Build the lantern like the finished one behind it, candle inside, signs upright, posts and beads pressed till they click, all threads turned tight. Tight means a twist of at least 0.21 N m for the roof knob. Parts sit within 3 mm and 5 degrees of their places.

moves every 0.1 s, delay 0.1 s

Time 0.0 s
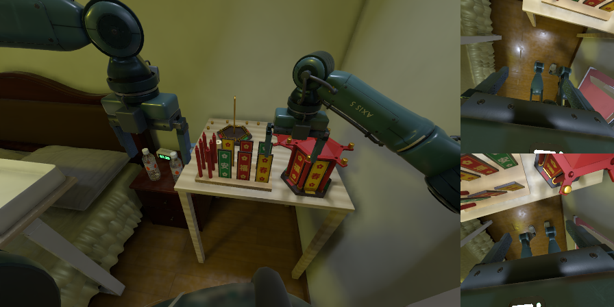C540 R541579339500600499599500483110e592551293 L464560319501600500599499483110e397499285 E510539

hold
B503500504
B512499513
B524498525
B537497538
B547496549
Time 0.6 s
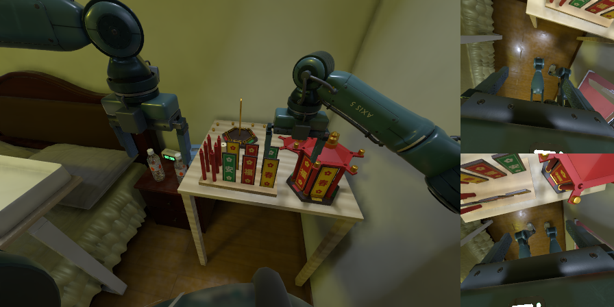C540 R541579339500600499599500483110e593551290 L464560319501600501599500483110e397500285 E510539

B555496558
B560497564
B564497568
B566497570
B565497569
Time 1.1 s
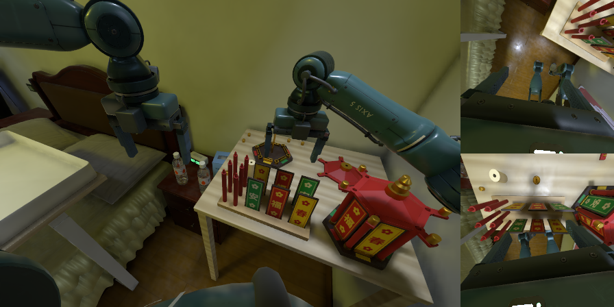C540 R541579339500600499599500483110e592551293 L464560319501600501599499483110e397500285 E510539

B561497565
B555497559
B548497551
B538497541
B527498529
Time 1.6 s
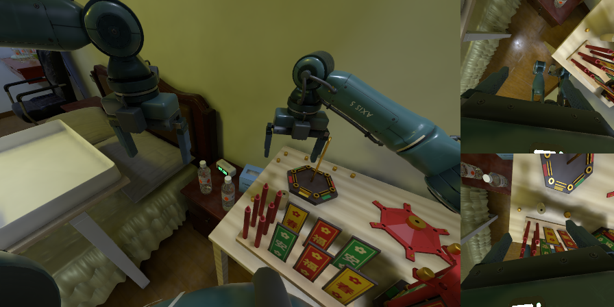C540 R541579339500600499599499483110e593551289 L464561319501600500599499483110e397499284 E510539

B514499516
hold
hold
hold
hold
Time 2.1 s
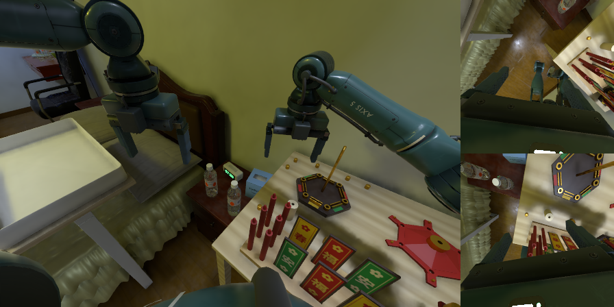C540 R541579339500600499599500483110e592551293 L464560319501600501599499483110e397500285 E510539

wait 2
E499500
E484503
E455507
E420513
E393518
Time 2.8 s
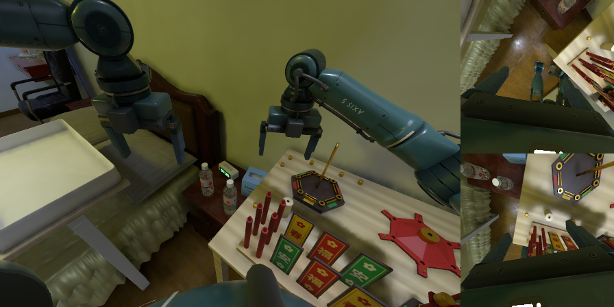C540 R534579341500600499599500489110e588551298 L458560317501600501599499489110e394499279 E507540

E381520
E387519
E412514
hold
hold
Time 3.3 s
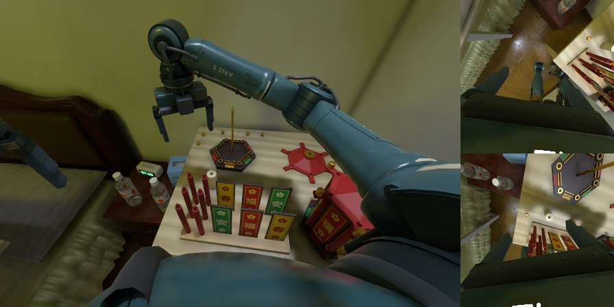C546 R468577342501600499590500544110e537549334 L418558280500600501590499544110e383497214 E475545

hold
hold
hold
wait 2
R500503500500506498460e498496500
R499507499500512496460e497492500
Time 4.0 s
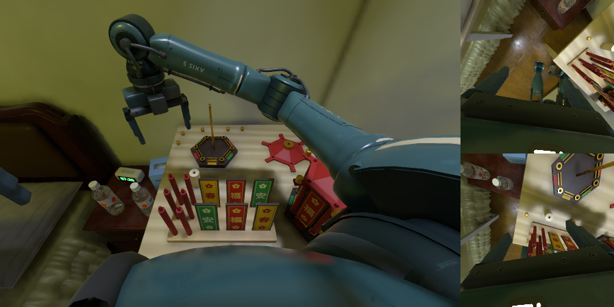C547 R459576339501600500586500551110e528549337 L414558273500600501586499551110e385497204 E470546

R499509499501516495460e495489500
R500509500501518494460e497487500
R500509500501518494468e494489499
R499509499502517495500e494488499
R499509499502517495500e493487499
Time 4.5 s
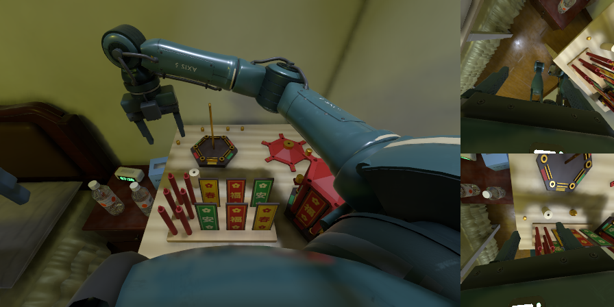C547 R459580339510599499596490525069e526543337 L414558273500600501586499551110e385497204 E470546

R499509500502518494500e492490498
R499509500503517494500e491490497 Le500497501
R499510499503517494500e490490496
R500509499503517495500e492490497
R499508499504517495500e491491496
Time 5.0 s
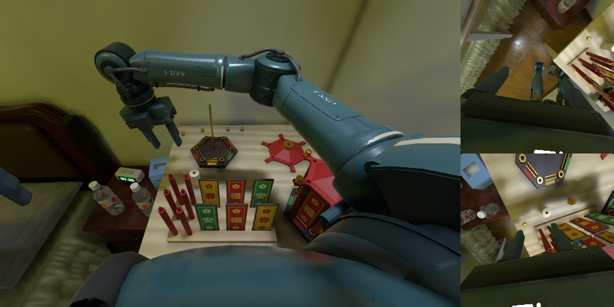C547 R458586338521598499597479492055e522537335 L414558273500600501586500551110e385497204 E470546

R499509499505517495500e488488495
R499511500505517494500e488492494
R499508500505517494500e488495494
R500509499505517494500
R500509499505516494500e488501494
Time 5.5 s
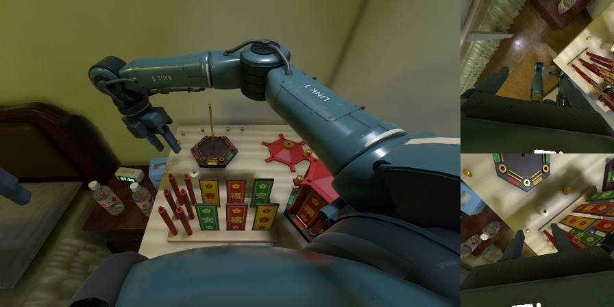C547 R458591338531595500587471460055e516533333 L414558273500600501586499551110e385497204 E470546

R499509499506516495500e486496493
R499509500507516495500
R499509500507516494500
R499509499507516494500
R500509499507516494500
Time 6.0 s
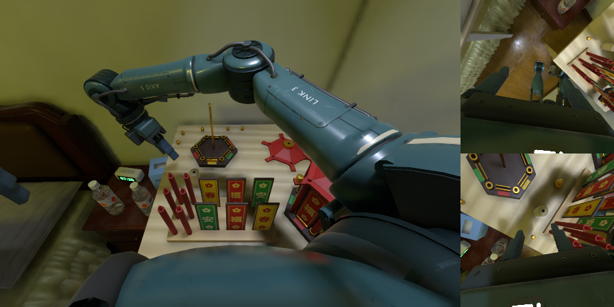C547 R458594338540592499570469435055e509533329 L414557273500600501586499551110e385497204 E470546

R501509499508516495500
R501509500508515495500
R501508500508515494500e488501491
R502508499509515494500e487499491
R502508499510515494500
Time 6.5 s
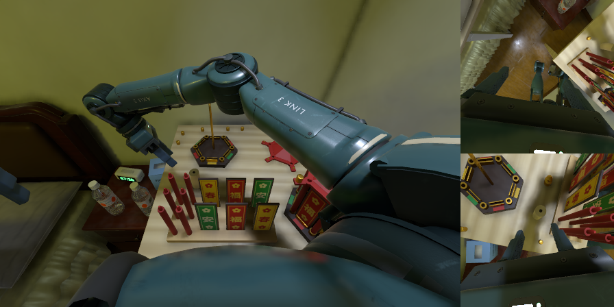C547 R458599337549587499544474414055e502536325 L414557273500600501586500551110e385497204 E470546

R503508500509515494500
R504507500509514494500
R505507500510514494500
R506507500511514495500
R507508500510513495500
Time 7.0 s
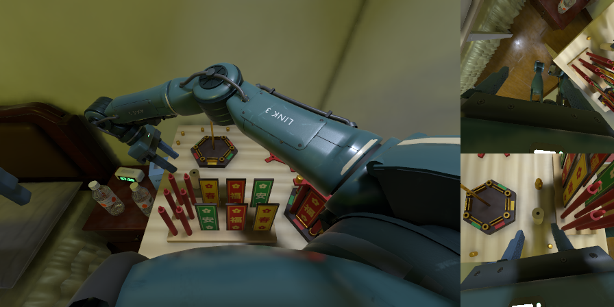C547 R460604337560580499513489402055e497539321 L414558273500600501586499551110e385497204 E470546

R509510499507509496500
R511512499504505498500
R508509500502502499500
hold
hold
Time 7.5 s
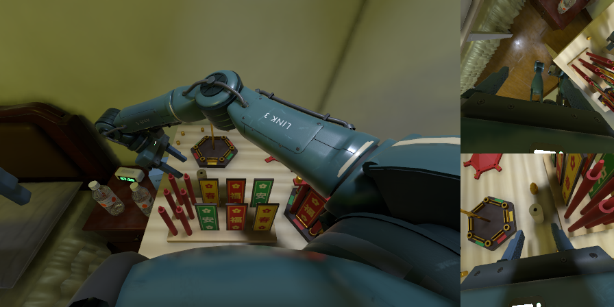C547 R464609337564577499499500400055e498542322 L414558273500600501586499551110e385497204 E470546

hold
hold
R507495502500504500500
R514490505500508501500
R520487507500512501500
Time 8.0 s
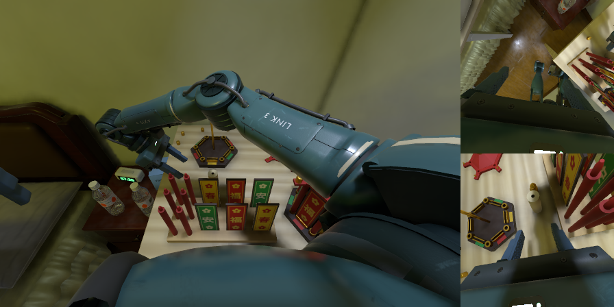C547 R465609337564576498496500400055e499542323 L414558273500600501586499551110e385497204 E470546

R524487507500515501500
R524495503499516500500
R523504499499515499500
R519512496499510499500
R514514495
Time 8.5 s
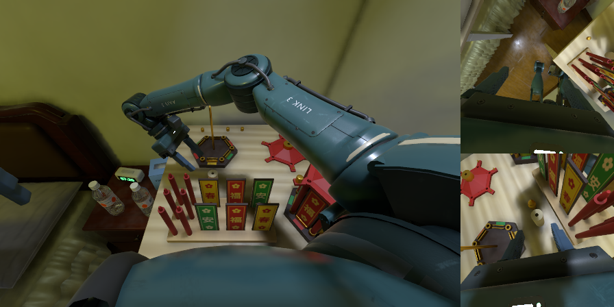C547 R477605339561577482471500404055e512538331 L414558273500600501586499551110e385497204 E470546

R507510497500501500500
hold
R500500500
hold
R501501500
R505507498
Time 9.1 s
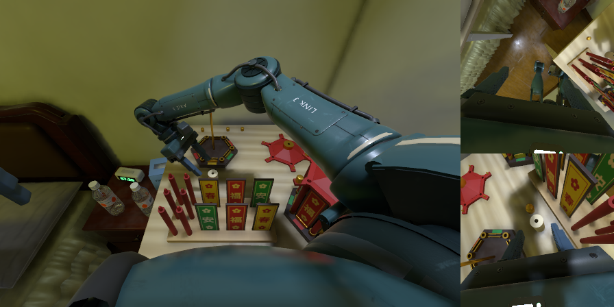C547 R481609338561577479467500406055e516540333 L414558273500600501586499551110e385497204 E470546

R510513496
R513517495
R514518495
R513517495
R512515496
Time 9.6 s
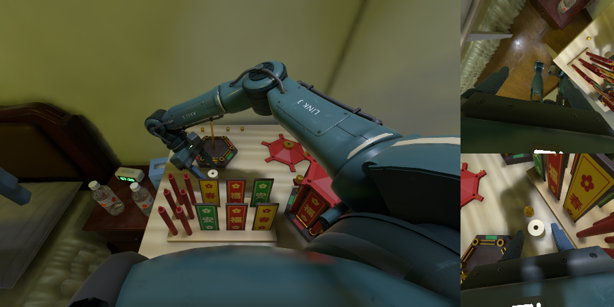C547 R486616336561577479467500405055e520542335 L414558273500600501586499551110e385497204 E470546

R507509498
hold
hold
R499499499500500500460
R500500499500500500460
R500500500500500500460
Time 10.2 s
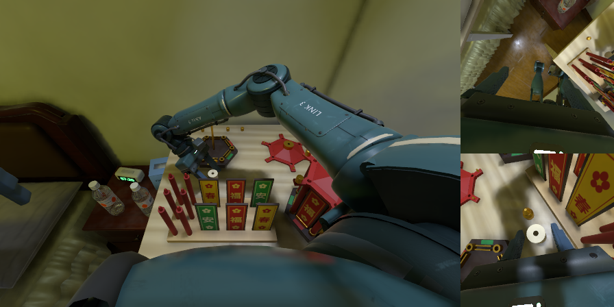C547 R489620335561577479467500406050e522544336 L414558273500600501586499551110e385497204 E470546

R500500500500500500460
R500500500500500500464
hold
R500498500
R500487501500499500500e500488500 Le500500500
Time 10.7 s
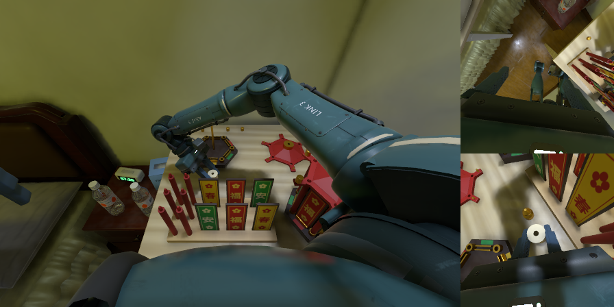C547 R489620335561577479467500406029e522544336 L414558273500600501586499551110e385497204 E470546

R500473502500496501500
R499461507500490502500
R499456513500485503500
R498454519500483504500
R498454523501482503500e504464496
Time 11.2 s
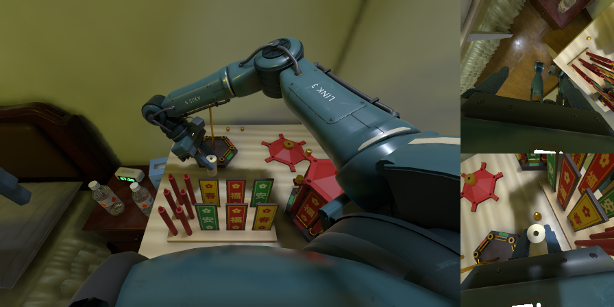C547 R489602339560579489484499401029e525533336 L414558273500600501586499551110e385497204 E470546

R498454525501481502500e502462493
R498454526501481501500
R498456527501481500500
R498458530501481499500e500471490
R497461532501481499500e497473489
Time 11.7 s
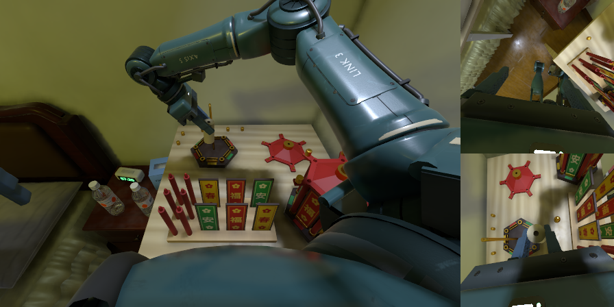C547 R487578353557581511518500402029e527516334 L414558273500600501586500551110e385497204 E470546

R496463534502481498500
R497466538502481497500
R497468540502482496500
R497474536502484496500
R497481529501487496500
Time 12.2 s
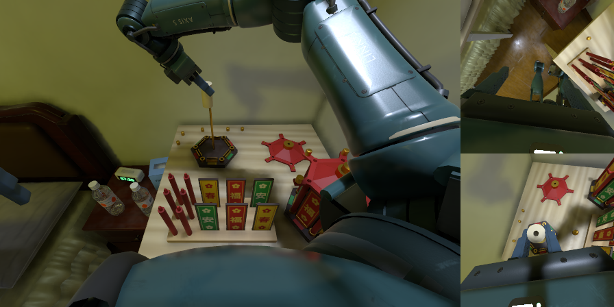C547 R486560372554578531550501413029e526507329 L414558273500600501586500551110e385497204 E470546

R498489517501493498500
hold
hold
hold
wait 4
R502508498
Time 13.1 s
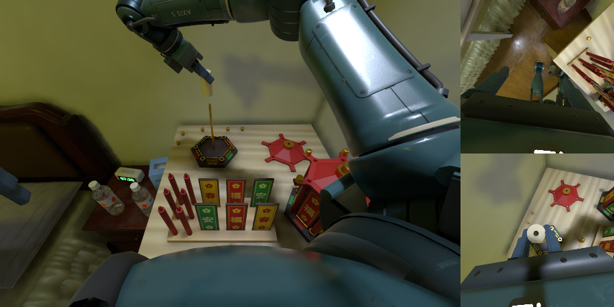C547 R485556378553576537557500418029e525506328 L414558273500600501586499551110e385497204 E470546

R504514498
R503515499
R501512499
R500511499
R500511500
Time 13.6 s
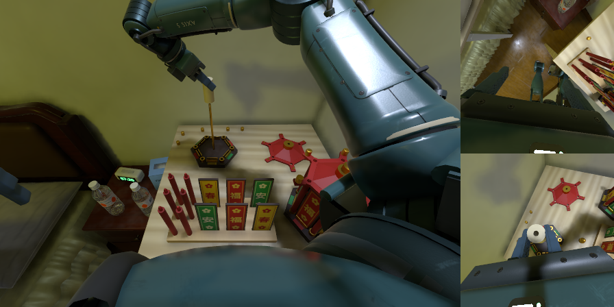C547 R486562378553576537557500418029e526508330 L414558273500600501586499551110e385497204 E470546

R500511500
R500510500
hold
hold
hold
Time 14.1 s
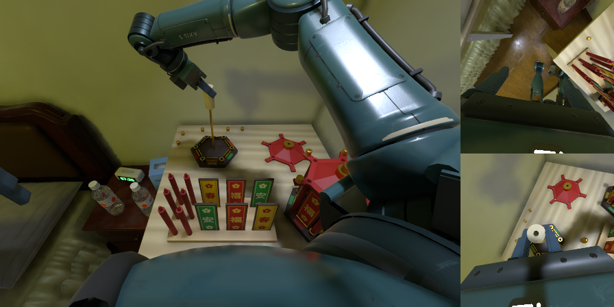C547 R486567378553576537557500418029e526510331 L414558273500600501586499551110e385497204 E470546

hold
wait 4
R500516500
R500532500
R500543500
R500545500
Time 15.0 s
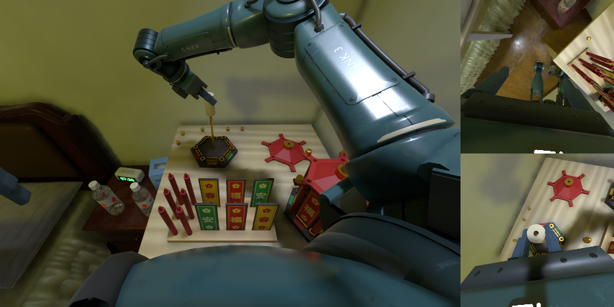C547 R486575378553576537557501418029e525513332 L414558273500600501586499551110e385497204 E470546

R500547499
R500547499e491521503
R500547499e491525503
R500545499e495531504
R500543499e497531503
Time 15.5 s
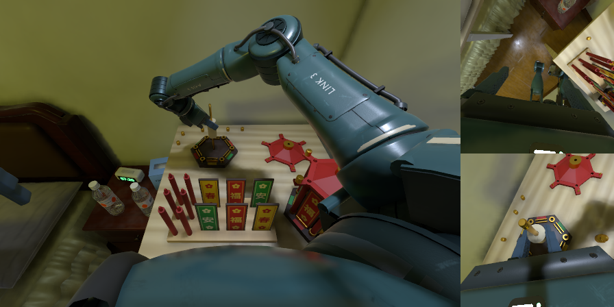C547 R486600378553576537557500418029e522525334 L414558273500600501586499551110e385497204 E470546

R500538499e495526501
R500528499
R500519499
R500510499
hold
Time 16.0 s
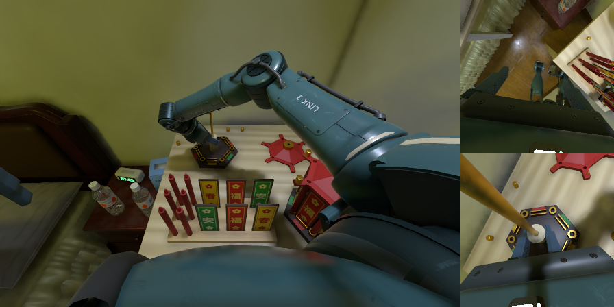C547 R486616378553576537557500418029e519538335 L414558273500600501586499551110e385497204 E470546

R500502499499500500500
hold
hold
R500502499499500500517
hold
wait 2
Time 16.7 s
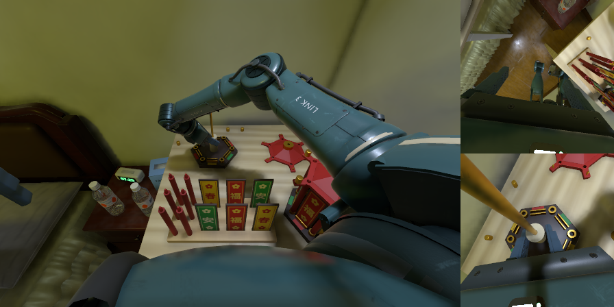C547 R486617377553576537557500418038e519539334 L414558273500600501586499551110e385497204 E470546

R499497500
R493490496
R487481491
R483475487499500502500
R481472482497500504500
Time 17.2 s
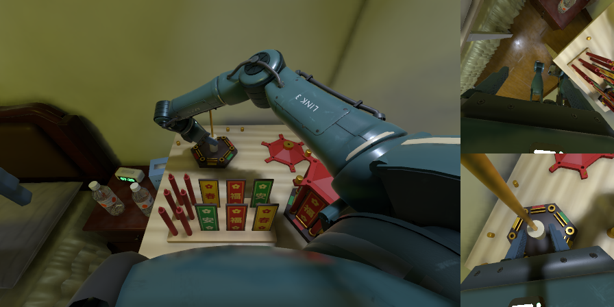C547 R483613376553577537557500418046e518537334 L414558273500600501586499551110e385497204 E470546

R484472473495500508500
R488473464493500511500
R493474459492500511500
R496475456492500511500
R497476454492500511500
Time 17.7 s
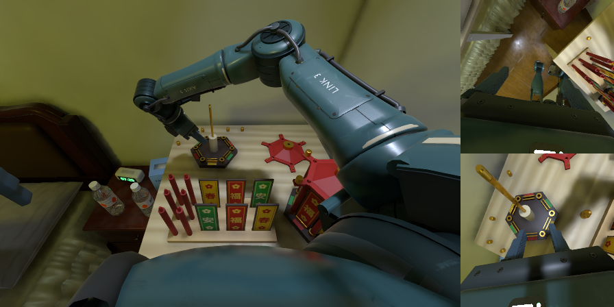C547 R476598360541587529558500418046e524526335 L414558273500600501586499551110e385497204 E470546

R497476454491501512500
R497475455491501512500
R497475455491500511500
R496476454491500511500
R496478455491500511500e516489498
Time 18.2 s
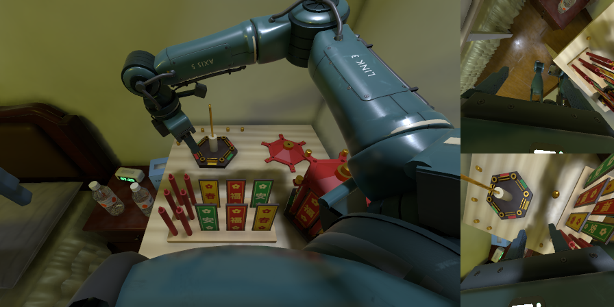C547 R474584336521596516558500418046e536518336 L414558273500600501586499551110e385497204 E470546

R497485458491501512500
R497496464491501512500
R497511478493500509500
R498520492
R500516499499500501500
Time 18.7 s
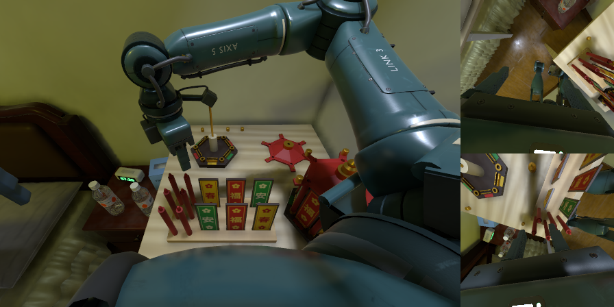C547 R473579317501600501557500418046e544517337 L414558273500600501586499551110e385497204 E470546

hold
hold
hold
R499500500499500500482
hold
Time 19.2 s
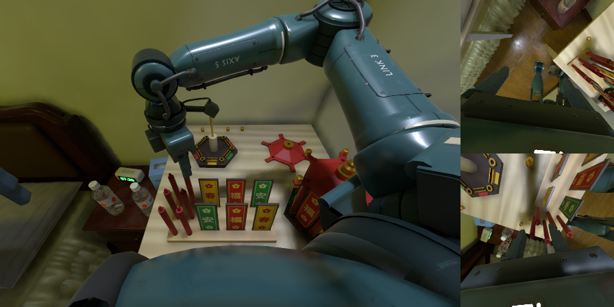C547 R473583316500600500557500418046e544519337 L414558273500600501586499551110e385497204 E470546

hold
hold
R500502500
R502509500
R503517500
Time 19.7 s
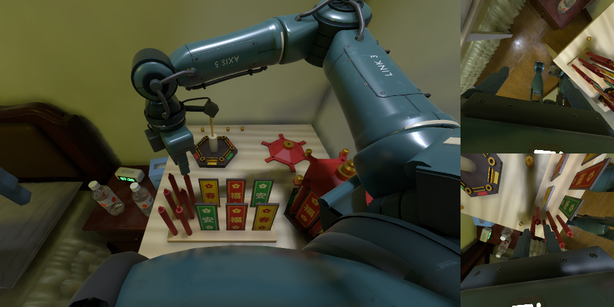C547 R473584316500600500557499418028e544519337 L414558273500600501586499551110e385497204 E470546

R503524500
R501527500
R500525500
R500521500
R500513500
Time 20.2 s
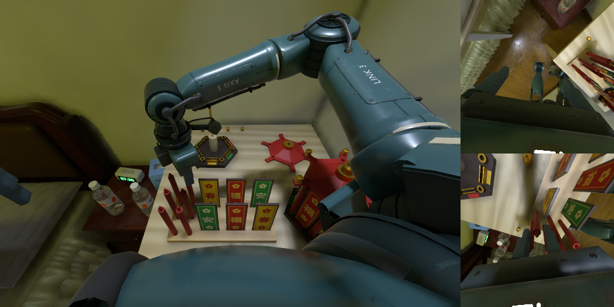C547 R474595316501600499557499418028e543525339 L414558273500600501586499551110e385497204 E470546

hold
hold
hold
R500499500500500501472
hold
hold
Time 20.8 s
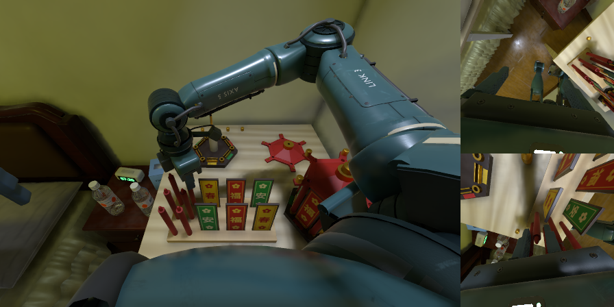C547 R474599316500600499557500418025e543527339 L414558273500600501586499551110e385497204 E470546

hold
hold
hold
R500493500
R500480501
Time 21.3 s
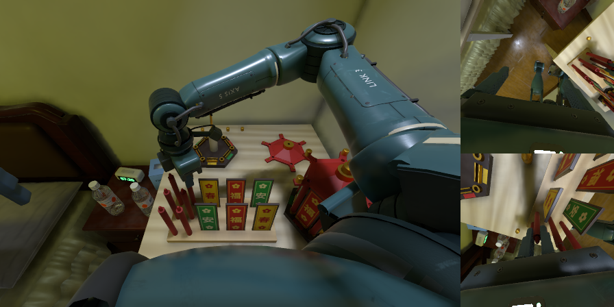C547 R474598316500600499557500418014e544527339 L414558273500600501586499551110e385497204 E470546

R497472511e502485497
R492475528e500487497
R487482543
R486490550
R487494552501500500500
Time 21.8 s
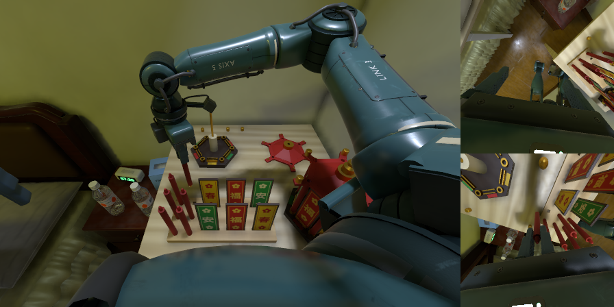C547 R469587329500600499557499418014e544522338 L414558273500600501586499551110e385497204 E470546

R489496552
R493496553
R497496554
R503495554
R508496553
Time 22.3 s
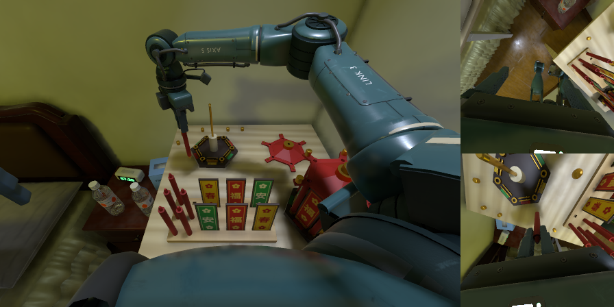C547 R465585355500600499557499418014e539525338 L414558273500600501586499551110e385497204 E470546

R513496553
R516495552
R517498550
R517504547
R514512538
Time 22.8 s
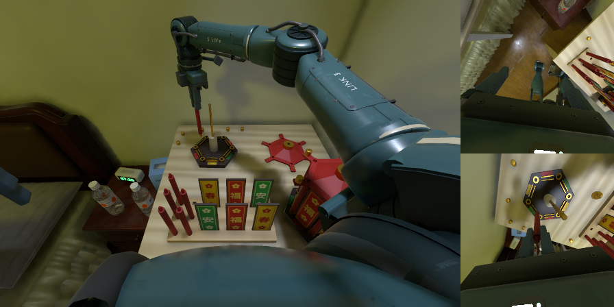C547 R472583382499600499557499418014e532528338 L414558273500600501586500551110e385497204 E470546

R507522520
R502522507
R501512502
R500503500
hold
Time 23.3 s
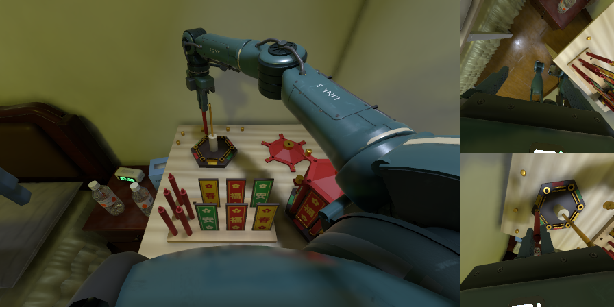C547 R475591393499600499557500418014e525534336 L414558273500600501586500551110e385497204 E470546

hold
R500502500
R499504499
R499506499
R500507500
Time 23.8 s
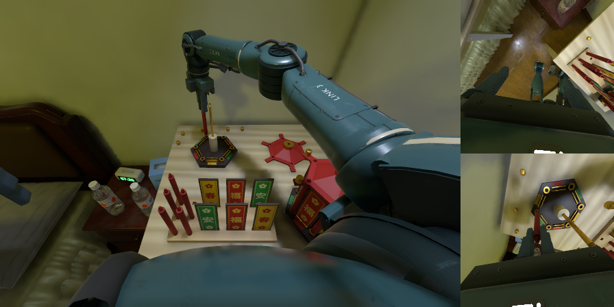C547 R475592392499600499557500418014e525535337 L414558273500600501586499551110e385497204 E470546

R500508500
R500509500
R500510500
R500511500
R500512500
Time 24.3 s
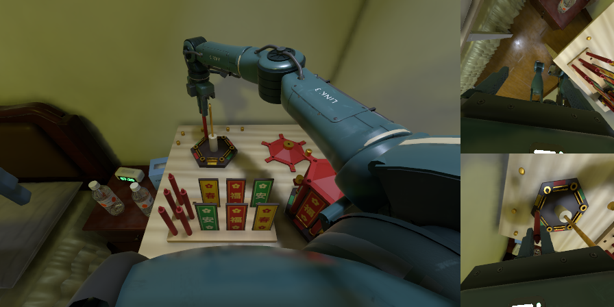C547 R475596393499600499557500418014e525537337 L414558273500600501586499551110e385497204 E470546

R500516500
R500517500
hold
hold
R500510499
R500503499
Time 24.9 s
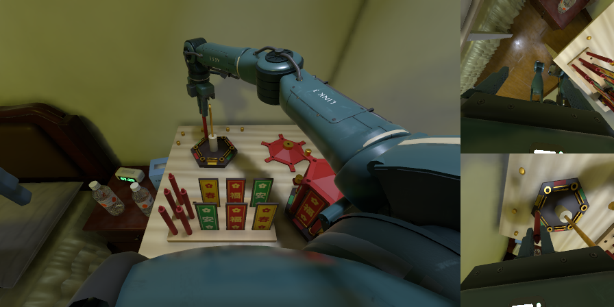C546 R475596393499600500557501418014e525537337 L414558274500600501586499551110e385497205 E470546

R500500499
R500497499
hold
hold
R500497499500500500515
hold
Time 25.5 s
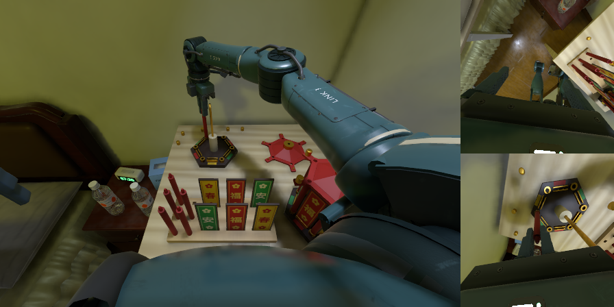C547 R475596392499600499557500418014e526537337 L414558273500600501586499551110e385497204 E470546

hold
hold
R500494500
R500482500
R499470498
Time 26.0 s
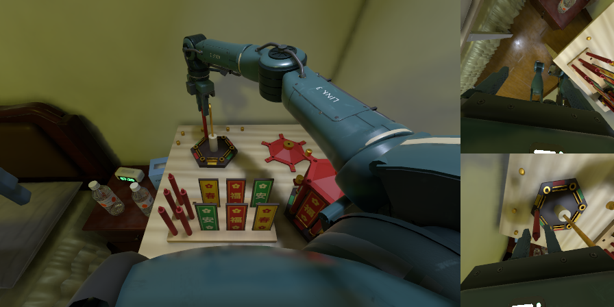C547 R475593392499600499557500418029e526536337 L414558273500600501586500551110e385497204 E470546

R499464495
R497468486
R495480471
R493490459e531483503
R492494453
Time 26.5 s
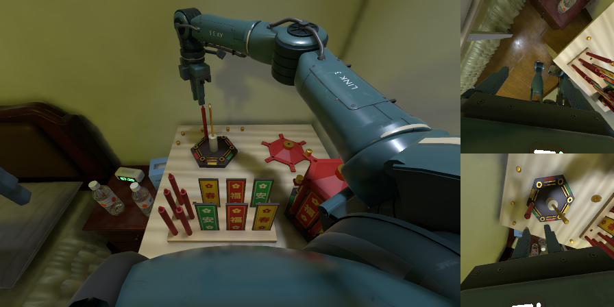C547 R474579386499600500557500418029e531527337 L414558273500600501586499551110e385497204 E470546

R491496449
R491497448
R491497449
R490497449
R490497448
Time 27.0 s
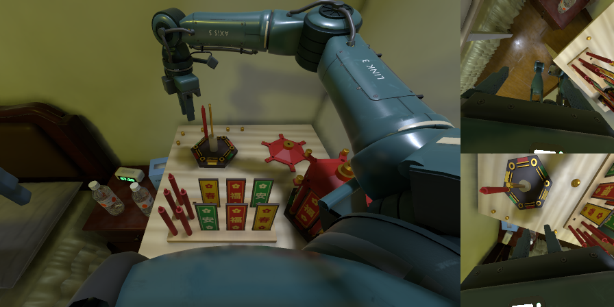C547 R469576357499600500557501418029e542521338 L414558273500600501586499551110e385497204 E470546

R491497448
R491497449
R491497449
R491499450e488491496
R491506453e485493496
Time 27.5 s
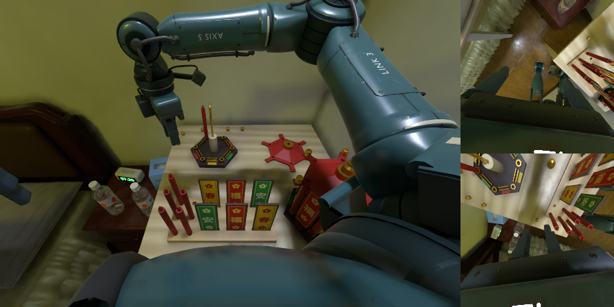C547 R465575329500600500557501418029e540518337 L414558273500600501586499551110e385497204 E470546

R493515462e485498497
R496522478e489507500
R499522493e495510502
R500514500
hold
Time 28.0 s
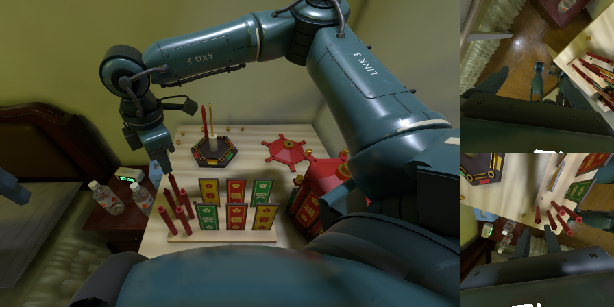C547 R463583316500600500557500418029e535518336 L414558273500600501586500551110e385497204 E470546

R500500500
hold
R501503500
R503510500
R504518499
R503524499
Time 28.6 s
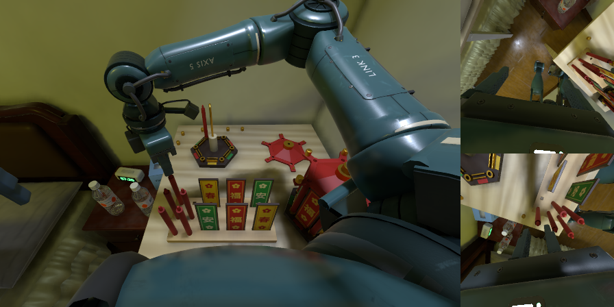C547 R463585316500600500557500418029e535519336 L414558273500600501586499551110e385497204 E470546

R501527499
R500526500
R500521500
R500511500
hold
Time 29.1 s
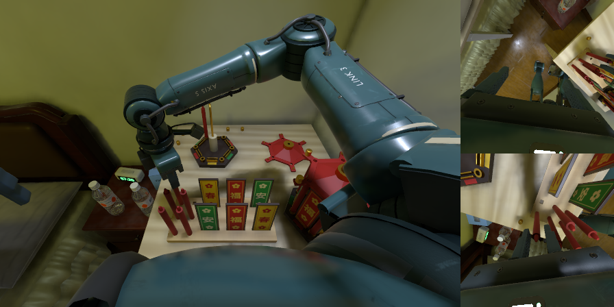C547 R464597316500600500557500418029e534526337 L414558273500600501586499551110e385497204 E470546

hold
R500499500500500499471
hold
hold
hold
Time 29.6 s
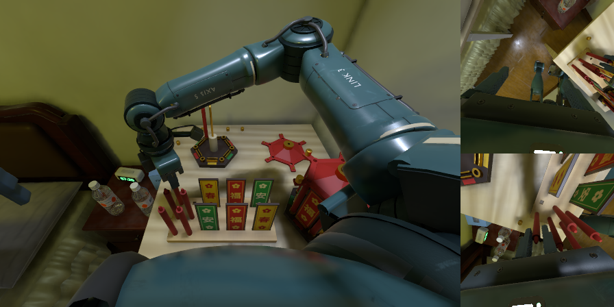C547 R464599316501600500557500418020e533526337 L414558273500600501586499551110e385497204 E470546

hold
hold
hold
R500491501
R501479501
R507473511
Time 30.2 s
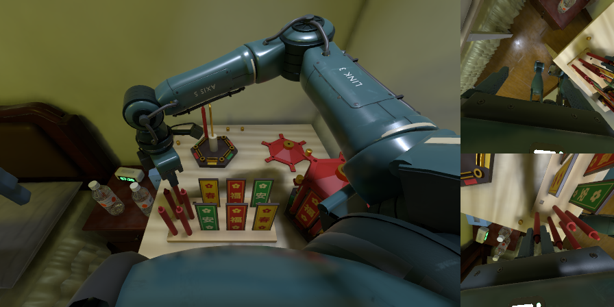C547 R464597316501600500557500418014e534525337 L414558273500600501586499551110e385497204 E470546

R516475525
R523483536
R527490541e535499502
R528495543500500500500e533499500
R527496544
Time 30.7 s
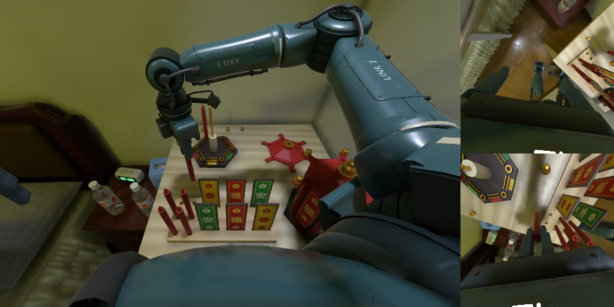C547 R474586332500600500557500418014e547522338 L414558273500600501586499551110e385497204 E470546

R528496543
R528495543
R527496544
R526496545
R524496545
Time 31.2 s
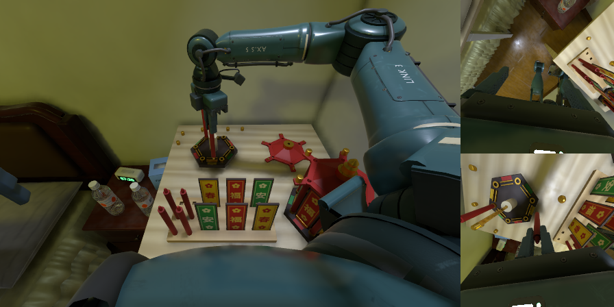C547 R488584356500600499557499418014e560524338 L414558273500600501586499551110e385497204 E470546

R521495546
R515496548
R508496550e482500503
R499501549e472501503
R492507545
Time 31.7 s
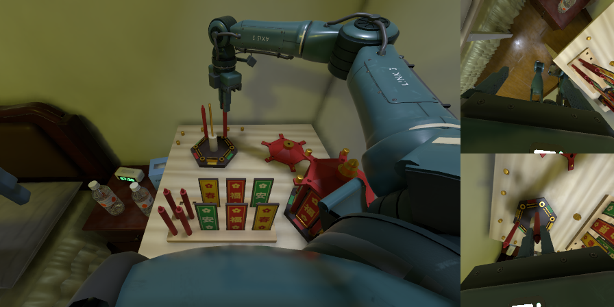C547 R496582381500600499557499418014e559526338 L414558273500600501586500551110e385497204 E470546

R491516531
R494523514
R498519503
hold
hold
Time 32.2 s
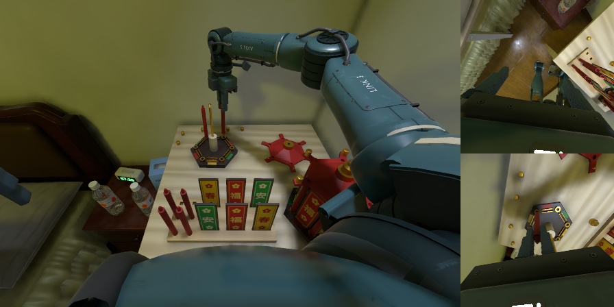C547 R494590392500600499557499418014e547531340 L414558273500600501586500551110e385497204 E470546

R499500500
hold
hold
R500502500
R500504500
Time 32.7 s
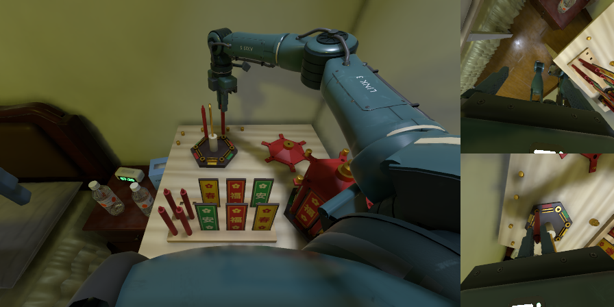C547 R494591392500600499557500418014e547531340 L414558273500600501586499551110e385497204 E470546

R501506501
R501507501
R500508500
R500509500
R500510500
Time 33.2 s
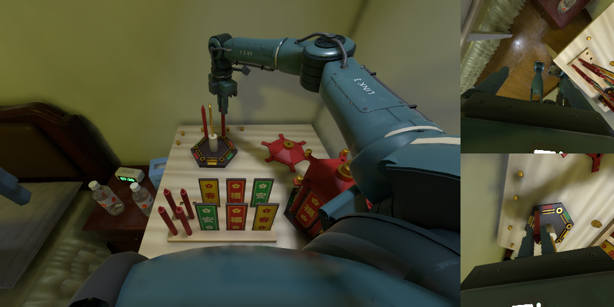C547 R494594392500600499557500418014e547532340 L414558273500600501586499551110e385497204 E470546

R500510500
R500512500
R500516500
R500518500
hold
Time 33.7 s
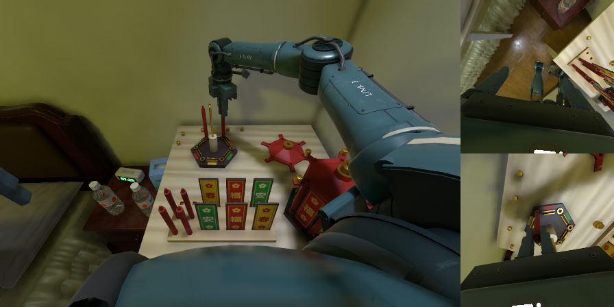C546 R494596393500600500557500418014e547534341 L414558274500600501586499551110e385497205 E470546

hold
R501510500
R501503500
R500500500
R500498499
R500497499
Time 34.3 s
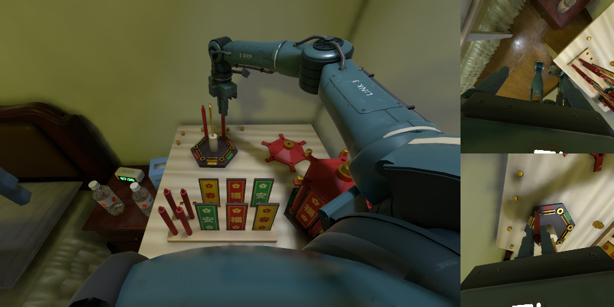C547 R494596392500600499557499418014e547533340 L414558273500600501586499551110e385497204 E470546

hold
hold
R500497499500500501515
hold
hold
hold
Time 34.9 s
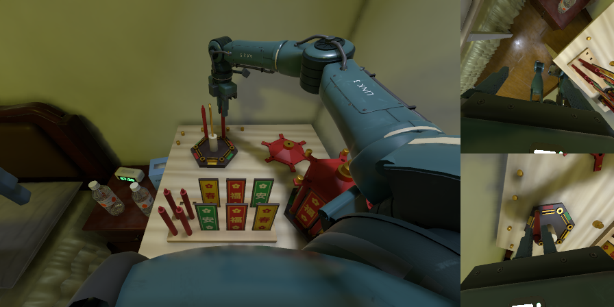C547 R494595392499600499557500418023e547533340 L414558273500600501586499551110e385497204 E470546

R500499501
R501487500
R500474499
R502465495
R504464489
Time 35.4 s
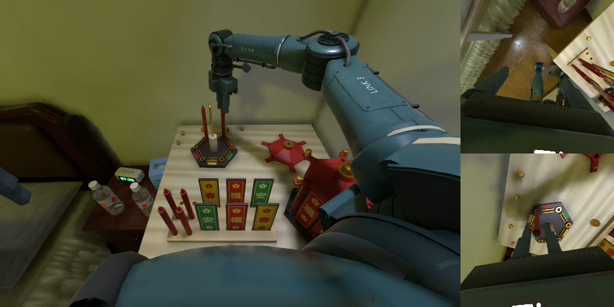C547 R494590392499600499557500418029e548531340 L414558273500600501586499551110e385497204 E470546

R509474474
R513487458
R509494449e539490492
R501496447
R492498447
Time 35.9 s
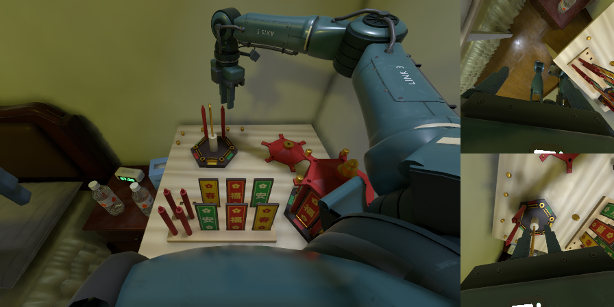C547 R498578376499600500557501418029e563524337 L414558273500600501586499551110e385497204 E470546

R486498447
R482497448
R480497449
R478498450
R478498451e482489501
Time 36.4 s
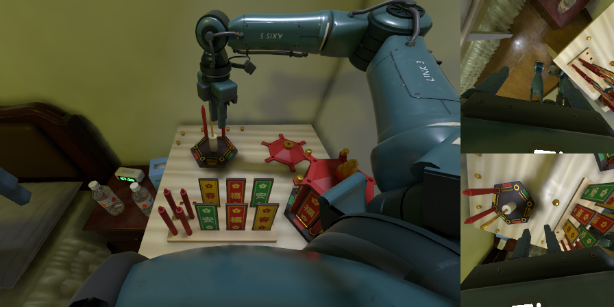C547 R491576348499600500557501418029e566521336 L414558273500600501586499551110e385497204 E470546

R478497451e478487500
R478497450
R478497450
R478498452
R479504454
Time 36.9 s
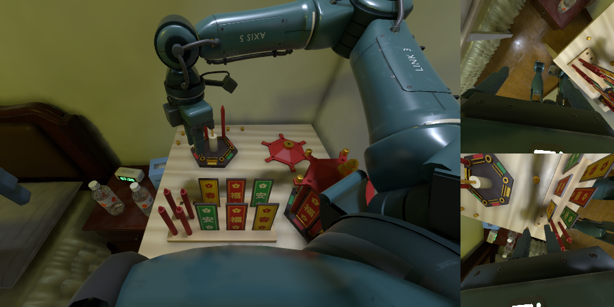C547 R481575324500600500557500418029e554515336 L414558273500600501586500551110e385497204 E470546

R482512459
R489521474499500500500e478502500
R496525491
R500517499
hold
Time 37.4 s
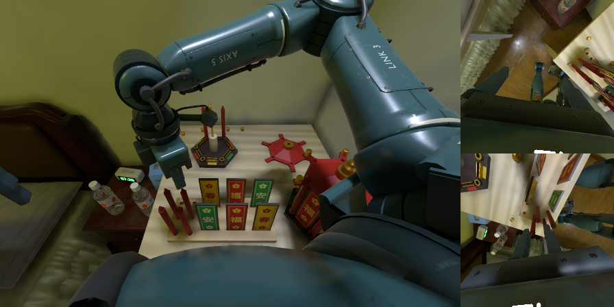C547 R473582305500600500557500418029e540515336 L414558273500600501586499551110e385497204 E470546

hold
hold
R502509501
R503518501
R503524500
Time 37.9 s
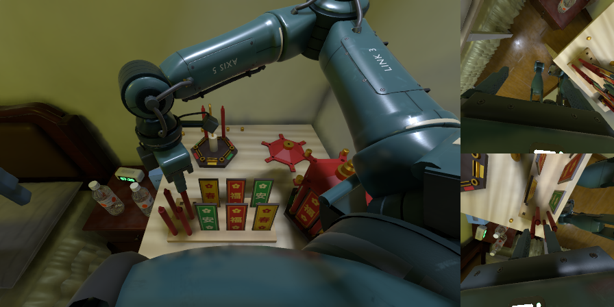C547 R473584305500600500557500418029e540516336 L414558273500600501586499551110e385497204 E470546

R501526500
R500525500
R500521500
R500513500
hold
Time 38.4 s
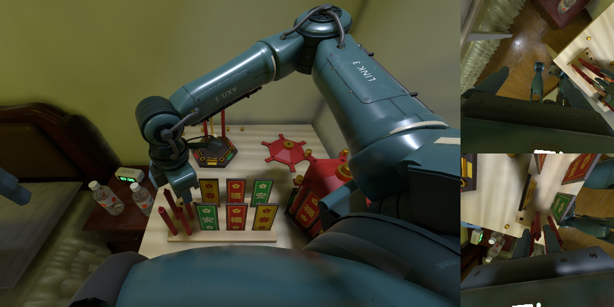C547 R474598305500600500557500418029e539523338 L414558273500600501586499551110e385497204 E470546

hold
hold
R500500500500500500471
hold
hold
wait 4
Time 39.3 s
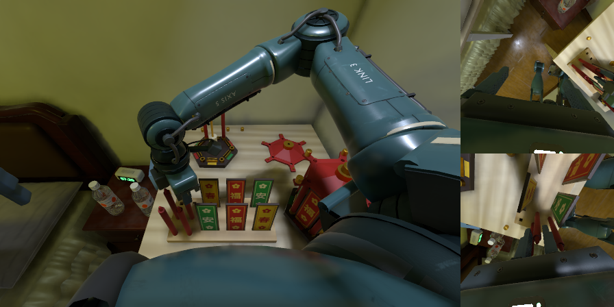C547 R474599305500600500557500418022e538523338 L414558273500600501586499551110e385497204 E470546

hold
hold
hold
R500493500
R500481500
R499474509e507485497
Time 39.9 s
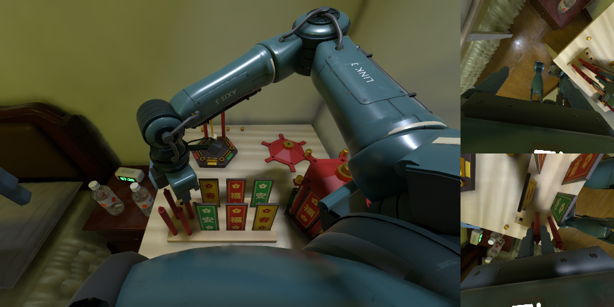C547 R474597305500600500557500418014e539523338 L414558273500600501586499551110e385497204 E470546

R497474525
R496480539
R496488546
R495494549
R495496550
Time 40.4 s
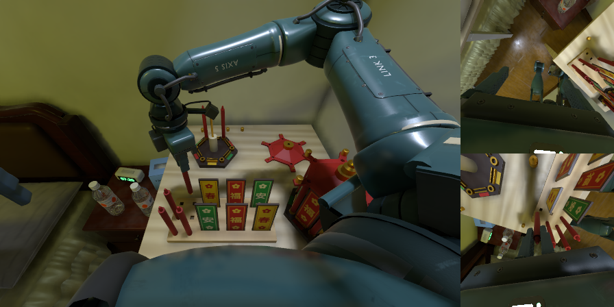C547 R472587322500600499557499418014e544519337 L414558273500600501586499551110e385497204 E470546

R495495550
R495495551
R495495550
R495495549e489500499
R494495550e485502499
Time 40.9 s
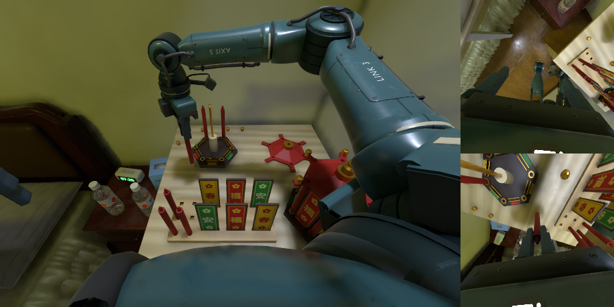C547 R469584349500600499557499418014e544523338 L414558273500600501586499551110e385497204 E470546

R494494550e481505499
R495499548e477508499
R496506546
R497514535
R498522517
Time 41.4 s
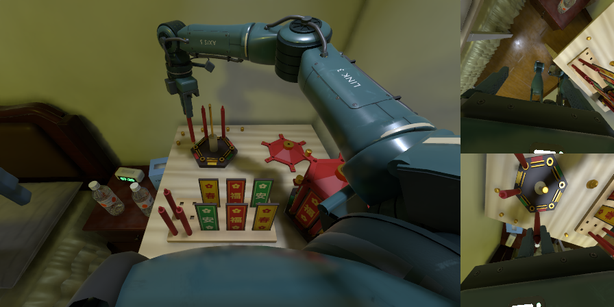C547 R466584374500600498557499418014e533526337 L414558273500600501586500551110e385497204 E470546

R499520504
R500510500
hold
hold
R499502500
R499505501
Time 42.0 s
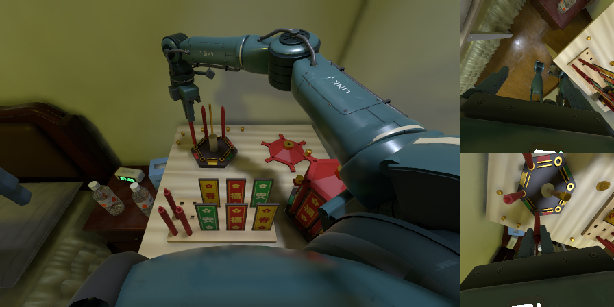C547 R466591377499600499557500418014e530530337 L414558273500600501586499551110e385497204 E470546

R500507501
R500508501
R500508500
R500509500
R500510500
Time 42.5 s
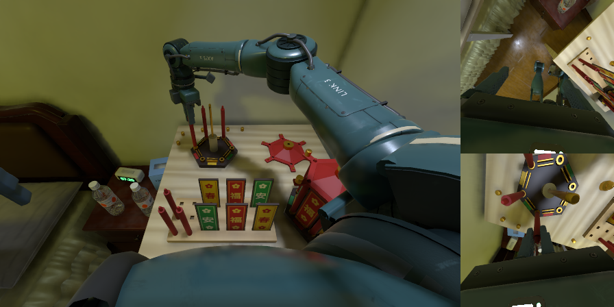C547 R466594377499600499557499418014e529532337 L414558273500600501586499551110e385497204 E470546

R500510500
R500512500
R500516500
R500517500
R500516500
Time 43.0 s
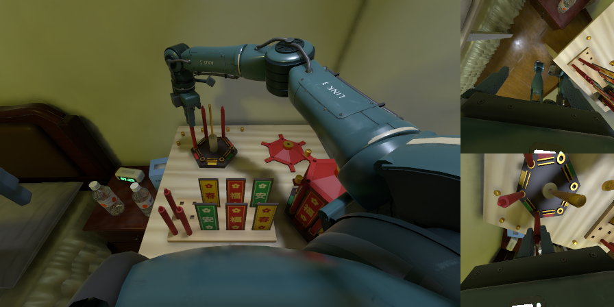C546 R466596378499600499557500418014e529533338 L414558274500600501586499551110e385497205 E470546

hold
hold
R500509500
R500503500
R500500500
R500497499
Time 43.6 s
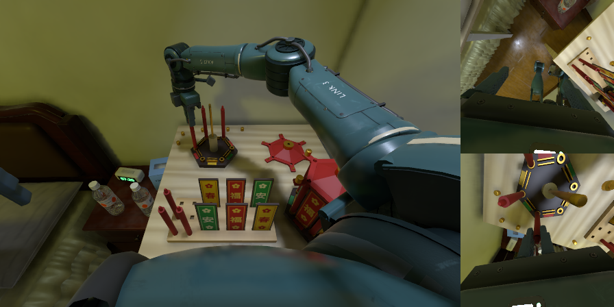C547 R466596377499600499557499418014e529533338 L414558273500600501586499551110e385497204 E470546

hold
hold
R500497500500500500515
hold
hold
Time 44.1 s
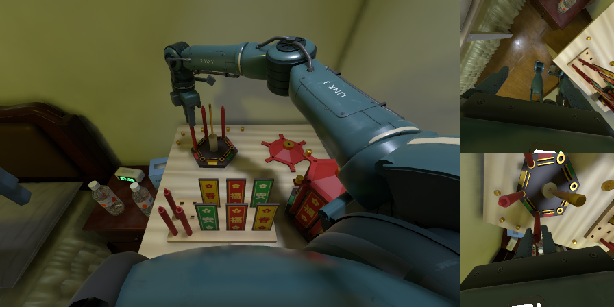C547 R466595377499600499557500418023e529533338 L414558273500600501586499551110e385497204 E470546

hold
R500494500
R500481500
R500468497
R500462491
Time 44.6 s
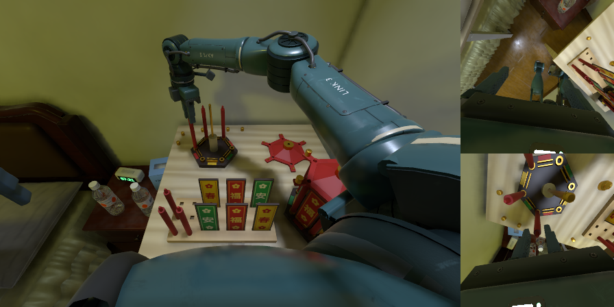C547 R466590377499600499557500418029e529531337 L414558273500600501586499551110e385497204 E470546

R499467478
R498480462
R498491450e520485500
R498495446500500500500e517486499
R499497445e513487498
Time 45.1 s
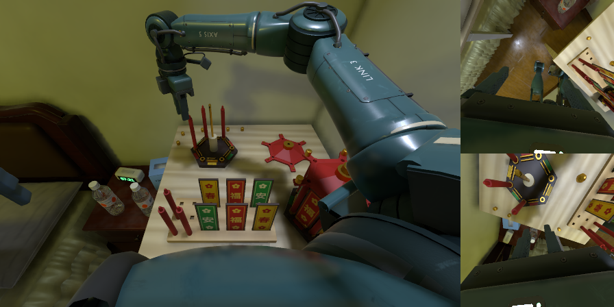C547 R465578359499600500557500418029e536522337 L414558273500600501586499551110e385497204 E470546

R498497444e507490498
R498497445
R497496445
R498496445
R498497444
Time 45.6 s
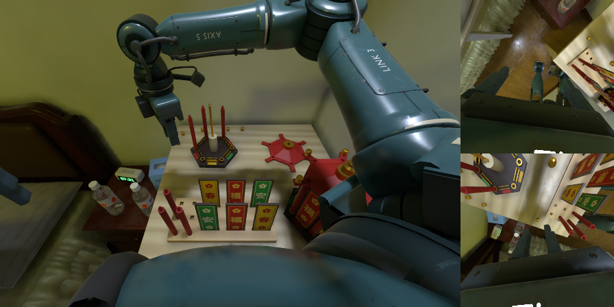C547 R464575330500600500557500418029e540516336 L414558273500600501586499551110e385497204 E470546

R498500446
R498507449e484492494
R498515462
R499524481
R500523495
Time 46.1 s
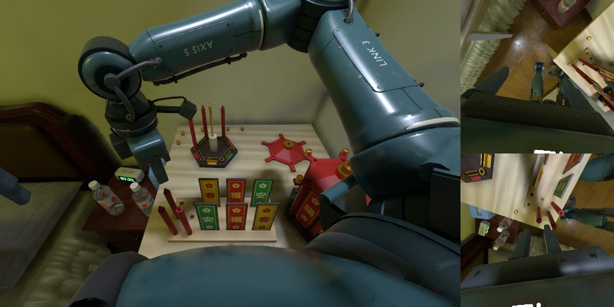C547 R464579305500600500557501418029e533512334 L414558273500600501586499551110e385497205 E470546

hold
R500502500
hold
hold
R500510501
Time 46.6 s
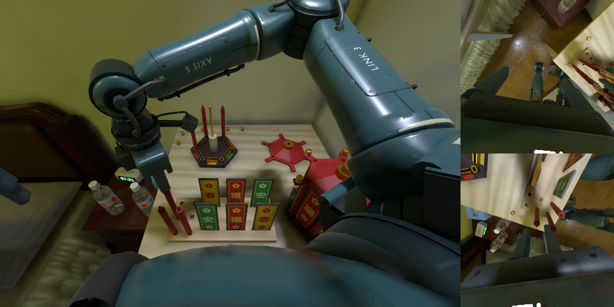C547 R464583305500600500557500418029e532514334 L414558273500600501586499551110e385497204 E470546

R500519501
R500525500
R500526500
R500525500
R499520500
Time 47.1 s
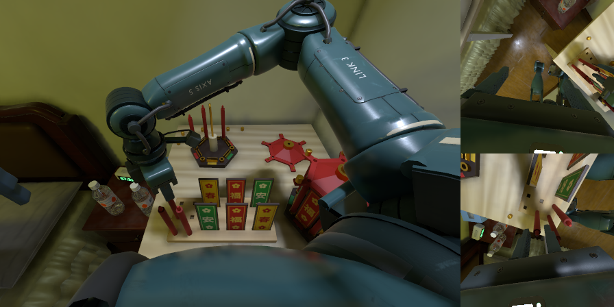C547 R464594305500600500557500418029e530519335 L414558273500600501586499551110e385497204 E470546

R500512500
R500504500
hold
hold
R500500500500500499471
hold
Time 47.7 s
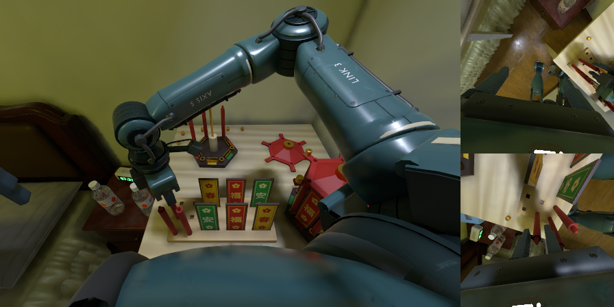C547 R464599305500600500557500418029e529522336 L414558273500600501586499551110e385497204 E470546

hold
hold
hold
hold
R500492500
R500479501
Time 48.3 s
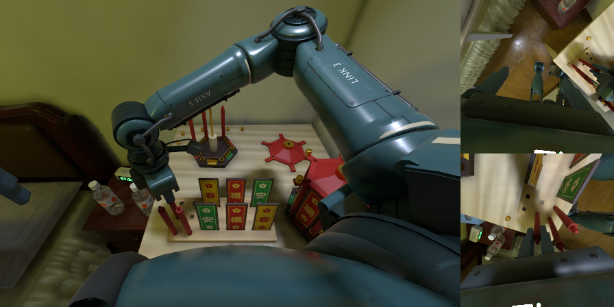C547 R464599305501600500557500418014e529522336 L414558273500600501586499551110e385497204 E470546

R506472511
R515475527e528487502
R522482540
R526489546
R527494548500500500500
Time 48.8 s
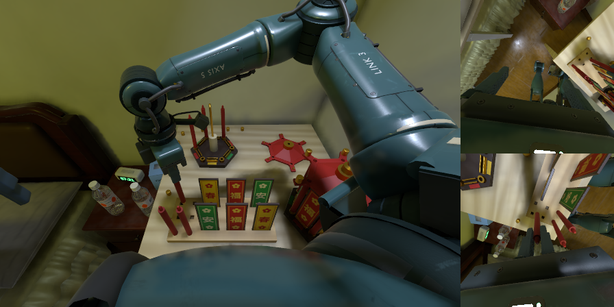C547 R469587315500600500557500418014e540517336 L414558273500600501586499551110e385497204 E470546

R527496548
R527496548
R527495548
R527495548e524501497
R527495548
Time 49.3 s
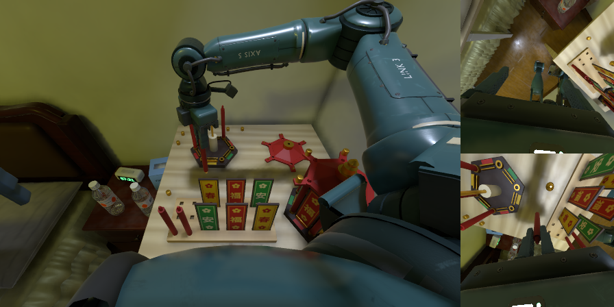C547 R483585341500600499557499418014e558521337 L414558273500600501586499551110e385497204 E470546

R526494548
R527496548
R526498548
R526503546
R520512535
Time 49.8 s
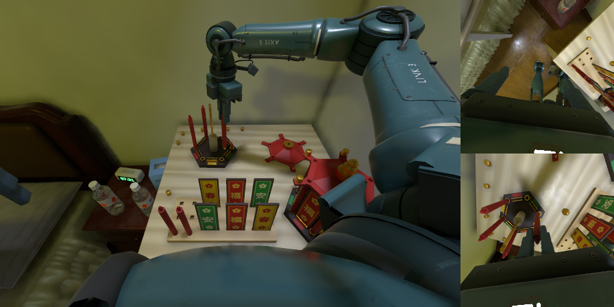C547 R498583366500600499557499418014e566523336 L414558273500600501586499551110e385497204 E470546

R510522518
R502521506
R500511501
hold
hold
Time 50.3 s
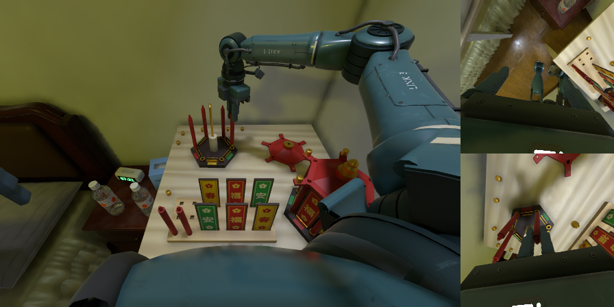C547 R503590376500600499557499418014e566528337 L414558273500600501586499551110e385497204 E470546

hold
R500503500
R500505500
R500507499
R500507499
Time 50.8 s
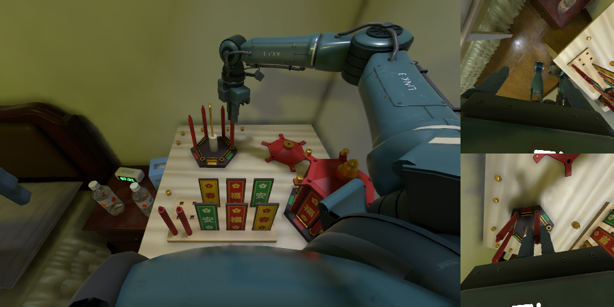C547 R503592376500600499557499418014e566528337 L414558273500600501586499551110e385497204 E470546

R500509500
R500509500
R500510500
R500510500e499500500
R500512500
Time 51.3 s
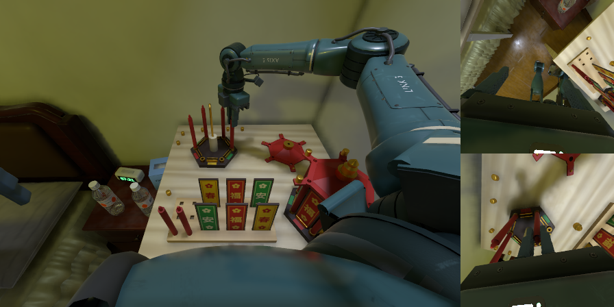C547 R503596376500600499557500418014e566530338 L414558273500600501586499551110e385497204 E470546

R500516500
R500517500
hold
hold
R501509500
R501503500
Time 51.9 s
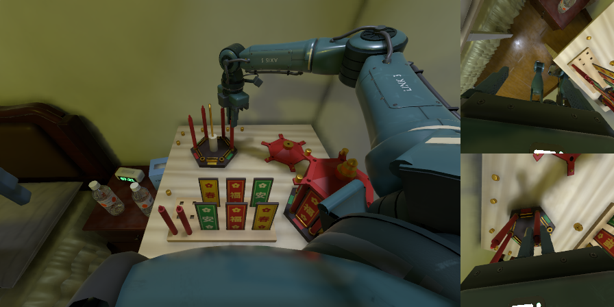C546 R503596377500600500557500418014e565529338 L414558274500600501586499551110e385497205 E470546

R501500499
R500498499
R500497499
hold
hold
R500497499500499501515
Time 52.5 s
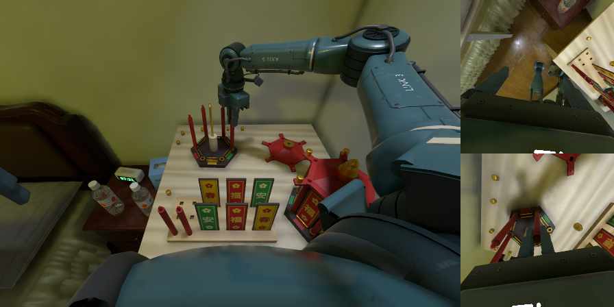C547 R503596376500600499557499418014e566529337 L414558273500600501586499551110e385497204 E470546

hold
R500498499500500500500
R500500500
R500494501
R500482500
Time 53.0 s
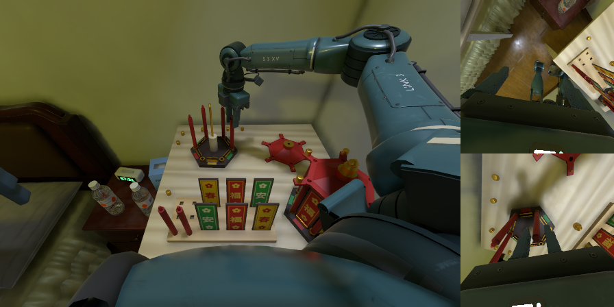C547 R503595376500600499557500418029e566529337 L414558273500600501586499551110e385497204 E470546

R499470498
R499464496
R495468485
R488479468
R484489457
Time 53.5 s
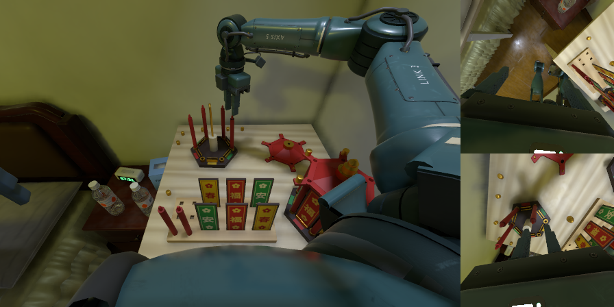C547 R501580371499600499557500418029e567523336 L414558273500600501586499551110e385497204 E470546

R483494453e502490497
R483497452
R482498451
R482497451
R482497452
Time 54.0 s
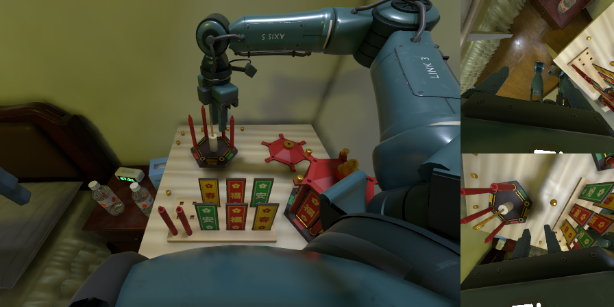C547 R492577346500600500557500418029e567519335 L414558273500600501586500551110e385497204 E470546

R483497452
R483497451e481488500
R482497451e478486499
R482497452e474487499
R483497452e471488498
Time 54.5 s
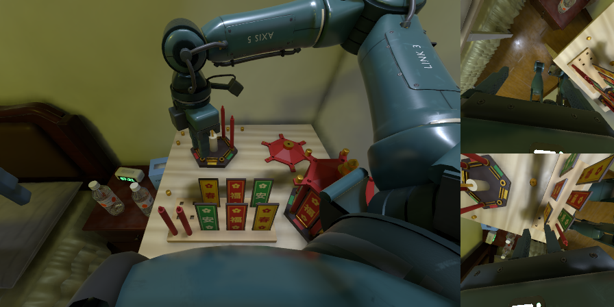C547 R483575320500600500557500418029e558513335 L414558273500600501586500551110e385497204 E470546

R483497452e468487496
R483502454
R484509457
R489517468
R495524485
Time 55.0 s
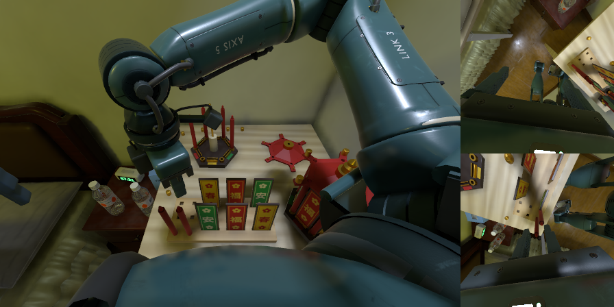C547 R475577296500600501557500418029e540508333 L414558273500600501586500551110e385497204 E470546

R499521497
R500510500
hold
hold
R500509501
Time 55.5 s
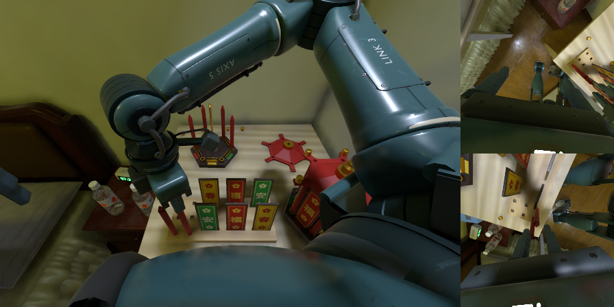C547 R474584294500600500557500418029e535511333 L414558273500600501586499551110e385497204 E470546

R500519501
R500525500e493509502
R499526500
R499524500
R499520500
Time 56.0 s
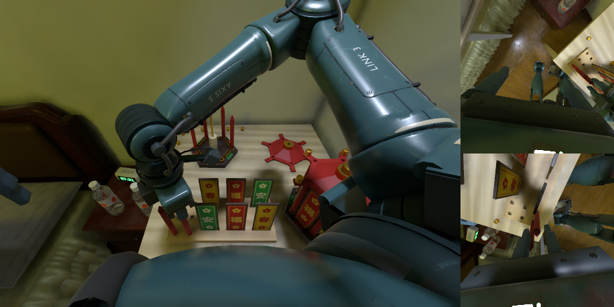C547 R474594294500600500557500418029e533515334 L414558273500600501586499551110e385497204 E470546

R500512500
R500504500
hold
hold
R500500500500500500471
hold
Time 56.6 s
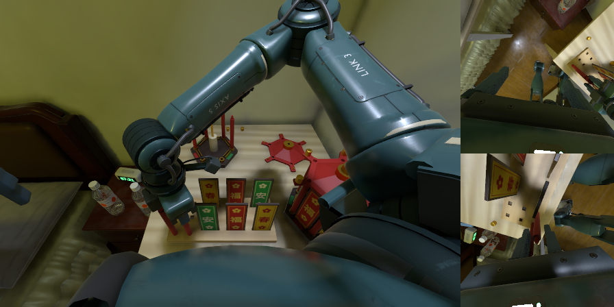C547 R474599294500600500557500418029e531518335 L414558273500600501586499551110e385497204 E470546

hold
hold
hold
hold
R500492501
R500480501
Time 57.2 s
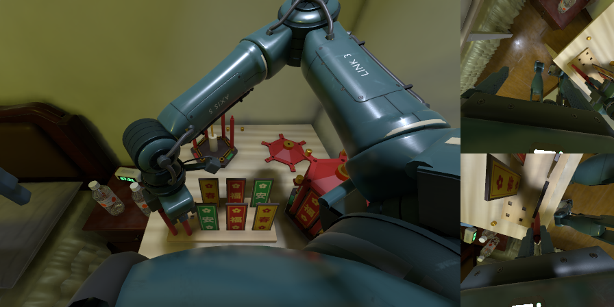C547 R474599294500600500557500418014e531518335 L414558273500600501586499551110e385497204 E470546

R500473511
R501474529
R501480544
R501489550
R501494552e521504503
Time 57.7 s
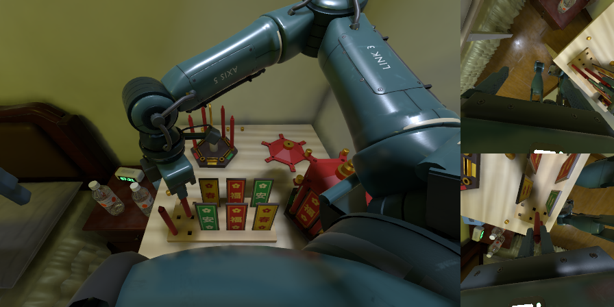C547 R474587305500600500557500418014e540514335 L414558273500600501586499551110e385497204 E470546

R502495553e517503502
R502494554e514505502
R502495554e509506502
R501495554e505504501
R501494553
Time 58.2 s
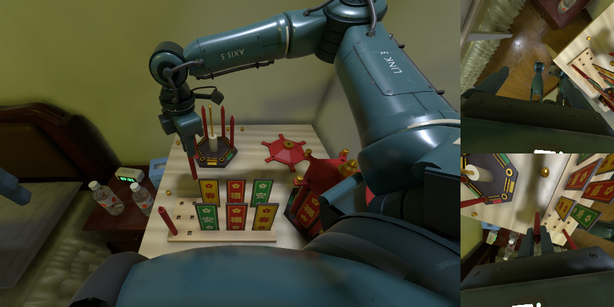C547 R474584333500600499557499418014e549517337 L414558273500600501586499551110e385497204 E470546

R501497552
R501503550
R501513539
R501522520
R500521505
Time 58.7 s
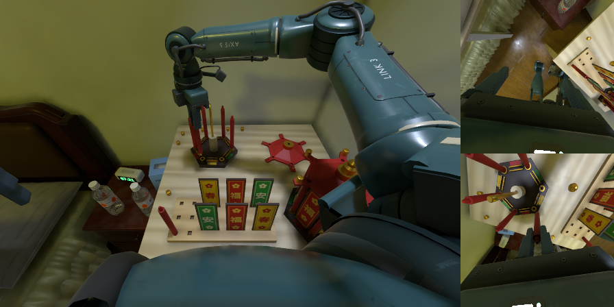C547 R475585359500600499557499418014e547522338 L414558273500600501586499551110e385497204 E470546

hold
R499502499500500501500
hold
hold
R500502500
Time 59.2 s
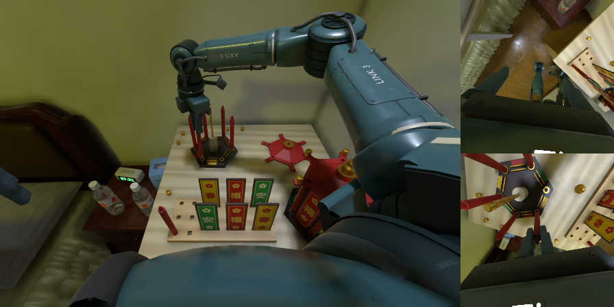C547 R475591360499600499557500418014e546524339 L414558273500600501586499551110e385497204 E470546

R501505501
R501507501
R500507500
R500508500
R500509500
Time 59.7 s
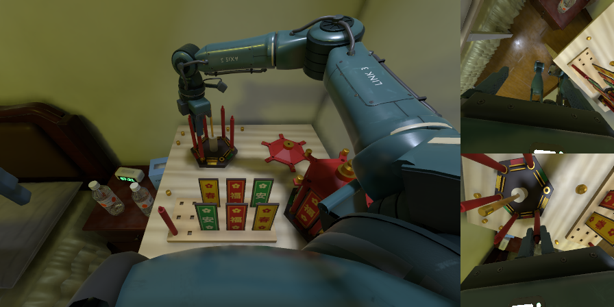C547 R475593361499600499557500418014e546526339 L414558273500600501586499551110e385497204 E470546

R500510500
R500511500
R500513500
R500517500
R500518500
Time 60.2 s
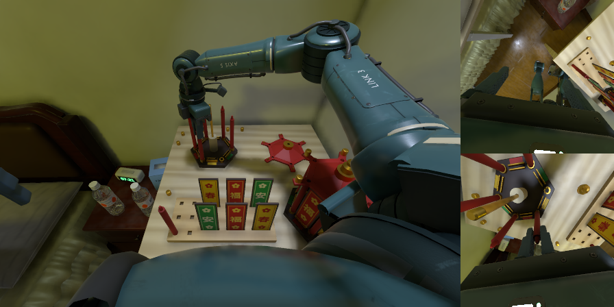C546 R475596361499600500557500418014e546527340 L414558274500600501586499551110e385497205 E470546

hold
hold
R501510500
R501503500
R501500500
R501498499
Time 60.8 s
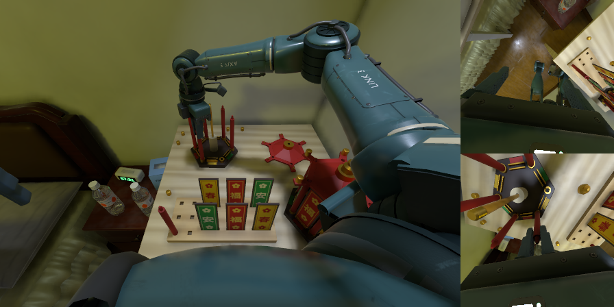C547 R475596361499600499557500418014e546527339 L414558273500600501586499551110e385497204 E470546

R501497499
hold
hold
R501497499500500500514
hold
hold
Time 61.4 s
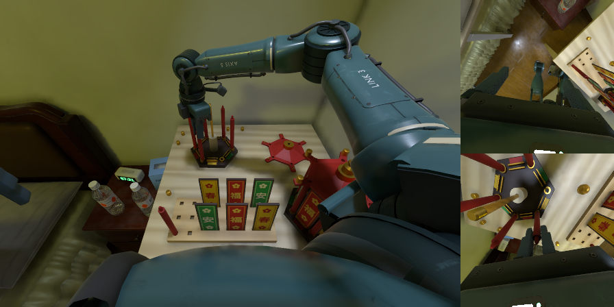C547 R475596361499600499557500418016e546527339 L414558273500600501586499551110e385497204 E470546

hold
R500494500
R500481500
R499470498e500484497
R499463495e499480496
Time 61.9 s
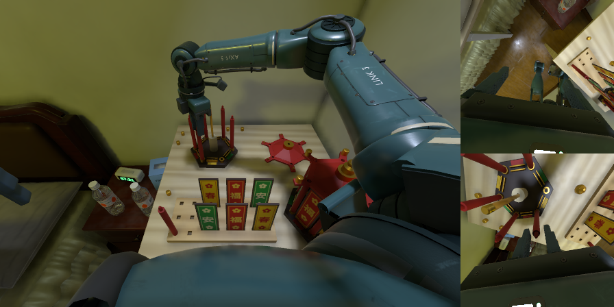C547 R475590361499600499557500418028e547525339 L414558273500600501586499551110e385497204 E470546

R497468482
R494479465
R492489453
R491494448
R490496448
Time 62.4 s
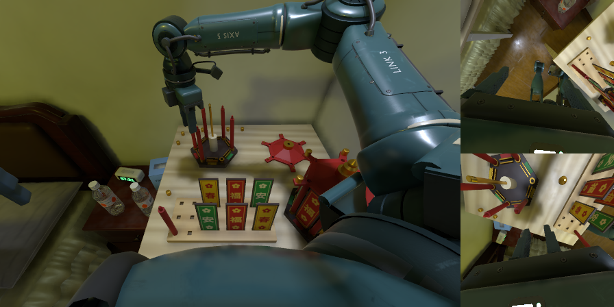C547 R472578345499600500557500418028e548517337 L414558273500600501586499551110e385497204 E470546

R490496448
R491496448e486488495
R491496448e483487494
R491497448e480487493
R491496449
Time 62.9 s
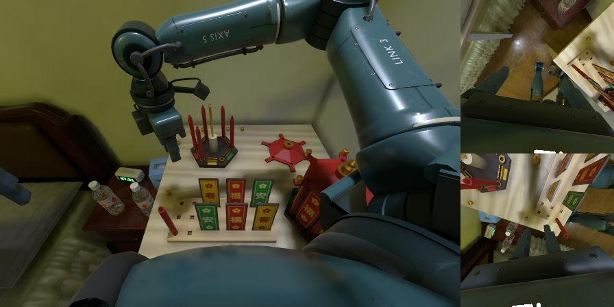C547 R468576317499600500557500418028e542511334 L414558273500600501586499551110e385497204 E470546

R491500451
R492508453
R494516465499500499500
R497523482
R499521495
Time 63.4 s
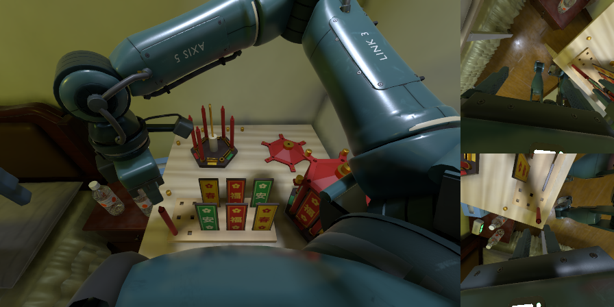C547 R464579294500600500557500418028e529508331 L414558273500600501586499551110e385497205 E470546

R501511500
R500502501
hold
hold
hold
R500510500
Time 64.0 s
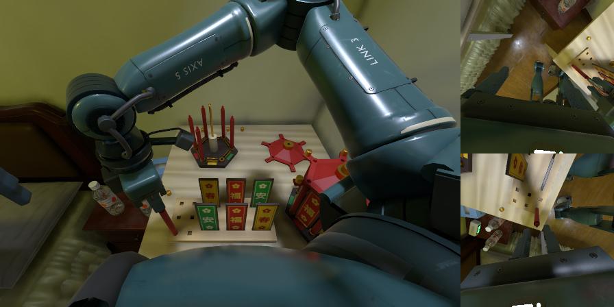C547 R464584294500600499557499418028e527510331 L414558273500600501586499551110e385497204 E470546

R500520500
R500526500e493508501
R500526500e494508501
R500524500
R500521500
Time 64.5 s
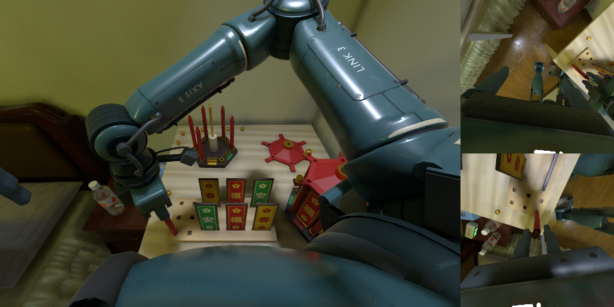C547 R464595294500600499557499418028e524514332 L414558273500600501586499551110e385497204 E470546

R499512500
hold
R500500500
hold
R500500501500500500472
hold
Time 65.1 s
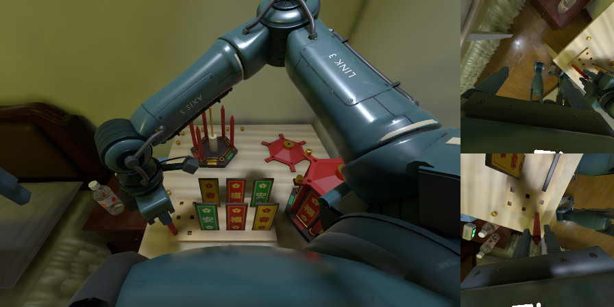C547 R464599294500600500557499418028e522517332 L414558273500600501586499551110e385497204 E470546

hold
hold
R500498500
R500487500
R502476503
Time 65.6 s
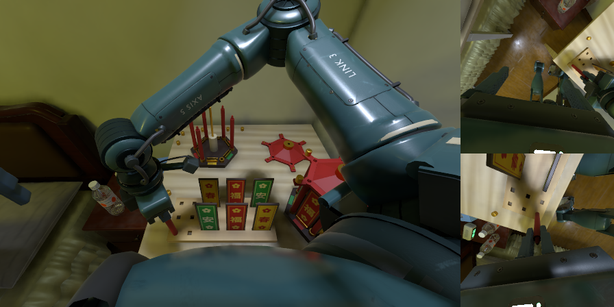C547 R464599294500600499557499418014e523517332 L414558273500600501586499551110e385497204 E470546

R507473516
R513477529
R518485540500500500500
R520491545
R521494546
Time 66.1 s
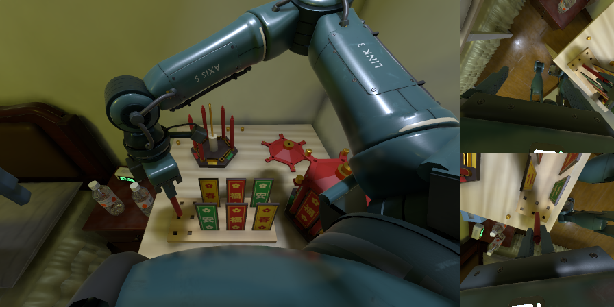C547 R469587305500600499557499418014e535513334 L414558273500600501586499551110e385497204 E470546

R521495546e534503503
R521496546501500500500e531503501
R521495547e529504500
R521495547
R521495546
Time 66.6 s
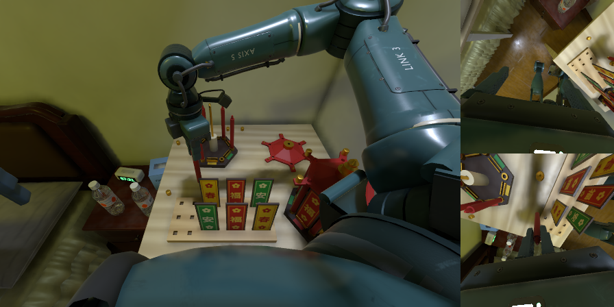C547 R480584330500600500557500418014e554515336 L414558273500600501586499551110e385497204 E470546

R521495546
R521496546
R519502543
R517510538
R511518524
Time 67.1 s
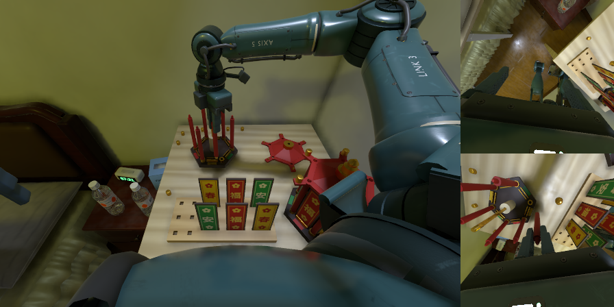C547 R490583354499600499557500418014e563519336 L414558273500600501586499551110e385497204 E470546

R504522510e499506502
R500515501
hold
hold
R500500500
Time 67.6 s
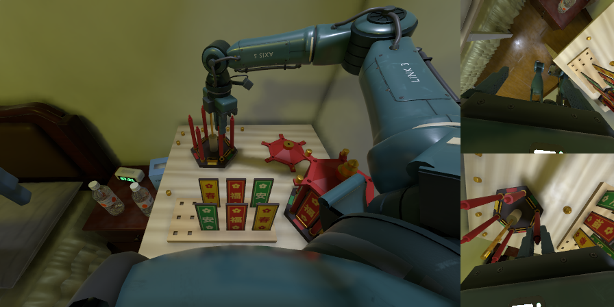C547 R493591360500600500557500418014e564523337 L414558273500600501586499551110e385497204 E470546

hold
R500502501
R501504501
R501507500
R500508500
R500509500
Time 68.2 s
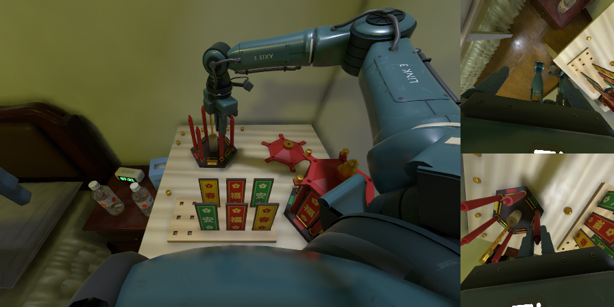C547 R494592361500600500557500418014e564523337 L414558273500600501586499551110e385497204 E470546

R500509500
R500510500
R500510500
R500512500
R500516500
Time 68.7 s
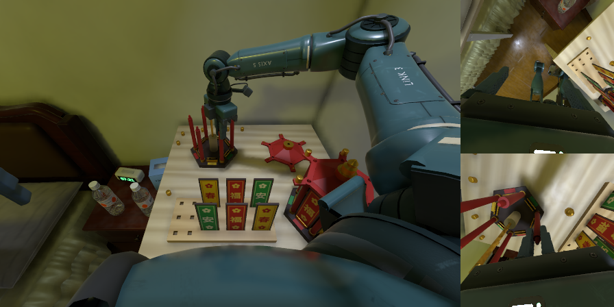C546 R493596361500600500557500418014e563525338 L414558273500600501586499551110e385497205 E470546

hold
R501516500
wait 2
R501509500
R501503500
R501500500
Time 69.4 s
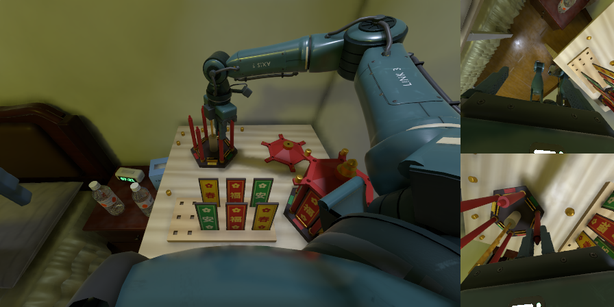C546 R493596361500600500557500418014e563525338 L414558274500600501586499551110e385497205 E470546

R501497499
hold
hold
hold
R500497500500500500512
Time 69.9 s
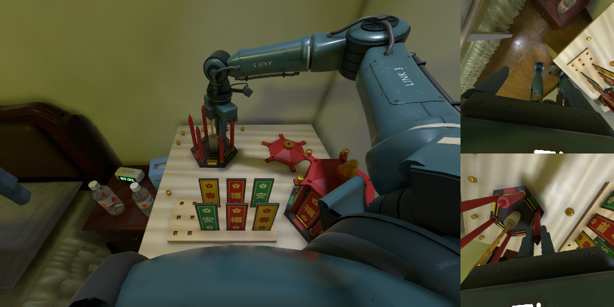C547 R494596360500600499557500418014e564525337 L414558273500600501586499551110e385497204 E470546

hold
hold
hold
R501494500
R501482500
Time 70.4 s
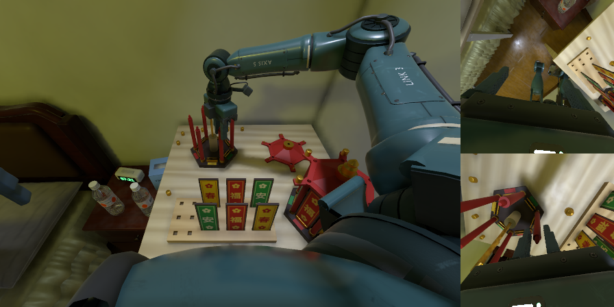C547 R494595360500600499557500418026e563525337 L414558273500600501586499551110e385497204 E470546

R500470500
R499463500
R500463500e501483495
R500467499
R500477500
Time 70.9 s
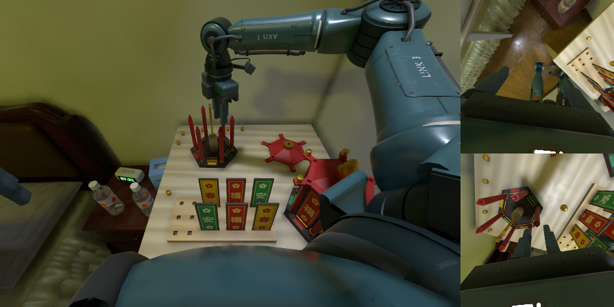C547 R494578361499600500557500418026e564519336 L414558273500600501586499551110e385497204 E470546

R500490500
R500498500
hold
hold
B496503500
B486509502
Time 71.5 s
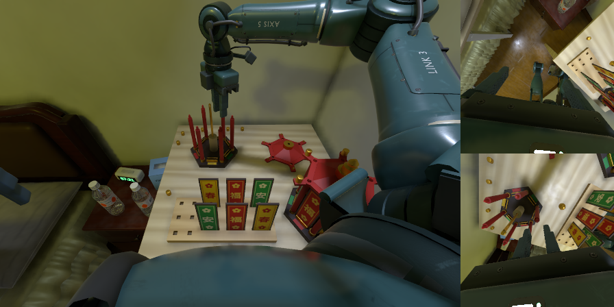C547 R494574360500600499557500418026e564516335 L414558273500600501586499551110e385497204 E470546

B474516503
B468520504
B472518504
B484510502
hold
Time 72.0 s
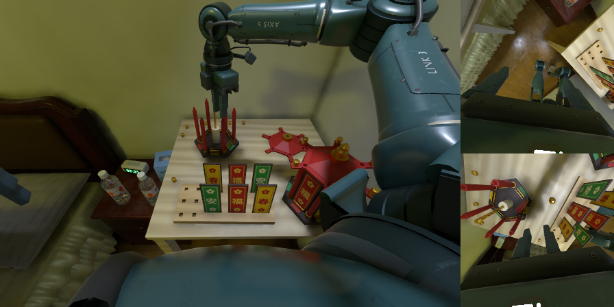C546 R494574361500600500557500418026e564517336 L414558274500600501586499551110e385497205 E470546

hold
hold
hold
hold
hold
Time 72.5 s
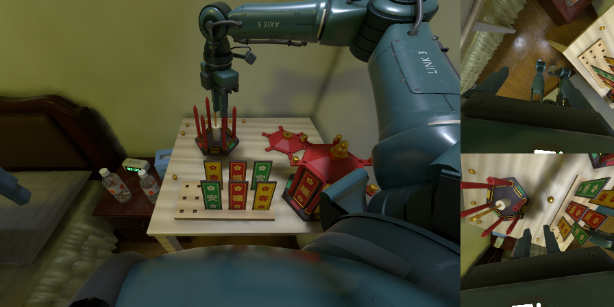C547 R494574361500600499557500418026e564516335 L414558273500600501586499551110e385497204 E470546

R504502490500505500503
R508503479500510500500
R512503471500514500500
R514504467500516500500
R515505465500517500500
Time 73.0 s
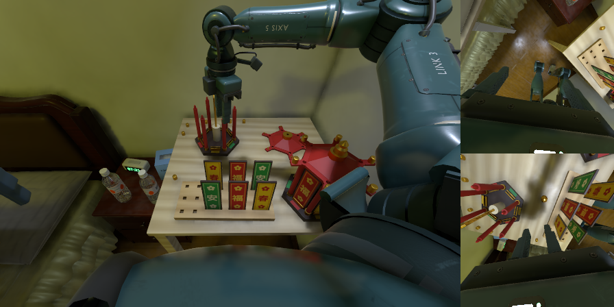C547 R497575353500600500546500411029e569516334 L414558273500600501586499551110e385497204 E470546

R515505464499517500500
R514505465499517500500e517498492
R513508467499517500500e514498493
R510514474500517500500
R507520482500516500500
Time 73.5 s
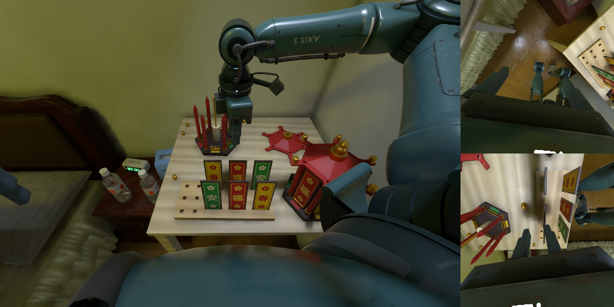C547 R504577336500600500520500402029e579516330 L414558273500600501586499551110e385497204 E470546

R504523491499511500500
R502522497499505500500
R501514499
R500505500
hold
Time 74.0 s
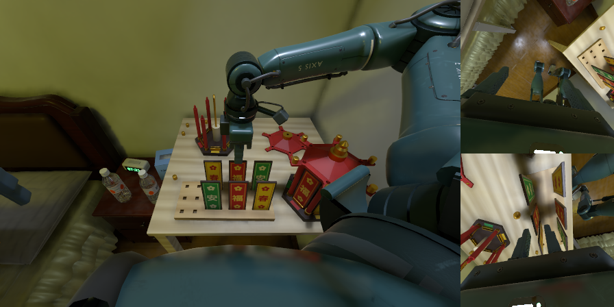C547 R507588329500600500500500400029e581520330 L414558273500600501586499551110e385497204 E470546

hold
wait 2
R499500501
hold
R500500501500501500500
hold
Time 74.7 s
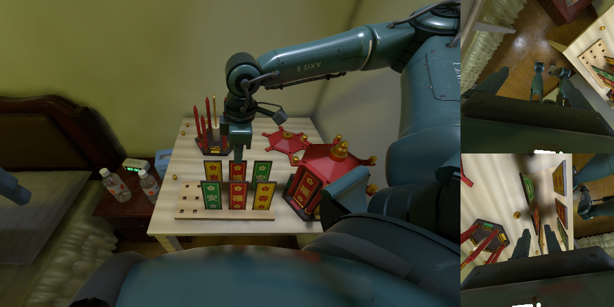C547 R506589330500600500500500400029e581520330 L414558273500600501586499551110e385497204 E470546

hold
R501510498
R501520497500499500500
R501524498
R501522500
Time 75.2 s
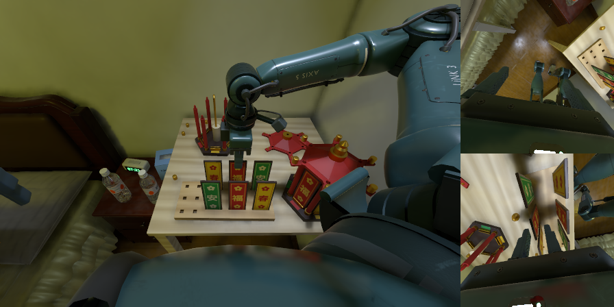C547 R507594329500600500500500400029e580522331 L414558273500600501586499551110e385497204 E470546

R500514500
hold
R500500500
hold
R500500500500500500471
hold
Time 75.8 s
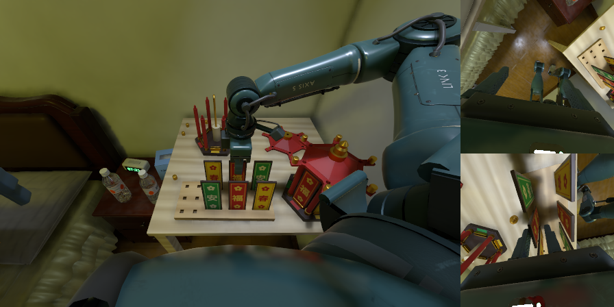C547 R507599329500600500500500400029e580524332 L414558273500600501586499551110e385497204 E470546

hold
hold
hold
hold
R500498500e499495499
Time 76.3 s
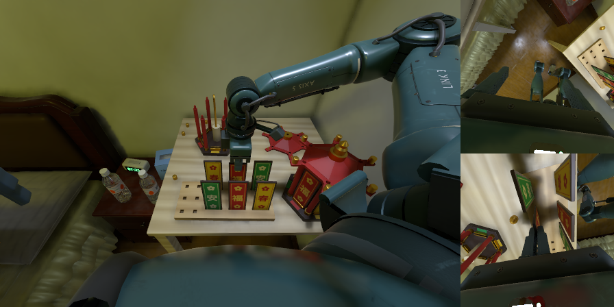C547 R507599329500600500500500400004e580524332 L414558273500600501586499551110e385497204 E470546

R500487500500502500500
R501475503500504500500
R504470516500509500500
R507472531500514499500
R510478541500516499500
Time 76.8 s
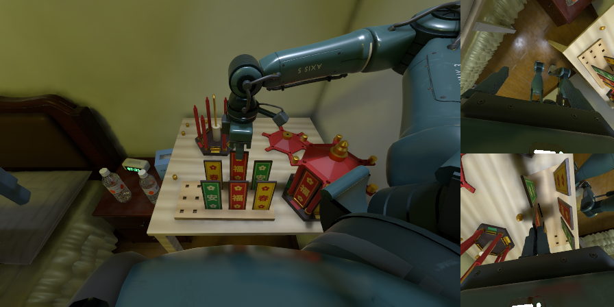C547 R508588334500600500490500400004e582521330 L414558273500600501586499551110e385497204 E470546

R512483547500516500500
R513486549500516500500
R512487549501516500500e498496500
R511487549501516500500e493494502
R512486549501516500500
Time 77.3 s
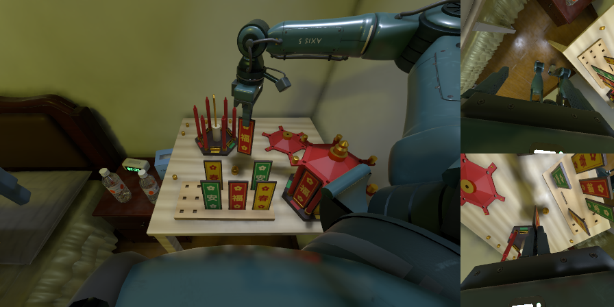C547 R514580359500600500461500408004e583520329 L414558273500600501586499551110e385497204 E470546

R511488550501516499500
R509490550501516499500
R506494550500517500500
R502498550501518500500
R494507548501518500500
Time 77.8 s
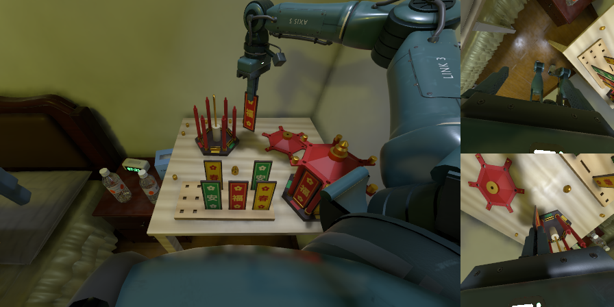C547 R519575386500600499435499424004e574519333 L414558273500600501586499551110e385497204 E470546

R486516543501517500500
R477524535501517500500
R471525526501516500500
R470518511501512499500
R473509498501508500500
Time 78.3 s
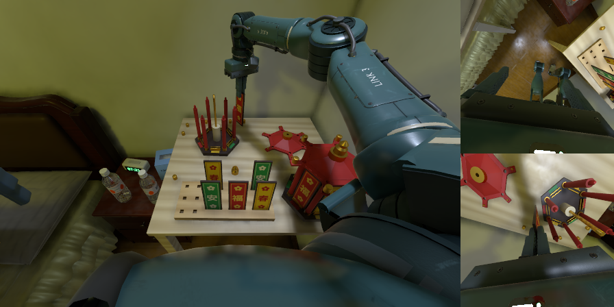C547 R509584404500600499415500448004e548526339 L414558273500600501586500551110e385497204 E470546

R484503495501505500500
R494501497500502500500
hold
hold
R497505495
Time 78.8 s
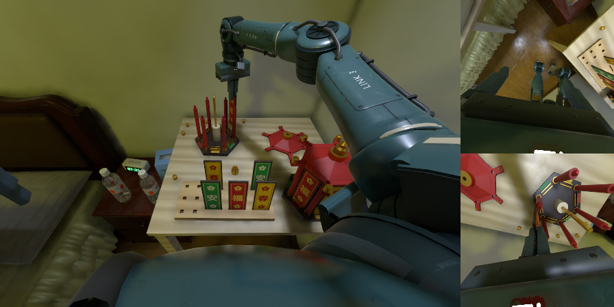C547 R503585403500600500412500453004e543527339 L414558273500600501586499551110e385497204 E470546

R494511491
R494514492
R496514495
R498509498
hold
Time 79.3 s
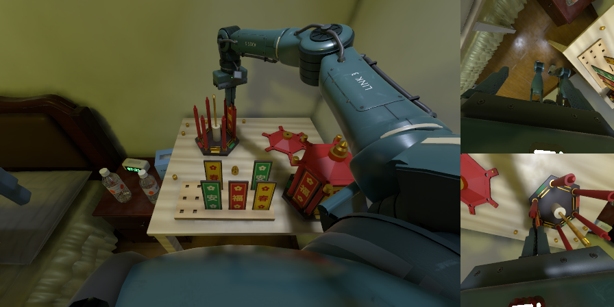C547 R501591399501600500412500453004e545528339 L414558273500600501586499551110e385497204 E470546

hold
hold
R500502500500499500508
R499505500
R499507500
R500507500
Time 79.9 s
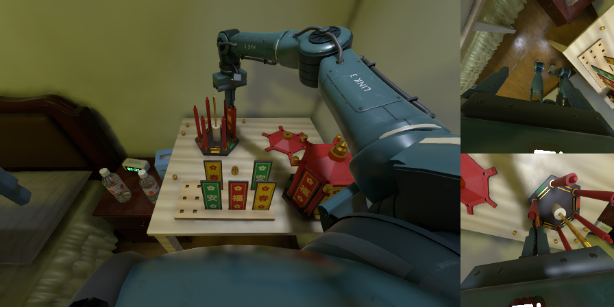C547 R500592399500600500412500452004e545529339 L414558273500600501586499551110e385497204 E470546

R500506500
R500506500
R500506500
R500504500
hold
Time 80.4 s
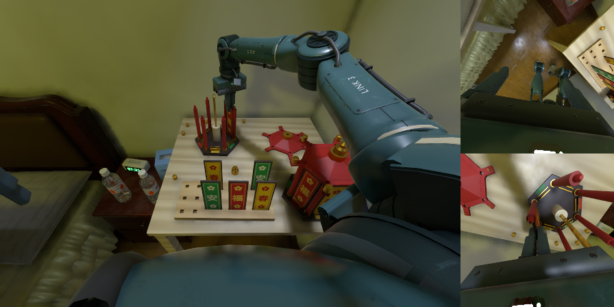C547 R500596399500600500412500452004e545531340 L414558273500600501586499551110e385497204 E470546

R500500500
hold
hold
R500499500500500500510
R501499500500500500508
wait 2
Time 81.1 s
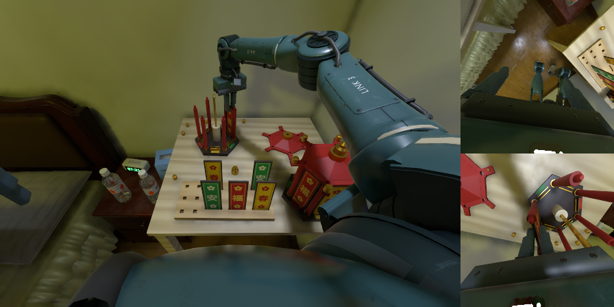C547 R500596399500600500412500452012e545531340 L414558273500600501586499551110e385497204 E470546

R500500501500497500500
R500500501500491500500
R500501500500488500500
R500501499500489500500e499496500
R500500500500493500500
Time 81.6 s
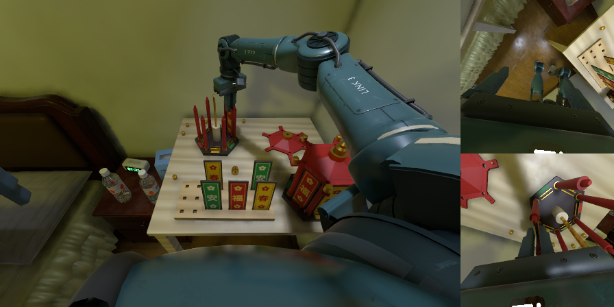C547 R501596400500600500419500441012e545531340 L414558273500600501586499551110e385497204 E470546

hold
R500496500
R500490500
R500481500
R500473500
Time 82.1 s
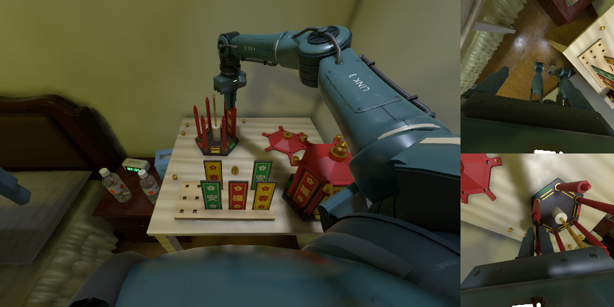C547 R501593400500600500421500438012e545529339 L414558273500600501586499551110e385497204 E470546

R499470499500499500500
R499471497500496500500
R497476488500491500500
R495483473500487500500
R494491460499485500500
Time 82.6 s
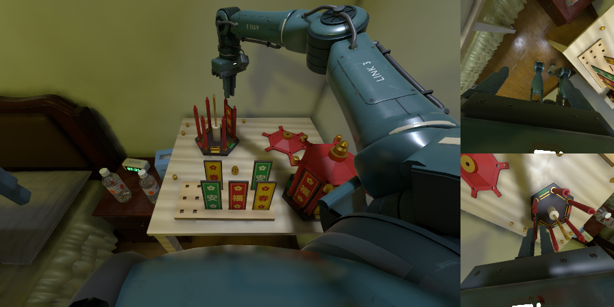C547 R500580397500600500426500433012e546522338 L414558273500600501586499551110e385497204 E470546

R492497453499484500500
R491501451500484500500
R490501450500484500500
R491501450499485500500
R491501451499485500500
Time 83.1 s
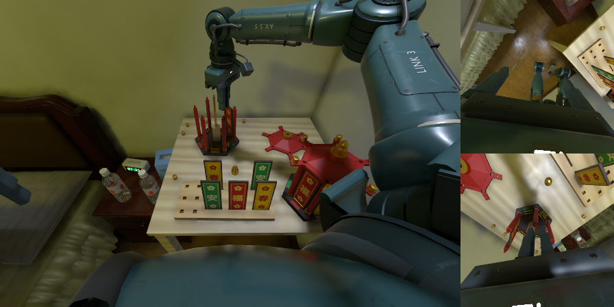C547 R495577371500600501451501413012e561517336 L414558273500600501586499551110e385497204 E470546

R491502451499484500500
R490502450499484500500e504493497
R490501450499485500500
R491501450499485500500
R492506454499484500500
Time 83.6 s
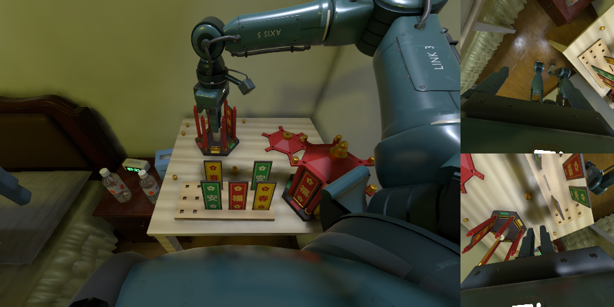C547 R491578347500600501475501403012e565514334 L414558273500600501586499551110e385497204 E470546

R493514461499484500500
R495521473500487500500
R497524488500492500500
R499520497499496500500
R500510500
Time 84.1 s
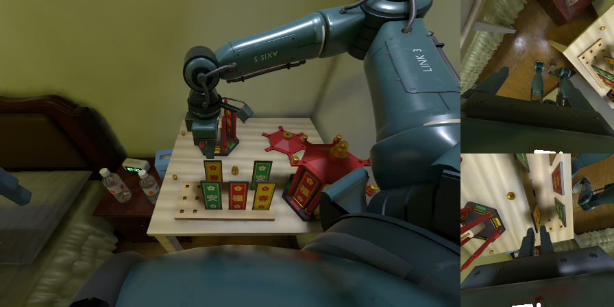C547 R488587330500600500499500400012e562515335 L414558273500600501586499551110e385497204 E470546

hold
hold
R500500501500500500519
hold
R500500500
hold
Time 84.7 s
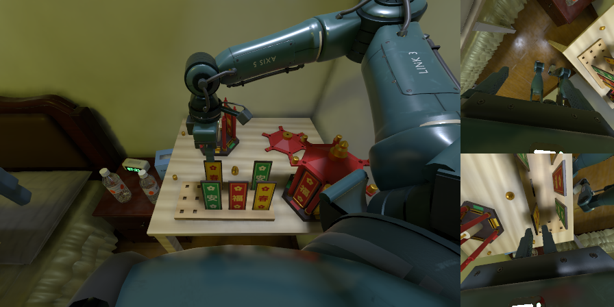C547 R488589330500600500500500400024e561517336 L414558273500600501586499551110e385497204 E470546

R500501500
R501510500e499500500
R501520499
R501524498
R501523498
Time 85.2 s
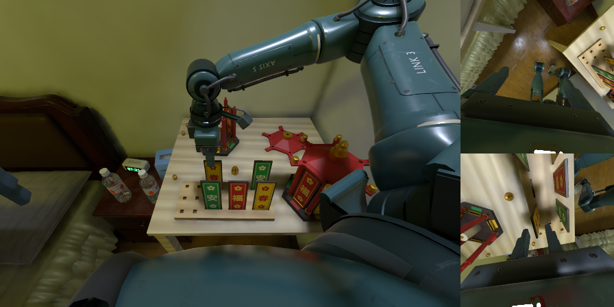C547 R489593330500600500500500400031e561517336 L414558273500600501586499551110e385497204 E470546

R501514499
hold
hold
hold
R500500500500501500469
hold
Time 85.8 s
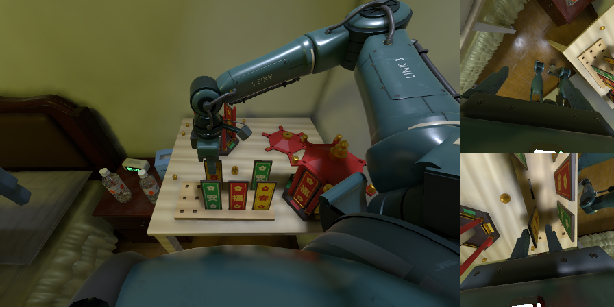C547 R489599329500600500500500400031e560520337 L414558273500600501586499551110e385497204 E470546

R500500500500500500500
hold
hold
hold
hold
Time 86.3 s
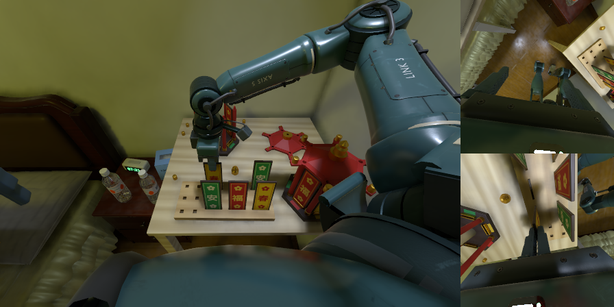C547 R489599329500600500500500400004e560520337 L414558273500600501586499551110e385497204 E470546

hold
R500494500
R500483500
R499475508
R498474522
R497479536500501500500
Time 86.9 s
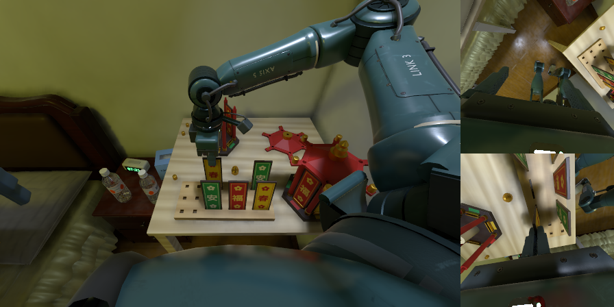C547 R489593330500600500500500400004e561518336 L414558273500600501586499551110e385497204 E470546

R497489544
R497495547e492502502
R496496548501501500500e489501502
R496496548e487503503
R498497548501501500500e485504503
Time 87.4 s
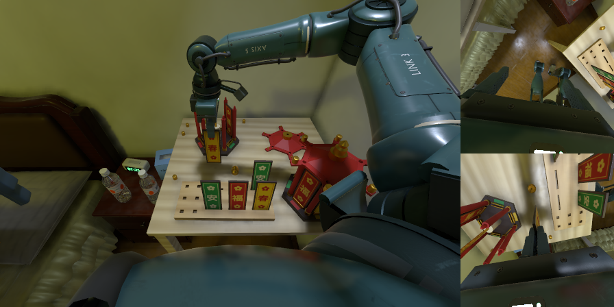C547 R487586353500600499498499400004e559518336 L414558273500600501586499551110e385497204 E470546

R499500544
R500505538
R500511527
R500515515
R500513506
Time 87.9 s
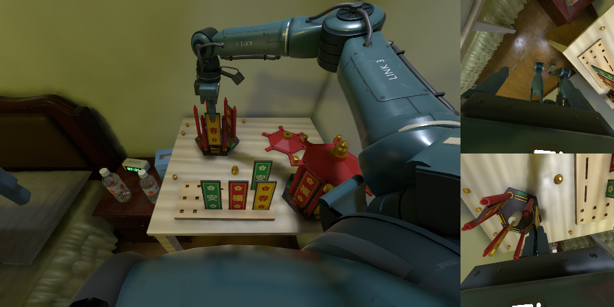C547 R486588374500600500497500400004e551522338 L414558273500600501586499551110e385497204 E470546

R500507502
hold
hold
hold
R501501501500500500508
R502503501
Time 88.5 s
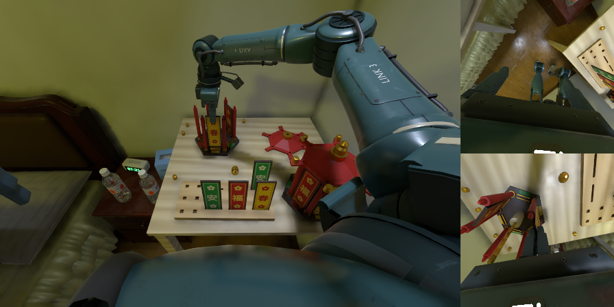C547 R486591376500600500497500400004e550524338 L414558273500600501586499551110e385497204 E470546

R501505501
R500506500
R500507500
R500507500
R500506500
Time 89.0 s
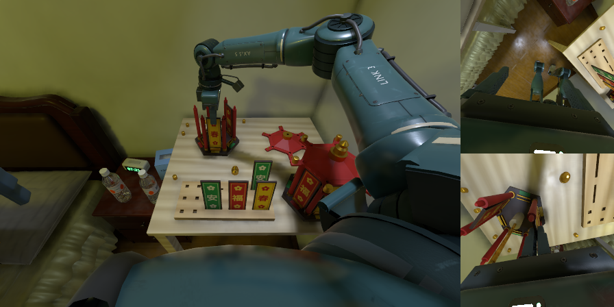C547 R486594376500600500497500400004e550525339 L414558273500600501586499551110e385497204 E470546

R500505500
R500502500
R500499500
hold
hold
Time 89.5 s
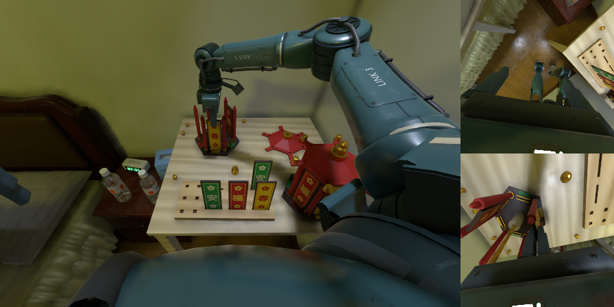C547 R486596376500600500497500400004e550526339 L414558273500600501586499551110e385497204 E470546

hold
R500500500500500500510
R500500501500499500508
R500500501500494500500
R500500500500488500500
R500500500500488500500
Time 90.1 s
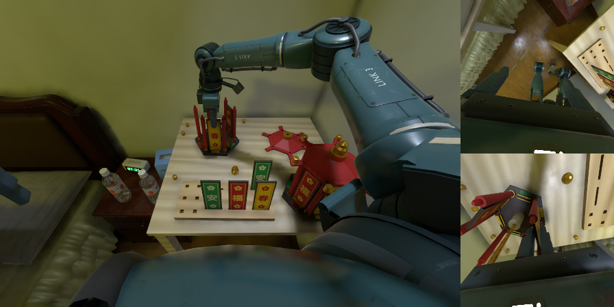C547 R486596376500600500504500400012e550526339 L414558273500600501586499551110e385497204 E470546

R500500500500492500500
R500500500500496499500
R500499500
R500493500500500500500
R500485500
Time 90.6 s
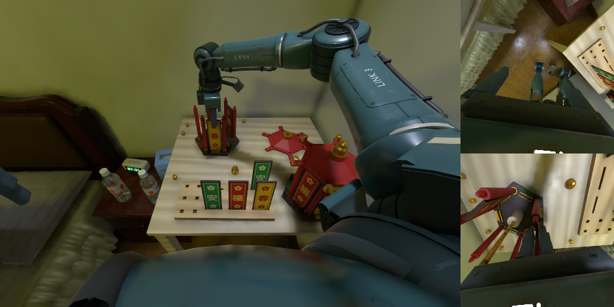C547 R486595376501600500514500401012e550526339 L414558273500600501586499551110e385497204 E470546

R500477500
R500471499
R500469498
R501471493500501500500
R501480476500503500500
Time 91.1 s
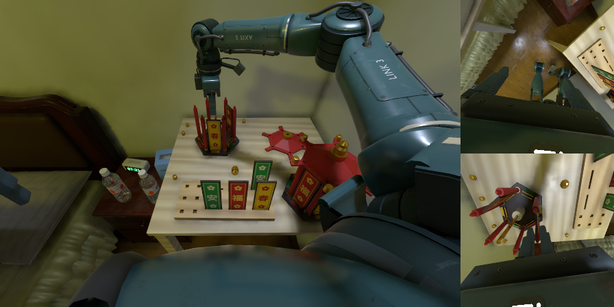C547 R486582376500600500514500401012e551521338 L414558273500600501586499551110e385497204 E470546

R501489459500503500500e518487495
R501496451500503500500e519487494
R502500449499503500500
R502502449499503500500
R501501448499503500500
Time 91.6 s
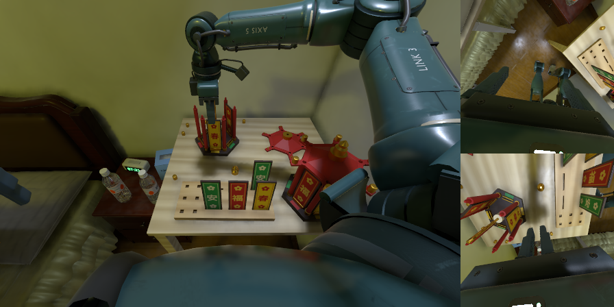C547 R487577356500600500509500400012e559515335 L414558273500600501586499551110e385497204 E470546

R501501448
R502501448499502500500e504491496
R502502449499503500500e501490496
R502503450499503500500e497491497
R501510453499503500500
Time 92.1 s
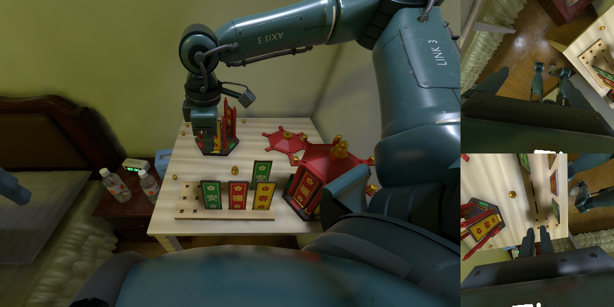C547 R489578326500600500503500400012e563511333 L414558273500600501586499551110e385497204 E470546

R501517459500503500500
R501523475
R500524491499501500500
R500516499
hold
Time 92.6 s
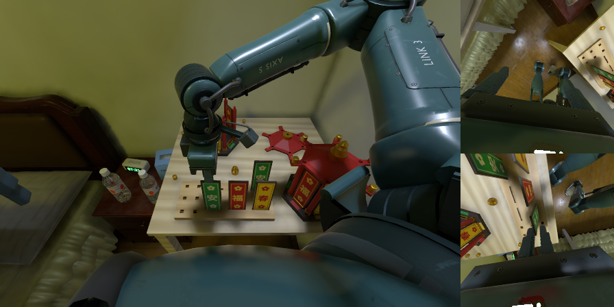C547 R489588311500600500500500400012e558512334 L414558273500600501586499551110e385497204 E470546

hold
hold
R500500501500500500518
hold
hold
hold
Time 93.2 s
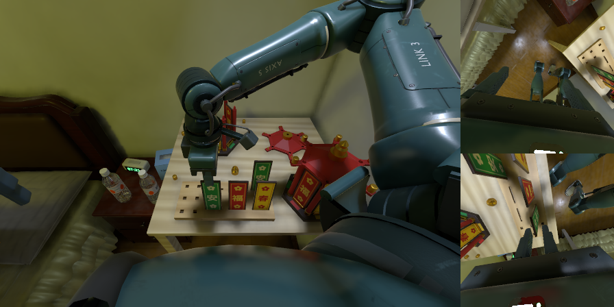C547 R489588312500600500500500400026e558512335 L414558273500600501586499551110e385497204 E470546

R500502500
R499510500
R499520501
R500524501
R500522501e494507503
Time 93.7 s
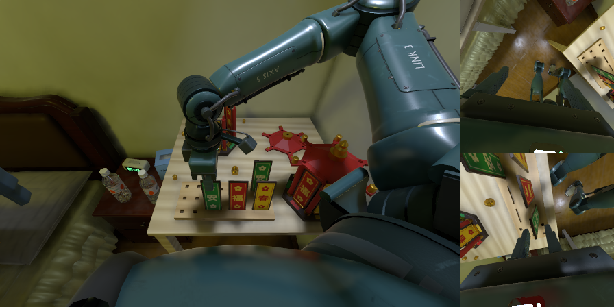C547 R489593312500600500500500400030e557515336 L414558273500600501586499551110e385497204 E470546

R500513500
hold
hold
R500500500
R500500500500500500470
hold
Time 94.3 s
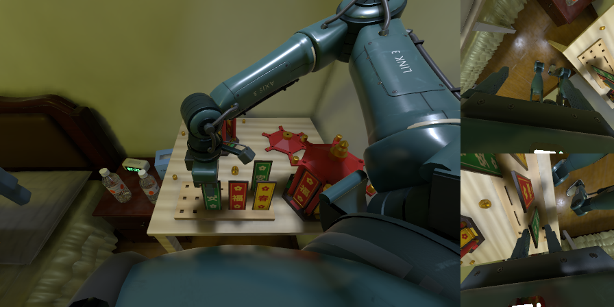C547 R489599312500600500500500400030e555517336 L414558273500600501586499551110e385497204 E470546

hold
hold
hold
hold
R500498500
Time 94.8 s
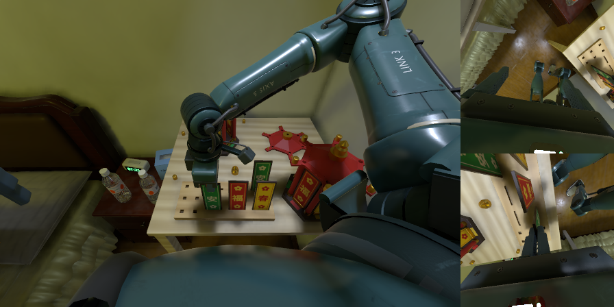C547 R489599312500600500500500400004e555517336 L414558273500600501586499551110e385497204 E470546

R500487501500499500500
R500476503500496500500
R499474515500490500500
R498479528501485500500
R498488541500483500500
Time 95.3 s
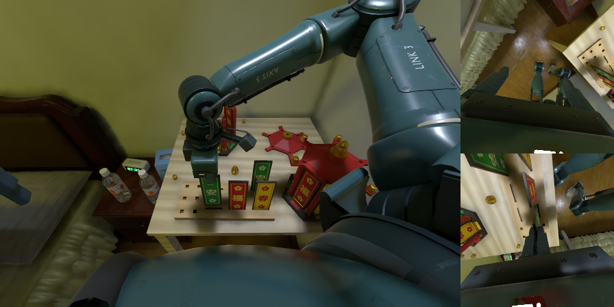C547 R489592313500600500504500400004e558514335 L414558273500600501586499551110e385497204 E470546

R499494549500482500500
R501498551501482500500e506507501
R503498551501482500500e504506501
R508498550501482500500e505507501
R514498548501482500500e508506500
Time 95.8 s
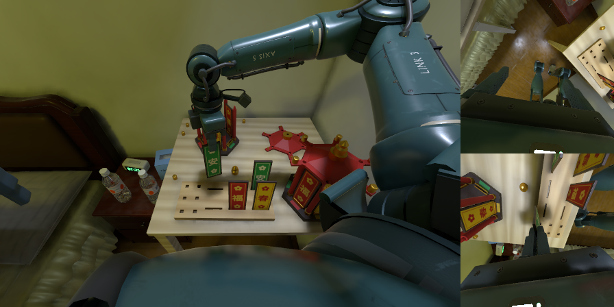C547 R489587339500600499538499408004e562517336 L414558273500600501586499551110e385497204 E470546

R520498546501481500500
R524498544501481500500
R527498543501482500500
R529498542501482499500
R525498540501482499500
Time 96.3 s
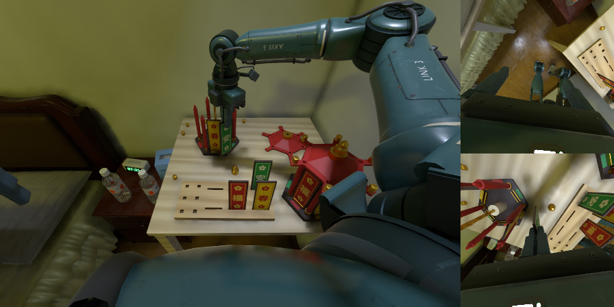C547 R499586364499600500567500425004e568521335 L414558273500600501586499551110e385497204 E470546

R516499538500482499500
R499503531500486500500
R484507524501490500500
R482513514
R489515507501498500500
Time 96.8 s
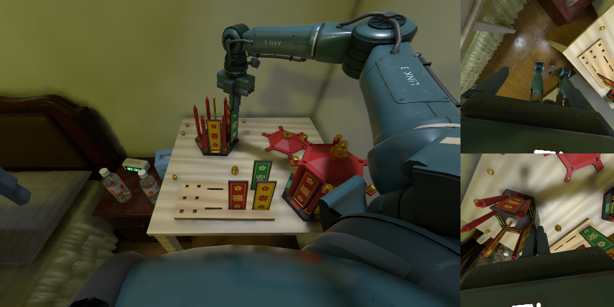C547 R505586381500600499583500445004e563525337 L414558273500600501586499551110e385497204 E470546

R496511503
hold
hold
hold
R499501499500500500508
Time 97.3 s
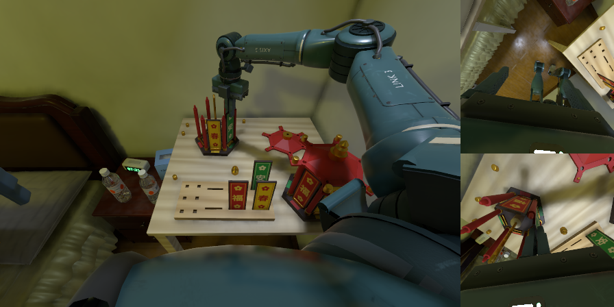C547 R501591384500600500585500448004e560527338 L414558273500600501586499551110e385497204 E470546

R497503498
R498506499
R499507500
R500507500
R500507499
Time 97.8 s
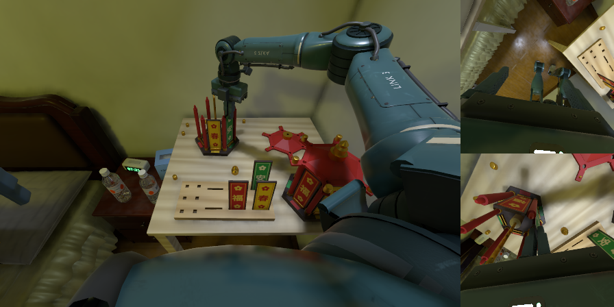C547 R500594384500600500585500448004e559528338 L414558273500600501586499551110e385497204 E470546

R500506500
R500504500
hold
R500499500
hold
hold
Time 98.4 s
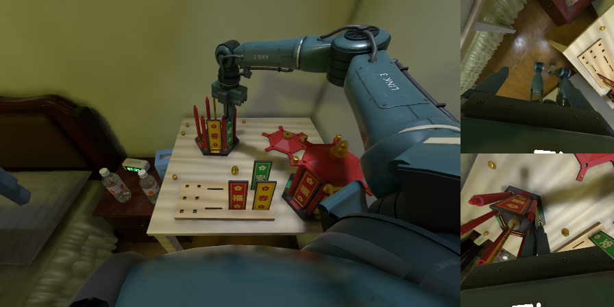C547 R500596383500600500585500448004e559529339 L414558273500600501586499551110e385497204 E470546

hold
R500500500500500500510
R499500500500500500508
hold
hold
R500500500500504500500e498496500
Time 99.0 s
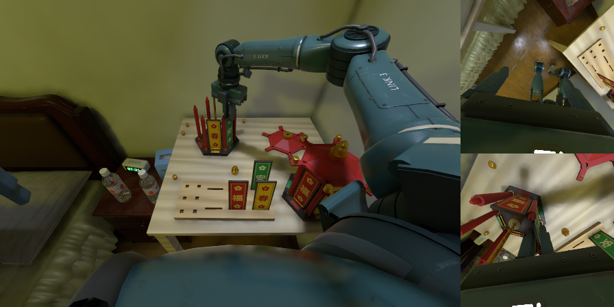C547 R500596384500600500585500448012e559529339 L414558273500600501586499551110e385497204 E470546

R500500500500510500500
R500500500500512500500
R500500500500510500500
R500500500500506500500
R500500500500503500500
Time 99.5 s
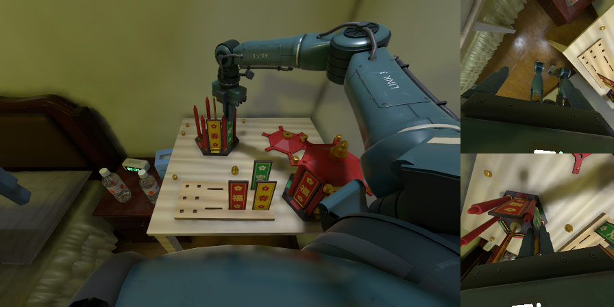C547 R500596384500600500576500435012e559528339 L414558273500600501586499551110e385497204 E470546

R500496500
R500490500
R500481500
R500473500
R500470499500501500500
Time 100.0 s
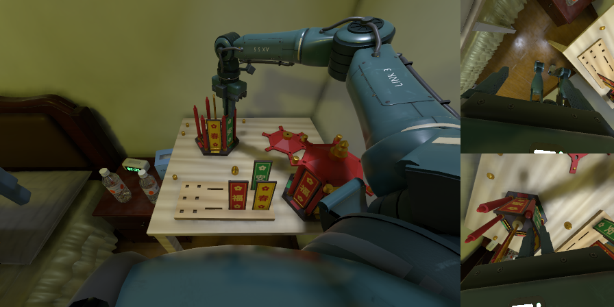C547 R500590384500600500575500434012e559526338 L414558273500600501586499551110e385497204 E470546

R500470497500504500500
R501476487500508500500
R503484471500513500500
R505491458499515500500e526489491
R505497452499515500500e526492491
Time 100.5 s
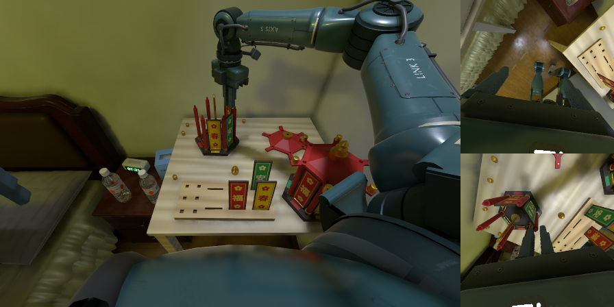C547 R500577375500600501565500424012e563520336 L414558273500600501586499551110e385497204 E470546

R505501450499515500500e525495491
R505502450499515500500e523496491
R505502449499514501500
R504502449499514501500
R504501450499515500500
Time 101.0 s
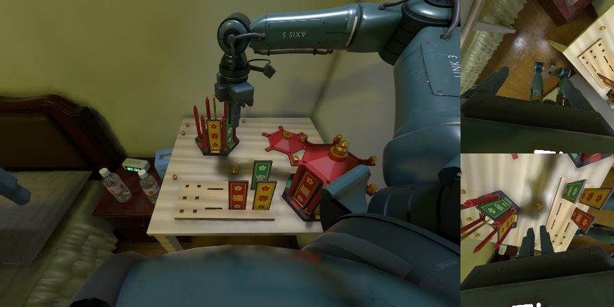C547 R503577348500600500542501409012e576517332 L414558273500600501586499551110e385497204 E470546

R504501450499515500500
R505501449499514500500e507493494
R505501450499514500500
R504506453499515500500
R504514459499516500500
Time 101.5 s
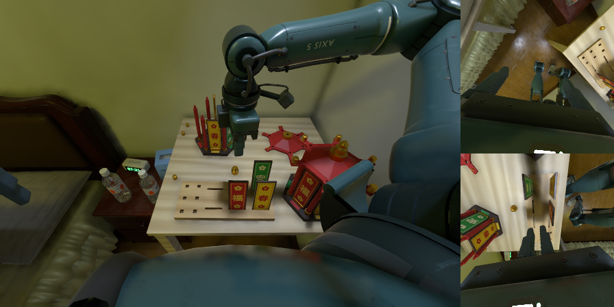C547 R506578322500600501516501401012e581515329 L414558273500600501586499551110e385497204 E470546

R503521471499513500500
R501525486499508500500
R500520496
R500510500500501500500
hold
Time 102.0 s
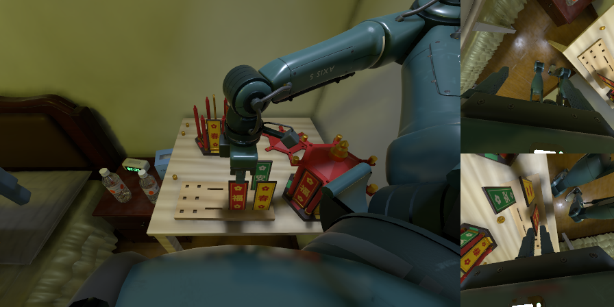C547 R507588312500600500500500400012e578516330 L414558273500600501586499551110e385497204 E470546

hold
hold
R500500500500500500519
hold
hold
hold
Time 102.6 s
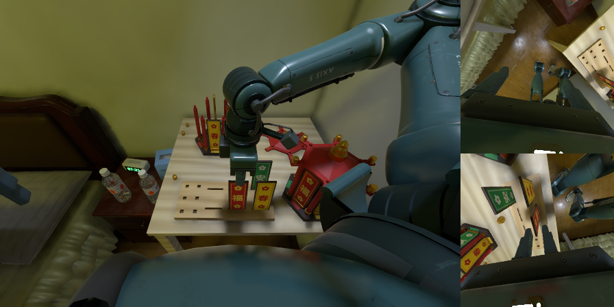C547 R507588312500600500500500400020e578517330 L414558273500600501586499551110e385497204 E470546

hold
hold
R500505500e498498500
R500516500
R500523500
R500525500
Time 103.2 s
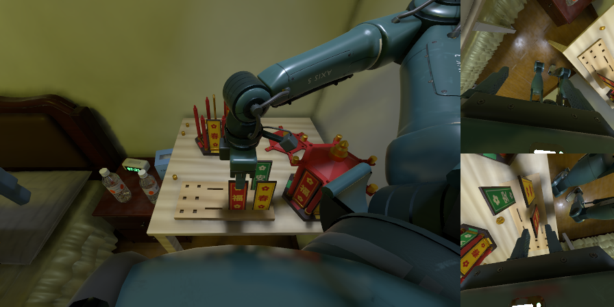C547 R507591312500600500500500400031e577517331 L414558273500600501586499551110e385497204 E470546

R500518500
R499509500
hold
hold
hold
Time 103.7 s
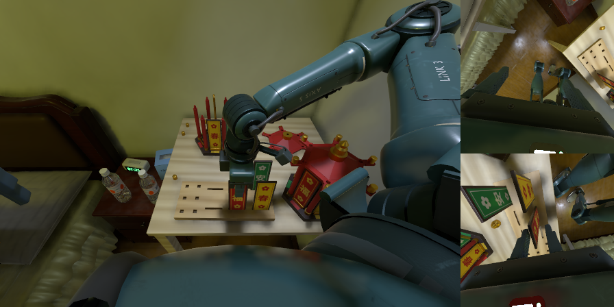C547 R507599312500600500500500400031e575520333 L414558273500600501586499551110e385497204 E470546

R500499500500500500469
hold
hold
hold
hold
hold
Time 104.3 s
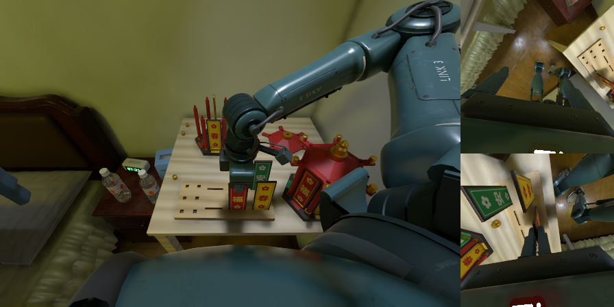C547 R507599312500600500500500400005e575520333 L414558273500600501586499551110e385497204 E470546

R500493500500501500500
R500480501500503500500
R495473509500508500500
R486476522500514500500e495487498
R477485534499517500500e485488502
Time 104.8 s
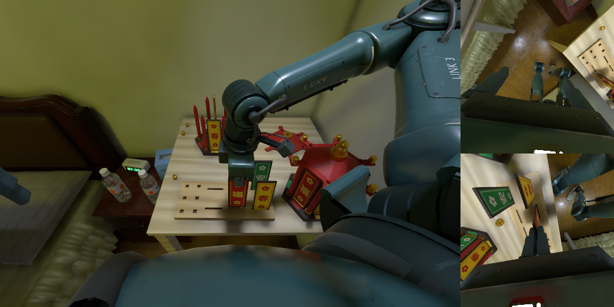C547 R506592313500600500494500400004e577518331 L414558273500600501586499551110e385497204 E470546

R472492542500518500500
R471497546500518500500
R470498547501518500500
R470499546501518501500
R470498546501518501500
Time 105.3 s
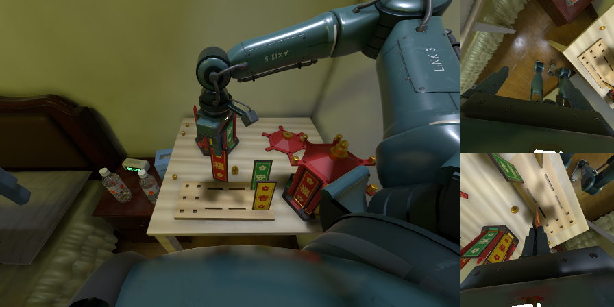C547 R492587335501600499462500407004e565515334 L414558273500600501586500551110e385497204 E470546

R470498547500519500500e465501505
R470498547501519500500e462502504
R470499547501518500500e460506503
R470499547501518500500
R472499546501518501500
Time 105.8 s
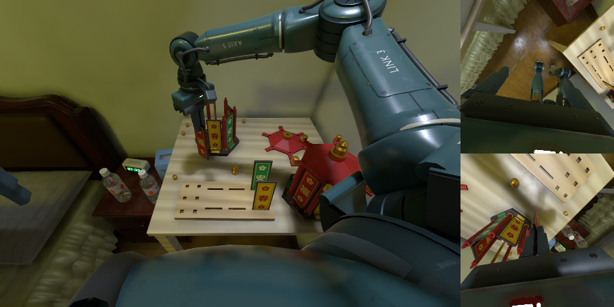C547 R476586360501600499433500426004e546517337 L414558273500600501586500551110e385497204 E470546

R476499544501518500500
R488500540501516500500
R507504532501513500500
R520509523501509500500
R518515513
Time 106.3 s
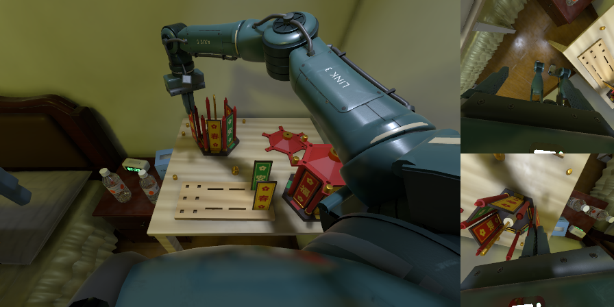C547 R466586380500600499415500447004e527525336 L414558273500600501586499551110e385497204 E470546

R509516505500501500500
hold
R500502500
R500500500
hold
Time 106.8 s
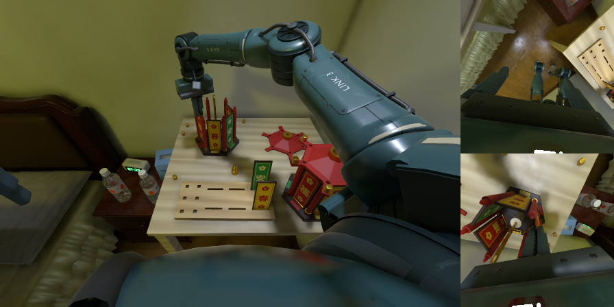C547 R472592385500600500412500453004e530527337 L414558273500600501586499551110e385497204 E470546

R500501500500500500508
R500503499
R501505499
R501506500
R500506500
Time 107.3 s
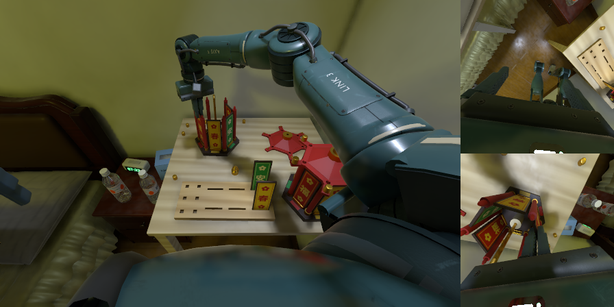C547 R472593384500600500412500453004e530528337 L414558273500600501586499551110e385497204 E470546

R500507500
R500507500
R500505501
R500503501
R500500500
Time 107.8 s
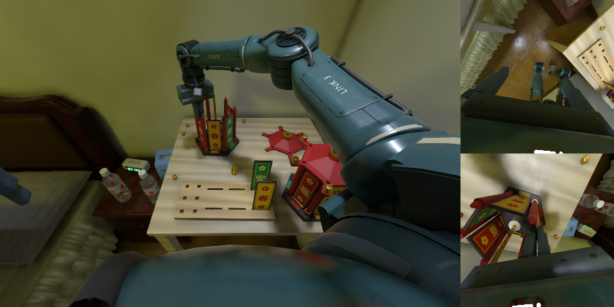C547 R473596384500600500412500453004e530529337 L414558273500600501586499551110e385497204 E470546

hold
hold
R500500500500500500510
R500500500500500500508
hold
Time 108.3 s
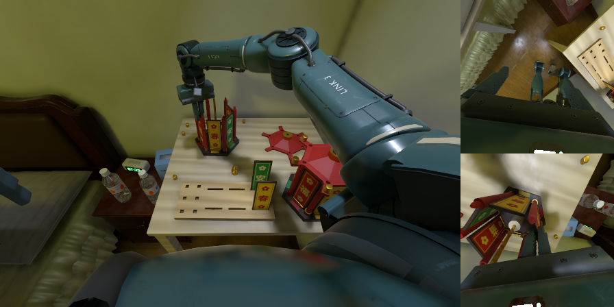C547 R473596384500600500412500453010e530529337 L414558273500600501586499551110e385497204 E470546

hold
R500500500500499500500
R500500500500494500500
R500500500500488500500
R500500500500488500500
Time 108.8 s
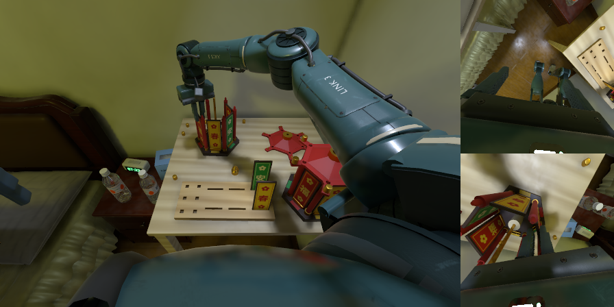C547 R473596384500600500414500449012e530529337 L414558273500600501586499551110e385497204 E470546

R500500500500491500500
hold
R500499500
R500494500
R500487500
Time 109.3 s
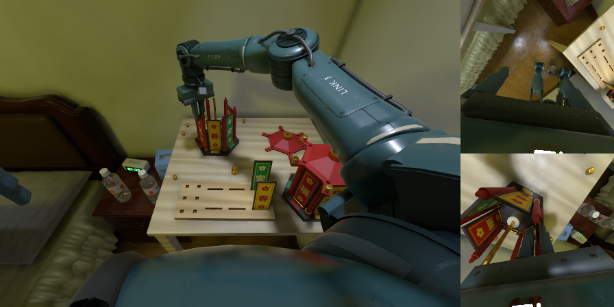C547 R473596384500600500421500438012e530530337 L414558273500600501586499551110e385497204 E470546

R500478500
R500471500
R500472500
R499478499
R500487500
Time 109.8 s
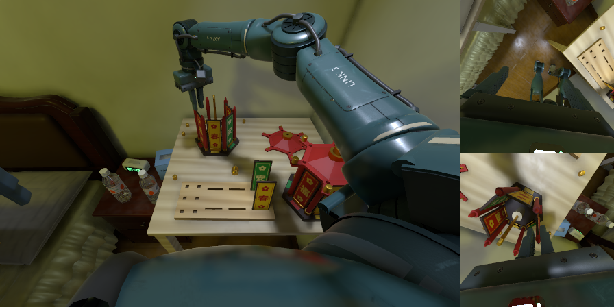C547 R473583384500600500421500439012e530524337 L414558273500600501586499551110e385497204 E470546

R500493500
R500497500
hold
hold
hold
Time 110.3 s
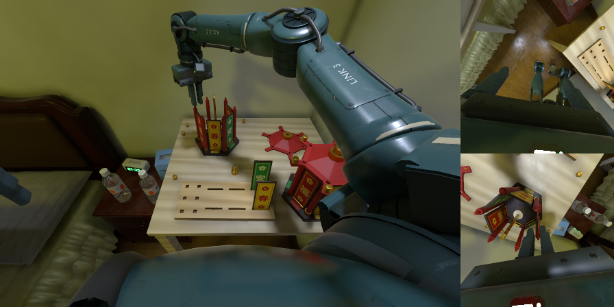C547 R472580384500600500421500438012e530523336 L414558273500600501586499551110e385497204 E470546

hold
L499499499
L496499498500498500500
L493498497501497500500
L490496496501496501500e501499489
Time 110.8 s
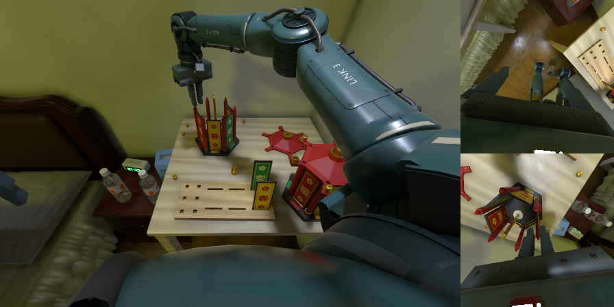C547 R472580384500600500421500439012e530523336 L413558273500600501585499553110e385497204 E470546

L487495495501495501500e502498487
L484495493502493501500e501500484
R500500500 L482495491502492500500e500502481
L481494489503492500500e501503479
L480493488503491500500e501505477
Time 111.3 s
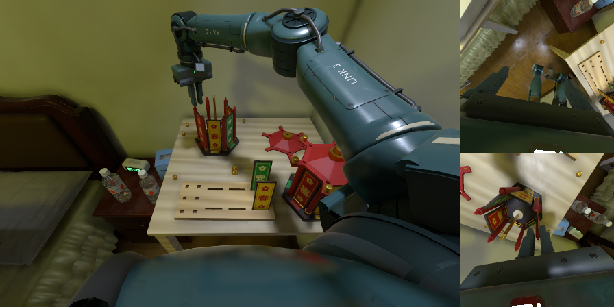C547 R472580384500600500421500438012e530523336 L405555269499600504578498562110e385497196 E470546

L479494486503490499500e502506475
L479495485503489498500e502508474
L479496484504489498500e501511474
L480497484504489497500e500514474
L482499483504490496500e500517474
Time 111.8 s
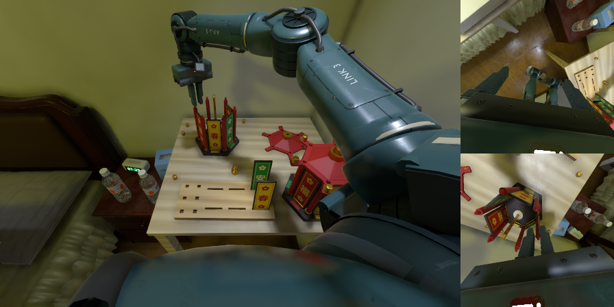C547 R472580384500600500421500439012e530523336 L394552261501599511565491576110e386502182 E470546

L483501484504490495500e500520475
L485503485505490494500e500523477
L488505487505491493500e499526479
L492508489505493493500e498528483
L495510493505495492500e497529487
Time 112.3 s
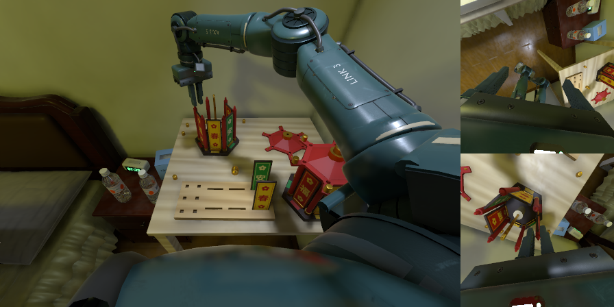C547 R472580384500600500421500439012e530523336 L386554253510597521549477584110e386514169 E470546

L499511497505496491500e496530492
L501511501504498491500e494532497
L505512504504500491500e493532502
L508511508504501491500e491531508
L512510512503503492500
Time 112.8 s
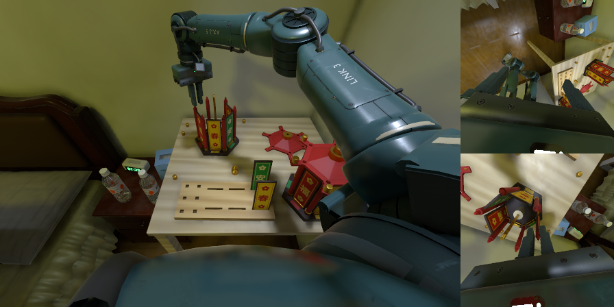C547 R472580384500600500421500439012e530523336 L387560253525592530541462583110e383531166 E470546

L515509516502505493500e489528518
L517508518502507494500e489525521
L519505520502508495500e490519524
L521503521501509497500e490514527
L522501521500510499500e490509531
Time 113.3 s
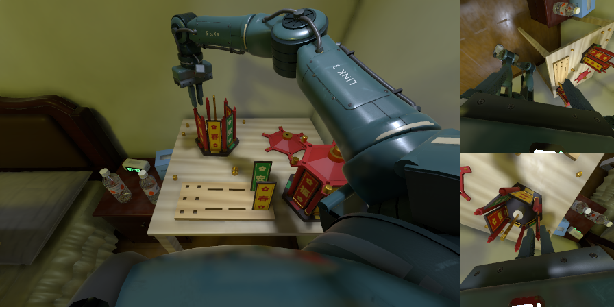C547 R472581384500600500421500439012e530523336 L395564262537588530544454577110e378545176 E470546

L523500520499510500500e491504533
L523498520499510501500e492500532
L523497518499511503500e494495534
L522496516498511505500e495490534
L520496515498510506500e496486531
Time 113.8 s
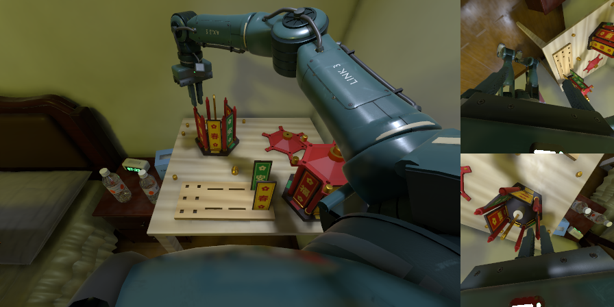C547 R472581384500600500421500438012e530523336 L407563273541589521559457568110e373546193 E470546

Re498498499 L518496513497509508500e498484529
Re499495499 L516495510497508509500e500482528
L514495509497507509500e501480524
L512496508497506509500e502479521
L509496507498506509500e504478520
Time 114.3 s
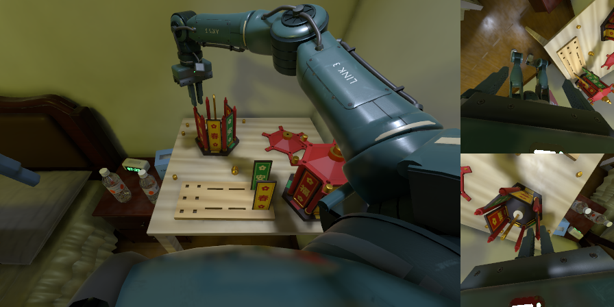C547 R472580384500600500421500439012e530522336 L417561280528596509576472558110e372537209 E470546

L507496505498505510500e504479516
L505497503498504510500e505479514
L504497503497503509500e506480514
L503496503498503508500e506482512
L502496502499502507500e505485508
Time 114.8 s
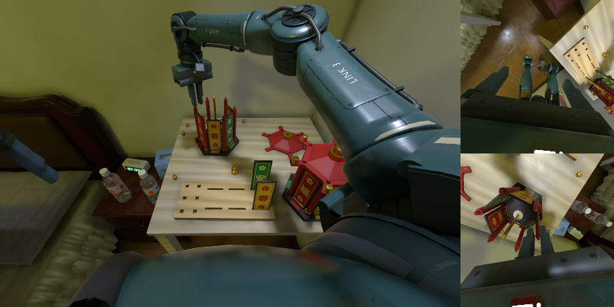C547 R472580384500600500421500439012e530522336 L420559282511599502584489553110e375525218 E470546

L501497501499501506500e505486506
L500498501499501505500
L499498501499501504500e504490504
L499499501499501503500
L500499500500500502500
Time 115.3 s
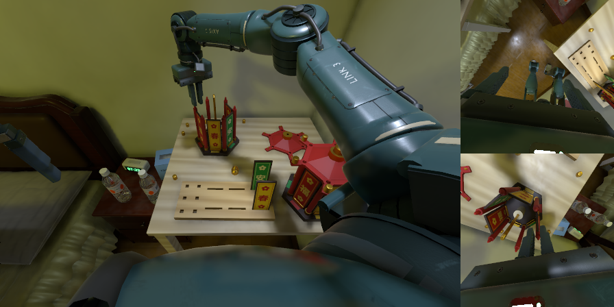C547 R472580384500600500421500439012e530522336 L420557283501600500586499551110e377519221 E470546

L500500500500500501500
hold
hold
R494500487
R488502473
R486508463
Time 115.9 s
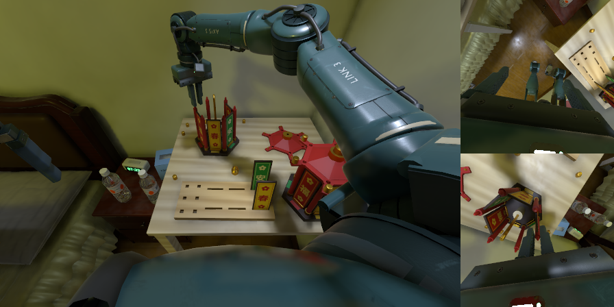C547 R472580382500600500421500439012e530521336 L420557283500600500586500551110e377518222 E470546

R490516458
R496524458
R501530460
R506534464
R510537466
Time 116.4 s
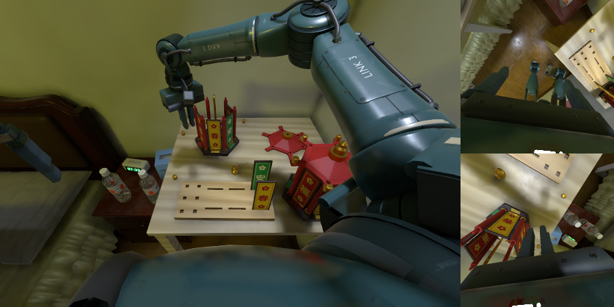C547 R468590361500600501421500439012e537519337 L420557283500600500586500551110e377518222 E470546

R512538468
R513539470
R513539471e505508502
R513539471
R513538471
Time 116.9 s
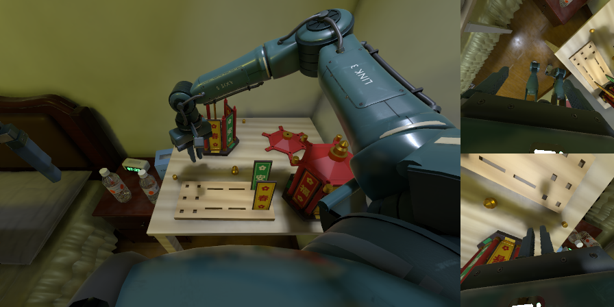C547 R474610344500600500421500439012e542524338 L420557283500600500586500551110e377518222 E470546

R514539471e504521504
R514539471e504527504
R513539471e503527503
R513540470499499500500e503532502
R519556463e499540501 Le500503500
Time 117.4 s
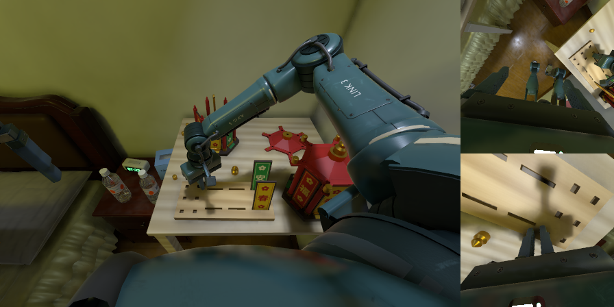C546 R480627331498600503421500439012e544533340 L420557283500600500586500551110e377518222 E470546

R497501507501500501500
hold
hold
hold
hold
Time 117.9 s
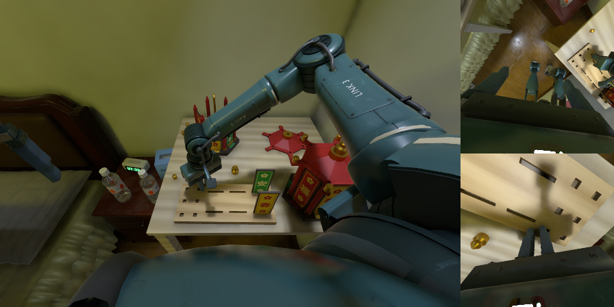C547 R480627331498600503421500439012e544532340 L420557283500600500586500551110e377518222 E470546

hold
hold
R500499500
R500485500
R500467501
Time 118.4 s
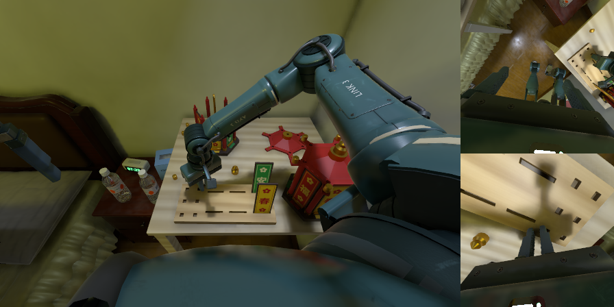C547 R480627331498600503421500439012e544533340 L420557283500600500586500551110e377518222 E470546

R500453501
R500448500499500499500
R500447500e510472494
R500447500
R500447500 L500500500
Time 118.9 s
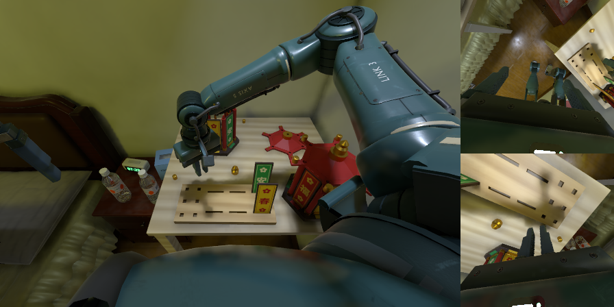C547 R480606331498600503421500439012e550521338 L420557283500600500586500551110e377518222 E470546

R500448500
R500448500
R500448499499500499500
R499453499e502480491
R499462500e501483492
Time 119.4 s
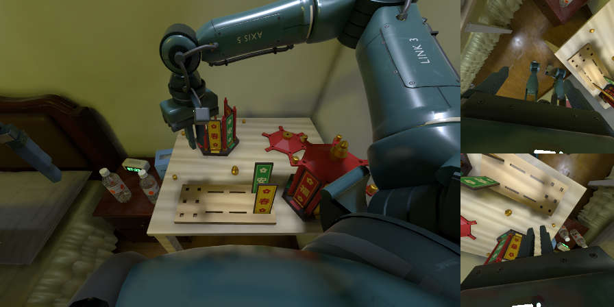C547 R480575330499600502421500438012e555510334 L420557283500600500586500551110e377518222 E470546

R500479500
R500493500
hold
hold
hold
hold
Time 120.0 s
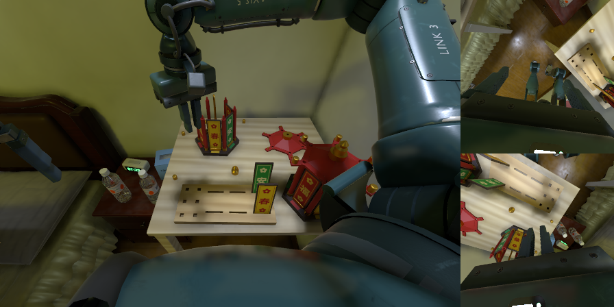C547 R480565330499600502421500438012e555505332 L420557283500600500586500551110e377518222 E470546

hold
R500501500
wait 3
B500501497
B501503490
B501507478
R500500501 B501511466
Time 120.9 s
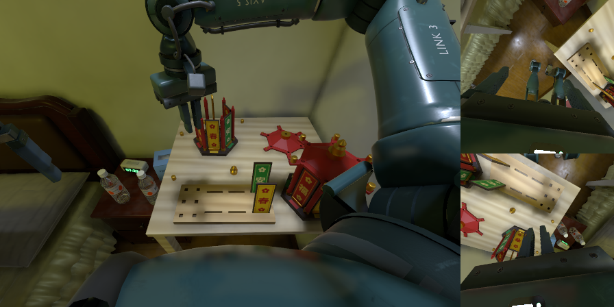C547 R480565330499600502421500438012e555505332 L420557283500600500586500551110e378518221 E470546

B501515456
B502518447
B503520438
B504522431
B504524426
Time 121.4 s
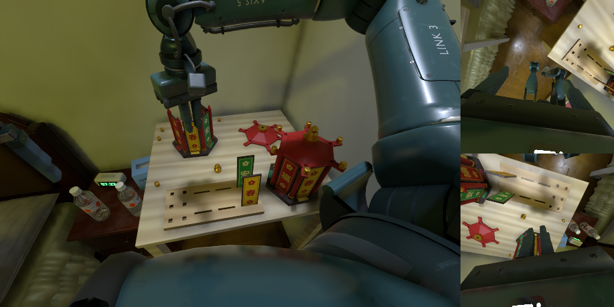C547 R480565331499600502421500438012e555505332 L420557283500600500586500551110e377518222 E470546

B503526423
B503526421
B504526421
B504526422
B504524426
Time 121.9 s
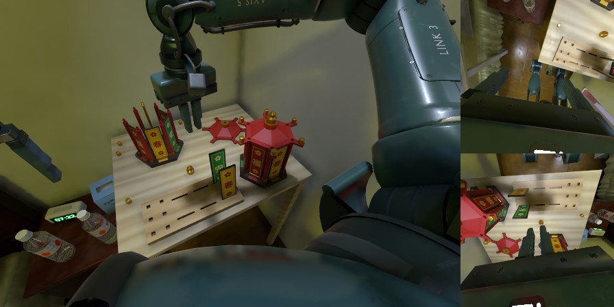C547 R480565331499600502421500438012e553505334 L420557283500600500586500551110e379518219 E470546

B503522432
B503520439
B502518446
B502515455
B501511466
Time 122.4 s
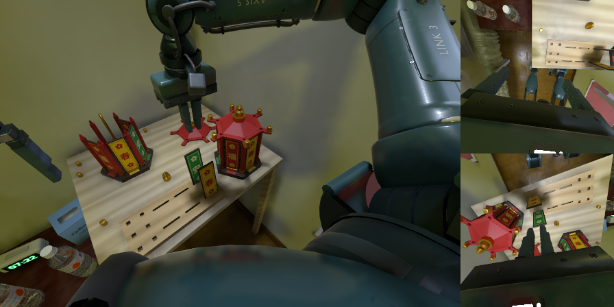C547 R480565331499600502421500438012e554505333 L420557283500600500586500551110e378518220 E470546

B501507478
B500503489
B500501494
B499500488
B499501476
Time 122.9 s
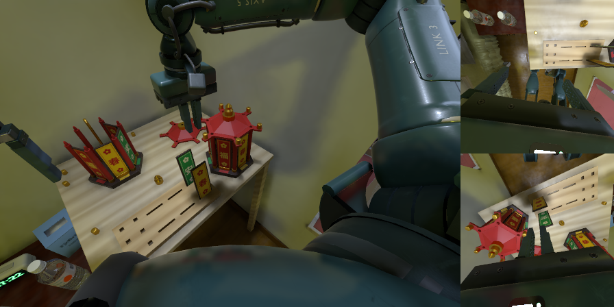C547 R480565331499600502421500438012e555505332 L420557283500600500586500551110e377518222 E470546

B498502464
B498502454
B497503444
B497503436
B497503430
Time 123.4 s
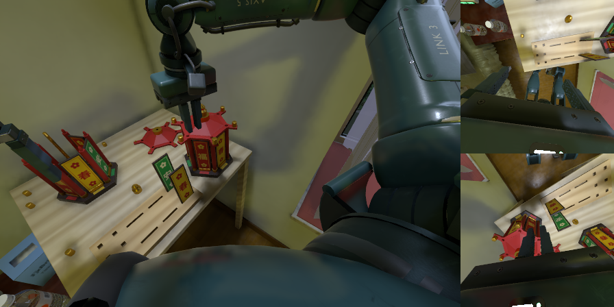C547 R480565331499600502421500438012e553505333 L420557283500600500586500551110e378518219 E470546

B497503425
B496504422
B496504420
B497503421
B497503424
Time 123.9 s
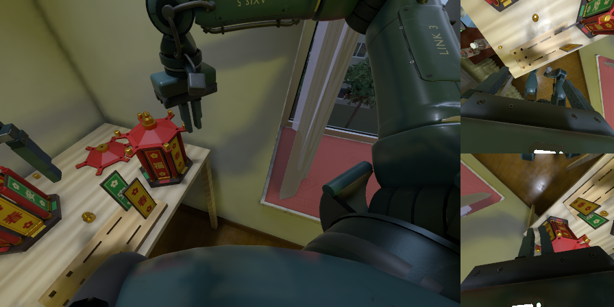C547 R480565331499600502421500438012e552505334 L420557283500600500586500551110e378518219 E470546

B497503428
B497503433
R500500499 B497503441
B497502450
B498502460
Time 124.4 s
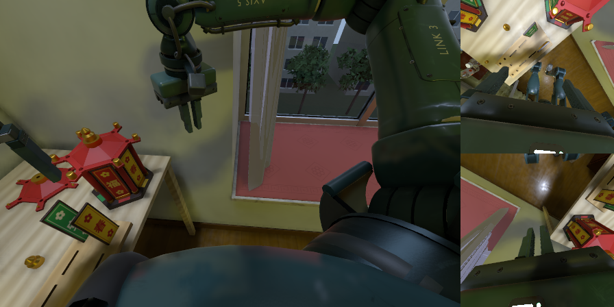C547 R480565330499600502421500438012e553505333 L420557283500600500586500551110e377518220 E470546

B499501470
B499501482
B500500493
hold
hold
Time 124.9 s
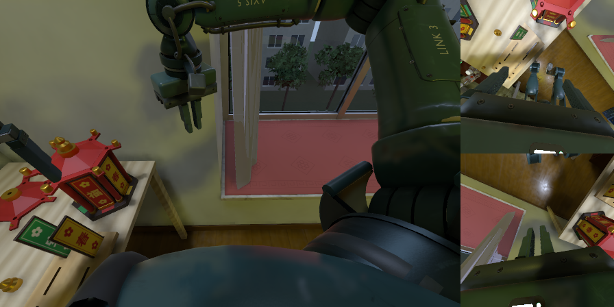C547 R480565331499600502421500438012e555505332 L420557283500600500586500551110e377518222 E470546

hold
hold
E502500
E515498
E540495
E571492
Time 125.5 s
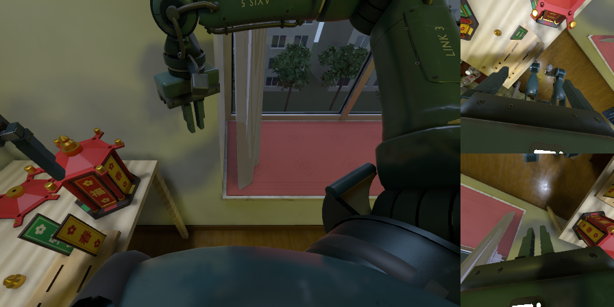C546 R483565331499600502419500441012e559505330 L422557285500600500588500548110e377518226 E472546

E603488
E629485
E648482
E659481
E660481
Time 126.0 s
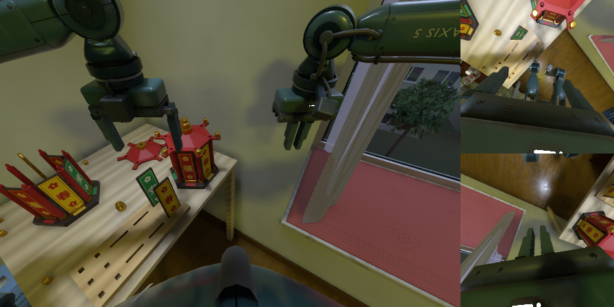C542 R545567323500600502400500498012e606507279 L468559320500600500599500490110e398520297 E506541

E652482
E635484
E611486
E580490
hold
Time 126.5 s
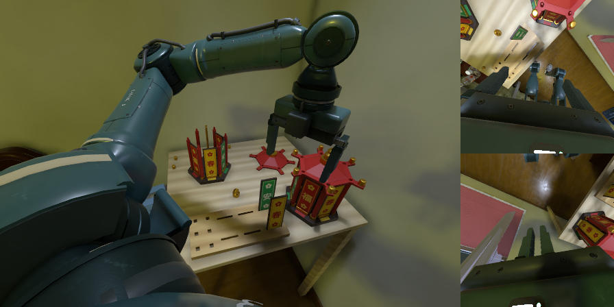C537 R597569268502600501425500566012e613509194 L539561317500600500566500425110e472522348 E549536

hold
hold
hold
hold
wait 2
L500509509500505500460
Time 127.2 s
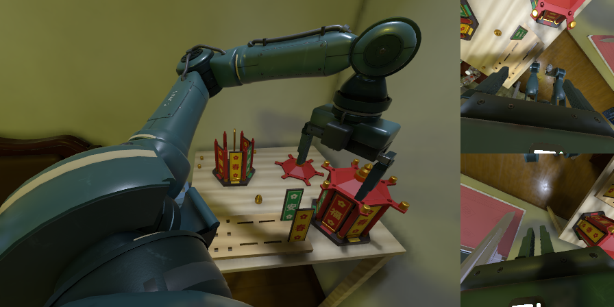C536 R601569257502600501433500574012e608509182 L549561313500600500557500418110e485522351 E555535

L500518520500511500460
L500526528500515500460
L500529531500517500460
L500530533500518500460
L500531532500518499460
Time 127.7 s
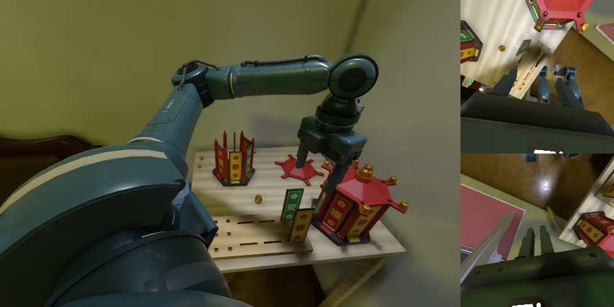C536 R601569257502600501433500574012e608509182 L549573325500600500537500407074e481529353 E555535

L500533527500518499460
L500535520501517500468
L500532511501512500500e496508501
L500527504500507500500e497507501
L500515500
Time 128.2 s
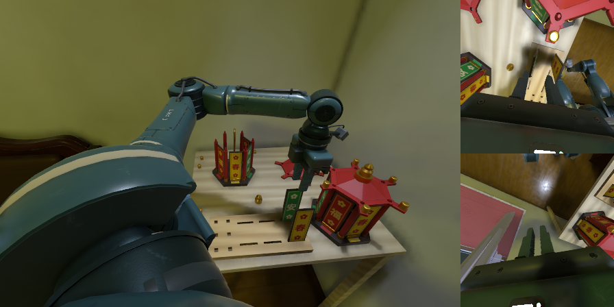C536 R601569257502600501433500574012e608509181 L549589336500600500511500401033e476537355 E555535

hold
hold
hold
hold
L500500500500500500510
hold
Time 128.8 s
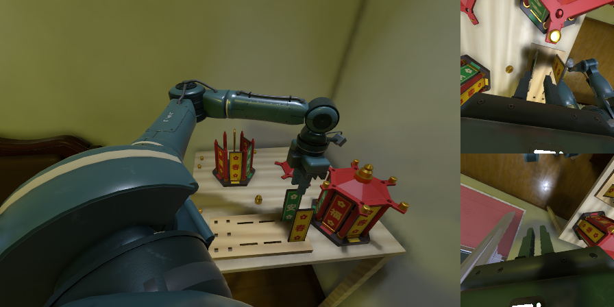C536 R601569257502600501433500574012e608509182 L549593336500600500508500400028e476539355 E555535

hold
hold
L501501501
L503510502
L504519502
L503524501
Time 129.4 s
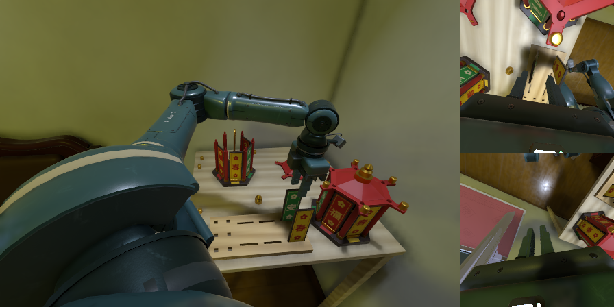C536 R601569257502600501433500574012e608509182 L550596336500600500508500400038e476539355 E555535

L501522500501501499500
L500514500
L500505500500500500500
hold
hold
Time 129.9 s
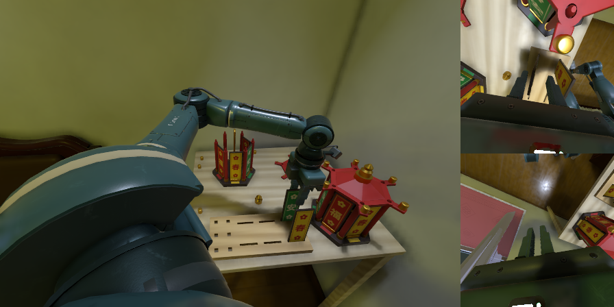C536 R601569257502600501433500574012e608509182 L550603336500600500508500400038e477543355 E555535

L500500500500500500462
hold
hold
hold
hold
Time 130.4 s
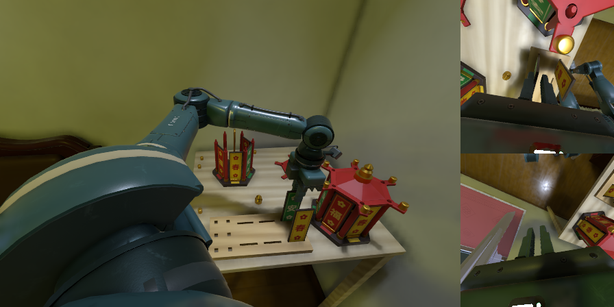C536 R601569257502600501433500574012e608509182 L550603336500600500508500400010e477543355 E555535

hold
L499497500
L498485502500498500500
L494472505500494500500
L485464511500489500500
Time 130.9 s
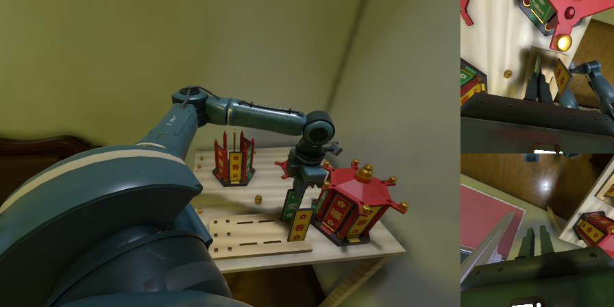C536 R601569257502600501433500574012e608509182 L550599337500600500510500400004e476542355 E555535

L475463516500485500500
L464472521500485500500e461492497
L455484523500487500500e453497494
L451492523500489500500
L450495523500490501500
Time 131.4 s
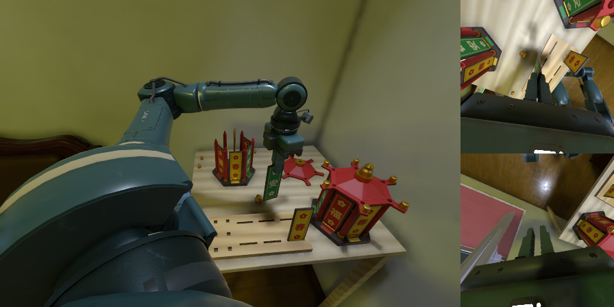C536 R601569257502600501433500574012e608509182 L535585346501600500532500405004e459538353 E555535

L450497524500490501500
L450499524500491500500
L451500524500491500500
L451500525500491501500
L452500528500491501500
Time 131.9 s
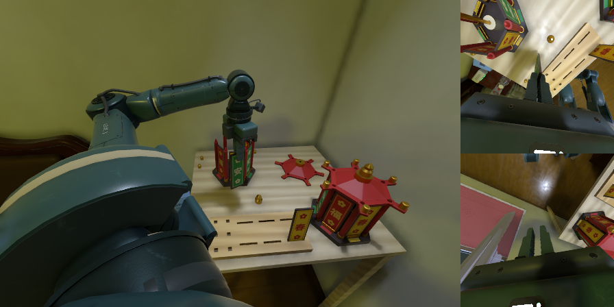C536 R601569257502600501433500574012e608509182 L505583360501600500550500413004e434543344 E555535

L454501530500490500500
L456501534500489500500
L459502537500488501500e488507488
L466502542501487501500
L473502547501486500500
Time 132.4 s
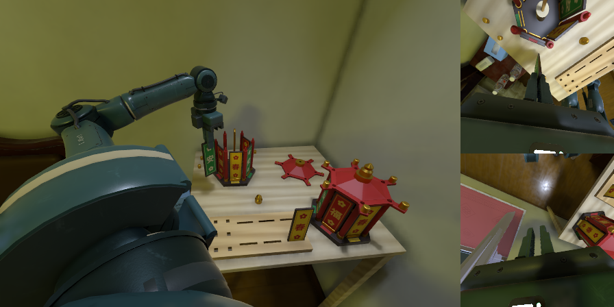C536 R601569257502600501433500574012e608509182 L481584377500600499566499425004e421546335 E555535

L481503552501484500500
L492505553501483501500
L511508548501484501500
L527511538501486500500
L534510522501490500500
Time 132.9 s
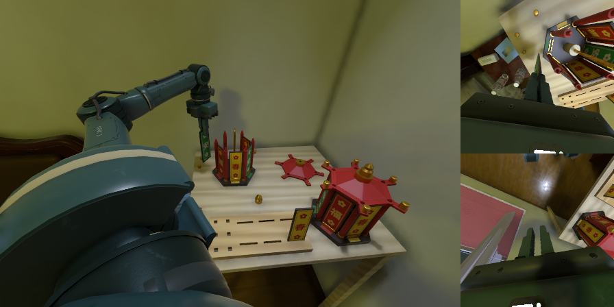C536 R601569257502600501433500574012e608509182 L476586401500600499584499445004e430544342 E555535

L532507509501493500500
L520503502
L508501500
hold
L501500500
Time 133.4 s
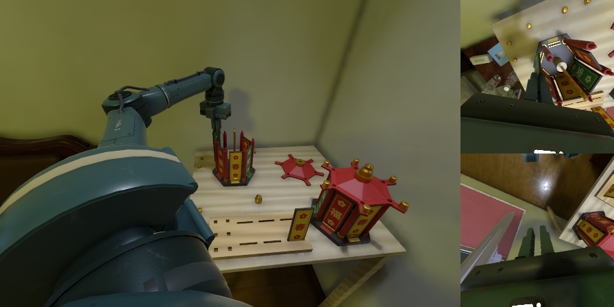C536 R601569257502600501433500574012e608509182 L488590407500600500589500455004e440542348 E555535

hold
hold
L506505500
L511510499
L510512499
L506512499
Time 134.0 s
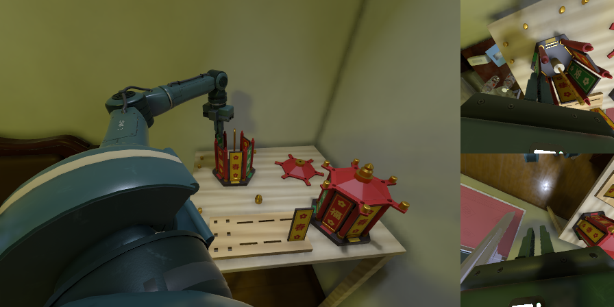C536 R601569257502600501433500574012e608509182 L491592407500600500589500455004e442542348 E555535

L502508499
L501503500
hold
hold
L499501499500501500508
L498502498
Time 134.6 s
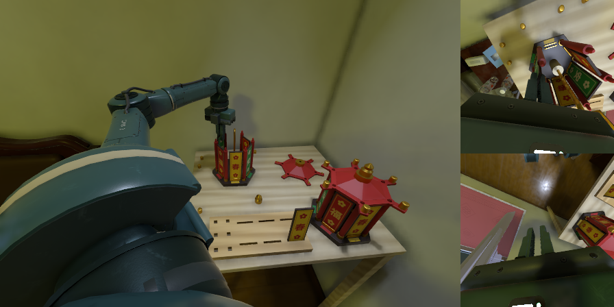C536 R601569257502600501433500574012e608509182 L492595407501600500589500455004e442543349 E555535

L498504499
L499506500
L500507500
L501507500
L500506500
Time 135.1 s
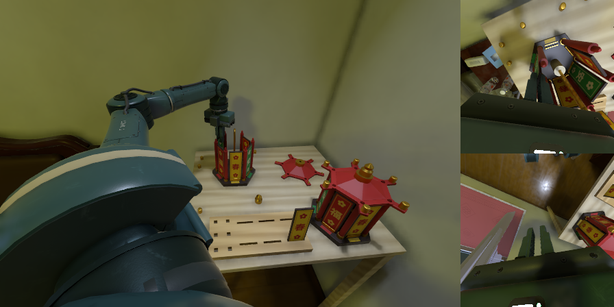C536 R601569257502600501433500574012e608509182 L491598406500600500589500454005e442543348 E555535

L500504500
L500501500
L500499500
hold
hold
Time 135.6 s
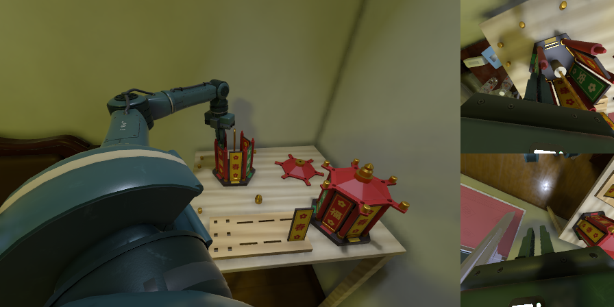C536 R601569257502600501433500574012e608509182 L491599406501600500589500454005e442544348 E555535

hold
L500500500500500500510
L501500500500500500508
hold
hold
L500500500500504501500
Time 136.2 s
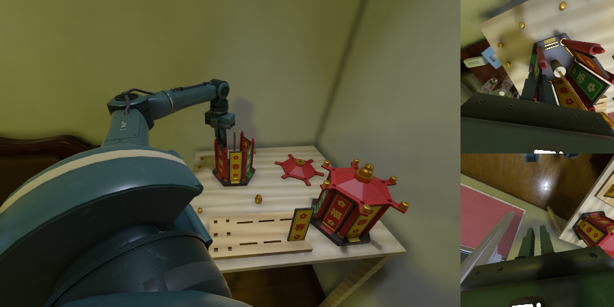C536 R601569257502600501433500574012e608509182 L491599406501600500589500454013e442544348 E555535

L500500500500510500500
L500500500500512500500
L499500500500510500500
L500500500500506500500
hold
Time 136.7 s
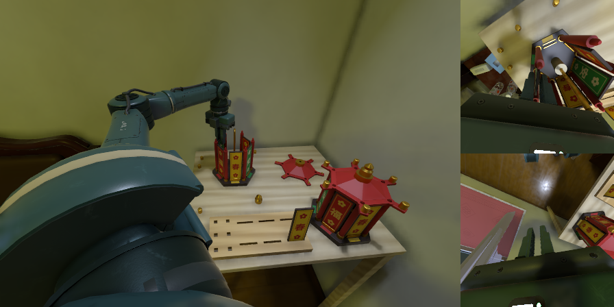C536 R601569257502600501433500574012e608509182 L491599406500600500581500441013e442544348 E555535

L500496500500501500500
L500490500
L500481500
L500474500
L501469498500501500500e502492500
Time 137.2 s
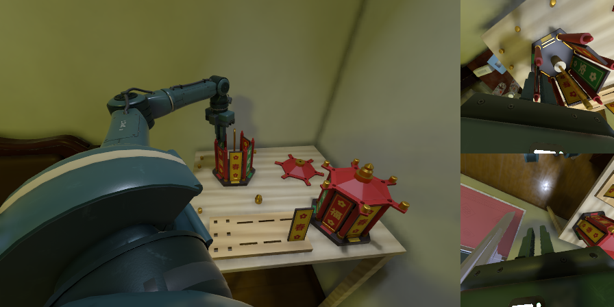C536 R601569257502600501433500574012e608509182 L491595406500600500579500439013e442543348 E555535

L502468494500504500500
L507474482500507500500
L513486465499510500500
L518494453499511500500
L519499448500511500500
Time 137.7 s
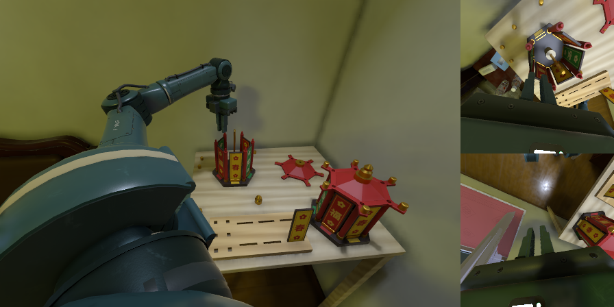C536 R601570257502600501433500574012e608509182 L494582398501600500573500432013e440542347 E555535

L521501447500511500500
L521502448499511500500
L523502449499511500500
L525502450499511500500
L528502451499512500500
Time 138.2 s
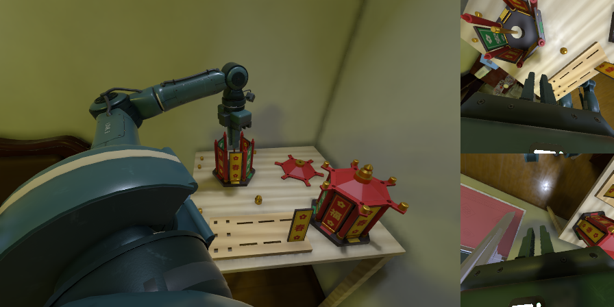C536 R601570257502600501433500574012e608509182 L505582371500600501558501418013e435542345 E555535

L530502452499512500500
Re499500500 L532501454499511500500e526492511
L535501456499511500500
L537500459500511500500
L538502460499511500500
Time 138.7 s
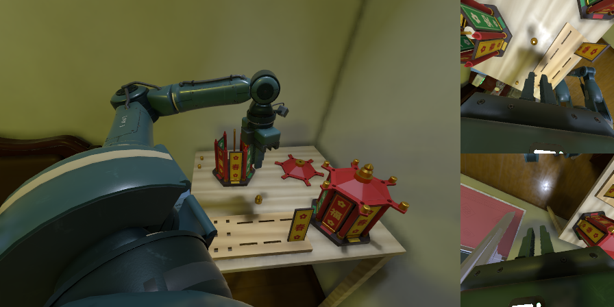C536 R601569257502600501433501574012e608509182 L520582348500600501541501409013e447539350 E555535

L539501462499511499500
L540501463499511499500e549490505
L539505464500511500500e550490502
L538511466500512500500
L528519474500511500500
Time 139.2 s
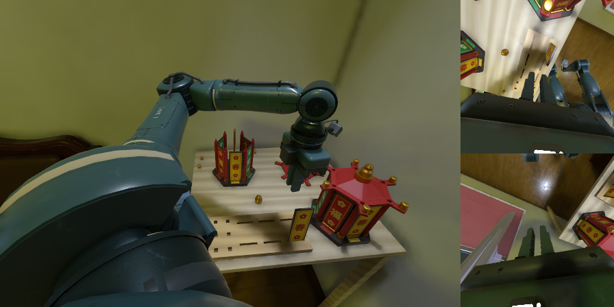C536 R601569257502600501433501574012e608509182 L543583325500600500519500402013e473534354 E555535

L514525487500507499500
L504522497500503499500
L500512500
hold
hold
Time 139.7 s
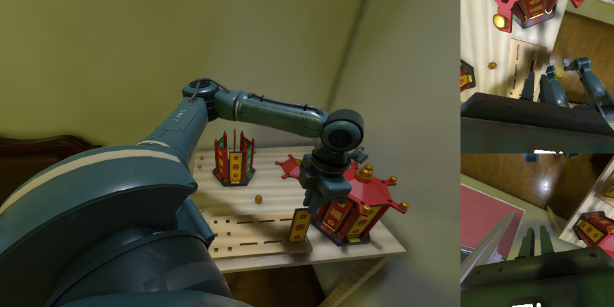C536 R601569257502600501433501574012e608509182 L551593318500600500508500400013e484538354 E555535

hold
hold
L500499500500500500526
hold
hold
hold
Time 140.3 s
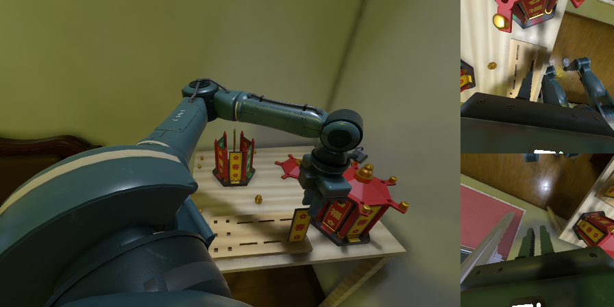C536 R601569257502600501433500574012e608509182 L551593318500600500508500400025e484538354 E555535

hold
hold
L500502500
L500510501
L500519502
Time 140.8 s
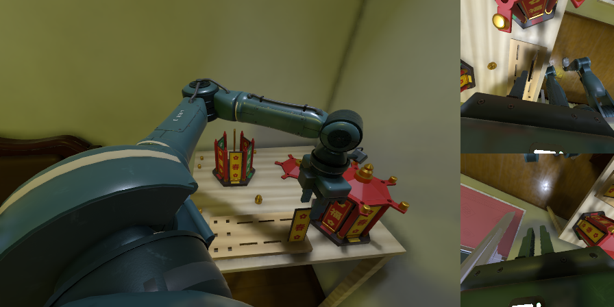C536 R601569257502600501433500574012e608509182 L551593318500600500508500400039e484538354 E555535

L500522502499501500500
L500520501
L500512501
hold
L500500500
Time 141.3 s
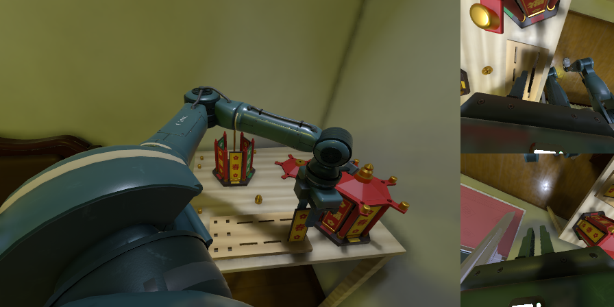C536 R601569257502600501433500574012e608509182 L551602319500600500507500400039e484542354 E555535

hold
L500500500500500500462
hold
hold
hold
hold
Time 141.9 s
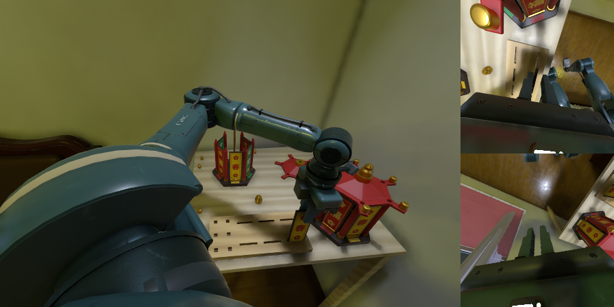C536 R601569257502600501433500574012e608509182 L551602319500600500507500400017e484542354 E555535

hold
hold
hold
L500497500
L500486500
L499473503e496486500
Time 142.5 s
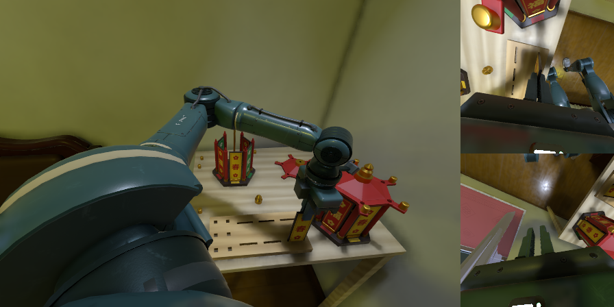C536 R601569257502600501433500574012e608509182 L551601319500600499507499400004e484542354 E555535

L495465516
L490463530
L487466540500500500500
L486470544
L486472546
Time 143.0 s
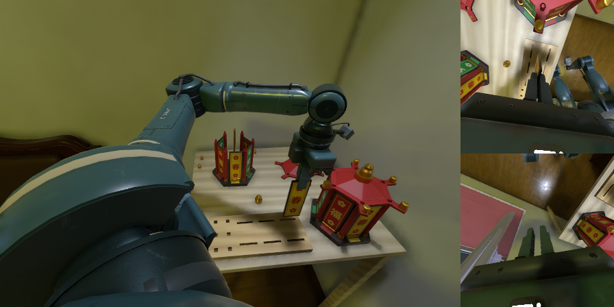C536 R601569257502600501433500574012e608509182 L547585330500600499507499400004e475536354 E555535

L486473546501501500500
L486473546e483492498
L486473546
L485472546
L485472546
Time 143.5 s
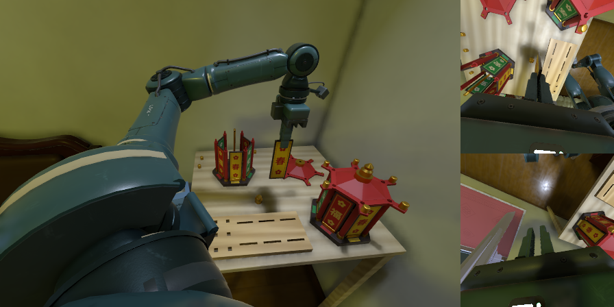C536 R601569257502600501433500574012e608509182 L539570355500600500506500400004e465533354 E555535

L486473546
L486473545501501500500
L485473546
L483474546
L480477546e510486498
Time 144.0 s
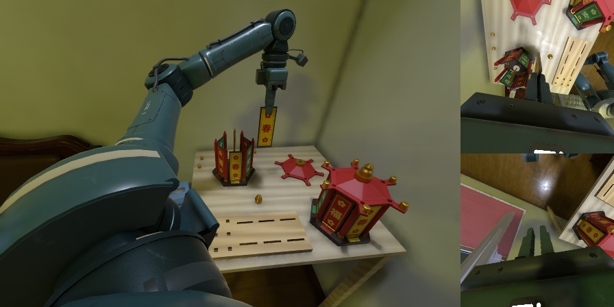C536 R601569257502600501433500574012e608509182 L530553382500600499506499400004e466529353 E555535

L477481546e510485497
L470489544e506489498
L465498541
L461509535501501500500
L462520528
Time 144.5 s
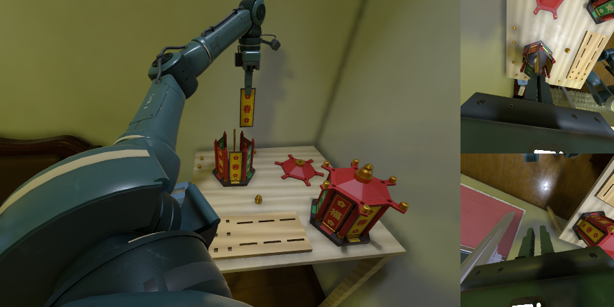C536 R601569257502600501433500574012e608509182 L514547404501600499505499400004e470524352 E555535

L473533518
L488543509
L497547503
L500547500
L500546500
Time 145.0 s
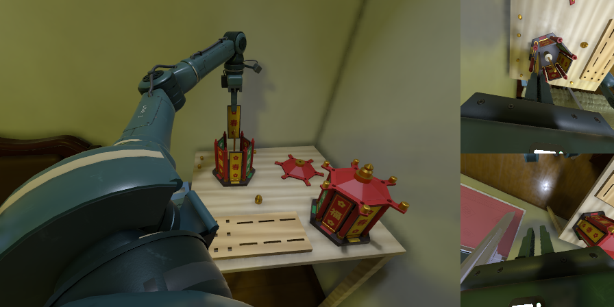C536 R601569257502600501433500574012e608509182 L505568411500600500505500400004e461532353 E555535

L500545501500500500500e492512500
L500542504e495509499
L500537506
L499530508
L499522509
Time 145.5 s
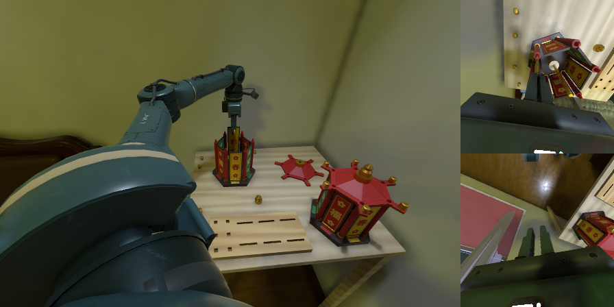C536 R601569257502600501433500574012e608509182 L505590413500600500504500400004e458540353 E555535

L500511506
hold
hold
hold
L500502500500500500508
L500504499
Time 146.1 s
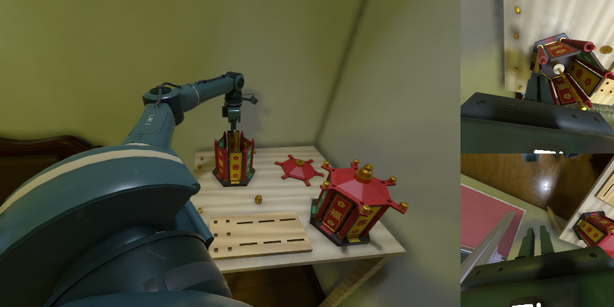C536 R601569257502600501433500574012e608509182 L505595415500600500504500400004e460541354 E555535

L500506499
L500507499
L500507500
L500506500
L500505500
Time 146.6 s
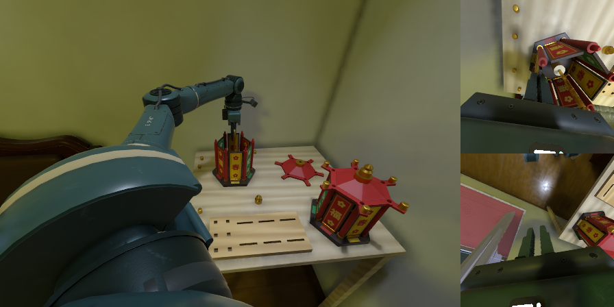C536 R601569257502600501433500574012e608509182 L505598415500600500504500400005e460542354 E555535

L500504500
hold
L500500500
L500499500
hold
hold
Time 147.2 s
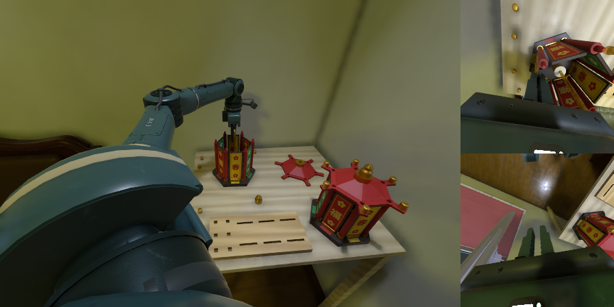C536 R601569257502600501433500574012e608509182 L505599415500600500504500400005e460543354 E555535

hold
L500500500500500500510
L500500500500500500508
hold
hold
L500500500500496500500
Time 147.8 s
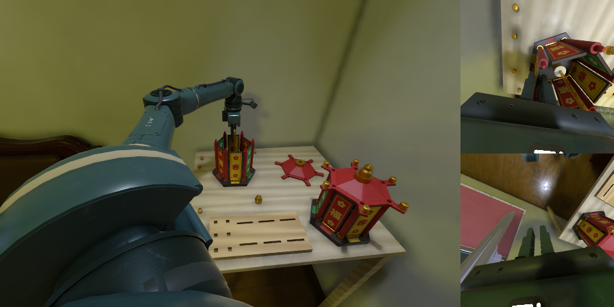C536 R601569257502600501433500574012e608509182 L505599415500600500504500400013e460543354 E555535

L500500500500490500500
L500500500500488500500
L500500499500490500500
L500500499500494500500
L500500500500497500500
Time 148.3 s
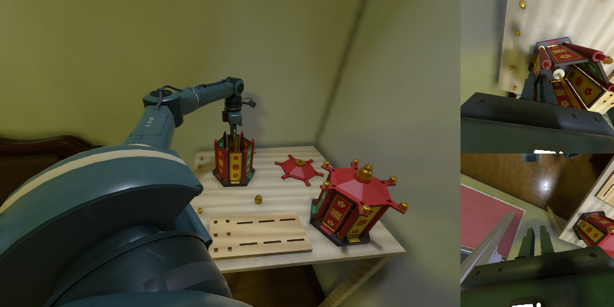C536 R601569257502600501433500574012e608509182 L505599414500600500519500402013e459543354 E555535

L500497501
L500490500
L500481500
L500473500
L500474500
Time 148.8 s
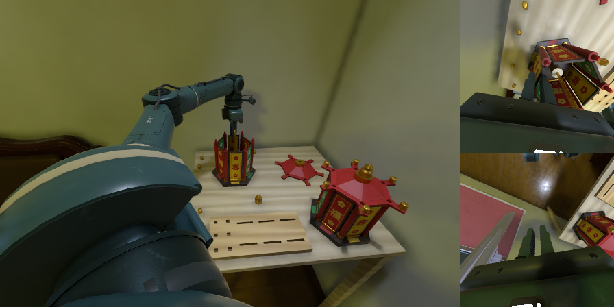C536 R601569257502600501433500574012e608509182 L505595414500600500522500402013e459542354 E555535

L501482500
L500491500
hold
hold
hold
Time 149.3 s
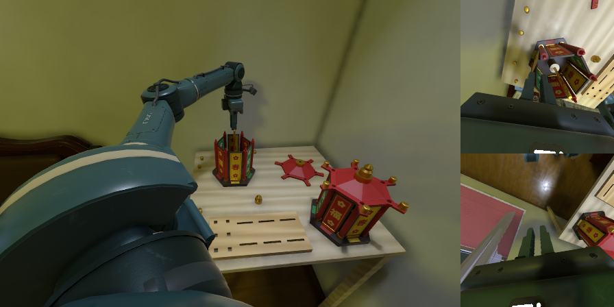C536 R601569257502600501433500574012e608509182 L505587414500600500522500402013e460540354 E555535

L496499497500495500522
L492498495500489500500
L489496493500484500500
L487496491500482500500
L486496491500481500500
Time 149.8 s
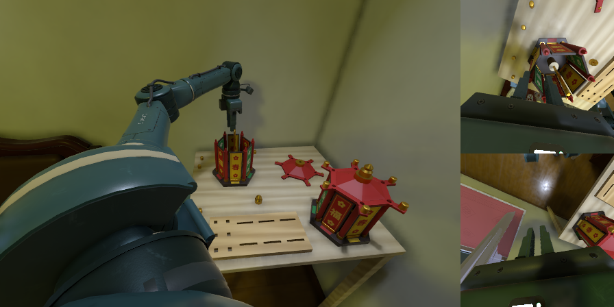C536 R601569257502600501433500574012e608509182 L502586413500600500532500405030e456540353 E555535

L486496491499481500500
L488496492499481500500
L488498492500482500500
L490501493500482500500
L491503494500481500500
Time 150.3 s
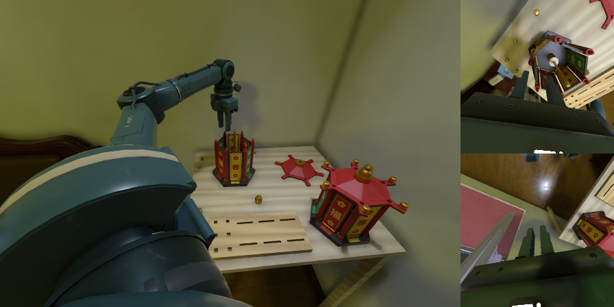C536 R601569257502600501433500574012e608509182 L495584409500600500563500422035e447541350 E555535

L494507496499481500500
L495510497499482500500
L497511498500485500500
L499510499500489500500
L500507500500494500500
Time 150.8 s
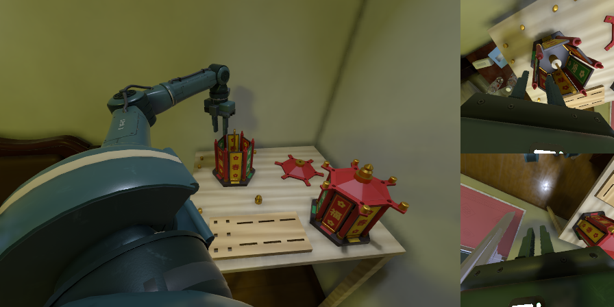C536 R601569257502600501433500574012e608509182 L491588406500600500586500449035e443542349 E555535

hold
hold
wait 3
L500499500
hold
hold
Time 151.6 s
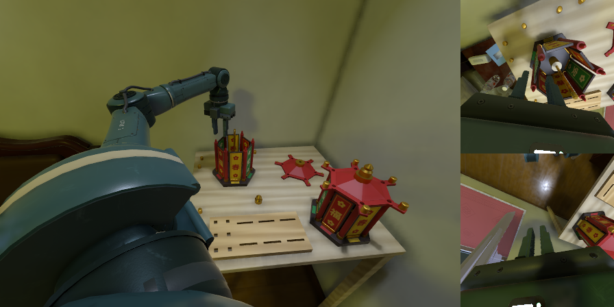C536 R601569257502600501433500574012e608509182 L491589406500600500589500454035e442542349 E555535

hold
L500510500
L499519501
L499524501
L499522500
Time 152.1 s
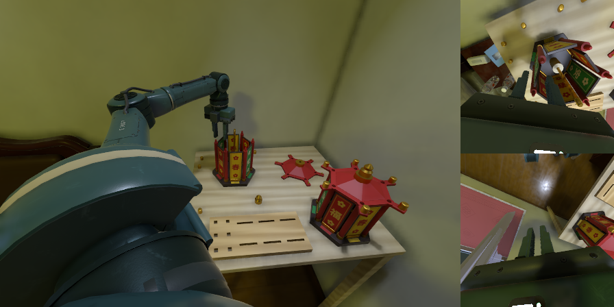C536 R601569257502600501433500574012e608509182 L491593406500600500589500454035e442543349 E555535

L500513499
L500504500
hold
L500500500
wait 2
L500500500500500500466
hold
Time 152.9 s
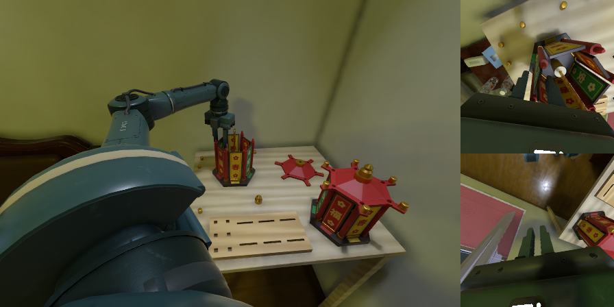C536 R601569257502600501433500574012e608509182 L491599406500600500589500454035e442544348 E555535

hold
hold
hold
hold
hold
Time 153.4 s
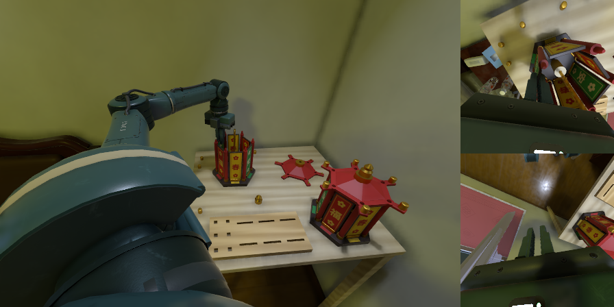C536 R601569257502600501433500574012e608509182 L491599406500600500589500454004e442544348 E555535

hold
L500499500
L500498500
L500497500
L500497500
L500498500
hold
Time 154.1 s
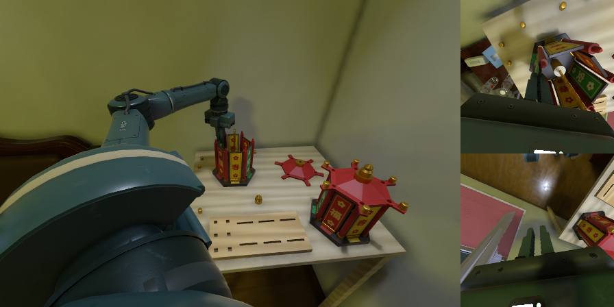C536 R601569257502600501433500574012e608509182 L491598406500600500589500454004e442544348 E555535

hold
L500501500500500500508
L500502500
L500503500
L500503500
L500503500
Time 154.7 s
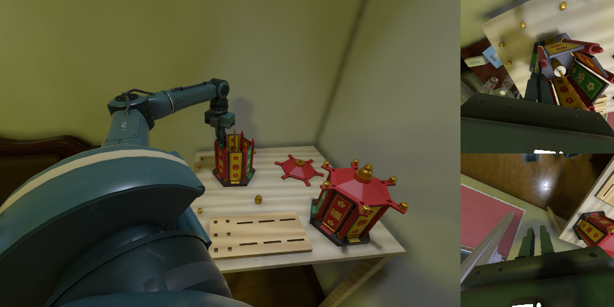C536 R601569257502600501433500574012e608509182 L491599406500600500589500454005e442544348 E555535

L500502500
L500501500
L500500500
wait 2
L500500500500500500510
L500500500500500500508
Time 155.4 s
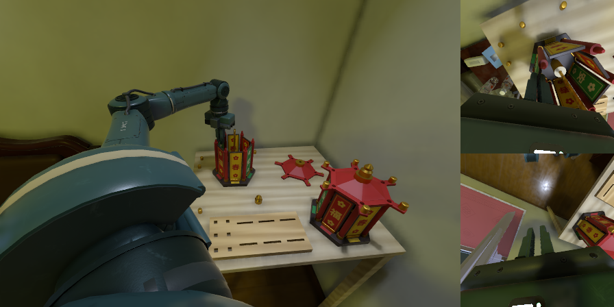C536 R601569257502600501433500574012e608509182 L491599406500600500589500454005e442544348 E555535

hold
hold
L501500500500503500500
L501500500500510500500
L500500500500513500500
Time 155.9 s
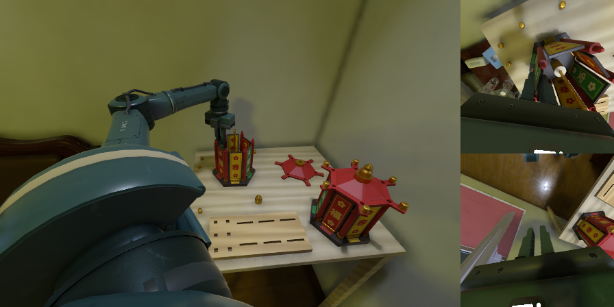C536 R601569257502600501433500574012e608509182 L491599406500600500587500451013e442544348 E555535

L499500500500510500500
L500500500500506500500
hold
L500496500
L500490500
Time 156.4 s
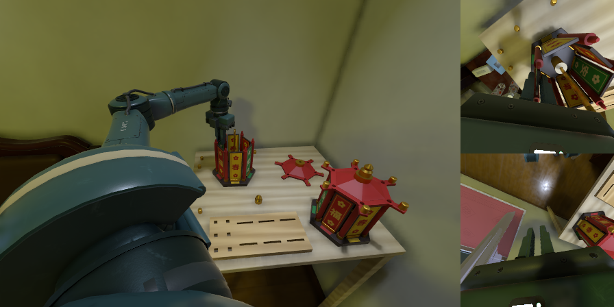C536 R601569257502600501433500574012e608509182 L491599406500600500580500440013e442544348 E555535

L500481500
L500473500
L500475500
L500482500
L500491500
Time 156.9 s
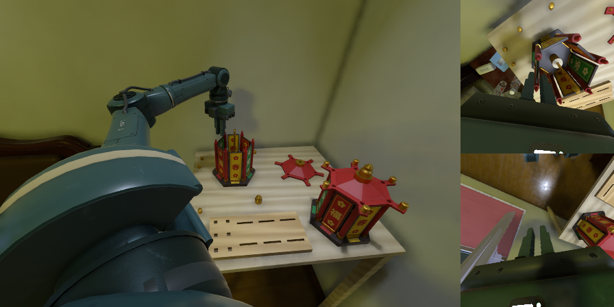C536 R601569257502600501433500574012e608509182 L491588406500600500580500440013e442543349 E555535

hold
hold
hold
hold
hold
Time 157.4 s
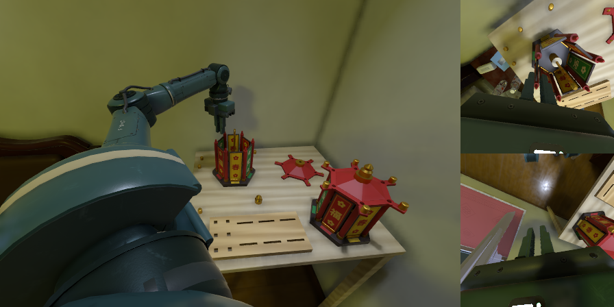C536 R601569257502600501433500574012e608509182 L491587406500600500580500440013e443542349 E555535

L500501500
hold
hold
hold
L505498505500495500522
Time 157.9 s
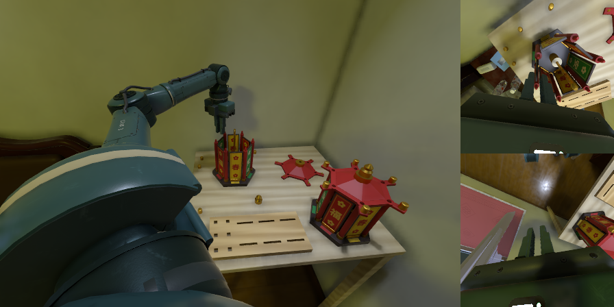C536 R601569257502600501433500574012e608509182 L491587406500600500580500440013e443542349 E555535

L511495510500490500500
L516493513500486500500
L517492514500483500500
L518492513500482500500
L519492511500482500500e527492506
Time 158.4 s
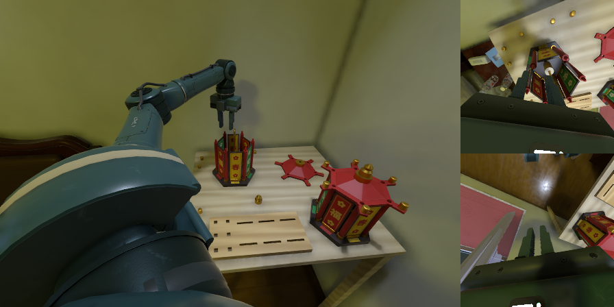C536 R601569257502600501433500574012e608509182 L498584412500600499591500460035e452541352 E555535

L519492509500482500500
L518491506501483500500
L518492502501483500500
L518492498500482500500
L519493492500482500500
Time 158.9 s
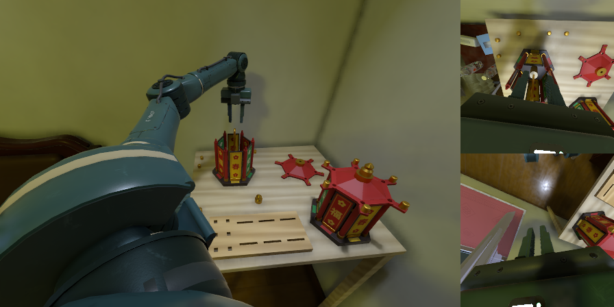C536 R601569257502600501433500574012e608509182 L508579415500600500600500492035e464538354 E555535

L518494488500483500500
L516498488500483500500
L513503490500482500500
L511509491500482500500
L508513493500482500500
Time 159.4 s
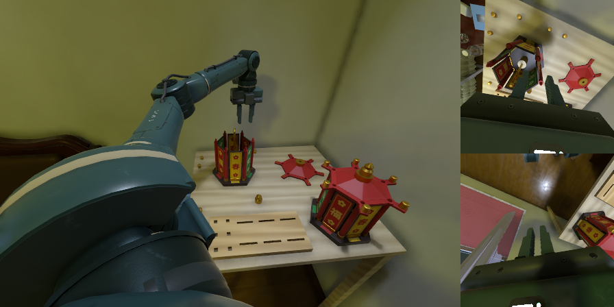C536 R601569257502600501433500574012e608509182 L516578410500600500598500521035e467537354 E555535

L505517495499483500500
L503519497499483500500
L502519499500486499500
L501516499500490499500
L500510500500495500500
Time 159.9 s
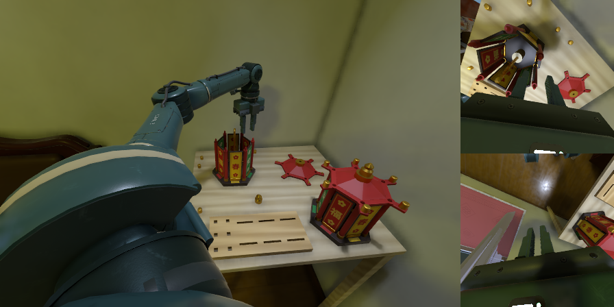C536 R601569257502600501433500574012e608509182 L519587407500600500586500551035e466541355 E555535

hold
L500500500
L500500500500500500500
L499501500
L499509500e497499499
L500518499
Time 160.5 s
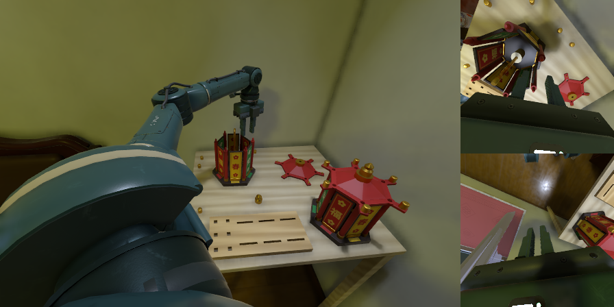C536 R601569257502600501433500574012e608509182 L519589407500600500584500554035e465542355 E555535

L500522499
L500521500
L500512500
L500504500
hold
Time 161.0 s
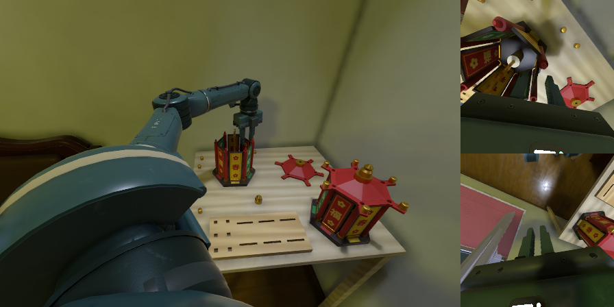C536 R601570257502600501433500574012e608509182 L519599407500600500584500554035e464545354 E555535

hold
L500500500500500500466
hold
hold
hold
hold
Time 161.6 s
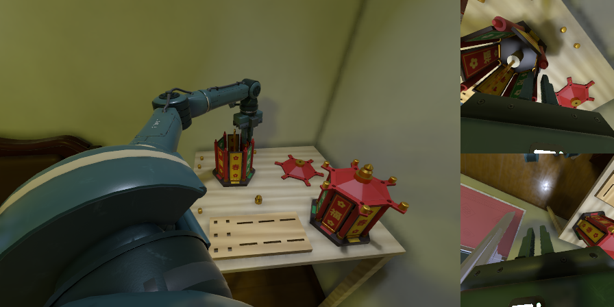C536 R601569257502600501433500574012e608509182 L519599407500600500584500554011e464545354 E555535

hold
hold
hold
L500499500
L500498500
L500497500
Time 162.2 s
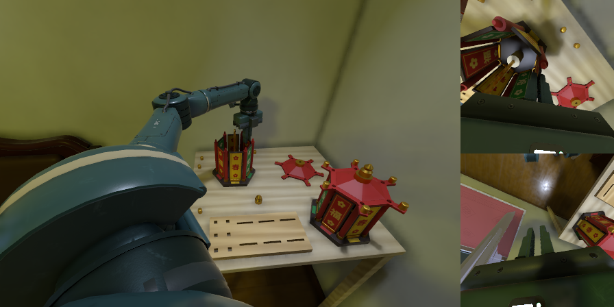C536 R601569257502600501433500574012e608509182 L519599407500600500584500554004e464545354 E555535

L500497500
L500498500
L500499500
hold
hold
L500501500500500500508
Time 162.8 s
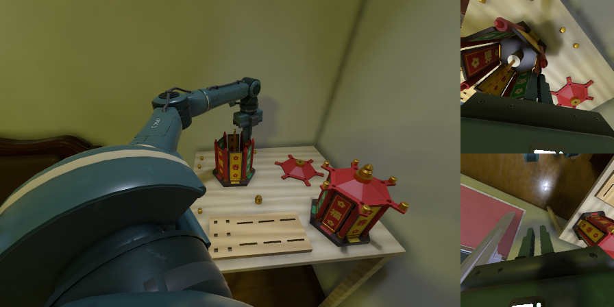C536 R601569257502600501433500574012e608509182 L519598407500600500584500554004e464544354 E555535

hold
L500503500
L500503500
L500503500
L500502500
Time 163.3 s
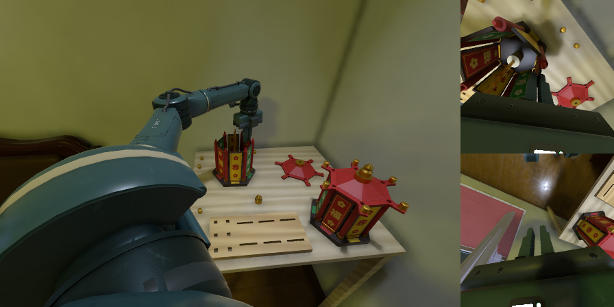C536 R601569257502600501433500574012e608509182 L519599407500600500584500554005e464545354 E555535

hold
L500500500
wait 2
L500500500500500500510
L500500500500500500508
L501500500
hold
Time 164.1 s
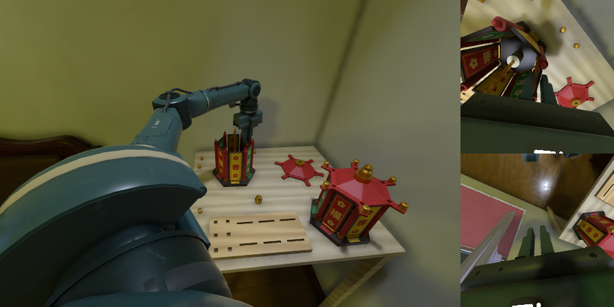C536 R601569257502600501433500574012e608509182 L519599407500600500584500554015e464545354 E555535

L500500500500503500500
L500500500500510500500
L500500500500513500500
L500500500500510500500
L500500500500506500500
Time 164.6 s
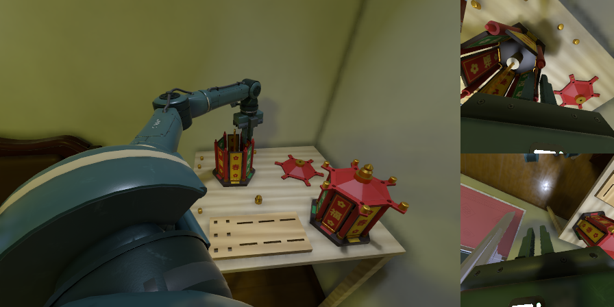C536 R601569257502600501433500574012e608509182 L519599407500600500590500544013e465545354 E555535

hold
L500496500
L500490500
L500481500
L500474500
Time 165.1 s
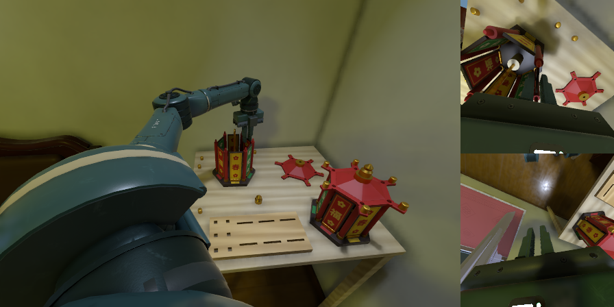C536 R601569257502600501433500574012e608509182 L519597407500600500592500539013e465544354 E555535

L500474500
L500482500
L500491500
L500497500
hold
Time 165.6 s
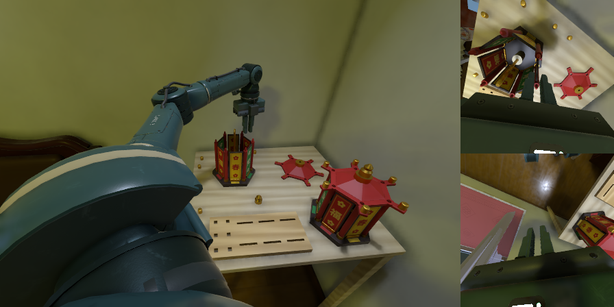C536 R601569257502600501433500574012e608509182 L519587407500600500592500539013e465541355 E555535

hold
L499500501500499500522
L497498502500495500500
L493495504500491500500
L490492505500486500500
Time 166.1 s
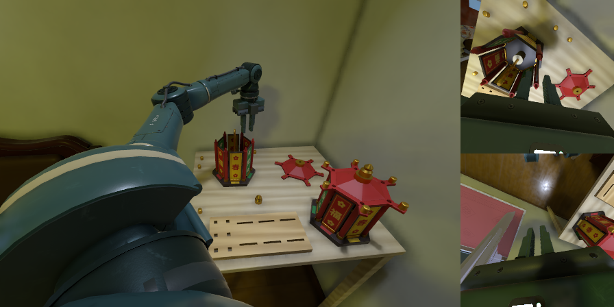C536 R601569257502600501433500574012e608509182 L518586408500600500590500543028e465541354 E555535

L488490506500483500500
L488491506500482500500e497494500
L489492506500483500500
L489493505500483500500
L490495505500482500500
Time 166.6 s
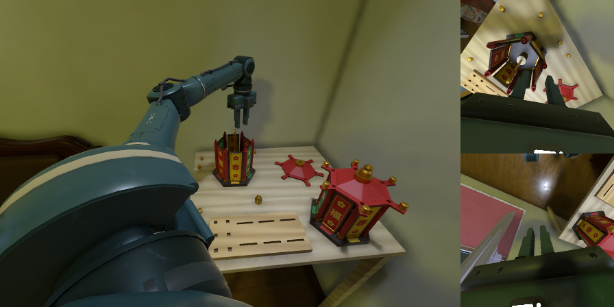C536 R601570257502600501433500574012e608509182 L512582411500600500573500569035e464539354 E555535

L491496505500482500500
L491498504500482500500
L492500504500482500500
L493502504500483500500
L494504503500483500500
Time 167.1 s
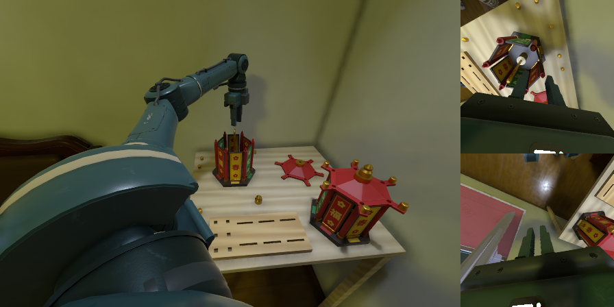C536 R601570257502600501433500574012e608509182 L507580413500600500546500589035e462539354 E555535

L495506502500482500500
L496508502500482500500
L497510502500483500500
L497511501500483500500
L498512501500483500500
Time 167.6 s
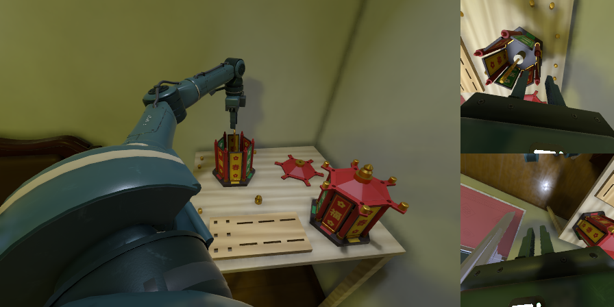C536 R601570257502600501433500574012e608509182 L505584414501600500515500599035e461541354 E555535

L499513501500486500500
L500512500500490500500
L500507500500494500500
L500502500
hold
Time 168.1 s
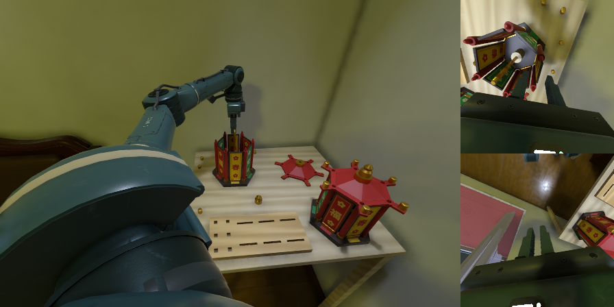C536 R601570257502600501433500574012e608509182 L504590415501600500495500600035e460543354 E555535

hold
L500510499e499499499
L500519498
L500523499
L500521500
L500513500
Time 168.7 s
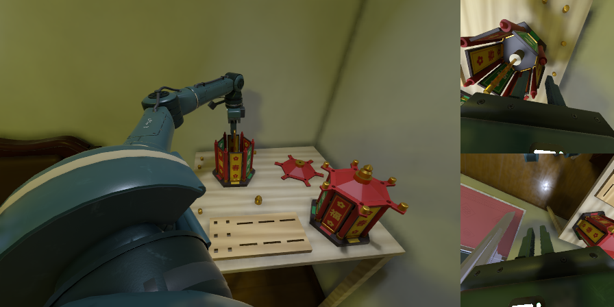C536 R601570257502600501433500574012e608509182 L505597414500600500495500600035e459544354 E555535

hold
hold
hold
hold
L500500500500500500466
hold
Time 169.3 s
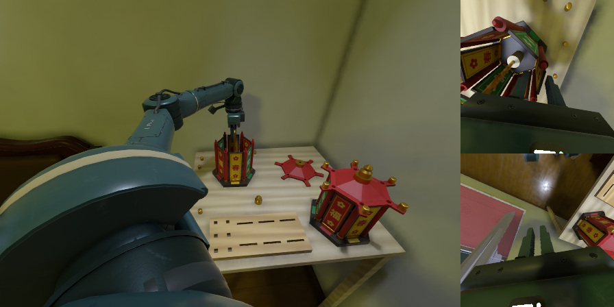C536 R601570257502600501433500574012e608509182 L505600414501600500495500600035e459545354 E555535

hold
hold
hold
hold
hold
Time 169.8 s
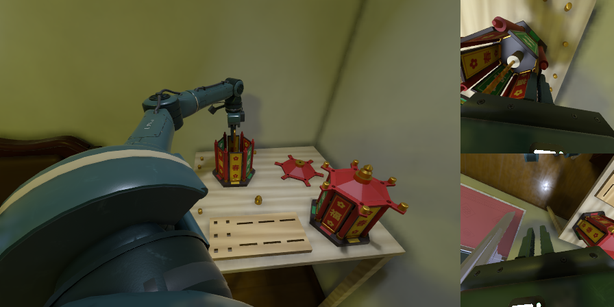C536 R601570257502600501433500574012e608509182 L505600414501600500495500600004e459545354 E555535

L500499500
L500497500
L501496500
L501497500
hold
hold
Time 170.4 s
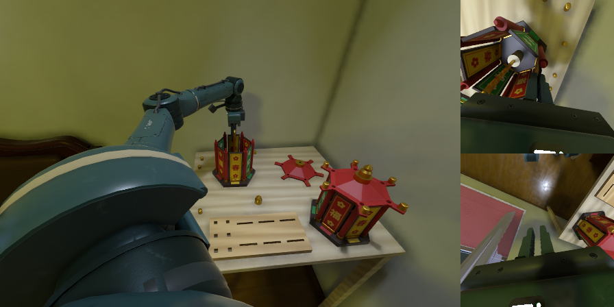C536 R601570257502600501433500574012e608509182 L505599414501600500495500600004e459545354 E555535

hold
L500501500500500500508
L500502500
L500503500
L500503500
L500503500
L500502500
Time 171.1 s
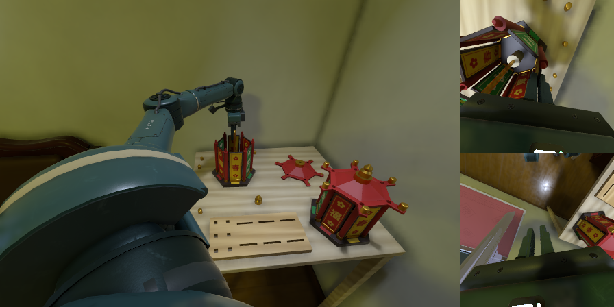C536 R601570257502600501433500574012e608509182 L505600414501600500495500600005e459545354 E555535

hold
L500500500
hold
hold
L500500500500500500510
L500500500500500500508
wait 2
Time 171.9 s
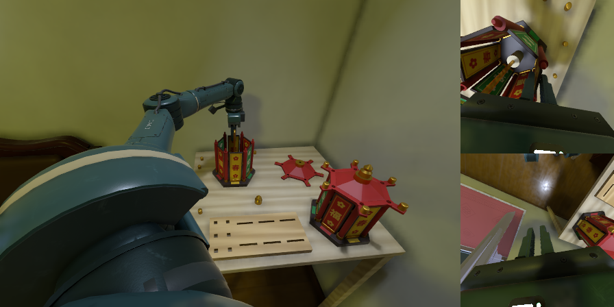C536 R601570257502600501433500574012e608509182 L505600414500600500495500600013e459545354 E555535

L500500500500497500500
L500500500500490500500
L500500500500487500500
L500500500500490500500
L500500500500494500500
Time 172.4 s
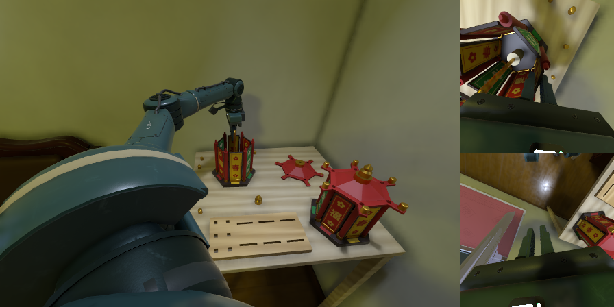C536 R601570257502600501433500574012e608509182 L505600414500600500484500599013e459545354 E555535

hold
L500496500
L500490500
L500482500
L499474500
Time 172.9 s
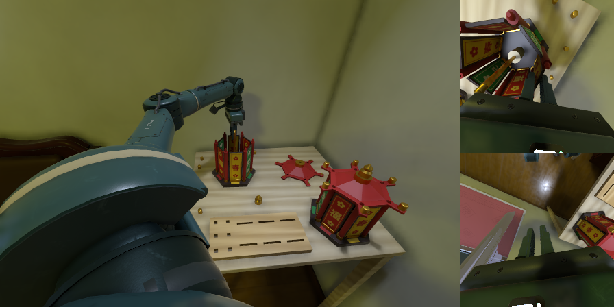C536 R601570257502600501433500574012e608509182 L505598414501600500478500598013e459545354 E555535

L500474501
L500482500
L500491500
hold
hold
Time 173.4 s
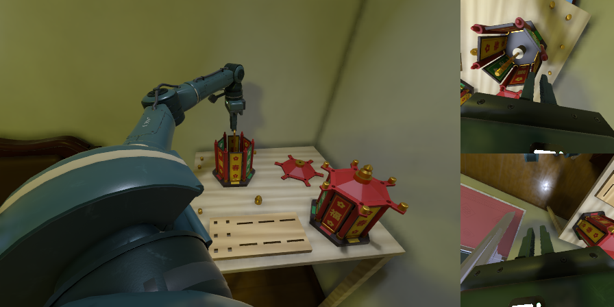C536 R601570257502600501433500574012e608509182 L504588414500600500478500598013e460542354 E555535

hold
R501507486
R503514471
R505520460
R505522454
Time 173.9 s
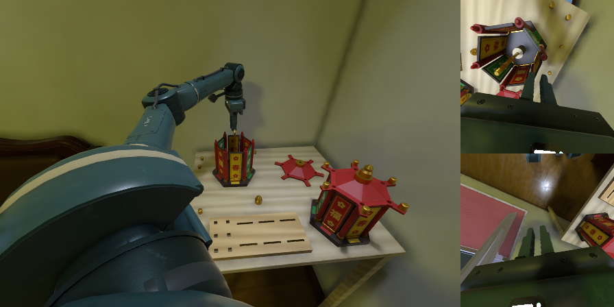C536 R602572253502600501433501574012e609511176 L505588414500600500479500598013e460542354 E555535

R505524452499500501500
R505524452
R504526452
R502527453499500501500
R500530455
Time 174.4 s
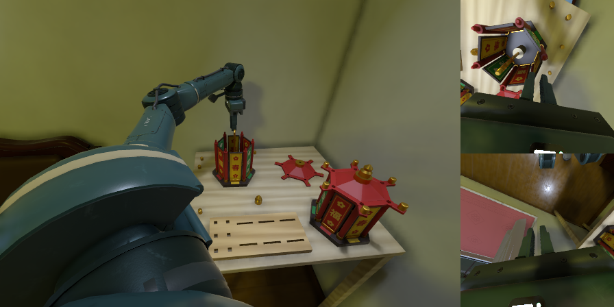C536 R605586226501600501433500574012e606523151 L505588414500600500479500598013e460542354 E555535

R498532457499500501500
R495534459498500502500
R494536461498500503500
R491539464497500503500
R489541466497500503500
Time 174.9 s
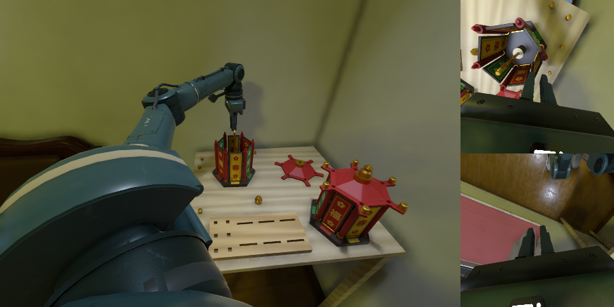C536 R603603203497600499433499574012e595539130 L505588414500600500479500598013e460542354 E555535

R487542469497500503500
R484543472498500503500
R482544475497500503500
R481545478497500504500
R481546480497500504500
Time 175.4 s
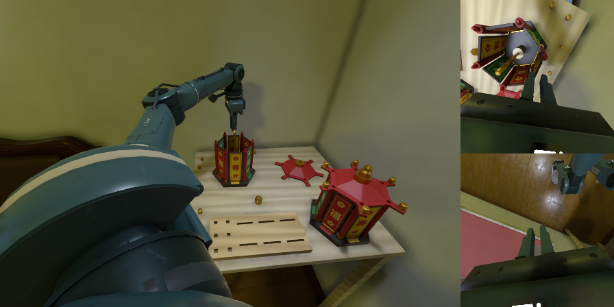C536 R595626187491599494433499574012e585547121 L505588414500600500479500598013e460542354 E555535

R480546480497500504500
R479546481497500504500e510506509
R479545481497500504500e513510511 Le502497500
R479545481497500504500e512514513 Le500495501
R479545481497500505500e512517513
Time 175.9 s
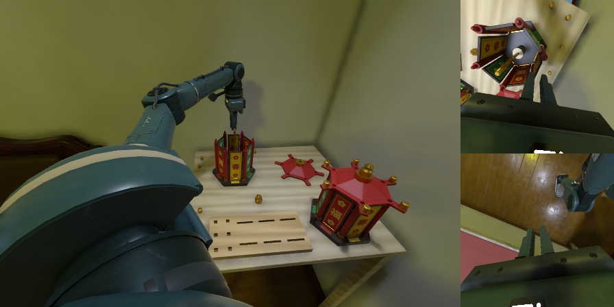C536 R584650176484598488433498574012e590548125 L504586414500600500479500598013e460542354 E555535

R478548480497500505500e511523514
R477547480497500505500e512524517
R476544479497500505500e509526517
R474542478496500505500e504529515
R470540477496500506500
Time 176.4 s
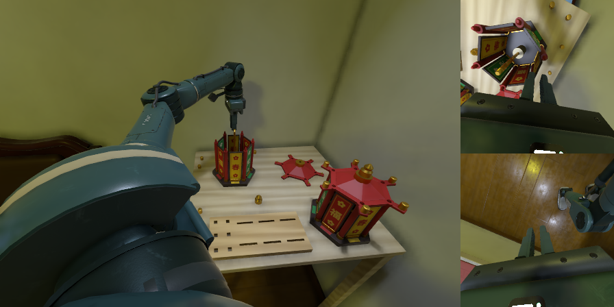C536 R573675166475595483433496574012e596561134 L505587414500600500479500598013e460541354 E555535

R468538477496500506500
R466535477495500507500
R464532476495500507500
R462529475495500507500
R460526474494500508500e485531508
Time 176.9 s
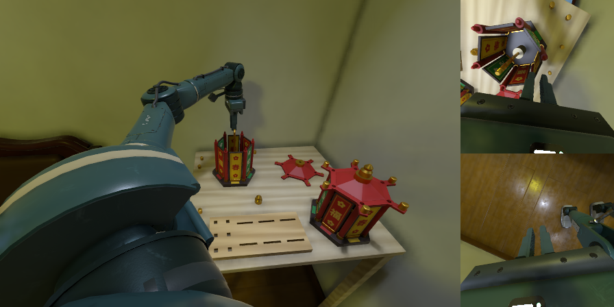C536 R556695153464590475434494575012e595578142 L505587414500600500479500598013e460541354 E555535

R457522474494500509500
R456519474494500509500
R455516474494500509500
R454514474493500509500
R453512474493500510500
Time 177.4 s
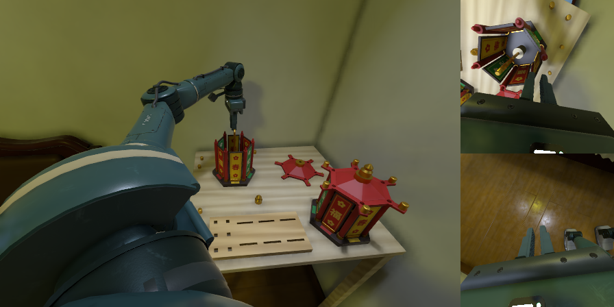C536 R535706140451580466435492575012e586593146 L504587414500600500479500598013e460541354 E555535

R453511474493499510500
R452510475493499509500
R451508477494500509500
R450503478494500509500
R449499480494500509500
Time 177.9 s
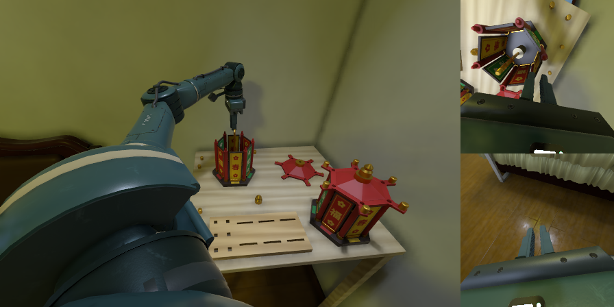C536 R507712125437564456436490577012e569607150 L505587414500600500479500598013e460541354 E555535

R448495484494500508500
R448492487495500507500
R448488489495500507500
R448485491495500507500
R448484492496500506500
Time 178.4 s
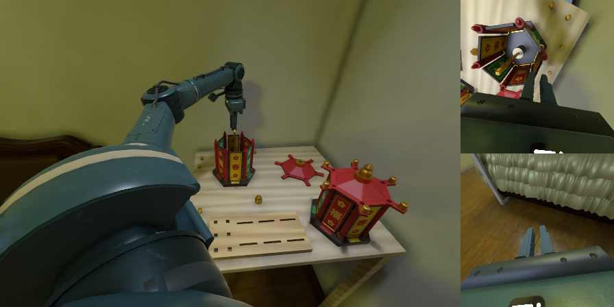C536 R481710117429550451438489578012e549614152 L505587414500600500479500598013e460541354 E555535

R450484492496500506500
R457486493496499505500
R466489495497500504500
R481493497
R494498499499500501500
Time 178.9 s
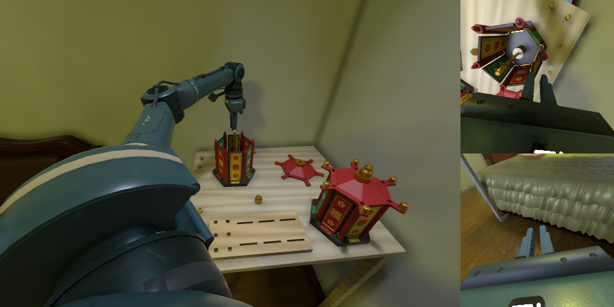C536 R454701113424537447439488579012e531615154 L505587414500600500479500598013e460541354 E555535

hold
R500500501
hold
hold
L498487492
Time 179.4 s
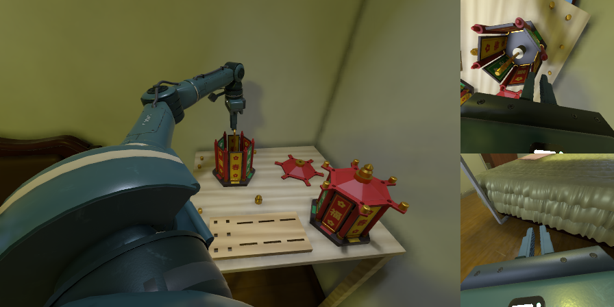C536 R453700113424536447439488579012e530615154 L505587414500600500479500598013e460541354 E555535

L496473483
L495462475
L494459473
L494463475
L495470480
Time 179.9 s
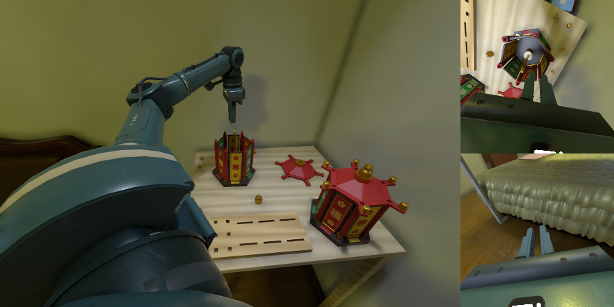C536 R453700113424536447439488579012e530615154 L503572405500600501479499598013e452538352 E555535

L498483489
hold
L500500500
hold
B501500501
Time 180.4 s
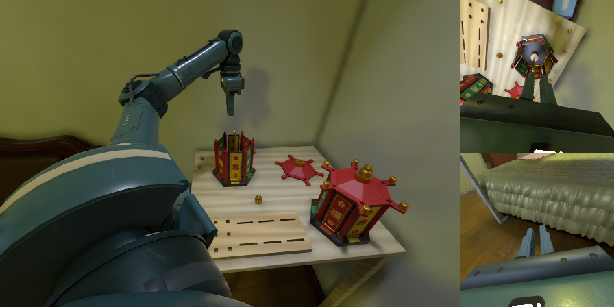C536 R453700112424536447439488579012e530615154 L501564400500600500478500598013e450537351 E555535

B505498508
B514494520
B526489535
B536485549
B544483560
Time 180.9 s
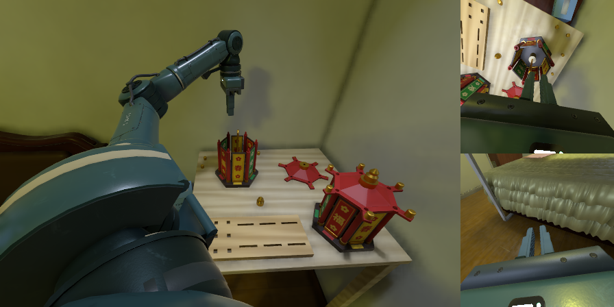C536 R453701113424536447439488579012e530615155 L501564400501600500478500598013e450537351 E555535

B550482567
B553481572
B554480574
R500500500 B553480572
B550481568
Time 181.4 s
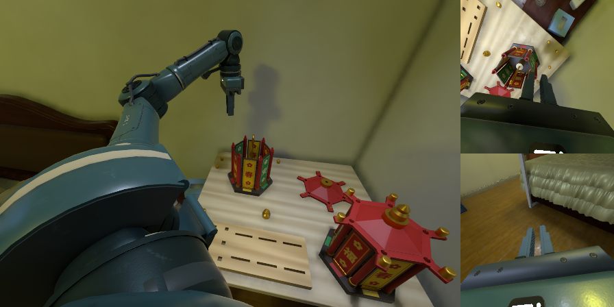C536 R453700112424536447439488579012e530615154 L501564400500600500478500598013e450537351 E555535

B544484560
B536487550
B527490537
B516493523
B506497509
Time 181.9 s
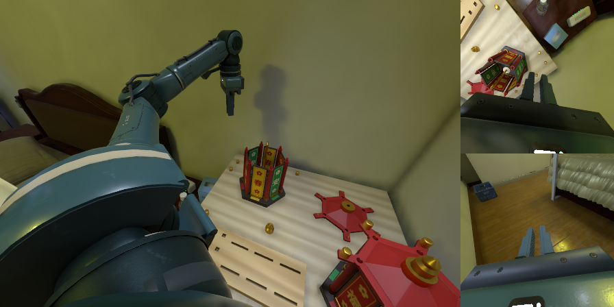C536 R453700112423536447440488579012e530615154 L501564400500600500478500598013e450537351 E555535

hold
hold
hold
hold
hold
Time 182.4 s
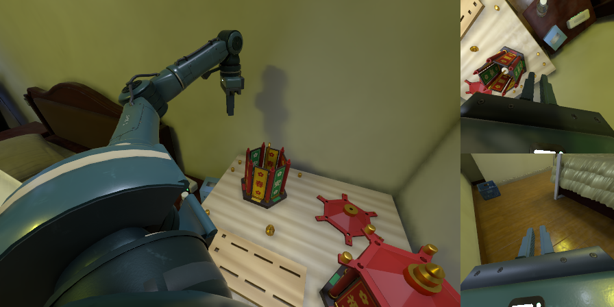C536 R453700112424536447439488579012e530615154 L501564400500600500478500598013e450537351 E555535

L502500499500501500540
L513502493500504500540
L526504485500509500538
L536506479500512500500
L542507476500514500500
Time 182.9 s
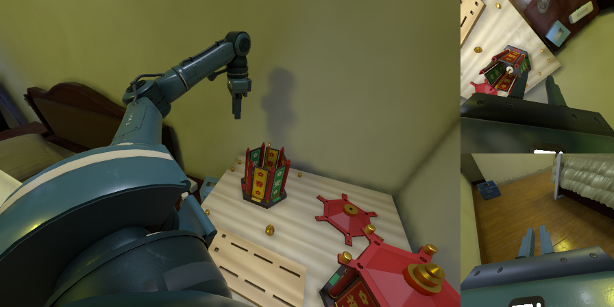C536 R453700112424536447439488579012e530615154 L507565397500600500485500599037e452537352 E555535

L544507475500516500500
L545507474500516500500
L545507474500515500500
L544509475500515500500e529497503
L544511475500516500500e530498502
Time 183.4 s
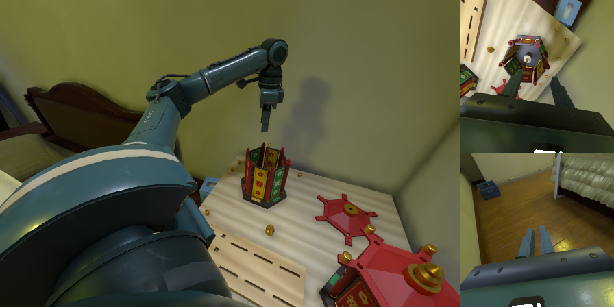C536 R453700112424536447439488579012e530615154 L532569382500600501515499599057e464538354 E555535

L544512475500516500500e530499500
L543515476499516499500
L542517477499516499500
L541520477500515500500
L541522477501515500500
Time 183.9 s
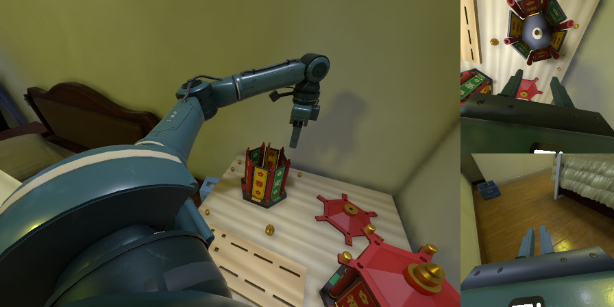C536 R453700112424536447439488579012e530615154 L556577369500600500544500590057e481538354 E555535

L540524477500516500500
L539525478500516500500
L538527479500515499500
L538528479500515499500e533508487
L538528479500515500500
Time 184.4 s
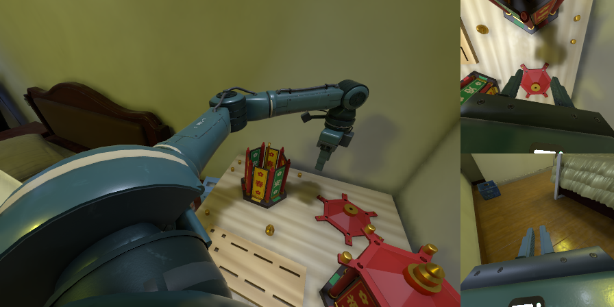C536 R453700112424536447439488579012e530615154 L577591357500600500568500574057e500543350 E555535

L538528479500515500500
L537528479500516499500
L536529480501516499500
L533532482501516500500
L528536484500515500500
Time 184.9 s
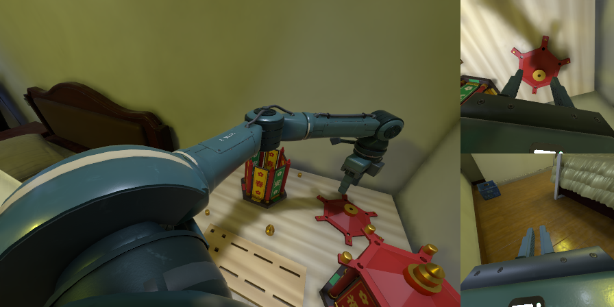C536 R453700112424536447439488579012e530615154 L597607346500600500586500551057e520549339 E555535

L516534491500511499500
L506528497500506499500
L501516501
hold
hold
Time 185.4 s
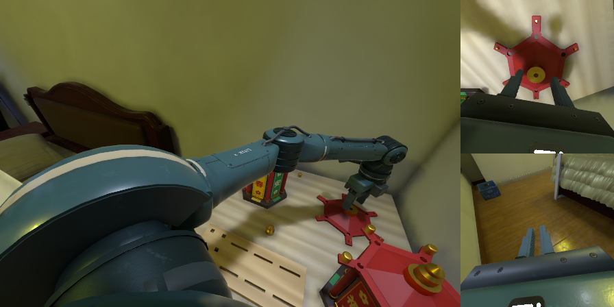C536 R453700112424536447439488579012e530615154 L603620342500600500592500538057e529556330 E555535

hold
hold
hold
L499507498
L499514496501501500500
L499517497
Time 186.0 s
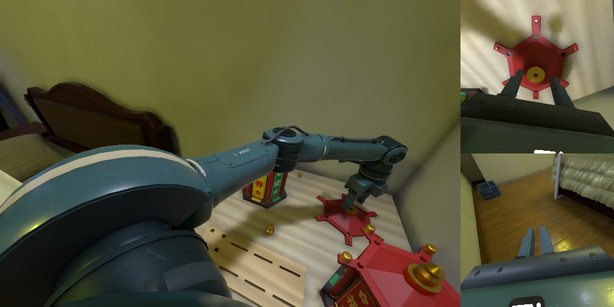C536 R453700112424536447439488579012e530615154 L603621342500600500592500538057e528557330 E555535

L500515499
L500509500
hold
L500500500
Le502497500
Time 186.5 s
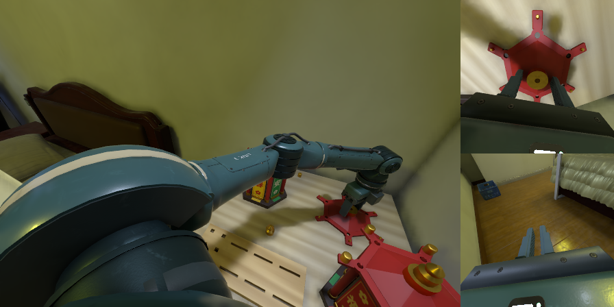C536 R453700112424536447439488579012e530615154 L602627341500600501593500537057e529560329 E555535

hold
L500500500
L500500500500500500460
L500500500500500500460
L500500500500500500460
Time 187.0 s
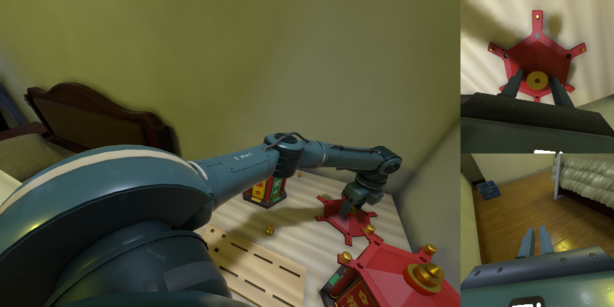C536 R453701112424536447439488579012e530615154 L602627341500600501593500537052e529559329 E555535

L500500500500500500460
L500500500500500500490
L500500500500500500490
L500498500500500500490
L500488500
L499475500500501500500
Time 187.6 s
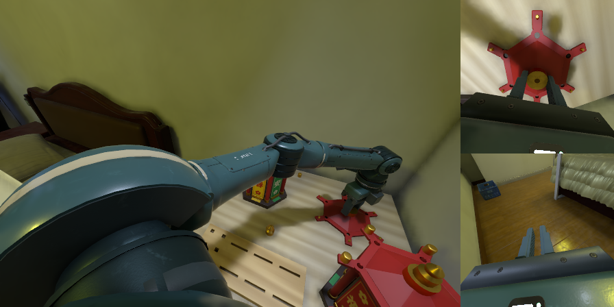C536 R453701112424536447439488579012e530615154 L602627341500600500593500537038e529559329 E555535

L494462503499504500500
L487456506499506500500
L480454509500507500500e477476524
L476456511500507501500e475475522
L474458512500508501500
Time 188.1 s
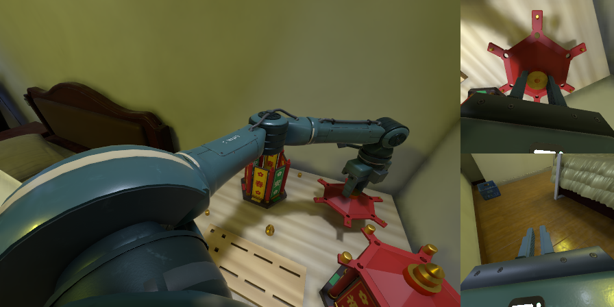C536 R453700112424536447439488579012e530615154 L596606344501600501596499529038e522550337 E555535

L474458512499508500500
L474457512499507500500
L474457512500507501500
L474459513500508501500
L472461514500508500500
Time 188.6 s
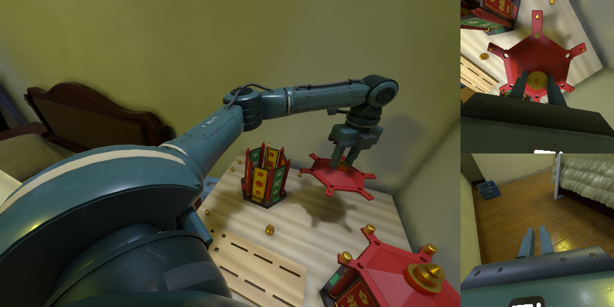C536 R453700112424536447439488579012e530615154 L583585350500600500599500517038e508540346 E555535

L468464515500508500500
L464469517500508500500e469486510
L460476519500508500500
L457483520500509501500
L456491521500509501500
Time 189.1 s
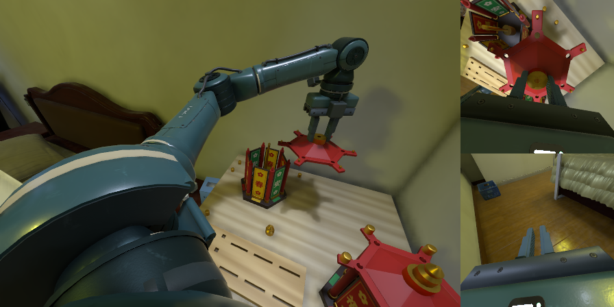C536 R453701113424536447439488579012e529615155 L563567360501600501600499500038e492533352 E555535

L455496522499508500500
L454503522499508500500
L456508521500507500500
L464508518500506501500
L473506513500504501500
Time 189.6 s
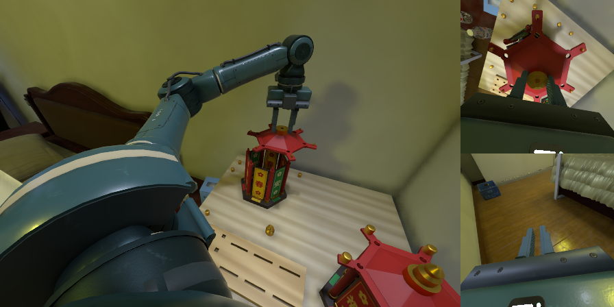C536 R453701112424536447439488579012e529615155 L539567372501600500599499485038e471536354 E555535

L486504507
hold
L500500500
hold
L500500500500501500500
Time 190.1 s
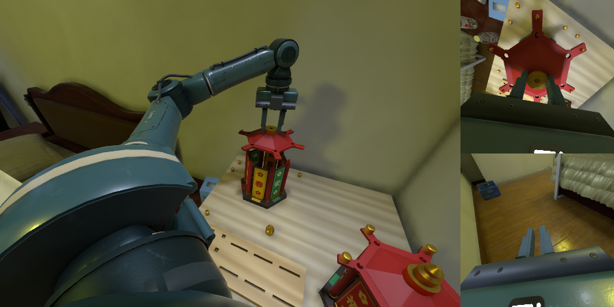C536 R453701112424536447439488579012e529615155 L534568374500600500598500482038e465538354 E555535

L501506500
L502514500
L501519500e497504500
L500521500e494503499
L500520500
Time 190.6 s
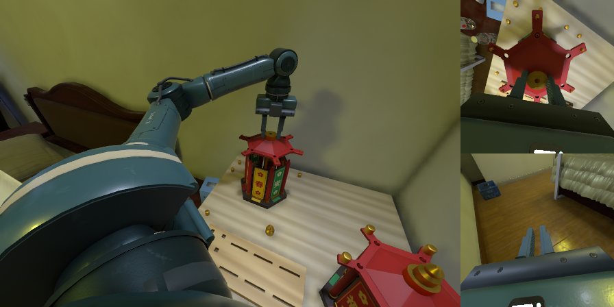C536 R453701112424536447439488579012e529615154 L534575374500600500598500481038e464539354 E555535

L500516500
L500509500
L500503500
hold
hold
L500503500
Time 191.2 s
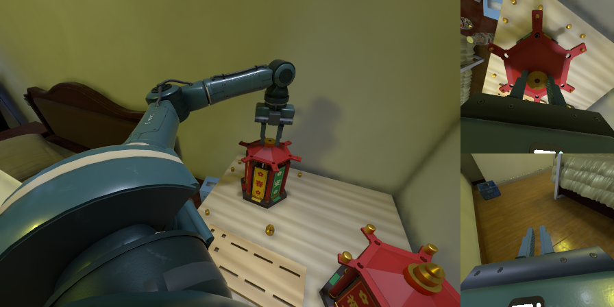C536 R453700112424536447439488579012e530615154 L534580374500600500598500481038e463540354 E555535

L500507500
L500509500
L500508500
L500508500
L500507500
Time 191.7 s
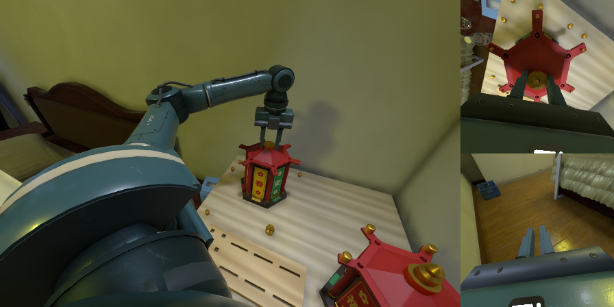C536 R453700112424536447439488579012e530615154 L534584374500600500598500481038e462541354 E555535

L500504500
hold
hold
L500502500500500500515
hold
hold
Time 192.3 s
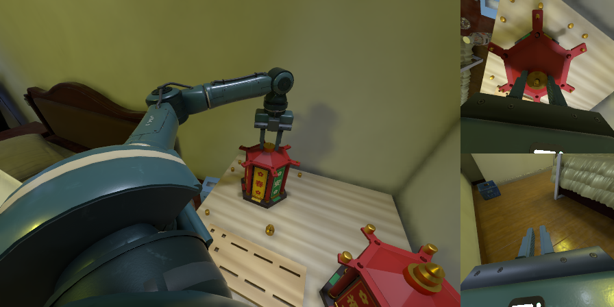C536 R453700113424536447439488579012e530615154 L535585374500600500598500481043e462541354 E555535

hold
L500493500
L500481500
L500477491
L499485474
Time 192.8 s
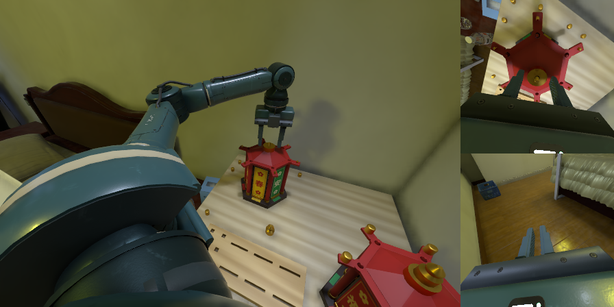C536 R453700112424536447439488579012e530615154 L534580374500600500598500481052e463541354 E555535

L497500461500499500500
L497514455
L497523453
L498525452499499500500
L498527454e498503500
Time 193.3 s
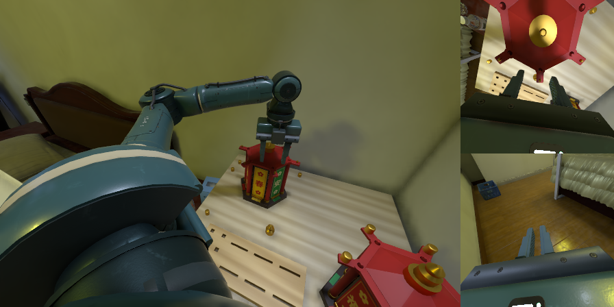C536 R453700112424536447439488579012e530615154 L533585352500600501598500482052e459542354 E555535

L497530457500499500500
L497536461500499500500
L498541467499499500500
L499546476499499500500
L499549484
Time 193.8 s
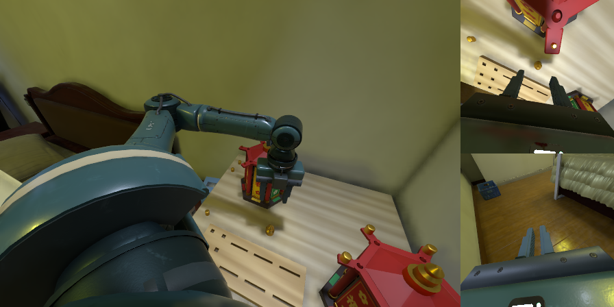C536 R453701113424536447439488579012e530615155 L532604332500600501599500484052e459546354 E555535

L499546491500499500500
L500537497
L500524499
L500511500
hold
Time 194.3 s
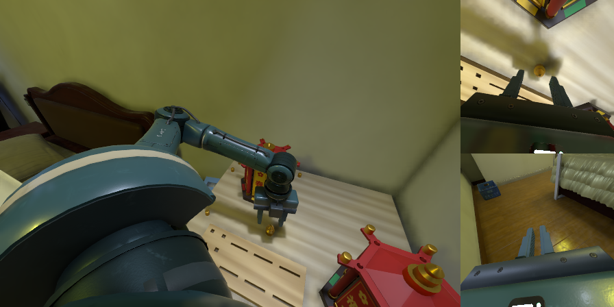C536 R453701112424536447439488579012e530615154 L532623328500600500599500486052e462553354 E555535

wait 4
L500499500
hold
hold
hold
L500500501500500500490
hold
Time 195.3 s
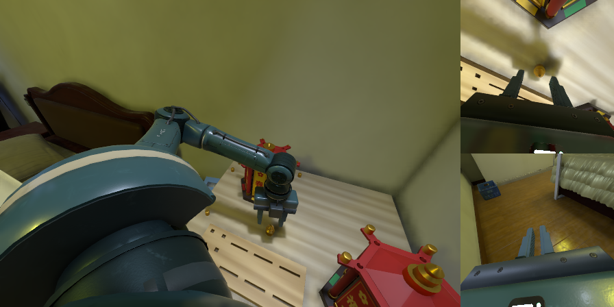C536 R453701112424536447439488579012e530615154 L532623328500600501599500486052e462554354 E555535

L500500500
hold
L502504499
L504510500e507500501
L504516500
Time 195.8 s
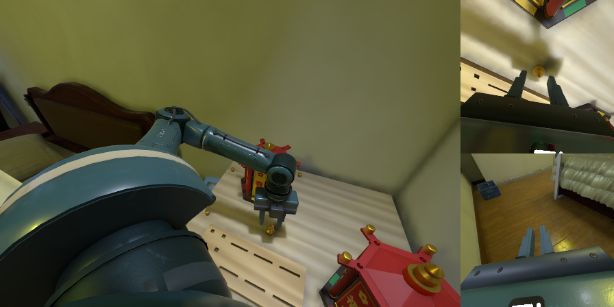C536 R453701112424536447439488579012e530615154 L533625328500600500599500486042e462554354 E555535

L502520500
L500521500
L500519500
L500514500
hold
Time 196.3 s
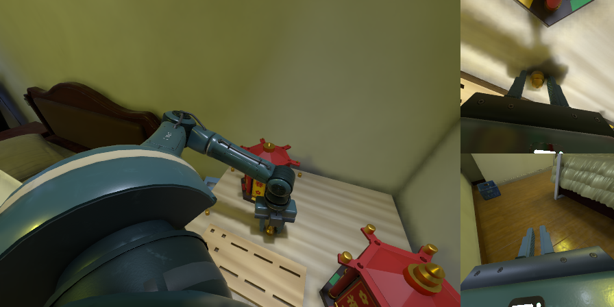C536 R453700112424536447439488579012e530615154 L534634328500600500599500486042e465556353 E555535

hold
hold
L500500500500500500460
L500500500500500500460
L500500500500500500463
hold
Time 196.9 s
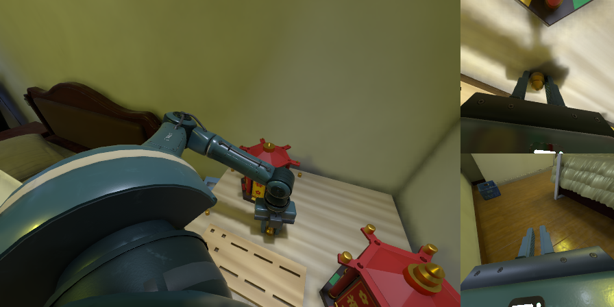C536 R453700112424536447439488579012e530615154 L534635328500600500599500486033e466557353 E555535

hold
hold
L500493500500499500500
L500481500500497500500
L500469500500493500500
L500460501500487501500
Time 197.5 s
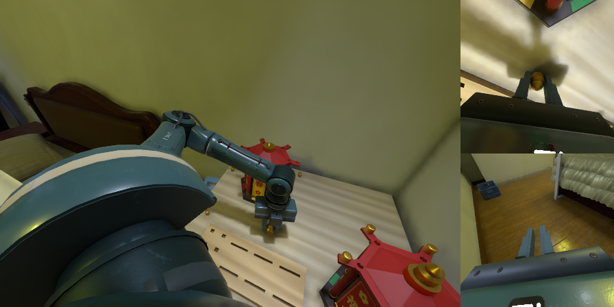C536 R453700112424536447439488579012e530615154 L534632329500600501599500488027e465556353 E555535

L501455503500483501500
L501454504500483500500
L500455505500483500500e494483501
L500456508500482500500
L501457512499482500500
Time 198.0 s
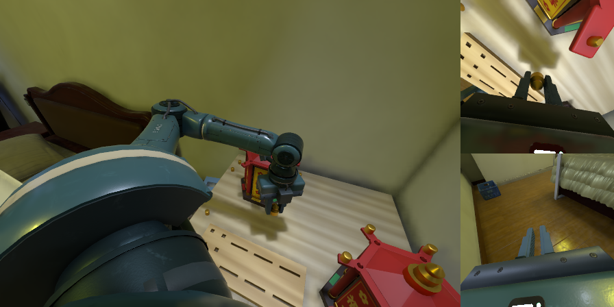C536 R453700112424536447439488579012e530615154 L534611330500600501599500512027e462548354 E555535

L501459517499483500500
L500462522500483500500
L500466527501482500500
L501470531500482500500
L501473535500483501500
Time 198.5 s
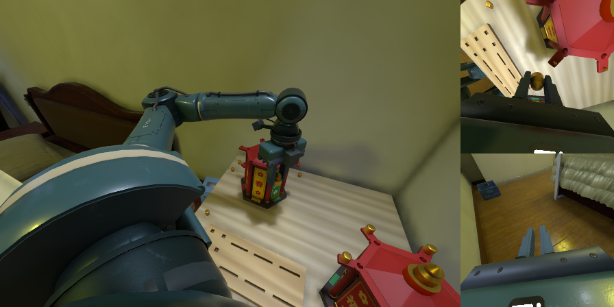C536 R453701112424536447439488579012e530615154 L534587340500600500588500547027e459543354 E555535

L501475537500483501500
L501477539501483500500
L501478541501482500500
L501479541501482500500e506490500
L501485538501483500500
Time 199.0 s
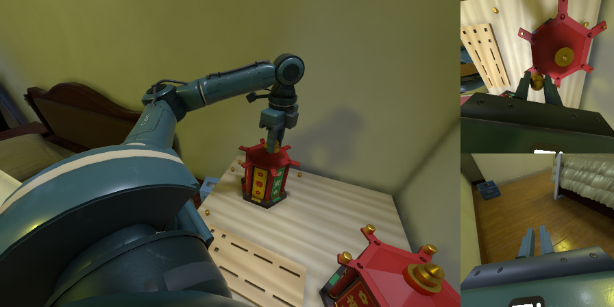C536 R453701112424536447439488579012e530615154 L534574360500600500568500573027e461540354 E555535

L500494532501483500500
L500506522500485500500
L500516510500490500500
L501516503501495500500
L500509500
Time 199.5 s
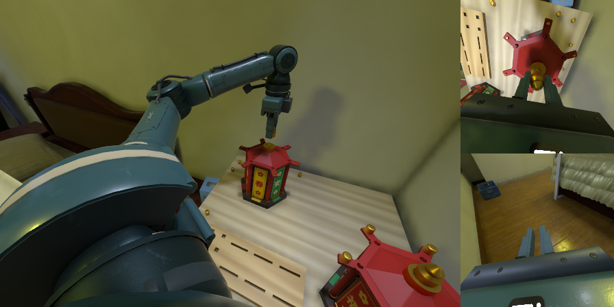C536 R453700112424536447439488579012e530615154 L534573374500600499546501589027e464538354 E555535

hold
hold
hold
L500503500
L499506500
L499507500
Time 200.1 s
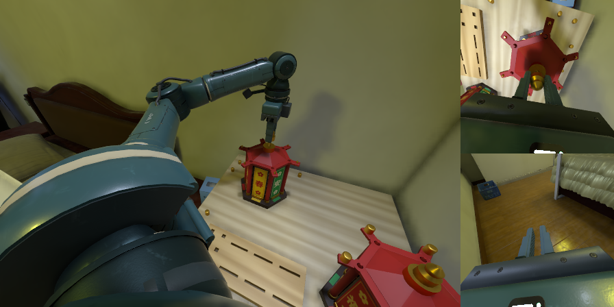C536 R453700112424536447439488579012e530615154 L534576374500600500544500590027e463539354 E555535

L499507500
L500507500
L500506500
L500505500
L500504500
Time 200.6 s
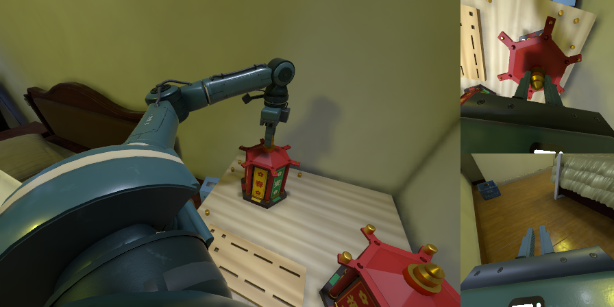C536 R453700112424536447439488579012e530615154 L534580374500600500544500590027e462540354 E555535

hold
hold
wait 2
L500501500500500500513
hold
hold
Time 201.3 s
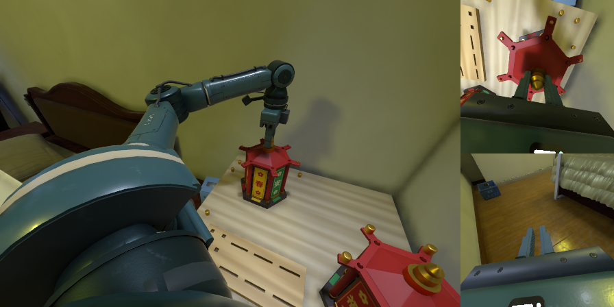C536 R453701112424536447439488579012e530615154 L534581374500600500544500590032e462541354 E555535

hold
L500499500
L501497500
L501496500500493500500
L501498499500482500500
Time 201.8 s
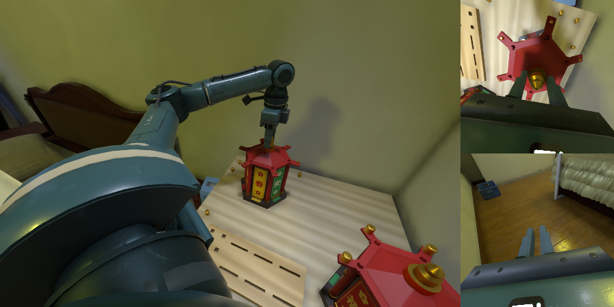C536 R453700112424536447439488579012e530615154 L534580374500600500543500590040e462541354 E555535

L500500500500473500500
L500500500500470500500
L500500500500477500500
L500500500500489500500
hold
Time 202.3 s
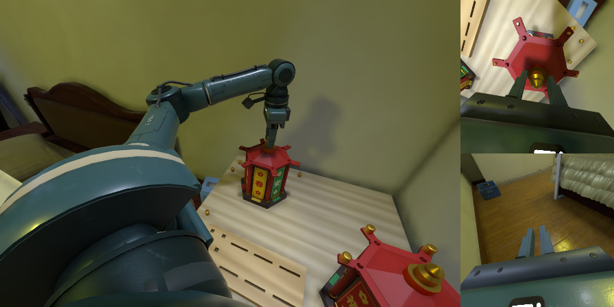C536 R453700112424536447439488579012e530615154 L534580374500600500502500600040e463541354 E555535

hold
L500500500500500500460
hold
hold
hold
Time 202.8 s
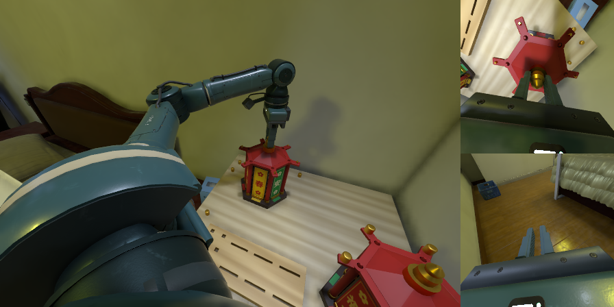C536 R453700112424536447439488579012e530615154 L534580374500600500501500600028e463541354 E555535

L500500501500504500500
L500500501500522500500e500498500
L500500501500541500500
L500500501500551500500
L500500500500553500500
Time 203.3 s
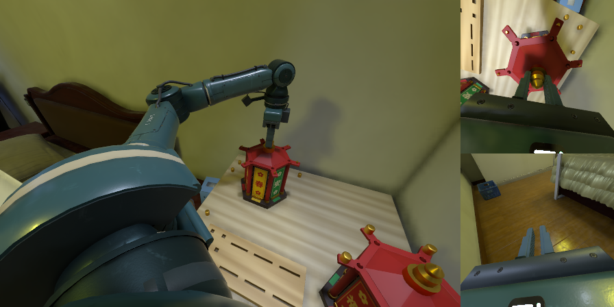C536 R453701113424536447439488579012e530615155 L534580374500600500540500592027e463541354 E555535

L500500500500553500500e498498499
L500500500500553500500
L500500500500553500500
L500500500500553500500
L499500500500553500500
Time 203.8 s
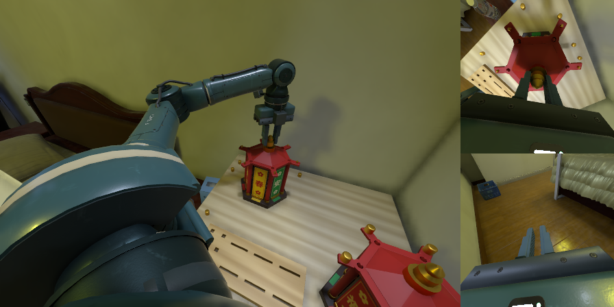C536 R453700112424536447439488579012e530615154 L534580374500600500598500518027e463540354 E555535

L499500500500553500500e499499500
L499500500500553500500
L499500500500553500500
L499500500500553500500
L499500500500552500500e498498499
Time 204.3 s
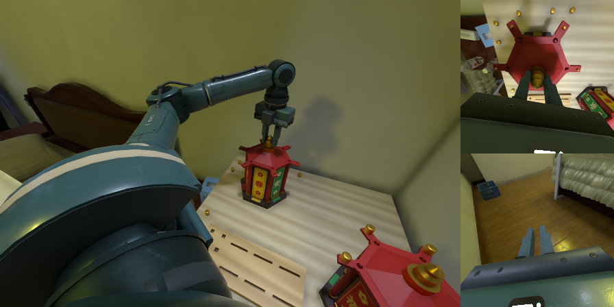C536 R453701112424536447439488579012e529615155 L534580374500600500570500428027e463541354 E555535

L499500500500552500500
L499500500500553500500
L499500500500553500500
L499500501500553500500
L499500501500553500500
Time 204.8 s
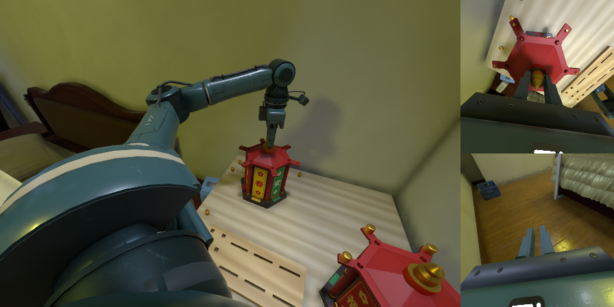C536 R453700112424536447439488579012e530615154 L534580374500600500480500402027e463541354 E555535

L499500501500552500500e500498500
L499500501500552500500
L499500501500553500500
L499500501500553500500
L499500501500553500500
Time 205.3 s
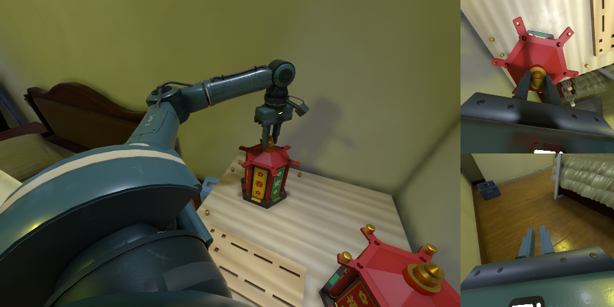C536 R453701113424536447439488579012e530615154 L534580374500600500408500461027e463541354 E555535

L499500501500553500500e500499500
L499500501500552500500
L499500501500552500500
L499500501500553500500
L499500501500553500500e498498499
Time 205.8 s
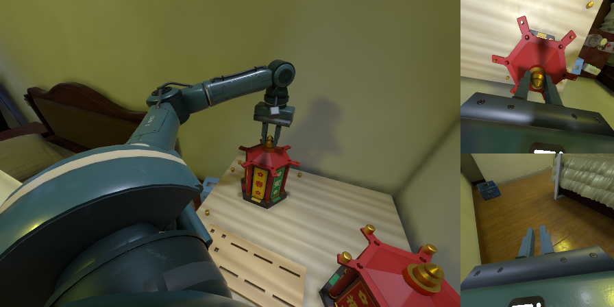C536 R453701113424536447439488579012e529615155 L534580374500600500416500554027e463542354 E555535

L500500501500549500500
L500500501500531500500
L500500501500512499500
hold
hold
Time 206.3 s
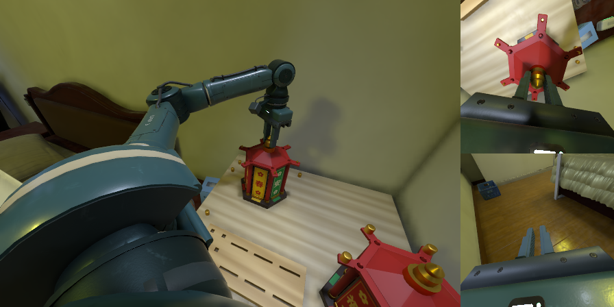C536 R453700113424536447439488579012e530615154 L534580374500600500459500591027e463541354 E555535

L500500501500499500510
L500500501500499500509
hold
hold
L500500500500496500500
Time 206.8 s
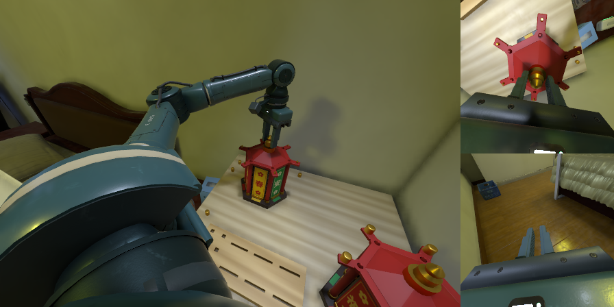C536 R453700112424536447439488579012e530615154 L534580374500600500459500591036e463541354 E555535

L500500500500478500500
L500500500500459500500
L500500500500450500500
L500500500500448500500e500498500
L500500500500447500500
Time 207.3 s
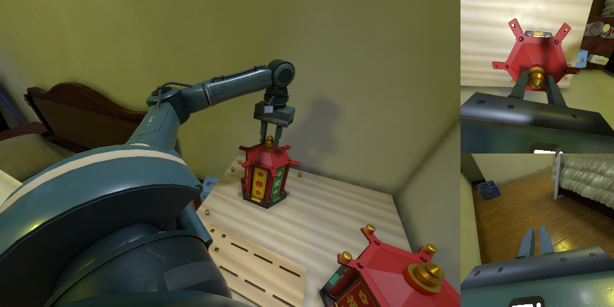C536 R453700112424536447439488579012e530615154 L534580374500600500415500552036e463541354 E555535

L500500500500447500500
L500500500500447500500
L500500500500447500500e501499500
L500500499500447500500
L500500500500447500500
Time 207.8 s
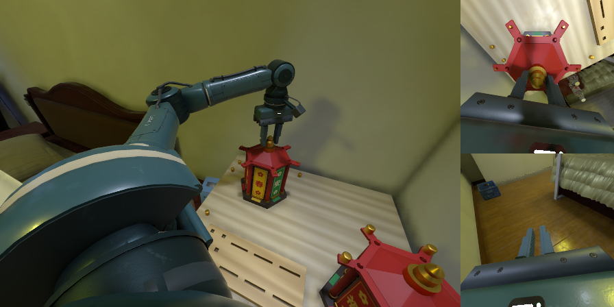C536 R453700112424536447439488579012e530615154 L534580374500600500409500458036e463541354 E555535

L500500500499447500500e500498500
L500500500499448500500
L500499500500448500500
L500500500500447500500
L500500500500447500500
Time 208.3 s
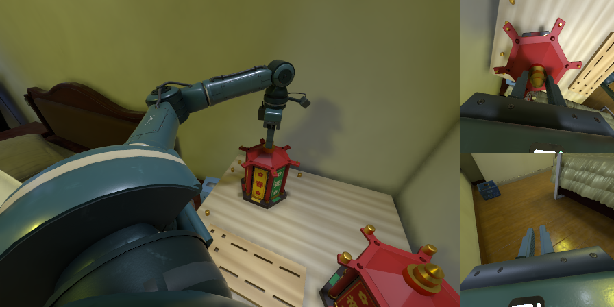C536 R453701112424536447439488579012e529615155 L534580374500600500473500404036e462541354 E555535

L500500500500447500500e501498500
L500500500499447500500
L500500500499447500500
L500500500500447500500
L500500500500447500500e501499500
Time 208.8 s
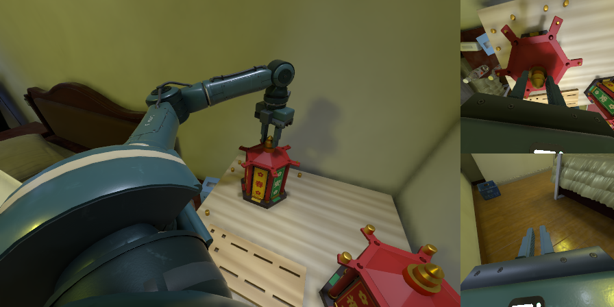C536 R453701112424536447439488579012e529615155 L534580374500600500572500431036e463541354 E555535

L500500500500448500500
L500500500500448500500
L500500500500447500500e501498500
L500500500499447500500
L500499500499447500500
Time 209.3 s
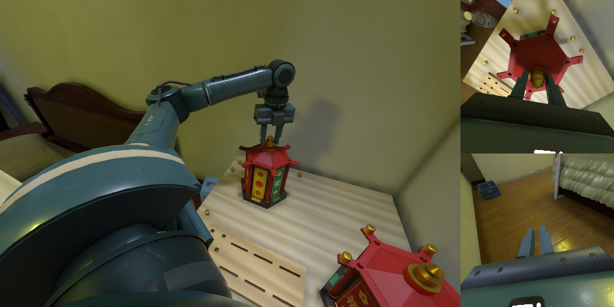C536 R453700112424536447439488579012e530615154 L534580374500600500598500521036e463541354 E555535

L500500500500447500500
L500500500500447500500
L499500500500448500500e500498500
L499500500500447500500
L500500500500451500500
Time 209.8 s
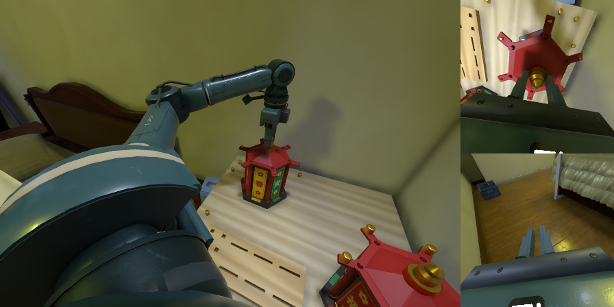C536 R453701112424536447439488579012e530615154 L534580374500600500538500593036e463541354 E555535

L500500500500469500500
L500500500500488500500
hold
hold
L500500500500501500464
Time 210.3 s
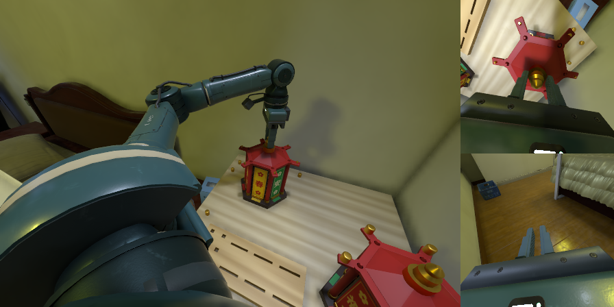C536 R453701112424536447439488579012e530615154 L534580374500600500500500600036e462541354 E555535

hold
hold
hold
L500500501500503500500
L500500501500521500500
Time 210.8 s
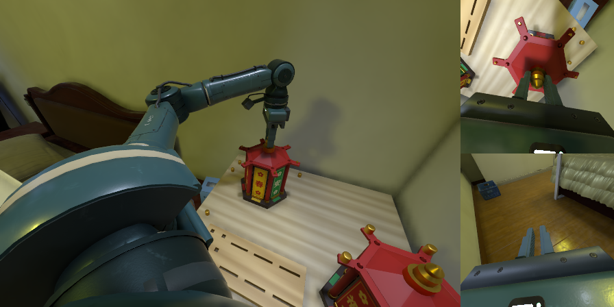C536 R453701113424536447439488579012e530615154 L534580374500600500502500600027e462541354 E555535

L500500501500541500500e501498500
L500500500500551500500
L500500500500553500500
L500500500500553500500
L500500500500553500500e501499500
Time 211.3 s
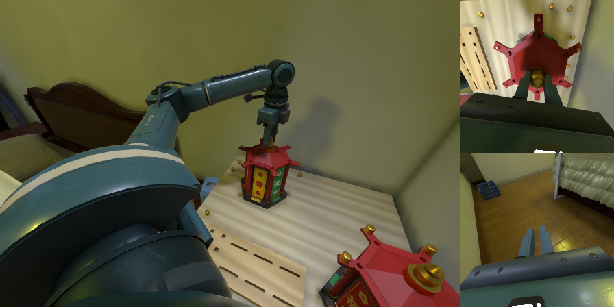C536 R453701112424536447439488579012e530615154 L534580374500600500572500570027e463541354 E555535

L500500500500553500500
L500500500500553500500
L500500500500553500500
L499500499500553499500e499499500
L499500499500553499500
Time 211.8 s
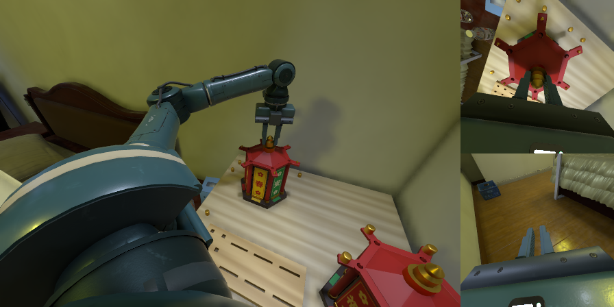C536 R453701112424536447439488579012e530615154 L534580374500600500598500480027e463541354 E555535

L499500500500553500500
L499500500500553500500
L499500500500553500500e498498499
L498500500500553500500
L498500500500553500500
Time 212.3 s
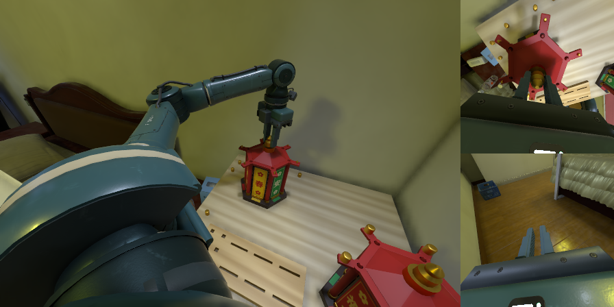C536 R453700112424536447439488579012e530615154 L534580374500600500538500407027e463541354 E555535

L498500500500553500500
L498500500500553500500
L498500501500552500500e500498500
L498500501501552500500
L498500501501553500500
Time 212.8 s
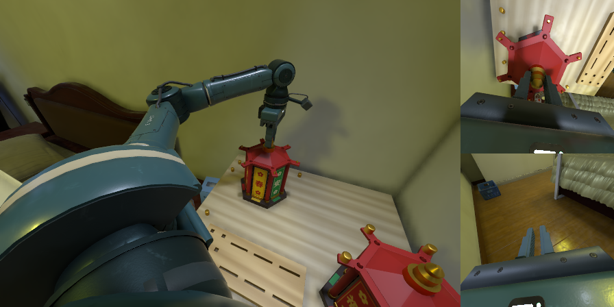C536 R453701112424536447439488579012e530615154 L534580374500600500453500412027e463541354 E555535

L498500501500553500500
L498500502501553500500
L499500502501552500500e500499500
L499500502501552500500
L499500502500553500500
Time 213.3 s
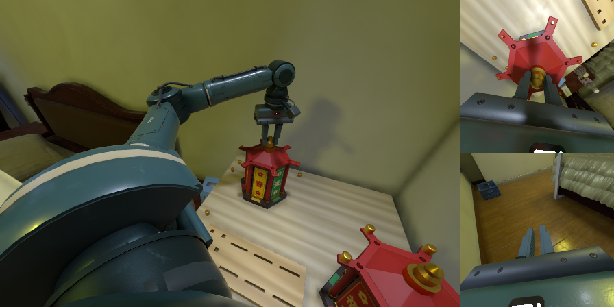C536 R453701113424536447439488579012e530615155 L534580374500600500400500499027e463541354 E555535

L499500502500553500500e498498499
L499500502501553499500
L500500502501552499500
L500500502500549499500
L500500501500531500500
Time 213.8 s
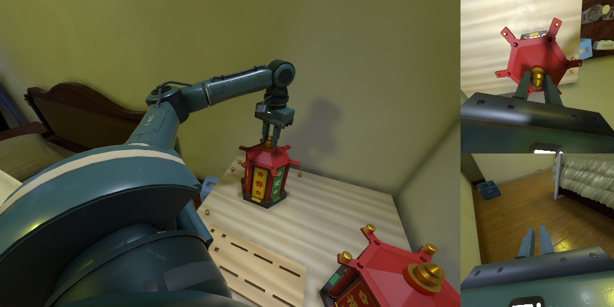C536 R453700113424536447439488579012e530615154 L534580374500600500443500582027e463541354 E555535

L500500501500512500500
hold
hold
L500500501500499500510
L500500501500499500509
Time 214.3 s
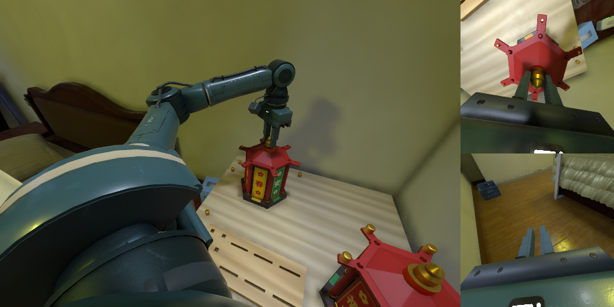C536 R453700112424536447439488579012e530615154 L534580374500600500460500592027e463541354 E555535

hold
hold
L500500500500497500500
L500500500500479500500
L500500500500459500500
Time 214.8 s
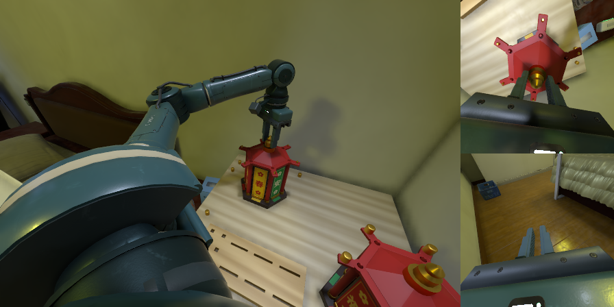C536 R453700112424536447439488579012e530615154 L534580374500600500454500589036e463541354 E555535

L500500500500449500500e500498500
L500500500500447500500
L500500500500447500500
L500500500500447500500
L500500500500447500500e500498500
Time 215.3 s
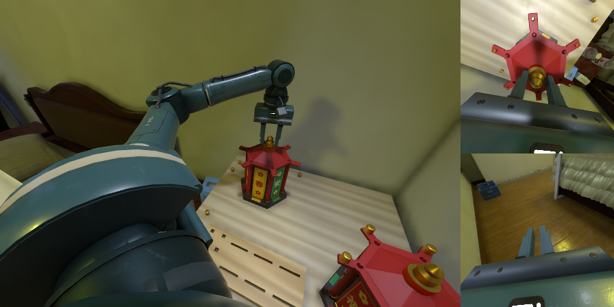C536 R453701112424536447439488579012e530615154 L534580374500600500403500526036e463541354 E555535

L500500500500447500500
L500500500500447500500
L500500500500447500500
L500500500500447500500
L500500500499447500500e499497499
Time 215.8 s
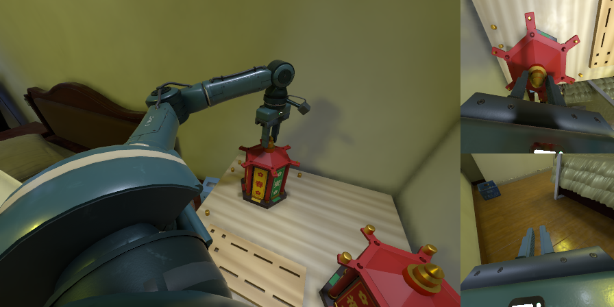C536 R453701112424536447439488579012e529615155 L534580374500600501432501427036e462542354 E555535

L500500500499448500500
L500500500500447500500
L500500499500447500500
L500500500500447500500
L500500500499447500500
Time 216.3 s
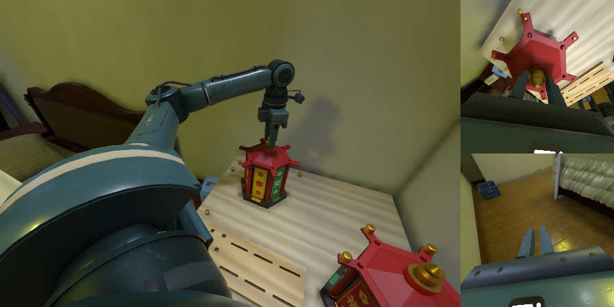C536 R453700112424536447439488579012e530615154 L534580374500600500522500402036e462541354 E555535

L500500500499447500500e501497500
L500500500500448500500
L500500500500448500500
L500501500500447500500
L500500500500447500500
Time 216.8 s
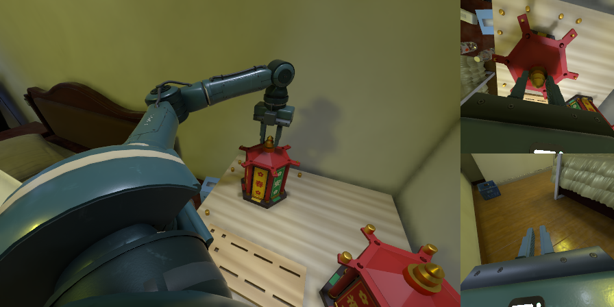C536 R453700112424536447439488579012e530615154 L534580374500600500593500463036e462541354 E555535

L500500500500447500500e500498500
L500500500499447500500
L500500500499447500500
L500500500500447500500
L500500500500448500500
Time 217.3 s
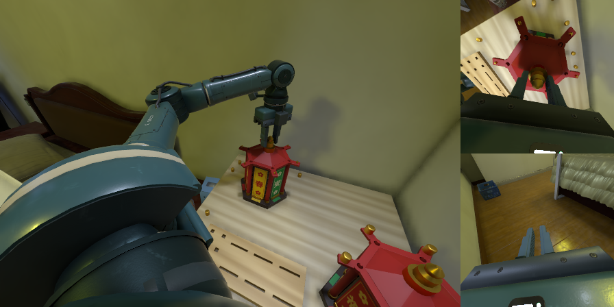C536 R453701112424536447439488579012e530615154 L534581374500600500582500557036e462541354 E555535

L500500500500447500500e501498500
L500500500500447500500
L500499500500451500500
L500500500500469500500
L500500500500488500500
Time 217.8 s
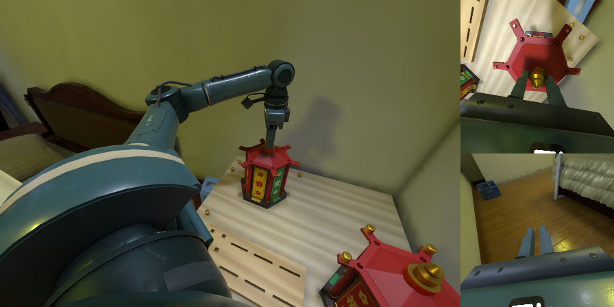C536 R453701112424536447439488579012e530615154 L534580374500600500511500599036e462541354 E555535

hold
L500500500
L500500500500501500464
hold
hold
hold
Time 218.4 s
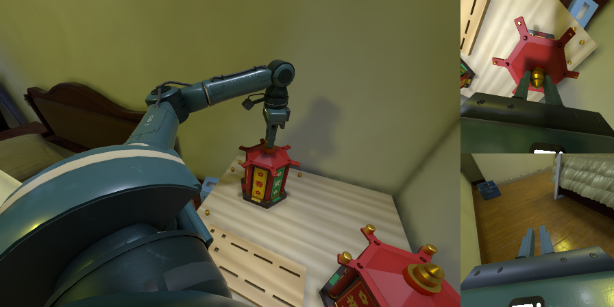C536 R453701112424536447439488579012e530615154 L534580374500600500501500600027e462541354 E555535

L500500501500503500500
L500500501500521500500
L500500501500541500500e501498500
L500500500500551500500
L500500500500553500500
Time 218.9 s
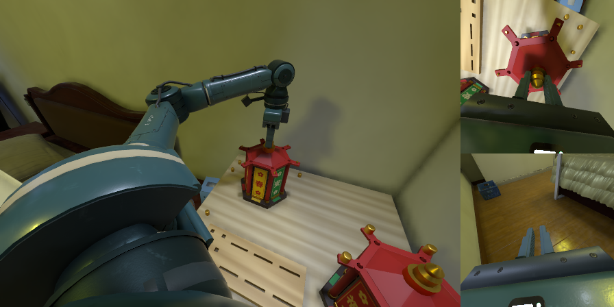C536 R453701112424536447439488579012e530615154 L534580374500600500531500595027e463541354 E555535

L500500500500553500500
L500500500500553500500e498498499
L500500500500553500500
L500500500500553500500
L500500500500553500500
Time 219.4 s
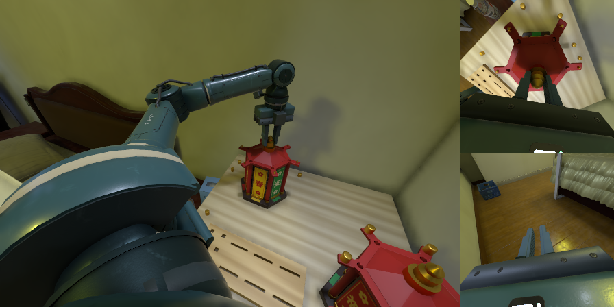C536 R453700112424536447439488579012e530615154 L534580374500600500598500518027e463540354 E555535

L499500500500553500500
L499500500500553499500
L499500500500553499500e499499500
L499500500500553500500
L499500500500552500500
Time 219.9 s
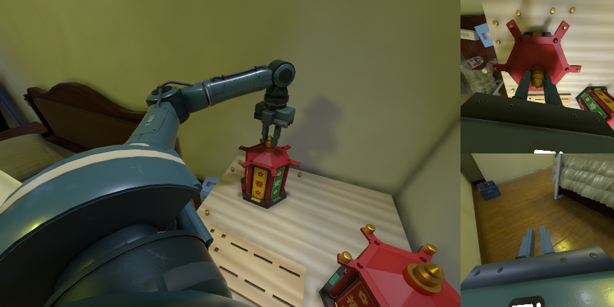C536 R453701112424536447439488579012e530615154 L534580374500600500570500429027e463541354 E555535

L499500500500552500500
L499500500500553500500e497498499
L498500500500553500500
L498500501500553500500
L498500501500553500500
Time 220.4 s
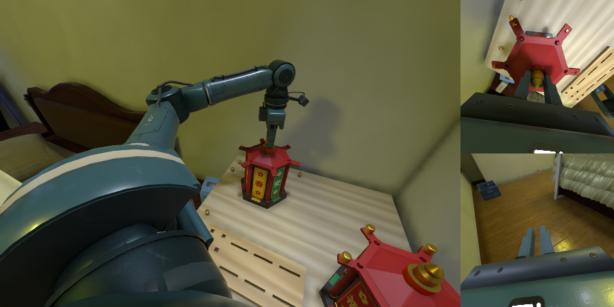C536 R453700112424536447439488579012e530615154 L534580374500600500480500402027e463541354 E555535

L498500501500553500500
L499500501500553500500e500499500
L499500501500552500500
L499500501500552500500
L499500501501553500500
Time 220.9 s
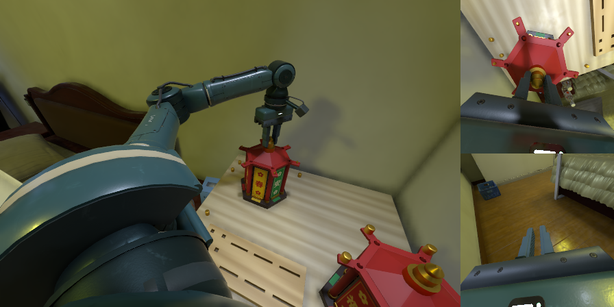C536 R453701113424536447439488579012e530615155 L534581374500600500408500461027e463541354 E555535

L499500501501553500500e497498499
L499501502500553499500
L499501502500553499500
L499501501500552500500
L500500501501552500500
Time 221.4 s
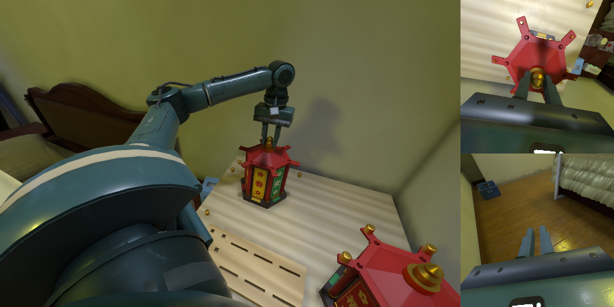C536 R453701113424536447439488579012e530615155 L534581374500600500411500547027e463541354 E555535

L500500501500549499500e500499500
L500500501500532500500
hold
hold
hold
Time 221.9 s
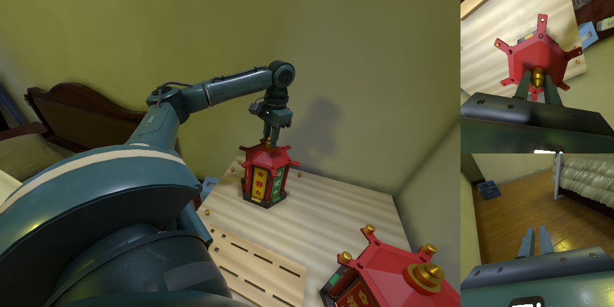C536 R453701113424536447439488579012e530615155 L534581374500600500459500591027e463541354 E555535

L500500501500500500510
hold
hold
hold
L500500500500488500500
L500500500500468500500
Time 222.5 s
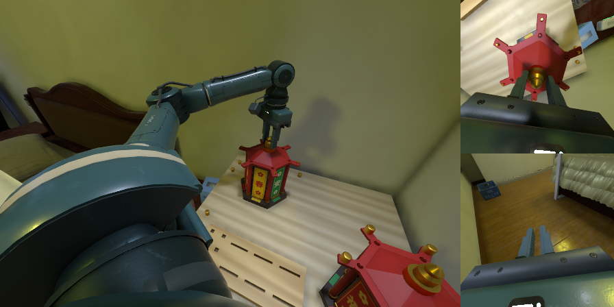C536 R453701112424536447439488579012e530615154 L534581374500600500459500591037e463541354 E555535

L500500500500453500500
L500500500500448500500e498498499
L500501500500447500500
L500500500500447500500
L500500500500447500500
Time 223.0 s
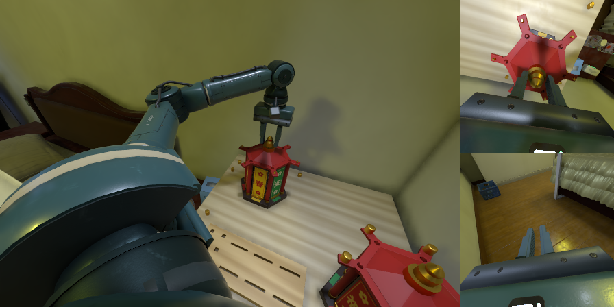C536 R453700112424536447439488579012e530615154 L534580374500600500406500535037e462541354 E555535

L500500500500447500500
L500500500500447500500e500498500
L500500500500447500500
L500500500500448500500
L500500500499447500500
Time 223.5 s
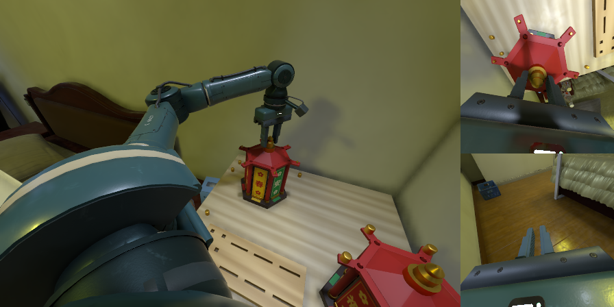C536 R453701112424536447439488579012e530615154 L534581374500600500419501442037e462541354 E555535

L500500500499447500500
L500500500500447500500e501498500
L500500500500448501500
L500500500500448500500
L500500500500447500500
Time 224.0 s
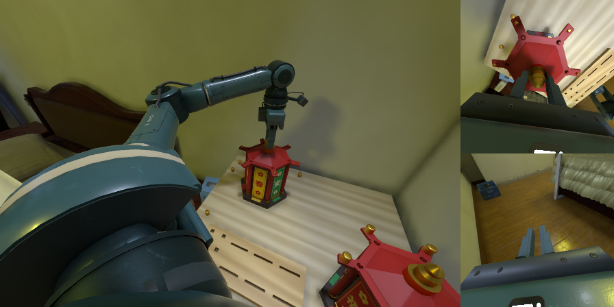C536 R453700112424536447439488579012e530615154 L534581374500600500502500400037e462541354 E555535

L500500500500447500500e498497499
L500500499499447500500
L500500500499447500500
L500500500500447500500
L500500500500448500500
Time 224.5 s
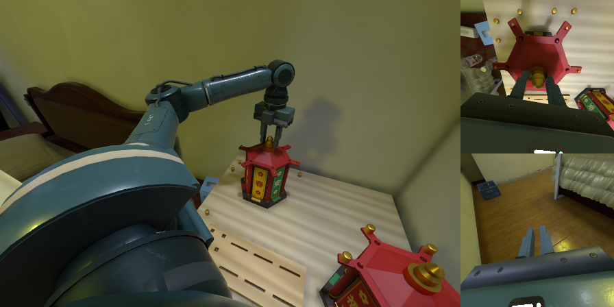C536 R453700112424536447439488579012e530615154 L534580374500600500584500446037e462540354 E555535

L500500500500448500500
L500500500500447500500e500498500
L500500500500447500500
L500500500500447500500
L500500500500447500500
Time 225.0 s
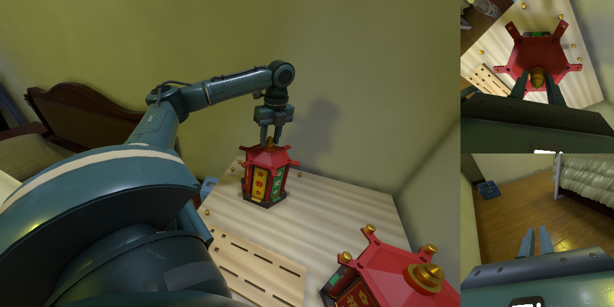C536 R453701112424536447439488579012e530615154 L534580374500600500592500539037e462541354 E555535

L500500500500447500500
L500500500500447500500e500498500
L500500500500447500500
L500500500500459500500
L500500500500480500500
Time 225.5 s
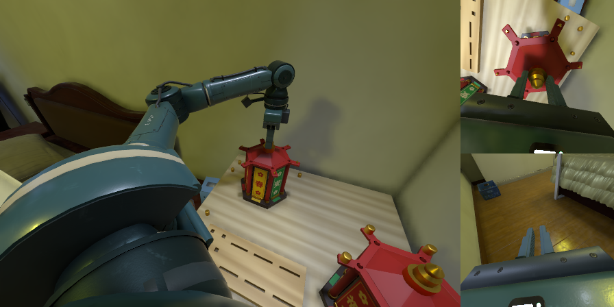C536 R453701112424536447439488579012e530615155 L534581374500600500519500598037e462541354 E555535

hold
hold
hold
L500500500500500500463
hold
hold
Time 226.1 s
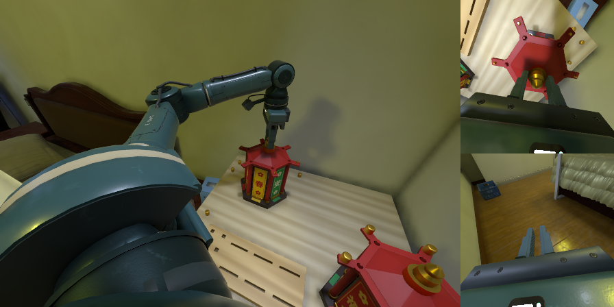C536 R453701112424536447439488579012e530615155 L534581374500600500502500600037e462541354 E555535

hold
hold
hold
L500500501500512500500
L500500501500532500500
L500500501500547500500e498498499
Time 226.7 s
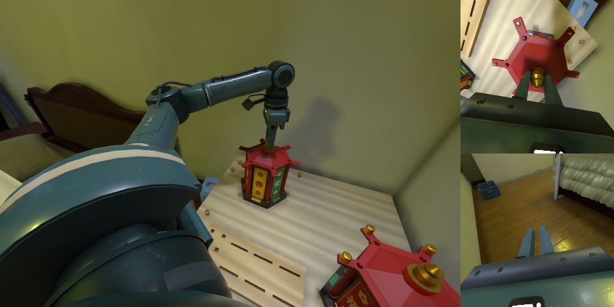C536 R453701113424536447439488579012e530615155 L534581374500600500508500600027e462541354 E555535

L500500500500553500500
L500500500500553500500
L500500500500553500500
L500500500500553500500
L500500500500553500500e500499500
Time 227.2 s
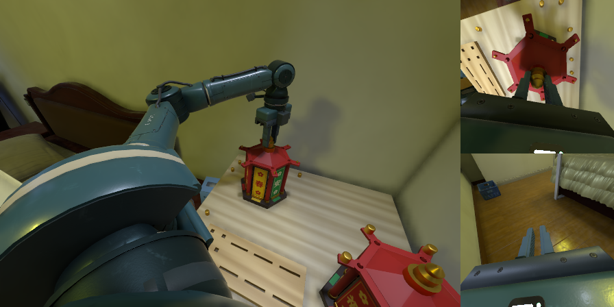C536 R453700112424536447439488579012e530615154 L534581374500600500584500554027e463541354 E555535

L500500500500553500500
L499500500500553500500
L499500500500553500500
L499500500500552500500e497498499
L499500500500552500500
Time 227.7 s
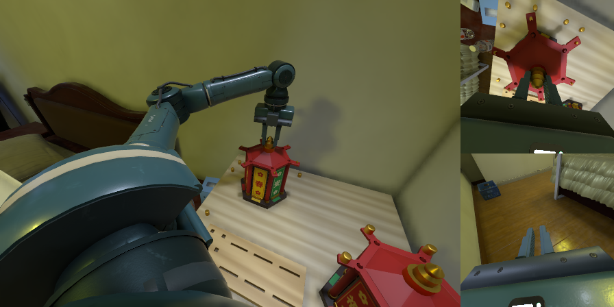C536 R453701112424536447439488579012e529615154 L534581374500600500592500460027e463541354 E555535

L499500500500553500500
L499501500500553500500
L499501500500553500500
L499501500500553500500
L498501500500553500500e497498499
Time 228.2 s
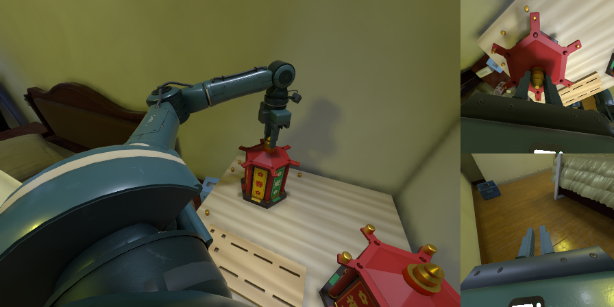C536 R453701112424536447439488579012e530615154 L534581374500600500519500402027e463541354 E555535

L498501501500553500500
L498501501500552500500
L499501501500552500500
L499501501500553500500
L499501501500553500500e500499500
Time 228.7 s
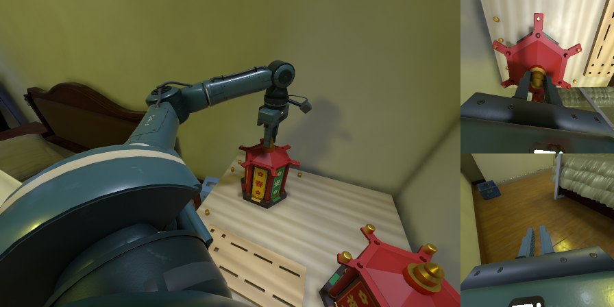C536 R453700113424536447439488579012e530615154 L534581374500600500430500429027e463541354 E555535

L499501501500553500500
L499501501500552500500
L499501501501552500500
L499501501500553500500e498498499
L499501501500553500500
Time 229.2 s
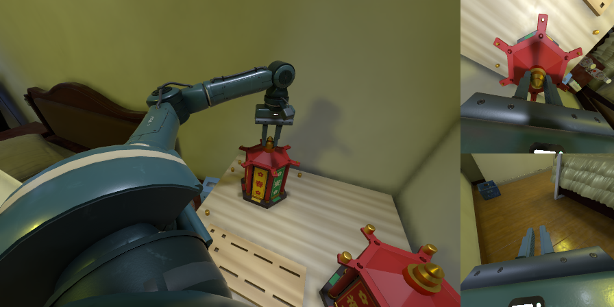C536 R453701113424536447439488579012e530615154 L534581374500600500400500509027e463542354 E555535

L499501501500553500500
L500501501500553500500
L500501501500541499500
L500501501500520499500
hold
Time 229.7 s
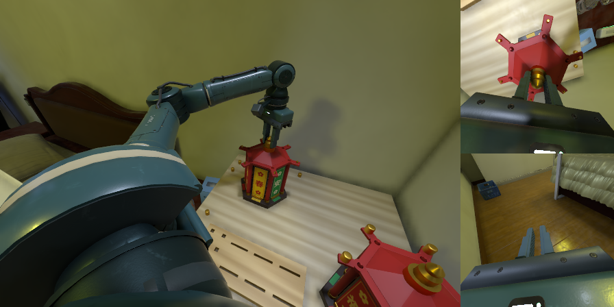C536 R453700113424536447439488579012e530615154 L534581374500600500455500589027e463541354 E555535

hold
L500501501500500500510
L500501501500500500509
hold
hold
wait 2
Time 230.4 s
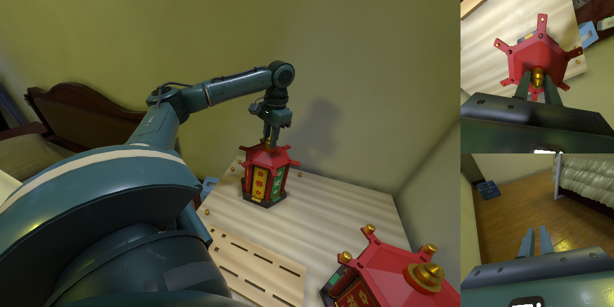C536 R453700113424536447439488579012e530615154 L534581374500600500459500591029e463541354 E555535

L500500500
hold
L500499500500496500500
L500500500500478500500
L500500500500459500500e500497500
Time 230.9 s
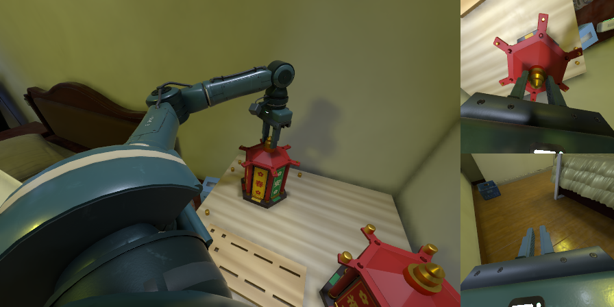C536 R453700112424536447439488579012e530615154 L534581374500600500454500589036e463541354 E555535

L500500500500449500500
L500500500500447500500
L500500500500447500500
L500500500500447500500
L500500500500447500500e500498500
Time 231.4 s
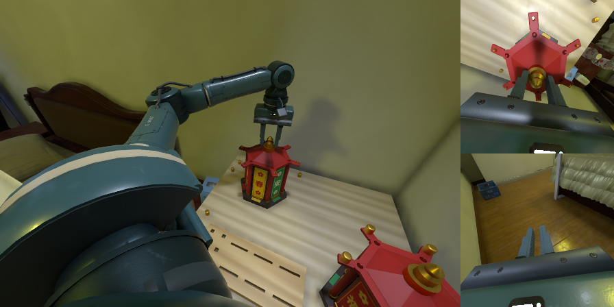C536 R453701112424536447439488579012e530615154 L534581374500600500401500515036e462541354 E555535

L500500500500447500500
L500500500500446500500
L500501500499446500500
L500500500499447500500
L500500500500447500500e499497499
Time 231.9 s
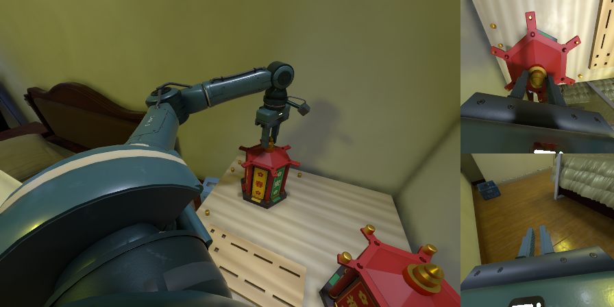C536 R453701112424536447439488579012e529615155 L534581374500600500433500426036e462542354 E555535

L500500500500447500500
L500500500500447500500
L500500500499447500500
L501500500500450500500
L501500500500468500500
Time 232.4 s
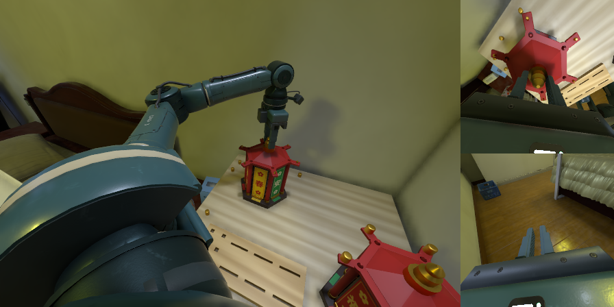C536 R453700112424536447439488579012e530615154 L534581374500600500524500403036e462541354 E555535

L500500499
hold
hold
L500500500500500500464
hold
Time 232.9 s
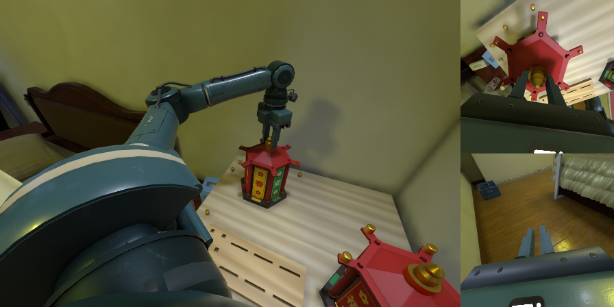C536 R453700112424536447439488579012e530615154 L534581374500600500541500409036e462541354 E555535

hold
L500500501
L500500501500504500500
L500500501500521500500
L500500501500539500500e500497500
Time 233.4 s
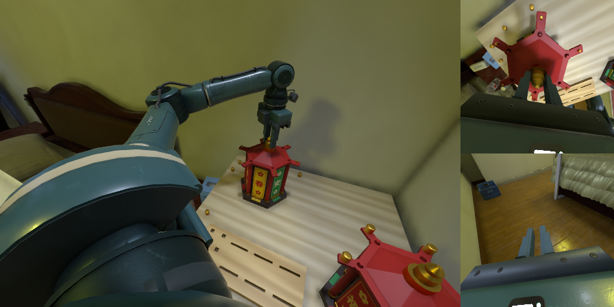C536 R453700113424536447439488579012e530615154 L534581374500600500536500407027e462541354 E555535

L500500501500548500500
L500500501500550500500
L500501501500551500500
L500501500500551500500
L500501500501550500500
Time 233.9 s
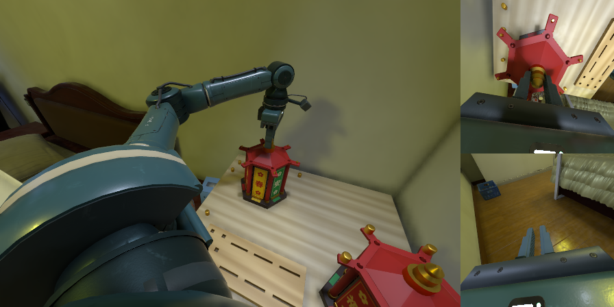C536 R453701113424536447439488579012e530615155 L534581374500600500459500409027e462541354 E555535

L500501500501551500500e498498499
L500501500500551500500
L500501500500550500500
L499501500500550500500
L499501500500552500500
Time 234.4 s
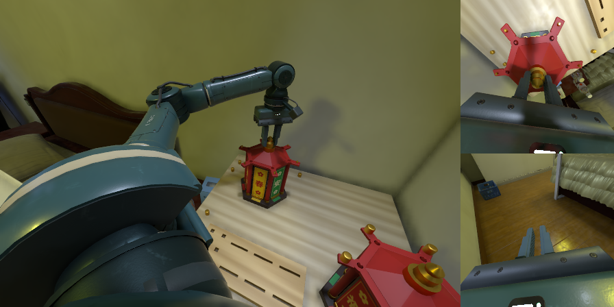C536 R453700112424536447439488579012e530615154 L534581374500600500402500478028e463541354 E555535

L499501500500552500500e500498500
L499501499500552500500
L499501499500552500500
L499501500500549500500
L499501501500537500500
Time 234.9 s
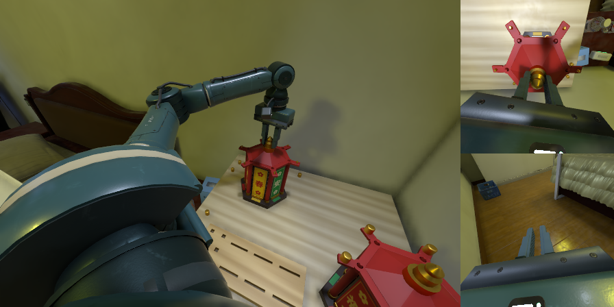C536 R453701112424536447439488579012e530615154 L534581374500600500430500572028e463541354 E555535

L499501501500523500500
L499501500500511500500
hold
hold
L499501501500501500510
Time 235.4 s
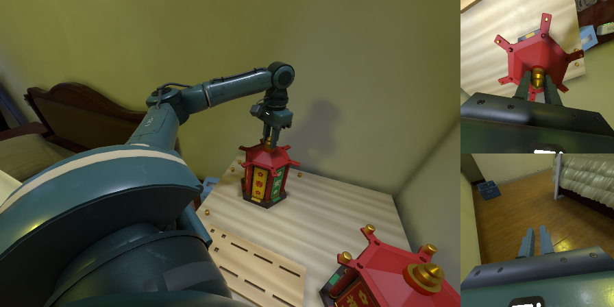C536 R453701113424536447439488579012e530615154 L534581374500600500453500588027e462542354 E555535

hold
hold
hold
L501497499
L501487500
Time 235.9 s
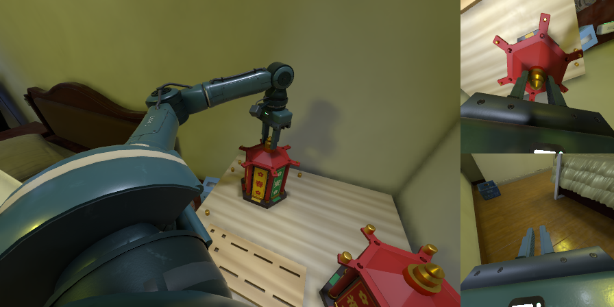C536 R453701112424536447439488579012e530615154 L534582374500600500454500589037e462542354 E555535

L500476500
L500473501500495499500e504489500
L500476502500489498500
L499481505500485497500
L498486508500483496500
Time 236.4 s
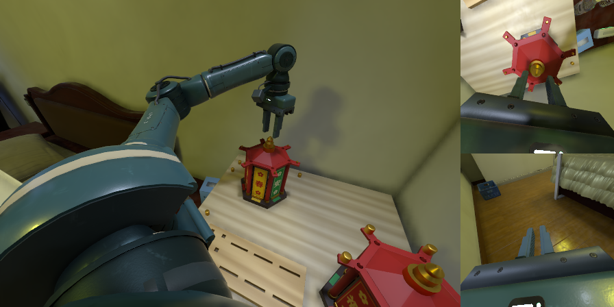C536 R453701112424536447439488579012e530615154 L534570375502600500445501583037e463538354 E555535

L496490513500482496500
L495493517500481496500
L494495519499482496500
L494497519499482496500
L494499519499482496500
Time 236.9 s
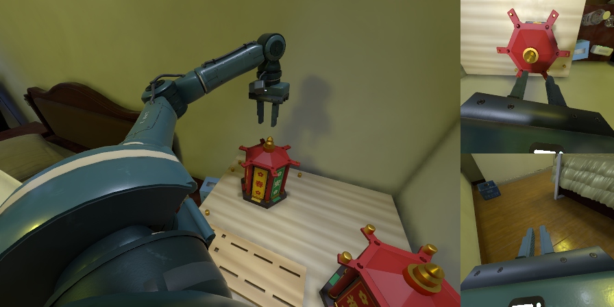C536 R453701112424536447439488579012e530615154 L532565383510600501421507561037e461538354 E555535

L494500519499482496500
L494502519498482496500
L494504518498482496500
L495507517498482496500
L495508516498483496500
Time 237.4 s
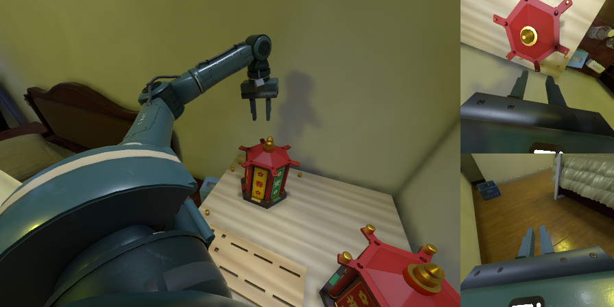C536 R453701112424536447439488579012e530615154 L528567393516599503406515530037e459538354 E555535

L496510515498483496500
L496511514497482496500
L496513514497482495500
L496513514497483495500e493501498
L496515514497483496500
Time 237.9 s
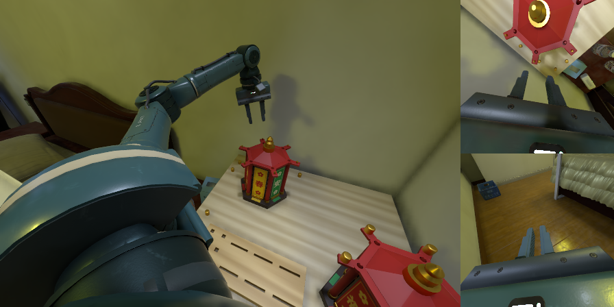C536 R453701112424536447439488579012e530615154 L526573401523597504403523497037e457541353 E555535

L496515513496482496500
L496517512496482495500
L496517511496483495500
L497517510496483495500
L498517510495483495500
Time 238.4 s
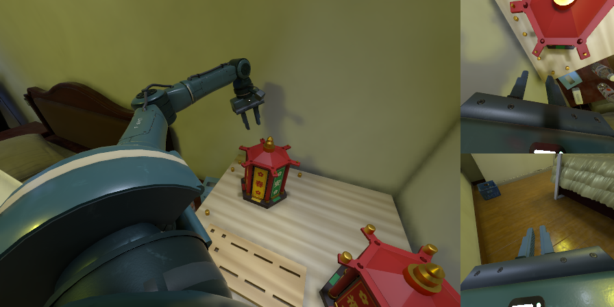C536 R453700112424536447439488579012e530615154 L524581407530595505411530465037e454542353 E555535

L498518509495483495500
L498519508495483495500
L498519507495483495500
L499518506494483495500
L499519505494484495500
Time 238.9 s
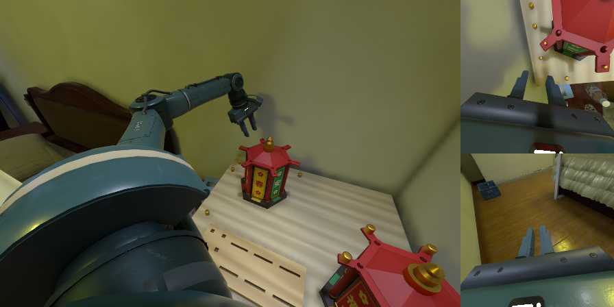C536 R453700112424536447439488579012e530615154 L523590411536593507428532439037e452545352 E555535

L499519504494484495500
L499520503493484495500
L500520502493484495500
L501520501493483495500
L501520499493484495500
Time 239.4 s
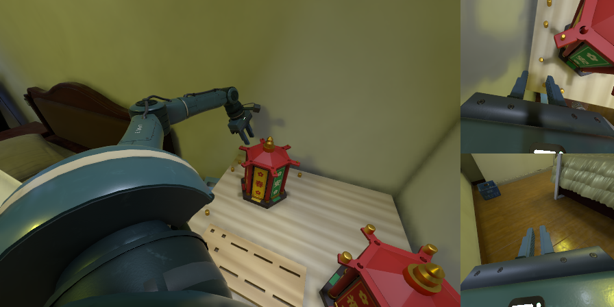C536 R453700112424536447439488579012e530615154 L523602413543590507456528415037e451548351 E555535

L501521499493484495500
L501521499492484495500
L502521499492484495500
L502521499492485495500
L503521499492485495500
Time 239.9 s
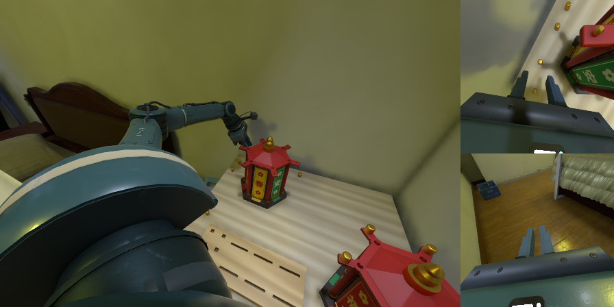C536 R453700112424536447439488579012e530615154 L524612413548587509483519403037e449551351 E555535

L505520500492485494500
L507519500491485494500e506504501
L509518501491486495500
L511517502494490497500
L511517502497494498500
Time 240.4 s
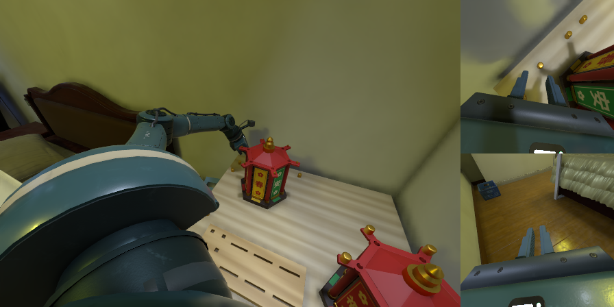C536 R453701113424536447439488579012e529615155 L528624413555583509514502401037e452555351 E555535

L507510502
hold
L500500500
hold
L500500500500500500489
hold
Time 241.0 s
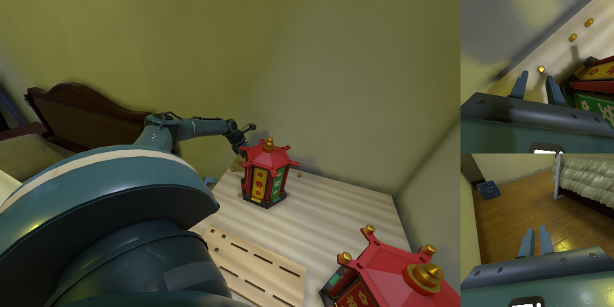C536 R453701112424536447439488579012e529615155 L530628413556582510517500401037e455557352 E555535

hold
hold
L501501499
L507504498
L513509496
L514514498
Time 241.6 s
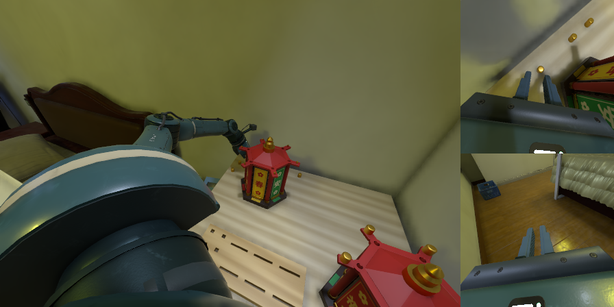C536 R453701112424536447439488579012e529615155 L531629413556582510517500402026e456558352 E555535

L512516500
L507510501
hold
hold
hold
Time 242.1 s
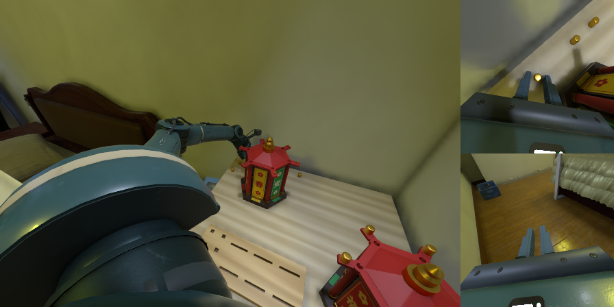C536 R453701112424536447439488579012e529615155 L536634413556582510517500402026e461561352 E555535

L500500500500500500474
hold
hold
hold
L500498500
L496487500500503501500
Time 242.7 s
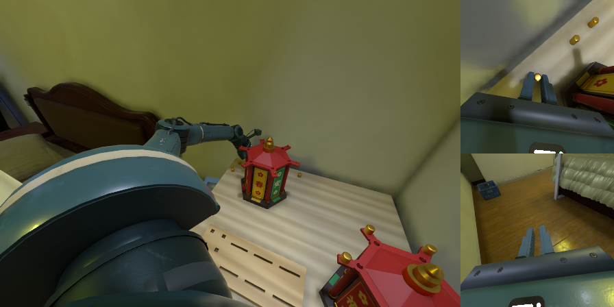C536 R453701112424536447439488579012e529615155 L536634413556582510517500402015e461561352 E555535

L491474501500506501500
L483462502500511501500
L477455501500515502500
L476451499500516502500
L479450496499516501500
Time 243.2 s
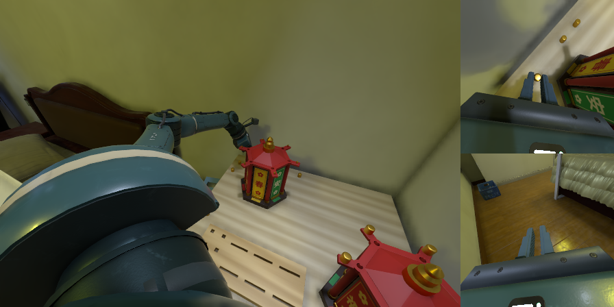C536 R453701112424536447439488579012e529615155 L529619413555584502502501400015e456556352 E555535

L488450490499514500500e491482500
L497450486499512500500
L507450483500511500500
L515452483500512499500
L521462482499514499500
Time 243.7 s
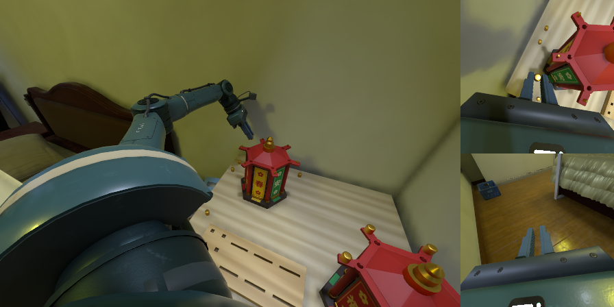C536 R453701112424536447439488579012e530615154 L524591408553584488478500403015e452547352 E555535

L523476481499515499500
L517498485499512498500
L509515491500507498500
L503515497500503499500
L501506499
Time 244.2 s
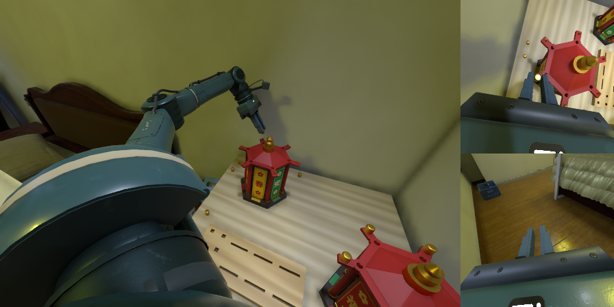C536 R453701113424536447439488579012e530615154 L533582400551583476458500409015e459546354 E555535

hold
hold
L500503500
L500505499
L500506499
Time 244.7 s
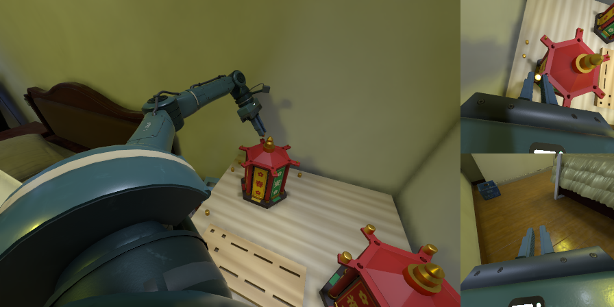C536 R453700112424536447439488579012e530615154 L534585399551583476456500410015e459547354 E555535

L500506500
L500507500
L500507500
L500505500
L500503500
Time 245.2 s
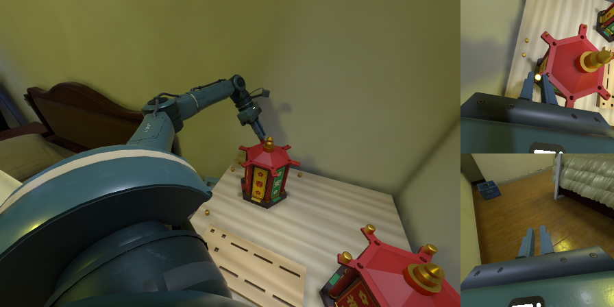C536 R453700112424536447439488579012e530615154 L534589399551583476456500410015e458548353 E555535

L500503500
hold
hold
L500503500500500501510
L500503500500500501507
hold
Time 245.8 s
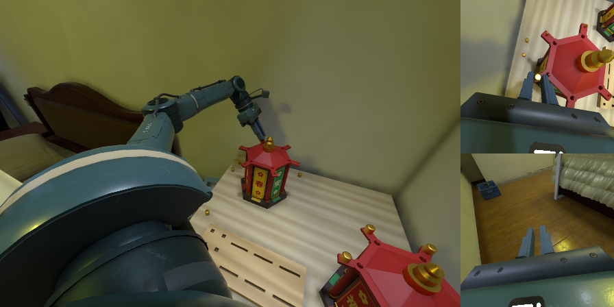C536 R453701113424536447439488579012e530615154 L534590399551583476456500410021e458548353 E555535

hold
L500499500501500503500
L499497501504500508500
L498496501506501512500e508490503
L498496500507501515500
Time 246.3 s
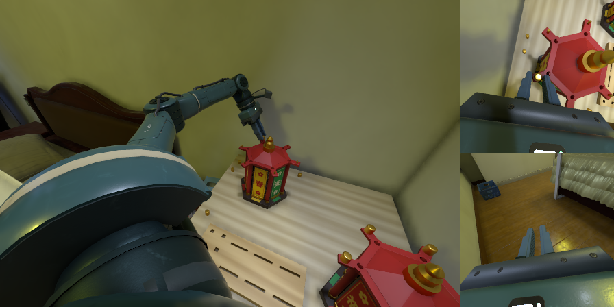C536 R453700112424536447439488579012e530615154 L533589399544587479456500410022e459547354 E555535

L500497500507500515500
L501497500507500515500
L501497500508500516500
L501497499508500516500
L501497499507500515500
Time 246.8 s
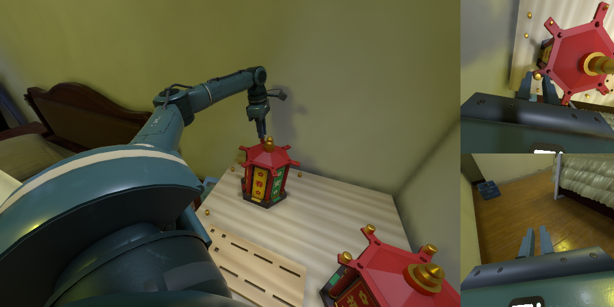C536 R453700112424536447439488579012e530615154 L533587399517598492456500410022e466543355 E555535

L501497500507500513500
L501498500505500510500
hold
hold
L499500500500500500500
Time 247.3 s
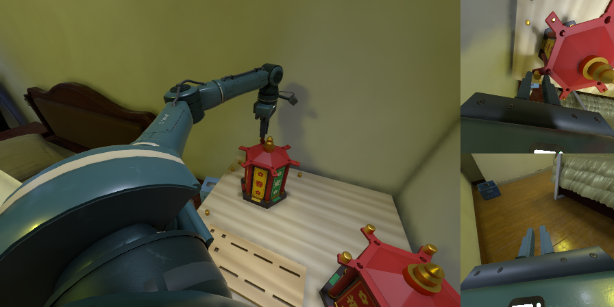C536 R453700112424536447439488579012e530615154 L534586399500600500456500410022e473540355 E555535

L500500500
L500500500500500500478
hold
hold
hold
hold
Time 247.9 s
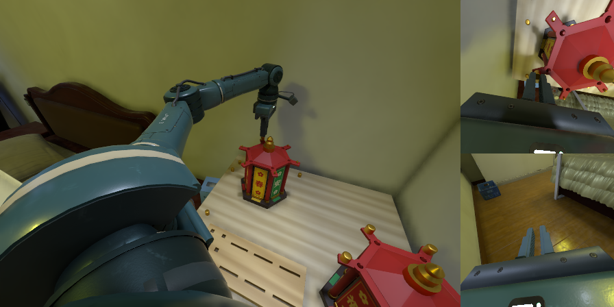C536 R453700112424536447439488579012e530615154 L534586399500600500456500410004e473540355 E555535

hold
L500502500
L500505500
L500506499
hold
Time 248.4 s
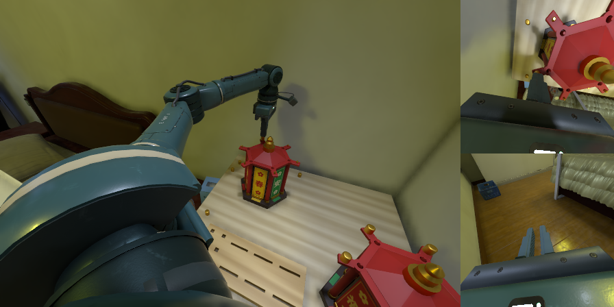C536 R453700112424536447439488579012e530615154 L534587399500600500456500410000e473541355 E555535

hold
L500509500
L500513500
L500516500
L500518499
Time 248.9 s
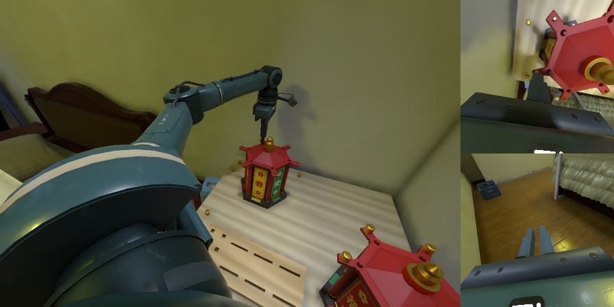C536 R453701113424536447439488579012e530615155 L534587400501600501456501410000e473541355 E555535

hold
hold
L500508499498500502526
L499498499
L497486499499502500500
L492478500500504499500e493489499
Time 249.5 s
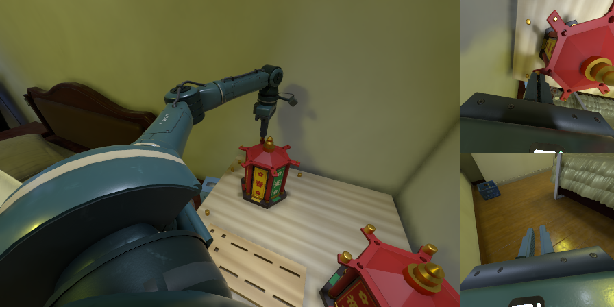C536 R453700112424536447439488579012e530615154 L533587399499600500456500410009e473541355 E555535

L479493503500506500500
L466515506500507500500
L459528507500507500500
L460530506500507500500
L464534505500507500500
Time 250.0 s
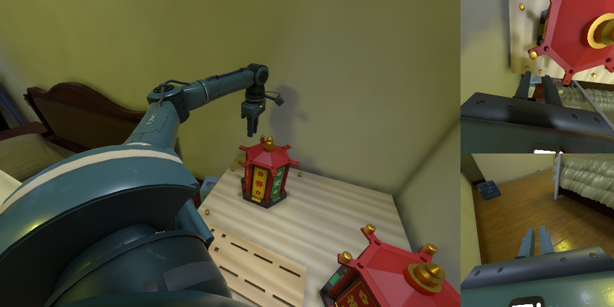C536 R453700112424536447439488579012e530615154 L521588401500600500447500415026e461541354 E555535

L468538505500507500500
L474542504500507500500
L481544503500508500500
L487547502500508500500
L492547502500506500500
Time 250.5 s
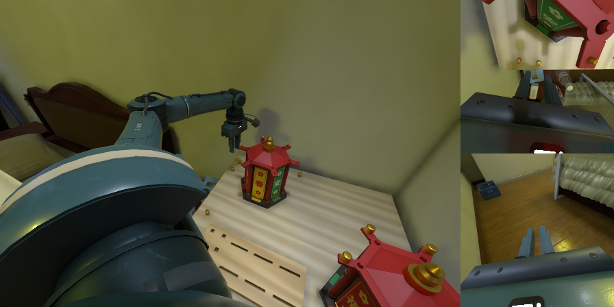C536 R453700112424536447439488579012e530615154 L505609403500600500436500423026e450546351 E555535

L496539501500504500500
L499529500
L500515500500501500500
L500505500
hold
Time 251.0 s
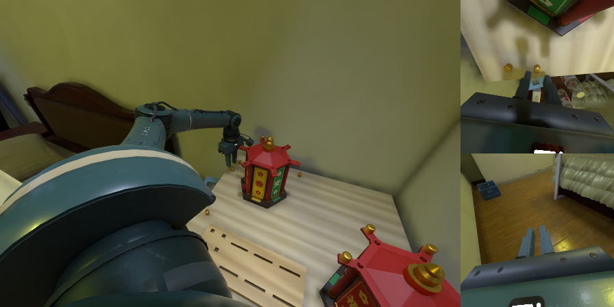C536 R453700112424536447439488579012e530615154 L503627404500600500431500428026e452551352 E555535

hold
L503507498e502498500
L505514496
L505517498
L501517499
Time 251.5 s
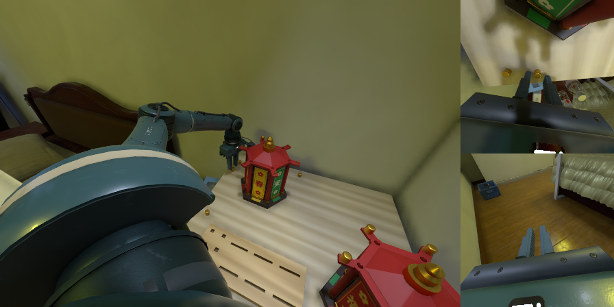C536 R453700112424536447439488579012e530615154 L504631403500600500430500428026e453551352 E555535

L500510500
hold
L500500500
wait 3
L500500500500500500474
hold
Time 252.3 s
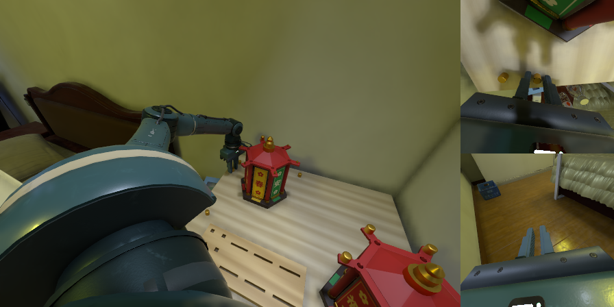C536 R453700112424536447439488579012e530615154 L504635403500600500430500428026e455553352 E555535

hold
hold
hold
hold
L500493500
L499482500500501500500
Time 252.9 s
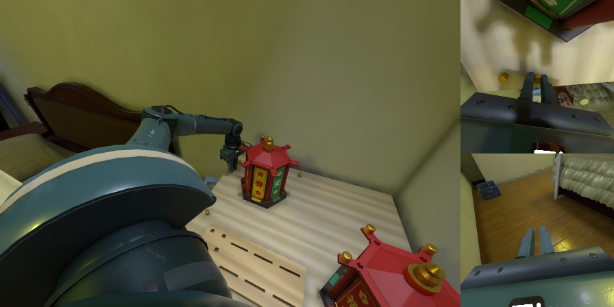C536 R453700112424536447439488579012e530615154 L504635403500600500430500428015e455553352 E555535

L494470498500503500500
L485463493500505500500
L479460490500506500500
L478459487500506500500
L484458485499506500500
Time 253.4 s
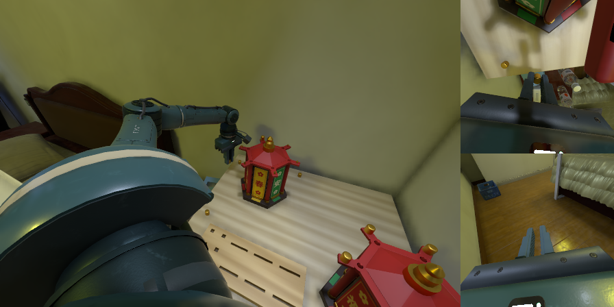C536 R453700112424536447439488579012e530615154 L500621401500600500427500432015e445548349 E555535

L493456483499506500500
L503455483499506500500
L510455484500506500500
L517458485500506501500
L524461487500506501500
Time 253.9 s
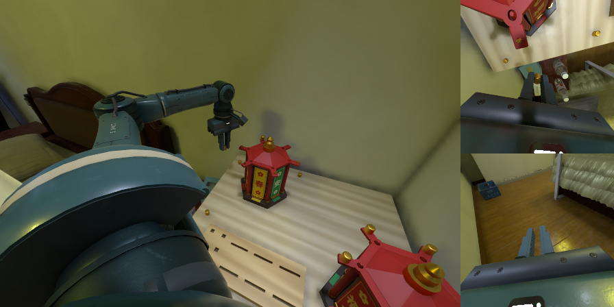C536 R453700112424536447439488579012e530615154 L496595392501600500419501442015e436544345 E555535

L531469488499507500500
L536479489499507500500e525494510
Re499500500 L530495492500506500500
L515512496500504500500
L503518499
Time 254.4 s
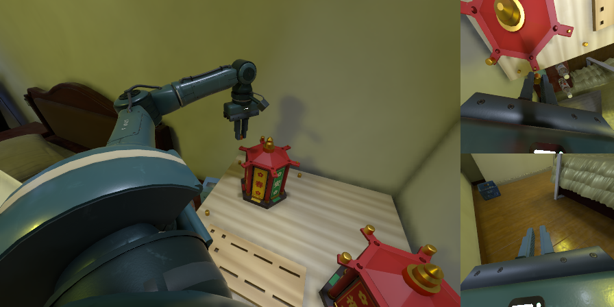C536 R453701113423536447440488579012e529615155 L512582386500600500412500452015e446542350 E555535

L500510500
hold
L500500500
hold
L499501501
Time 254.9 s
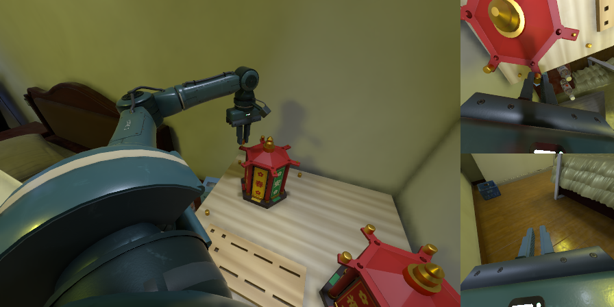C536 R453700112424536447439488579012e530615154 L513586385500600500412500453015e446543350 E555535

L499504501
L499506501
L500507501
L500506500
L500506500
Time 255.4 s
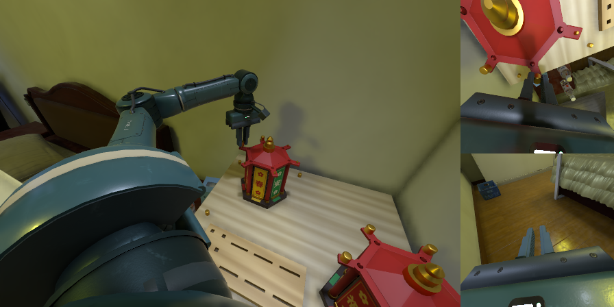C536 R453700112424536447439488579012e530615154 L512589386500600500412500453015e446543350 E555535

L500507500
L500509500
L500510500
L500513500
L500515500
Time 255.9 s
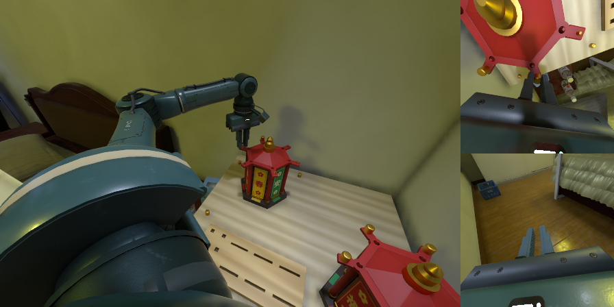C536 R453701113424536447439488579012e530615155 L513591386501600501412501453015e446544351 E555535

hold
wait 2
L500507500
L500503500
L500500500
L500498500
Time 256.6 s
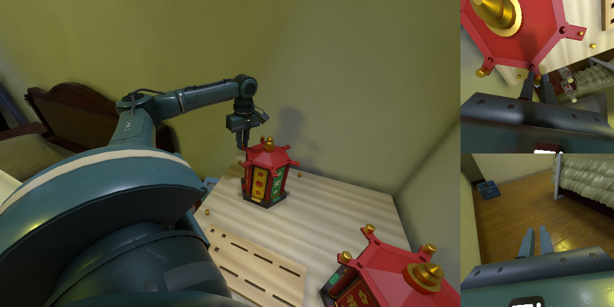C536 R453701113424536447439488579012e530615154 L512591386500600500412500453015e446544350 E555535

hold
hold
L500499500
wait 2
L500501500
L500502500
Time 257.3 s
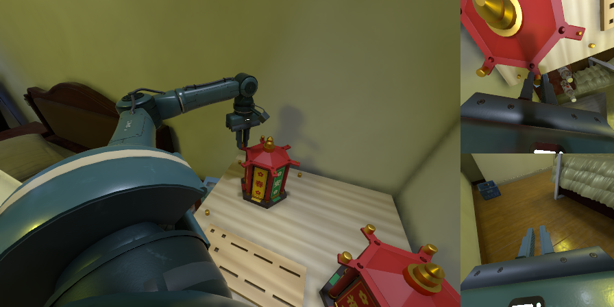C536 R453700112424536447439488579012e530615154 L512591386500600500412500453015e446544350 E555535

L500502500
hold
hold
L500500500500500500510
L500500500500500500507
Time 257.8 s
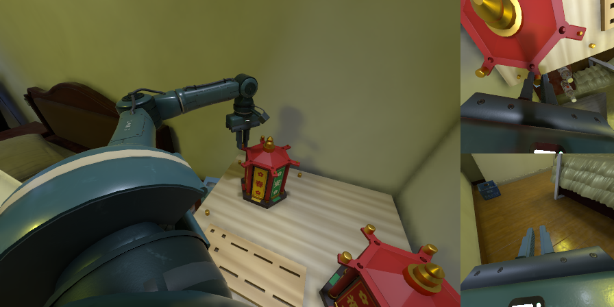C536 R453700112424536447439488579012e530615154 L512591386500600500412500453015e446544350 E555535

hold
hold
hold
L500495500
L500489501
L500487501
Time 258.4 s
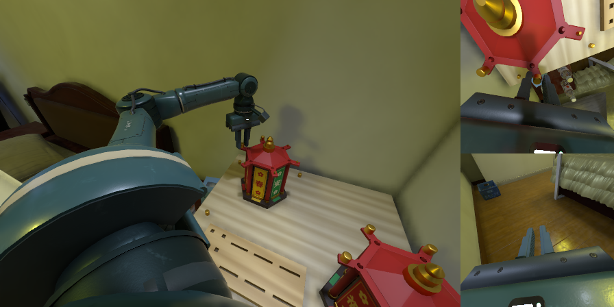C536 R453700112424536447439488579012e530615154 L512590386500600500412500453022e446544350 E555535

L500489500
L500494500
L500498500
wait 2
L500500500500500500478
hold
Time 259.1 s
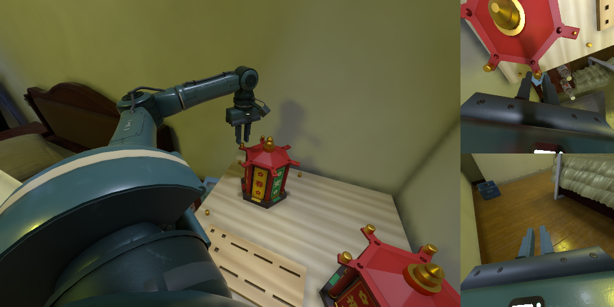C536 R453700112424536447439488579012e530615154 L512586386500600500412500453022e447543350 E555535

hold
hold
hold
hold
L500502500
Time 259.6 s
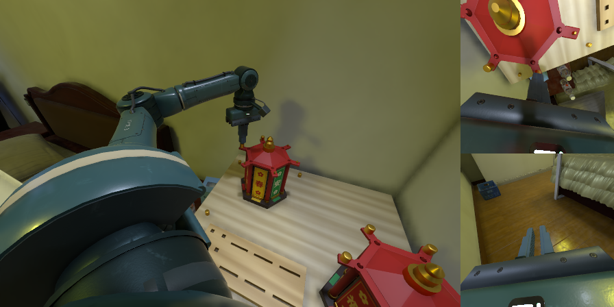C536 R453700112424536447439488579012e530615154 L512586386500600500412500453000e447543350 E555535

L500505500
L499505500
L499503500
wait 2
L499508500
L499512500
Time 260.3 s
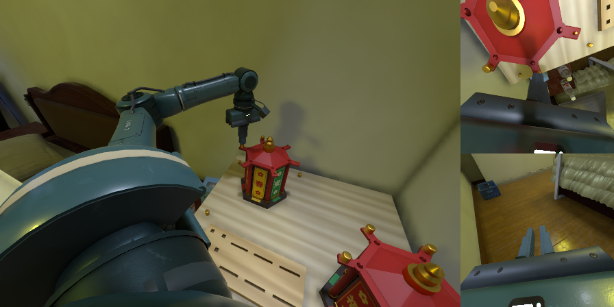C536 R453701113424536447439488579012e530615154 L512587386500600500412500453000e446543350 E555535

L499515500
L499518501
hold
hold
hold
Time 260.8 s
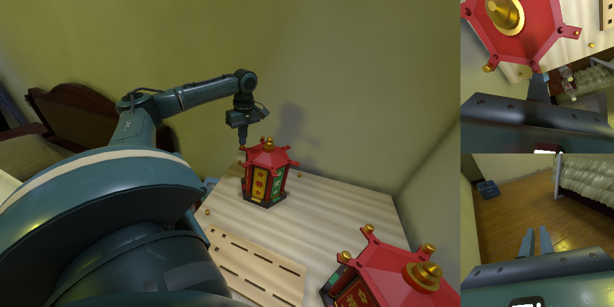C536 R453701113424536447439488579012e530615155 L513587387501600501412501453000e446544351 E555535

L499507500499501501526e499498500
Re501500500 L499497500499500501500e500495500
L497484497499498501500
L493473491500497500500
L483482478500496500500
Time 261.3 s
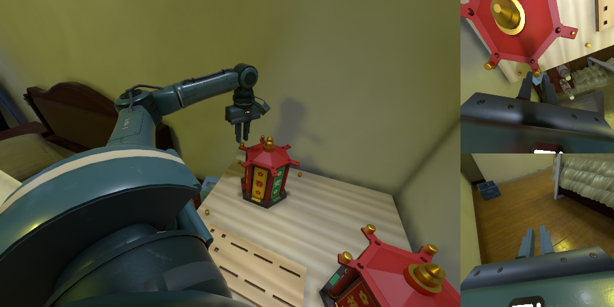C536 R453700112424536447439488579012e530615154 L512584386500600500412500452019e446542350 E555536

L473498466500494500500
L468511460499493500500
L470518460499494500500
L472527463499494500500
L474533465499494500500
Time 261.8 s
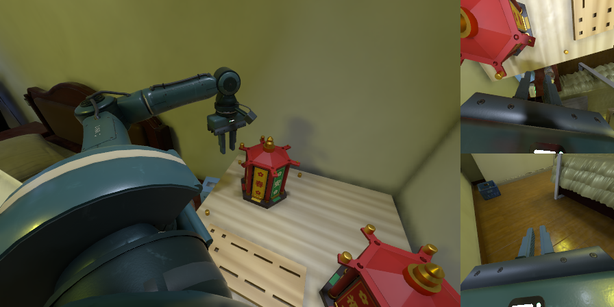C536 R453701112424536447439488579012e530615154 L499584369500600501417500444026e430543342 E555535

L476538468499494500500
L478541471500494500500e475501477
L479542473500494500500e479500479
L480542475499494500500e483499481
L482544478499494500500e488497486
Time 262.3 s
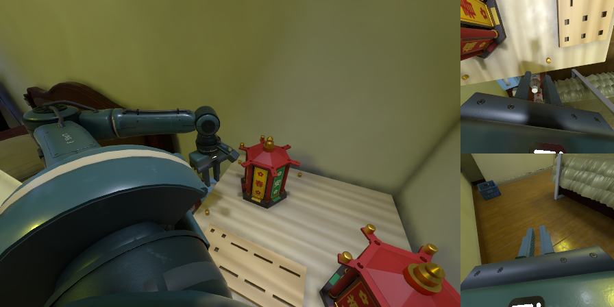C536 R453700112424536447439488579012e530615154 L485606351500600501425501434026e415543328 E555535

L486545482500494500500e494497493
L492540489500496500500
L497531495500498500500
L499517499500499500500
hold
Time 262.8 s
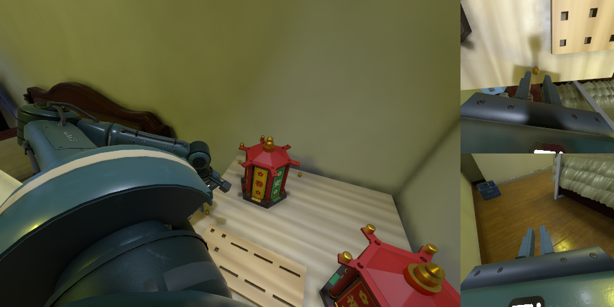C536 R453700112424536447439488579012e530615154 L480627345500600500430500429026e413542326 E555535

hold
L500500500
L501502501
L502508501
L503514502
L502517501
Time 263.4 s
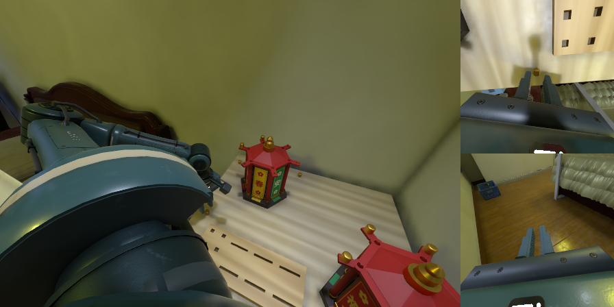C536 R453700112424536447439488579012e530615154 L481628345500600500430500428026e414542328 E555535

L501517501
L500510500
hold
L500500500
hold
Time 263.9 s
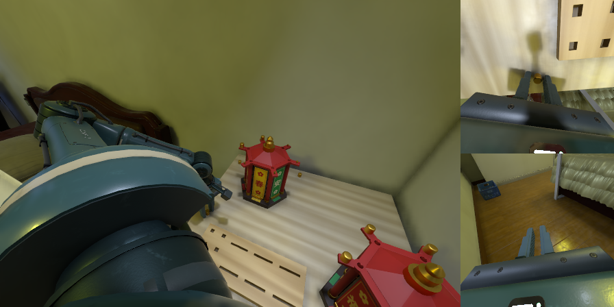C536 R453700112424536447439488579012e530615154 L481635345500600500430500428026e417542331 E555535

L500500500500500500474
hold
hold
hold
L500498500
L501488500500498500500
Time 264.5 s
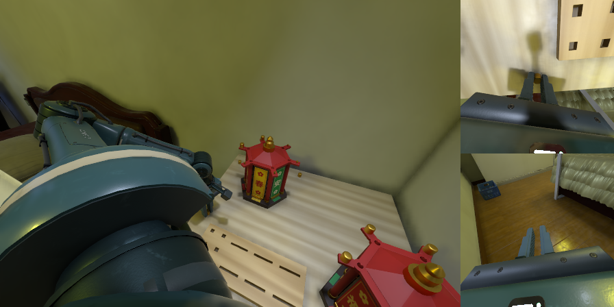C536 R453700112424536447439488579012e530615154 L481635345500600500430500428015e417542331 E555535

L502475500500496500500
L505462502500492500500e490502489
L509456505500489500500e494504493
L515455508500488500500e502506503
L521457510499488501500
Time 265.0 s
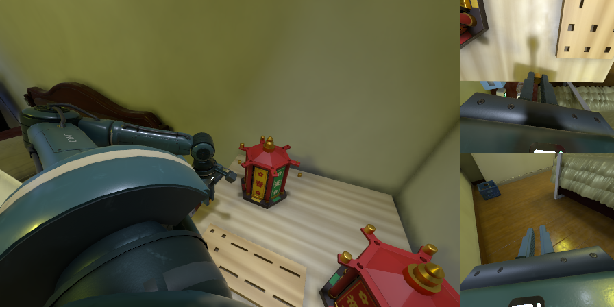C536 R453701113424536447439488579012e530615154 L484618347500600501440501420015e413543327 E555535

L526460513499488501500
L529462514500488500500
L529463515500488500500
L529463515500488500500
L530463514500488500500
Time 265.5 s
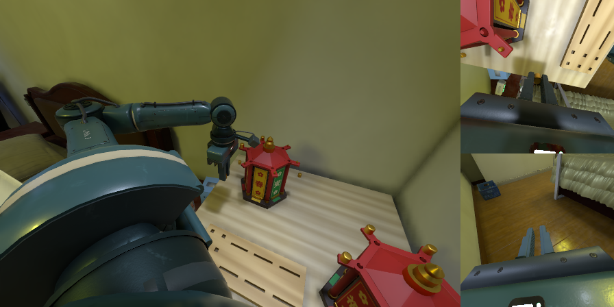C536 R453701113424536447439488579012e530615155 L498596354500600500460500408015e423544336 E555535

L530464514500487500500
L528470514500487500500
L525481513500487500500
L516500508501490500500
L506516503501494500500
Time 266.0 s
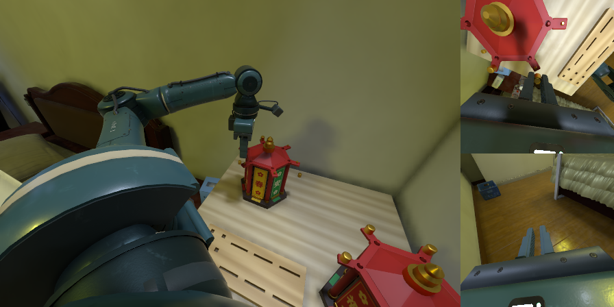C536 R453701112424536447439488579012e530615155 L512582360500600499480499402015e439542347 E555535

L500515500
L499506500
hold
hold
L500502500
L500505501
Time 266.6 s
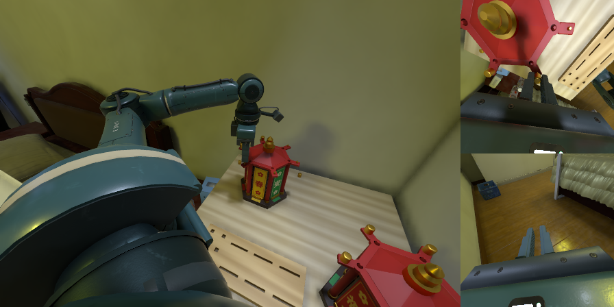C536 R453701112424536447439488579012e530615155 L513586361500600500486500401015e439543347 E555535

L500506501
L500507500
L500507500
L500507500
L500505500
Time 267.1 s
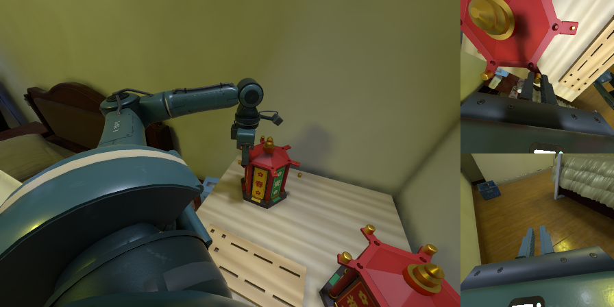C536 R453701112424536447439488579012e530615155 L513589361500600500486500401015e439543347 E555535

L500503500
L500502500
hold
hold
L500502500500500500510
L500502500500500500507
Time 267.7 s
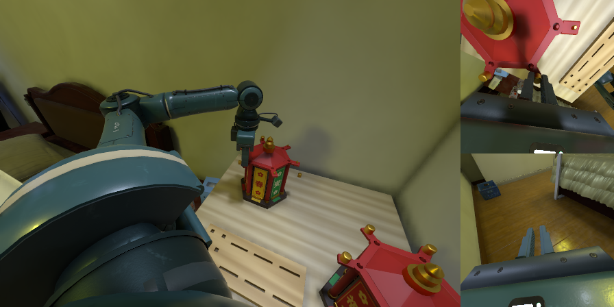C536 R453701113424536447439488579012e530615155 L513590361500600500486500401015e439543347 E555535

hold
hold
L500497500
L500492500
L500489500
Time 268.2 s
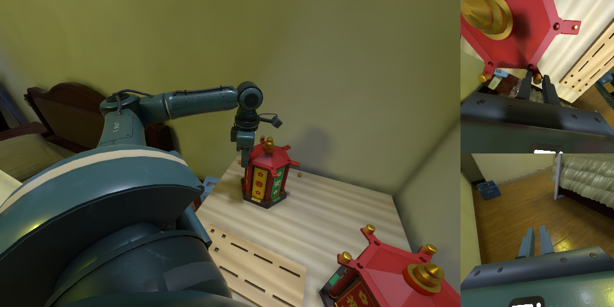C536 R453701112424536447439488579012e530615154 L513591361500600500486500401022e439543347 E555535

L500488500
L500491500
hold
hold
L500500500
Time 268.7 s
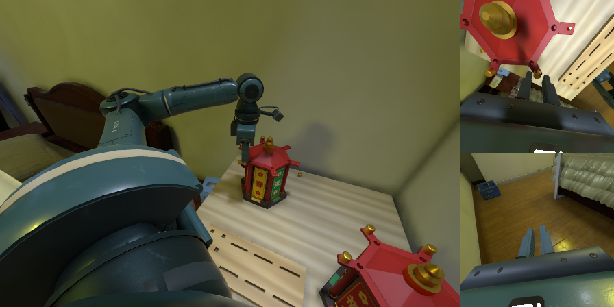C536 R453701112424536447439488579012e530615154 L513586361500600500486500401022e439543347 E555535

hold
L500500500499500500478
hold
hold
hold
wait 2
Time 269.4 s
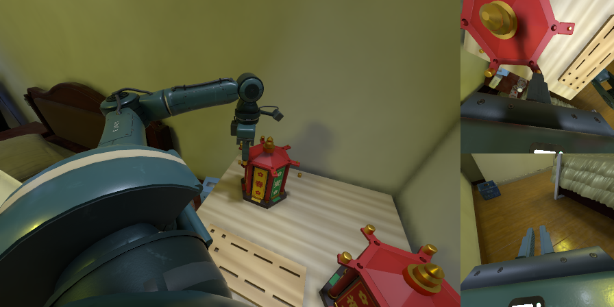C536 R453701112424536447439488579012e530615155 L513586361500600500486500401000e439543347 E555535

L500502500
L500505500
L500505500
L500503500
hold
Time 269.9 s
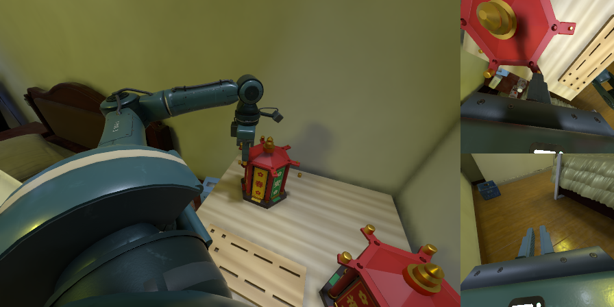C536 R453701113424536447439488579012e530615155 L513587361500600500486500401000e439543347 E555535

hold
L500507500
L500512500
L500515500
L500517501
L500517501
L500517501499500501500
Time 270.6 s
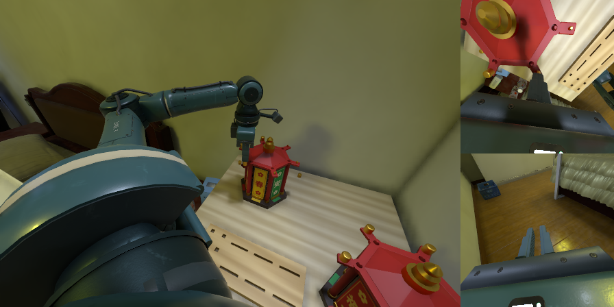C536 R453701113424536447439488579012e530615155 L514587362501600501486501401000e439543348 E555535

hold
hold
L500507501499500501526
L500496501
L499485503500497499500
L496476507501495498500
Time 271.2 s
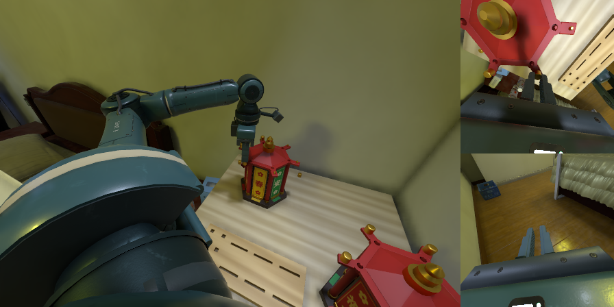C536 R453700112424536447439488579012e530615154 L513586361500600500486500401017e440543347 E555536

L487487520502492497500
L479504533502490497500
L475515540501489496500
L476518541501489496500
L482520543502489496500
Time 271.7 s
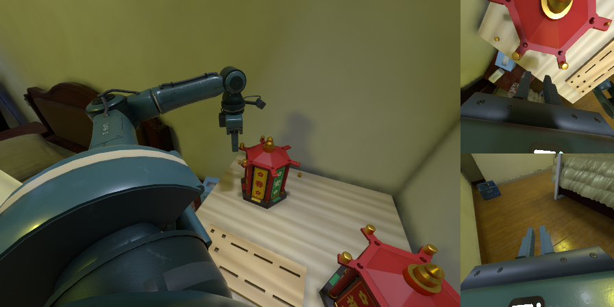C536 R453701112424536447439488579012e530615154 L504585376506600502503502400026e434543344 E555535

L488521545502490497500
L496521546501490497500
L503521546501489496500
L510524544501489496500
L513528541501489496500e528502513
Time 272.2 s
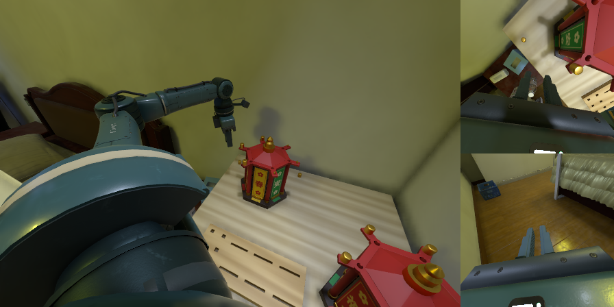C536 R453701112424536447439488579012e530615154 L501596400512599505523502403026e436544346 E555535

Re501500499 L515535534501489496500e527503511
L515540527501489495500
L514544519501489495500
L513545513501490496500
L511539507501493497500
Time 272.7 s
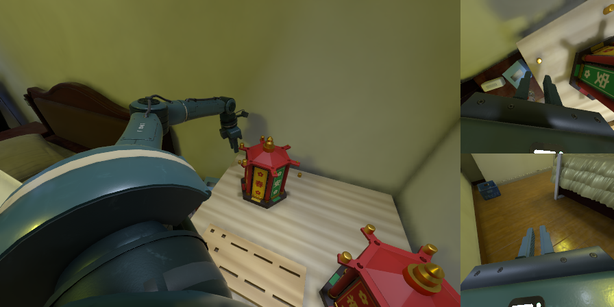C536 R453700112424536447439488579012e530615154 L507617415518598509542501409026e450547351 E555535

L508530504
L504516502500498499500
L502505500500499500500
hold
hold
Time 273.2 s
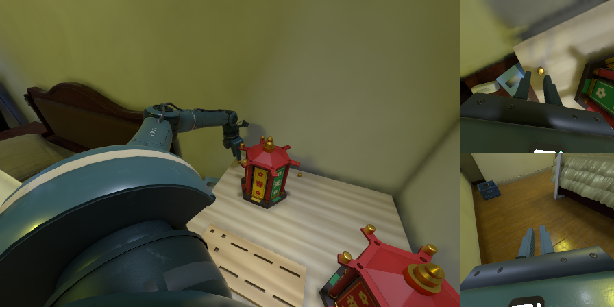C536 R453700112424536447439488579012e530615154 L510627416519598510547500412026e456552353 E555535

L505506499
L509513498
L509518499
L505517501
L503511501
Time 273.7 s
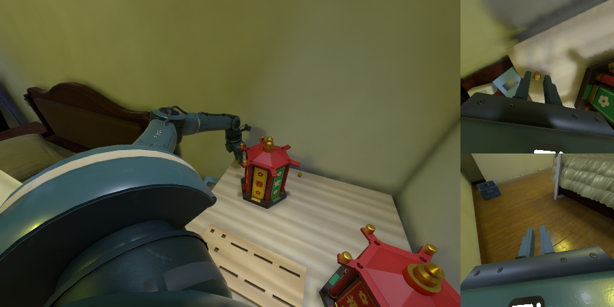C536 R453700112424536447439488579012e530615154 L513633416519598510547500412026e459554353 E555535

L500504501
hold
hold
L500500500500500500474
hold
hold
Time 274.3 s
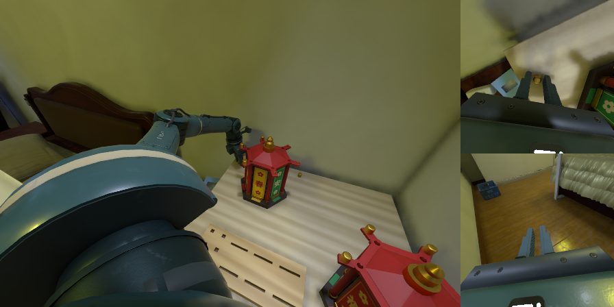C536 R453700112424536447439488579012e530615154 L513635416519598510547500412020e461556353 E555535

hold
L500498500
L500486500
L500472499500499500500
L501460497500497500500e487482500
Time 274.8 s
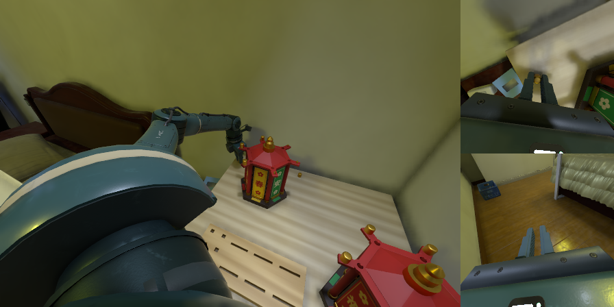C536 R453700112424536447439488579012e530615154 L513631416519598510547500412015e460555353 E555535

L502453494500497500500e485480499
L503451490499497500500
L504451486499496500500
L506453482499496500500
L508454479500496500500
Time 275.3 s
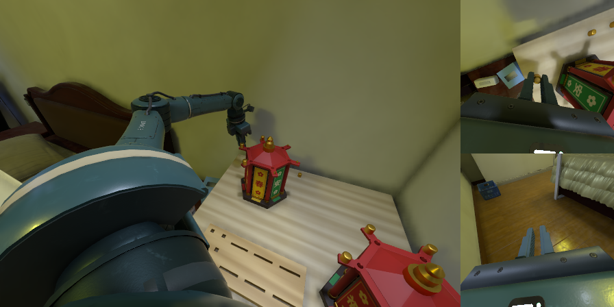C536 R453700112424536447439488579012e530615154 L515605411518598512553500415015e452546352 E555535

L509456476500496500500
L509457473499497500500
L509459471499497500500
L510460470500496500500
L511462468500496500500
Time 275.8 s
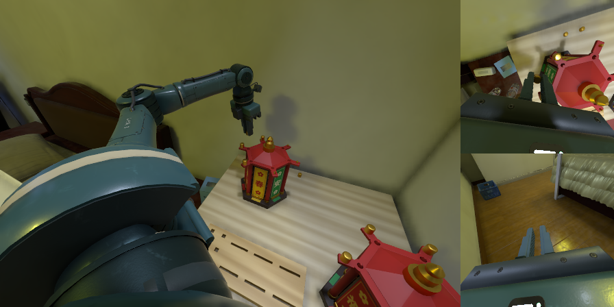C536 R453700112424536447439488579012e530615154 L519582398518598513559500419015e447542350 E555535

L512465465499496500500e503490500
L514472460499496500500
L515480457499496500500
L516493454499496500500
L516504453499496500500
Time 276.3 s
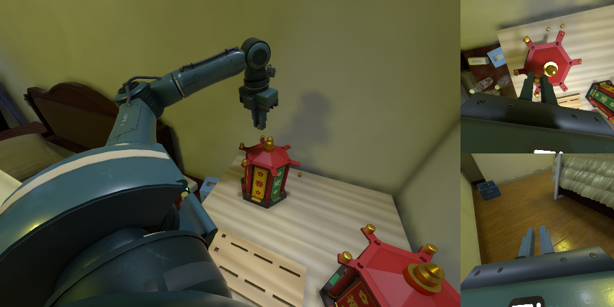C536 R453700112424536447439488579012e530615154 L526566377517598514565500424015e448538350 E555535

L515514453500496500500
L515520455499496500500
L514526459499496500500
L511530465499497500500
L506531479500498500500
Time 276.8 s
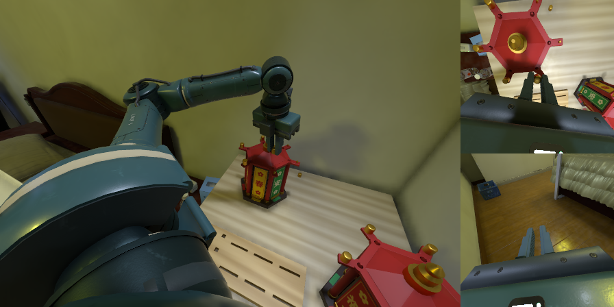C536 R453700112424536447439488579012e530615154 L534576353515598516570500429015e452538352 E555535

L503527492500498500500e501501500
L501516499e499499500
L500504500e498501500
hold
hold
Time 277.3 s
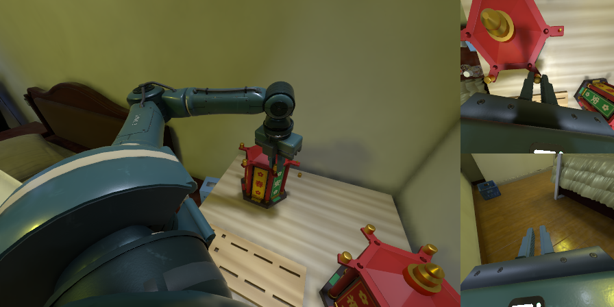C536 R453701112424536447439488579012e530615154 L536586350515598516572500431015e453540352 E555535

L500503501
L501505502
L501506502
L500507500
L500507500
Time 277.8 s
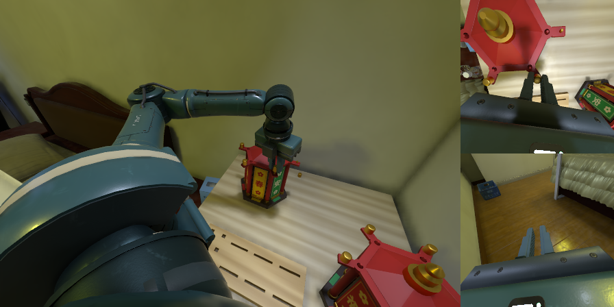C536 R453700112424536447439488579012e530615154 L536588350515598516572500431015e453540352 E555535

L500507500
L500506501
L500504501
hold
hold
L500503501500500500510
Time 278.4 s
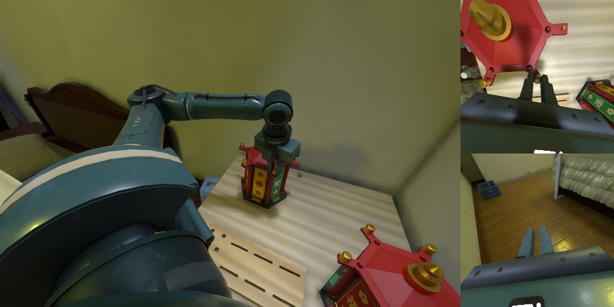C536 R453701113424536447439488579012e530615154 L536590350515598516572500430015e453541352 E555535

L500503501500500500507
hold
hold
L500497499497500502500
L499492499493500507500
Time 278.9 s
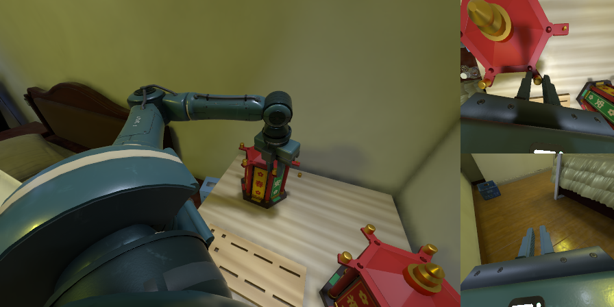C536 R453700112424536447439488579012e530615154 L536591350515598516572500430022e452541352 E555535

L499489499490500510500
L500489500490500510500
L500491500492500508500
hold
hold
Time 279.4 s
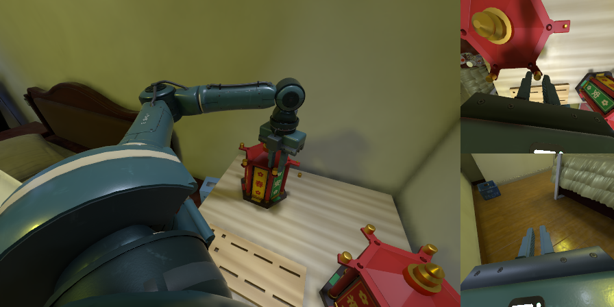C536 R453700112424536447439488579012e530615154 L535586350501600501572500430022e460540354 E555535

hold
hold
hold
L500501500
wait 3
L500500500500500500478
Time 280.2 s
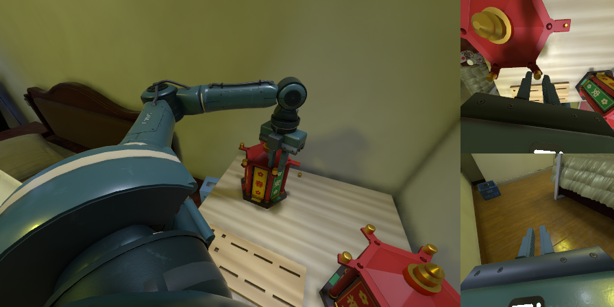C536 R453700112424536447439488579012e530615154 L535586350500600500572500430022e460540354 E555535

hold
hold
hold
hold
hold
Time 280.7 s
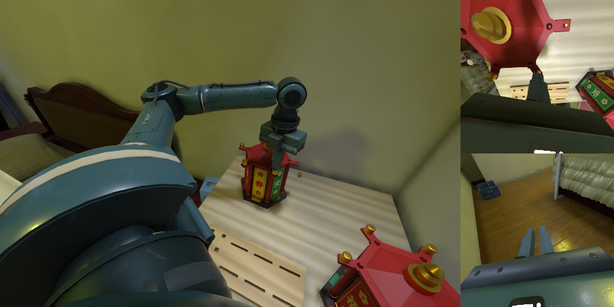C536 R453700112424536447439488579012e530615154 L535586350500600500572500430000e460540354 E555535

L500502500
L499505500
L499505500
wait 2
L500508500
L500512500
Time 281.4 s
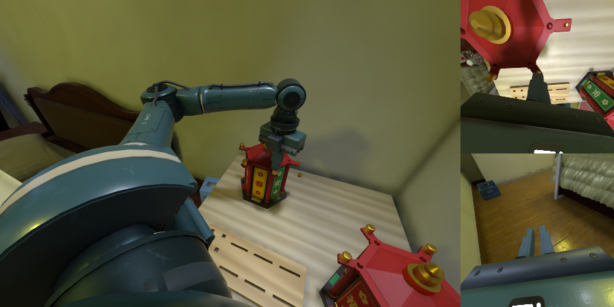C536 R453701113424536447439488579012e530615154 L535587350500600500572500430000e460540354 E555535

L499516500
L499518500
L499518500
hold
hold
L499508500499500502526
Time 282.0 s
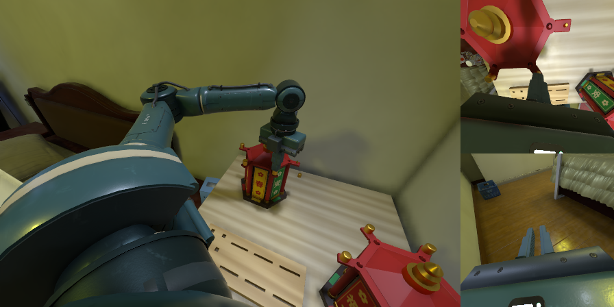C536 R453701113424536447439488579012e530615155 L536587350501600501572500431000e460540354 E555535

L499497501
L501485502501498501500e503492500
L506475504505494500500
L521480507508490500500
L537491513510487501500
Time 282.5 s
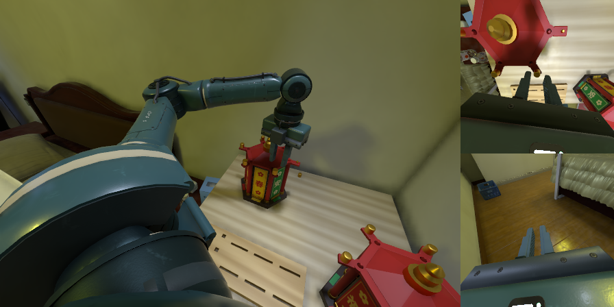C536 R453701112424536447439488579012e530615154 L536581351500600503575503434026e462538354 E555535

L547498517511486501500
L550502517512486500500e552491496
L549506518513486499500
L547509519513486498500
L541516519513486497500
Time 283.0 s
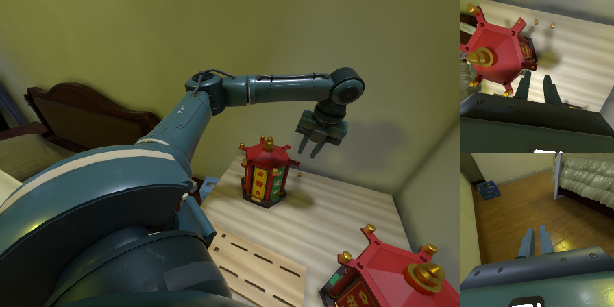C536 R453700113424536447439488579012e530615154 L562580360495597525590515459026e487533353 E555535

L535521520513486497500
L528527521513487496500
L521533521513487496500
L514540521513487495500e517517493
L508545522513488494500e514519494
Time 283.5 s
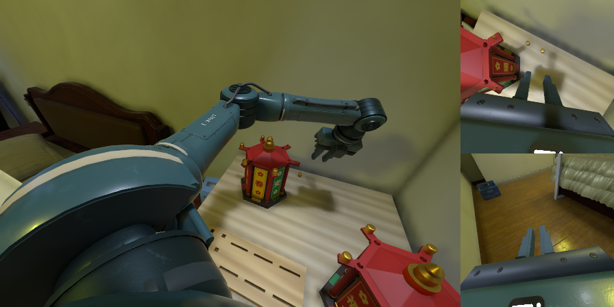C536 R453700112424536447439488579012e530615154 L578594370491589545598516487026e506538348 E555535

L504548522513488494500e511523494
L501550523513488494500e513526492
L500549525513489493500
L499546526513490493500
L497537524509493495500
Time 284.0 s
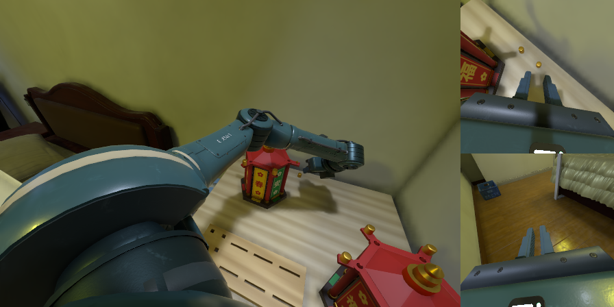C536 R453701112424536447439488579012e530615154 L579619383489577563599505511026e513551343 E555535

L497526521505496497500
L497513513
L499505504
hold
hold
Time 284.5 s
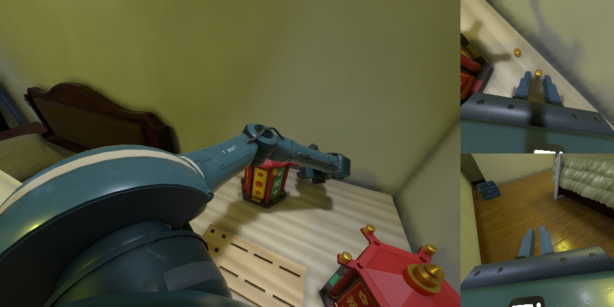C536 R453701112424536447439488579012e529615154 L579628389488573567599500517026e516559340 E555535

hold
L500505504
L501510507
L501512509
L499510509
L499506505
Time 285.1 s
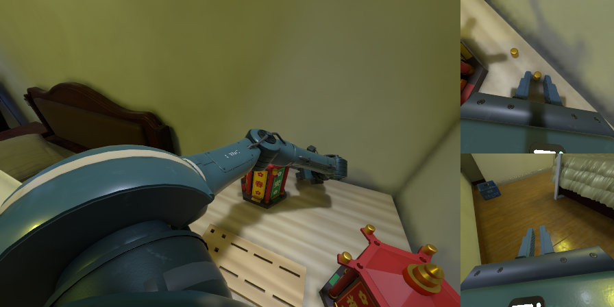C536 R453701112424536447439488579012e529615154 L579632392488573567599500517026e518562338 E555535

L499502502
hold
hold
L500500500500500500474
hold
hold
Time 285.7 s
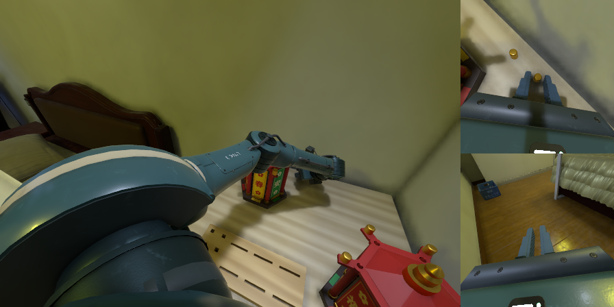C536 R453701112424536447439488579012e529615154 L578633393488573567599500517026e518563337 E555535

hold
hold
hold
L500498500
L500486500500501500500
L500472500500502500500
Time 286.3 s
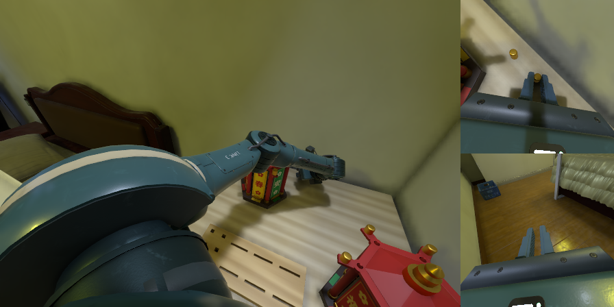C536 R453701112424536447439488579012e529615154 L578633393488573567599500517015e518563338 E555535

L500459498500503500500e485471515
Re502501500 L498452495499505500500
L495449493499506500500
L493451490499506500500
L489452485500506500500
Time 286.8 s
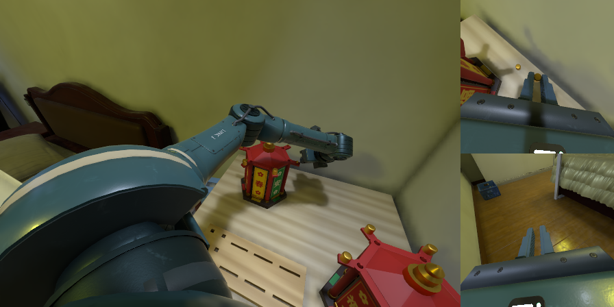C536 R453701113424536447439488579012e530615154 L578611392494574567600500509015e509549346 E555535

L485455479500506500500e474472511
L481460474500505500500e473474509
L478465470500505501500e471482508
L475470467499506501500e470487507
L474473465500506500500e472487505
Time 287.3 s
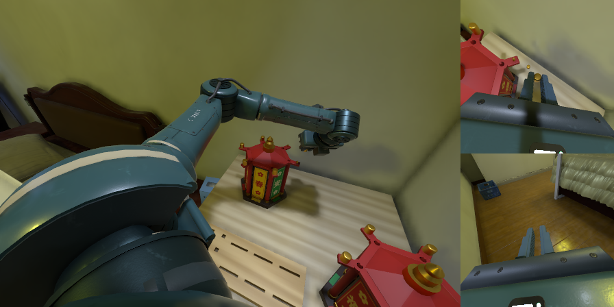C536 R453701112424536447439488579012e530615154 L568587378502573568600500497015e494536352 E555535

L473479464500506500500
L475488466500506501500
L484505479500504501500
L494519492500503500500
L499518498
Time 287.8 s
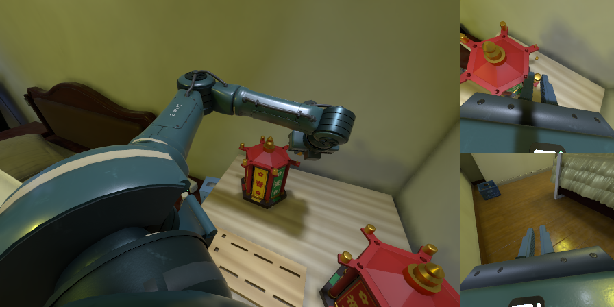C536 R453701113424536447439488579012e530615155 L557581363509573568599500487015e482533354 E555535

hold
hold
hold
L501502501
L502504501
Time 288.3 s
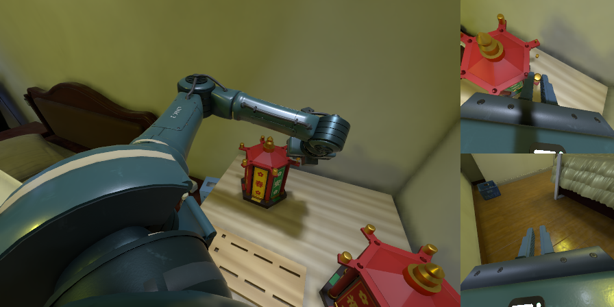C536 R453700112424536447439488579012e530615154 L556584363510573567599500486015e481535354 E555535

L501506500
L500507500
L500507500
L500506500
L500506500
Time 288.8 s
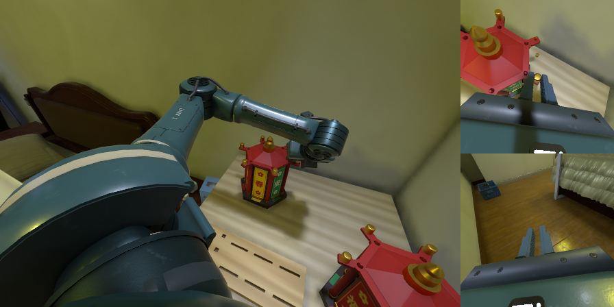C536 R453701113424536447439488579012e530615155 L557588363510573567599500485015e482536354 E555535

L500504500
hold
hold
L500503500499500501510
L500503500499500501507
hold
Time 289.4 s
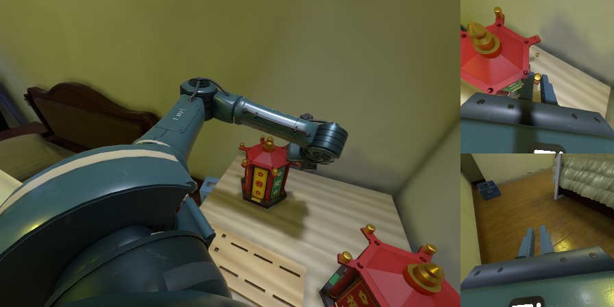C536 R453701113424536447439488579012e530615155 L557588363510573568599500486015e482537354 E555535

hold
hold
hold
L500498500497500500500
L500497499491500501500e495493500
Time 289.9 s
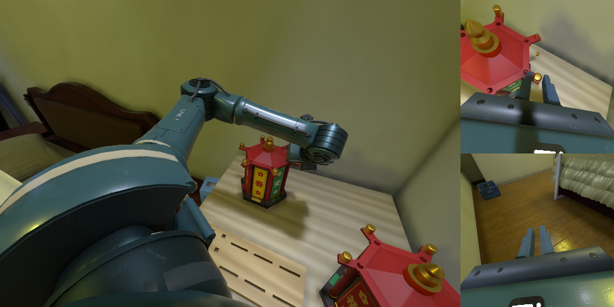C536 R453700112424536447439488579012e530615154 L557589363510573567599500486022e482537354 E555535

L500497498486500502500
L500497498483500502500
L500497499483500502500
L500497500483500503500
L500498500483500503500
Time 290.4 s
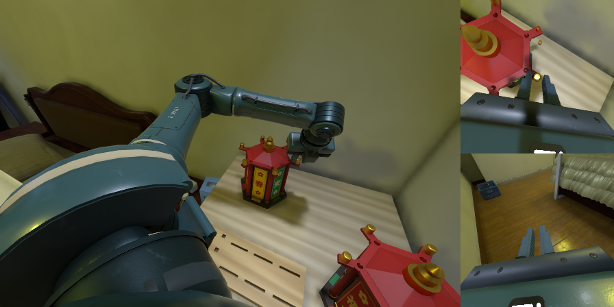C536 R453701112424536447439488579012e530615154 L557588362507588547599500486022e479535354 E555535

L500498501483500502500
L500497501483500502500
L501497501482500502500
L501497501483500502500
L500497501485500502500
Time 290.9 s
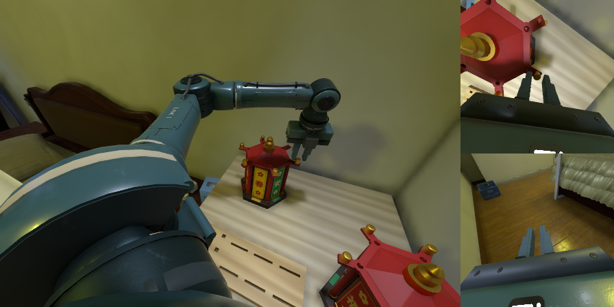C536 R453701112424536447439488579012e530615154 L557587362503598520599500486022e480536354 E555535

L500498501489500502500
L500499500494500501500
hold
hold
hold
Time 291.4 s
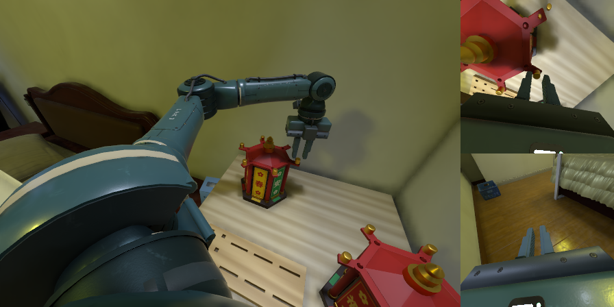C536 R453700112424536447439488579012e530615154 L557586363500600499599500485022e481536354 E555535

L500500501501500500478
hold
L500500500500500500500
hold
hold
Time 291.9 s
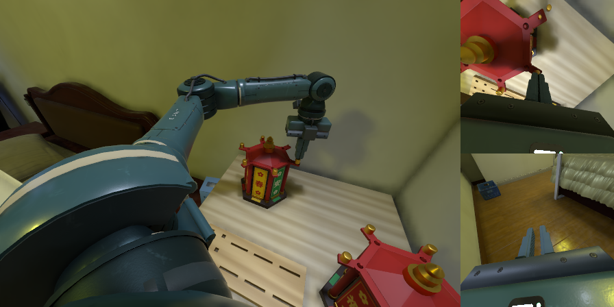C536 R453701112424536447439488579012e530615154 L557586363500600500599500486001e481536354 E555535

hold
L500502500
L500505500
L500505500
L500503500
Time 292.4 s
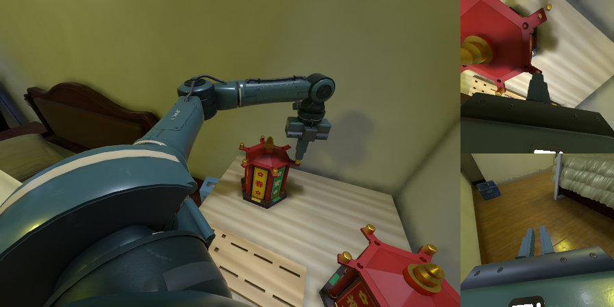C536 R453701112424536447439488579012e530615154 L557587363500600500599500485000e481537354 E555535

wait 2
L500507500
L500511500
L500514500
L500516500
hold
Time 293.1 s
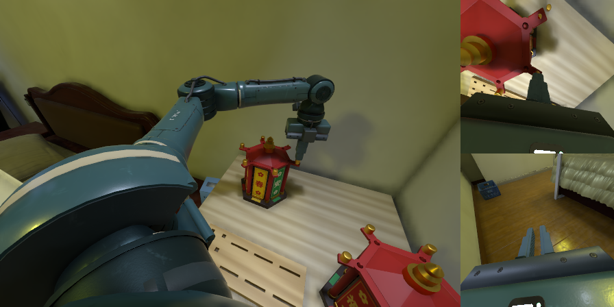C536 R453701113424536447439488579012e530615155 L557587363501600501599499486000e482537355 E555535

hold
L500506500
L500496500
L500488500
L500482500e501490499
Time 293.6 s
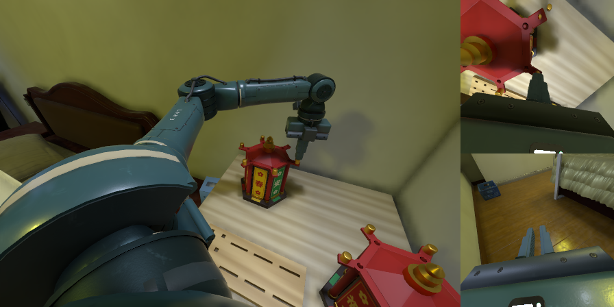C536 R453700112424536447439488579012e530615154 L557586363500600500599500486000e481537354 E555536

L500486500
L500492500
hold
hold
hold
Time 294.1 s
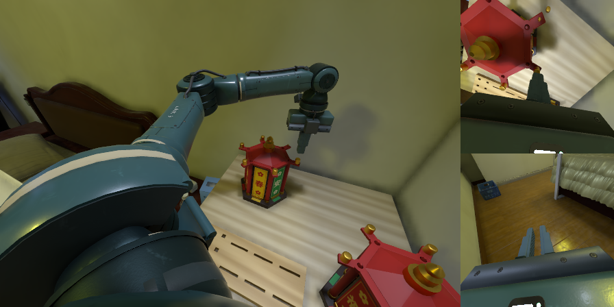C536 R453700112424536447439488579012e530615154 L557581363500600500599500486000e482534354 E555535

B499500499
B499502489
B498504473
B497506456
B496507444
B495507440
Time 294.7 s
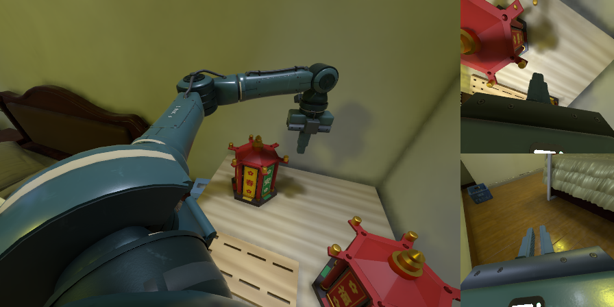C536 R453700112424536447439488579012e532615155 L557581363500600500599500486000e479534353 E555535

B495507444
L500500500 B496506455
B498504472
hold
hold
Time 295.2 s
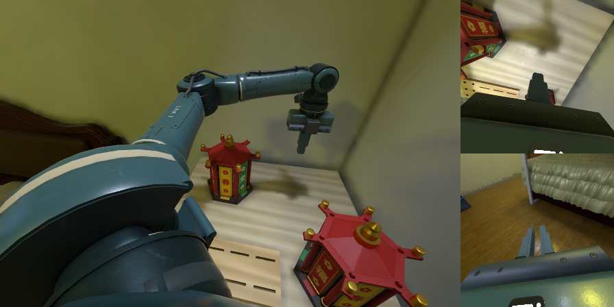C536 R453700112424536447439488579012e530615154 L557581363500600500599500486000e481534354 E555535

hold
hold
hold
hold
Le498488498
Le499480497
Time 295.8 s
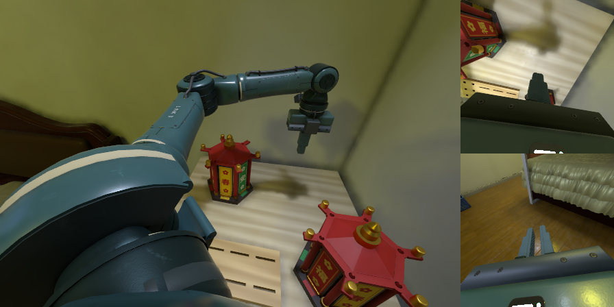C536 R453700112424536447439488579012e530615154 L557581363500600500599500486000e482534354 E555535

Le500478496
Le501480496
Le501480495
L500500499e502479494
Le503479493
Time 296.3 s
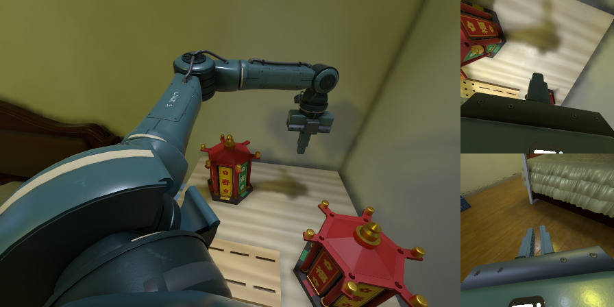C536 R453701112424536447439488579012e530615154 L557581363500600500599500485000e482524352 E555535

Le504478492
Le505478491
Le506479490
Le507480489
hold
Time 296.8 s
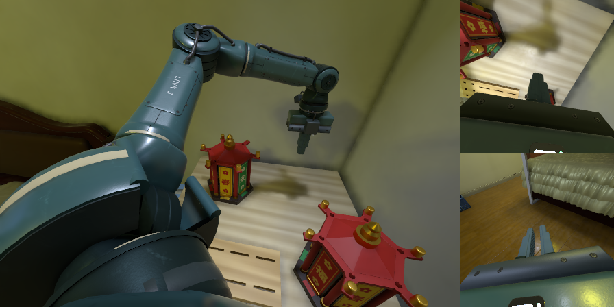C536 R453700112424536447439488579012e530615154 L557581363500600500599500485000e484512347 E555535

Le503494497
hold
hold
hold
L496506506500506501526
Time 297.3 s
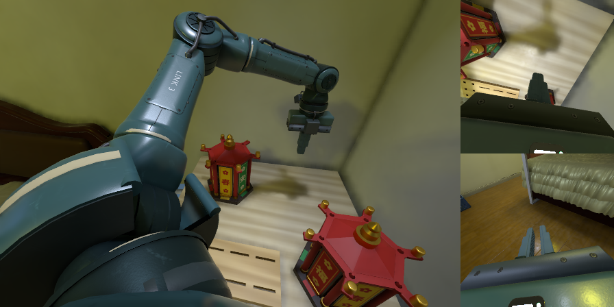C536 R453701112424536447439488579012e530615154 L557581363500600500599500485000e485508345 E555535

L492511512501513502500e496515508
L490513515501517503500e493522511
L489513516501518504500e494524511
L489514517502518504500e495524510
L489514517502519504500e495524509
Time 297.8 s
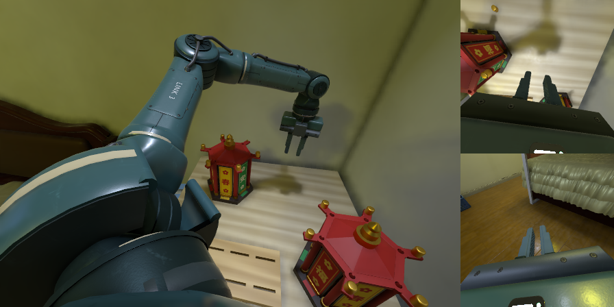C536 R453700112424536447439488579012e530615154 L552586369495600502592505460026e483516349 E555535

L488514517501519504500e494521507
L488514516500518504500e497516505
L489514516500518504500e499511503
L489513516501518505500
L489513516500518505500
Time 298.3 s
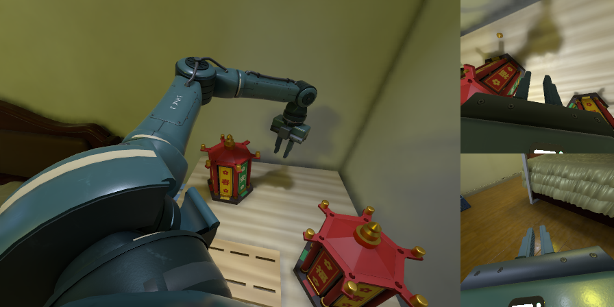C536 R453700112424536447439488579012e530615154 L546594378489599506572512432026e481526352 E555535

L489514516500518505500
L489514516500518505500
L489514516499518505500
L489513516499518505500e499512502
L489513516499519505500
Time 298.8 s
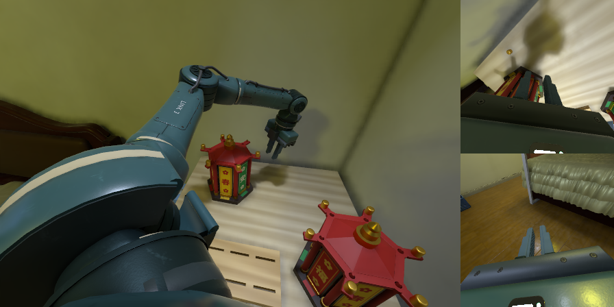C536 R453700112424536447439488579012e530615154 L541601386483598509548516414026e482530353 E555535

L489513517499518505500
L489514517498518506500
L489514516498518506500
L490513516498518506500
L489513516498518506500
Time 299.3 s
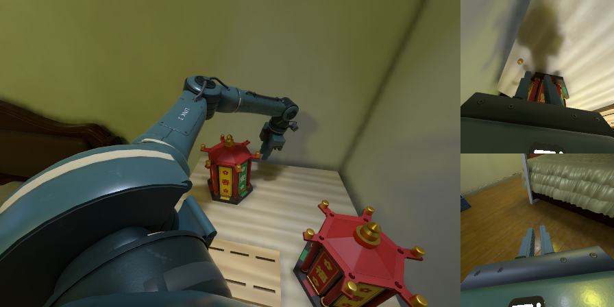C536 R453701112424536447439488579012e530615154 L534609396476596513511516402026e483536354 E555535

L489514516497518506500
L489513516497517506500
L489513516497517506500
L489514515497517506500
L490515514497517506500
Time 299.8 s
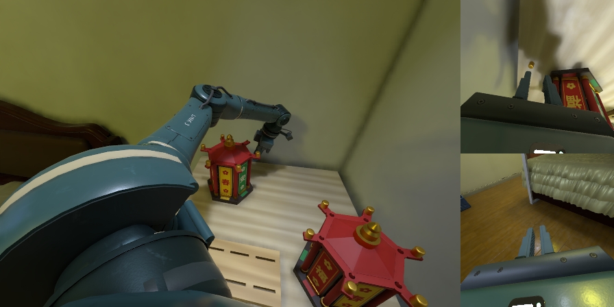C536 R453701112424536447439488579012e530615155 L528616404470594516477509403026e486540354 E555535

L490517511497518507500
L491518509496517507500
L491519507497512505500
L492518505499506502500
L495512503500502501500
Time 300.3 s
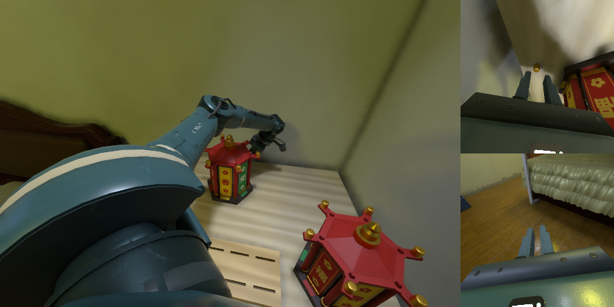C536 R453701112424536447439488579012e530615154 L523626409465592519452500413026e489547353 E555535

hold
hold
hold
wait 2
L501506501
L501513502
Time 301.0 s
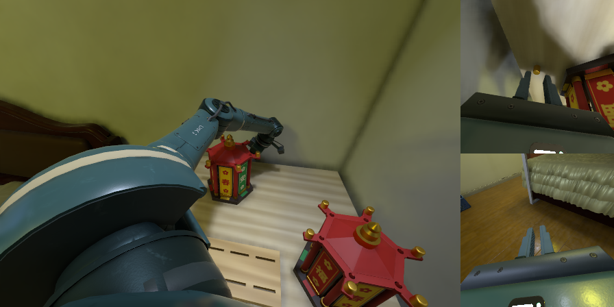C536 R453701112424536447439488579012e530615154 L523628410464591520451500413026e489548353 E555535

L499516502
L497514503
L497508502
L499503501
hold
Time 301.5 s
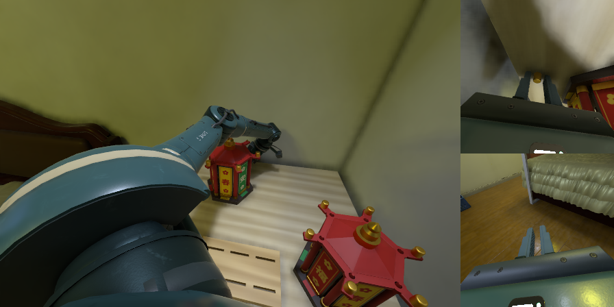C536 R453701112424536447439488579012e530615154 L522634411464591519451499413026e492553352 E555535

hold
L500500500500501500474
hold
hold
hold
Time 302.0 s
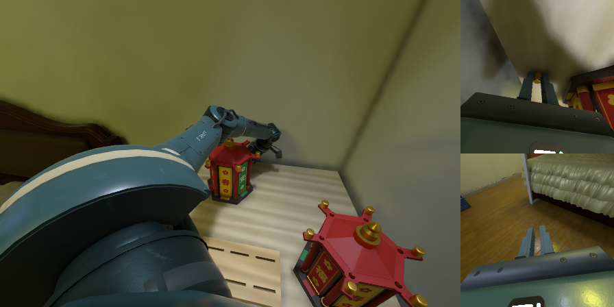C536 R453701112424536447439488579012e530615154 L522634411465591520450500413016e492553352 E555535

hold
hold
L500498500
L503488498500499500500
L507476496500498500500
L513466493500496499500
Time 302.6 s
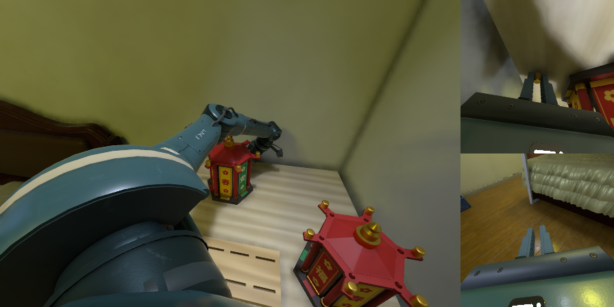C536 R453701112424536447439488579012e530615154 L522632410465591520450500413015e491552352 E555535

L518460491500494499500
L521456490500494500500
L521456489499494500500
L517455490499494500500e510479496
L511454492500493500500e506477496
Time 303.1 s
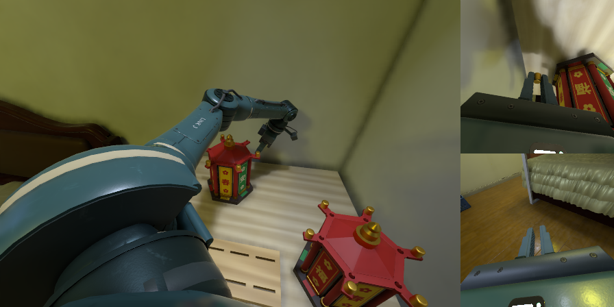C536 R453701112424536447439488579012e530615154 L532609405464592516460500408015e493542352 E555535

L497455493500491500500e494479500
L483457493499489500500e481479502
L475458492499487499500e474478503
L475459489499485500500
L476463487500483501500
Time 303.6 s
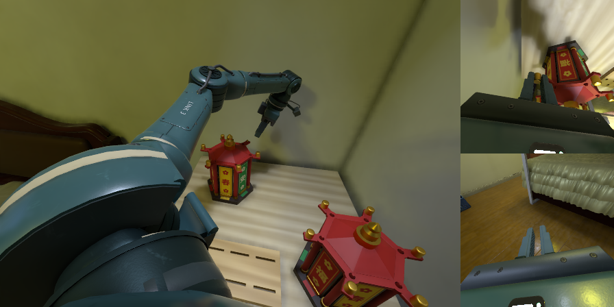C536 R453700112424536447439488579012e530615154 L527585401463592508479500402015e488530352 E555535

L478471487500483501500
L482493489499484501500
L488514492499485502500
L494525495500489502500
L498524498500494501500
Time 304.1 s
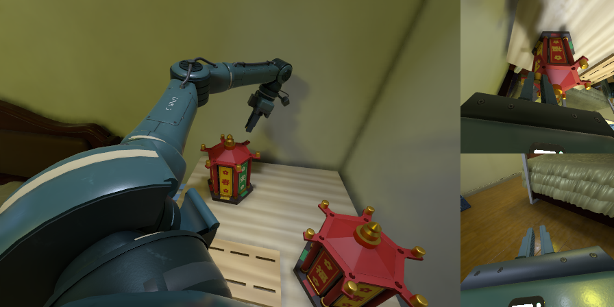C536 R453700112424536447439488579012e530615154 L517580396459591497508500400015e478527353 E555535

L499515499
hold
hold
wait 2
L502501502
L503502503
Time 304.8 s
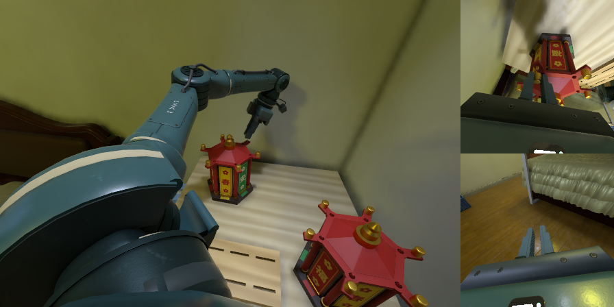C536 R453700112424536447439488579012e530615154 L517585395459591495511500401015e478530354 E555535

L502504502
L501505501
L500505500
L500506500
L500507500
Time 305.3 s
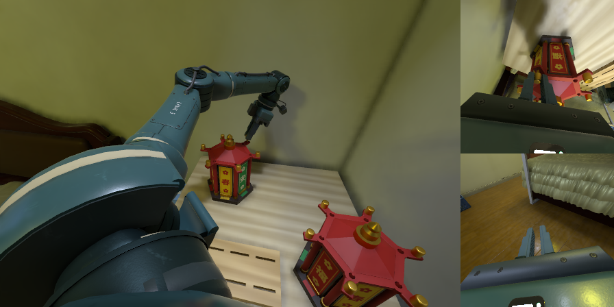C536 R453700112424536447439488579012e530615154 L518587396459591495511500401015e479531354 E555535

L500507500
L500505500
L500503500
hold
hold
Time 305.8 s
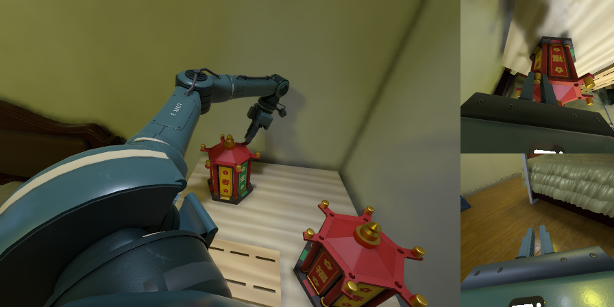C536 R453701113424536447439488579012e530615155 L518590396459591495511500401015e480532354 E555535

L500503500500500500510
L500503500500500500507
hold
hold
L501498500500500497500
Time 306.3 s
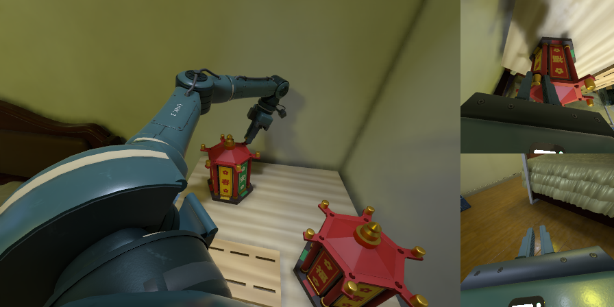C536 R453700112424536447439488579012e530615154 L518590396459591495511500401022e480533354 E555535

L502496500501500492500
L502494500501500487500e476495500
L501494500502500485500
L501494500502500485500
L500495500501500485500
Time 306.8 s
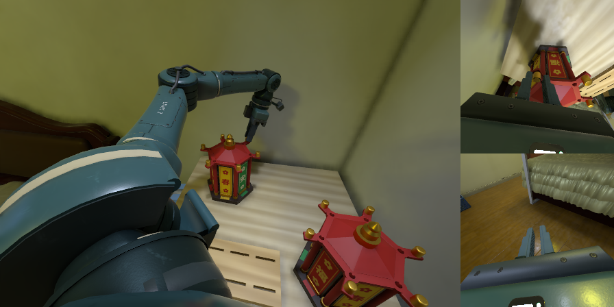C536 R453700112424536447439488579012e530615154 L518588396477597498511500401022e471531354 E555535

L499495500501500485500
L499495500501500486500
L499496500501500490500
hold
hold
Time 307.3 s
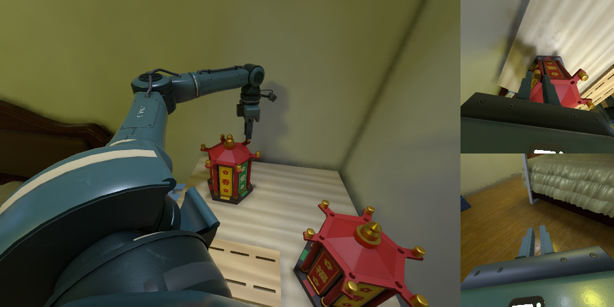C536 R453700112424536447439488579012e530615154 L518585396500600500511500401022e457533352 E555535

hold
L500500499500500500478
hold
L500500500
hold
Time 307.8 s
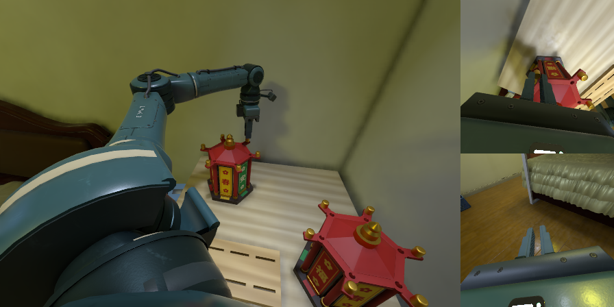C536 R453700112424536447439488579012e530615154 L518585396500600500511500401012e456534352 E555535

hold
hold
L500502500
L500505500
L500506500
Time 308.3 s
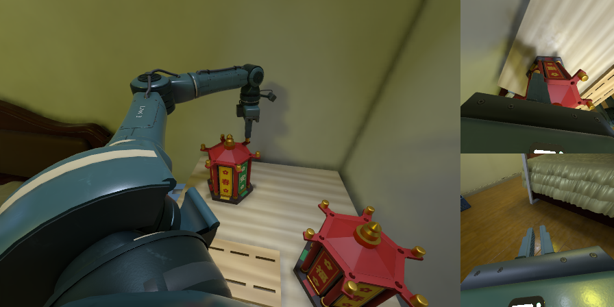C536 R453700112424536447439488579012e530615154 L518586396500600500511500401000e456534352 E555535

hold
hold
L500508499
L500512499
L500515500
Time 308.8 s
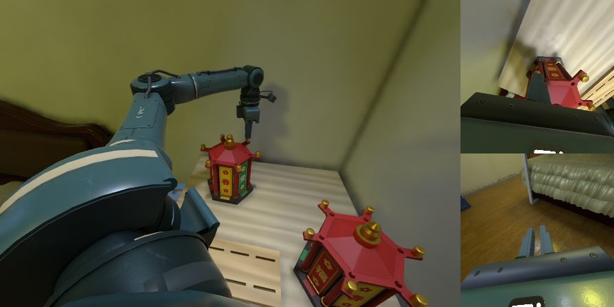C536 R453701113424536447439488579012e530615155 L518586396500600501511501401000e456534353 E555535

L499518500
hold
L500518500
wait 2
L500507500498500501540
L500497500498500500540
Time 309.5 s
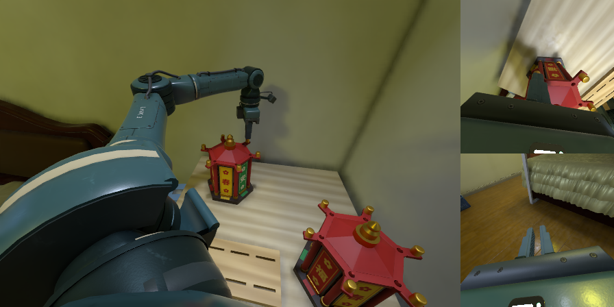C536 R453701113424536447439488579012e530615155 L518587397500600501511501401000e456534353 E555535

L501486499499500500540
L505476498500500499540e503489499
L518475493500500500540
L531479489500500500540
L540485485500500500536
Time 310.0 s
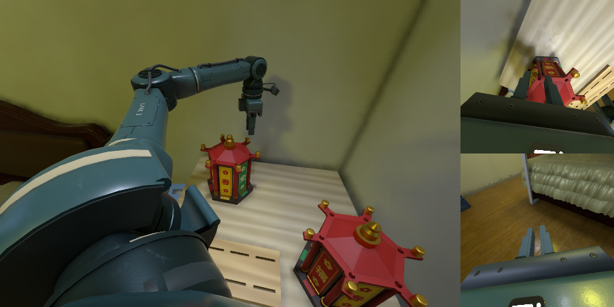C536 R453701112424536447439488579012e530615154 L521579395500600500511500401035e459531353 E555535

L542490484
L543491484
L542492484
L535494486
L527495490e523492496
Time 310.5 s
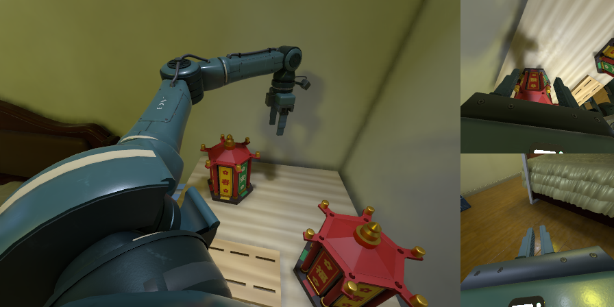C536 R453700112424536447439488579012e530615154 L543573386500600500511500401071e476526353 E555535

L515497495
hold
hold
hold
hold
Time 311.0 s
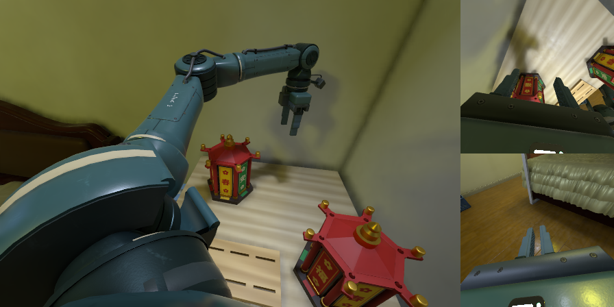C536 R453700112424536447439488579012e530615154 L551571383500600500511500401071e482524352 E555535

hold
hold
hold
hold
hold
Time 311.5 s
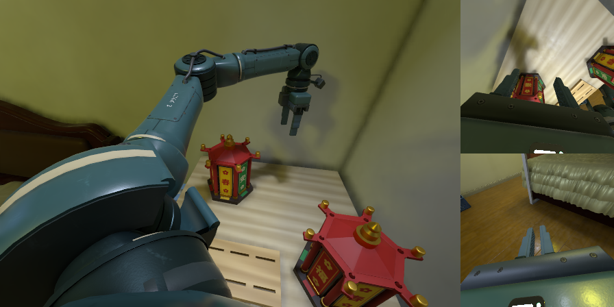C536 R453700112424536447439488579012e530615154 L551571383500600500511500401071e482524352 E555535

hold
hold
hold
hold
hold
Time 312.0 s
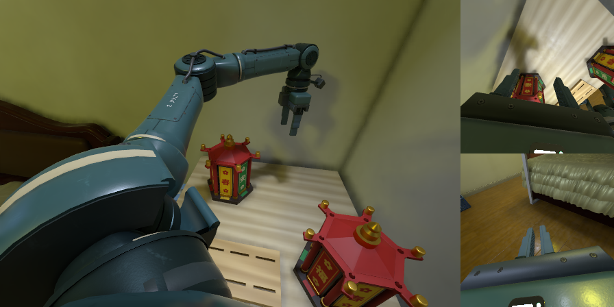C536 R453700112424536447439488579012e530615154 L551571383500600500511500401071e482524352 E555535

done
